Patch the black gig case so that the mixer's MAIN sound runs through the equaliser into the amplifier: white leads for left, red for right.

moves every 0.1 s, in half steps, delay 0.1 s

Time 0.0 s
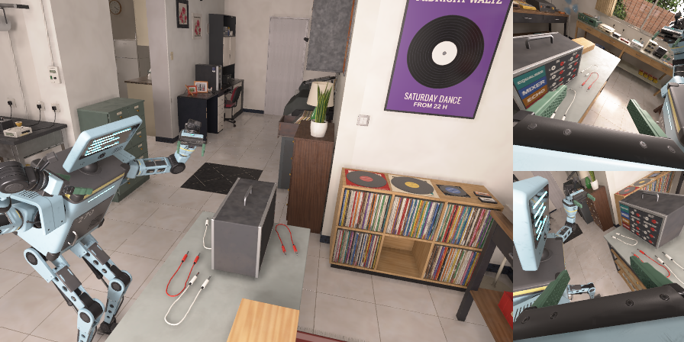C524 R357633491539546580586513451110e274654444 L423651624508538408402488486110e385696696

hold
R500494500 L500494500
R497478500e491474505 L498478501e492474506
R496460501499500498500e485450507 L496460501499500498500e488454510
R495448504e485436510 L494446502e488442510
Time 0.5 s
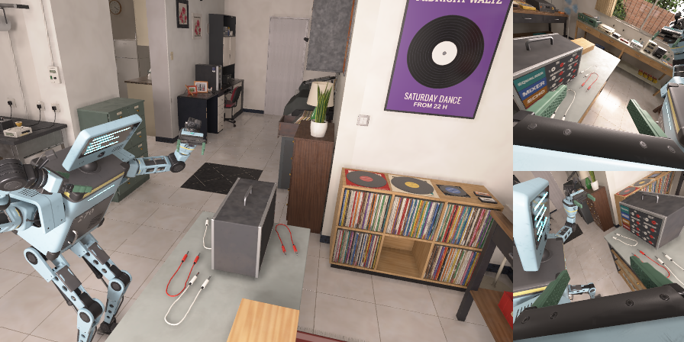C524 R356630490539546580586513451110e274652444 L422648624508538408402488486110e384693697

R498448501e489436512 L497446500e494442502
R500450500e491438511 L502448499e496444501
R502458499e491444508 L504458499e493452501
R504472499e490452503 L504474499e487460506
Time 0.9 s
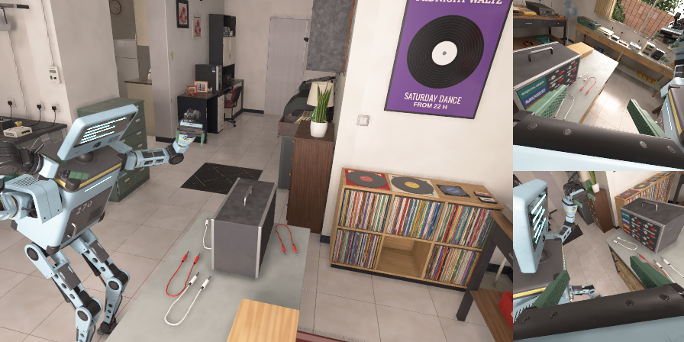C524 R356618491539546580586512451110e271638447 L422636624508538408402489487110e383681698

R507490499501500502500e493470501 L504494499501500502500e487478506
R506504498
hold
L500498500
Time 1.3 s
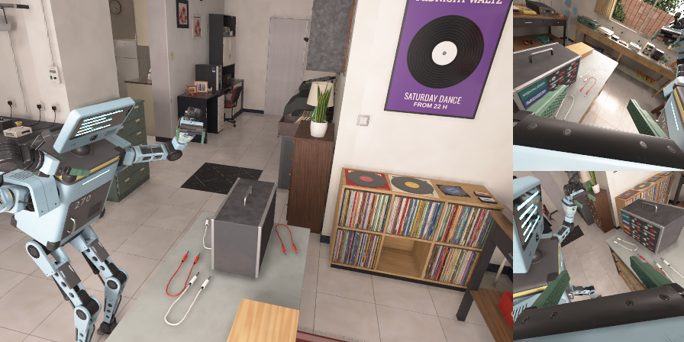C524 R357617490538546580586513451110e270631447 L423635624508538408402488487110e380676699

hold
hold
hold
R499498498500502500500
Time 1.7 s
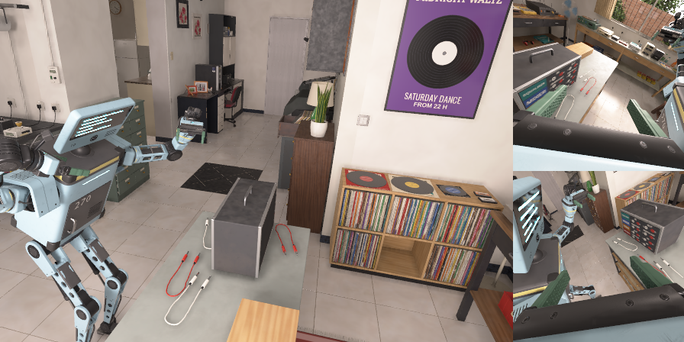C524 R357617490539546580586513451110e270632447 L423635624508538408402488486110e381676698

R496498495500504503500
R496498493501508504500
R495498491501510504500
R492500488501512507500
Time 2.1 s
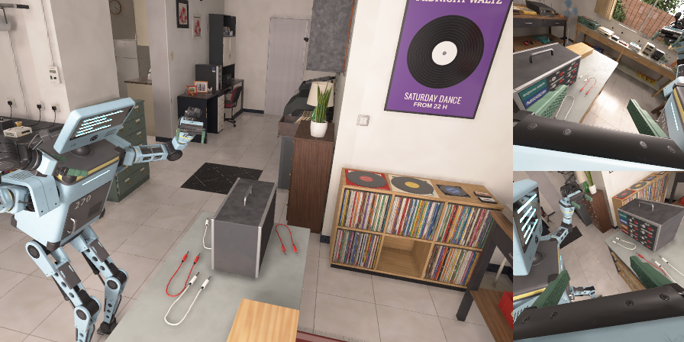C524 R356616489541547578584515447110e269632447 L423635624508538408402488486110e381676698

R493498485502514509500
R491498484502516509500
R490498479504520507500
R489498478505522509500
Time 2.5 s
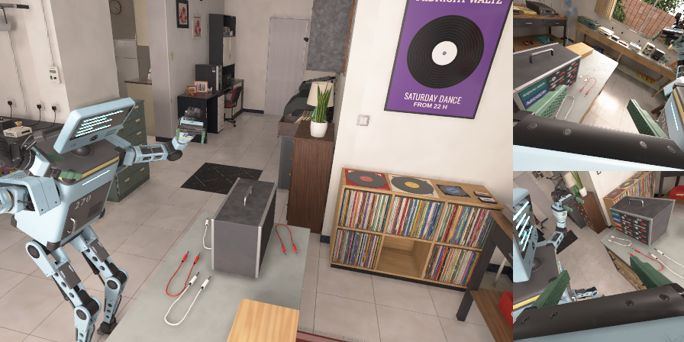C524 R354616486547548574576521439110e267634447 L423635624508538408402488486110e381676698

R488496476506524510500
R489496475508526512500
R489496472508528512500
R489496472510530512500
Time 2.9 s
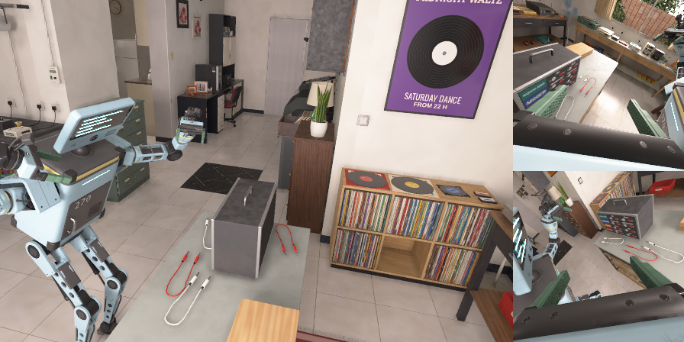C524 R352615482555549568564529429110e263638446 L423635624508538408402488486110e381676698

R488496471513532512500
R488494471515532511500e483522499
R490494469519532510500e486522499
R490492469521534509500
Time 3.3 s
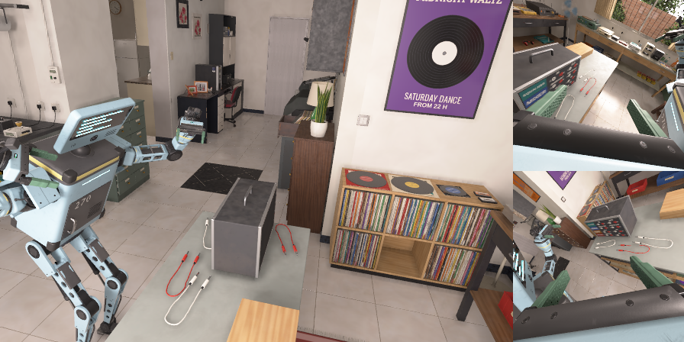C524 R350614474566547558540543419110e260643445 L423635624508538408402488486110e381676698

R491490468523536509500
R491488468525536508500
R492488470526536506500
R494484471529536507500
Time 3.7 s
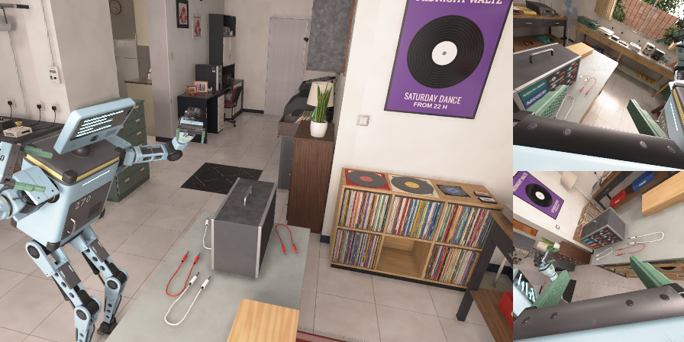C524 R348612468578542547516559421110e259650444 L423634624508538408402488486110e381676698

R495482473532534504500e502520496
R495478475534534503500e506520495
R496474477534534500500e515520493
R499474480537532497500e518520490
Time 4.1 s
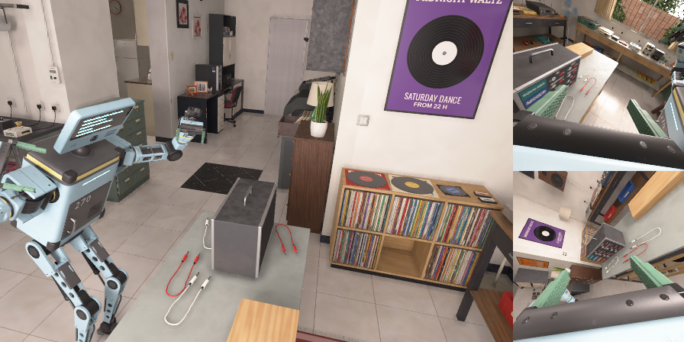C524 R347607462587535535495577436110e260655443 L423634624508538408402488486110e381676698

R499470483539530496500e520518493
R497462484540530495500e523514493
R497460487540528492500e525510495
R495456491541526489500e527506495
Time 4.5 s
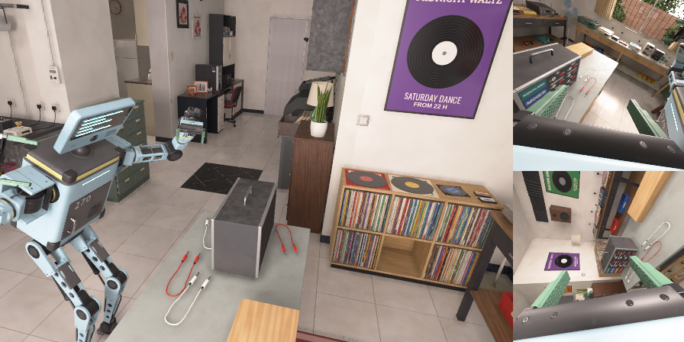C524 R346600458595523522486592463110e265659441 L423634624508538408402488486110e381676698

R502458493538522489500e532502494 Le500498503
R533478495518516493500e539500496
R572510499490508498500e540498495
R595536503467500505500e536496499
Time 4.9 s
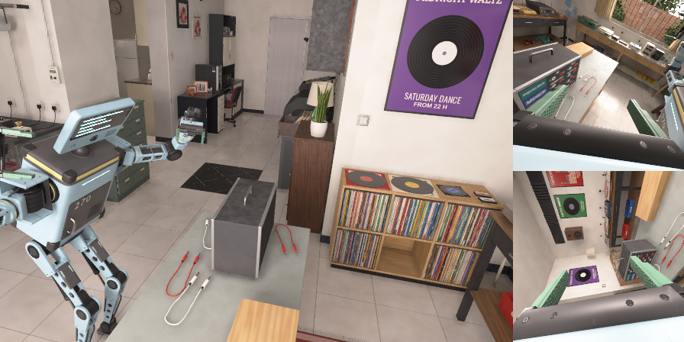C524 R351594457598514512488598482110e272659440 L422635624508538408402488486110e380676699

R599554505457494508500e531498500
R593554510456492506500e531498500
R587556515456492506500e530498498 Le498502501
R582558519456492506500e531498500
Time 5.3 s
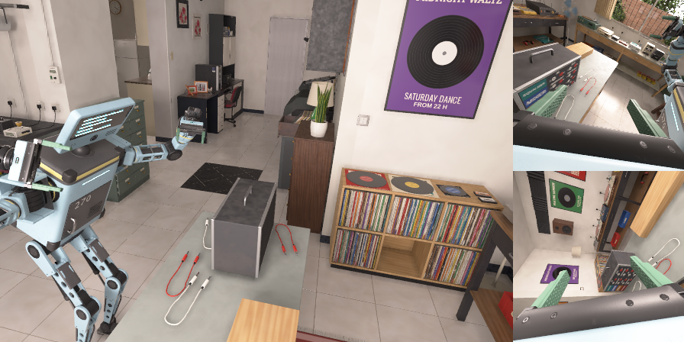C524 R372606459597523511485587452110e279659439 L423634624508538408402488486110e380675699

R576558522457490508500e530496501 Le500502500
R569558522457490508500e528496502
R563558525458488507500e527498501
R558558524460488505500e523494502 Le503502497
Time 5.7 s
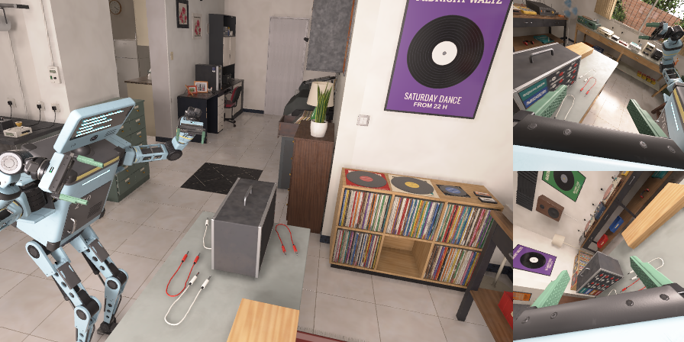C524 R388619464594532509485565426110e286658439 L423635624508538408402488486110e380675699

R552558524461488507500e521494503
R546554523463488506500e522496505
R542548525464486504500e521494503
R537550521468488506500e520496502
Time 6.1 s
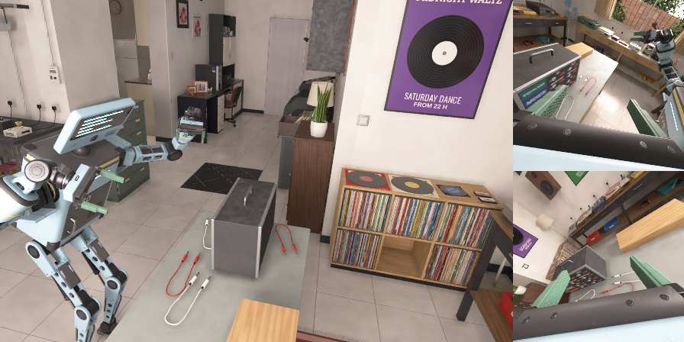C524 R398629469592537508490543410110e291657439 L423634624508538408402488486110e381676699

R533546520470488505500e515494503 Le498498504
R527542519471488503500e513494502
R523538517474490504500e513496502 Le503502497
R520532514479490503500e513496502
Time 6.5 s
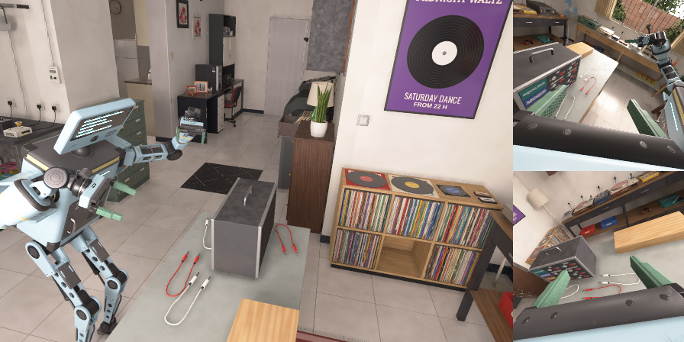C524 R405640474590543507499518402110e295656440 L423635624508538408402488486110e380675699

R517532514481490503500e510498502
R513526512484492503500e504494502
R511520509487494503500
R508516506488496502500
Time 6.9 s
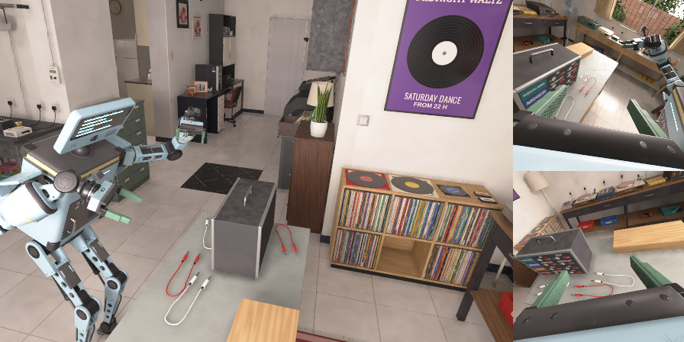C524 R409647477589546507505505400110e297655440 L423635624508538408402488486110e380675699

R507514505493496501500
R503508503
hold
hold
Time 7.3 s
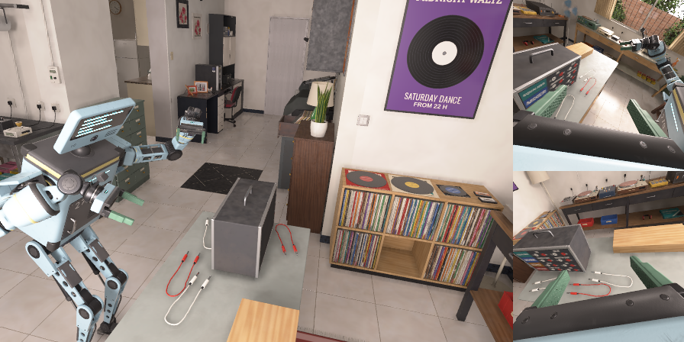C524 R410649477588547507508501400110e299655440 L423635624508538408402488486110e380675699

R500500500498500501500
B503497507
B508491520
B515484537
B522478551
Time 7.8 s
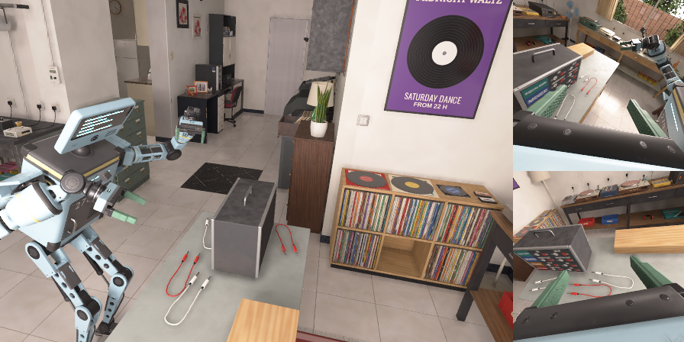C524 R411649479588547508509500400110e303655439 L422634625509538408402488485110e378675699

B527474561
B529472567
B529472569
B528473566
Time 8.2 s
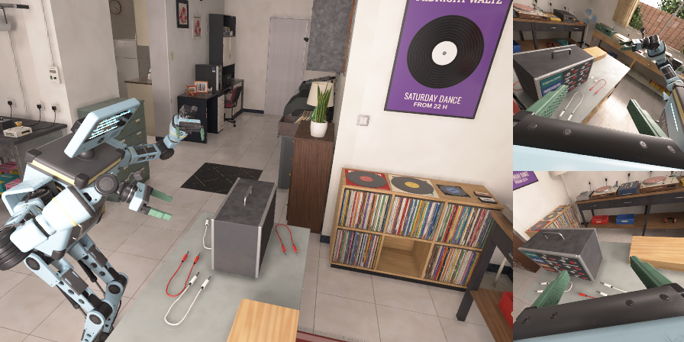C524 R438649489585547524527500404110e337655431 L422634635526538411406488467110e365675701

B524476558
B519481545
B513487531
R495496504 B506494515
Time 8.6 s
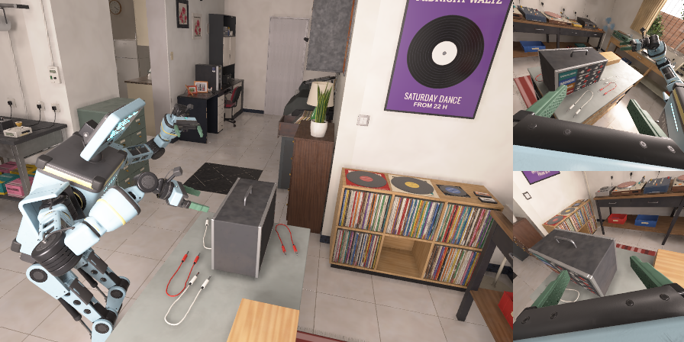C524 R459650503580547538543500410110e371655429 L420635644540538417413488452110e352675700

hold
hold
hold
hold
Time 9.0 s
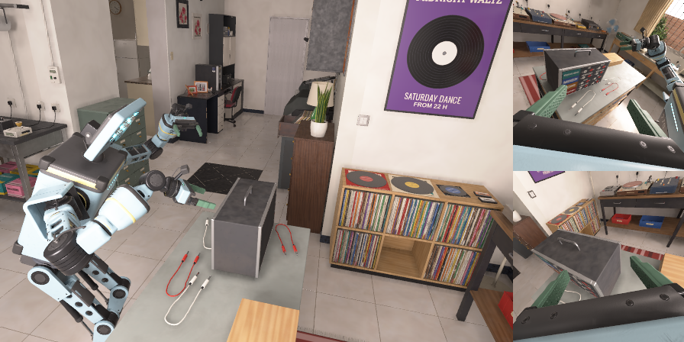C524 R464649507578547541546500411110e376655430 L418635647544538418415488449110e350675699

hold
hold
hold
hold
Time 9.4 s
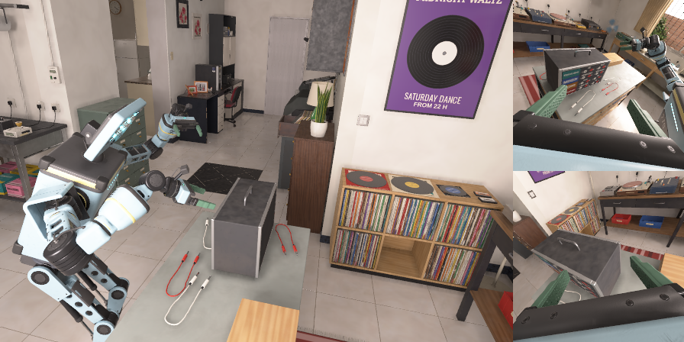C524 R464649507578547541546500411110e376655430 L418635647543538418415488449110e350675699

hold
R502502527500494500460 L509512489501486502460
R504504560498486501460 L520524480504470502460
R504508591497478503460 L526536472504458502460
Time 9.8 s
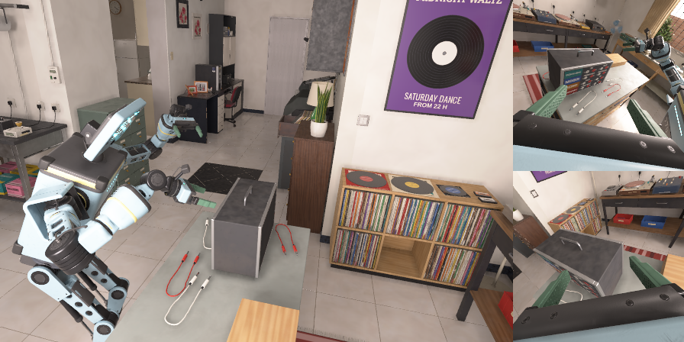C524 R464650511577547543549500413100e377654430 L420636645549539422419488443103e349676700

R505508611498474504460 L531544468504448502460
R505510620498472504460e562486557 L534550466505444503460
R505510620497472503468e559486563 L533550464505444503465
R505510622497472503500e558490568 L531552463504442505500
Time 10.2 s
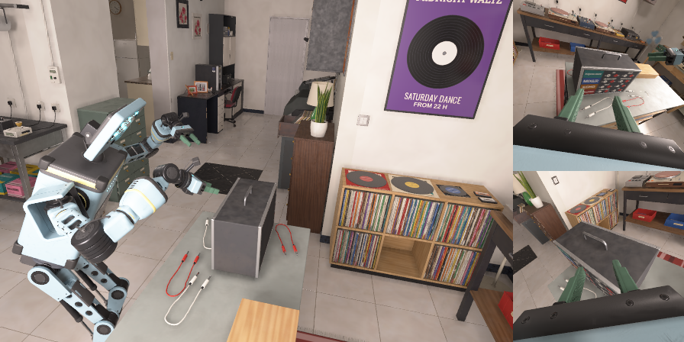C524 R465651535566550556565500424043e389652441 L426646638573544448446490416045e343675702

R506512621497472503500e557492575 L530554464504442505500
R505510620498470501500 L531560466504442505500
R504508618498470501500 L528562465503442503500
R504510615497472503500 L525566465502442506500
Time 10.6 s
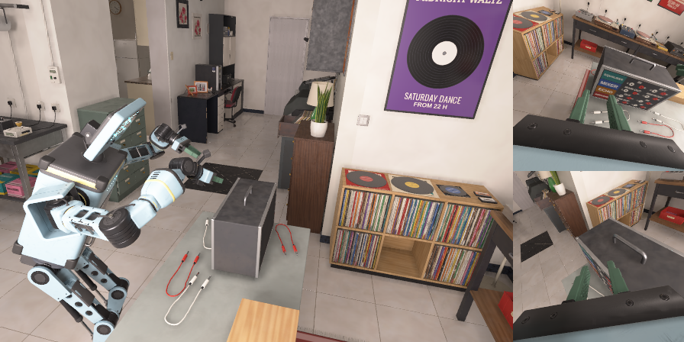C524 R466653558553552566578500438032e402651457 L432657632586547479481492402032e354675697

R504508610497474503500 L524568466502444506500e597506425
R502508588498480501500 L524572466502442506500e587484426
R499506561500486500500 L521574466501444507500e578468422
R499500530500492500500 L515566469501450504500e563468433
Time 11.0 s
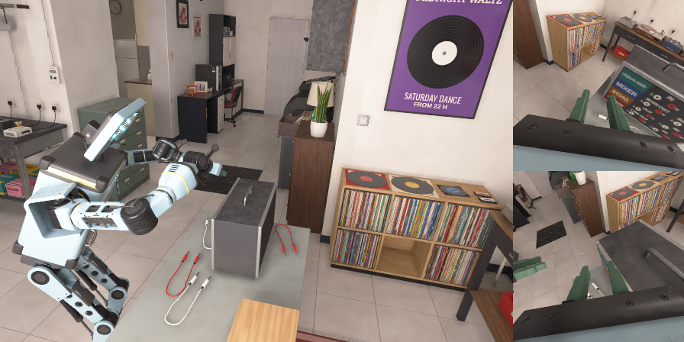C524 R467656581539555574588500453032e410651476 L437672624584551517523493403032e374676683

L512562471501458504500e550454441
L513558473500460506500e543424442
L514570470498454507500e546410418
L514584467498446507500e548426396
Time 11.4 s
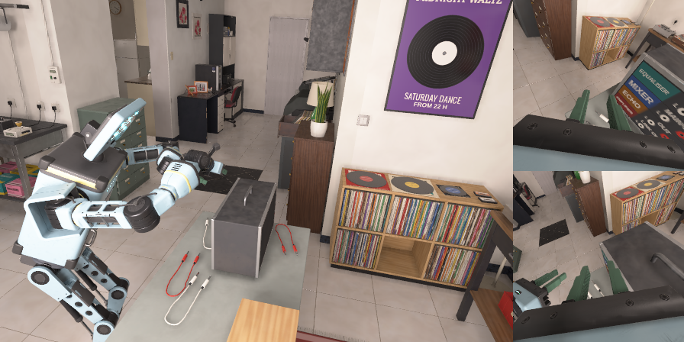C524 R466656585536555575590500457032e411651479 L441686618572553544554495416032e386664668

R502500499 L515592466497444505500e544464386
L516596463494444505500e539500382
L513598460494444505500e532528383
L512592461495448507500e522536387
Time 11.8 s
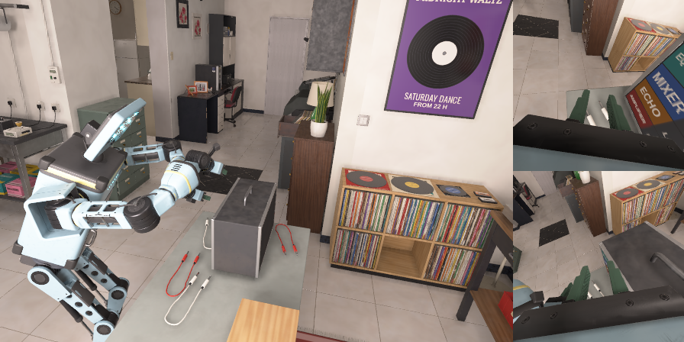C524 R467656585536555575590500456032e411651479 L444708609542557570586498450032e396656644

L509586471497460505500e512530403
L508576485497472503500e504524431
L507562499497486500500e502518462
L506550508e500516487
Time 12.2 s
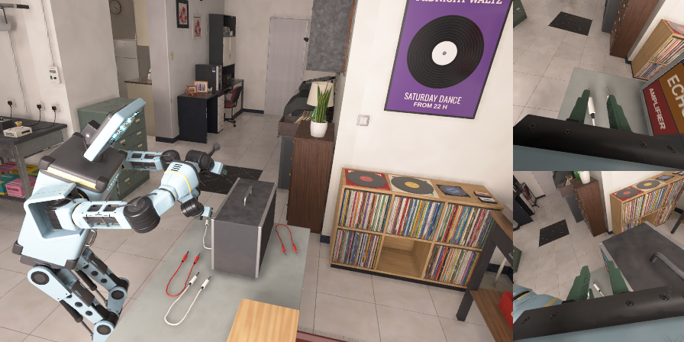C524 R467656585536555575590500456032e411651479 L446724604521559578597500474032e399662623

L504530507
R500500500
L500502500
hold
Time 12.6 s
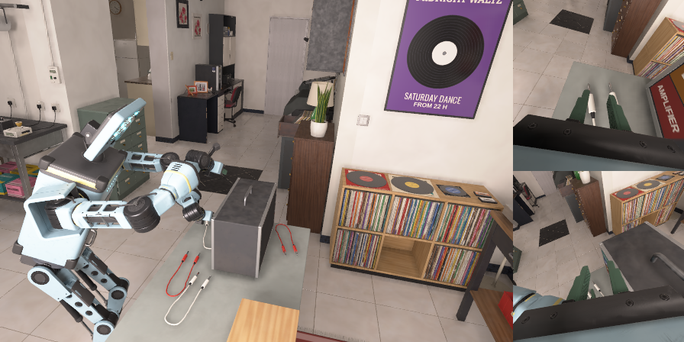C524 R466656585536555575590500456032e411651479 L446731605519559578597500476032e399665621

hold
L497504503500496500500
L494508502500492500500
L494510502500492500500
L494508502500492500500
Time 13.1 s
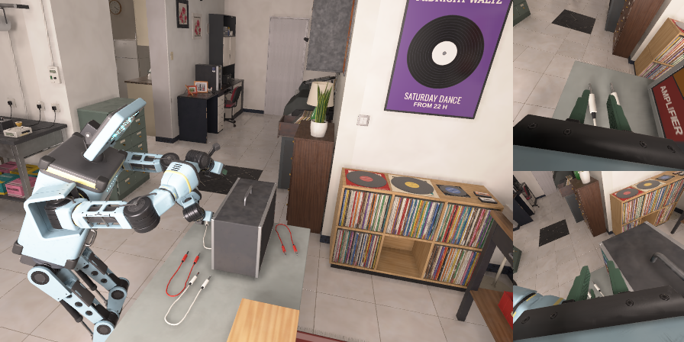C524 R466656585536555575590500456032e411651479 L446732605517559579598500479032e399666621

L494510502498494501500
L496510501498494501500
L497512503500494500500
L496512501500494500500
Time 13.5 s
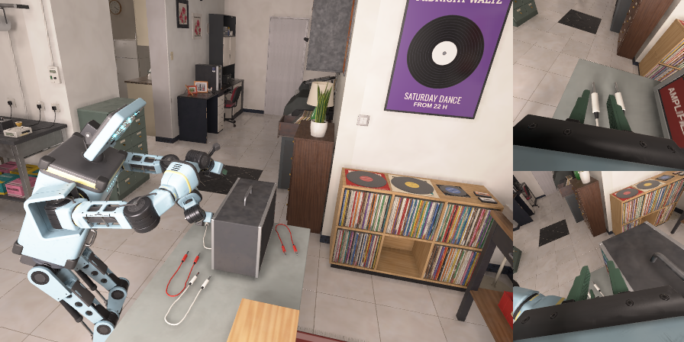C524 R466656585536555575590500456032e411651479 L445733606514560579599500483032e399668621

L497512503500496500500
L500510503
L501510504
L503510503
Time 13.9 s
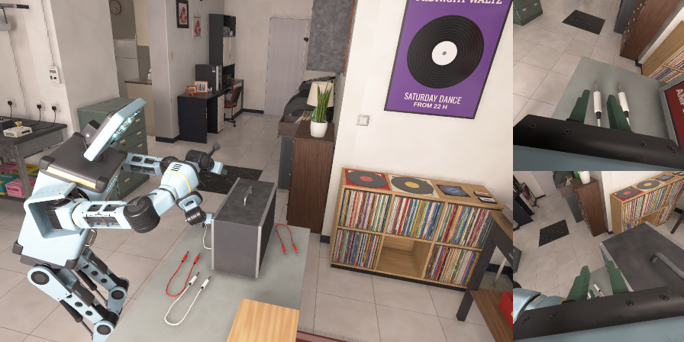C524 R467656585536555575590500456032e411651479 L444736606511560580599500487032e398670620

L502512506
L501512504
L501510504
L503510503
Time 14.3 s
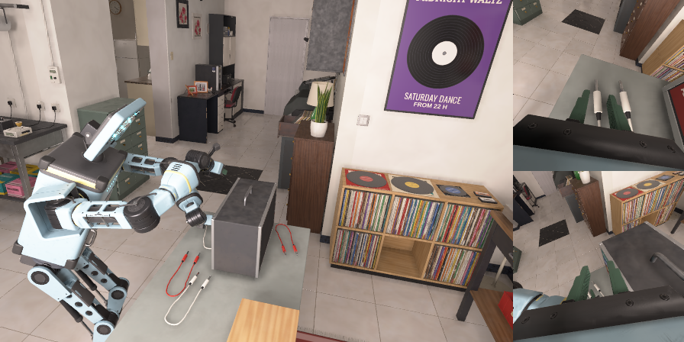C524 R467656585536555575590500456032e411651479 L444739607511560580599500487032e398671620

L503510503
L500500500
hold
hold
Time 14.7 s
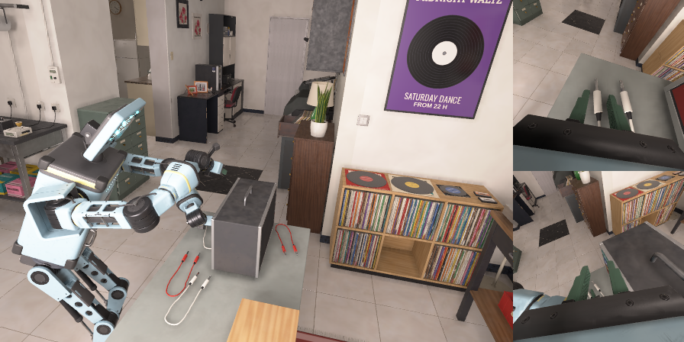C524 R466655585536555575590500456032e411651479 L445739608511559580599500487032e398672620

hold
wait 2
L500500500500500500468
hold
hold
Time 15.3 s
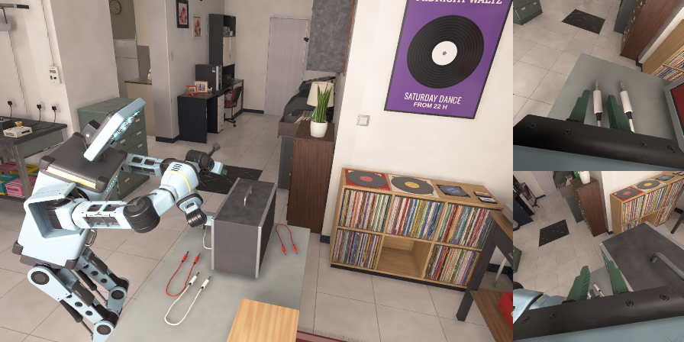C524 R466656585536555575590500456032e411651479 L445739608511560580599500487025e398672620

hold
hold
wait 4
L500488500
L500466500
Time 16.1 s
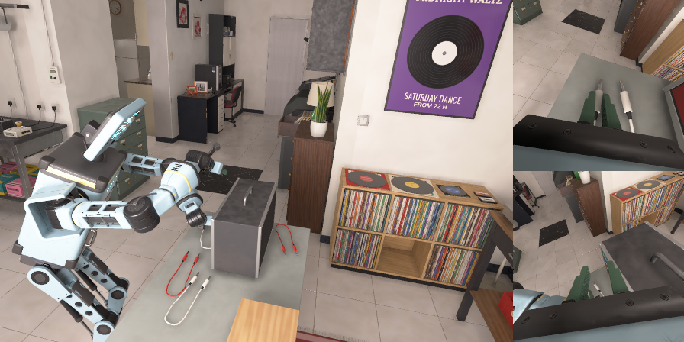C524 R466656585536555575590500456032e411651479 L445739608511560580599500487012e398672620

L500464500
hold
L500498500
hold
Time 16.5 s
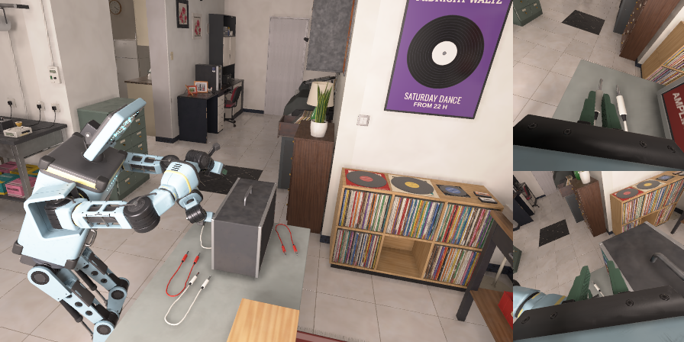C524 R466656585536555575590500456032e411651479 L445734608511560579599500487012e399668621

hold
R492504512 L489498499500504500500
R480514533500502500500 L469494498502512499500e500468518
R475540545 L443492498502522499500e499450530
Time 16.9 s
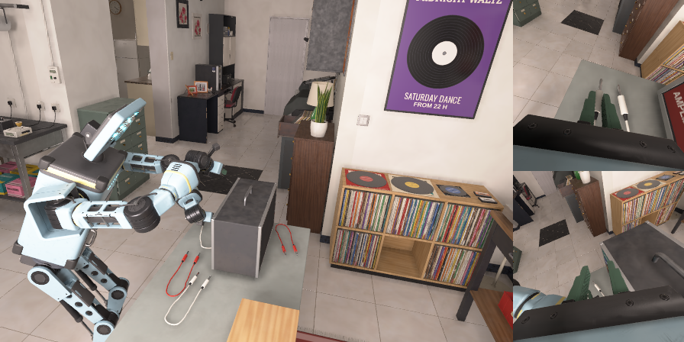C524 R465656586536555575590500456032e411651480 L443734607513560579599500484012e399668622

R475570542 L425490498503528500500
R480594533500502500500 L417490495503532500500
R485606529 L417490492503532500500
R485610526 L427490494503528500500e495460504
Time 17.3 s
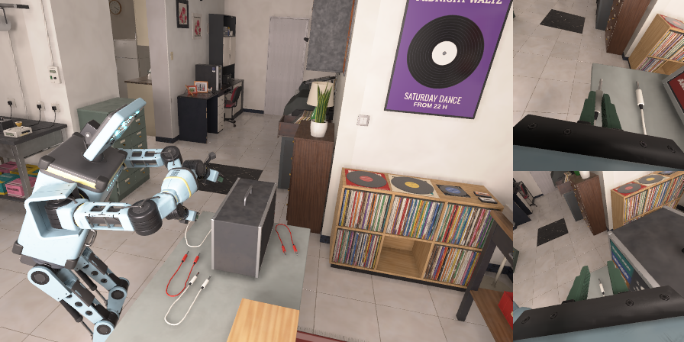C524 R460672595538555575589500455032e413656482 L427731607531558575593499462012e398659629

R487612522 L443492498503520500500e495458488
R490612519500502500500 L465494499503512500500
R492614518 L485500497
R492614518e499558514
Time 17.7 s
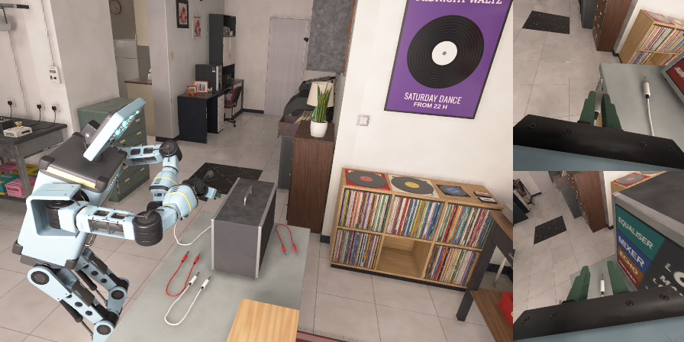C524 R457697599538555574589500455032e413668484 L416730606541557571587500450012e397652629

R492614515
R493602514
R496588514 L500498500
R503574513
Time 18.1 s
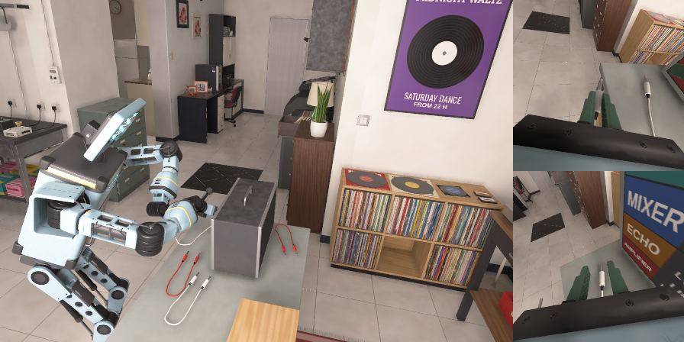C524 R456720603538555575589500455032e413682487 L416730606541557571587500450012e397652629

R505560512e494528521
R505538509 L500500500500502500500
R501516504500502500500
hold
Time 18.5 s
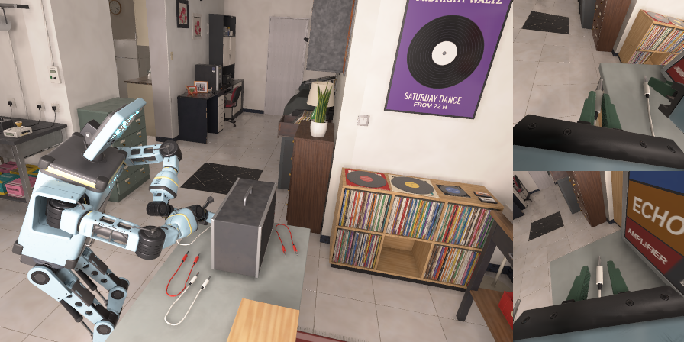C524 R456731605538555574589500455032e411688491 L416730606541557571586500450012e397652629

hold
hold
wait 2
R501504502498504501500
R501508504498508501500
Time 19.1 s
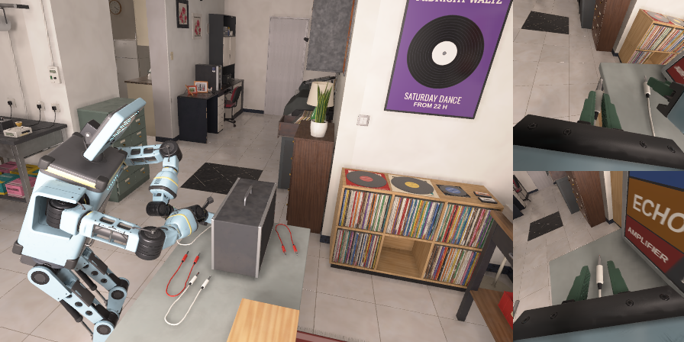C524 R456731605538555574589500454032e411689492 L416730606541557571586500450012e397652629

R500510506500510500500
R500512503500510500500
R501512502500510500500
R501510502500510500500
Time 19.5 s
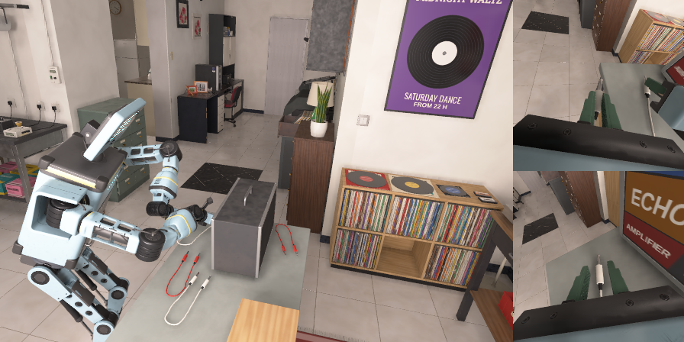C524 R456733606543556571586500448032e410693493 L416730606541557571586500450012e397652629

R500510503
R501512504499504498500
R502510506
R501510504500500500500
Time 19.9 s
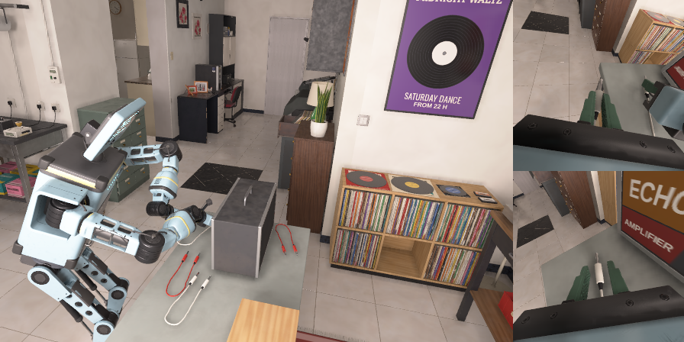C524 R457735607546556569583500444032e409696495 L416730606541557571586500450012e397652629

R501510504
R500512506
R500510506
R501510504
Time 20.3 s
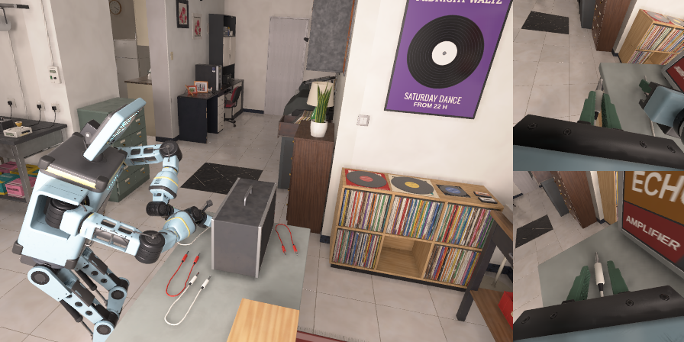C524 R457737608546556569583500444032e408697496 L416730606541557571586500450012e397652629

R501510504
R501512504
R501512504
R500500500
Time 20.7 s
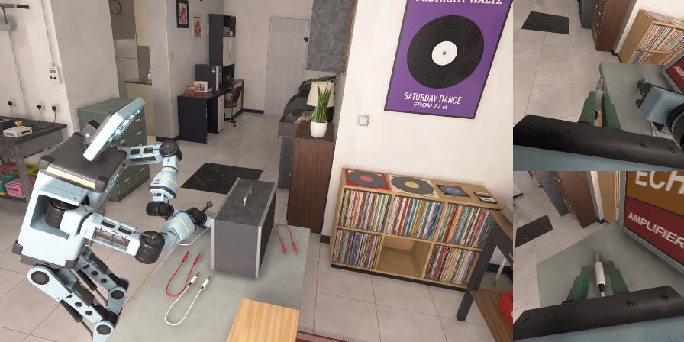C524 R457739609547556569583500444032e408699497 L416730606542557571586500450012e397652629

hold
hold
hold
hold
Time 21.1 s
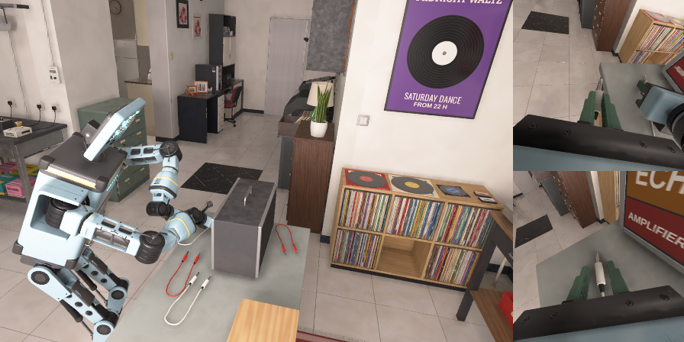C524 R457739609547556569583500444032e408699497 L416730606541557571586500450012e397652629

hold
R502500499500500500468
hold
hold
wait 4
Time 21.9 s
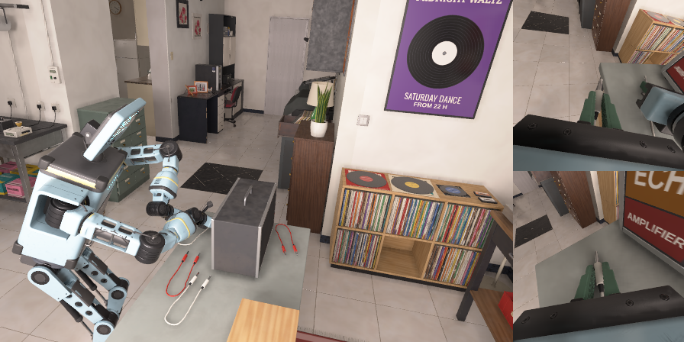C524 R457739608547556569583500444013e408699497 L416730606541557571586500450012e397652629

hold
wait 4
R499490498
R499468498
R500464500
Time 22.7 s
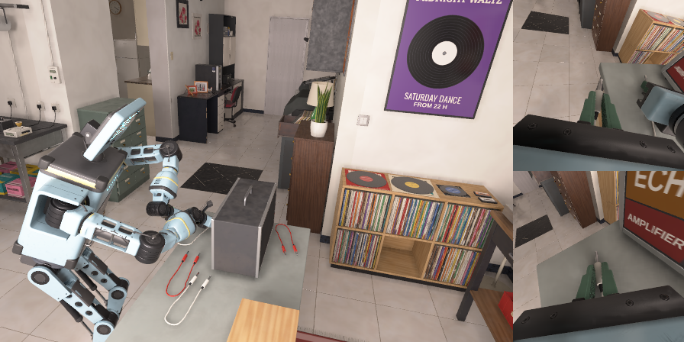C524 R457737608547556569583500444012e408698497 L416730606541557571586500450012e397652629

R498480501
hold
hold
hold
R497490479 L508490494500514500500
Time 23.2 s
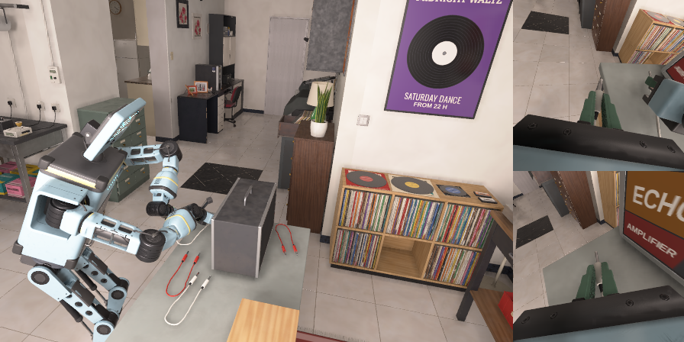C524 R457733608547556569583500444012e409696497 L416730606541557571586500450012e397652629

R494478456500502500500 L515480484500528500500
R488466431e500482429 L522468476500540500500
R485460415500502500500e495474415 L526462472501550502500
R485456405500502500500e489470407 L529458470501556502500
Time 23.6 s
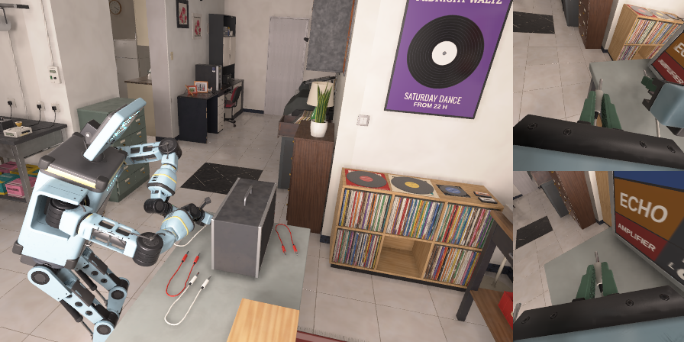C524 R456730602547556568582500443012e409694488 L419727604551557564579500438012e396647630

R485454405500504500500e483470406 L528460468500556500500
R483454404e477468409 L527460467500556500500
R483454404498502501500e471464411 L525458468500556500500
R483454404498502501500e464460412 L525458468502556499500
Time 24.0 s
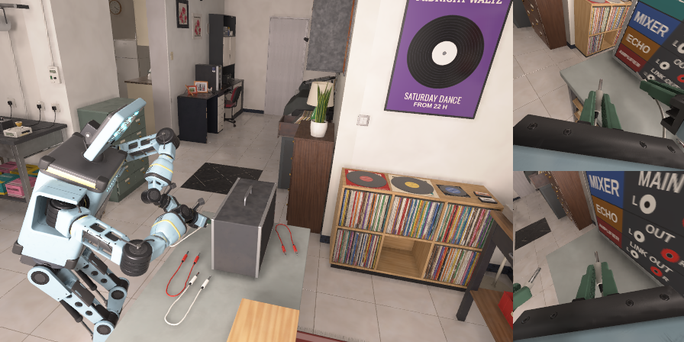C524 R452720579549556567581500441012e405688467 L426717596574557535543500410012e392636636

R483456404498504501500e458460414 L524460466500556500500
R483454404e453460417 L523460465500556500500
R483454404500502500500e445460418 L521460466501556502500e470494581
R483456404500502500500e439460423 L520460467501556502500e472524600
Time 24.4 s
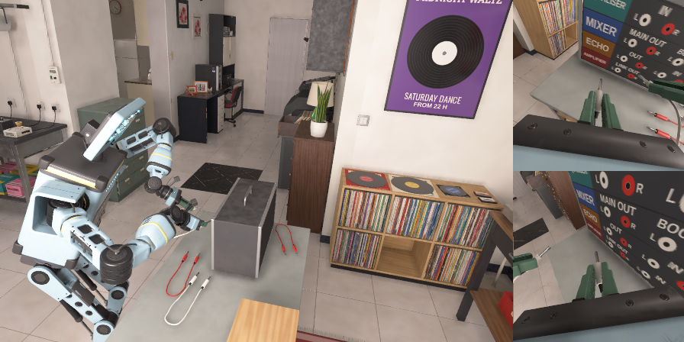C524 R449710558551556565579500439012e396680449 L431708589582557502502500400012e386627647

R483454404498504501500e433460428 L520458467500556500500e470530594
R486456407e430464436 L518460469500554500500e470528578
R487460414500502500500e432470445 L517462470500552500500e474524562
R488468431 L513470476500542500500e478510539
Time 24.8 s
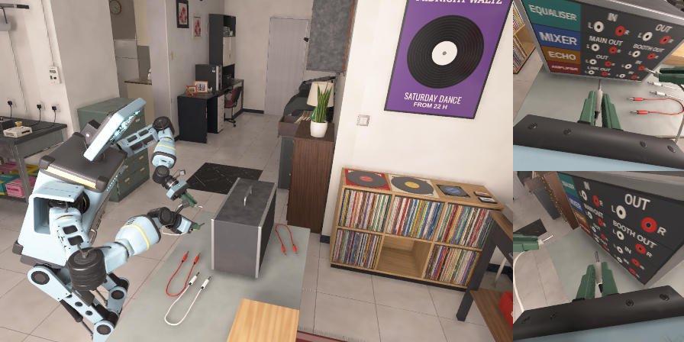C524 R446701540552557564578500437012e382672433 L434701582577558473466501406012e379631665

R491478452 L508480485498528501500e487506522
R496488474 L505488493498514501500
L503496497
hold
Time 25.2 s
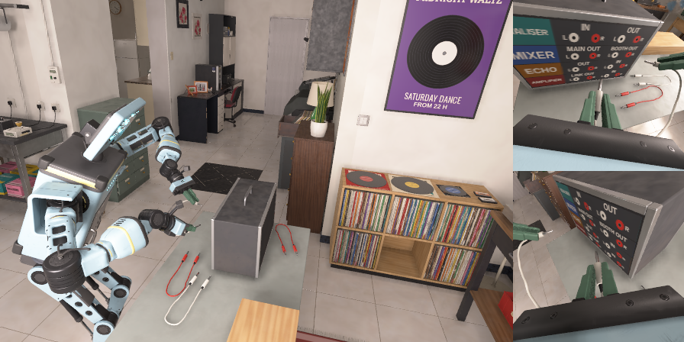C524 R443695527553556564577500436012e372668427 L437695578567557452442500419012e376633671

hold
hold
hold
B501503497
B503508491
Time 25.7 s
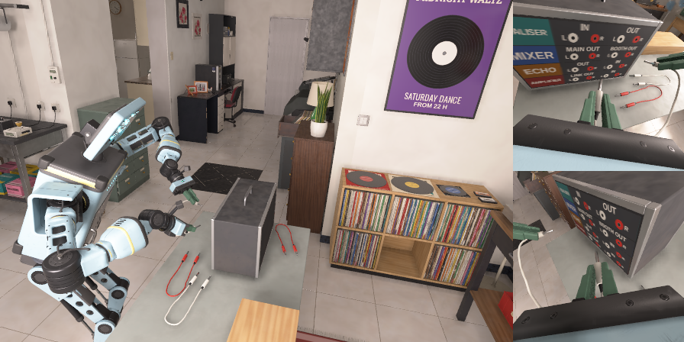C524 R443695526552557564577500436012e372668427 L437695577567557452442500419012e376633671

B505515485
B507520479
B508525474
B510529470
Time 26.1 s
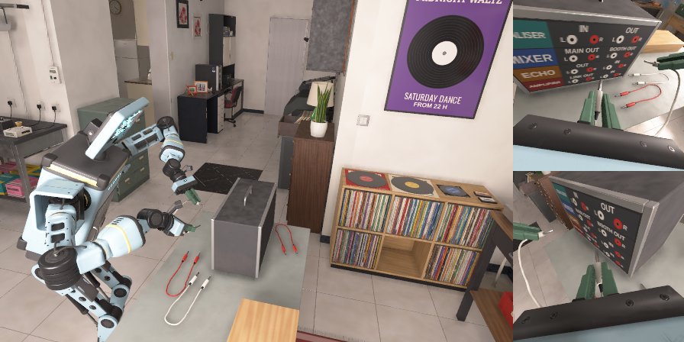C524 R443695527556557561574500433012e368668430 L439695578564558449438500422012e382633673

B511532467
B512534464
B513535463
B513535463
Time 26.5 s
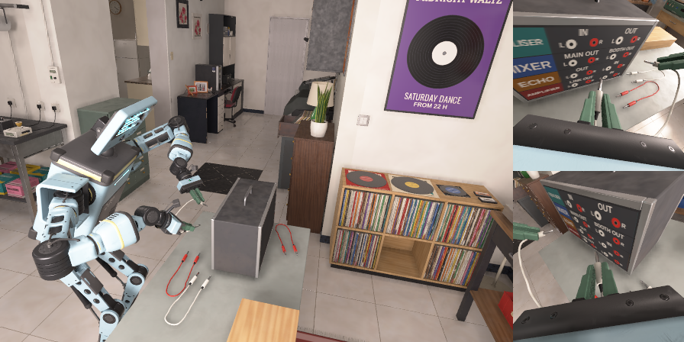C524 R442695528561557556568500426012e358668439 L443695579559558444431500427012e396633680

B512534464
R500500500 L500500500 B511532466
B510529469
B509526473
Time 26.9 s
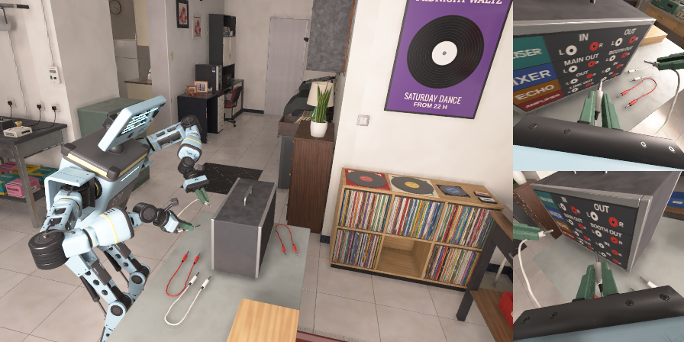C524 R442695529567557548558500419012e348668449 L449695580552558437423500436012e412633685

B507521478
B505515484
B503509490
hold
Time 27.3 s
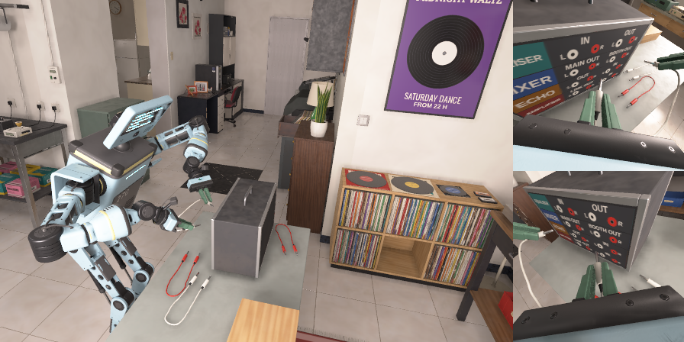C524 R442695530570557544553500415012e343668456 L451695580548557434419500441012e423633687

hold
hold
R492486512500510500500 L502504499500486500500
R485470526500520500500 L506508500500470500500
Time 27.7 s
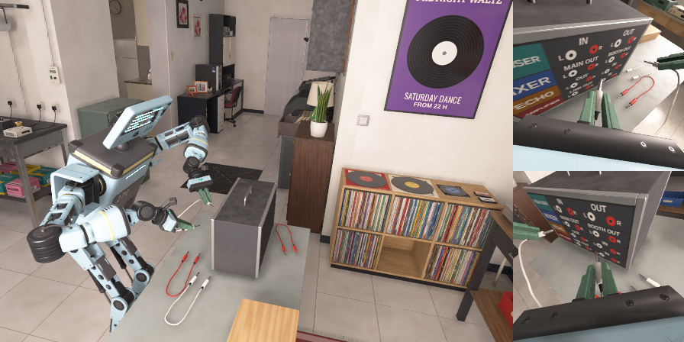C524 R441695529570557543552500415012e342668457 L451695580549558434420500440012e424633687

R482452537498532501500 L507514499501458502500e517506446
R485440544500542500500 L509514498501448502500e517500425
R504432544500548500500 L509516498500442500500e517502412
R528428542503548500500 L509518498500442500500e513504407
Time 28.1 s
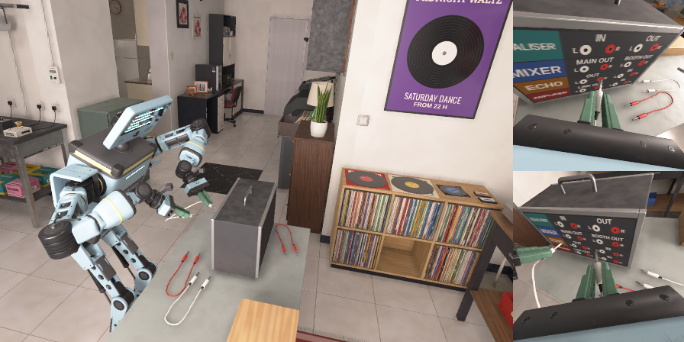C524 R438684538579557523529500404012e351666459 L453698579567559455444500417012e427634677

R550432537503546500500 L514520498501446502500e507506410
R564438529500542500500 L520518499501452502500e502508419
R571448521498536501500 L530516495500470500500
R568456515501530502500 L536514493500488500500
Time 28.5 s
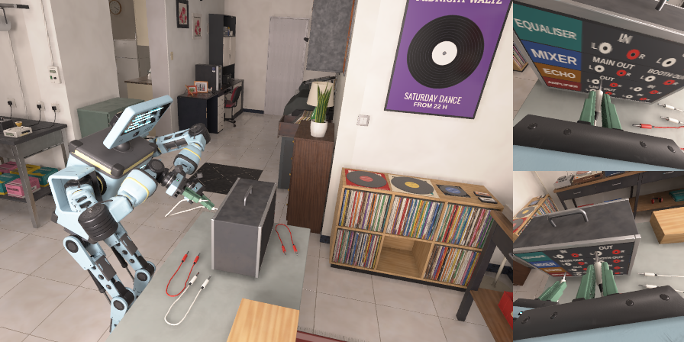C524 R449670545582557497497500400012e377657473 L457702579579559483478500402012e429636658

R554468511500524500500 L526508496
R538478507500516500500 L510502499
R518488503500508500500
R506496500
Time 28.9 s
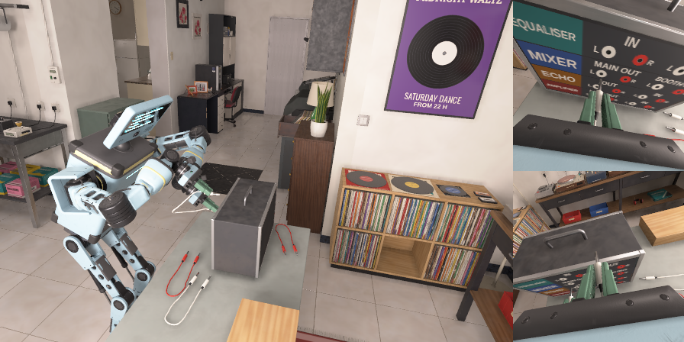C524 R460664547580558484481500402012e388652485 L461703578579559485481500402012e429638656

hold
hold
R500500500
L502498499
L508498501
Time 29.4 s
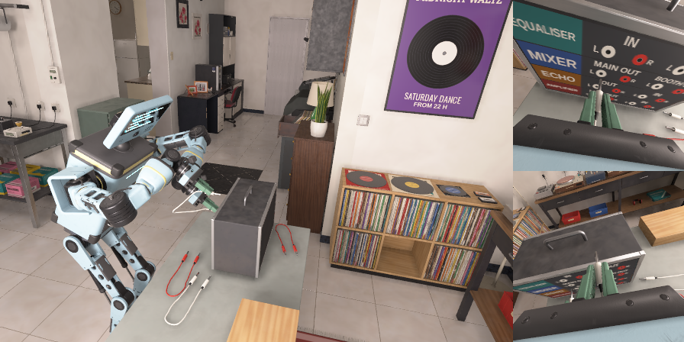C524 R460663547580558484481500402012e389651486 L461703578579559485481500402012e429638656

L516500500
L518502500
L517500499
L516498497
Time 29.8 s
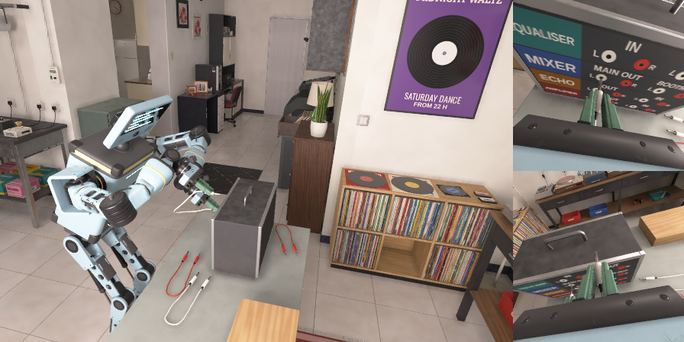C524 R460663547580558484481500402012e389651486 L464703578579559485481500402012e430639656

L513498497
L507500499
hold
L500500500
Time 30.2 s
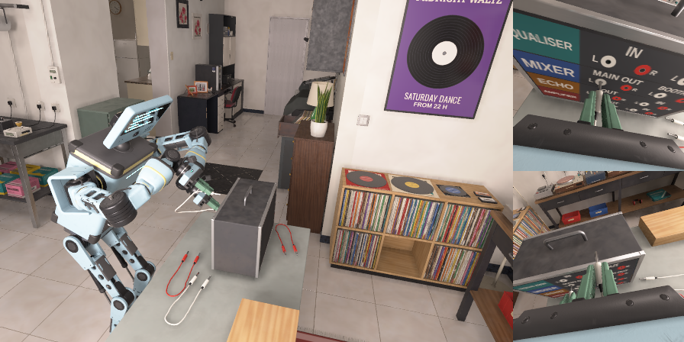C524 R460663547580558484481500402012e389651486 L467703578579559484481500402012e430639657

hold
L502500499
L512500498
L523500496
L530500495
L533500493e499498496
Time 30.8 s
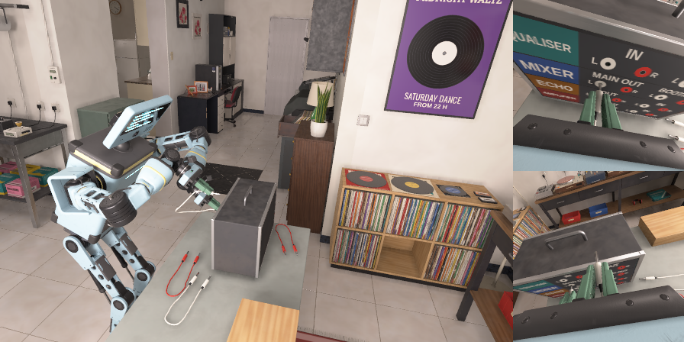C524 R460663547580558484481500402012e389651486 L468703577579560485481500402012e430640657

L532500494
L530500495499500498500
L521500497
hold
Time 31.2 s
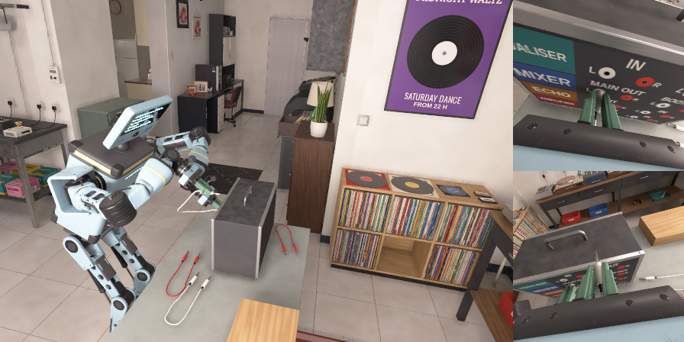C524 R460663547580558484481500402012e389652486 L472703577578561485481500402012e430640656

hold
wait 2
L507500499
L498500501
L496500501
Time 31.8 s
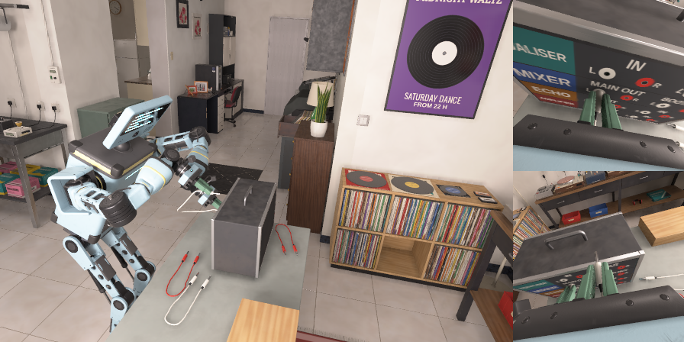C524 R460663547580558484481500402012e389652486 L472703577578560485481500402012e430640656

hold
hold
hold
L500500500500500500520
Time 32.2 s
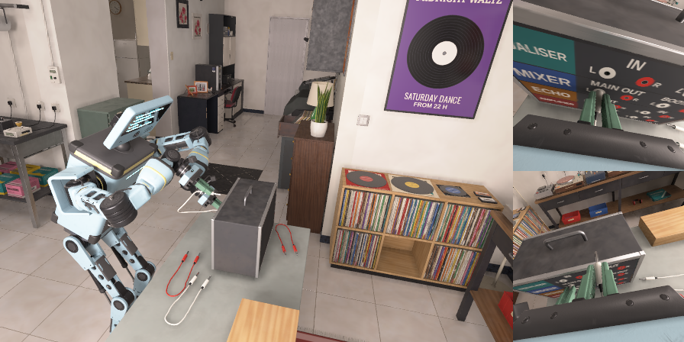C524 R460663547580558484481500402012e389652486 L472703577579560484481500402012e430640656

hold
hold
L497496500
L481484503
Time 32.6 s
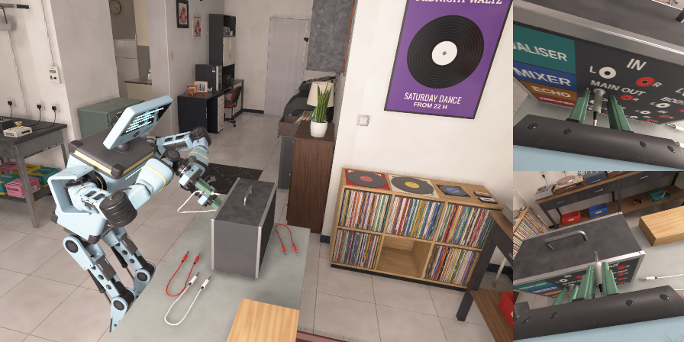C524 R460663547580558484481500402012e389651486 L472703577579560484481500402032e430640656

L464470510
L458458525499504498500
R498498504 L467450544500510497500e485460560
R494496524 L483442567500518497500e478458600
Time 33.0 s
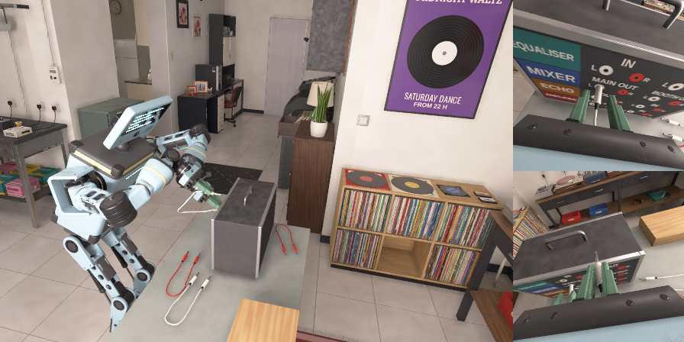C524 R460663547580558484481500402012e389652486 L466697579579559483479499402032e429636660

R491494547499500498500 L496438585499524496500e468466632
R484504571 L502436595499528496500
R479518586500500497500e539492561 L503436592499528496500
R479544586e540504566 L503438590499528496500
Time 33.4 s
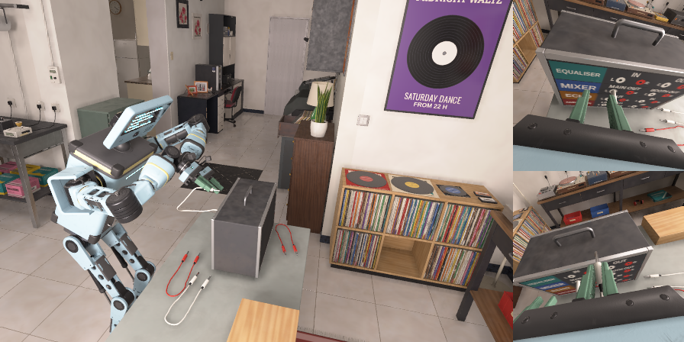C524 R458663556581557484481500402012e393650492 L464684596577556470463500407032e422629686

R483562578e534502561 L502442582499526496500e437532630
R485578568499500498500e527502553 L501454565499520496500e450540598
R488580560e522500550 L502466548497514497500e461532565
R498576544e518502543 L502482524e480520533
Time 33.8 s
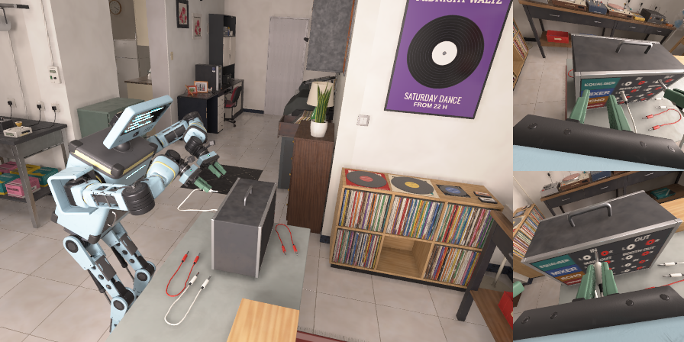C524 R454675573582555484481500402012e401650505 L464672613572553455447500415032e410634713

R512560529e513510528 L501494507500502500500
R526540512e509516516
R533522498
R522506495
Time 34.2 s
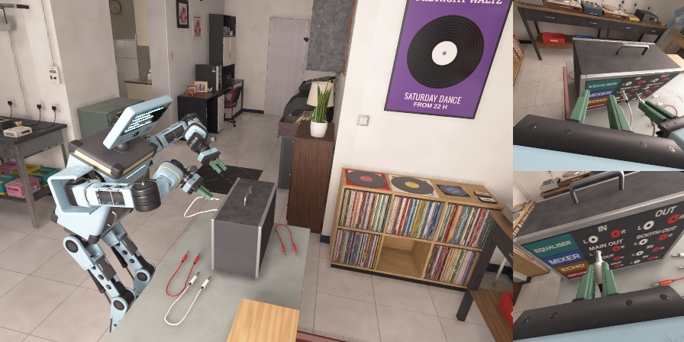C524 R456689580582555483480499402012e404652512 L464670616570553452444500417032e407637717

R507502496502500499500
hold
R500500500
hold
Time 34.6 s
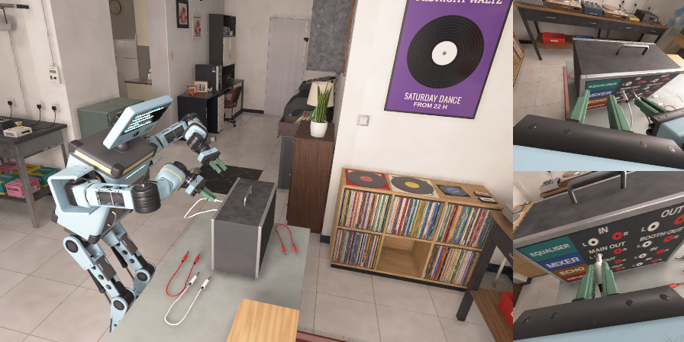C524 R459690579582555484481500402012e404653511 L464669616570553452444500417032e407636717

hold
hold
hold
R514496501500498500500
R526494499498496501500
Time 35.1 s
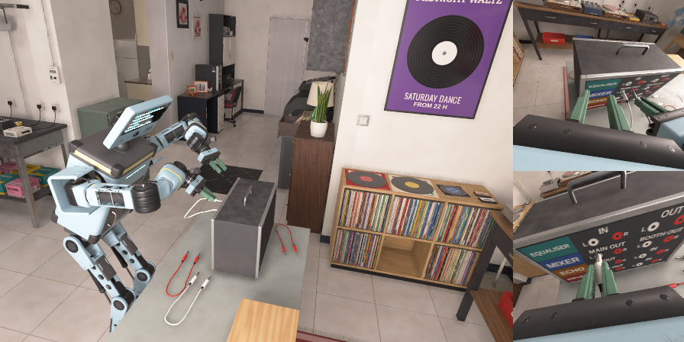C524 R459690579582555484481500402012e404653511 L464670616570553452444500417032e407636717

R520496499
hold
hold
hold
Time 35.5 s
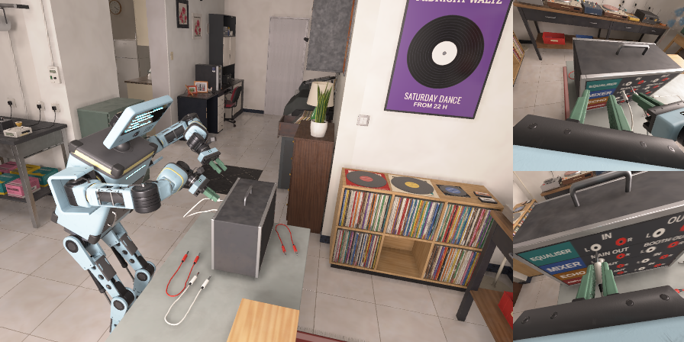C524 R463689579582555485482499402012e404653511 L464670616570553452444500417032e407636717

hold
hold
R507500499502500499500
R513500500
R516500497
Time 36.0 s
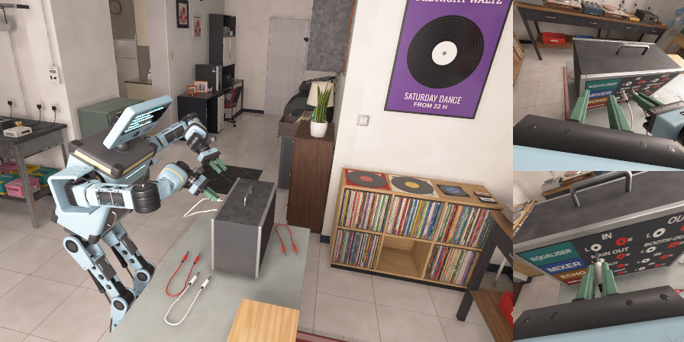C524 R463689579582555485482500402012e404653511 L464670616570553452444500417032e407636717

R516500497
R516500497
R512500498
R508498501502498499500
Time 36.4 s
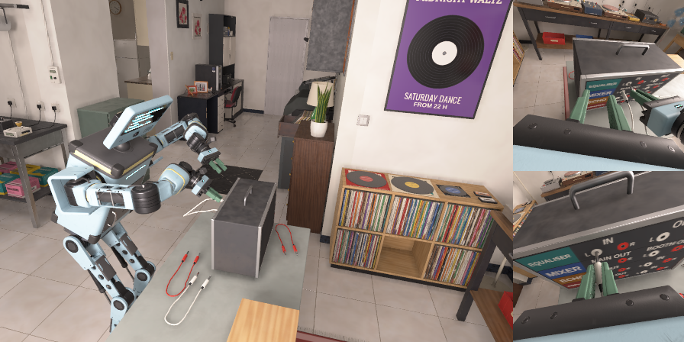C524 R466689578582555485482500402012e404654511 L464670616570553452444500417032e407636717

hold
L500500500
hold
R501498502
R512498498
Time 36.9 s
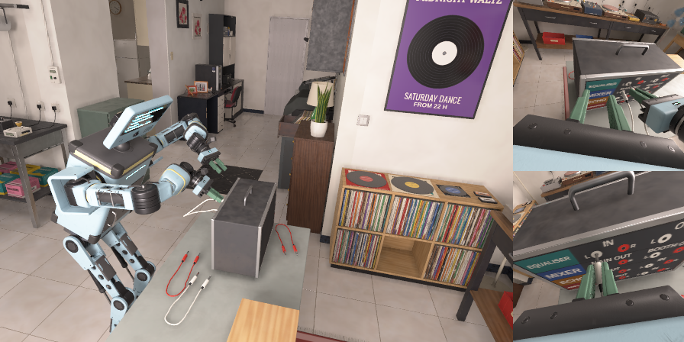C524 R467689578582555486482501402012e404654511 L464670616570553452444500417032e407636717

R523500496
R530500495
R532500494
R530500495
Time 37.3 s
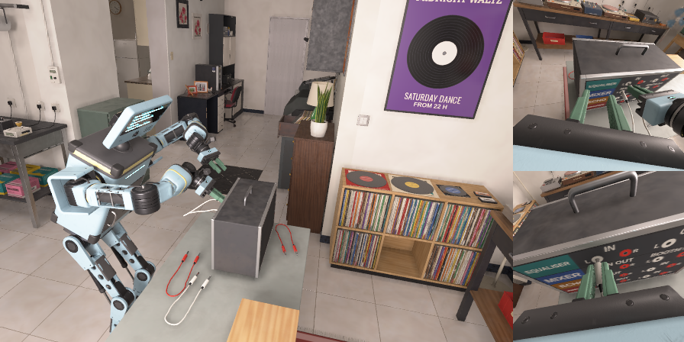C524 R471689577582556486483501402012e404654511 L464669616570553452444500417032e407636717

R530500495
hold
R516500497
hold
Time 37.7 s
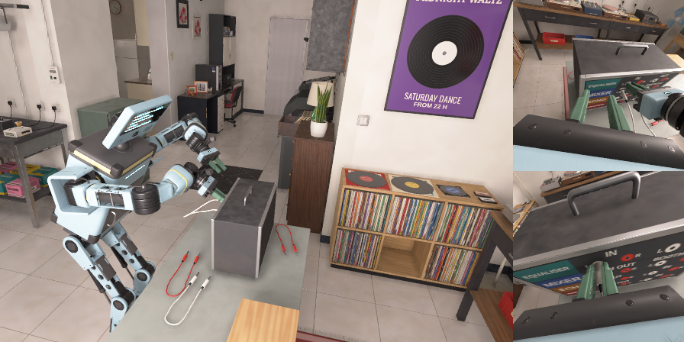C524 R473689577582556486483501402012e404655511 L464669616570553452444500417032e407636717

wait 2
R514500498
R504500499e499494498
R497500500e499494498
R496500501e499496498
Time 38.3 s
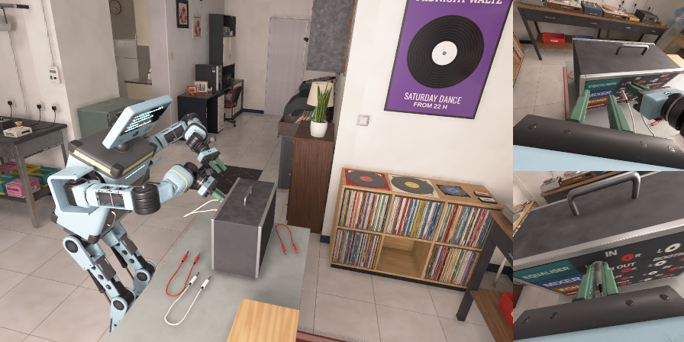C524 R473689577582556486483501402012e404654511 L464669616570553452444500417032e407636717

hold
hold
hold
R497500500500500500520
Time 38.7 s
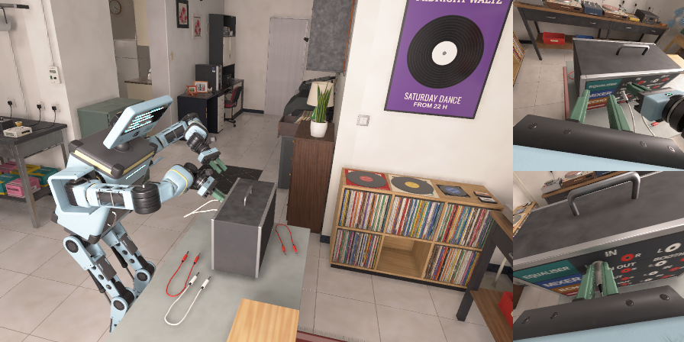C524 R473689577582555486483501402012e404654511 L464670616570553452444500417032e407636717

R498500501
hold
R497498500
R481486503
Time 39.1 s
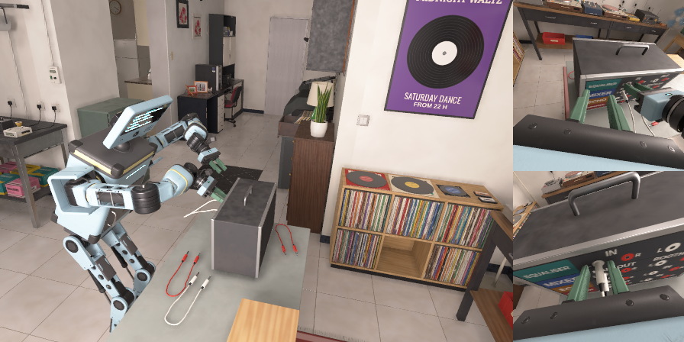C524 R473689577582555486483501402032e404654511 L464670616570553452444500417032e407636717

R461472507500498500500
R451460510499490498500
R454450513499480498500
R462442514499464498500
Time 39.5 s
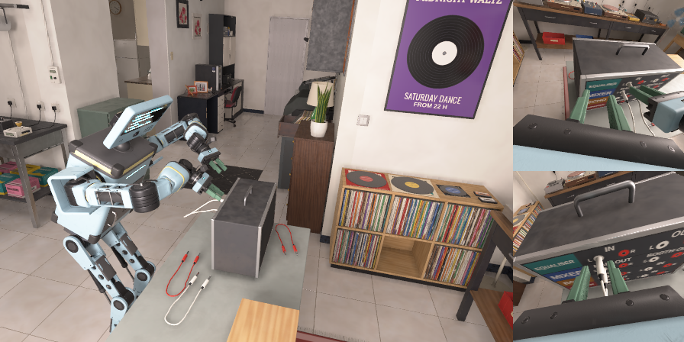C524 R467685578583555487484501401032e403651509 L464670616570553452444500417032e407636717

R470440515499452498500
R479450513499456498500e467478446
R487462509500468497500e474482464
R492480506500484497500e489496483
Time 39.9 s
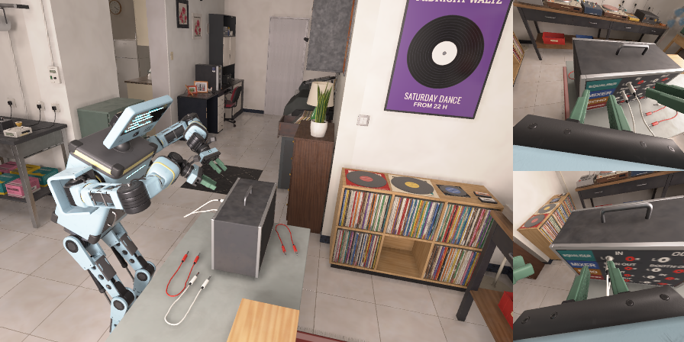C524 R459672581583554513515500401032e397646499 L464670616570553452444500417032e407637717

hold
hold
hold
hold
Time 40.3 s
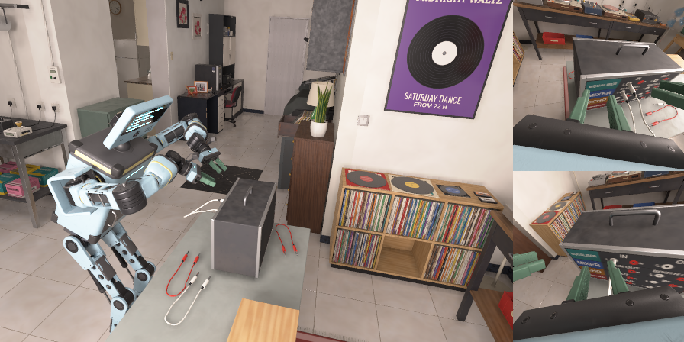C524 R458669582583553519522500402032e395645496 L464670616570553452444500417032e407637717

hold
B500498501
B499495503
B498492504
B498490505
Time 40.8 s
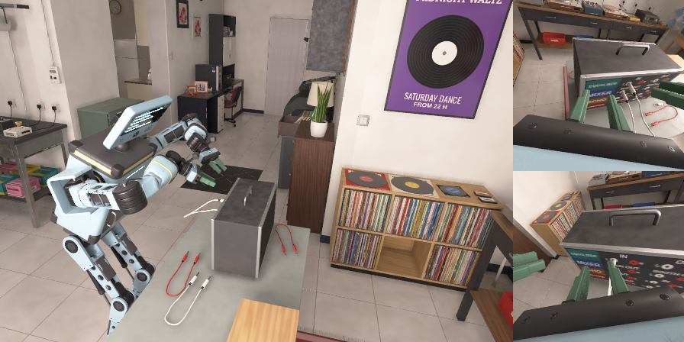C524 R458670582583553519523500403032e395645496 L464670616571553453444500417032e406637717

B498489507
B498487508
B497485509
B496482510
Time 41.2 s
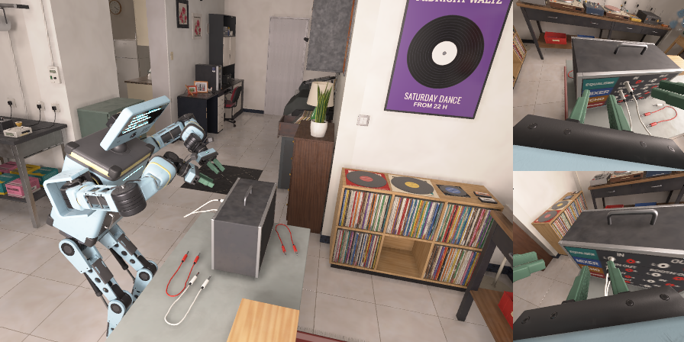C524 R456670580582553521525500403032e396645493 L462670614571553454446500416032e402637714

B496480511
B496479512
B496478513
B495475514
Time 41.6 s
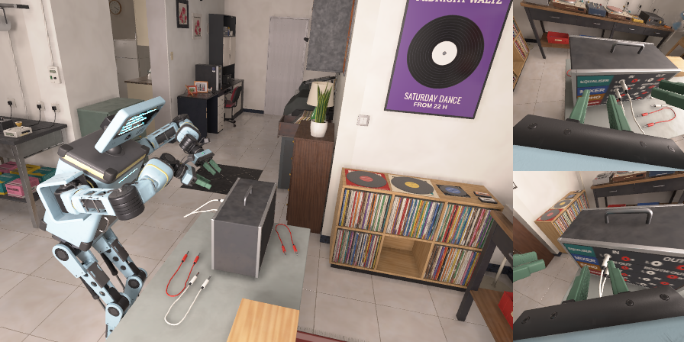C524 R454669576582553524528500404032e396645487 L458670610573553457449500414032e395637708

B495473515
B495472516
B495471517
B494469518
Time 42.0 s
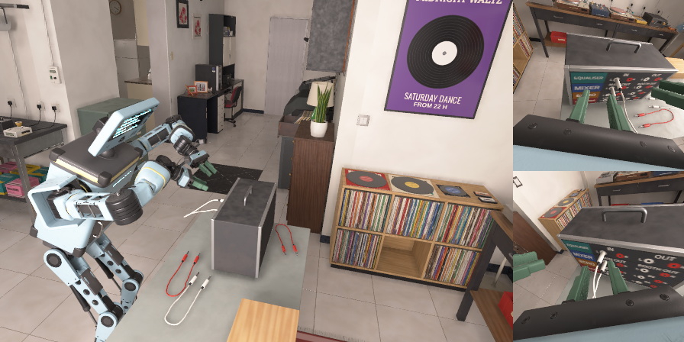C524 R451669571581553527532500405032e397645480 L453669606575553460452500412032e386637701

B494468519
B494467519
B493465520
B493464520
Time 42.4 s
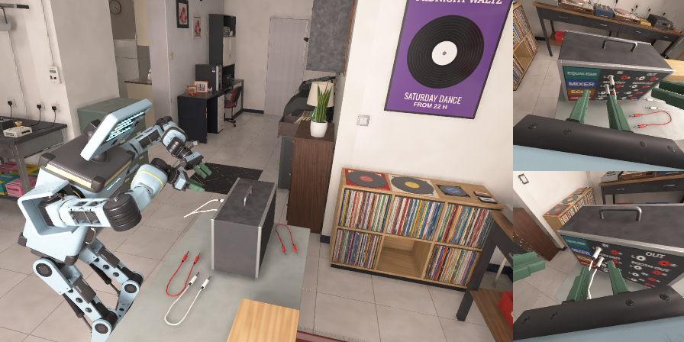C524 R447669565579553532538500407032e399645471 L447669599577553464458500409032e376637691

B493463521
B493463522
B493461522
B493461522
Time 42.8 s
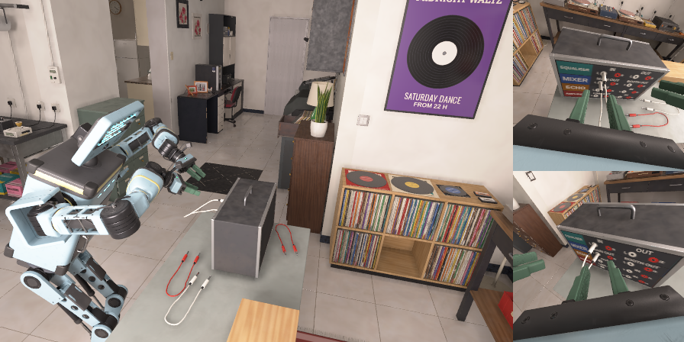C524 R444669558577553536543500410032e401645461 L442670593579553469463500407032e364637679

B493460523
B493460523
B493459523
B493459524
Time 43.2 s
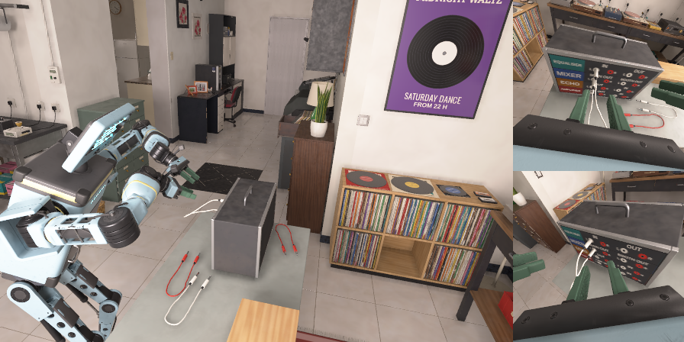C524 R440669549574553542550500413032e405645450 L436670584581553475471500404032e353637665

B492459524
B492459523
B493459523
B493459524
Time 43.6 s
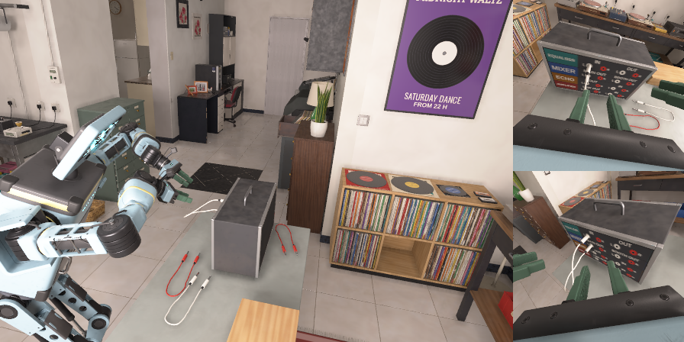C524 R437669541571553547556500417032e409645439 L431669575583553481478500403032e342637650

B493460524
B493460523
B493461522
B492461522
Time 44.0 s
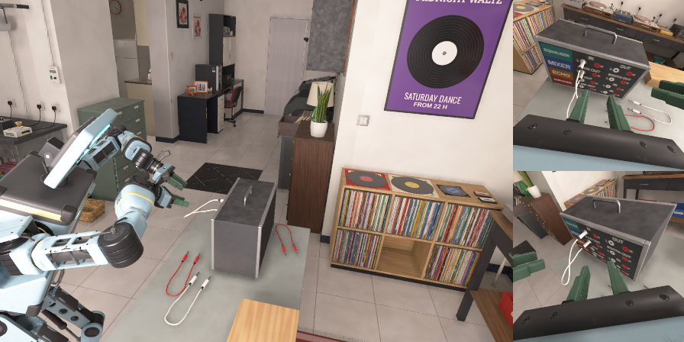C524 R435669533568553552561500421032e414645429 L427670567584553486484500401032e332637634

B493462522
B493463521
B493464521
B493465521
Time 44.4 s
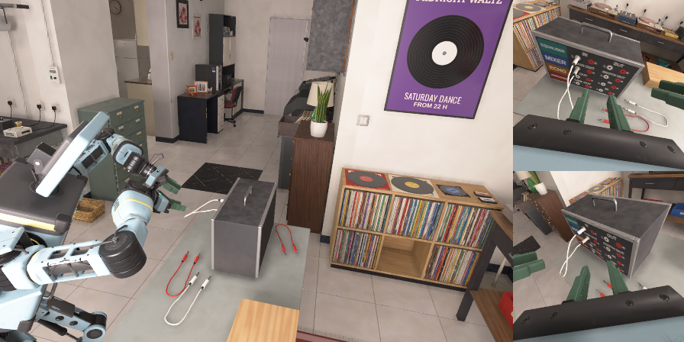C524 R434670524564553556566500425032e419645420 L422670557585553492491500400032e324637619

B494466520
B494467519
B494468518
B494470517
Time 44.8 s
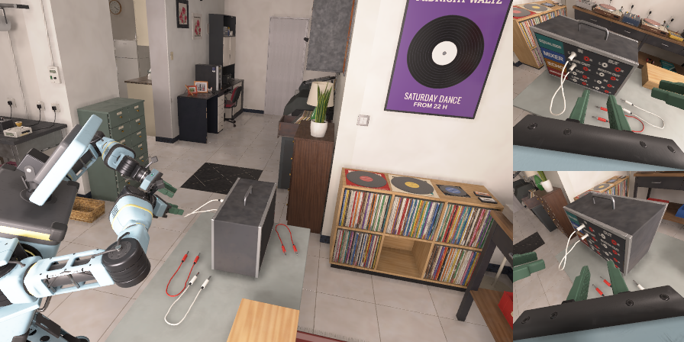C524 R433669517560553560571500429032e425645412 L420670549585553497497500400032e318637605

B495471516
R500500500 B495473515
B495475515
B496477514
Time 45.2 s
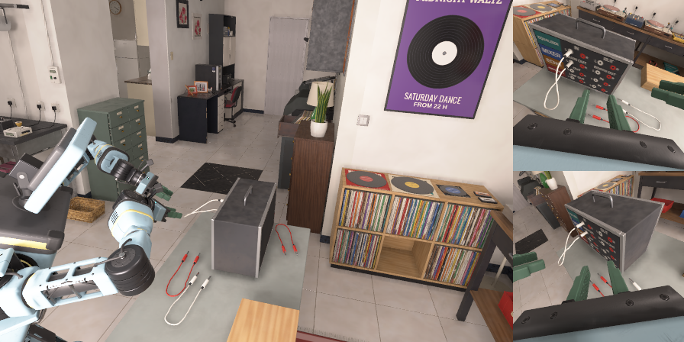C524 R432670510557553563574500433032e430645405 L418670542585553501502500400032e313637593

B496478513
B496480511
B496482510
B497484509
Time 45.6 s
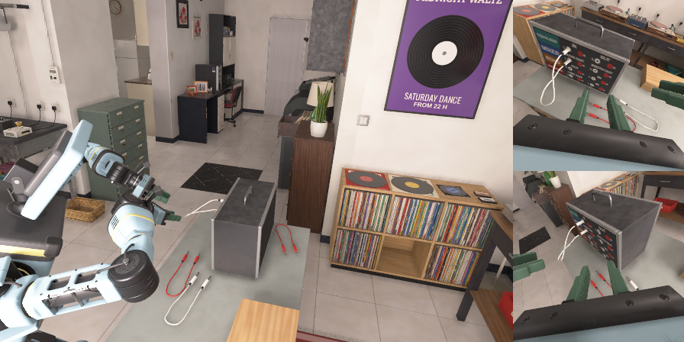C524 R432670506555553565576500436032e434645400 L417670537585553504505500400032e310637583

B497486508
B498488507
B498489506
B498491505
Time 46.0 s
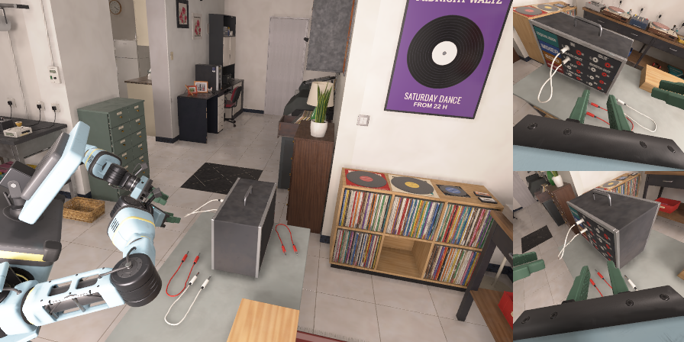C524 R432669503553553566578500438032e436645397 L416670533585553507508500400032e308637577

B499494504
B499497502
hold
hold
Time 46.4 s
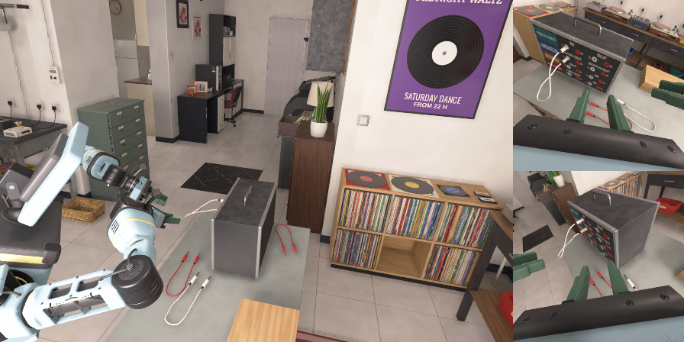C524 R432670502552553567579500438032e438645395 L416670532585553507509500400032e307636574

hold
hold
R518506493500492500500 L508522501498486501500
R535514483500484500500 L517546501500468503500
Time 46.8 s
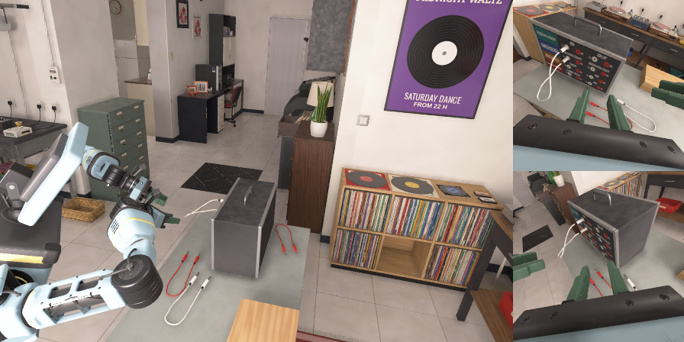C524 R432670502552553567579500439032e438645395 L416670532585553508510500401032e307637574

R558522472498476501500 L527566501500456503500
R571526466497468503500 L530574501498446501500e616500464
R572528465498466501500 L530580501498442501500e626504453
R566526467498470501500 L527580501498442501500e625514443
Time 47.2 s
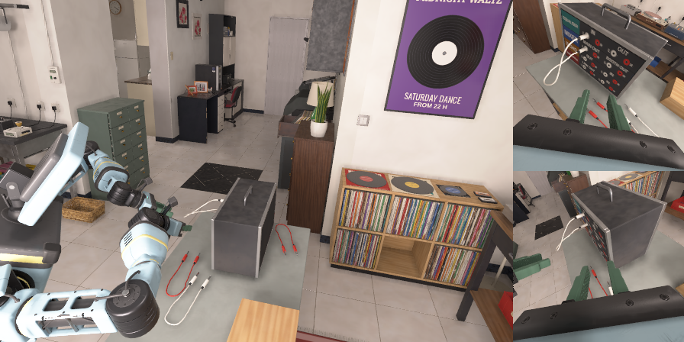C524 R445674496537554575590500456032e439651381 L421684533576555536543500410032e325637570

R553520473498476501500 L525582502498442501500
R537514482500482500500 L524582500498442501500
R519506492 L523582499497440503500
L521582497497440503500e589562429
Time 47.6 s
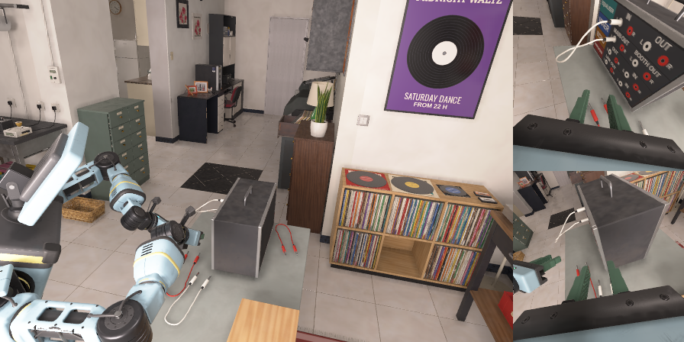C524 R455678491525554580596500470032e439656370 L426702533553556564577500437032e351643557

L523582496497442500500e578564425
L522582495497446500500e567556422
L517578499496456501500e549546434
R500502500500498500500e499494498 L514572504497468500500e534546450
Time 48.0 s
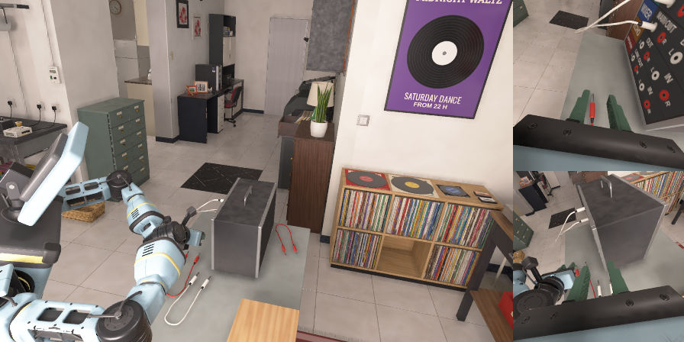C524 R455678491525554580596500471032e439656369 L431720532521558579597500474032e368656541

R500500500 L508562509500482500500
L505546512
L501528507
L500510503
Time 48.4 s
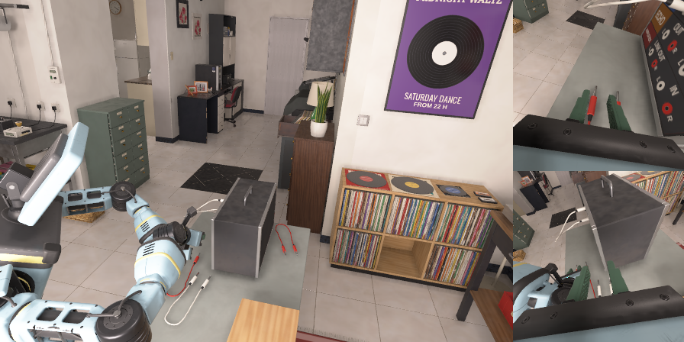C524 R455678491524554580596500471032e439655369 L432732534511558580599500486032e373665534

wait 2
L500500500
L497504500
L494506500
L493508498
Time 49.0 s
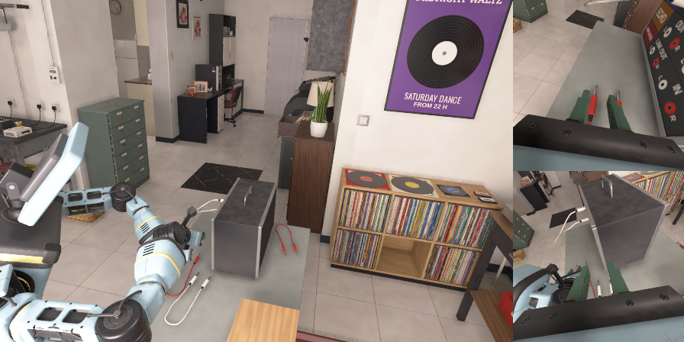C524 R455678491524554580596500471032e439655369 L432733534512558580599500485032e373666534

L495510497
L496512498
L496512498
L497510500
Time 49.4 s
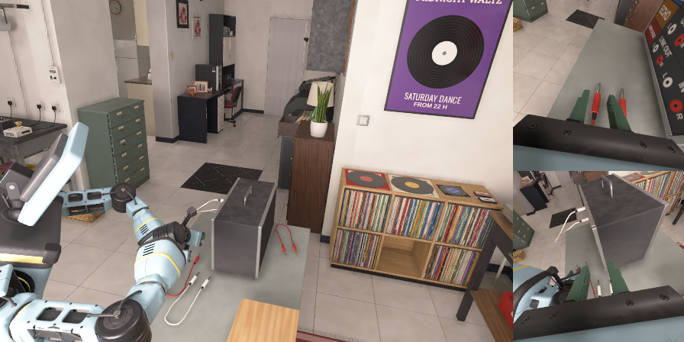C524 R455678491524554580596500471032e439655369 L431735533512558580599500485032e372667534

L500510503
L501510504
L503512503
L503512503
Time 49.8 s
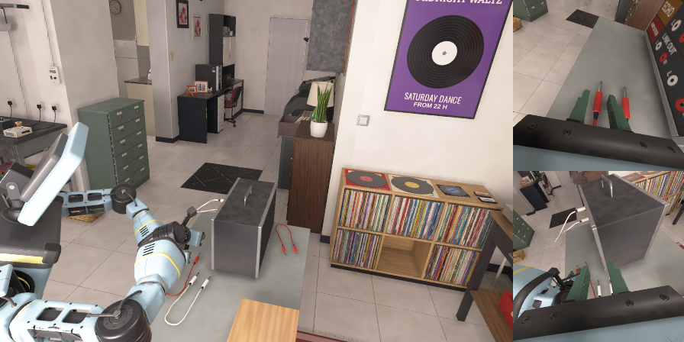C524 R455678491524554580596500471032e439655369 L431737534512558580599500485032e372669534

L501510504
L501510504
L501512504
L500500500
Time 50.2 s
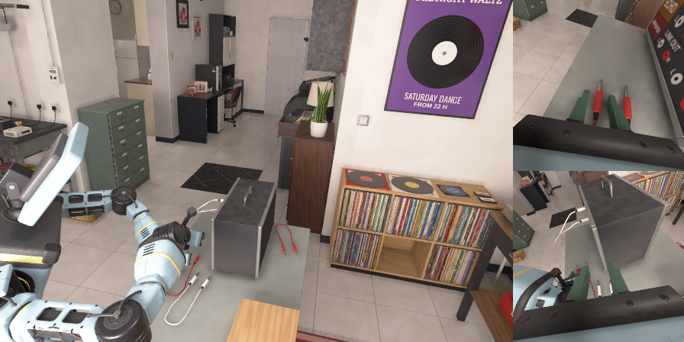C524 R455678491524554580596500471032e439655369 L431740534512558580599500485033e373670534

hold
hold
hold
hold
hold
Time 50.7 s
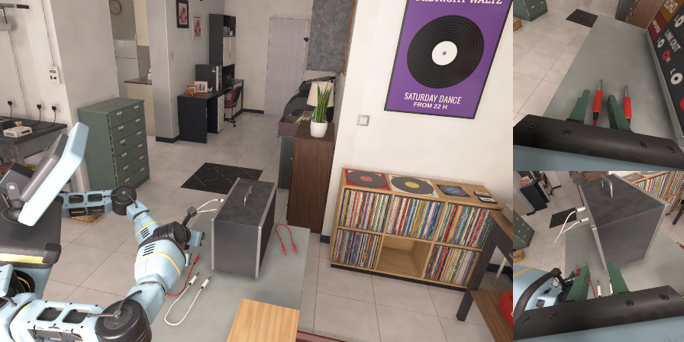C524 R455678491524554580596500471032e439655369 L431740534512558580599500485032e373670534

L500500500500500500468
hold
hold
hold
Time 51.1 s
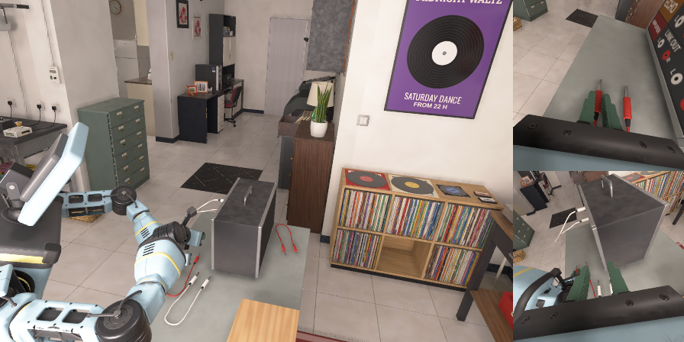C524 R455678491524554580596500471032e439655369 L431740534512558580599500485013e373670534

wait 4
L500498500
L500482500
L498464501
L500468500
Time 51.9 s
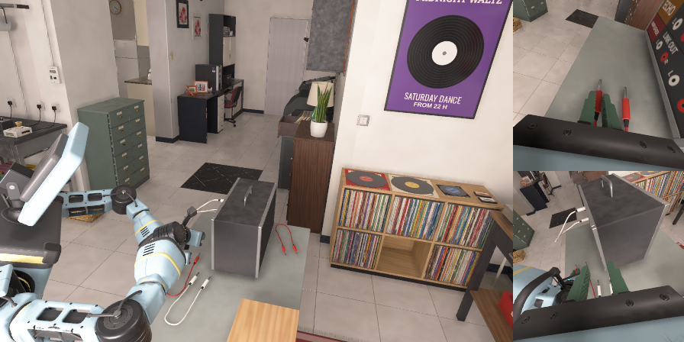C524 R455678491524554580596500471032e439655369 L431737534512558580599500485012e372669534

L499488498498500501500
hold
hold
R495520515 L483496501502506499500
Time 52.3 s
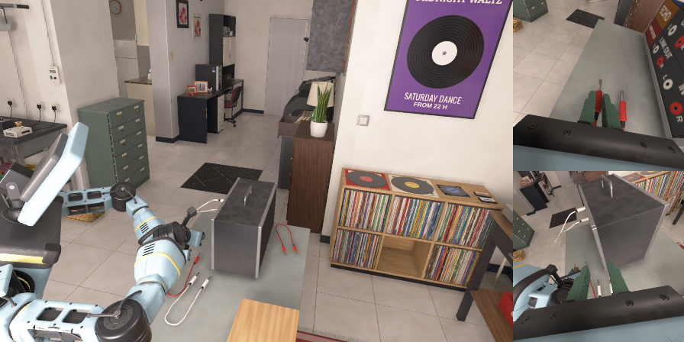C524 R455678491524554580596500471032e439655369 L431734534512559580599501485012e372667535

R488542532 L461494504502512499500
R480564551 L441492508500518500500
R478574561 L428490509500522500500
R476584565e506544566 L423488508503524500500
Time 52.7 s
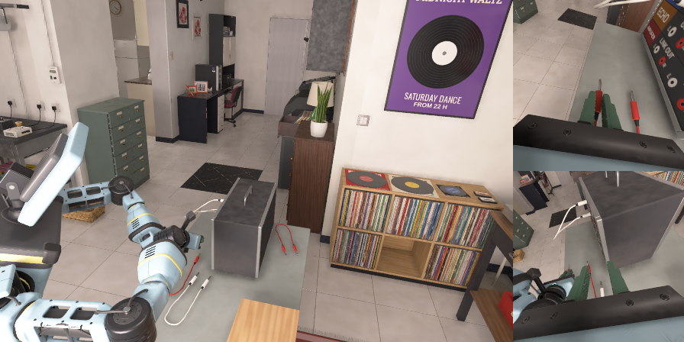C524 R453686497524554580596500472032e440659375 L423733535519558579597500477012e368664542

R475586566e502546567 L427488507503524500500
R475586566500502500500 L443490504502518499500
R475586566 L460494503500512500500
R475586566 L480498504
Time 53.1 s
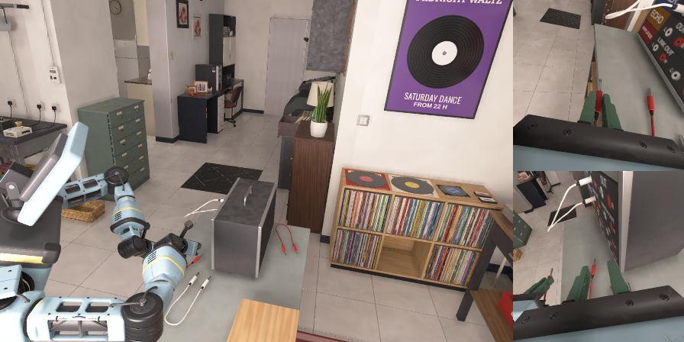C524 R447707513524555580596500471032e440670390 L407730536534557575592499460012e359658553

R477584562e482556565
R483576551 L500500500
R491568536
R498558523
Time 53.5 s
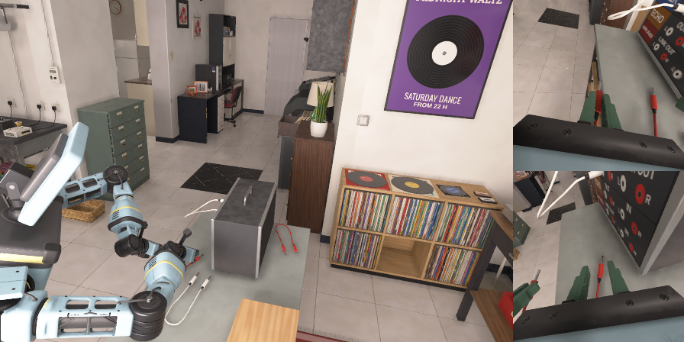C524 R442724525524555580596500471032e437682404 L406730537534557574591499459012e357658555

R502546514
R502526506
R501510502
hold
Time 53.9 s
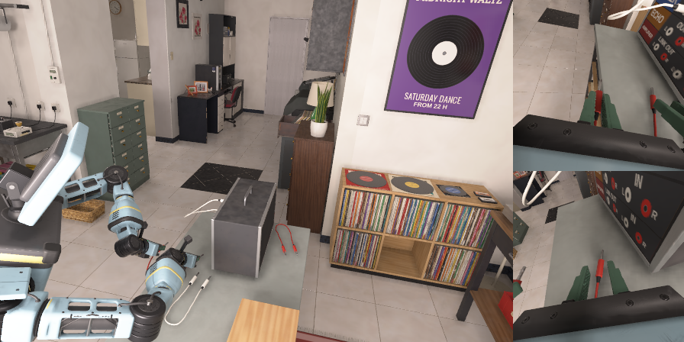C524 R442732528524554580596500471032e434689407 L406730537534557574591499459012e357658555

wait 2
R501502504497502500500
R501504507497506500500
R502504509500508500500
R504506507500508500500
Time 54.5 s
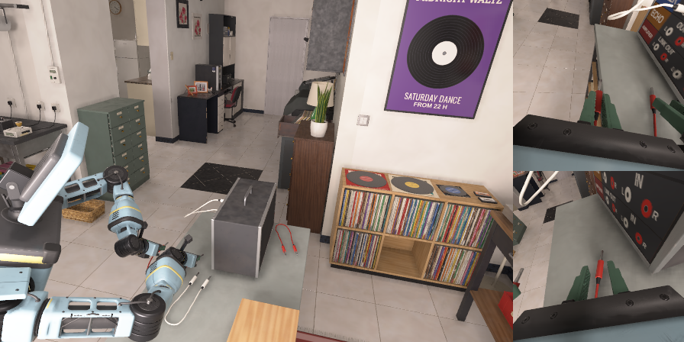C524 R442733529526555579595500469032e434689409 L406730537534557574591499459012e357658555

R504506507500508500500
R502508509500508500500
R502508509500508500500
R504508507500506500500
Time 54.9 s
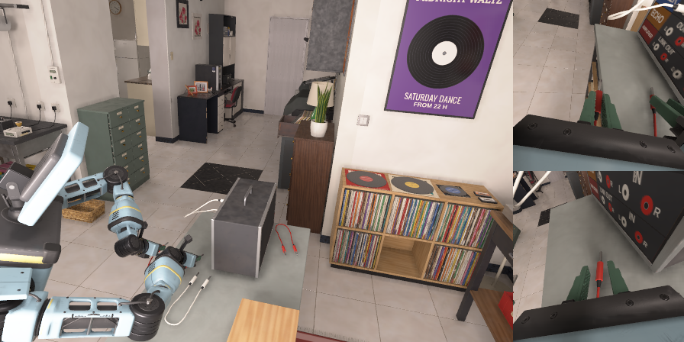C524 R443734531530555578593500464032e432692411 L406730537534557574591499459012e357658555

R502510506500504500500
R500510506
R500510506
R502510506e498498507
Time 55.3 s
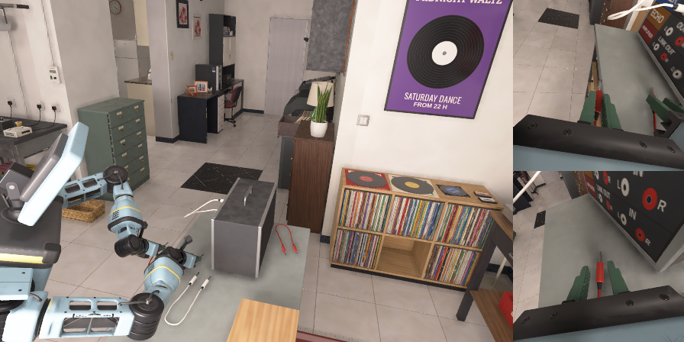C524 R443736532533555577592500461032e430694413 L406730537534557574591499459012e357658555

R501510504
R500510506
R500512506
R500510506
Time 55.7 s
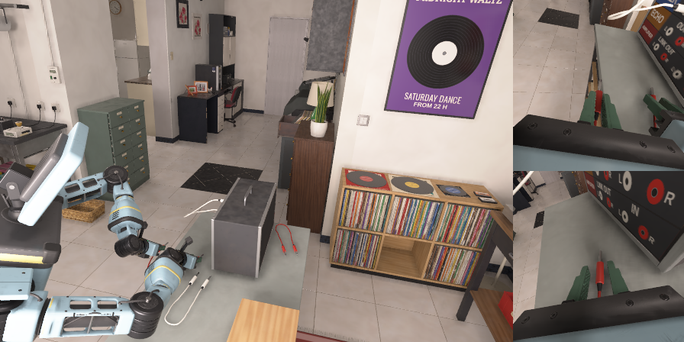C524 R444738533533555577592500461032e430694415 L406730537534557574591499459012e357658555

R501512507
R500500500
hold
hold
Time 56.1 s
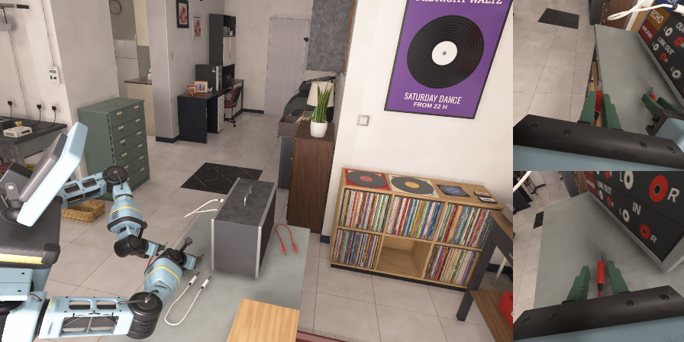C524 R443739533533555577592499460032e429695415 L406729536534557574591499459012e357658555

hold
hold
hold
R502500499500500500468
hold
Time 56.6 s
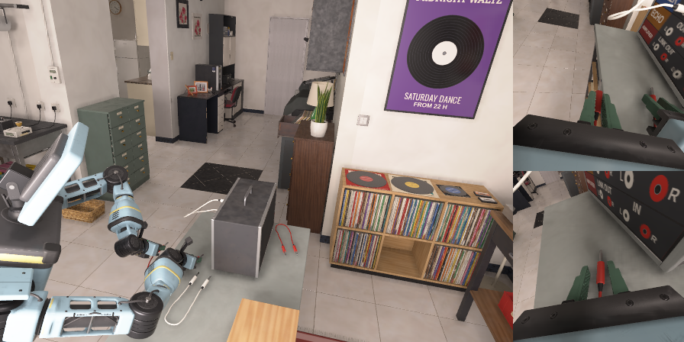C524 R443739534533555577592500461032e429694415 L406730537534557574591499459012e357658555

R500500500
hold
hold
hold
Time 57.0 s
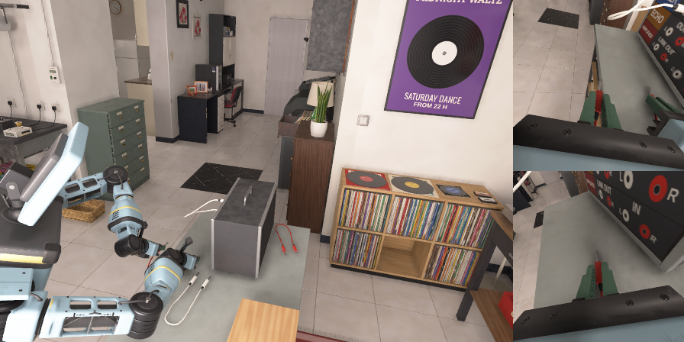C524 R443739533533555577592500461012e429694415 L406730537534557574591499459012e357658555

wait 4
R500488500
R500468500
R500464500
R500480500
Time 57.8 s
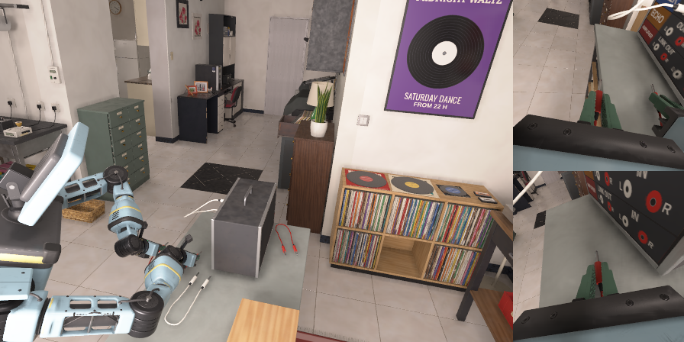C524 R444734533533555577592500461012e430693415 L406730537534557574591499459012e357658555

hold
hold
hold
R501478492500502500500 L503480503500508500500
R500452482502506499500 L506456508502516499500
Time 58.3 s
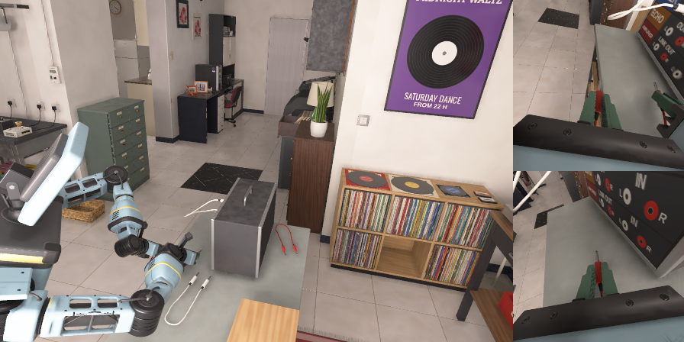C524 R444733533533555577592500461012e431692415 L406730537534557574591499459012e357658555

R499426472502508499500e520464475 L512432511503524497500
R499414464503510500500e523456472 L513418512504528499500
R502402462504510499500e522452471 L515406514504532499500
R500402460503510497500e518454472 L513404515504534499500
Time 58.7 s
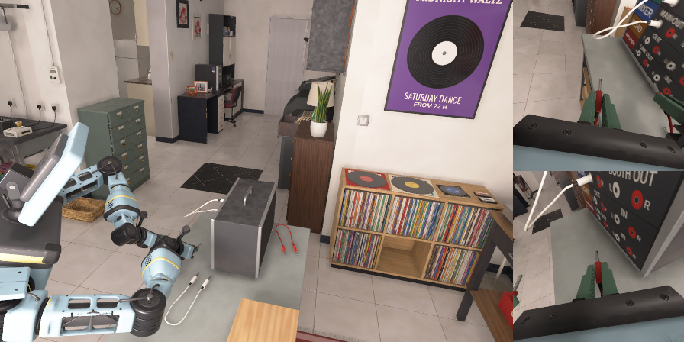C524 R444719528538554575590500455012e435685410 L408717539547556569583499444012e349647560

R500400460502512499500e515452474 L514402517503536497500
R499400462502512499500e513450478 L515404514503534497500
R500400460502512499500e512448477 L515404514505534496500
R500402460504510499500e509448479 L515404514505534496500e409492533
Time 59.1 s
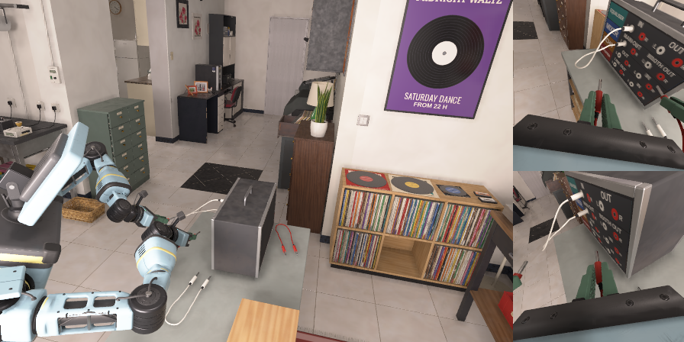C524 R444698519544552573586500448012e438675404 L412696542564553556566500425012e332635566

R500400460504510499500 L515402514502536496500e408504531
R499402462502512499500 L512404514502536496500e417514526
R499400459502512499500 L513402512503534495500e430516520
R499402459503510497500 L513406512502534496500e443522517
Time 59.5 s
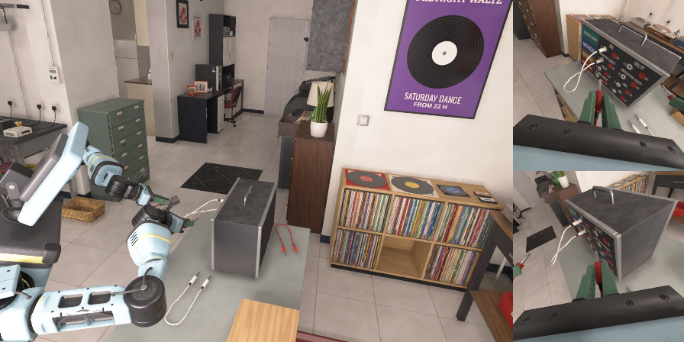C524 R444679512550550571582500442012e439663399 L414677545576551540547499412012e313634572

R500404460503510497500 L512408511502534496500e455514509
R501410465502510499500 L509416511502530496500e468510506
R501430473502508499500 L508434509502524496500e483510504
R502452480502506499500 L505456506502516499500e490506503
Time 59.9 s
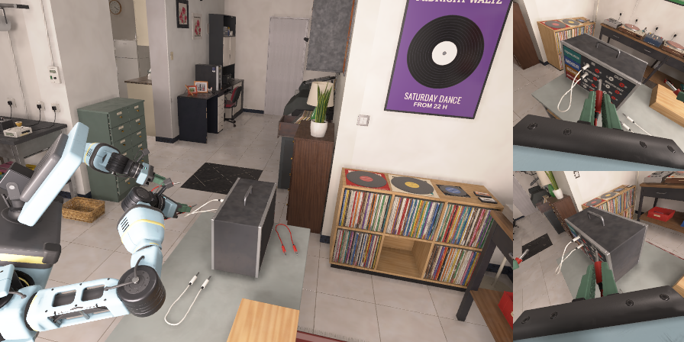C524 R444656502557548567576500435012e439652396 L417655548586547519522499402012e303637575

R502478490 L503478503502508499500
R500492497
hold
hold
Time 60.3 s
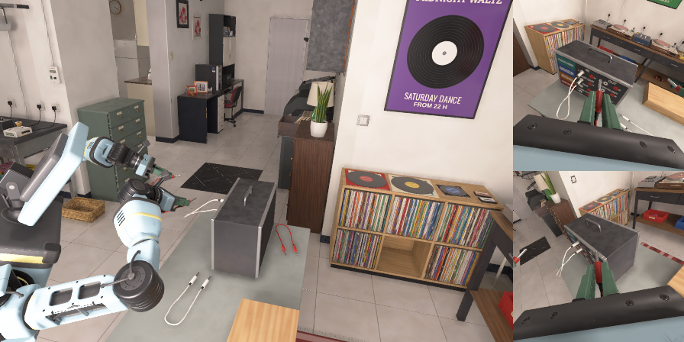C524 R444649499559547566574500433012e438649395 L418649548588546512514500401012e302638575

L500500500
hold
B500501499
B501503498
R500500500 B501505497
B501508496
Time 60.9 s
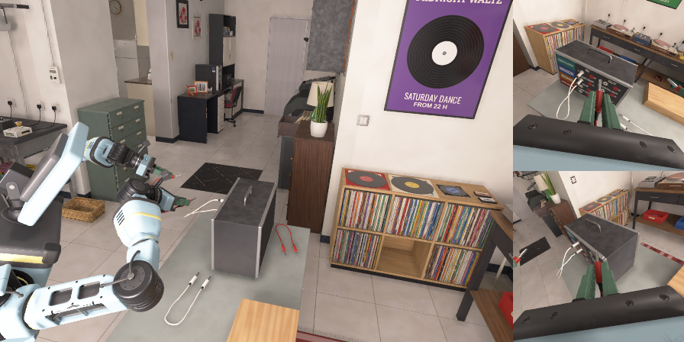C524 R444649500559547566574500433012e438648395 L418649549588546512514500401012e302638576

B502510494
B503512492
B503514491
B503516490
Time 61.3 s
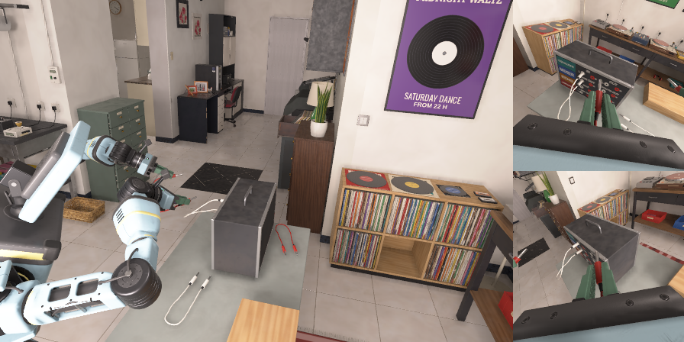C524 R444649502561547564573500431012e436648397 L419649551588546510512500401012e304638580

B504518489
B504520488
B505522487
B505524486
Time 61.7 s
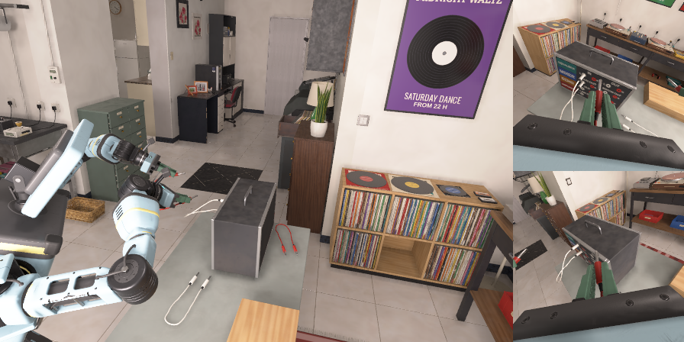C524 R444649505563547562570500429012e433648400 L421649555588546507508500400012e306638588

B506526484
B506527483
B506529482
B506531482
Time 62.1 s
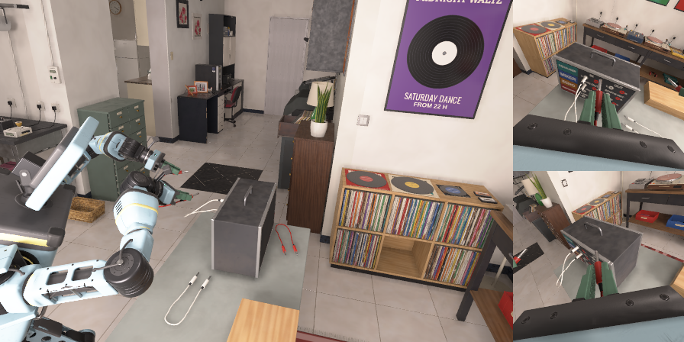C524 R444649509565547560567500426012e428649406 L423649561589546504504500400012e311638599

B507532481
B508533479
B508534478
B508535478
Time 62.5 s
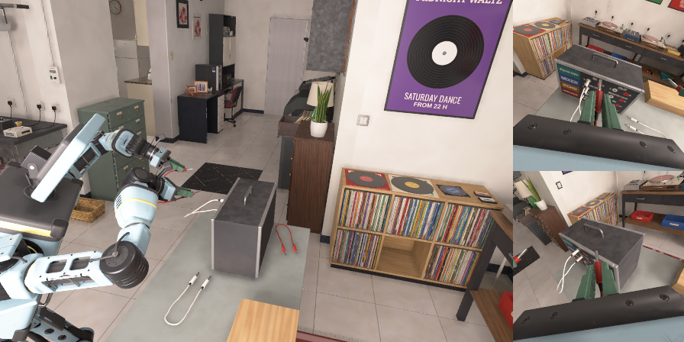C524 R445649516569547555562500422012e423649413 L428649569589546498497500400012e317638612

B508537478
B508538478
B508538477
B508539476
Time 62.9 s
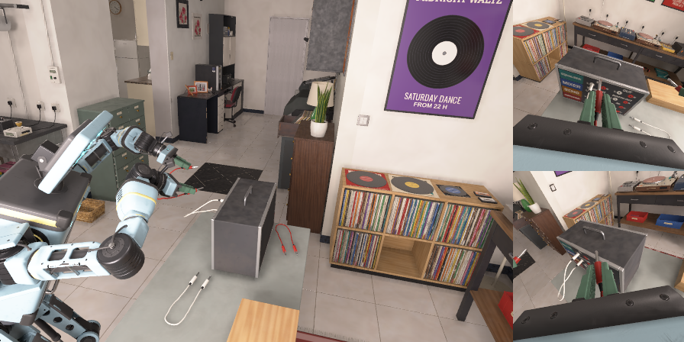C524 R446649522572547551558500418012e417649421 L432649576588546492492500400012e324638627

B509540475
B509540475
B509540475
B509540476
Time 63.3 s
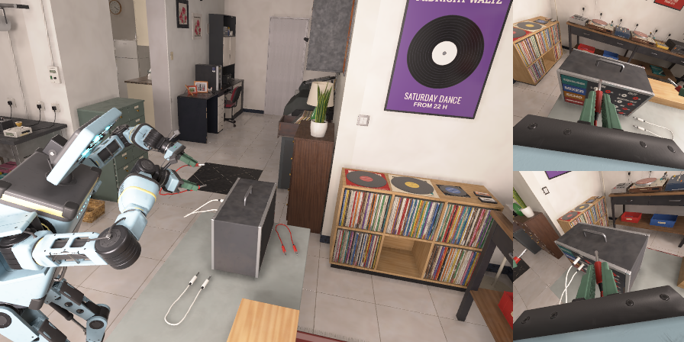C524 R448649530576547545550500414012e411648431 L438649584587546485483500401012e334638643

B509540476
B509541475
B509541475
B509540475
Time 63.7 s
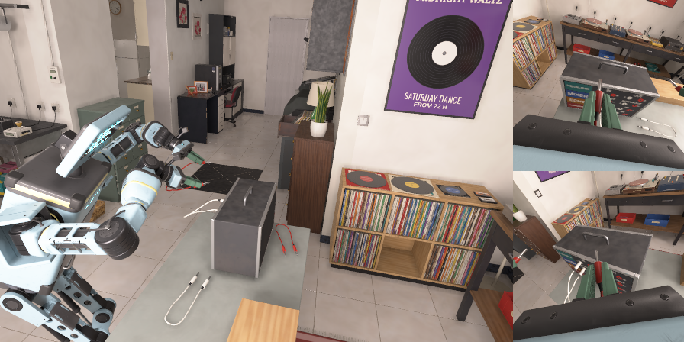C524 R450649536579547540545500411012e406649441 L444649591586546480477500403012e345638659

B509539476
B509539476
B509539476
B508538477
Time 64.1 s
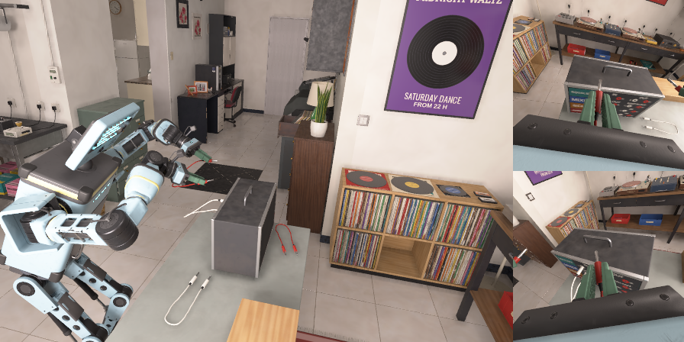C524 R453649544582547533537500407012e402649451 L451649599584546472469500405012e357638673

B508537478
B508535478
B508534479
L502500499 B507533480
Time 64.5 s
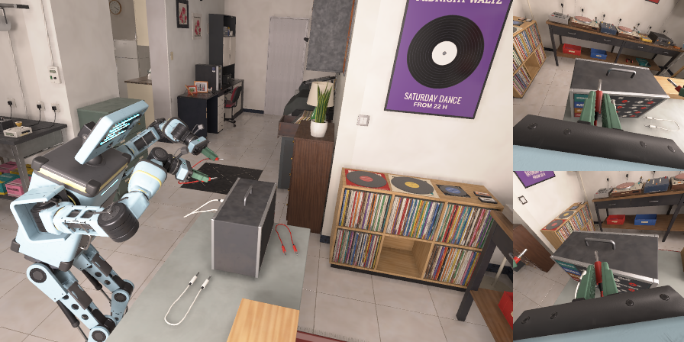C524 R456649549584547528532500405012e399648461 L457649605582546467463500407012e370638685

B507532480
B506531481
B506529482
B506528483
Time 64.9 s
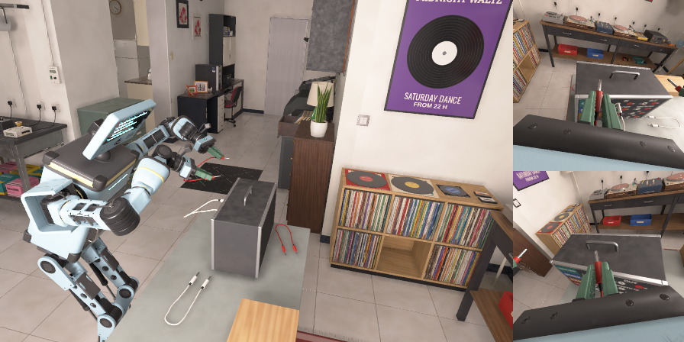C524 R459649555585547522525500403012e397648470 L464649610580546462457500410012e381638695

B506526484
B505524485
B505522487
B504520488
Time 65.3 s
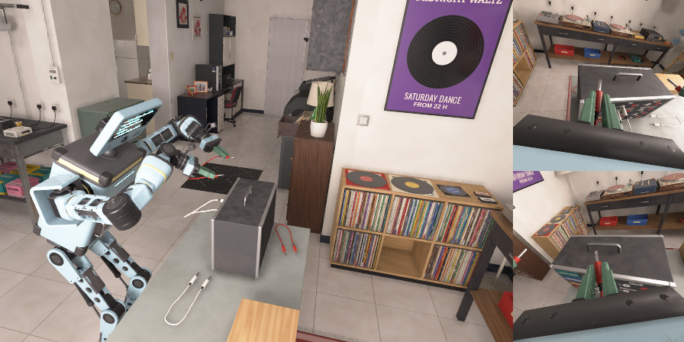C524 R462649559586547519521500402012e395649477 L469649614578546459453500412012e390638703

B504518489
B503516490
B503515491
B503513492
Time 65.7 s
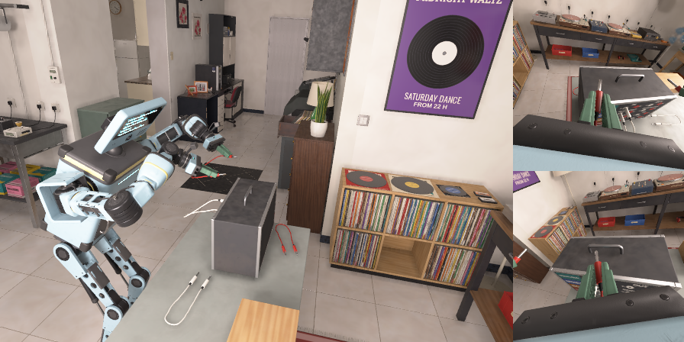C524 R464649562587547515517500402012e395648482 L473649616577546456450500413012e397638708

B502510494
B501507495
B501505497
B501504498
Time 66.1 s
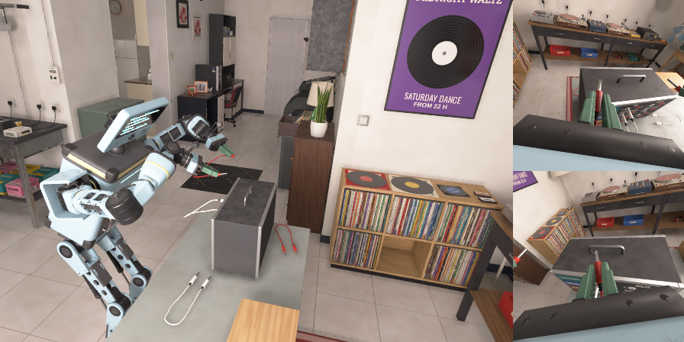C524 R465649563587547514516500401012e394649485 L475649617576546454448500414012e401638711

hold
hold
hold
hold
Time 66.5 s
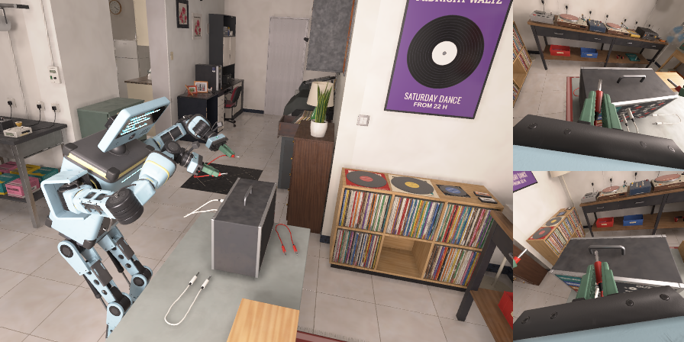C524 R465649564587547514515500401012e394648486 L476649618576546454448500414012e402638712

hold
hold
hold
hold
hold
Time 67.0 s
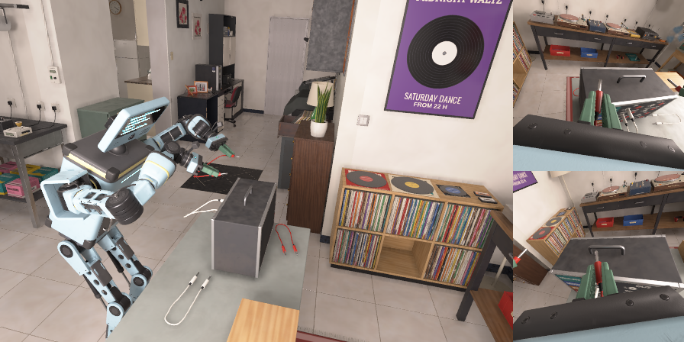C524 R465649563587547514515500401012e394648486 L475649618576546454448500414012e402638712

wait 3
R487502503500512503500 L490516488501490504500
R470506508501526507500 L481532474504476507500
R458530512501536510500 L469548464506466510500
R454562513499538511500 L465554459506460513500
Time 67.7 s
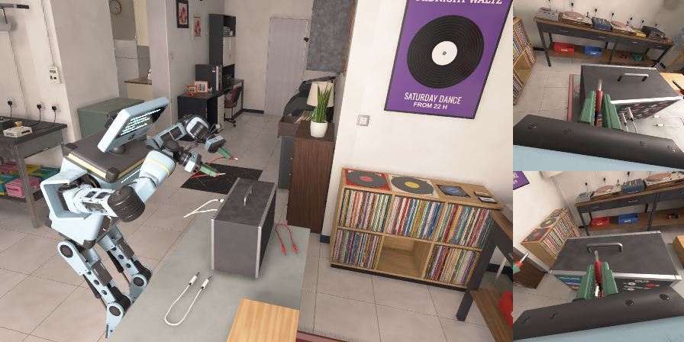C524 R463650564587548509510500400012e396646489 L474651616577548458453499412012e405636708

R461588513499530508500e520502538 L469546464503466513500e537462426
R471600509500520506500e512508524 L477532473502476509500
R481608506501510504500e509522511 L488516486501486504500
R493610504500504503500e506522500
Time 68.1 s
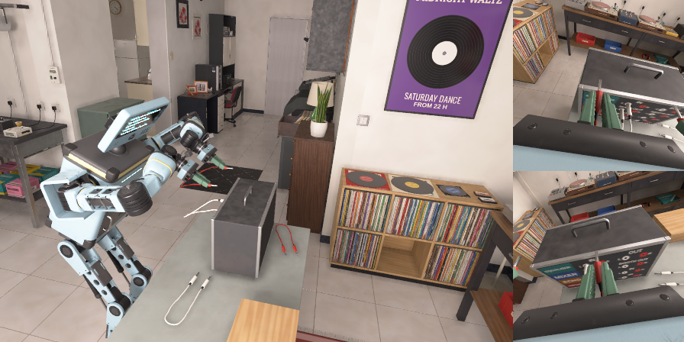C524 R453667566583554487484500401012e400647497 L467662608581556482478500402012e412629694

R500612503e506530498 L500500500
R503610500e508548501
R509596498e507550499
R519574497
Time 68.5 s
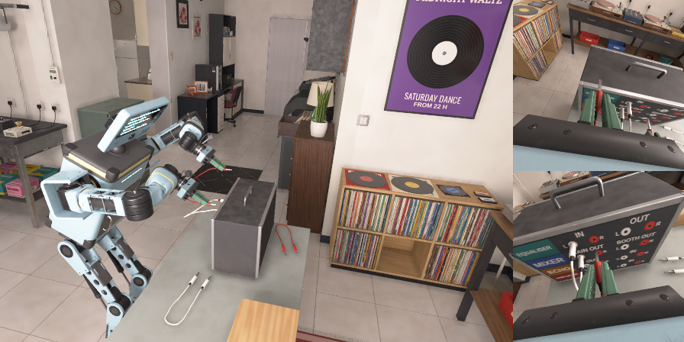C524 R452688567582555485482500402012e402655498 L466663607581557484481500402012e413629693

R530548495
R535526494
R525508495
hold
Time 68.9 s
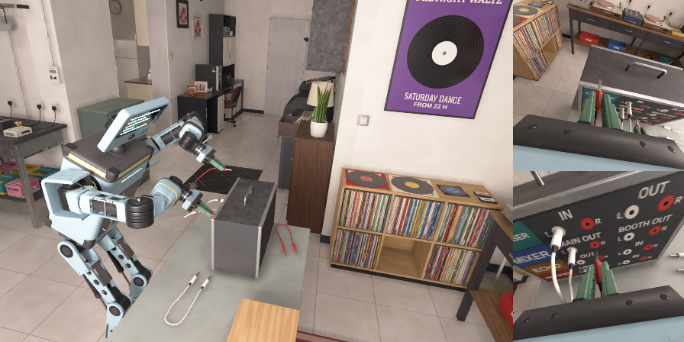C524 R458702566582555485482500402012e402661498 L466663607581557484481500402012e413628693

hold
hold
hold
R506498500
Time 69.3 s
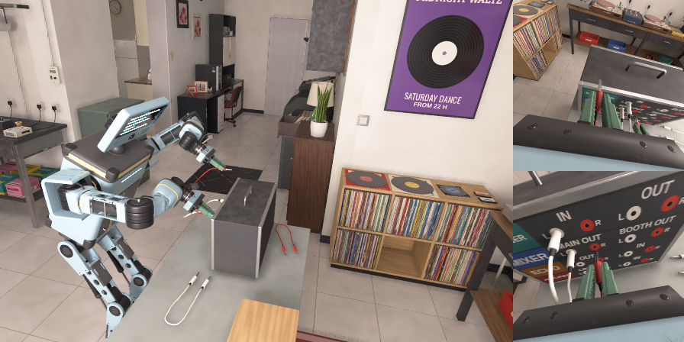C524 R459703565582555486483500402012e402661497 L466663607581557484481500402012e413628693

R513498500
R516498500
R516500500
R514500498
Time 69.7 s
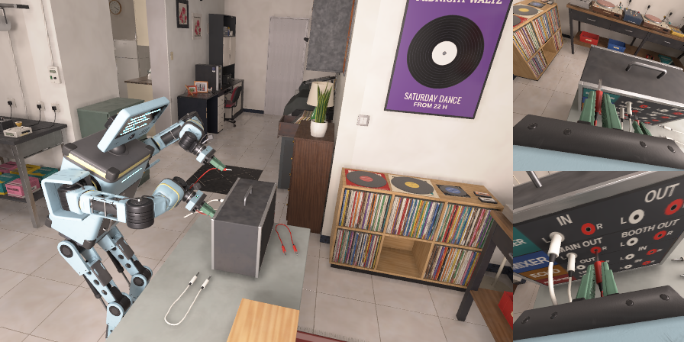C524 R462702565582555485483500402012e402661498 L466663607581557484481500402012e413628693

R513500497
hold
hold
hold
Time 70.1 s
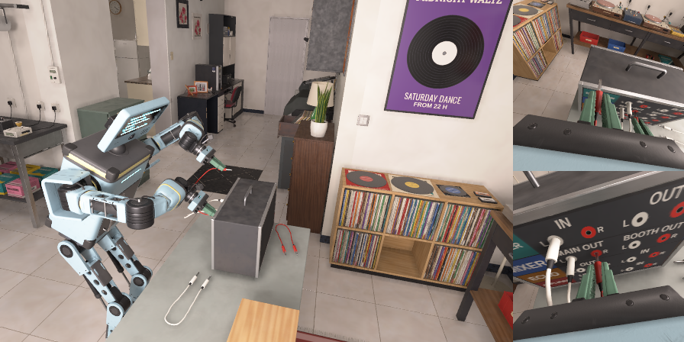C524 R464703565582556486483500401012e402662498 L466663607581557484481500402012e413628693

R512498498
R523500496
R527500495
R532500494
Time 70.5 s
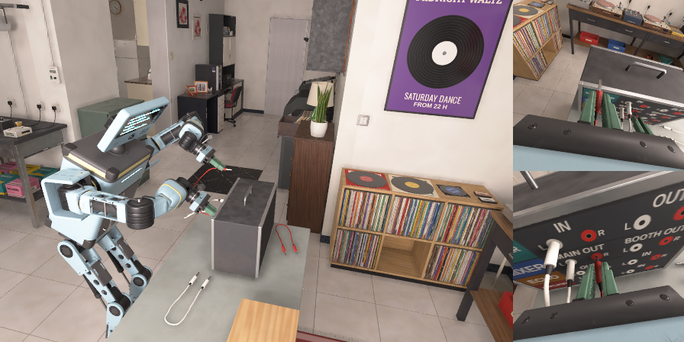C524 R467703564582555485483500402012e402662498 L466662607581557484481500402012e413628693

R530500495e501494504
R527500495
R519500497
hold
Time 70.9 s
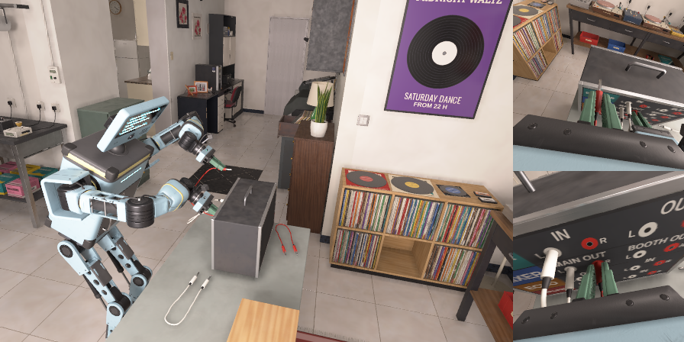C524 R470703564582556485482500402012e402661499 L466662607581557484481500402012e413628693

hold
hold
hold
hold
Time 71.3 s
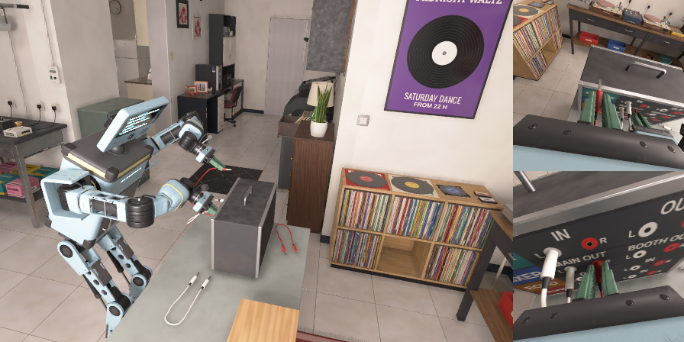C524 R470703564582556485482500402012e403661499 L466662607581557484481500402012e413628693

R504500499
R496500501
hold
hold
R496500501500500500500
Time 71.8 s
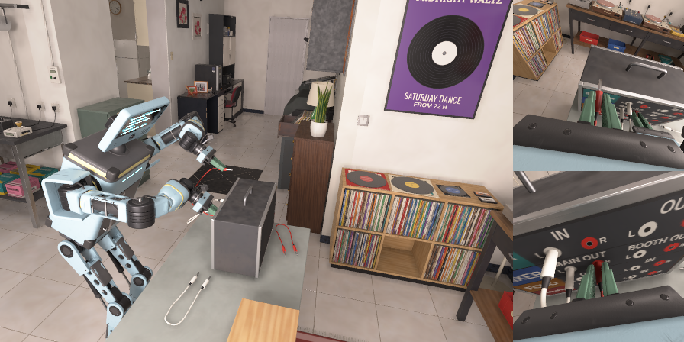C524 R470703564582555485482500402012e403661498 L467663607581557484481500402012e413628693

hold
hold
R497500503500500500519
R498500501
R500500500
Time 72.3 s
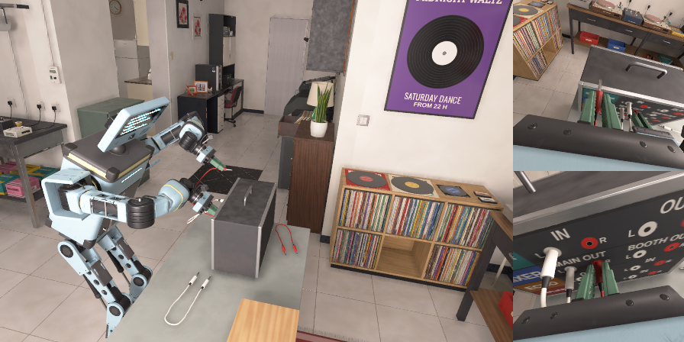C524 R470703564582555485482500402014e402661498 L467663607581557484481500402012e413628693

R499500498
R483490501
R464476504
R450468500
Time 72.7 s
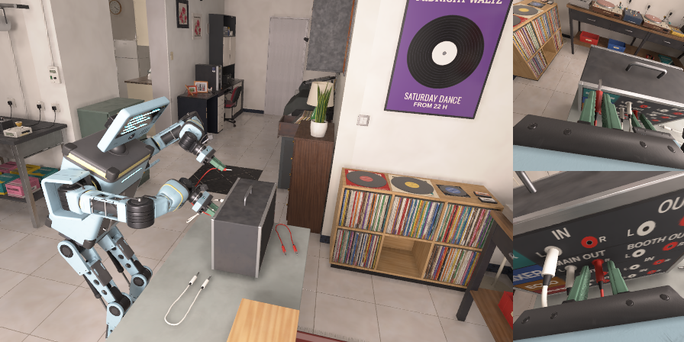C524 R468702564582555485482500402031e402661498 L467663607581557484481500402012e413628693

R444464490 L497498497
R449464468e480474462 L491496474501500502500
R455462447e470472447 L481496447
R466454429e458470433 L472504418501498502500
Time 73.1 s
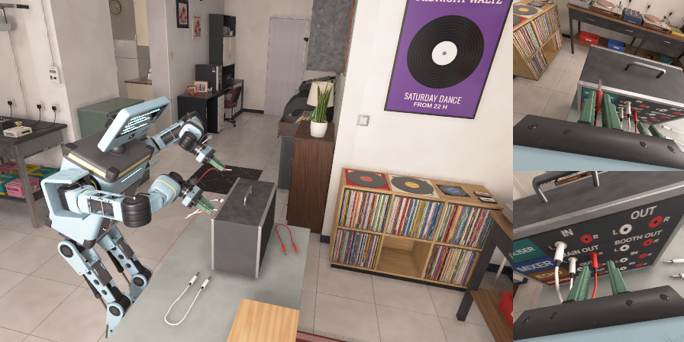C524 R458695563582555486483500402031e400657493 L466662607581557484481500402012e414627691

R475444419 L465516401
R481440416499500498500 L464538399
R482440418 L468560407498500501500e527504396
R483440422500500497500 L471576417e524514398
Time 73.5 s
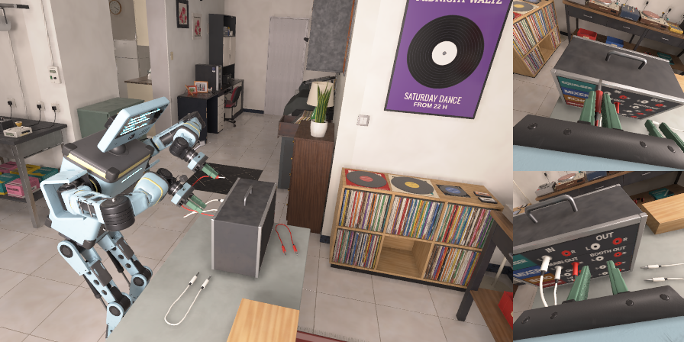C524 R451683545583554485483500402031e389651478 L459666586580558485482501402012e420624671

R483444428 L473584426498500501500e523528407
R488456442 L485578436e521538419
R492472460 L498570449e515536435
R496484480 L521546469500500500500
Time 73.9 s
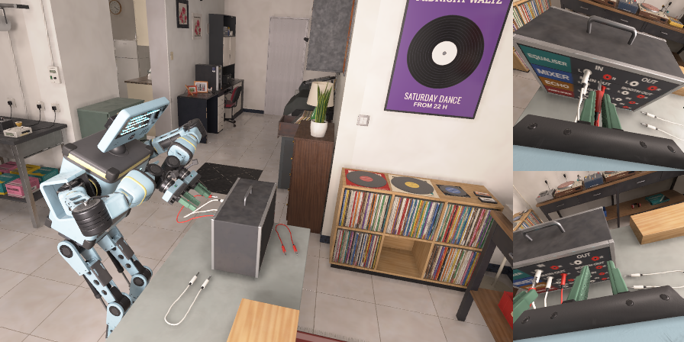C524 R448672530583553486483501402031e376648465 L453683570580559485482500402012e425629650

R499496496 L535524486
L526510496
R501500502 L510502499
L500498500500500500500
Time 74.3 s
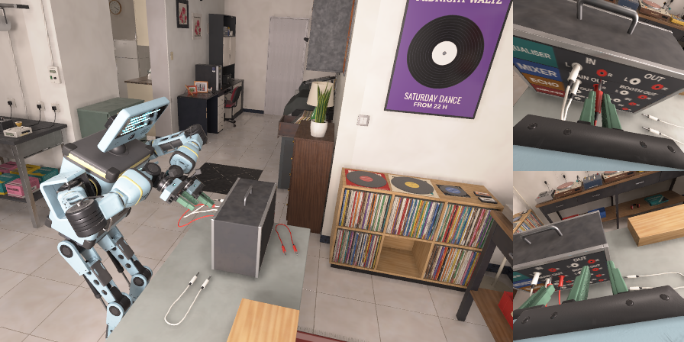C524 R447670527583553486483500402031e373647463 L458690565580559486482500402012e426634646

hold
hold
hold
L510500499
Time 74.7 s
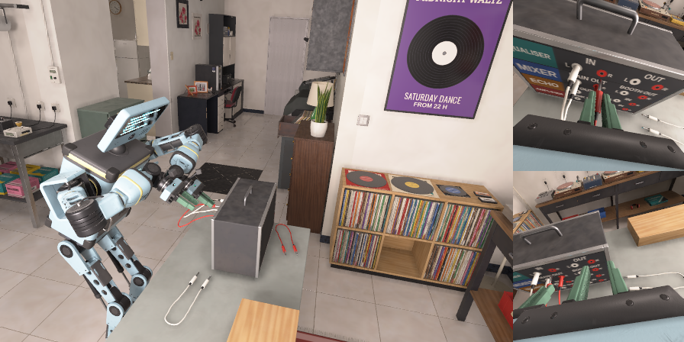C524 R447670527583553485483500402031e373647463 L458690565580559486482500402012e426634646

L520500499
L521500497
L519500497
L514500498
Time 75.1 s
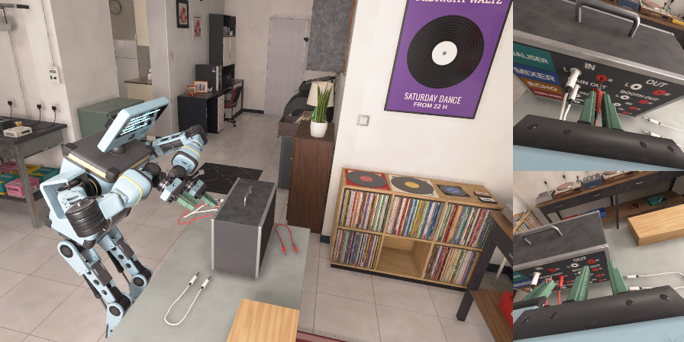C524 R447670527583553485483500402031e373647464 L462690565580559486482500402012e427634646

L512500498
L510502499
hold
hold
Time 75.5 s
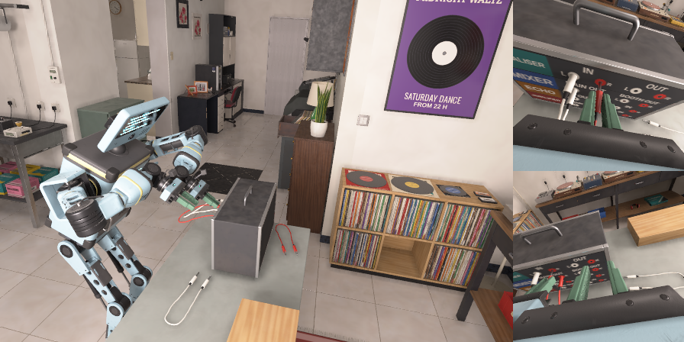C524 R447670527583553485483500402031e373647464 L464690564580558485482500402012e427635646

hold
L512500498
L523500496
L530500495
L535500494
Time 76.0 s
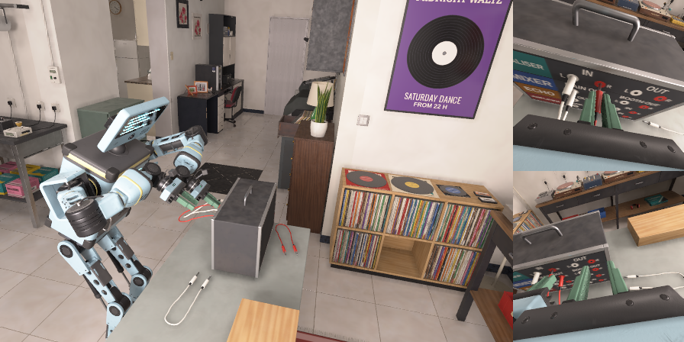C524 R447669528583553485483500402031e373647464 L466690564579559485482500402012e427636646

L533500495
L535500494
L527500495500500497500
hold
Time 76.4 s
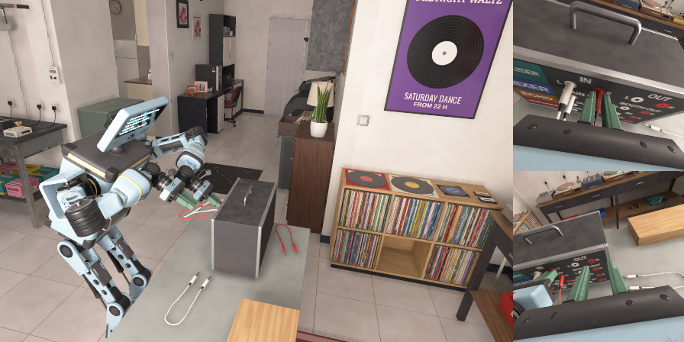C524 R447669528583553485483500402031e373647464 L470690563579560485482500402012e427637645

hold
hold
L507500499e497494497
L498500501
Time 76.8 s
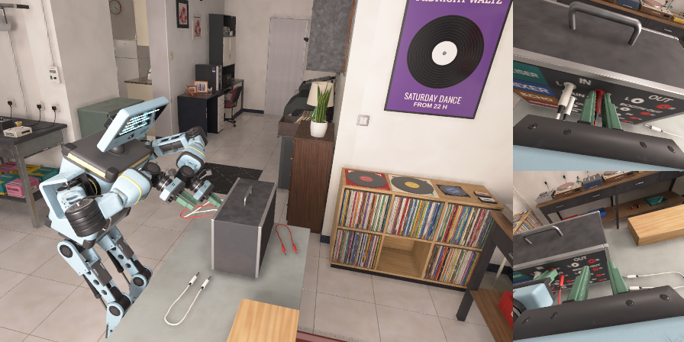C524 R447669528583553485483500402031e373647464 L470690563579560486482501402012e427637645

L496500501
hold
hold
L499500498500500500520
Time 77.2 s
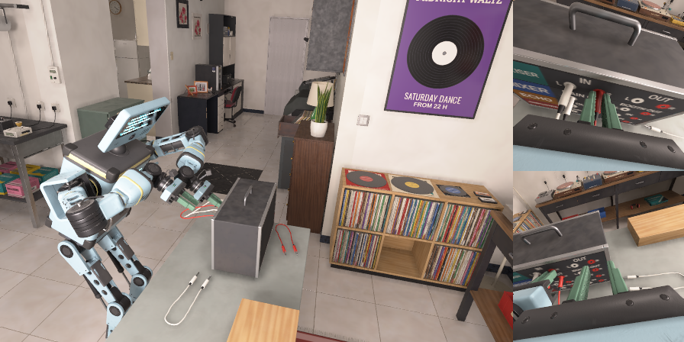C524 R448670527583553485483500402031e373647463 L470690563580559485482500402012e427636646

L500500500
hold
L497496500
L481486503
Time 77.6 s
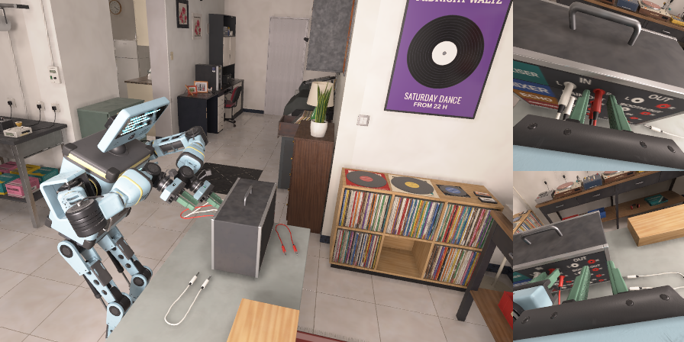C524 R447670527583553485483500402031e373647464 L470690563580559485481500402032e427636646

L463472506
L453456506499510498500
L451446505499522496500
L459442501499536496500e487470559
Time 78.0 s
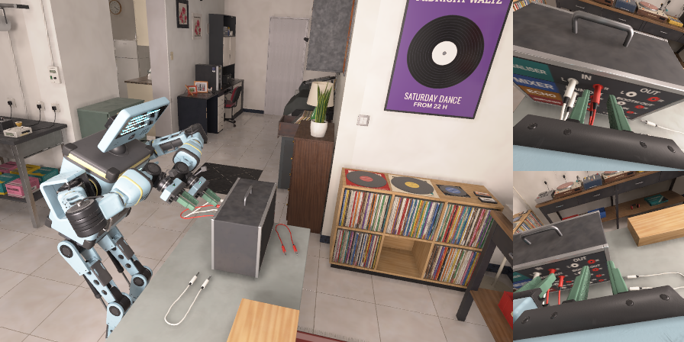C524 R447670527583553485483500402031e373647464 L463684564579558483479500402032e426632648

L468442496499546493500e486474573
L475450495496542493500e488486566
L480464496498532494500
L492482497499518498500
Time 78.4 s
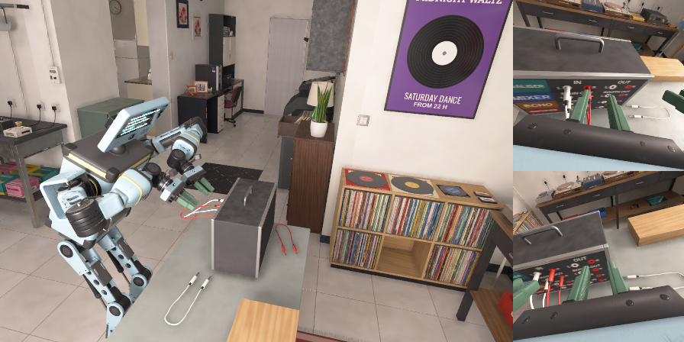C524 R447670528583553486483500402031e373647463 L455672564574554459452500412032e423627661

hold
L500500500500500500500
hold
hold
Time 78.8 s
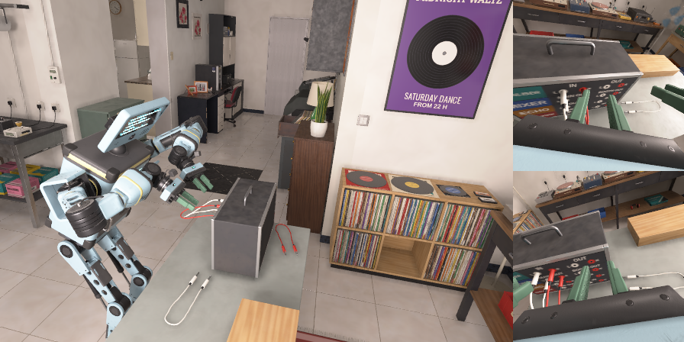C524 R447670527583553485483500402031e373647464 L454670563571553453445500417032e423627665

hold
B500499500
B500497501
B499494502
B499491503
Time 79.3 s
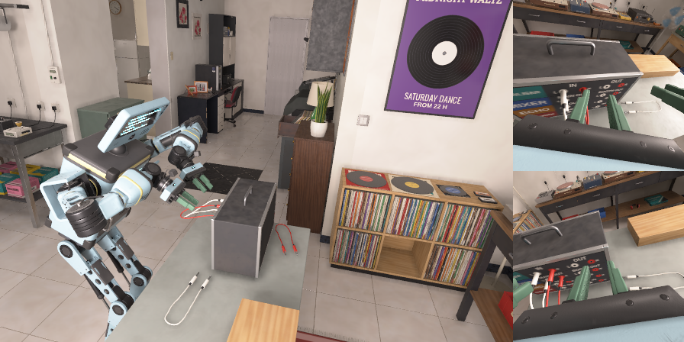C524 R447670527583553485483500402031e373647463 L454669563571553453445500416032e422627664

B499489504
B499486505
B498484505
B498482506
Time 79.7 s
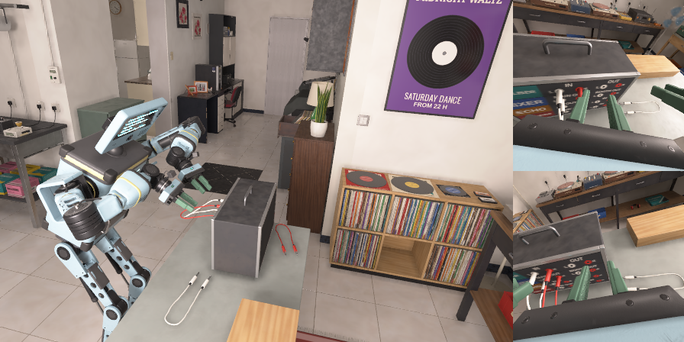C524 R447670524583553486484500401031e373647459 L453670560572553454446500416032e420627661

B498480507
B497477507
B497475508
B497473509
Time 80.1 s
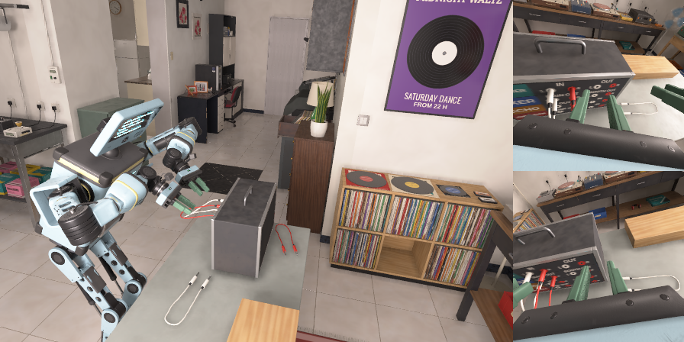C524 R445670518584553488486500401031e373647452 L451670555572553456448500415032e416627655

B497472510
B497470510
B497468510
B497467511
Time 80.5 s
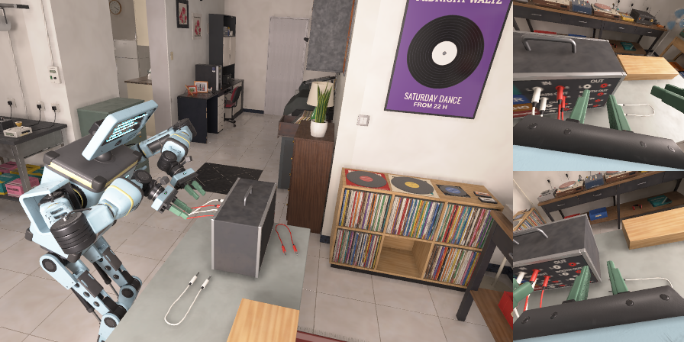C524 R444670510584553490489500401031e374647442 L449670546574553458450500413032e411627645

L500500497 B496465511
B496464512
B496463512
B496462513
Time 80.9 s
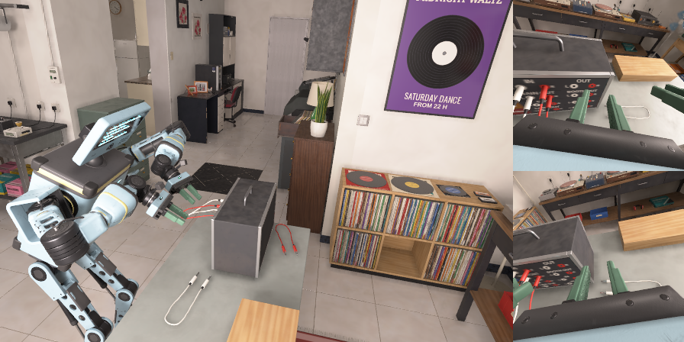C524 R442670500584553493492500400031e375647429 L446670536575553460453500412032e405627634

B496461513
B496461513
B496461513
B496460513
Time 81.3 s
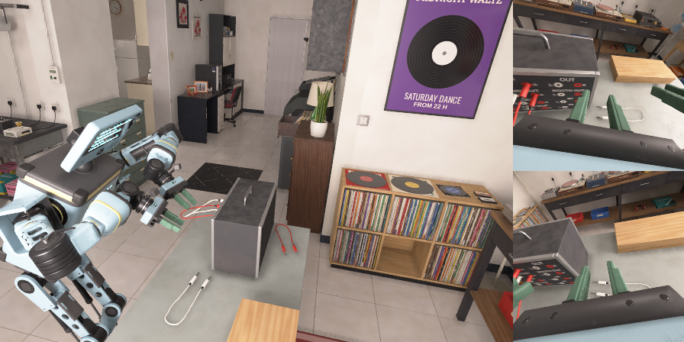C524 R441670488584553497496500400031e376647415 L443670525577553463457500410032e398627621

B496460513
B496459513
B496459513
B496460514
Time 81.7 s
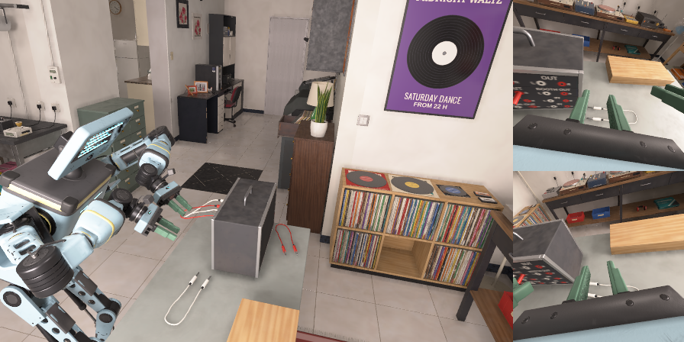C524 R440670476585553500500500400031e378647400 L441670513578553466460500408032e392627607

B496461513
B496461513
B496462513
B496463512
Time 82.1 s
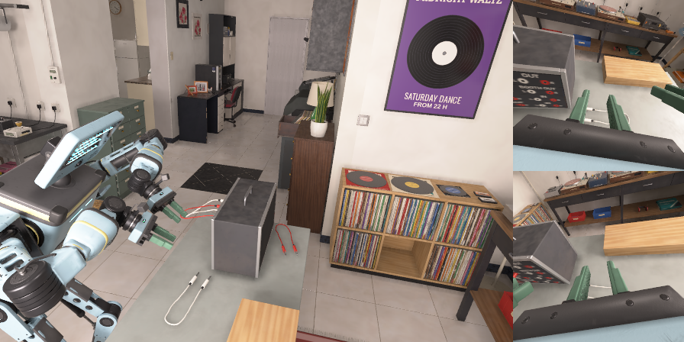C524 R440670464584553503504500400031e381647386 L439670501579553469464500407032e387627593

B496464511
B497465511
B497467511
B497468511
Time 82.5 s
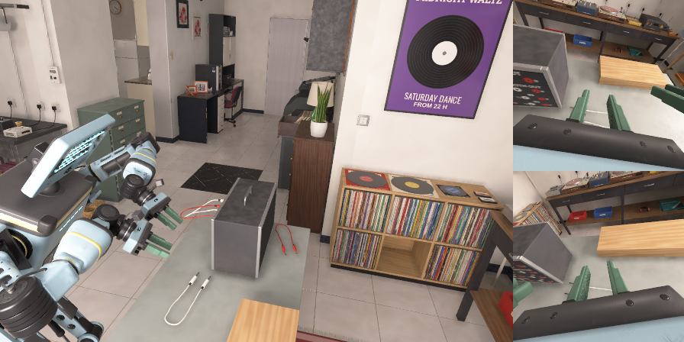C524 R440670453584553506507500400031e384647373 L438669490580553472467500406032e382627580

B497469511
B497471510
B497473509
B497476508
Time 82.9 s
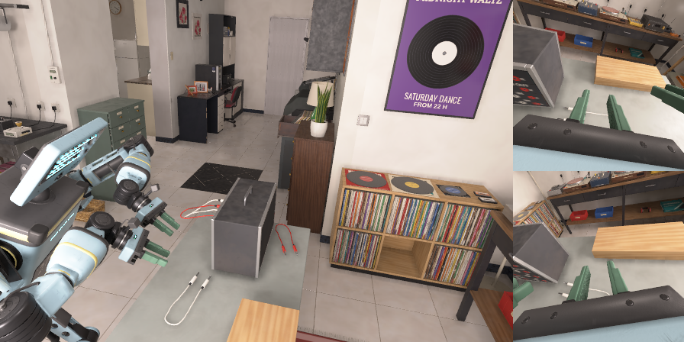C524 R441670444584553509511500401031e387647362 L437669481581553475470500404032e379627569

B497478507
B498480506
B498481506
B498483506
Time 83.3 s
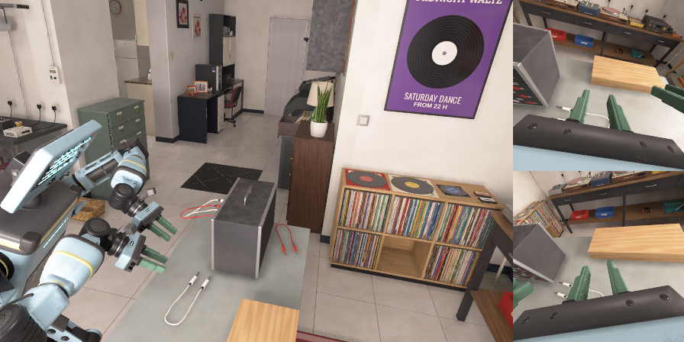C524 R441670437584553511513500401031e389647354 L437669474582553477472500404032e377627561

B499486505
B499489504
B499491503
B499494502
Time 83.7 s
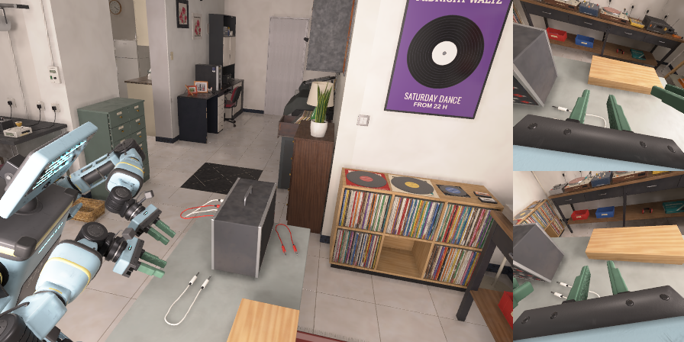C524 R441670433584553512514500401031e391647349 L437669469582553478474500403032e375627556

B499496501
hold
hold
hold
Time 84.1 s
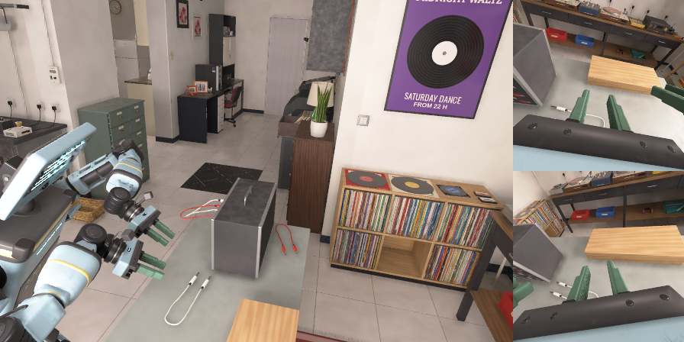C524 R441670432584553513515500401031e391647348 L437669468582553478474500403032e375627554

R522502513500494500500 L506518510500486500500
R543504526500490500500 L511538519498470501500
R567508538500484500500 L516556528500456503500
R581508549500480500500e521510527 L520566536500448503500e531516444
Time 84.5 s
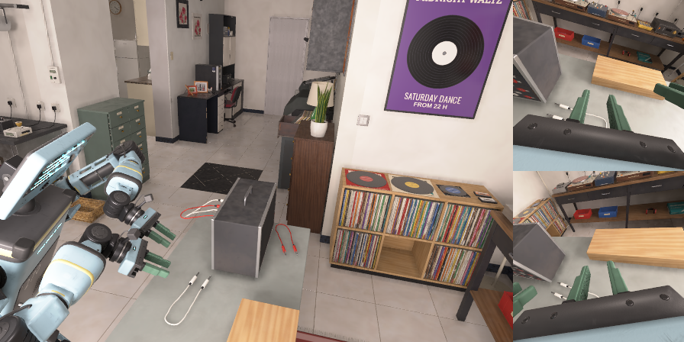C524 R444670434583553515517500402031e393648349 L437672470583553484481500402032e377628551

R588508554500476500500e521510534 L518570537498444501500e532520439
R589508558500474500500e524514537 L515570540498442501500
R586510563500472500500e526514546 L514572538500442503500
R582512572500468500500e527512553 L514572538500442503500
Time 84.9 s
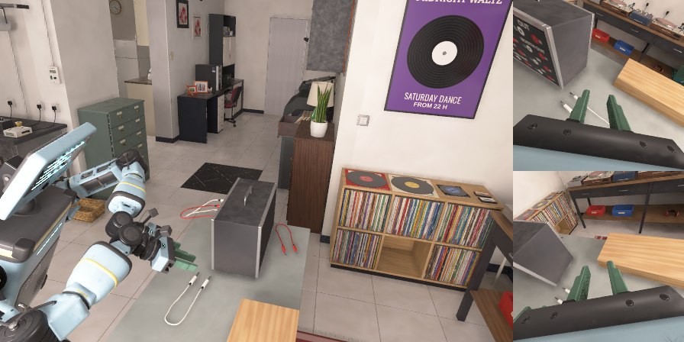C524 R462672444580554527532500405031e398651356 L441686477582555516520499402032e384634539

R573514580500462500500 L514570538498444501500
R560516586500456500500 L511572538498444501500
R531516592500452500500 L510572536497444503500
R501516591500452500500 L509572535497444503500e514550443
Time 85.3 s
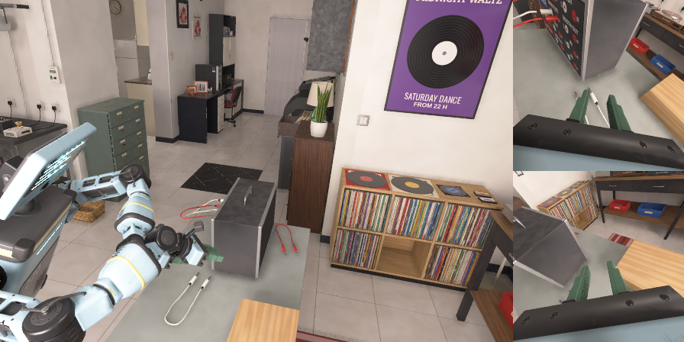C524 R478675460570555546555500416031e404654369 L444702485567556549559500419032e389645527

R484514574500458500500 L509570532498444501500e509546443
R480508551502470499500 L509568529497446500500e507558449
R488506526502484499500 L506572526497456500500
R496500511 L508564525497468500500
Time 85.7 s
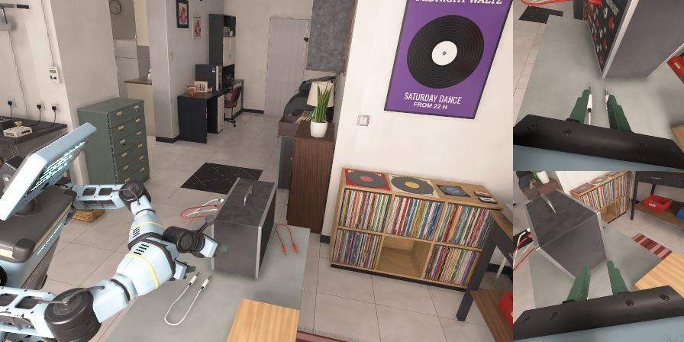C524 R478679478550555566579500439031e407658379 L446720494536558573589500455032e392657516

R497502503500498500500 L504560520498484501500
L505548515500496500500
L502526506
L501508502
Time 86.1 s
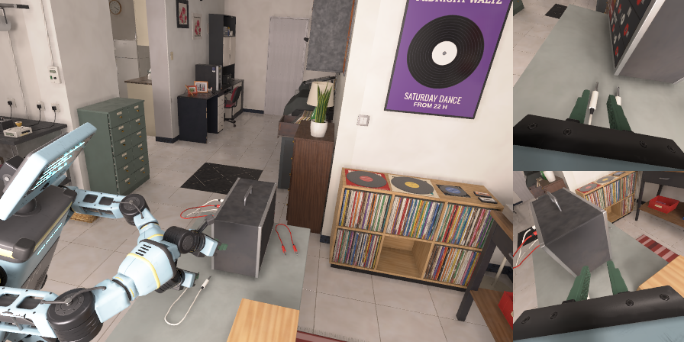C524 R478679480549555568581500442031e407659379 L447732498525559577595500470032e392668512

hold
hold
hold
L500502503
L498506507
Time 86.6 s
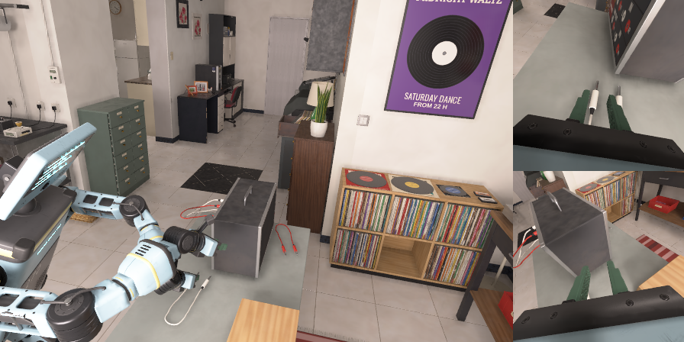C524 R478679480549555568581500442031e407659379 L447733498525558577595500469032e392669512

L498508510
L498508510
L498510507
L498510504
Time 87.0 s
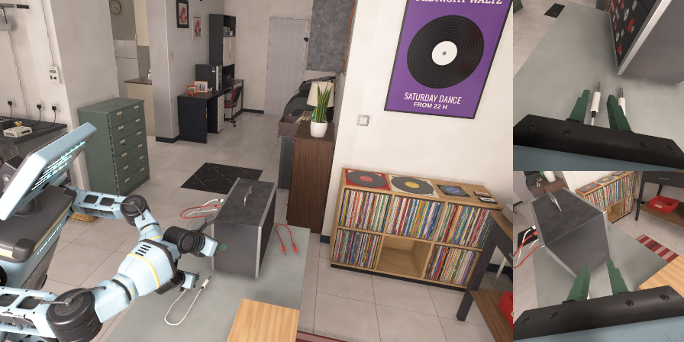C524 R478679480549555568581500442031e407659379 L447735500525558577595500469032e392669514

L498510504
L500510503500502500500
L501510504
L502510506
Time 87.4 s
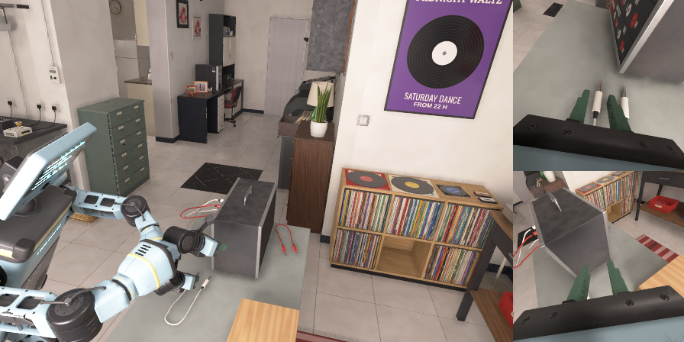C524 R478679480549555568581500442031e407659379 L447737501526558577595500468032e392670514

L502510506
L503512503
L503512503
L503510503
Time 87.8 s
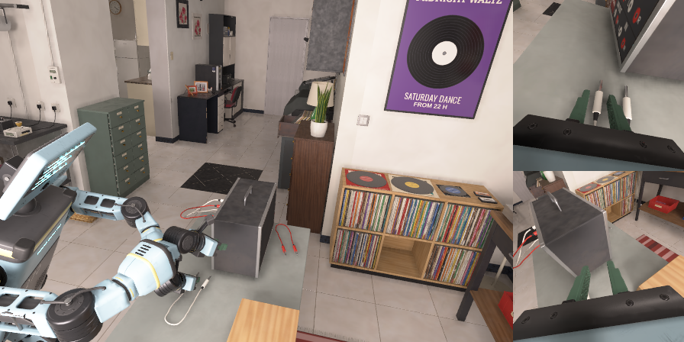C524 R478679480549555568581500442031e407659379 L447740502526558577595500468032e392672515

L500500500
hold
hold
hold
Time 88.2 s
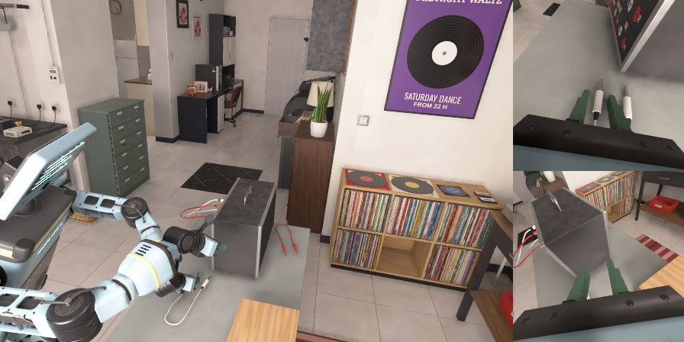C524 R478679480549555568581500442031e407659379 L447740502526558577595500468032e392672514

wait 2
L501500502500500500468
hold
L500500500
hold
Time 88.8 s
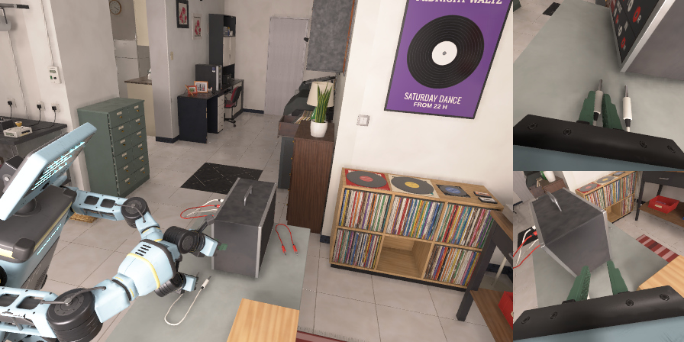C524 R478679480549555568581500442031e407659379 L447740502526558577595500468013e392672515

hold
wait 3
L500494500
L500476500
L500464500
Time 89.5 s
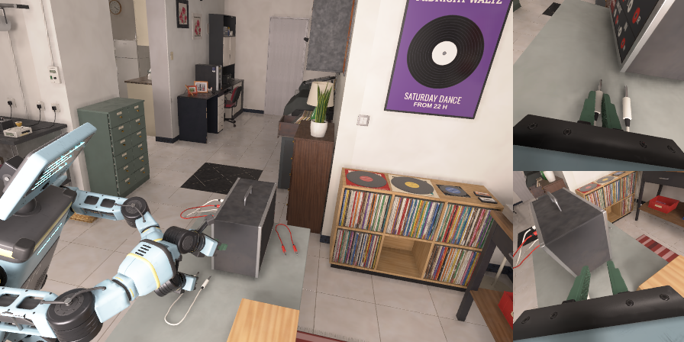C524 R478679480549555568581500442031e407659379 L447739502526558577595500468012e392672515

L500474500
hold
hold
hold
R491518508 L482498507500512500500
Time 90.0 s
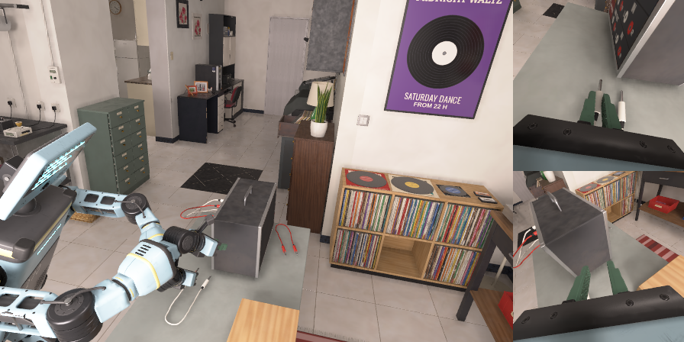C524 R478679480549555568581500442031e407659379 L447734502526558577595500468012e392668516

R480540514 L466494516500526500500
R473560521 L454490523502536499500
R470568523 L447490527503542500500
R465578527500502500500 L441490527501546502500
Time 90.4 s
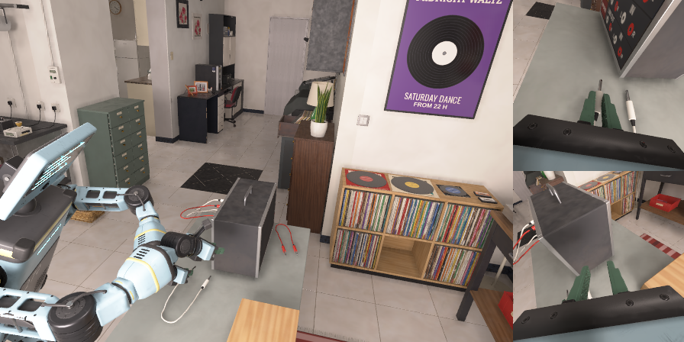C524 R474686482549555568581500442031e407662379 L441733505539558572588499453012e392662526

R462586530 L438490526501548502500
R459588532 L443492522501542502500
R459590529 L456494516501532502500
R461588528500502500500e496554517 L475496508500518500500e491480521
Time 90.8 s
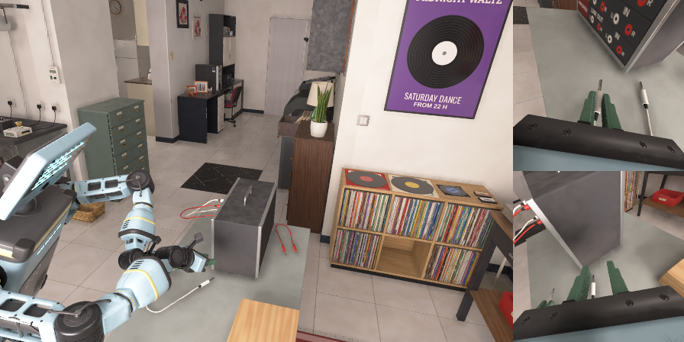C524 R466704489549555568581500441031e407671380 L428730510561558555567500426012e388654543

R462588530e494556521
R472578526e493554522
R487572519e493548519 L500502500501500502500
R499556514
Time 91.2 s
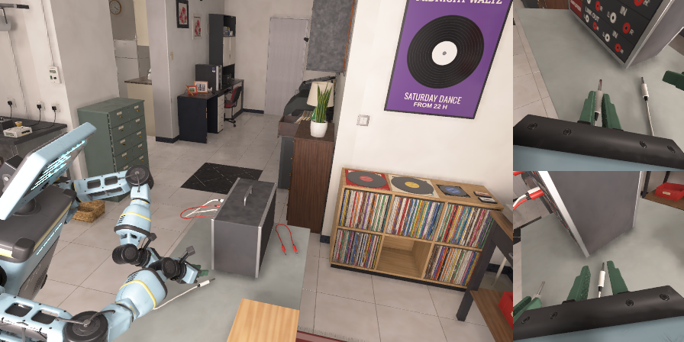C524 R458722495549555567581500441031e406683385 L425730511565558549561500421012e387651546

R502548509
R504528505
R501512502
hold
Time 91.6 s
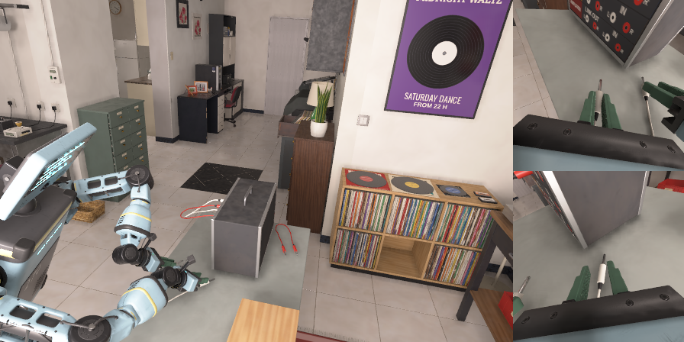C524 R458732497549555568581500441031e405690388 L425730511565558550561500420012e387651545

hold
R500502500500502500500
R503506503500508500500
R503510503500512500500
R504510502498512501500
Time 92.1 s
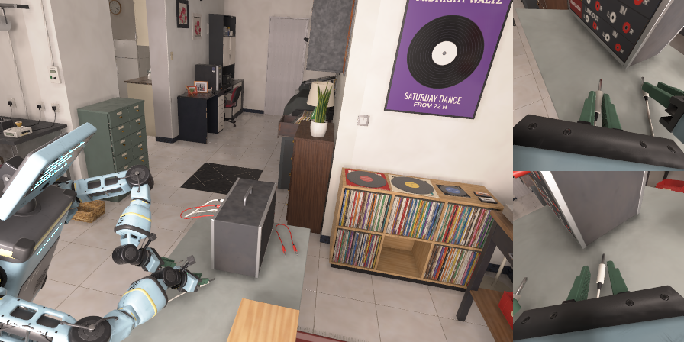C524 R458733497551555566579500439031e404691389 L425730511565558550561500420012e387651545

R504510502497510500500
R504510502499510498500
R503512500
R503510503
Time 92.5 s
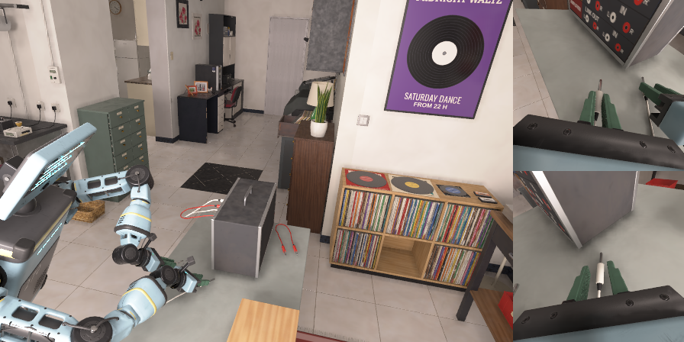C524 R459735498556555561574499433031e403695391 L425730511565558550561500420012e387651545

R501510504
R501510504
R501512504
R502512506
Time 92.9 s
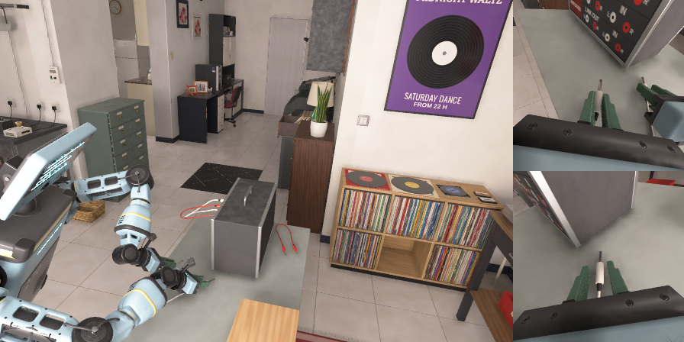C524 R459738498557555561573499432031e403696392 L425730511565558550561500420012e387651545

R501510504
R503512503
R500500500
hold
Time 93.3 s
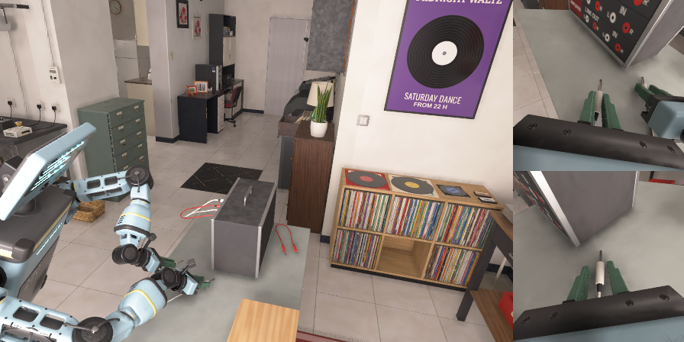C524 R460739499557555561573499432031e402697393 L425730511565558550561500420012e387651545

hold
hold
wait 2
R500500500500500500468
hold
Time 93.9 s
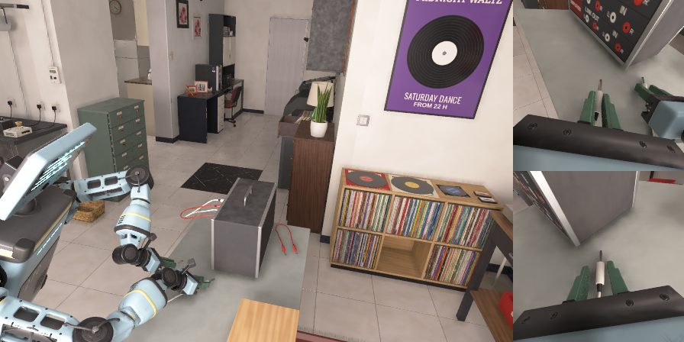C524 R460739499557555561573499432031e402697393 L425730511565558550561500420012e387651545

hold
hold
hold
hold
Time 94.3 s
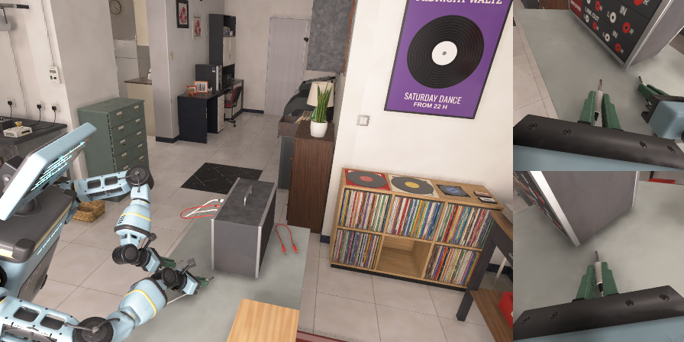C524 R459739499557555561573499432012e402697393 L425730511565558550561500420012e387651545

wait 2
R500498500
R500480500
R500462500
R500470500
R500488500
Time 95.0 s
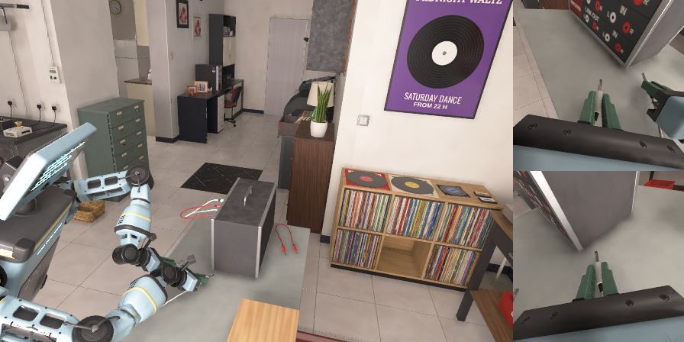C524 R460734499557555561573499432012e403695393 L425730511565558550561500420012e387651545

hold
hold
R499484480501502502500 L506486492500506500500
R496466456501506502500 L511470482500512500500
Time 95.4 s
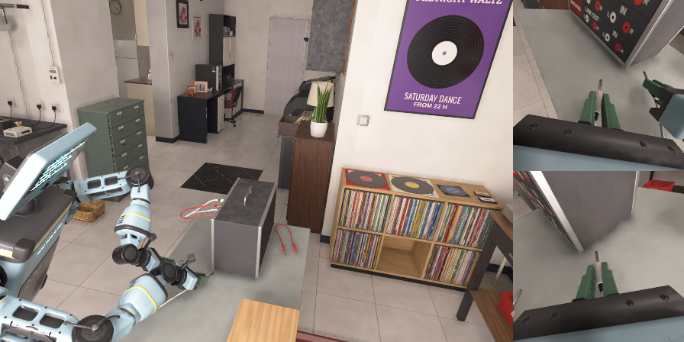C524 R459733499557555561573499432012e403695392 L425730511565558549560500420012e387651545

R495448433500508500500e502474435 L516454473500520500500
R492440420500510500500e500466426 L520446467502526499500
R493432411500510500500e495462420 L523438462502528499500
R493432411500510500500e491462421 L525434458500530500500
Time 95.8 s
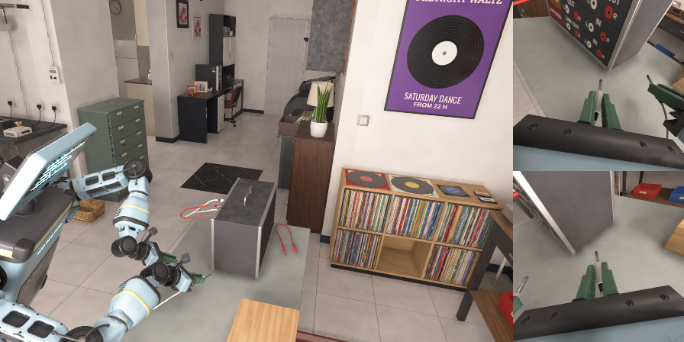C524 R458722483561555557569500427012e403690380 L429720505572557539547500412012e385644547

R493432409500512500500e486462422 L527430458500530500500
R491432410500512500500e482462426 L527432458502530499500
R491430410498512501500e477458427 L525430458500532497500
R493430409498512501500e474458433 L525430458499532498500
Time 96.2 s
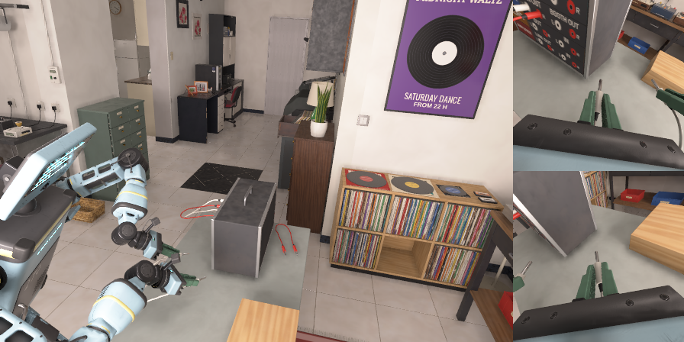C524 R457707464565555552562500422012e400682363 L435705496579557521526501403012e381634549

R493430409500512500500e468460432 L525432458500532500500
R491432410500510500500e464460433 L525432458500532500500
R491430410500510500500e460460434 L523432456500532500500
R491432410501512502500e458464441 L522432458499530498500
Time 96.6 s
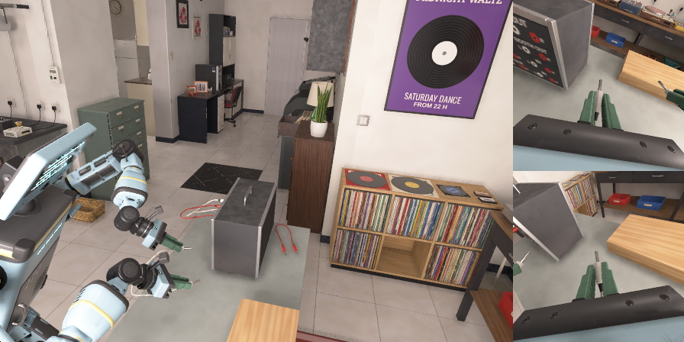C524 R455694447569555547556500417012e393673348 L440692488582557504505500400012e375626552

R493434411501512502500e456466448 L520438462500528497500
R494438419498510501500 L518446469502524499500
R494450434498508501500 L513458476500518500500
R496468456500506500500 L508472482500512500500
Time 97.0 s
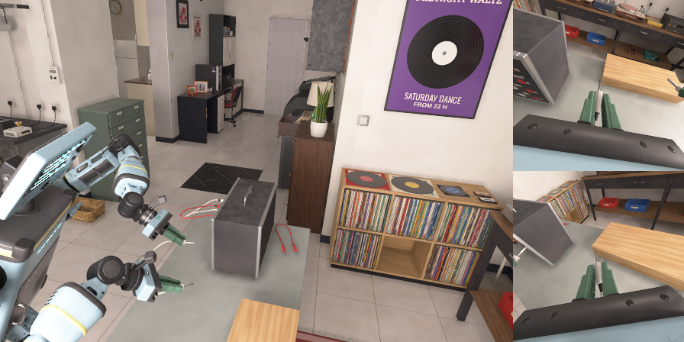C524 R453678426573556540548501412012e384666336 L445677479582556486483500402012e371622554

R499482477 L506486492499506498500
hold
hold
hold
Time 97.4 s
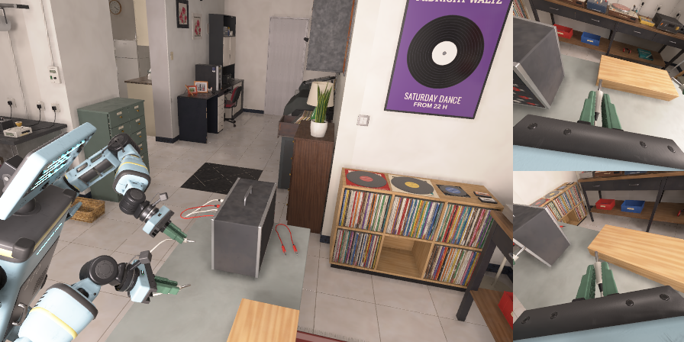C524 R453675422574555539547501411012e380664332 L446675477581555482479500402012e371621554

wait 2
B500502500
B500505499
B501508498
B501512497
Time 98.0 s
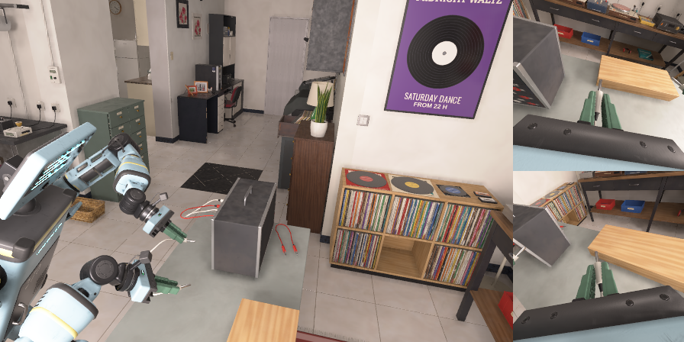C524 R453675422574555539546501411012e380664333 L446675477581555482479500402012e371621555

B502515496
B502519495
B502521495
L498500501500502500500 B502524494
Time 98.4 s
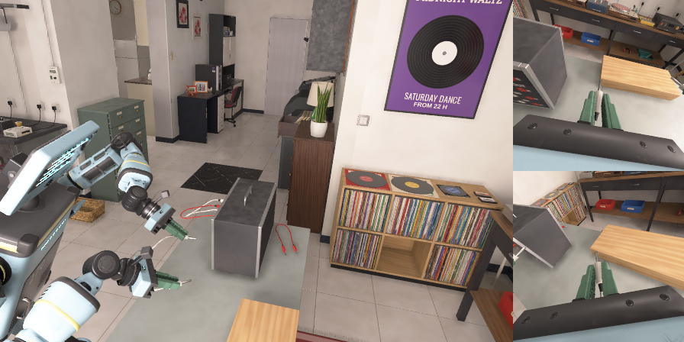C524 R453675426574555538546501411012e379664339 L446675481581555481478500403012e372621560

B502527493
R500500500 B503530493
B503532493
L501500502 B503533492
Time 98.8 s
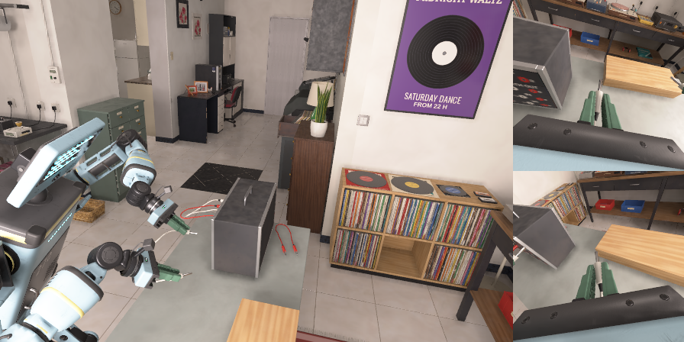C524 R451675435575555537544501410012e376664349 L446675491581555479475500403012e373621571

B503535491
B504537491
B504538491
B504538490
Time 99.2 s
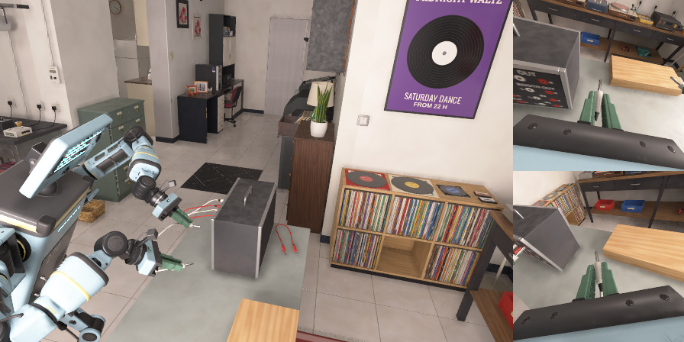C524 R450675447576555535541501409012e373664362 L446675502580555477472500404012e376621584

B503539490
B503539490
B504539491
B504539491
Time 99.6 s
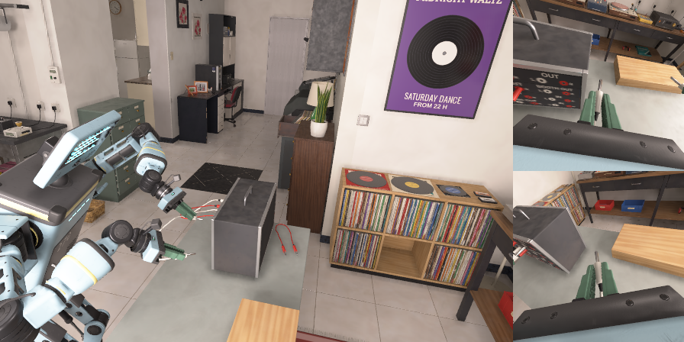C524 R450675459577555533539501408012e369664377 L447675515579555475470500405012e379621599

B504538491
B503537491
B503535491
B503534492
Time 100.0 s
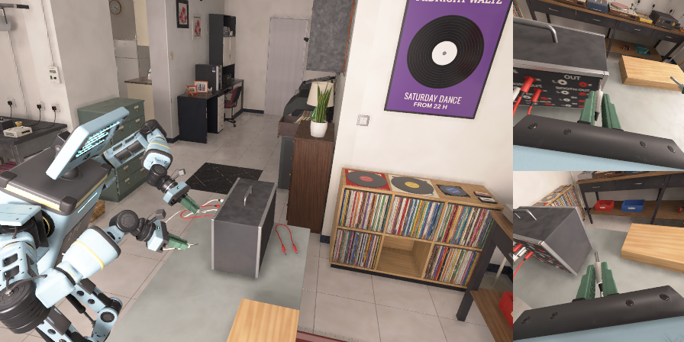C524 R449675472577555530536501407012e367664392 L448675528579555472467500406012e383621613

B503532492
B503529493
B503527493
B502524494
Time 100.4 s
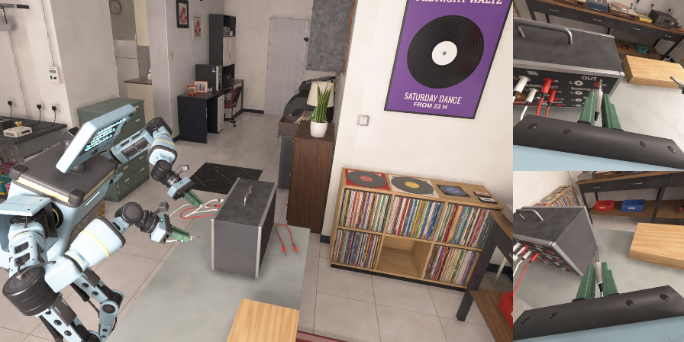C524 R449675482578555529534501406012e365664404 L449675537578555471465500406012e386621625

B502522495
B502519496
B501516496
B501512497
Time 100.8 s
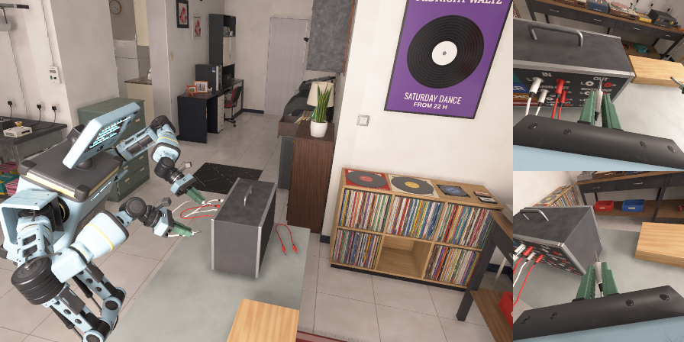C524 R449675489579555527532501405012e364664413 L450675545577555469463500407012e388621634

B501508498
B501505498
hold
hold
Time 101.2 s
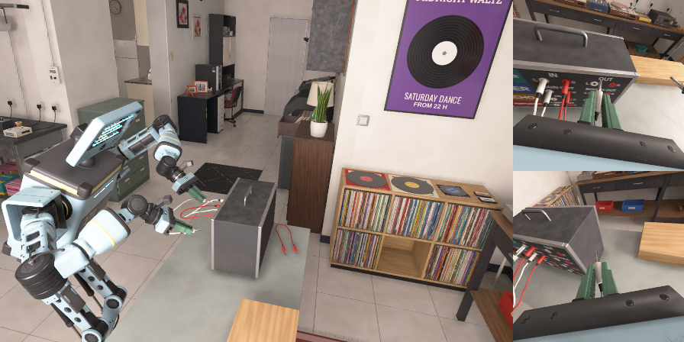C524 R450675493579555527532501405012e363664417 L451675549577555469463500407012e390621637

hold
hold
hold
hold
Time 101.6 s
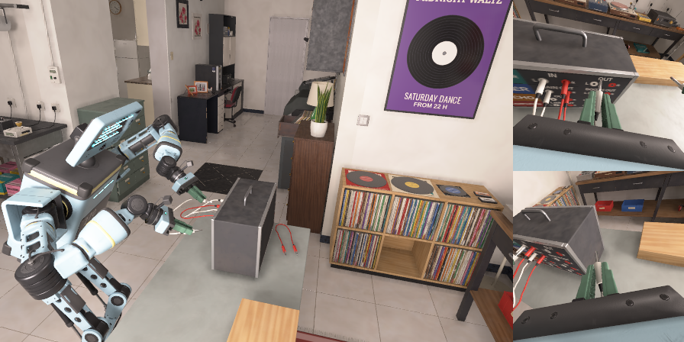C524 R450675493579555527532501405012e363664417 L451675548577555469462500407012e390621637

hold
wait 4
R493520511500508500500 L497526500501494502500
R485544523500516500500 L493558498501488502500
R480568535498524501500 L493588498500484503500e531536466
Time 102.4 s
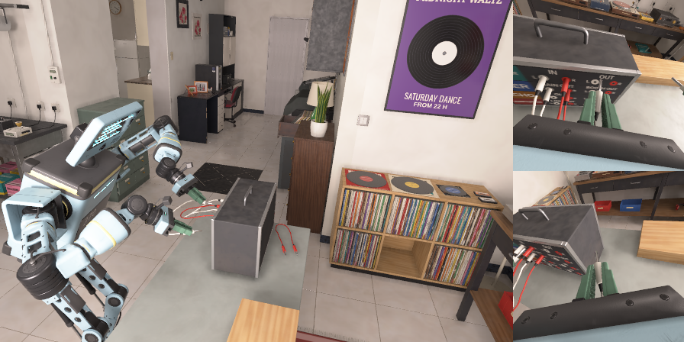C524 R448678494580555523528501404012e364665417 L451679548578556471465500406012e390622636

R475582542500528503500 L493606498500486503500e534544460
R472586545500530503500 L494616500501488502500e538560462
R473580542498530501500 L494616500501488502500e538570465
R476566534498524501500 L494618500501490502500e534574460
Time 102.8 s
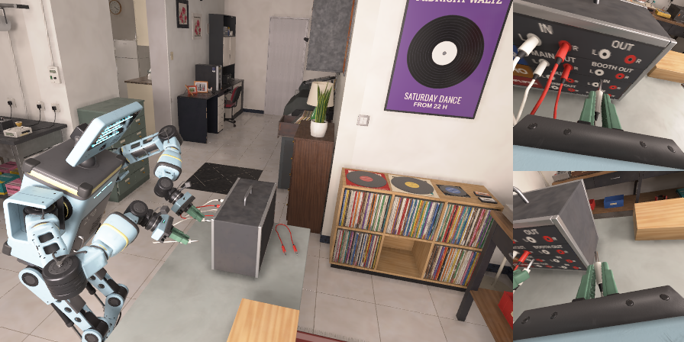C524 R443695503582557507508501400012e373672424 L449701548579557480475500403012e398632629

R484546524500518500500 L496616498501492502500
R490524513 L503604497498494501500e522572471
L513586497498494501500e516562476
L526552494e509540479
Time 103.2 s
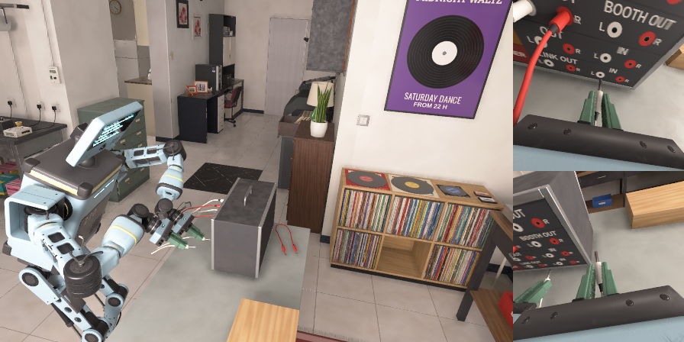C524 R440703507582557497497500400012e381678433 L449725548580558484481500402012e404648621

L535526494e504520486
L526506496e501504492
L507506499e502508499
hold
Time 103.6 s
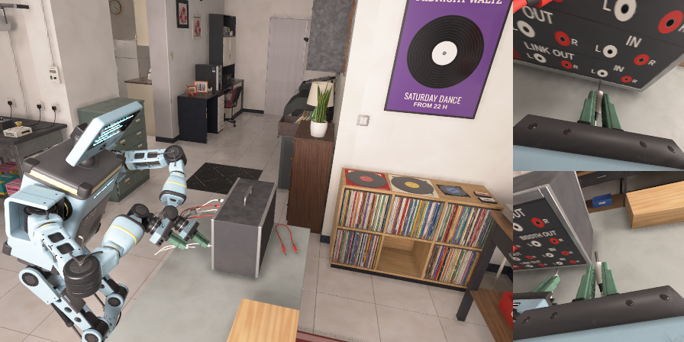C524 R440703507582557498497500400012e381678433 L455731547580559485482500402012e406654618

hold
hold
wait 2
L506498500
L512498498
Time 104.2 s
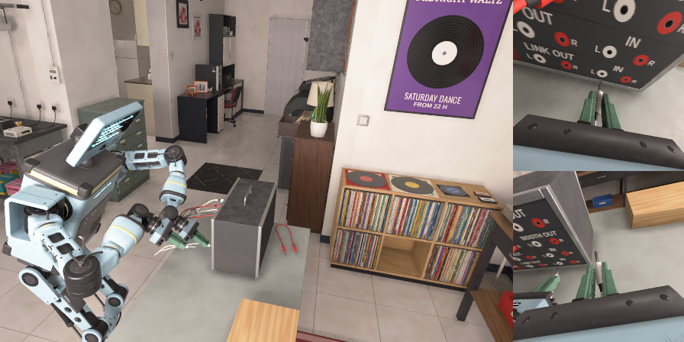C524 R440703507582557498497500400012e381678433 L454731547580559485482500402012e406654618

L513498497
L513500497
L513500497
L513500497
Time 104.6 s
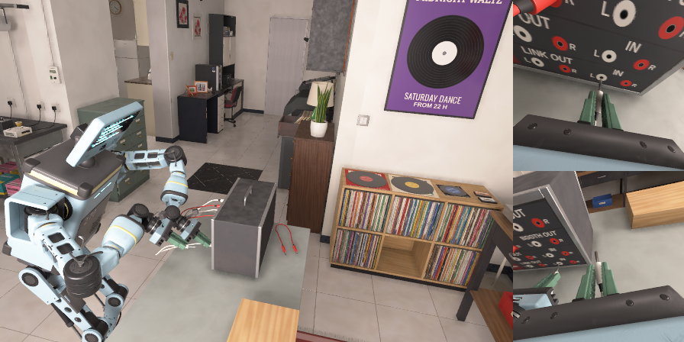C524 R440703507582557498497500400012e381678433 L457730546580559485482500402012e406655618

hold
L503500500
hold
L500500500502500499500
hold
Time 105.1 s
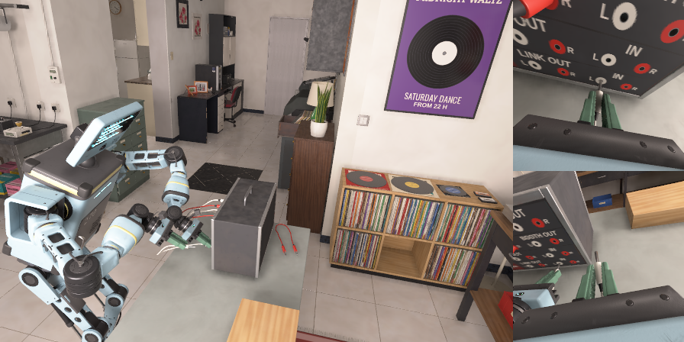C524 R440703507582557498497500400012e381678433 L459730546580559485482500402012e406655618

hold
L512500498
L523500496e499496493
L529500497
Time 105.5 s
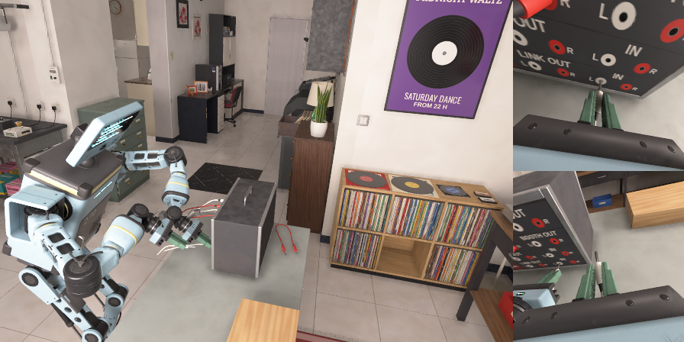C524 R440703507582557498497500400012e381678433 L460730546580558486482501402012e406655617

L530498495
L527498495
L526500496
L526500496
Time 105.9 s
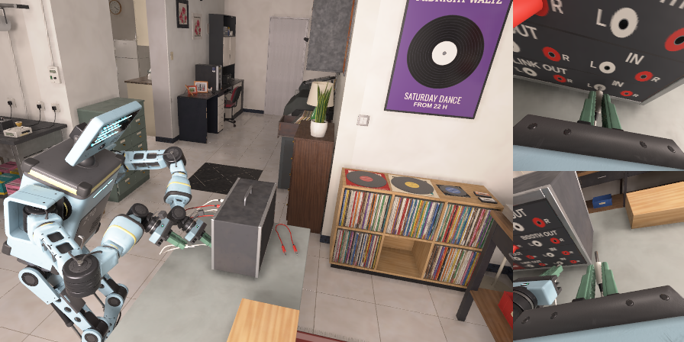C524 R439703508582557498497500400012e380678433 L463730545579559486482501402012e406655615

hold
hold
hold
R502502499 L514500498
L519500497
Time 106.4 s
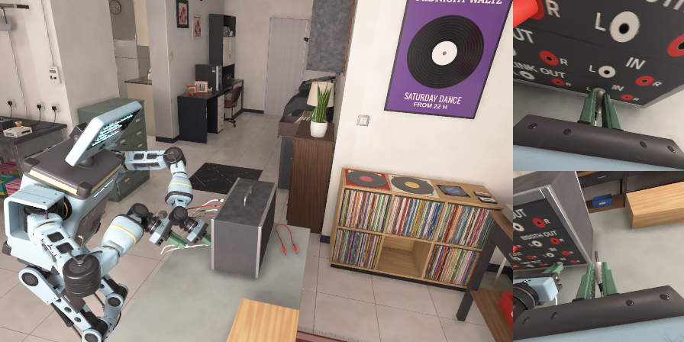C524 R440703508582557498497500400012e381678433 L465730545579559486482501402012e406655615

hold
hold
L506500500
L498500501
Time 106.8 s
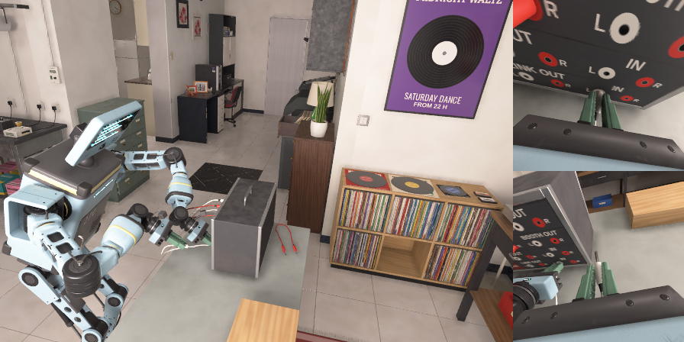C524 R439703507582557498497500400012e380678433 L466730544579559486482501402012e406656615

L496500501
hold
hold
L498500501500500500520
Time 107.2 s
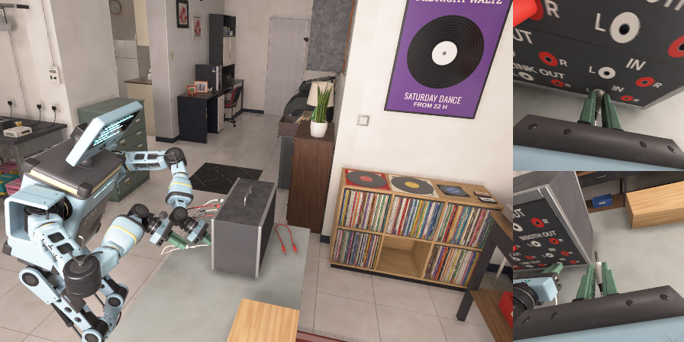C524 R440703507582557498497500400012e381678433 L466730544580559485482500402012e406656615

L500500500
hold
L497496500
L481486503e498484507
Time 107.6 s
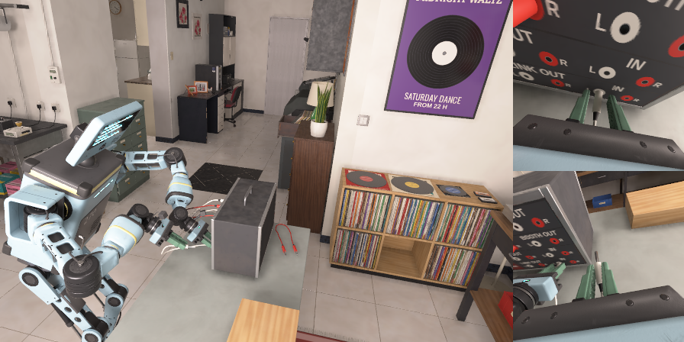C524 R440703507582557498497500400012e380678433 L466730545580559485482500402032e406656616

L463474506e496472511
L449466499e495470510
L446460486e494468500
L451450473e493462482
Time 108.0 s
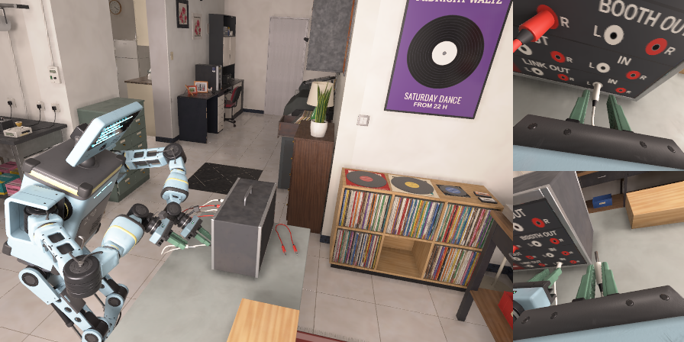C524 R440703507582557498497500400012e381678433 L457724545580559485482500402032e405651617

L457440465e492458481
L476416475e485446492
L492400491e479434510
L500390500e474430519
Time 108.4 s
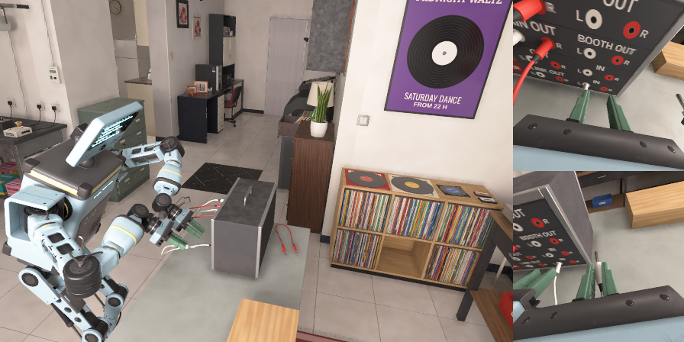C524 R440703507582557498497500400012e381678433 L450709539580558485482501402032e403642615

R501500504 L500392503e474440522
R504492520500504500500 L500396513500502500500e470442533
R508484540500506500500 L502402530
R513474568500506500500e554486572 L504430563500506500500
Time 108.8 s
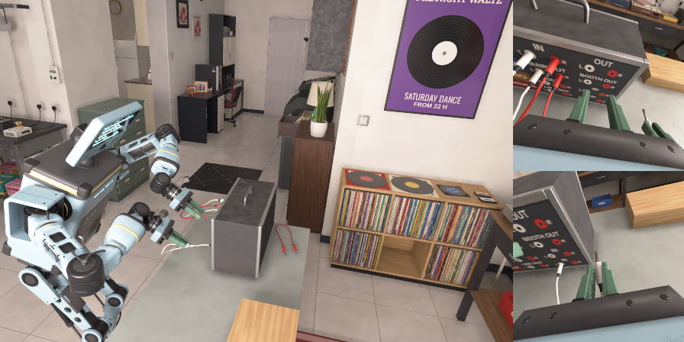C524 R440702509582557497496500400012e382678435 L450688540580558485481501402032e397628620

R516468586500508500500e562456591 L506460587500508500500
R517464596500510500500e561428603 L509490603499510498500
R518462595499510498500e550412607 L509508606499510498500
R517464594499510498500e536408606 L507518607500510500500
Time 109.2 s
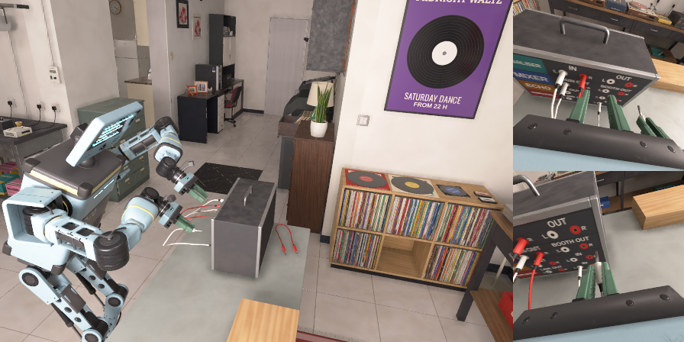C524 R444695528582556491489500401012e395669453 L452679560579558479475500403032e391624640

R517462591502510499500e521412608 L507516604500510500500
R522472576502508499500e512444587 L506520605500510500500e451550605
R528482555500504500500 L506524603500510500500e448562599
R535496525500502500500 L507540591499508498500
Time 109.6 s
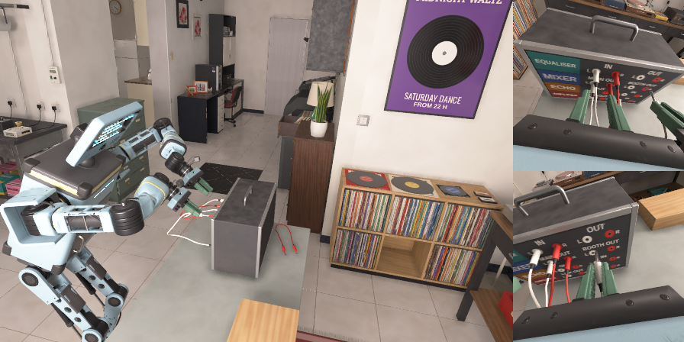C524 R449689546582555484482500402012e400653475 L453683583577558473467500405032e381632663

R537506503 L506556574500508500500
R525508495 L503554550
L503542531500502500500
L502524514
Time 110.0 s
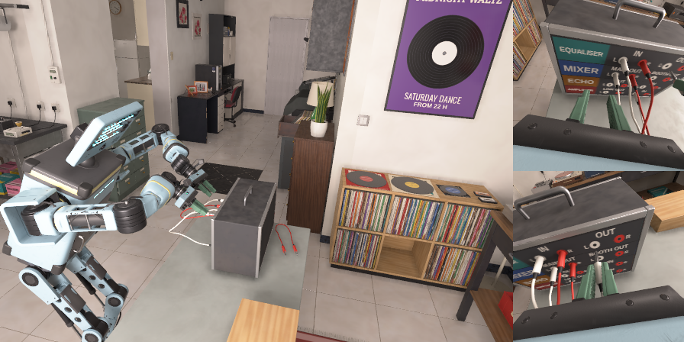C524 R455689547582555484481500402012e401653479 L454693597576557470463500407032e372644677

hold
hold
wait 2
R512500498500498500500
R523500496
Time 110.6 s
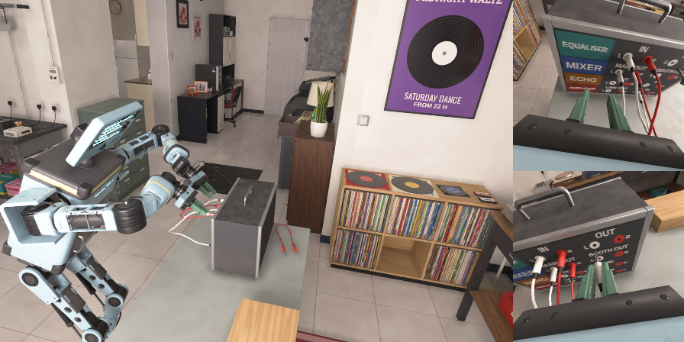C524 R455689547582555484481500402012e401653479 L454695598576557469463500407032e372646678

R525502495
R519502497
R514500498
R512498498
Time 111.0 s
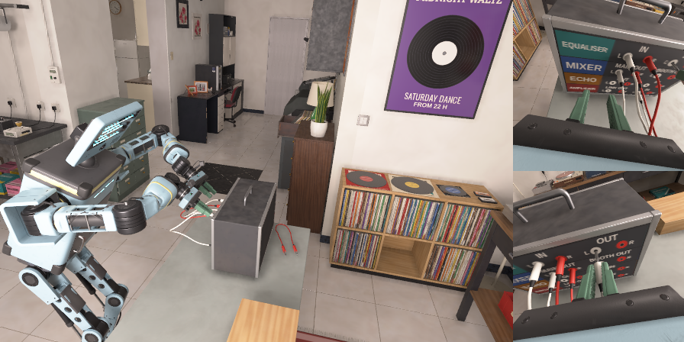C524 R459689546582555485482500402012e401654478 L454695598576557469463500407032e372646678

R509500498
hold
hold
hold
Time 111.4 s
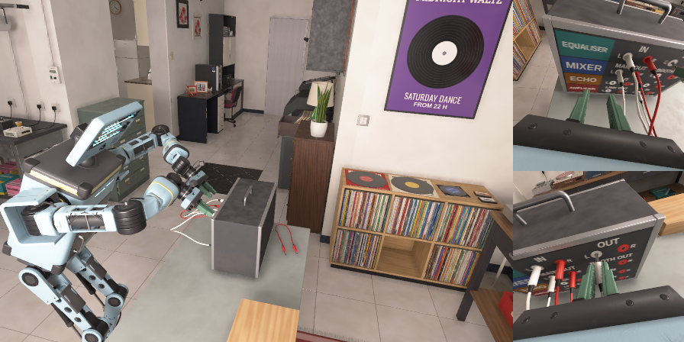C524 R461689546582555485482500402012e401654478 L454695598576557469463500407032e372646678

R510500499
R523500496
R529500494
R532500494
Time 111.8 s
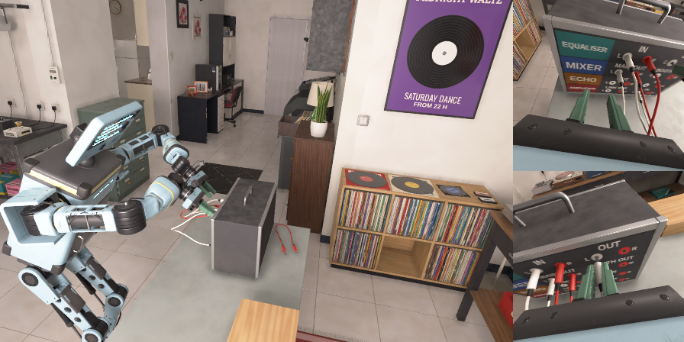C524 R464689546582555485482500402012e401654479 L454695598576557469463500407032e372646678

R530500495
R530500495
R520500496
hold
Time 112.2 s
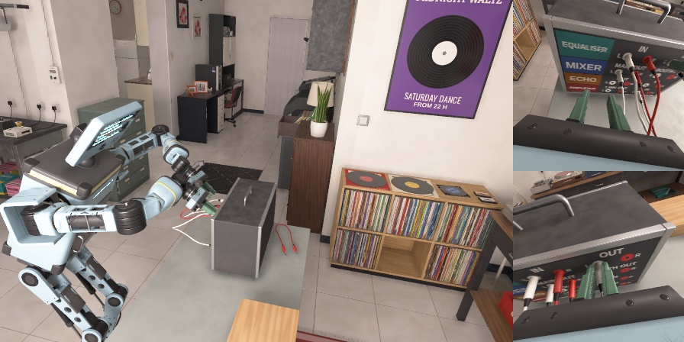C524 R467689545581556485482499402012e401654479 L454695598576557469463500407032e372646678

hold
R506500498
R498500501
R497500500
hold
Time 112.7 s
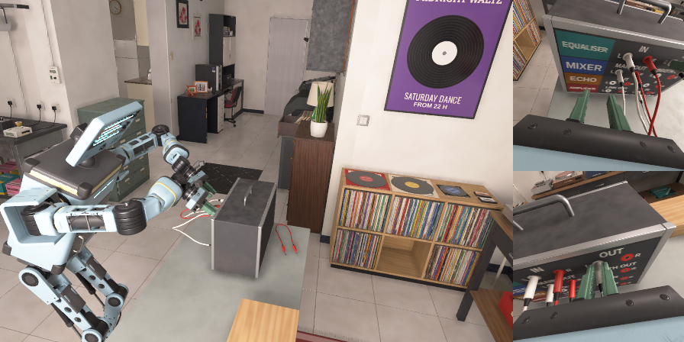C524 R467689545582555485482500402012e401655479 L454695598576557469463500407032e372646678

hold
R500500500500500500520
hold
hold
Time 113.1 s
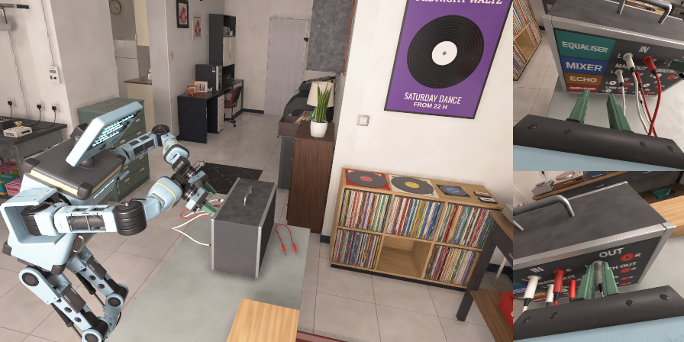C524 R467689545582555485482500402019e401655479 L454695598576557469463500407032e372646678

R498498501
R483486504
R462472508500498500500
R451458510500490500500e493468482
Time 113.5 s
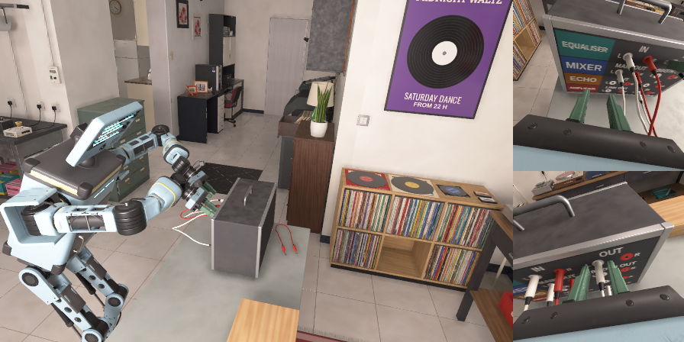C524 R465688546582555485482500402032e401654479 L454695598576557469463500407032e372646678

R452450512500478497500 Le500492497
R462442514500464497500
R472440516500454497500
R479450513500456497500
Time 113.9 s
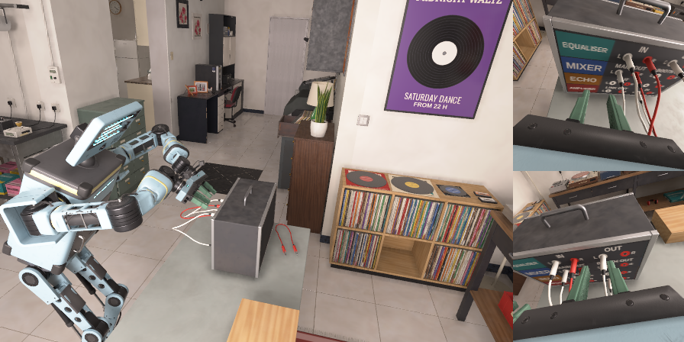C524 R455678548584554498498500400032e399647472 L454694598576557469463500407032e372645678

R485464507500468497500
R493480504502484499500
hold
hold
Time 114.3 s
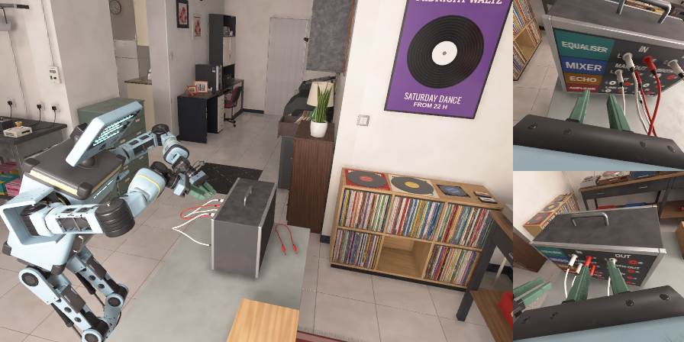C524 R452670550583553519522500402032e396645463 L454695598576557469463500407032e372645678

hold
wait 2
B500501500
B502503501
B504505503
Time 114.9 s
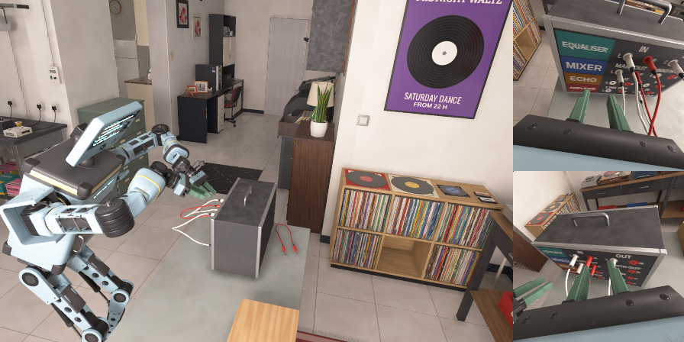C524 R452669550583553519522501402032e396645463 L454695598576557469463500407032e372645678

B505508505
L501502502 B507511507
B509514508
B511516509
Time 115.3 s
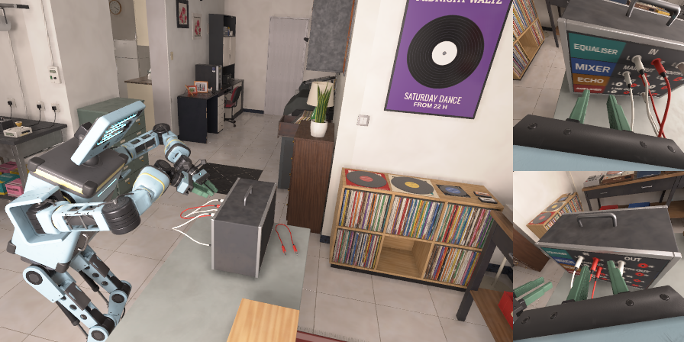C524 R454669555583553520523501403032e399645467 L456695603576557471464500407032e372645682

B512519511
B513521513
B515524514
B517526515
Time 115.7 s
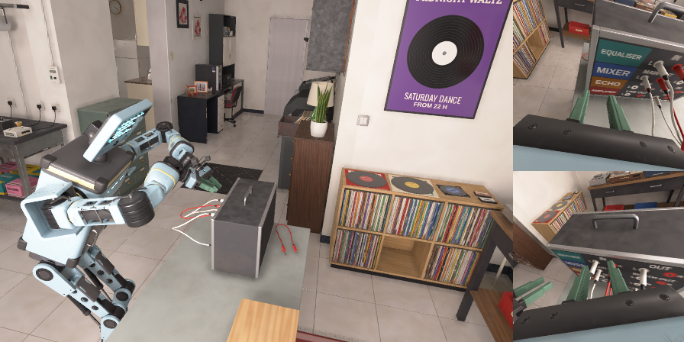C524 R460669570582553523527501404032e407645478 L460695618577557473468500405032e373645692

B518528516
B519530517
B520532518
B521533520
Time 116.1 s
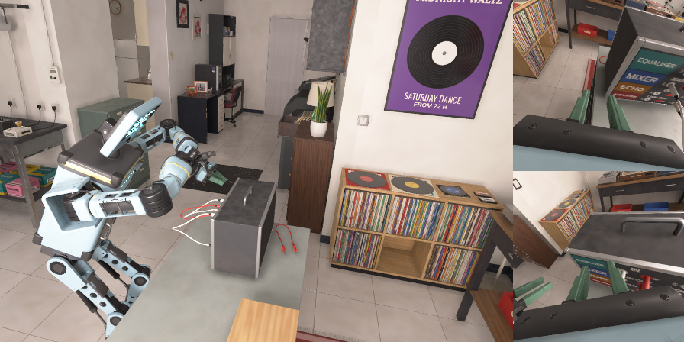C524 R467669590581553527532501405032e419645495 L465695638579557477472500404032e374645707

B522535521
B523537521
B524538521
B524539522
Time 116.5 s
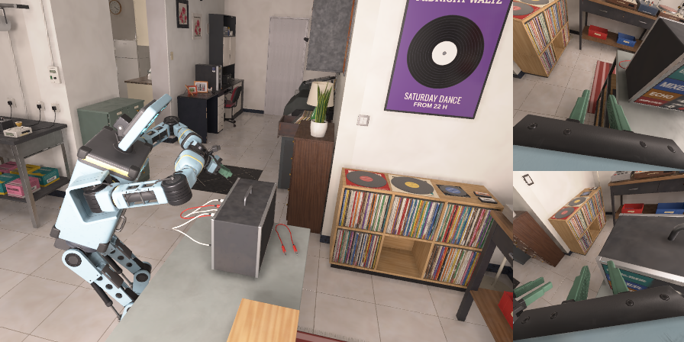C524 R475669615579553532537501407032e432645517 L469695663580557482478500402032e374645726

B525539523
B525540524
B525540524
B525540523
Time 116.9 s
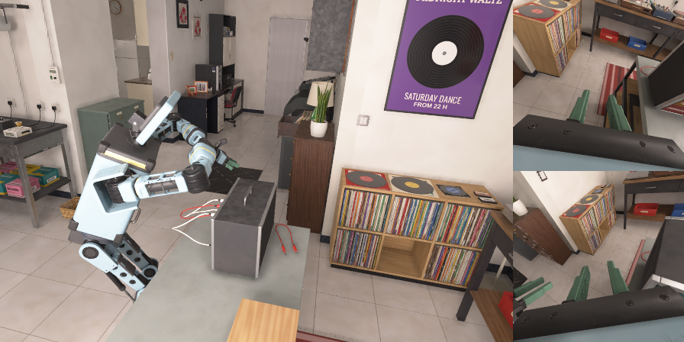C524 R481670644576553538544501410032e445645543 L472695691581557488485500401032e373645747

B525541523
B525541523
B525540523
B525539523
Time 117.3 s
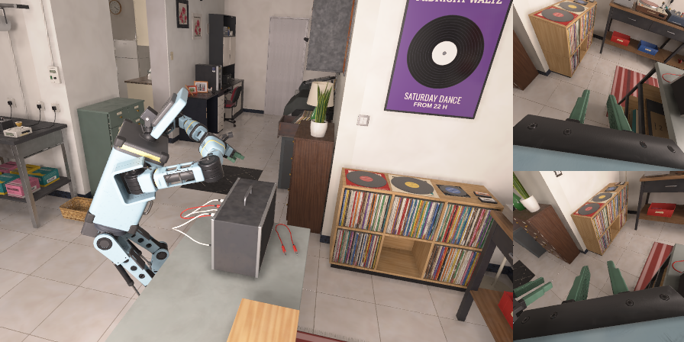C524 R485670673573553543550501413032e456645570 L473695720582557494492500400032e371645768

B524538523
B524537522
B523536521
B522535520
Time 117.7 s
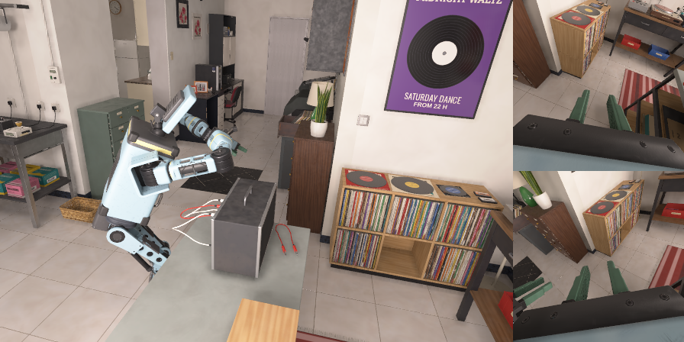C524 R487669701570553548556501417032e466645597 L472695747582557499499500400032e367645789

B521534519
B520532518
B519530518
B518528517
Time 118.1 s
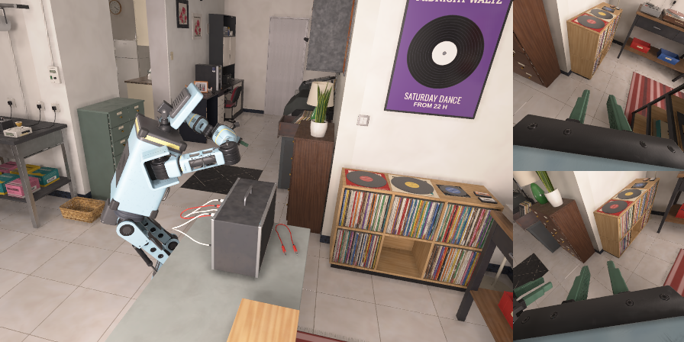C524 R488670726568553552560501420032e472645620 L470695770582557504505500400032e362645806

B516526515
B515523513
B513521512
B512518511
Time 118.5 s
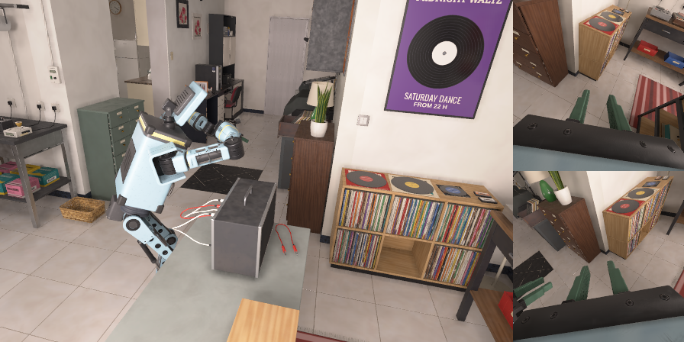C524 R487669744565553555564501423032e476645639 L467695788582557507509500400032e358645820

B510516510
B509514508
B507511506
B505508504
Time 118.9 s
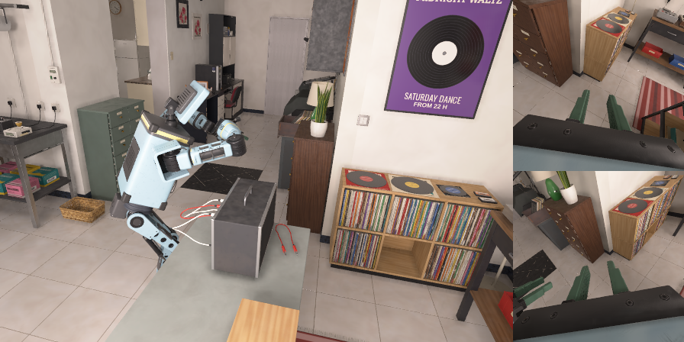C524 R486670756564553556566501425032e479645651 L465695799581557510512500401032e354645828

B503505503
hold
B502501499
B506501495
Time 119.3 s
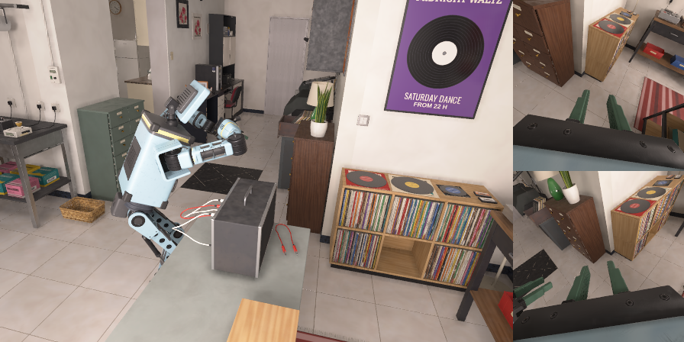C524 R486669759563553557567501425032e479645655 L464695801581557510513500401032e353645831

B511502491
B516503487
B521504483
B526505479
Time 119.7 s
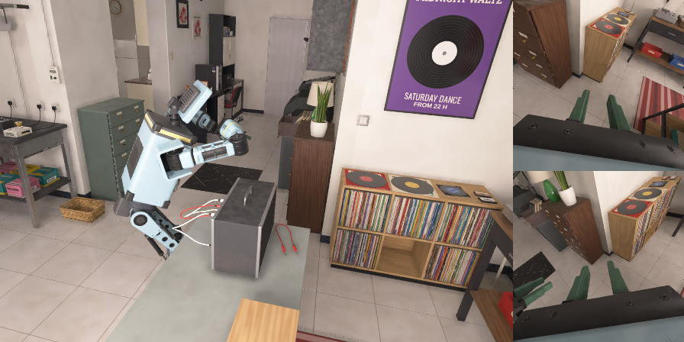C524 R492669758565552555564501423032e482645655 L472695801582557508510500400032e360645834

B531506475
B535506472
B539507468
B543508464
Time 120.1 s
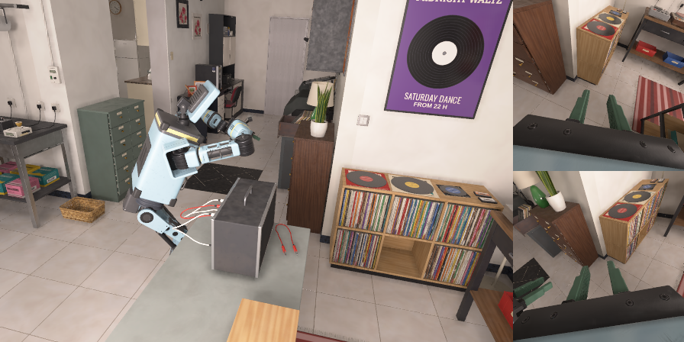C524 R508669756569552550558501419032e490645654 L492695800582557501502500400032e381645841

B547508461
B551508459
B555509455
B558509452
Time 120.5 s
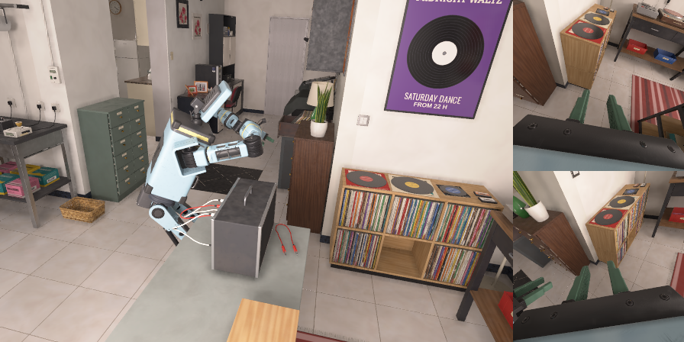C524 R533669749575552541548501412032e501645651 L521695796582557492490500401032e415645849

B561510450
B563510448
B566510446
B568510444
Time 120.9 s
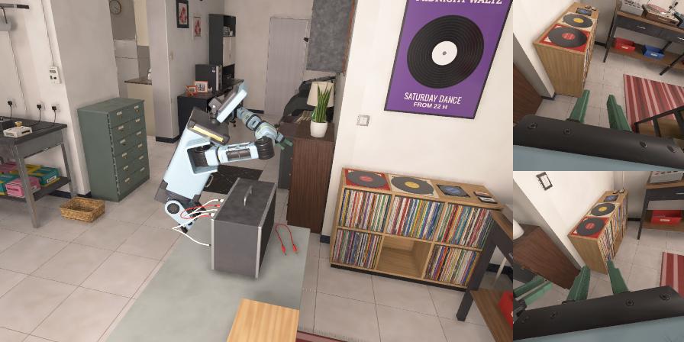C524 R559669739579552531536501407032e516645645 L554695787580557481477500403032e461645854

B570511443
B571511441
R500500500 B573511440
B574511439
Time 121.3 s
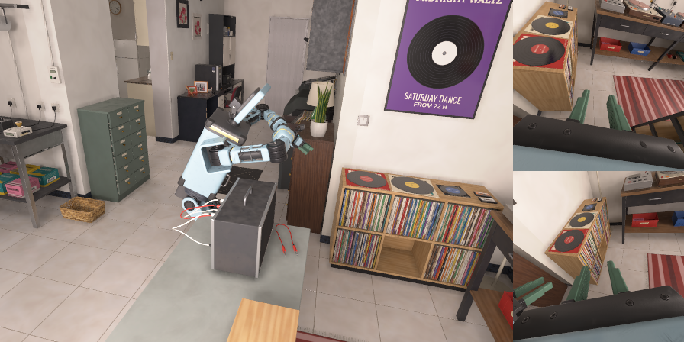C524 R594669718584552515517501401032e531645635 L598695766574557466458500409032e513645851

B574511440
B574511439
B574511439
B574511439
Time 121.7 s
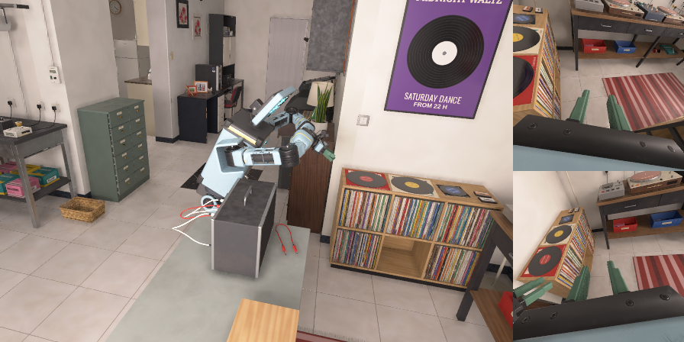C524 R619670696585553501501501400032e546645622 L631695742568557454444500417032e567645837

B573511441
B572511442
B570511443
B568510444
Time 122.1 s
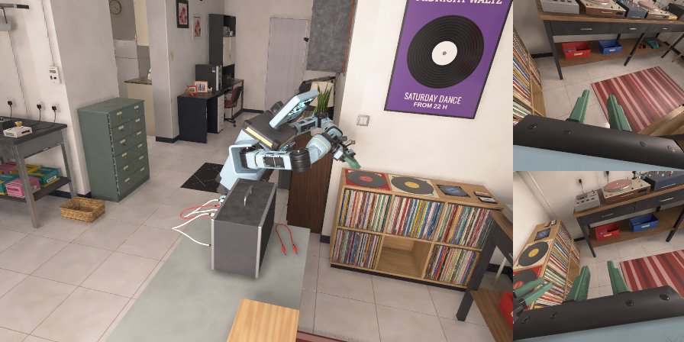C524 R646670663584553484481501402032e558645607 L667695705557557441429500430032e618645815

B565510446
B563510448
B561510450
B558509452
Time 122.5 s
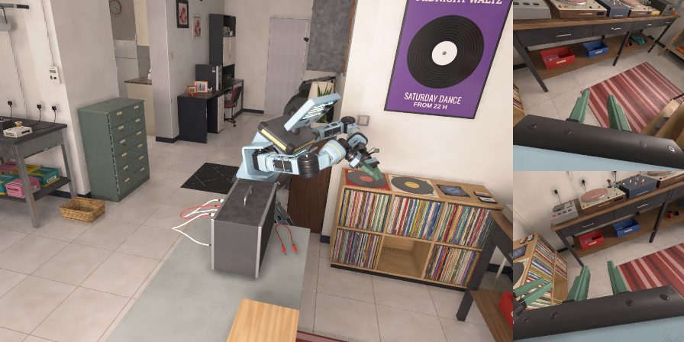C524 R661669633580553471465501406032e566645592 L689695671547557433418500442032e659645787

B555509455
B551509458
B547508461
B543507464
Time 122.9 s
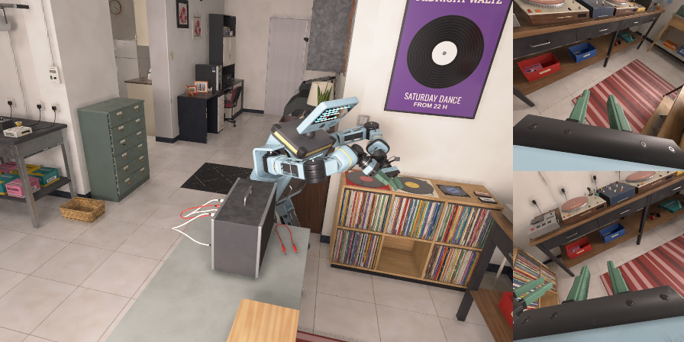C524 R670670609576553461454501411032e571645578 L702695644539558428412500453032e690645758

B539507468
B535506472
B530506475
B525505479
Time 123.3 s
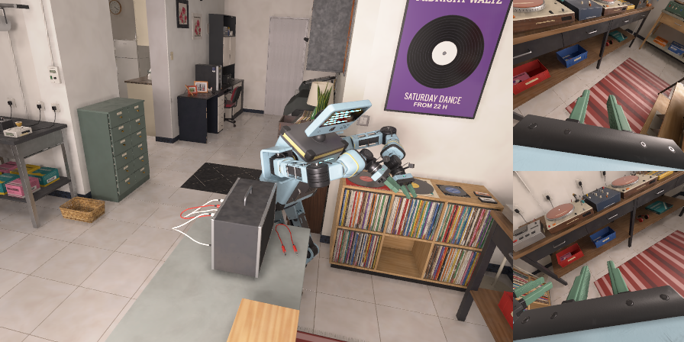C524 R675670587571553453445501417032e573645568 L711695618531557424407500462032e709645735

B521504483
B516503487
B511502490
B506501495
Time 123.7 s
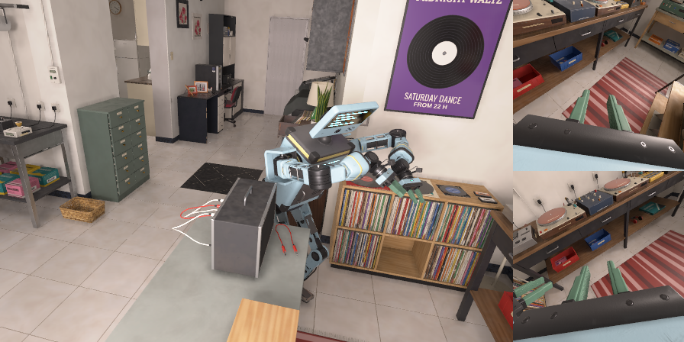C524 R677670578569553450441501419032e574645562 L714695607527557423406500467032e719645722

hold
hold
hold
hold
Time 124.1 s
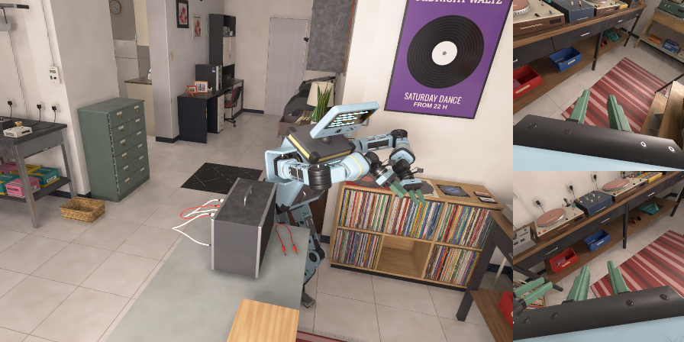C524 R676669576569553450440501420032e574645561 L714695606527557422405500467032e721645720

hold
B500501499
B500502495
B500505489
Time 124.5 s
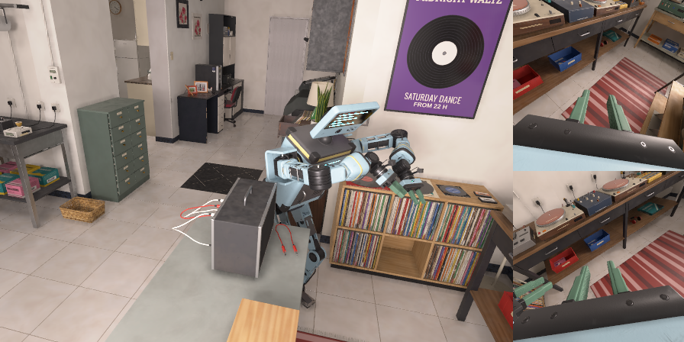C524 R676670576568553449440501420032e574645561 L714695605526557422405500468032e721645720

B501508482
B502511475
B502514469
B502516463
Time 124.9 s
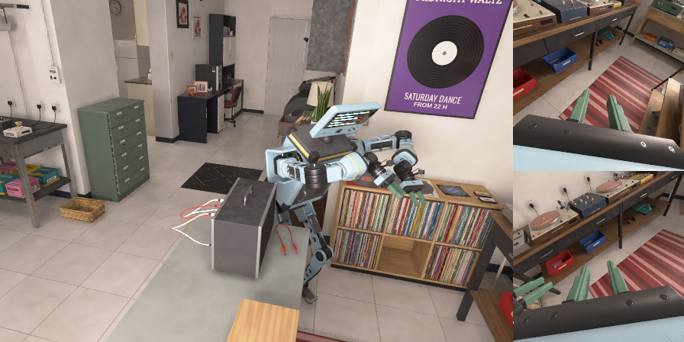C524 R673669573566552446436501423032e570645564 L712695601523557421404500472032e725645715

B502519457
B502521452
B503523447
B504526442
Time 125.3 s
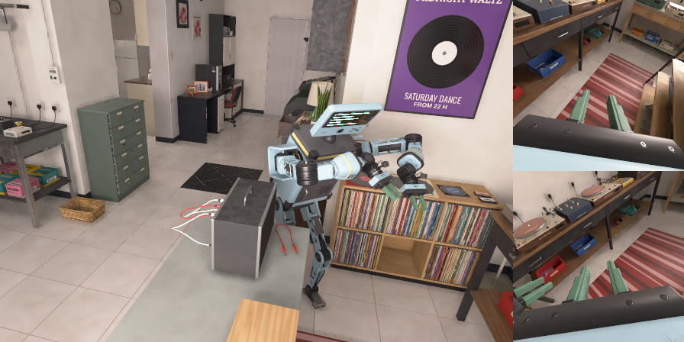C524 R665669566559552438427501431032e562645570 L707695589513557419401500485032e734645701

B504528437
B504529433
B505531429
B505533425
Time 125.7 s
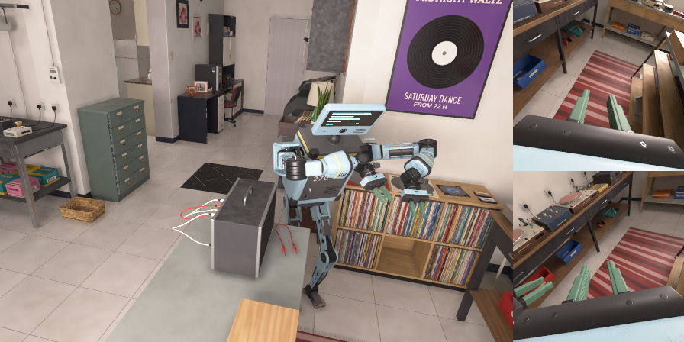C524 R650669558544552427414501448032e551645582 L696695571495557418400500506032e744645678

B505534422
B505535421
B506536418
B506537417
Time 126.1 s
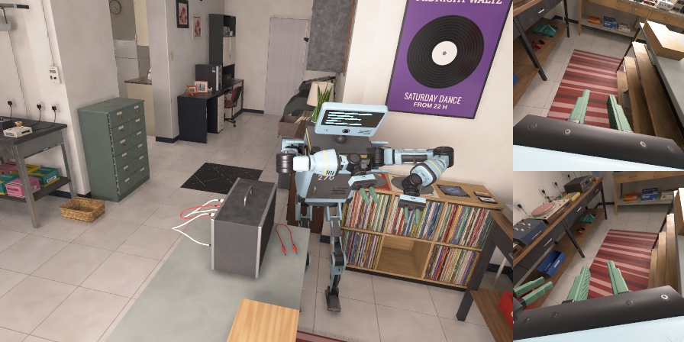C524 R634669553528552420406501467032e541645598 L681695556478557421404500526032e751645647

B506537415
B506537414
B506537414
B506537416
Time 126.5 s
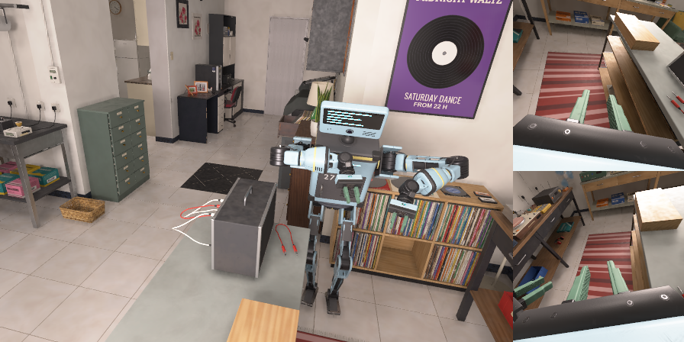C524 R610669551504552415400501496032e534645619 L656695541457557431415500553032e750645612

B506537417
B506537417
B506536419
B505534422
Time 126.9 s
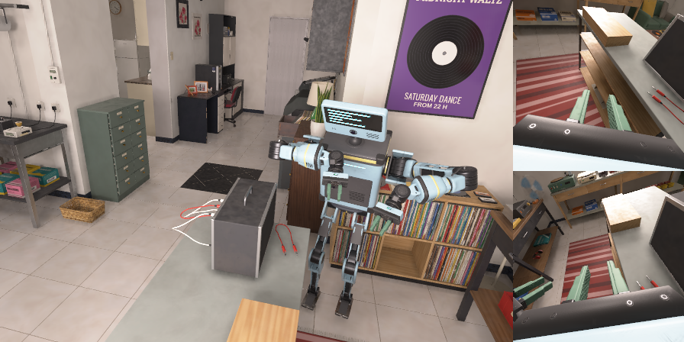C524 R589669556483552417402501521032e533645640 L632695534441557444431500572032e740645579

B505533425
B505532427
B505530431
B504528436
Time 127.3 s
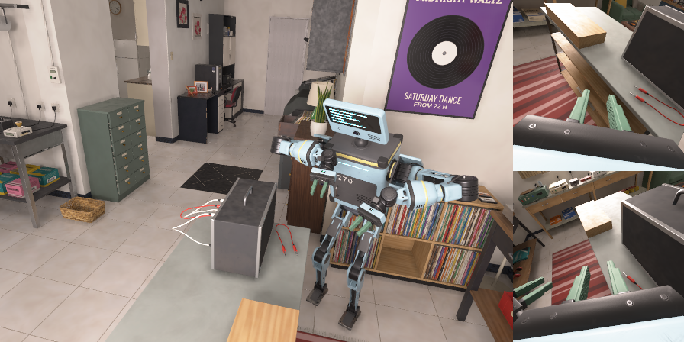C524 R573669564464552423409501542032e537645659 L609695533429557458449500586032e725645553

B503526440
B503524444
B503522449
B503520455
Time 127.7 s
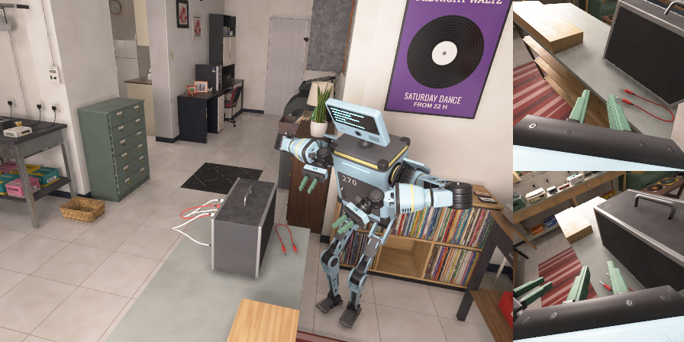C524 R562669572453552429417501556032e543645674 L593695536424557470463500593032e708645534

B502518461
B501515467
B501512473
B501509479
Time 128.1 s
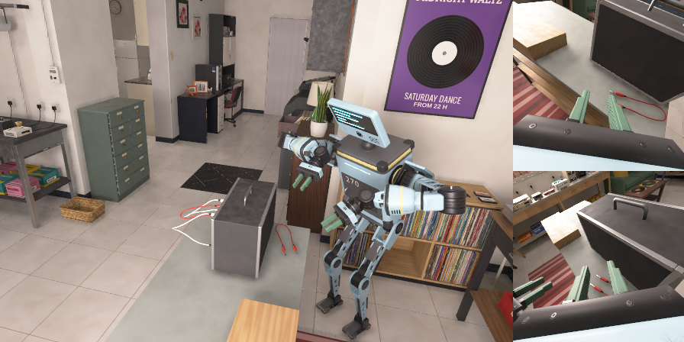C524 R555670579444553436425501566032e548645682 L581695539421557480475500597032e695645524

B501506485
B500503492
hold
hold
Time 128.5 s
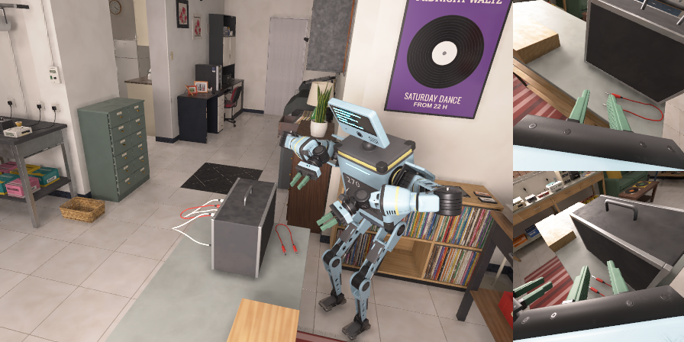C524 R552670582441553438428501569032e551645686 L577695541420557483480500598032e690645520

hold
hold
R497490497500490500500 L490514506500486500500
R496478495500478500500 L479528515500470500500
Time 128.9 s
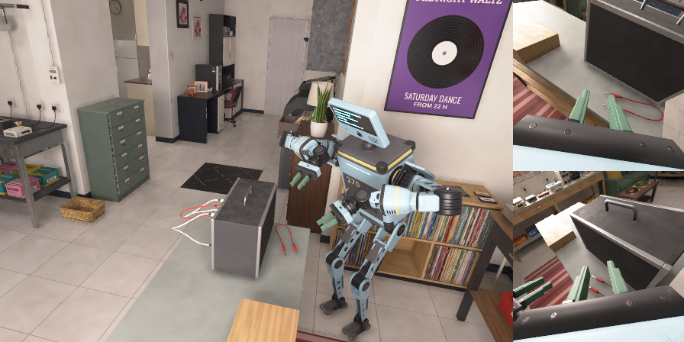C524 R552669582442553438427501569032e551645686 L577695541420557482478500598032e690645520

R490470495502466499500 L465542524500456500500
R489464493503458500500 L459548529500448500500e366510531
R490460495503456500500 L459552532500444500500e356510547
R493460495502458499500 L459552532500442500500e356520562
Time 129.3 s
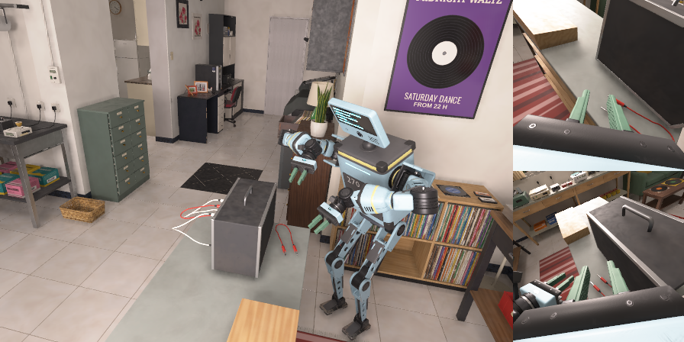C524 R551662581460554426412500547032e549645693 L570705547431558457447500585032e669647524

R496468495500466500500 L462554532500442500500e365538570
R496476495500478500500 L463552534501442502500e376542582
R496496498502488499500 L467556536500442500500
R502490499498496501500 L465548536498444501500
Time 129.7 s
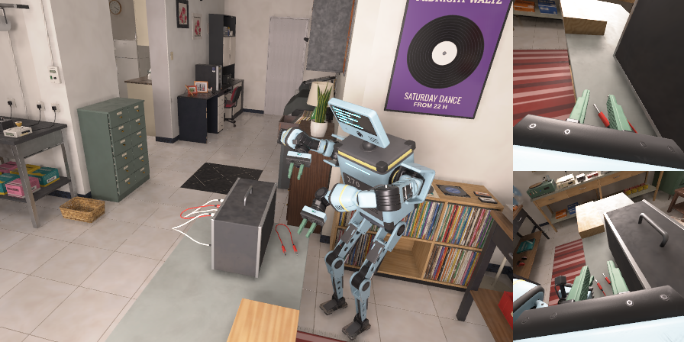C524 R550656580477555419404500528032e548646698 L562716554455558432416500555032e641655539

L474562528500454500500
L479560515500466500500
L487554500500482500500
L494546492
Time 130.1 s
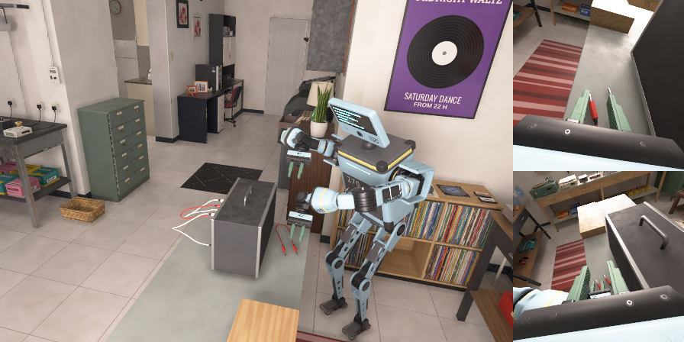C524 R550656580477554419404500527032e548645698 L556729559479558421403501526032e625667556

R500500500 L498526491
hold
L500500500
hold
hold
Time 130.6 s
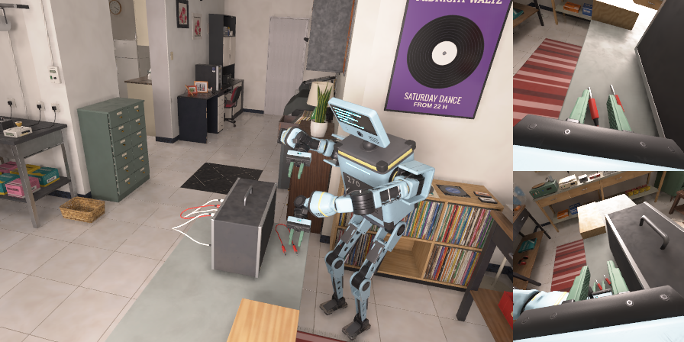C524 R550656580477554419404500527032e548645698 L556733558479558421403500526032e624671558

L503504503500492500500
L505506506501484502500
L508508509501480502500
L508508506500480500500
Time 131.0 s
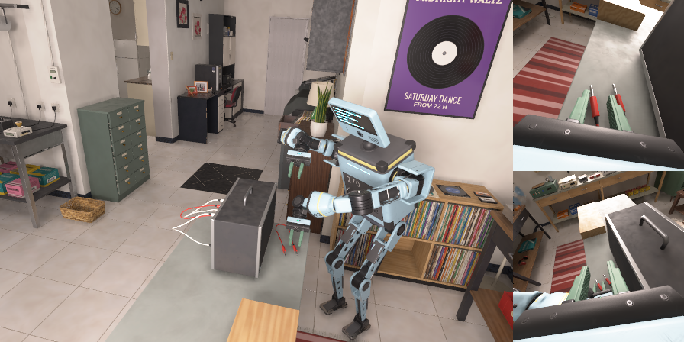C524 R550656580477554419404500527032e548645698 L556734558484558420402500520032e623672560

L507510505500482500500
L505510506500484500500
L504510502500488500500
L499510498
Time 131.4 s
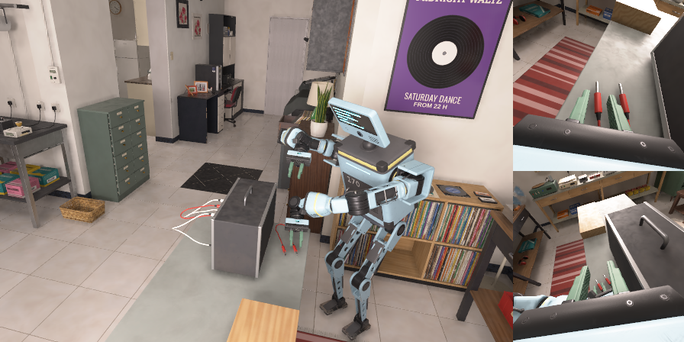C524 R550656580477554419404500527032e548645698 L558736559495558419400500506032e621676564

L499512496
L499512496
L497510497
L497510497
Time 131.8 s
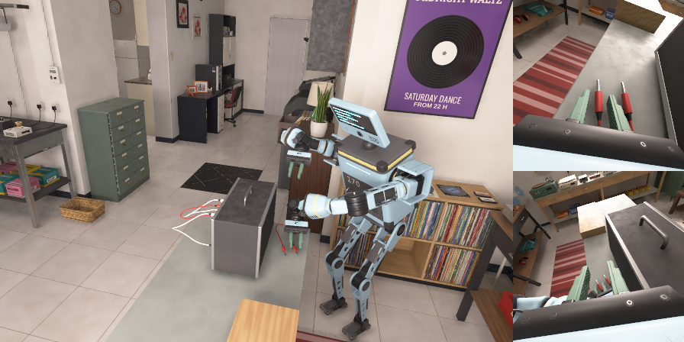C524 R550656580477554419404500527032e548645698 L558739559497558418400500504032e620677566

L497510497
L500500500
hold
hold
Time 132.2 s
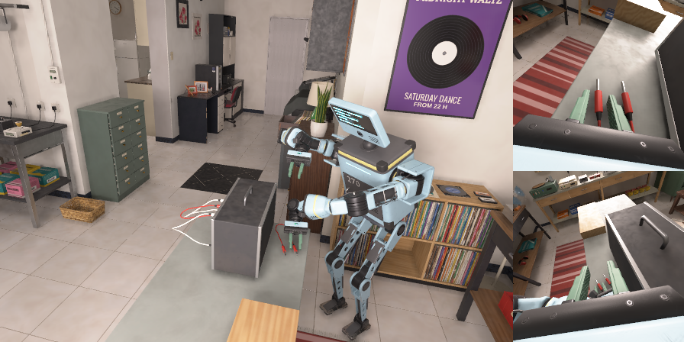C524 R550656580477554419404500527032e548645698 L558740559497558418400500504032e620678566

hold
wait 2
L500500500500500500468
hold
hold
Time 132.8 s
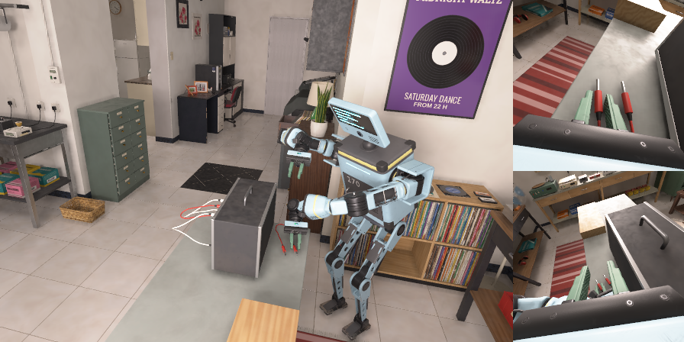C524 R550656580477554419404500527032e548645698 L558740559497558418400500504016e620678566

hold
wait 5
L500488500
L500466500
L500464500
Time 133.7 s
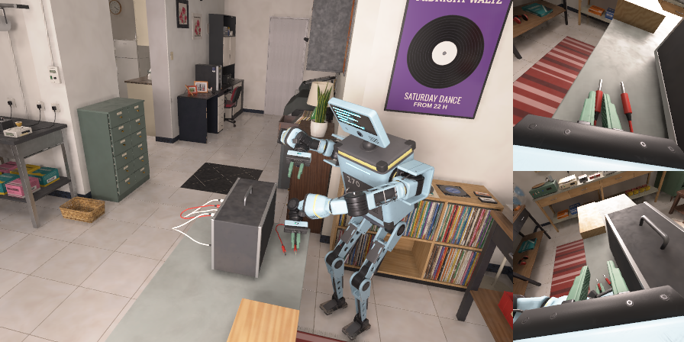C524 R550656580477554419404500527032e548645698 L558738559497558418400500504012e620677566

L500482500
hold
hold
R502500496 L504500502500502500500
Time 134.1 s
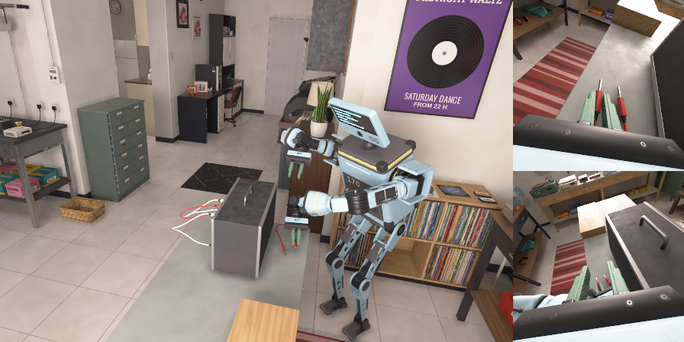C524 R550656580477554419404500527032e548645698 L558734559497558419400500504012e620675565

R505500475 L519498513500510500500e507476484
R507502449500502500500 L538494526500518500500e514464470
R510512426500504500500 L558492540500528500500e520464459
R511526414 L570494548499534498500e520454462
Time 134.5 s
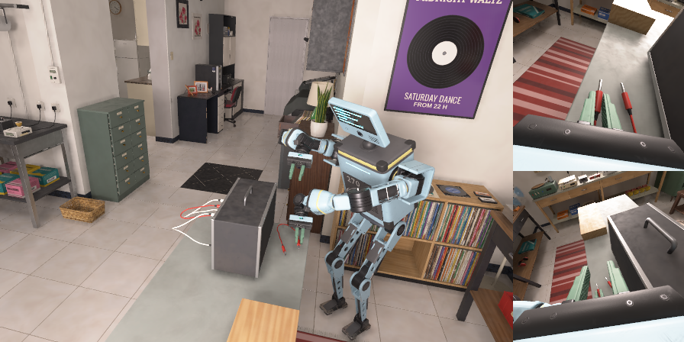C524 R551656572477554419404500528032e549645693 L563733563488558419401499514012e622670561

R508556435500502500500 L578490552499538498500e516452473
R503588466500502500500 L578490554499538498500e518462474
R499608490 L566492549500530497500e513480484
R500614497 L548494535500522497500e508490491
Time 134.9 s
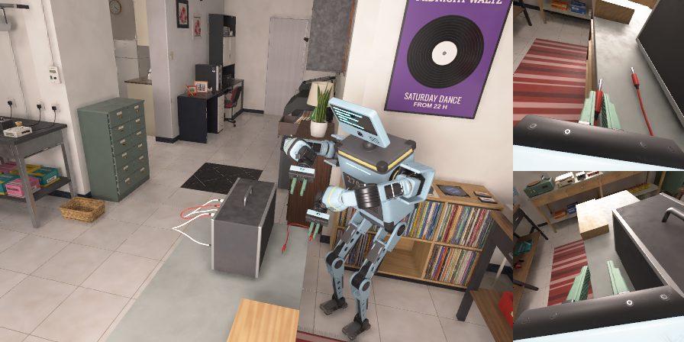C524 R552671561475555420404500529032e551649681 L579731574466557425409500541012e626661554

R497614500 L527496519500512500500e505496493
R497616500500502500500 L509500508500504500500e500498500
R497614500
R500614500
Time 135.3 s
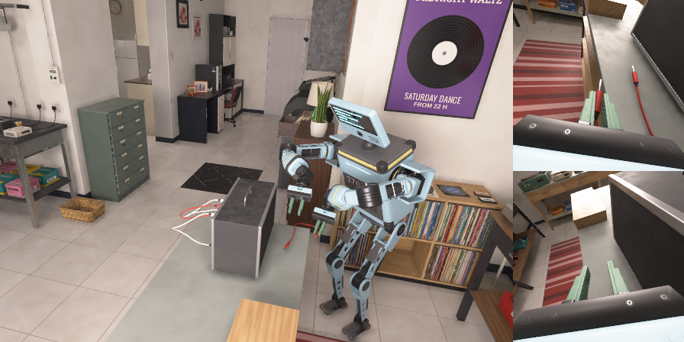C524 R552696561475555420405500530032e550663681 L584730577461557428412500548012e627660553

R488612502
R479608503e505560503
R470594502e507548502
R470578499e509540498
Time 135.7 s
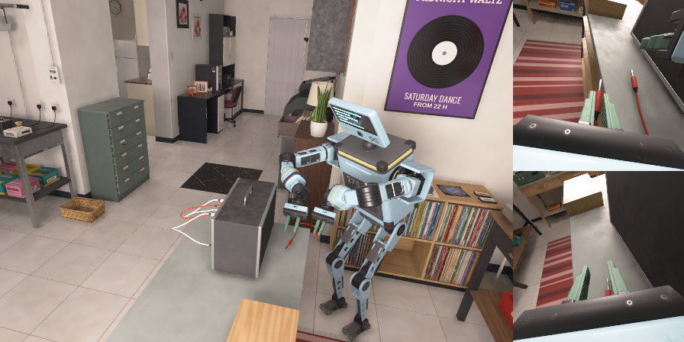C524 R550717561475555420405500530032e551678681 L584730577461558428412500548012e627660553

R478562495
R488554492
R496530493
R500510497
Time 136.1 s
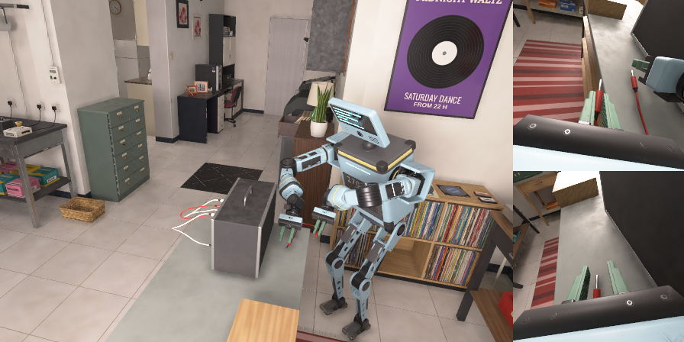C524 R545732560475555420404500530032e553686680 L584730577461558428412500548012e627660553

hold
L500500500
hold
R510500518501498502500
R527500540501496502500
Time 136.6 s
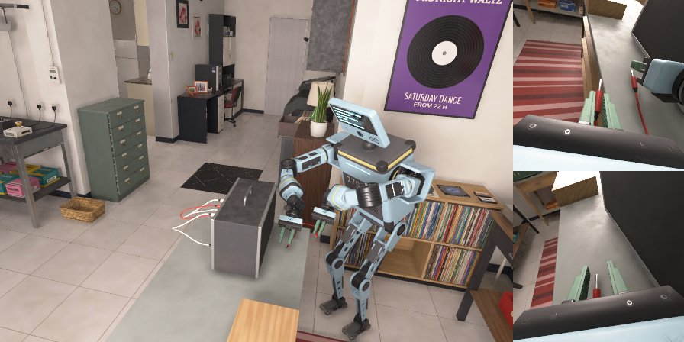C524 R546733560475554420404500529032e554687680 L584730577461558428412500548012e627660553

R533500551500494500500e485504550
R529500546500494500500e488500544
R519500528500496500500e492500528
hold
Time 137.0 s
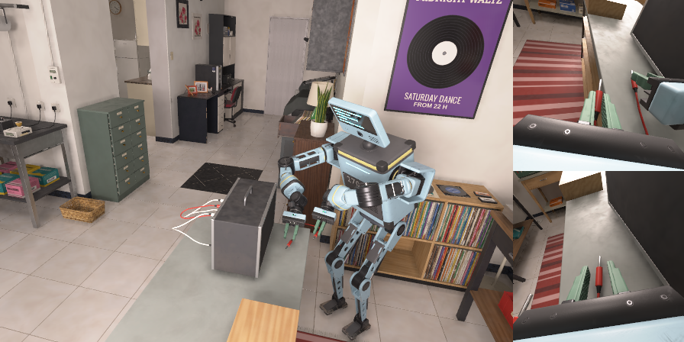C524 R552733570478555419403499526032e551688689 L584730577461557428412500548012e627660553

hold
hold
hold
R499504498
R499508496
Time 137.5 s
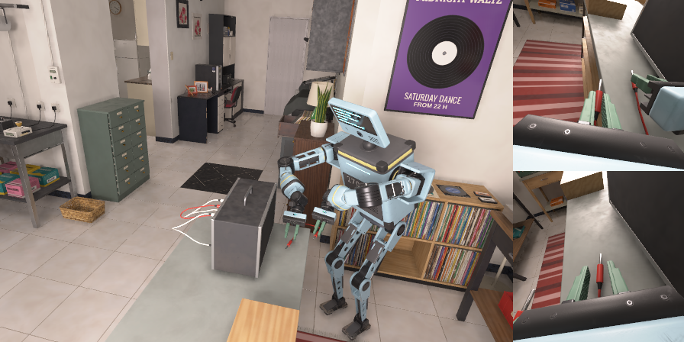C524 R552733570479555419403500525032e551688690 L584730577461558428412500548012e627660553

R500510494
R500510494
R500510494
R500510494
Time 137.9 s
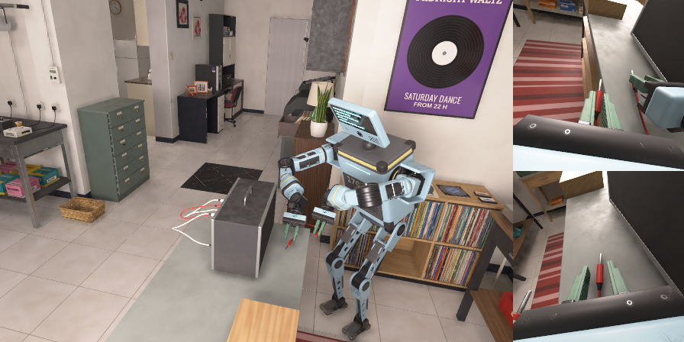C524 R552735569479555419403500525032e551689689 L584730577461558428412500548012e627660553

R499510496
R499510496
R499510496
R500510497
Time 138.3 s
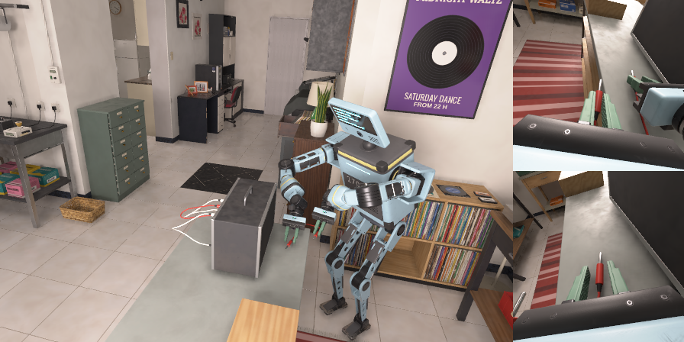C524 R552737568479555419403500525032e552691688 L584730577461558428412500548012e627660553

R502512496
R500512494
R500510494
R499512496
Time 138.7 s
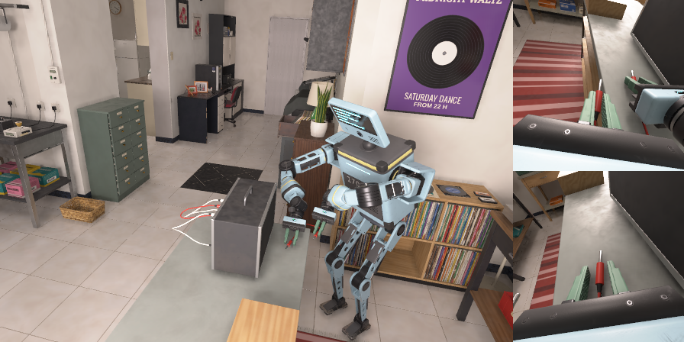C524 R552739567479555419403500525032e553692687 L584730577461557428412500548012e627660553

R500500500
hold
hold
hold
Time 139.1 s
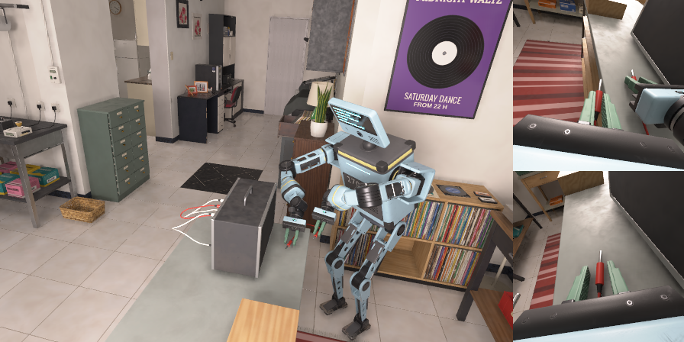C524 R552739567478555419403500525032e553693687 L584730577461558428412500548012e627660553

hold
hold
R499502498499500498468
hold
hold
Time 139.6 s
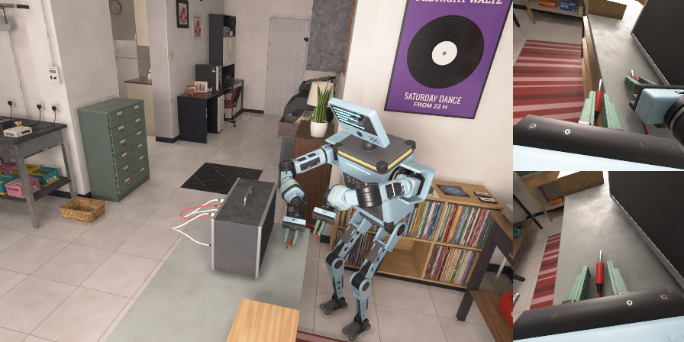C524 R552739567478554419403500526024e553693687 L584730577461557428412500548012e627660553

R504502499500498500500
hold
hold
hold
hold
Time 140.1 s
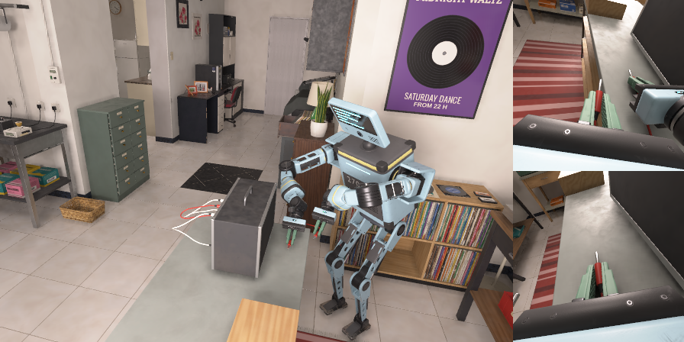C524 R552739567479554419403500525012e553693687 L584730577461558428412500548012e627660553

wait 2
R500492500
R500472500
R499462498
R500476500
hold
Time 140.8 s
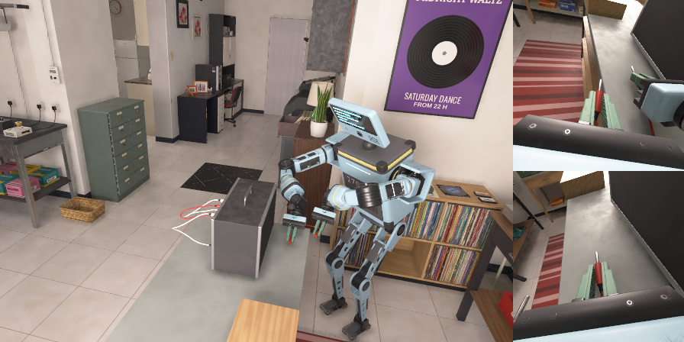C524 R552734567479554419403500525012e552690687 L584730577461557428412500548012e627660553

hold
hold
R493476498 L503492500
R485450495e489458496 L507482502
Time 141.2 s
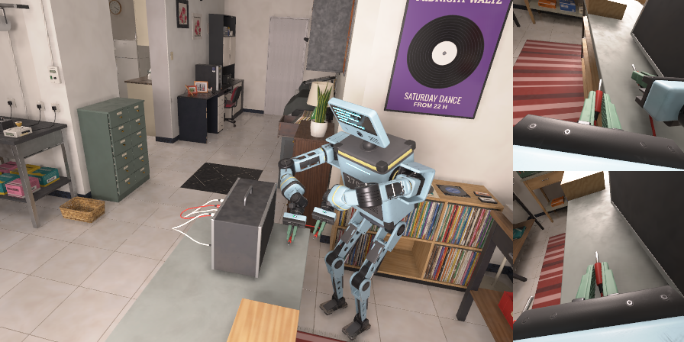C524 R552733567479554419403500525012e552690687 L584730577461558428412500548012e627660553

R482424494e486436496 L508472503
R482408494e487430498 L511468504e500466503
R493394495e489428499 L511462504e502448509
R506392498e493430498 L510458505500502500500e505452503
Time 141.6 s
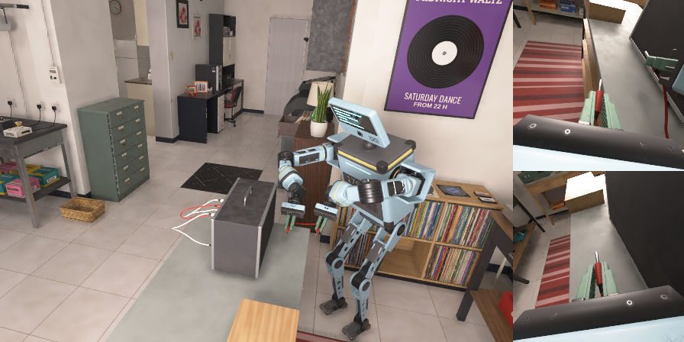C524 R548716566479554419403500525012e549678687 L586724578461557428412500548012e628655553

R510388497e496430498 L502450506500506500500e513458497
R512392498e499432498 L494448505500510500500
R513394500e502434499 L481450506499516498500
R510390505e504436502 L471454503499522498500
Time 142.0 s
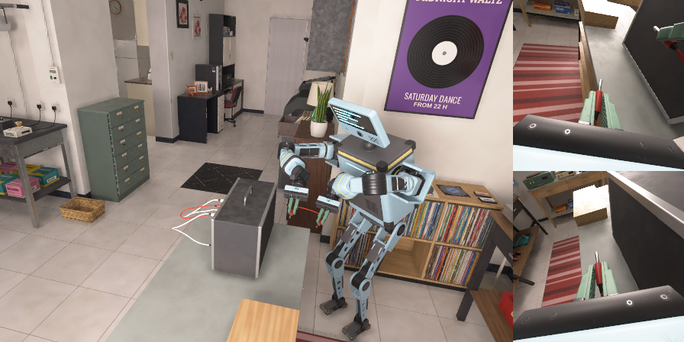C524 R550692565479554419403500525012e548663687 L586713579456557431415500553012e630646552

R504392517500502500500e505436512 L464456504498524501500
R497398534500506500500 L463458506498526501500
R487414556502508499500 L460460505500526500500
R476428573502512499500 L460458505500526500500
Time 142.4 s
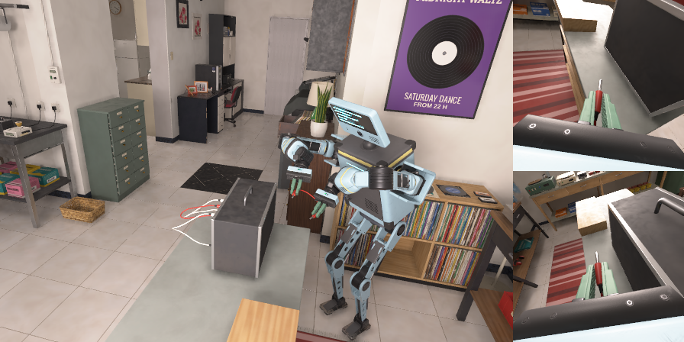C524 R550670571476555420404500528012e549650689 L578704580445557439426501568012e634638550

R468450588500514500500 L461458507498526501500
R461470596500516500500e495484586 L461458507498526501500e526488481
R458486602500516500500e499492591 L461458504500524500500e527492477
R456496603502518499500e503502592 L463458506500524500500e524490482
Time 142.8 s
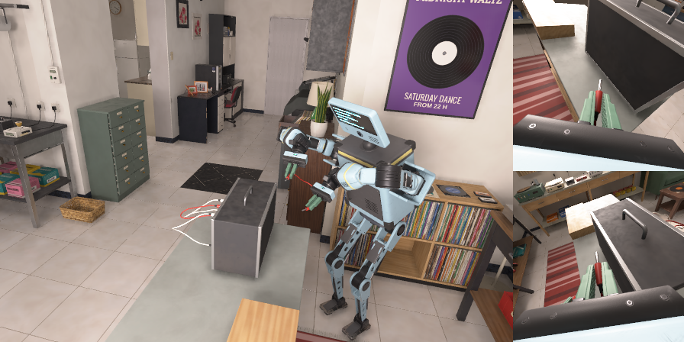C524 R543660590468554423408500538012e548644705 L570695581434557451441501580012e640634547

R456500603502518499500e507508591 L463458506500526503500e525484486
R456502603502516499500e511510590 L461460507500526503500
R455502604502516499500 L463460506500526500500
R456502603502518499500 L464460507500524500500
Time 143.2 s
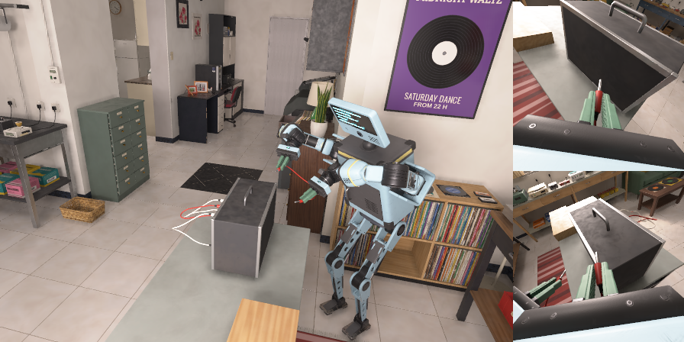C524 R535660610460555427413500549012e549646726 L562687582426556462455500589012e645631544

R456506603503518500500 L465462506500524500500
R457510595501516502500 L470464505498522501500
R464540557500512500500e518524548 L475472505500518500500
R475570516500508500500e504522520 L480478504500514500500
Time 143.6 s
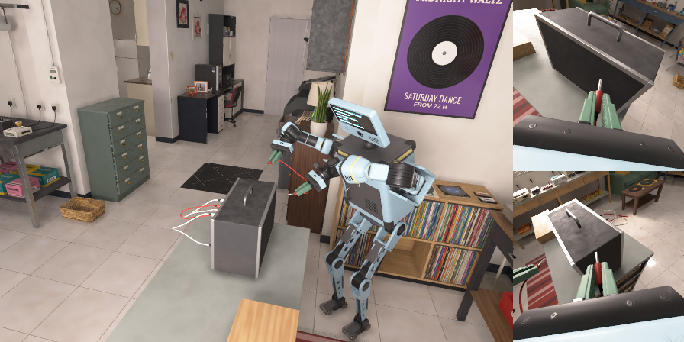C524 R524662633450555434420500560012e554650743 L554678584420556477472500596012e648630541

R485570492 L483482501500512500500
R493550485 L487486500501508502500
R498524488 L494492500501504502500
R500508497
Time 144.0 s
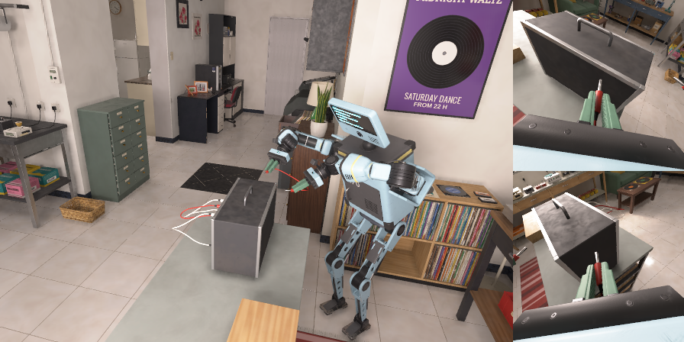C524 R522675632449556435421500562012e554655745 L551675584419556483480500598012e650629541

hold
hold
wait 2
B498499495
B491498481
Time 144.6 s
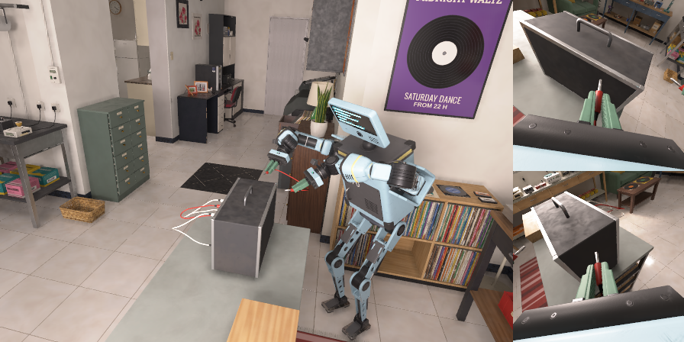C524 R522675632448556435422500562012e554655745 L551675584418556484480500598012e650629540

B482496463
B474494449
B471493442
B472493443
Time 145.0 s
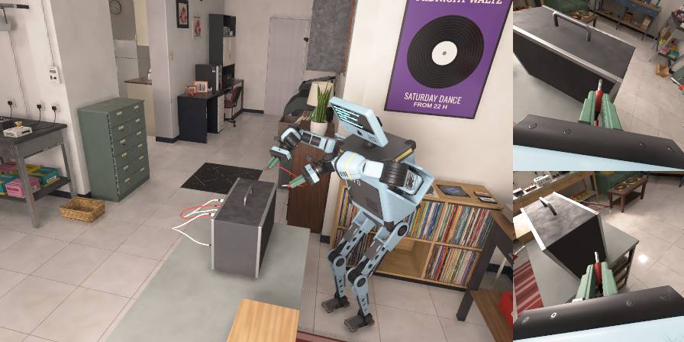C524 R524675651442556440428500569012e567655761 L548675601417556492490499599012e643630548

B477494452
B485496468
L497502497
B502499499
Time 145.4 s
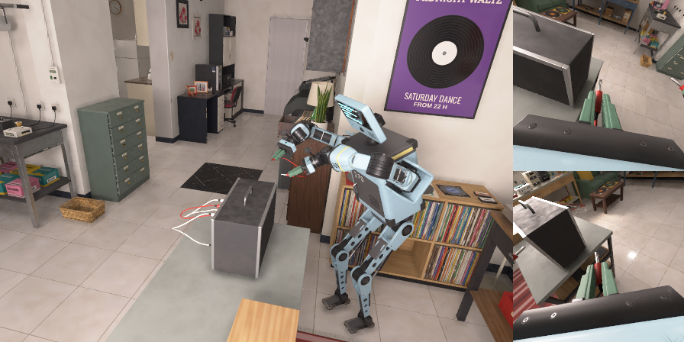C524 R532675681434555449438500579012e590655782 L549674628417555503504500600012e634629561

B507497501
B512494500
B516492499
B520490499
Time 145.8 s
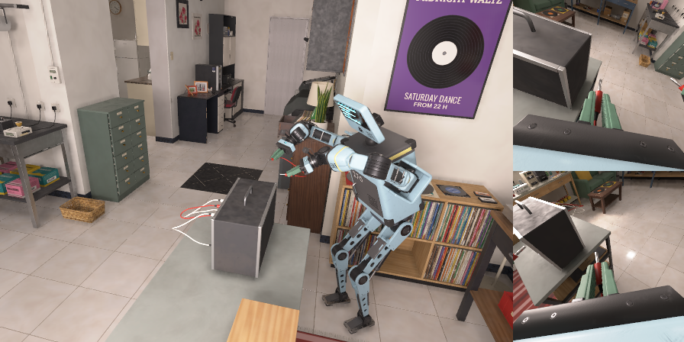C524 R529675681434556449439500579012e587655783 L546675628417555504504499600012e631630562

B524487498
B528485498
B531483498
B535481498
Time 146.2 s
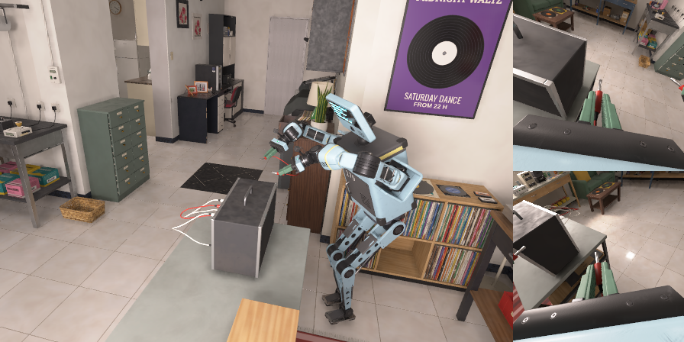C524 R520675683434556449439500579012e577655785 L537675630417555504504500600012e620629564

B539480497
B543478497
B547476497
B550474497
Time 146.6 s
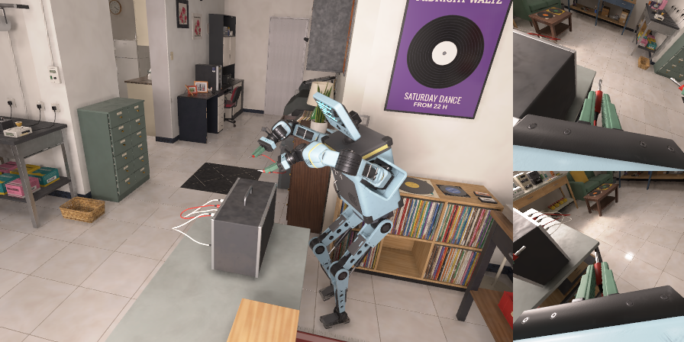C524 R500675689434555450440500580012e559655789 L516675635417555505505500600012e600629568

B552473497
B554472497
B557470497
B560469496
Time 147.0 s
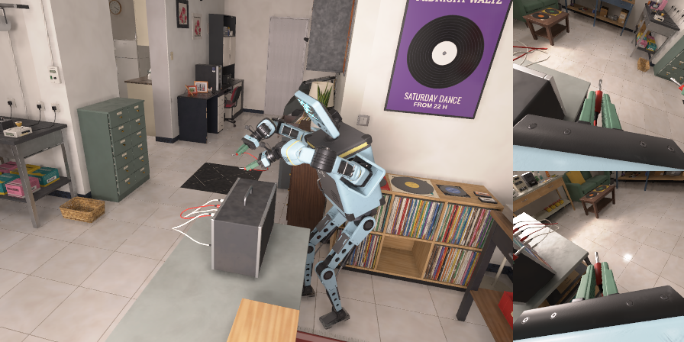C524 R475675695433556450440500580012e535655795 L490675641417556505506500600012e574629573

B561468496
B562467496
B564466496
B566466496
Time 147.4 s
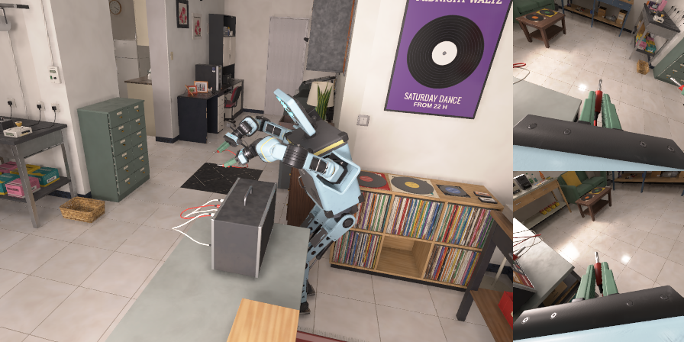C524 R445675702433556451441500581012e507655802 L460675649417556506507500600012e544629579

B567466496
B566466496
B566465496
B566465496
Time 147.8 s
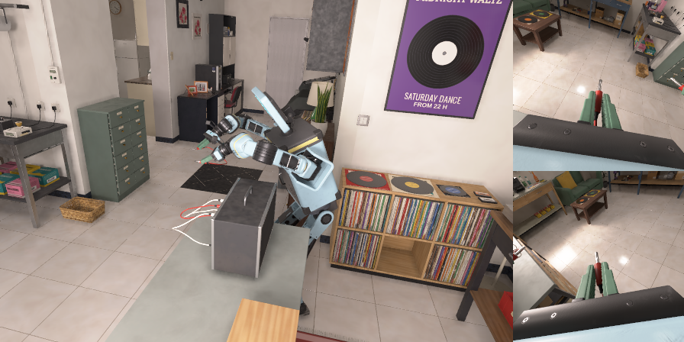C524 R413675711432556452442500582012e477655810 L428675657417556507509500600012e511629587

B566465496
B566466496
B565466496
B564467496
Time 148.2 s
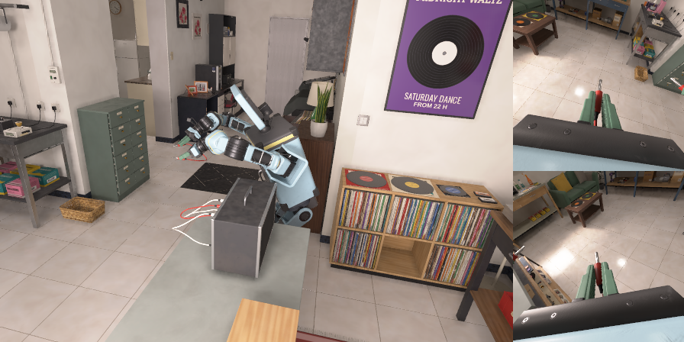C524 R382675720431556453443500582012e446655818 L396675666417556508510500600012e478629595

B562468496
B559469496
B557470496
B555471497
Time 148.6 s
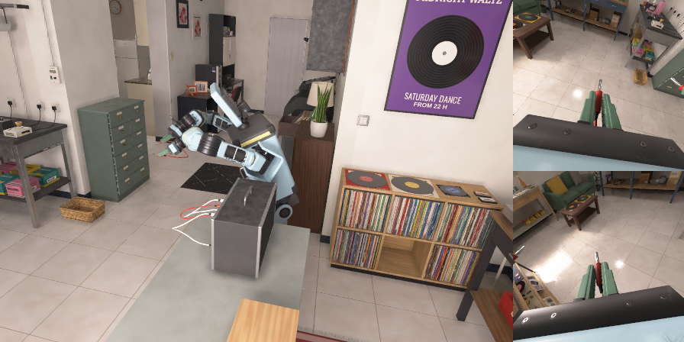C524 R353675729431556454444500583012e418655826 L366675674417556509511500599012e447629602

B553473497
B550474497
B547475497
B543477497
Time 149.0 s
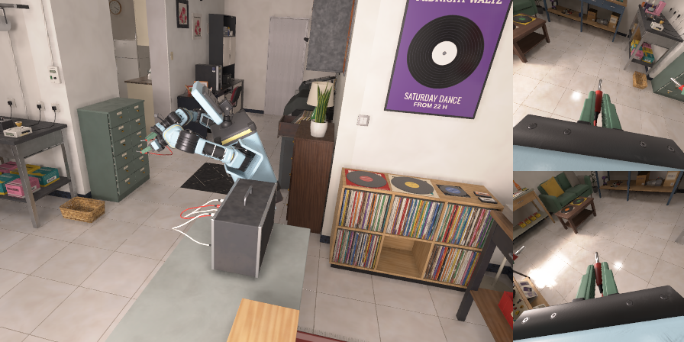C524 R330675736431556454445500584012e394655833 L343675681418556510512500599012e420629609

B540479497
B537481498
B533483498
B529486498
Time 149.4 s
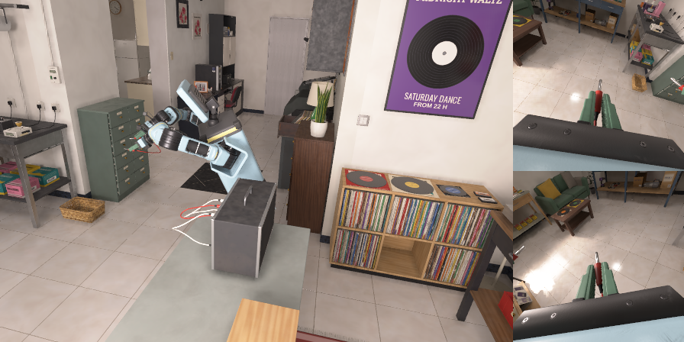C524 R308675743430556455446500584012e375655839 L320675688418556511513500599012e400629615

B524488498
B520489499
B516491499
B512494499
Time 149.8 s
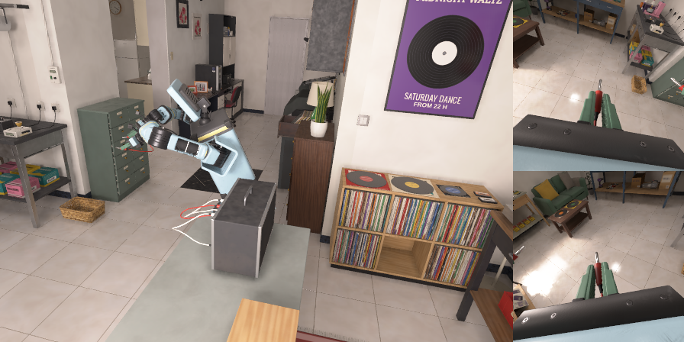C524 R296675746430556455446500584012e364655842 L308675692418556511513500599012e388629618

B508496500
R503498497
B503499504
B507499510
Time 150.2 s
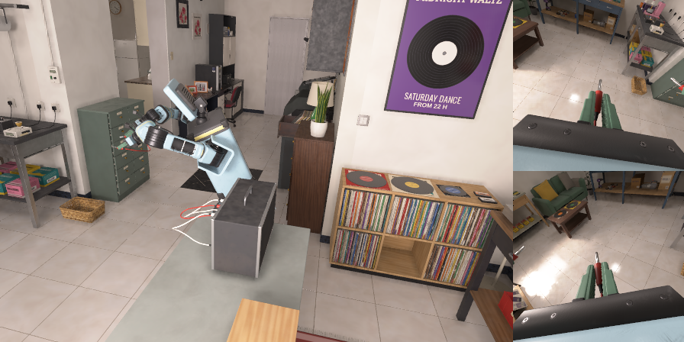C524 R292675748430556455446500584012e360655843 L304675693418556511513500599012e383629619

B514497518
B521496526
B527495534
B532494542
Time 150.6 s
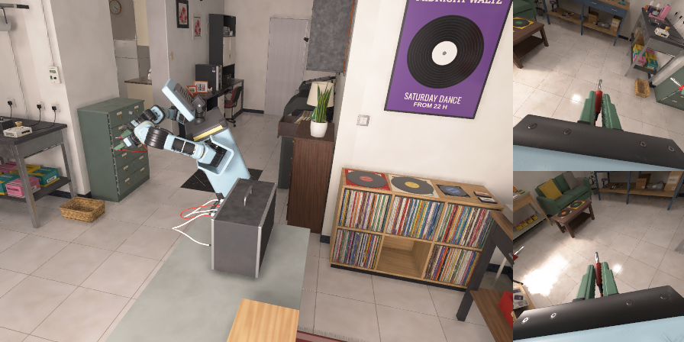C524 R288675742431555453443500582012e349655839 L302674688417555508510500600012e383629616

B536493549
B541492555
B546492560
B550492565
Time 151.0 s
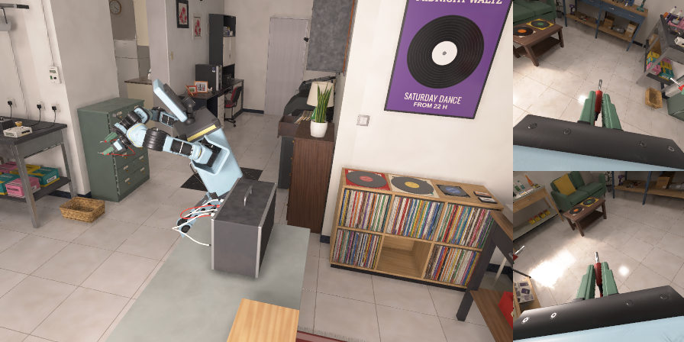C524 R273675720438555444433500574012e318655823 L294675668417555497496500600012e384629607

B554491571
B557491575
B559491578
B561491580
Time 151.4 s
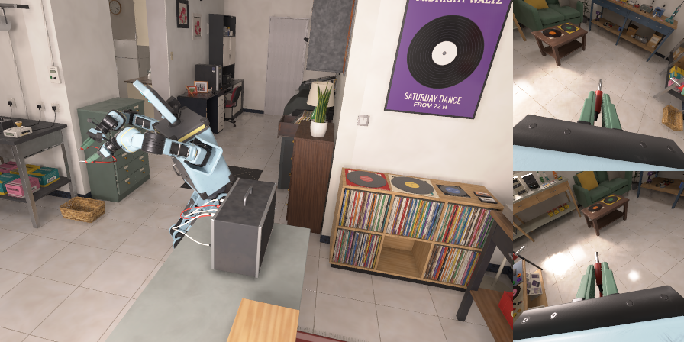C524 R253675677453556431417500556012e277655791 L286675632420555478473500596012e387629595

B562490582
B563490583
B563491583
B563491583
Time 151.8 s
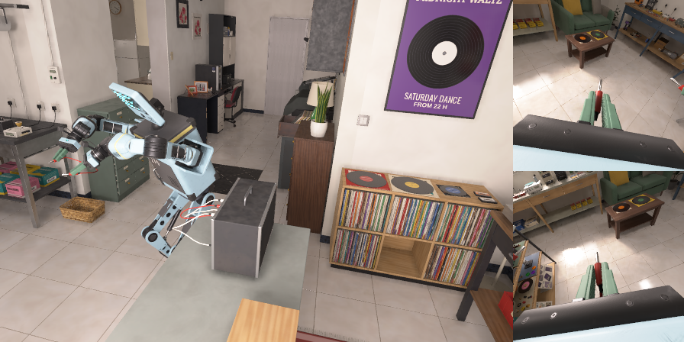C524 R244675628471556422406500535012e240655745 L286675592428556459451500587012e394630581

B562491581
B560491579
L502500499499500498500 B557491576
B554491573
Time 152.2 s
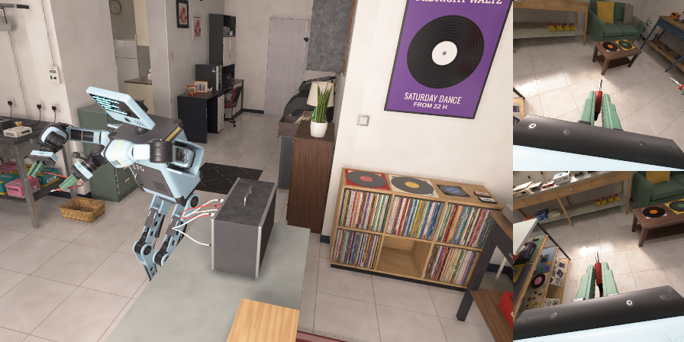C524 R247675578491556417401500511012e215655691 L297675554440556443431500572012e405629569

B551491568
B548492563
B544493557
B539493551
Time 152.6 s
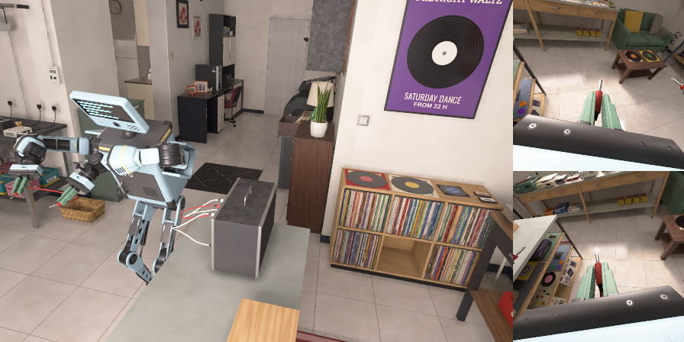C524 R259675538509556417401500490012e204655642 L313675524453556431417500556012e415629562

B533493544
B527494537
L500498506 B522496530
B517497522
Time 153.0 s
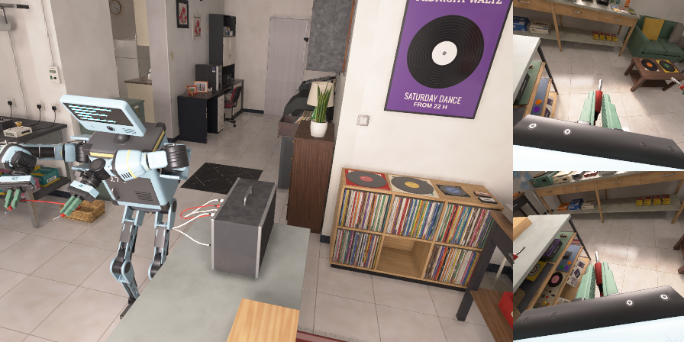C524 R272675513520556419403500476012e203655608 L327675507463556426410500545012e423629558

B510498513
B504499506
hold
hold
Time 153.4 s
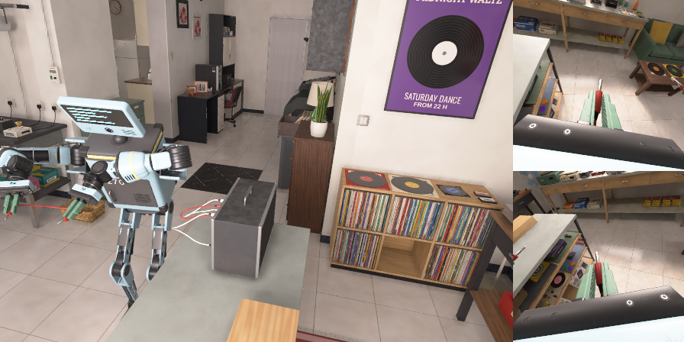C524 R277675505523556420404500472012e204655597 L333675502467556424408500540012e425629557

hold
hold
hold
hold
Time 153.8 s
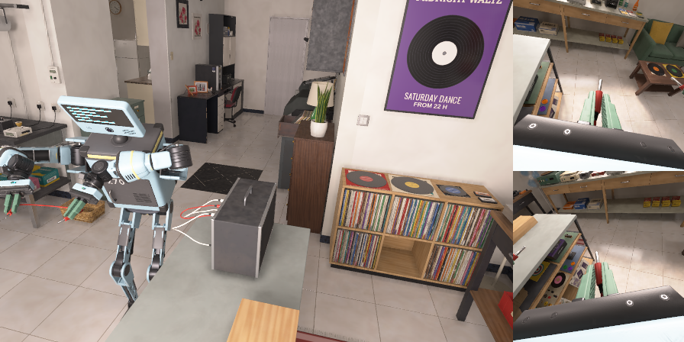C524 R277675506523556420404500472012e204655597 L333675502467556424408500540012e425629558

hold
B501498505
B503495512
B505492519
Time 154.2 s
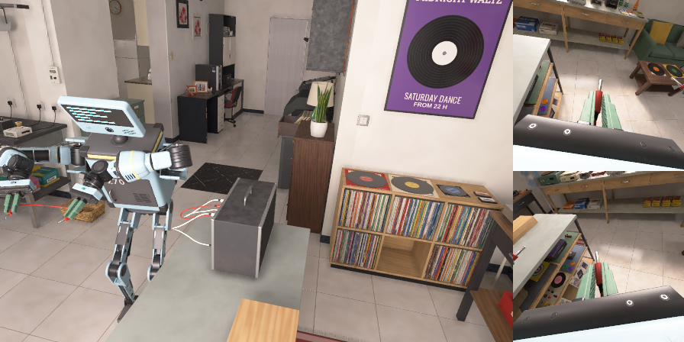C524 R278675506524556420404500471012e204655596 L333675502467556424408500540012e425629558

B507489526
B509486533
B511483540
B513481547
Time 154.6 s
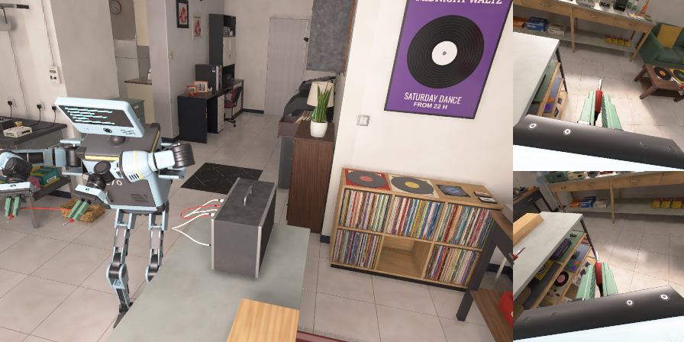C524 R283675500529556422406500465012e203655584 L338675500472556422406500534012e427629562

B514479553
B516476558
B518474563
B519473568
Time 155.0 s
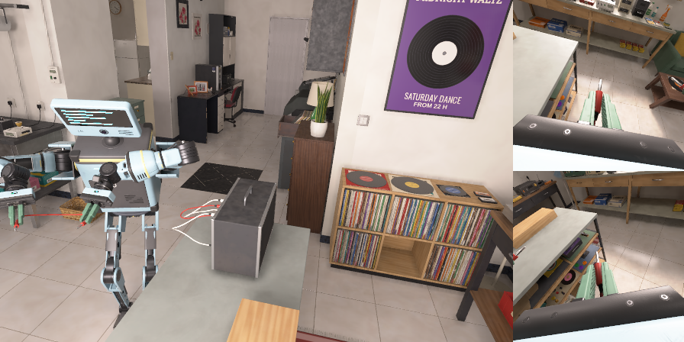C524 R298675486541556428413500450012e206655557 L353675495486556418402500518012e430629571

B521471572
B522469576
B523468578
B523468581
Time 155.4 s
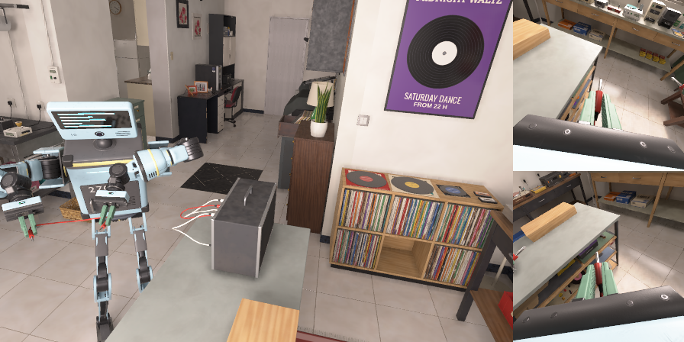C524 R321675472556556438426500433012e215655522 L373675493503556417400500496012e432629583

B524467583
B524467584
B524466585
B524466584
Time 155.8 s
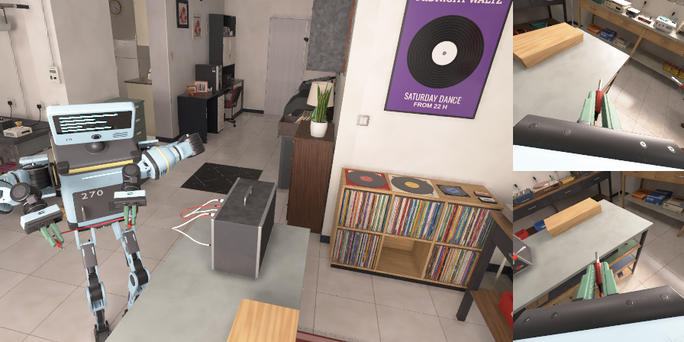C524 R351675463569556454445500416012e236655485 L396675496524556420404500472012e431629598

B524466583
B524467582
B523469579
B522470577
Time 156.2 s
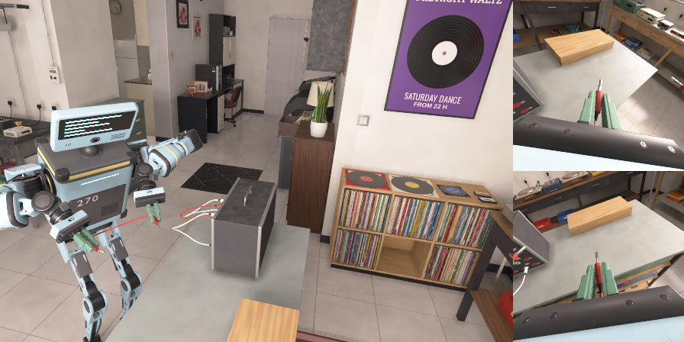C524 R382675461579556473468500405012e265655454 L417675504543556429414501449012e426629612

B521471573
B519472569
B518473565
B517475560
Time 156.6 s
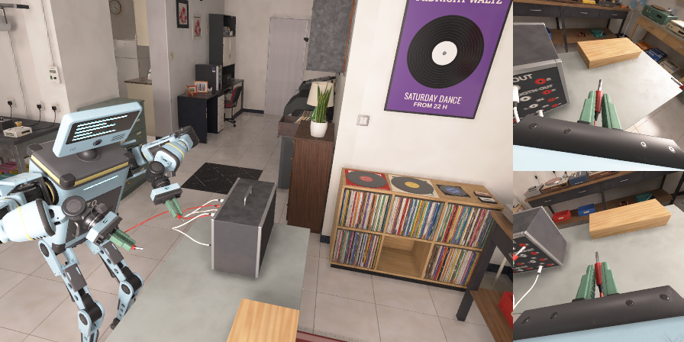C524 R410675466583556491489500401012e297655434 L434675516558556440428500431012e419629623

B515478554
B513480548
B511483542
B510486536
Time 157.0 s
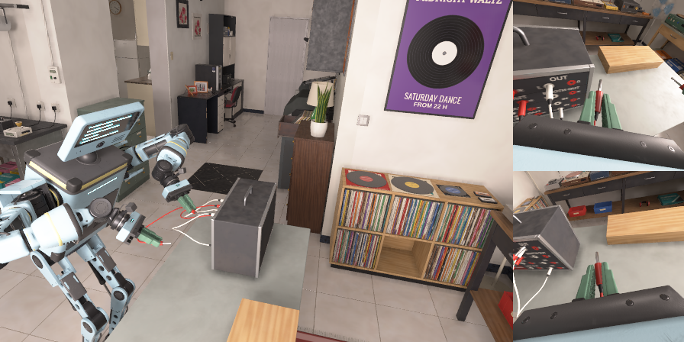C524 R429675474583556505506500400012e323655423 L445675527567556451440500420012e411629630

B508488529
B506491521
B504494514
B501497507
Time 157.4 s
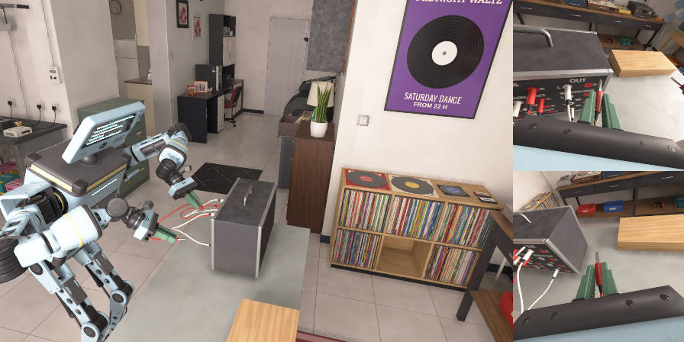C524 R438675479582556512514500401012e338655419 L450675534571556456447500415012e407629634

hold
hold
hold
hold
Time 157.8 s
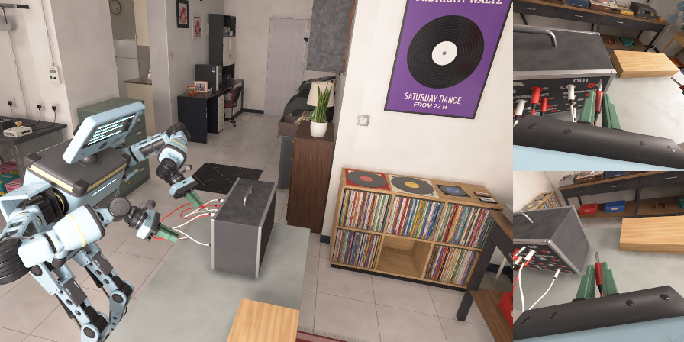C524 R440675481582555514516500401012e340655419 L450675535572556458449500414012e407629634

R511520501500508500500 L491520487500494500500
R523542502500516500500 L478542471500486500500
R535568501500524503500 L468566456501478502500e517518412
R543582500501528502500 L464580452500472503500e514524393
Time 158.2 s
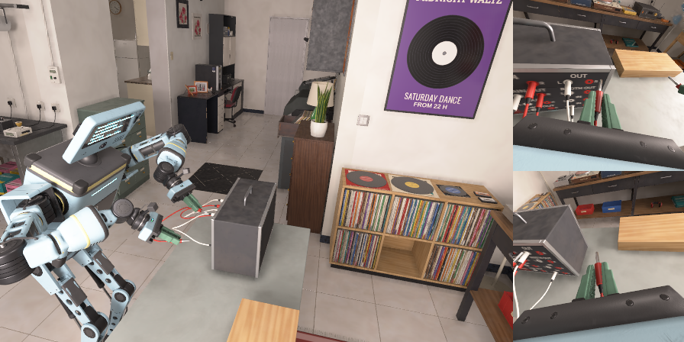C524 R442679481583556509511500401012e343657420 L448679533573556461453500412012e408631629

R545586504501530502500 L465594459500472503500e514540399
R541582505501530502500 L472604471500476500500e511556409
R532564504498524501500 L481610484500478500500e511564427
R521544503498516501500 L490612498498482501500e507566447
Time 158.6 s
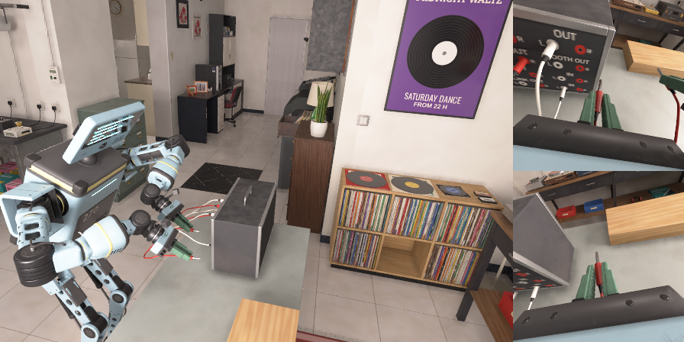C524 R451697481582557492489501401012e356663427 L441699524579557477471500404012e411639607

R511520501500508500500 L505606522500486503500
L522594541500492500500
L536578551500496500500
L545554546
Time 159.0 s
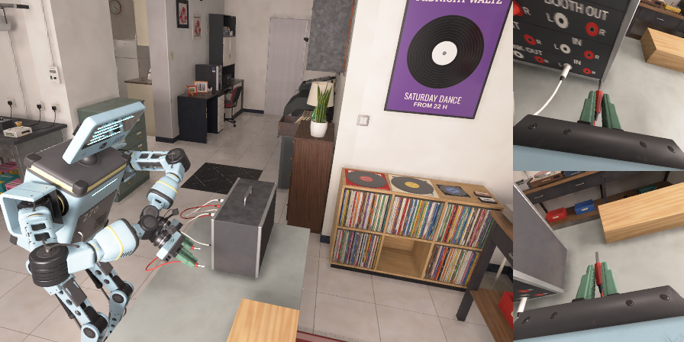C524 R454703481581557485482500402012e361666430 L441719526580558485482500402012e413653602

L548532525e505516522
L544518505e501506504
L526508496
L509502498
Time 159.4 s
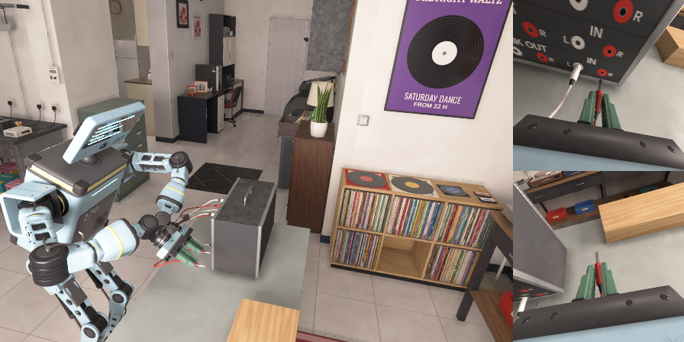C524 R454703482581557485482500402012e361666430 L451730534581558486483500401012e415658607

hold
hold
hold
L504498499
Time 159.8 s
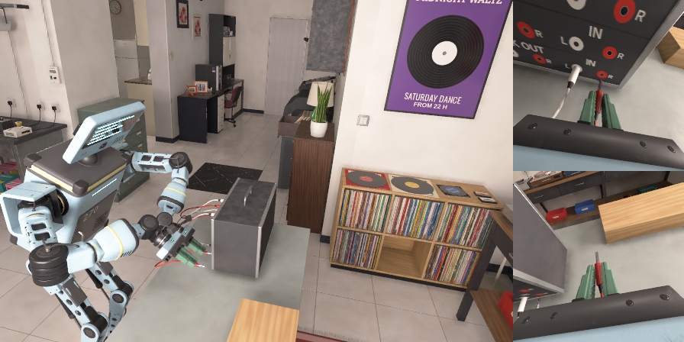C524 R454703482581557485482500402012e361666430 L452731533580558486483500402012e415658607

L510496499500502500500
L514498498
L516498497
L515500495
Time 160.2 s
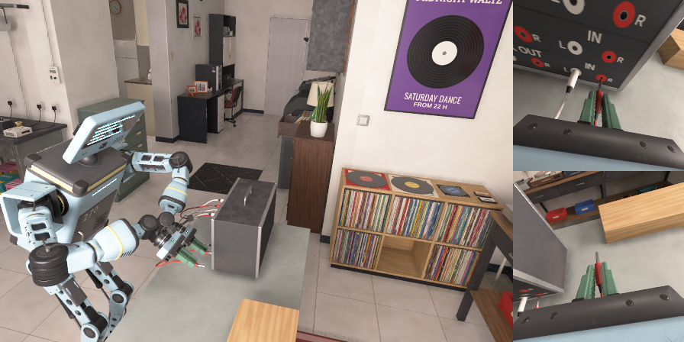C524 R454703482581557485482500402012e361666430 L455730533580558485482500402012e415658607

L513500497
L507500499
hold
hold
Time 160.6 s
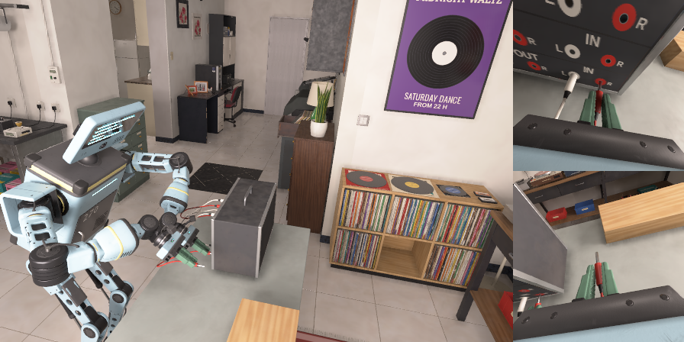C524 R454703482581557485482500402012e361666430 L457730533580558485482500402012e415658607

hold
L512500498
L525500495
L529500494
R500502500 L532498494
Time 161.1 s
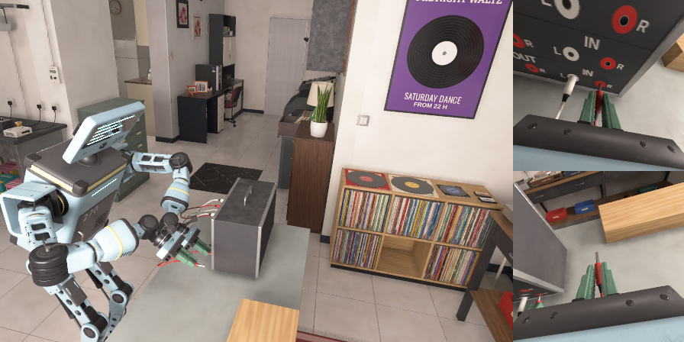C524 R454703482581557485482500402012e361666430 L459730532580558485482500402012e415659607

L529498497
L530500495500500497500
L523500496
hold
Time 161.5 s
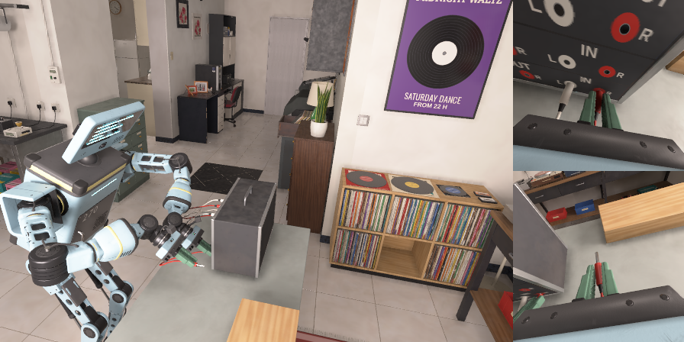C524 R454703482581557485482500402012e361666430 L463730531580559485482500402012e415659606

hold
hold
hold
L504500499e499494496
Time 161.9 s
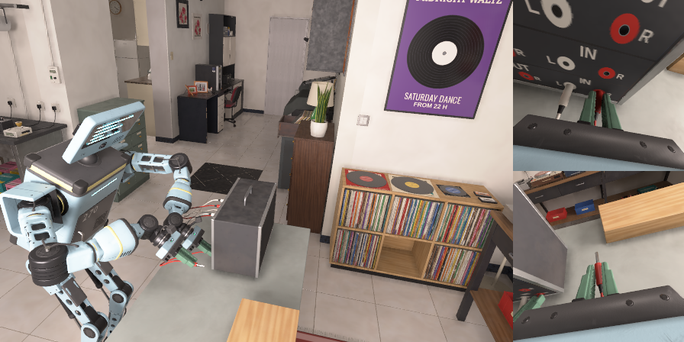C524 R454703482581557485482500402012e361666430 L463730531580559486482500402012e415659606

L496500501
hold
L496498501
hold
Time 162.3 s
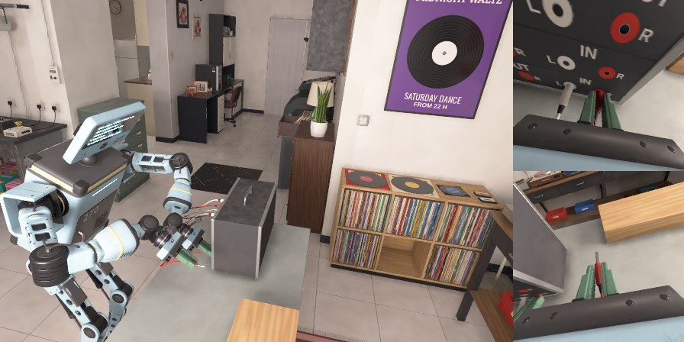C524 R454703481580557485482500402012e361666430 L463730531580558485482500402012e415659606

hold
L497498500500500500520
hold
L500500500
L498498501
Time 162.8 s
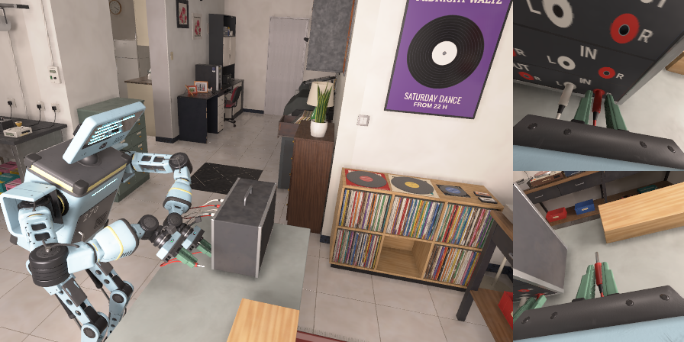C524 R454703482581557485482500402012e361666430 L463730531580558485482500402031e415659606

L480486504
L459472504
L445464494
L442458481e493468482
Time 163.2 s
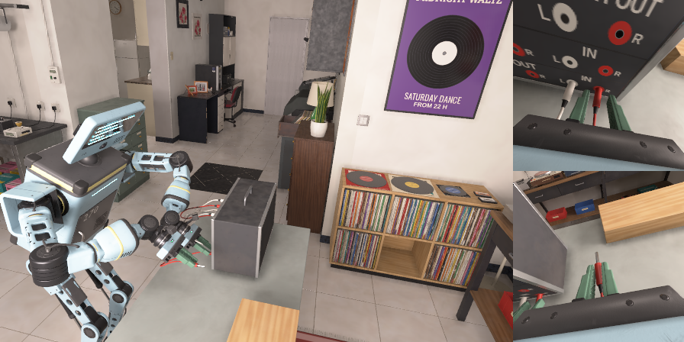C524 R454703482581557485482500402012e361666430 L460728532580558485482500402032e415656607

L451442471e489458475
L464424470e489454483
L480404483e487444498
R498498504 L493390495e485436513
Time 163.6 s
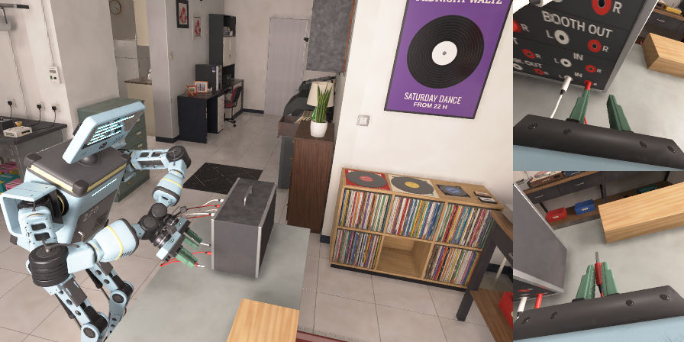C524 R454703481581557485482500402012e361666430 L448714527580558485482500402032e413648604

R486494520 L498384504e484436524
R470488542 L502386512499502498500e483438536
R452486564 L507398533500508497500e485446563
R445474581500500497500 L513400555498514494500e484450592
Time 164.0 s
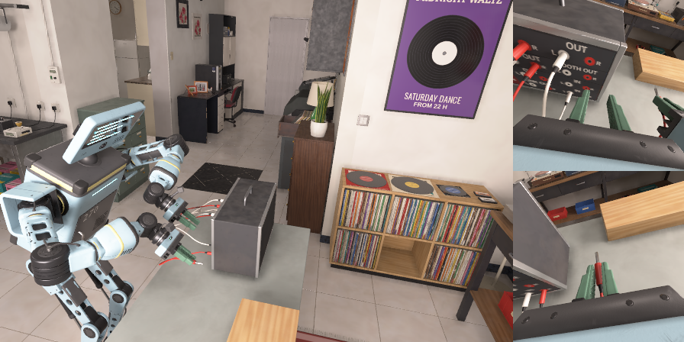C524 R451703486580558485482500402012e362666431 L447691527580558485481500402032e409635609

R446476594 L516414574498520494500e481464613
R455474599 L516420581499522493500e476476623
R472472603499500498500 L516422584498522491500e469488627
R490468606 L516422581496522493500e462496622
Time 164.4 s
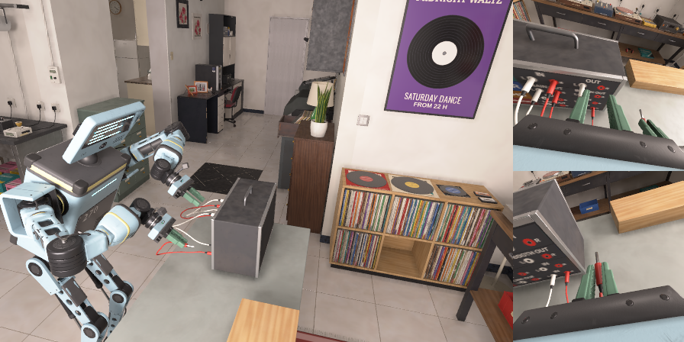C524 R440697505581556485482500402012e371663439 L451671542580554473468500405032e405626632

R513468605 L516428581496522493500e457504613
R532466599 L515428576496520493500
R545476580500500497500 L512444561498516494500
R551486556 L508460540499510496500
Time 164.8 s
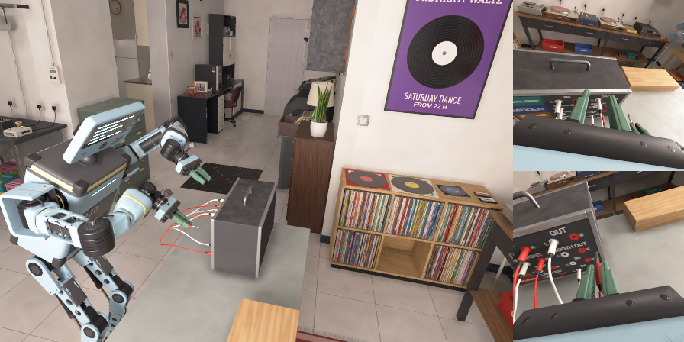C524 R442690527582556485482500402012e384659459 L454654559577548459453500412032e396626657

R551498525 L506478519499506498500e491514523
R544506502
R527508495
R510502497
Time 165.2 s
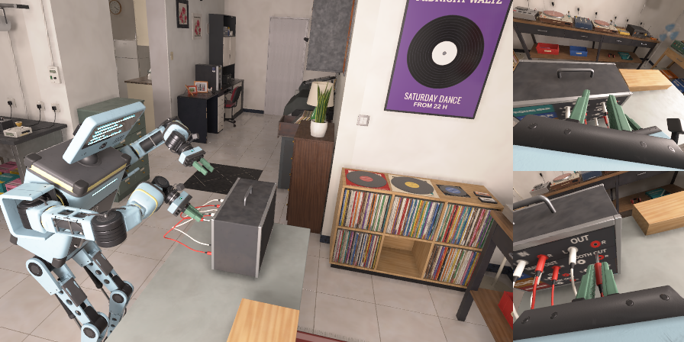C524 R452689534582555484482500402012e388659468 L455649564576546454448500414032e393629664

hold
hold
hold
hold
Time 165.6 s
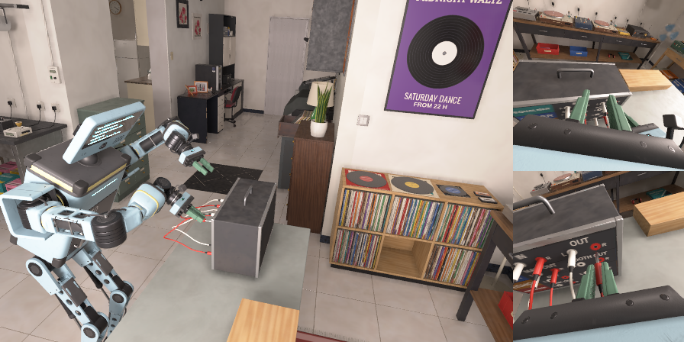C524 R453689534583554485482500402012e388660467 L455649564576546454448500414032e393629664

R512504498
R520506496e499494498
R522506495e499494498
R517500496
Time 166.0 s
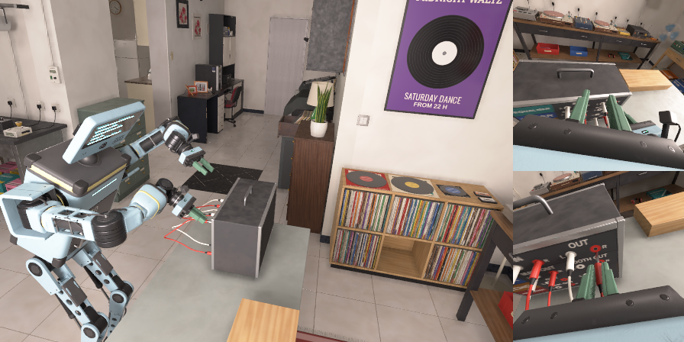C524 R456690533583554485482500402012e388660468 L455649564576546454448500414032e393629664

R514502498
R516500497
R516500497500498500500
R509506498
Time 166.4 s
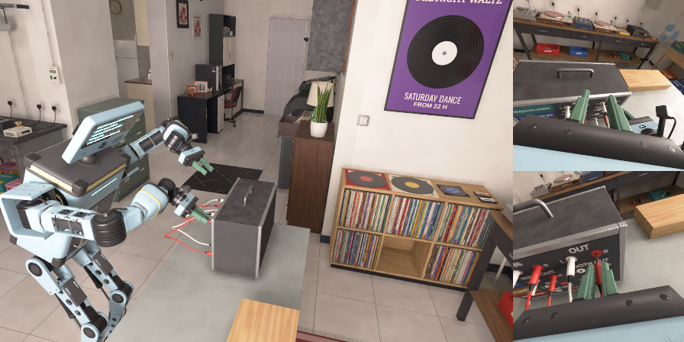C524 R459689533583554485482500402012e388659468 L455649564576546454448500414032e393629664

hold
hold
hold
R512504498
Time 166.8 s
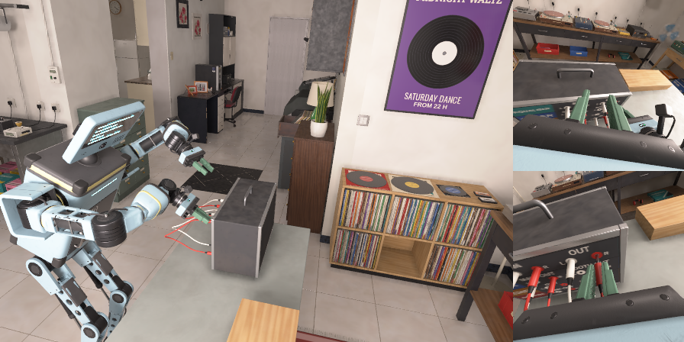C524 R459689533583554485483500402012e388659468 L455649564576546454448500414032e393629664

R523502496
R532502494
R533502493
R532502494
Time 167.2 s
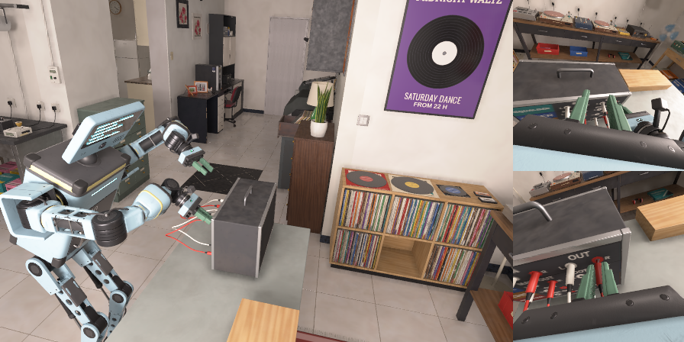C524 R462689533582555485482500402012e388659469 L455649564576546454448500414032e393629664

R527502495
R520502496
hold
hold
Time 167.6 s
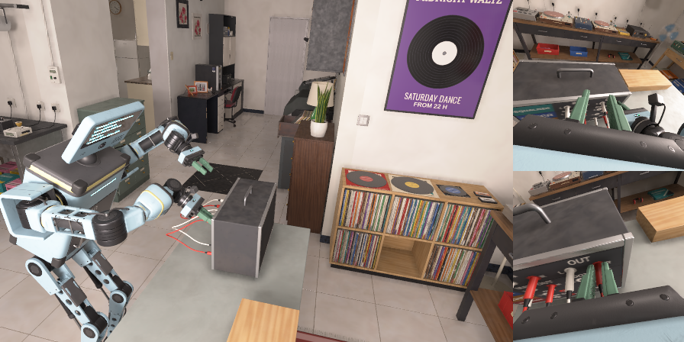C524 R465689532582555485483500402012e388659469 L455649564576546454448500414032e393629664

hold
R507502499
R497502500
R496502501
R496502501
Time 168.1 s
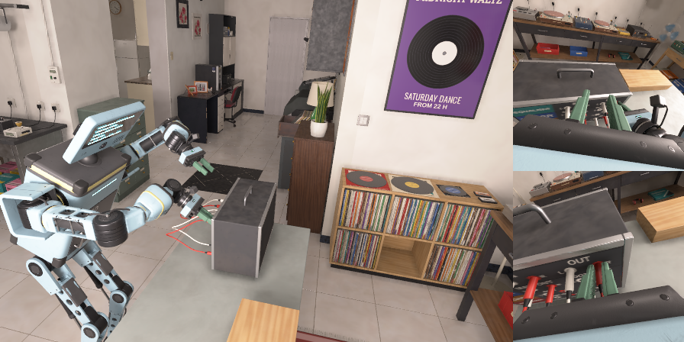C524 R464689532583555485483500402012e388660469 L456649564576546454448500414032e393629664

hold
hold
R498502501500500500519
hold
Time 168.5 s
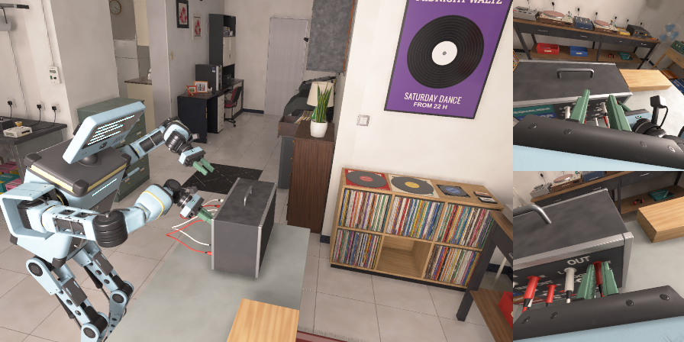C524 R464689532583554485483500402012e388660469 L456649564576546454448500414032e393629664

R500502500
R497498500
R481486503
R461474504
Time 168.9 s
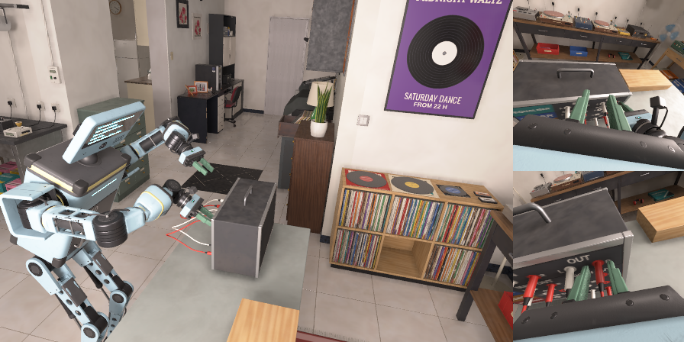C524 R464689532583554486483500402031e388660469 L456649564576546454448500414032e393629664

R447470490
R441476471
R444490440e470488434
R450502414500496503500e452494407
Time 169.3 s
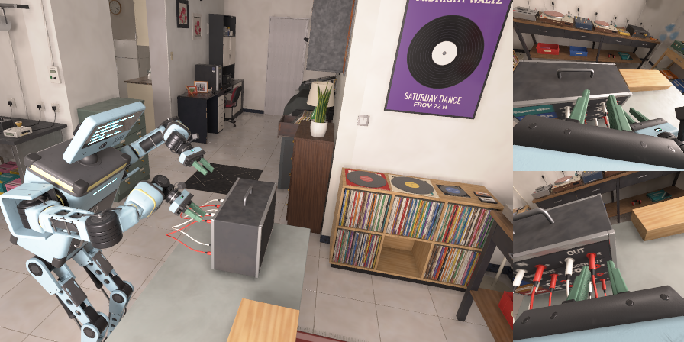C524 R452684529583554486483500401031e386657463 L455649564576546454448500414032e393629664

R457514400500490503500
R465520398500486503500
R471526398500484503500
R474526399498482501500e400518401
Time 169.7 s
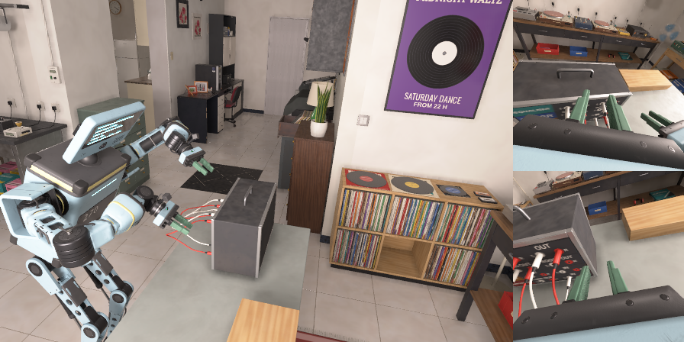C524 R443687507583555492491500400031e373659442 L455649564576546454448500414032e393629664

R479530402500476503500e389516410
R487530411500470503500e389512426
R491528431500474503500e410512448
R495522451500480503500
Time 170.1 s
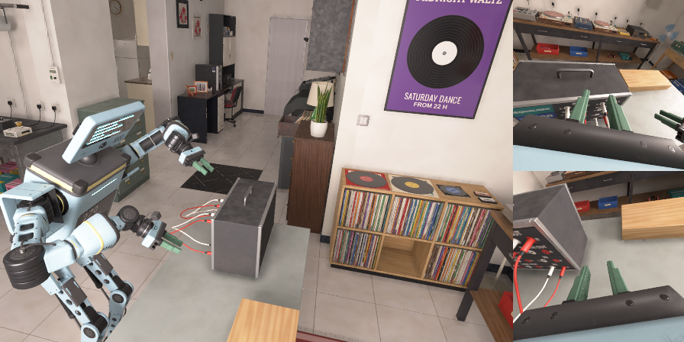C524 R440692489582557506507500400031e350662423 L455649564576546454448500414032e393629664

R500510476
R501502492500496500500
hold
hold
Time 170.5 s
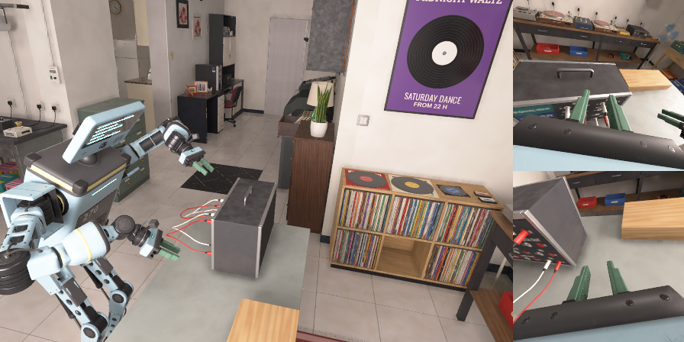C524 R439695483581557513516500401031e342664419 L455649564576546454448500414032e393629664

hold
hold
hold
hold
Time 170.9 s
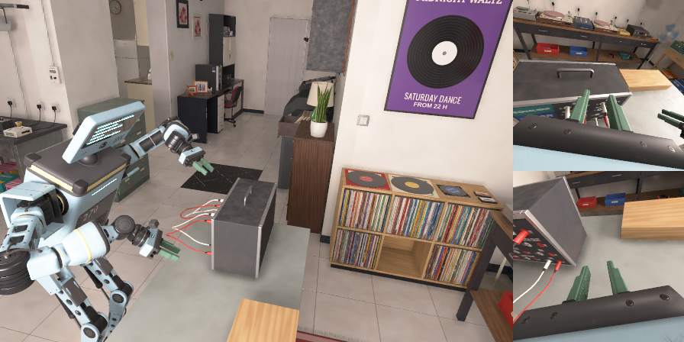C524 R439695483581558514516500401031e342664419 L455649564576546454448500414032e393629664

hold
hold
hold
hold
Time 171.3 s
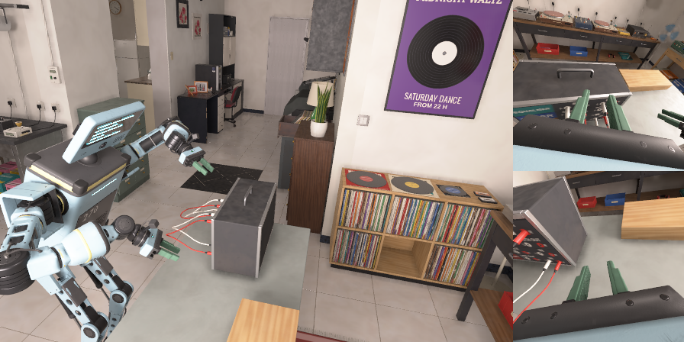C524 R439695483581558513516500401031e342664419 L455649564576546454448500414032e393629664

done
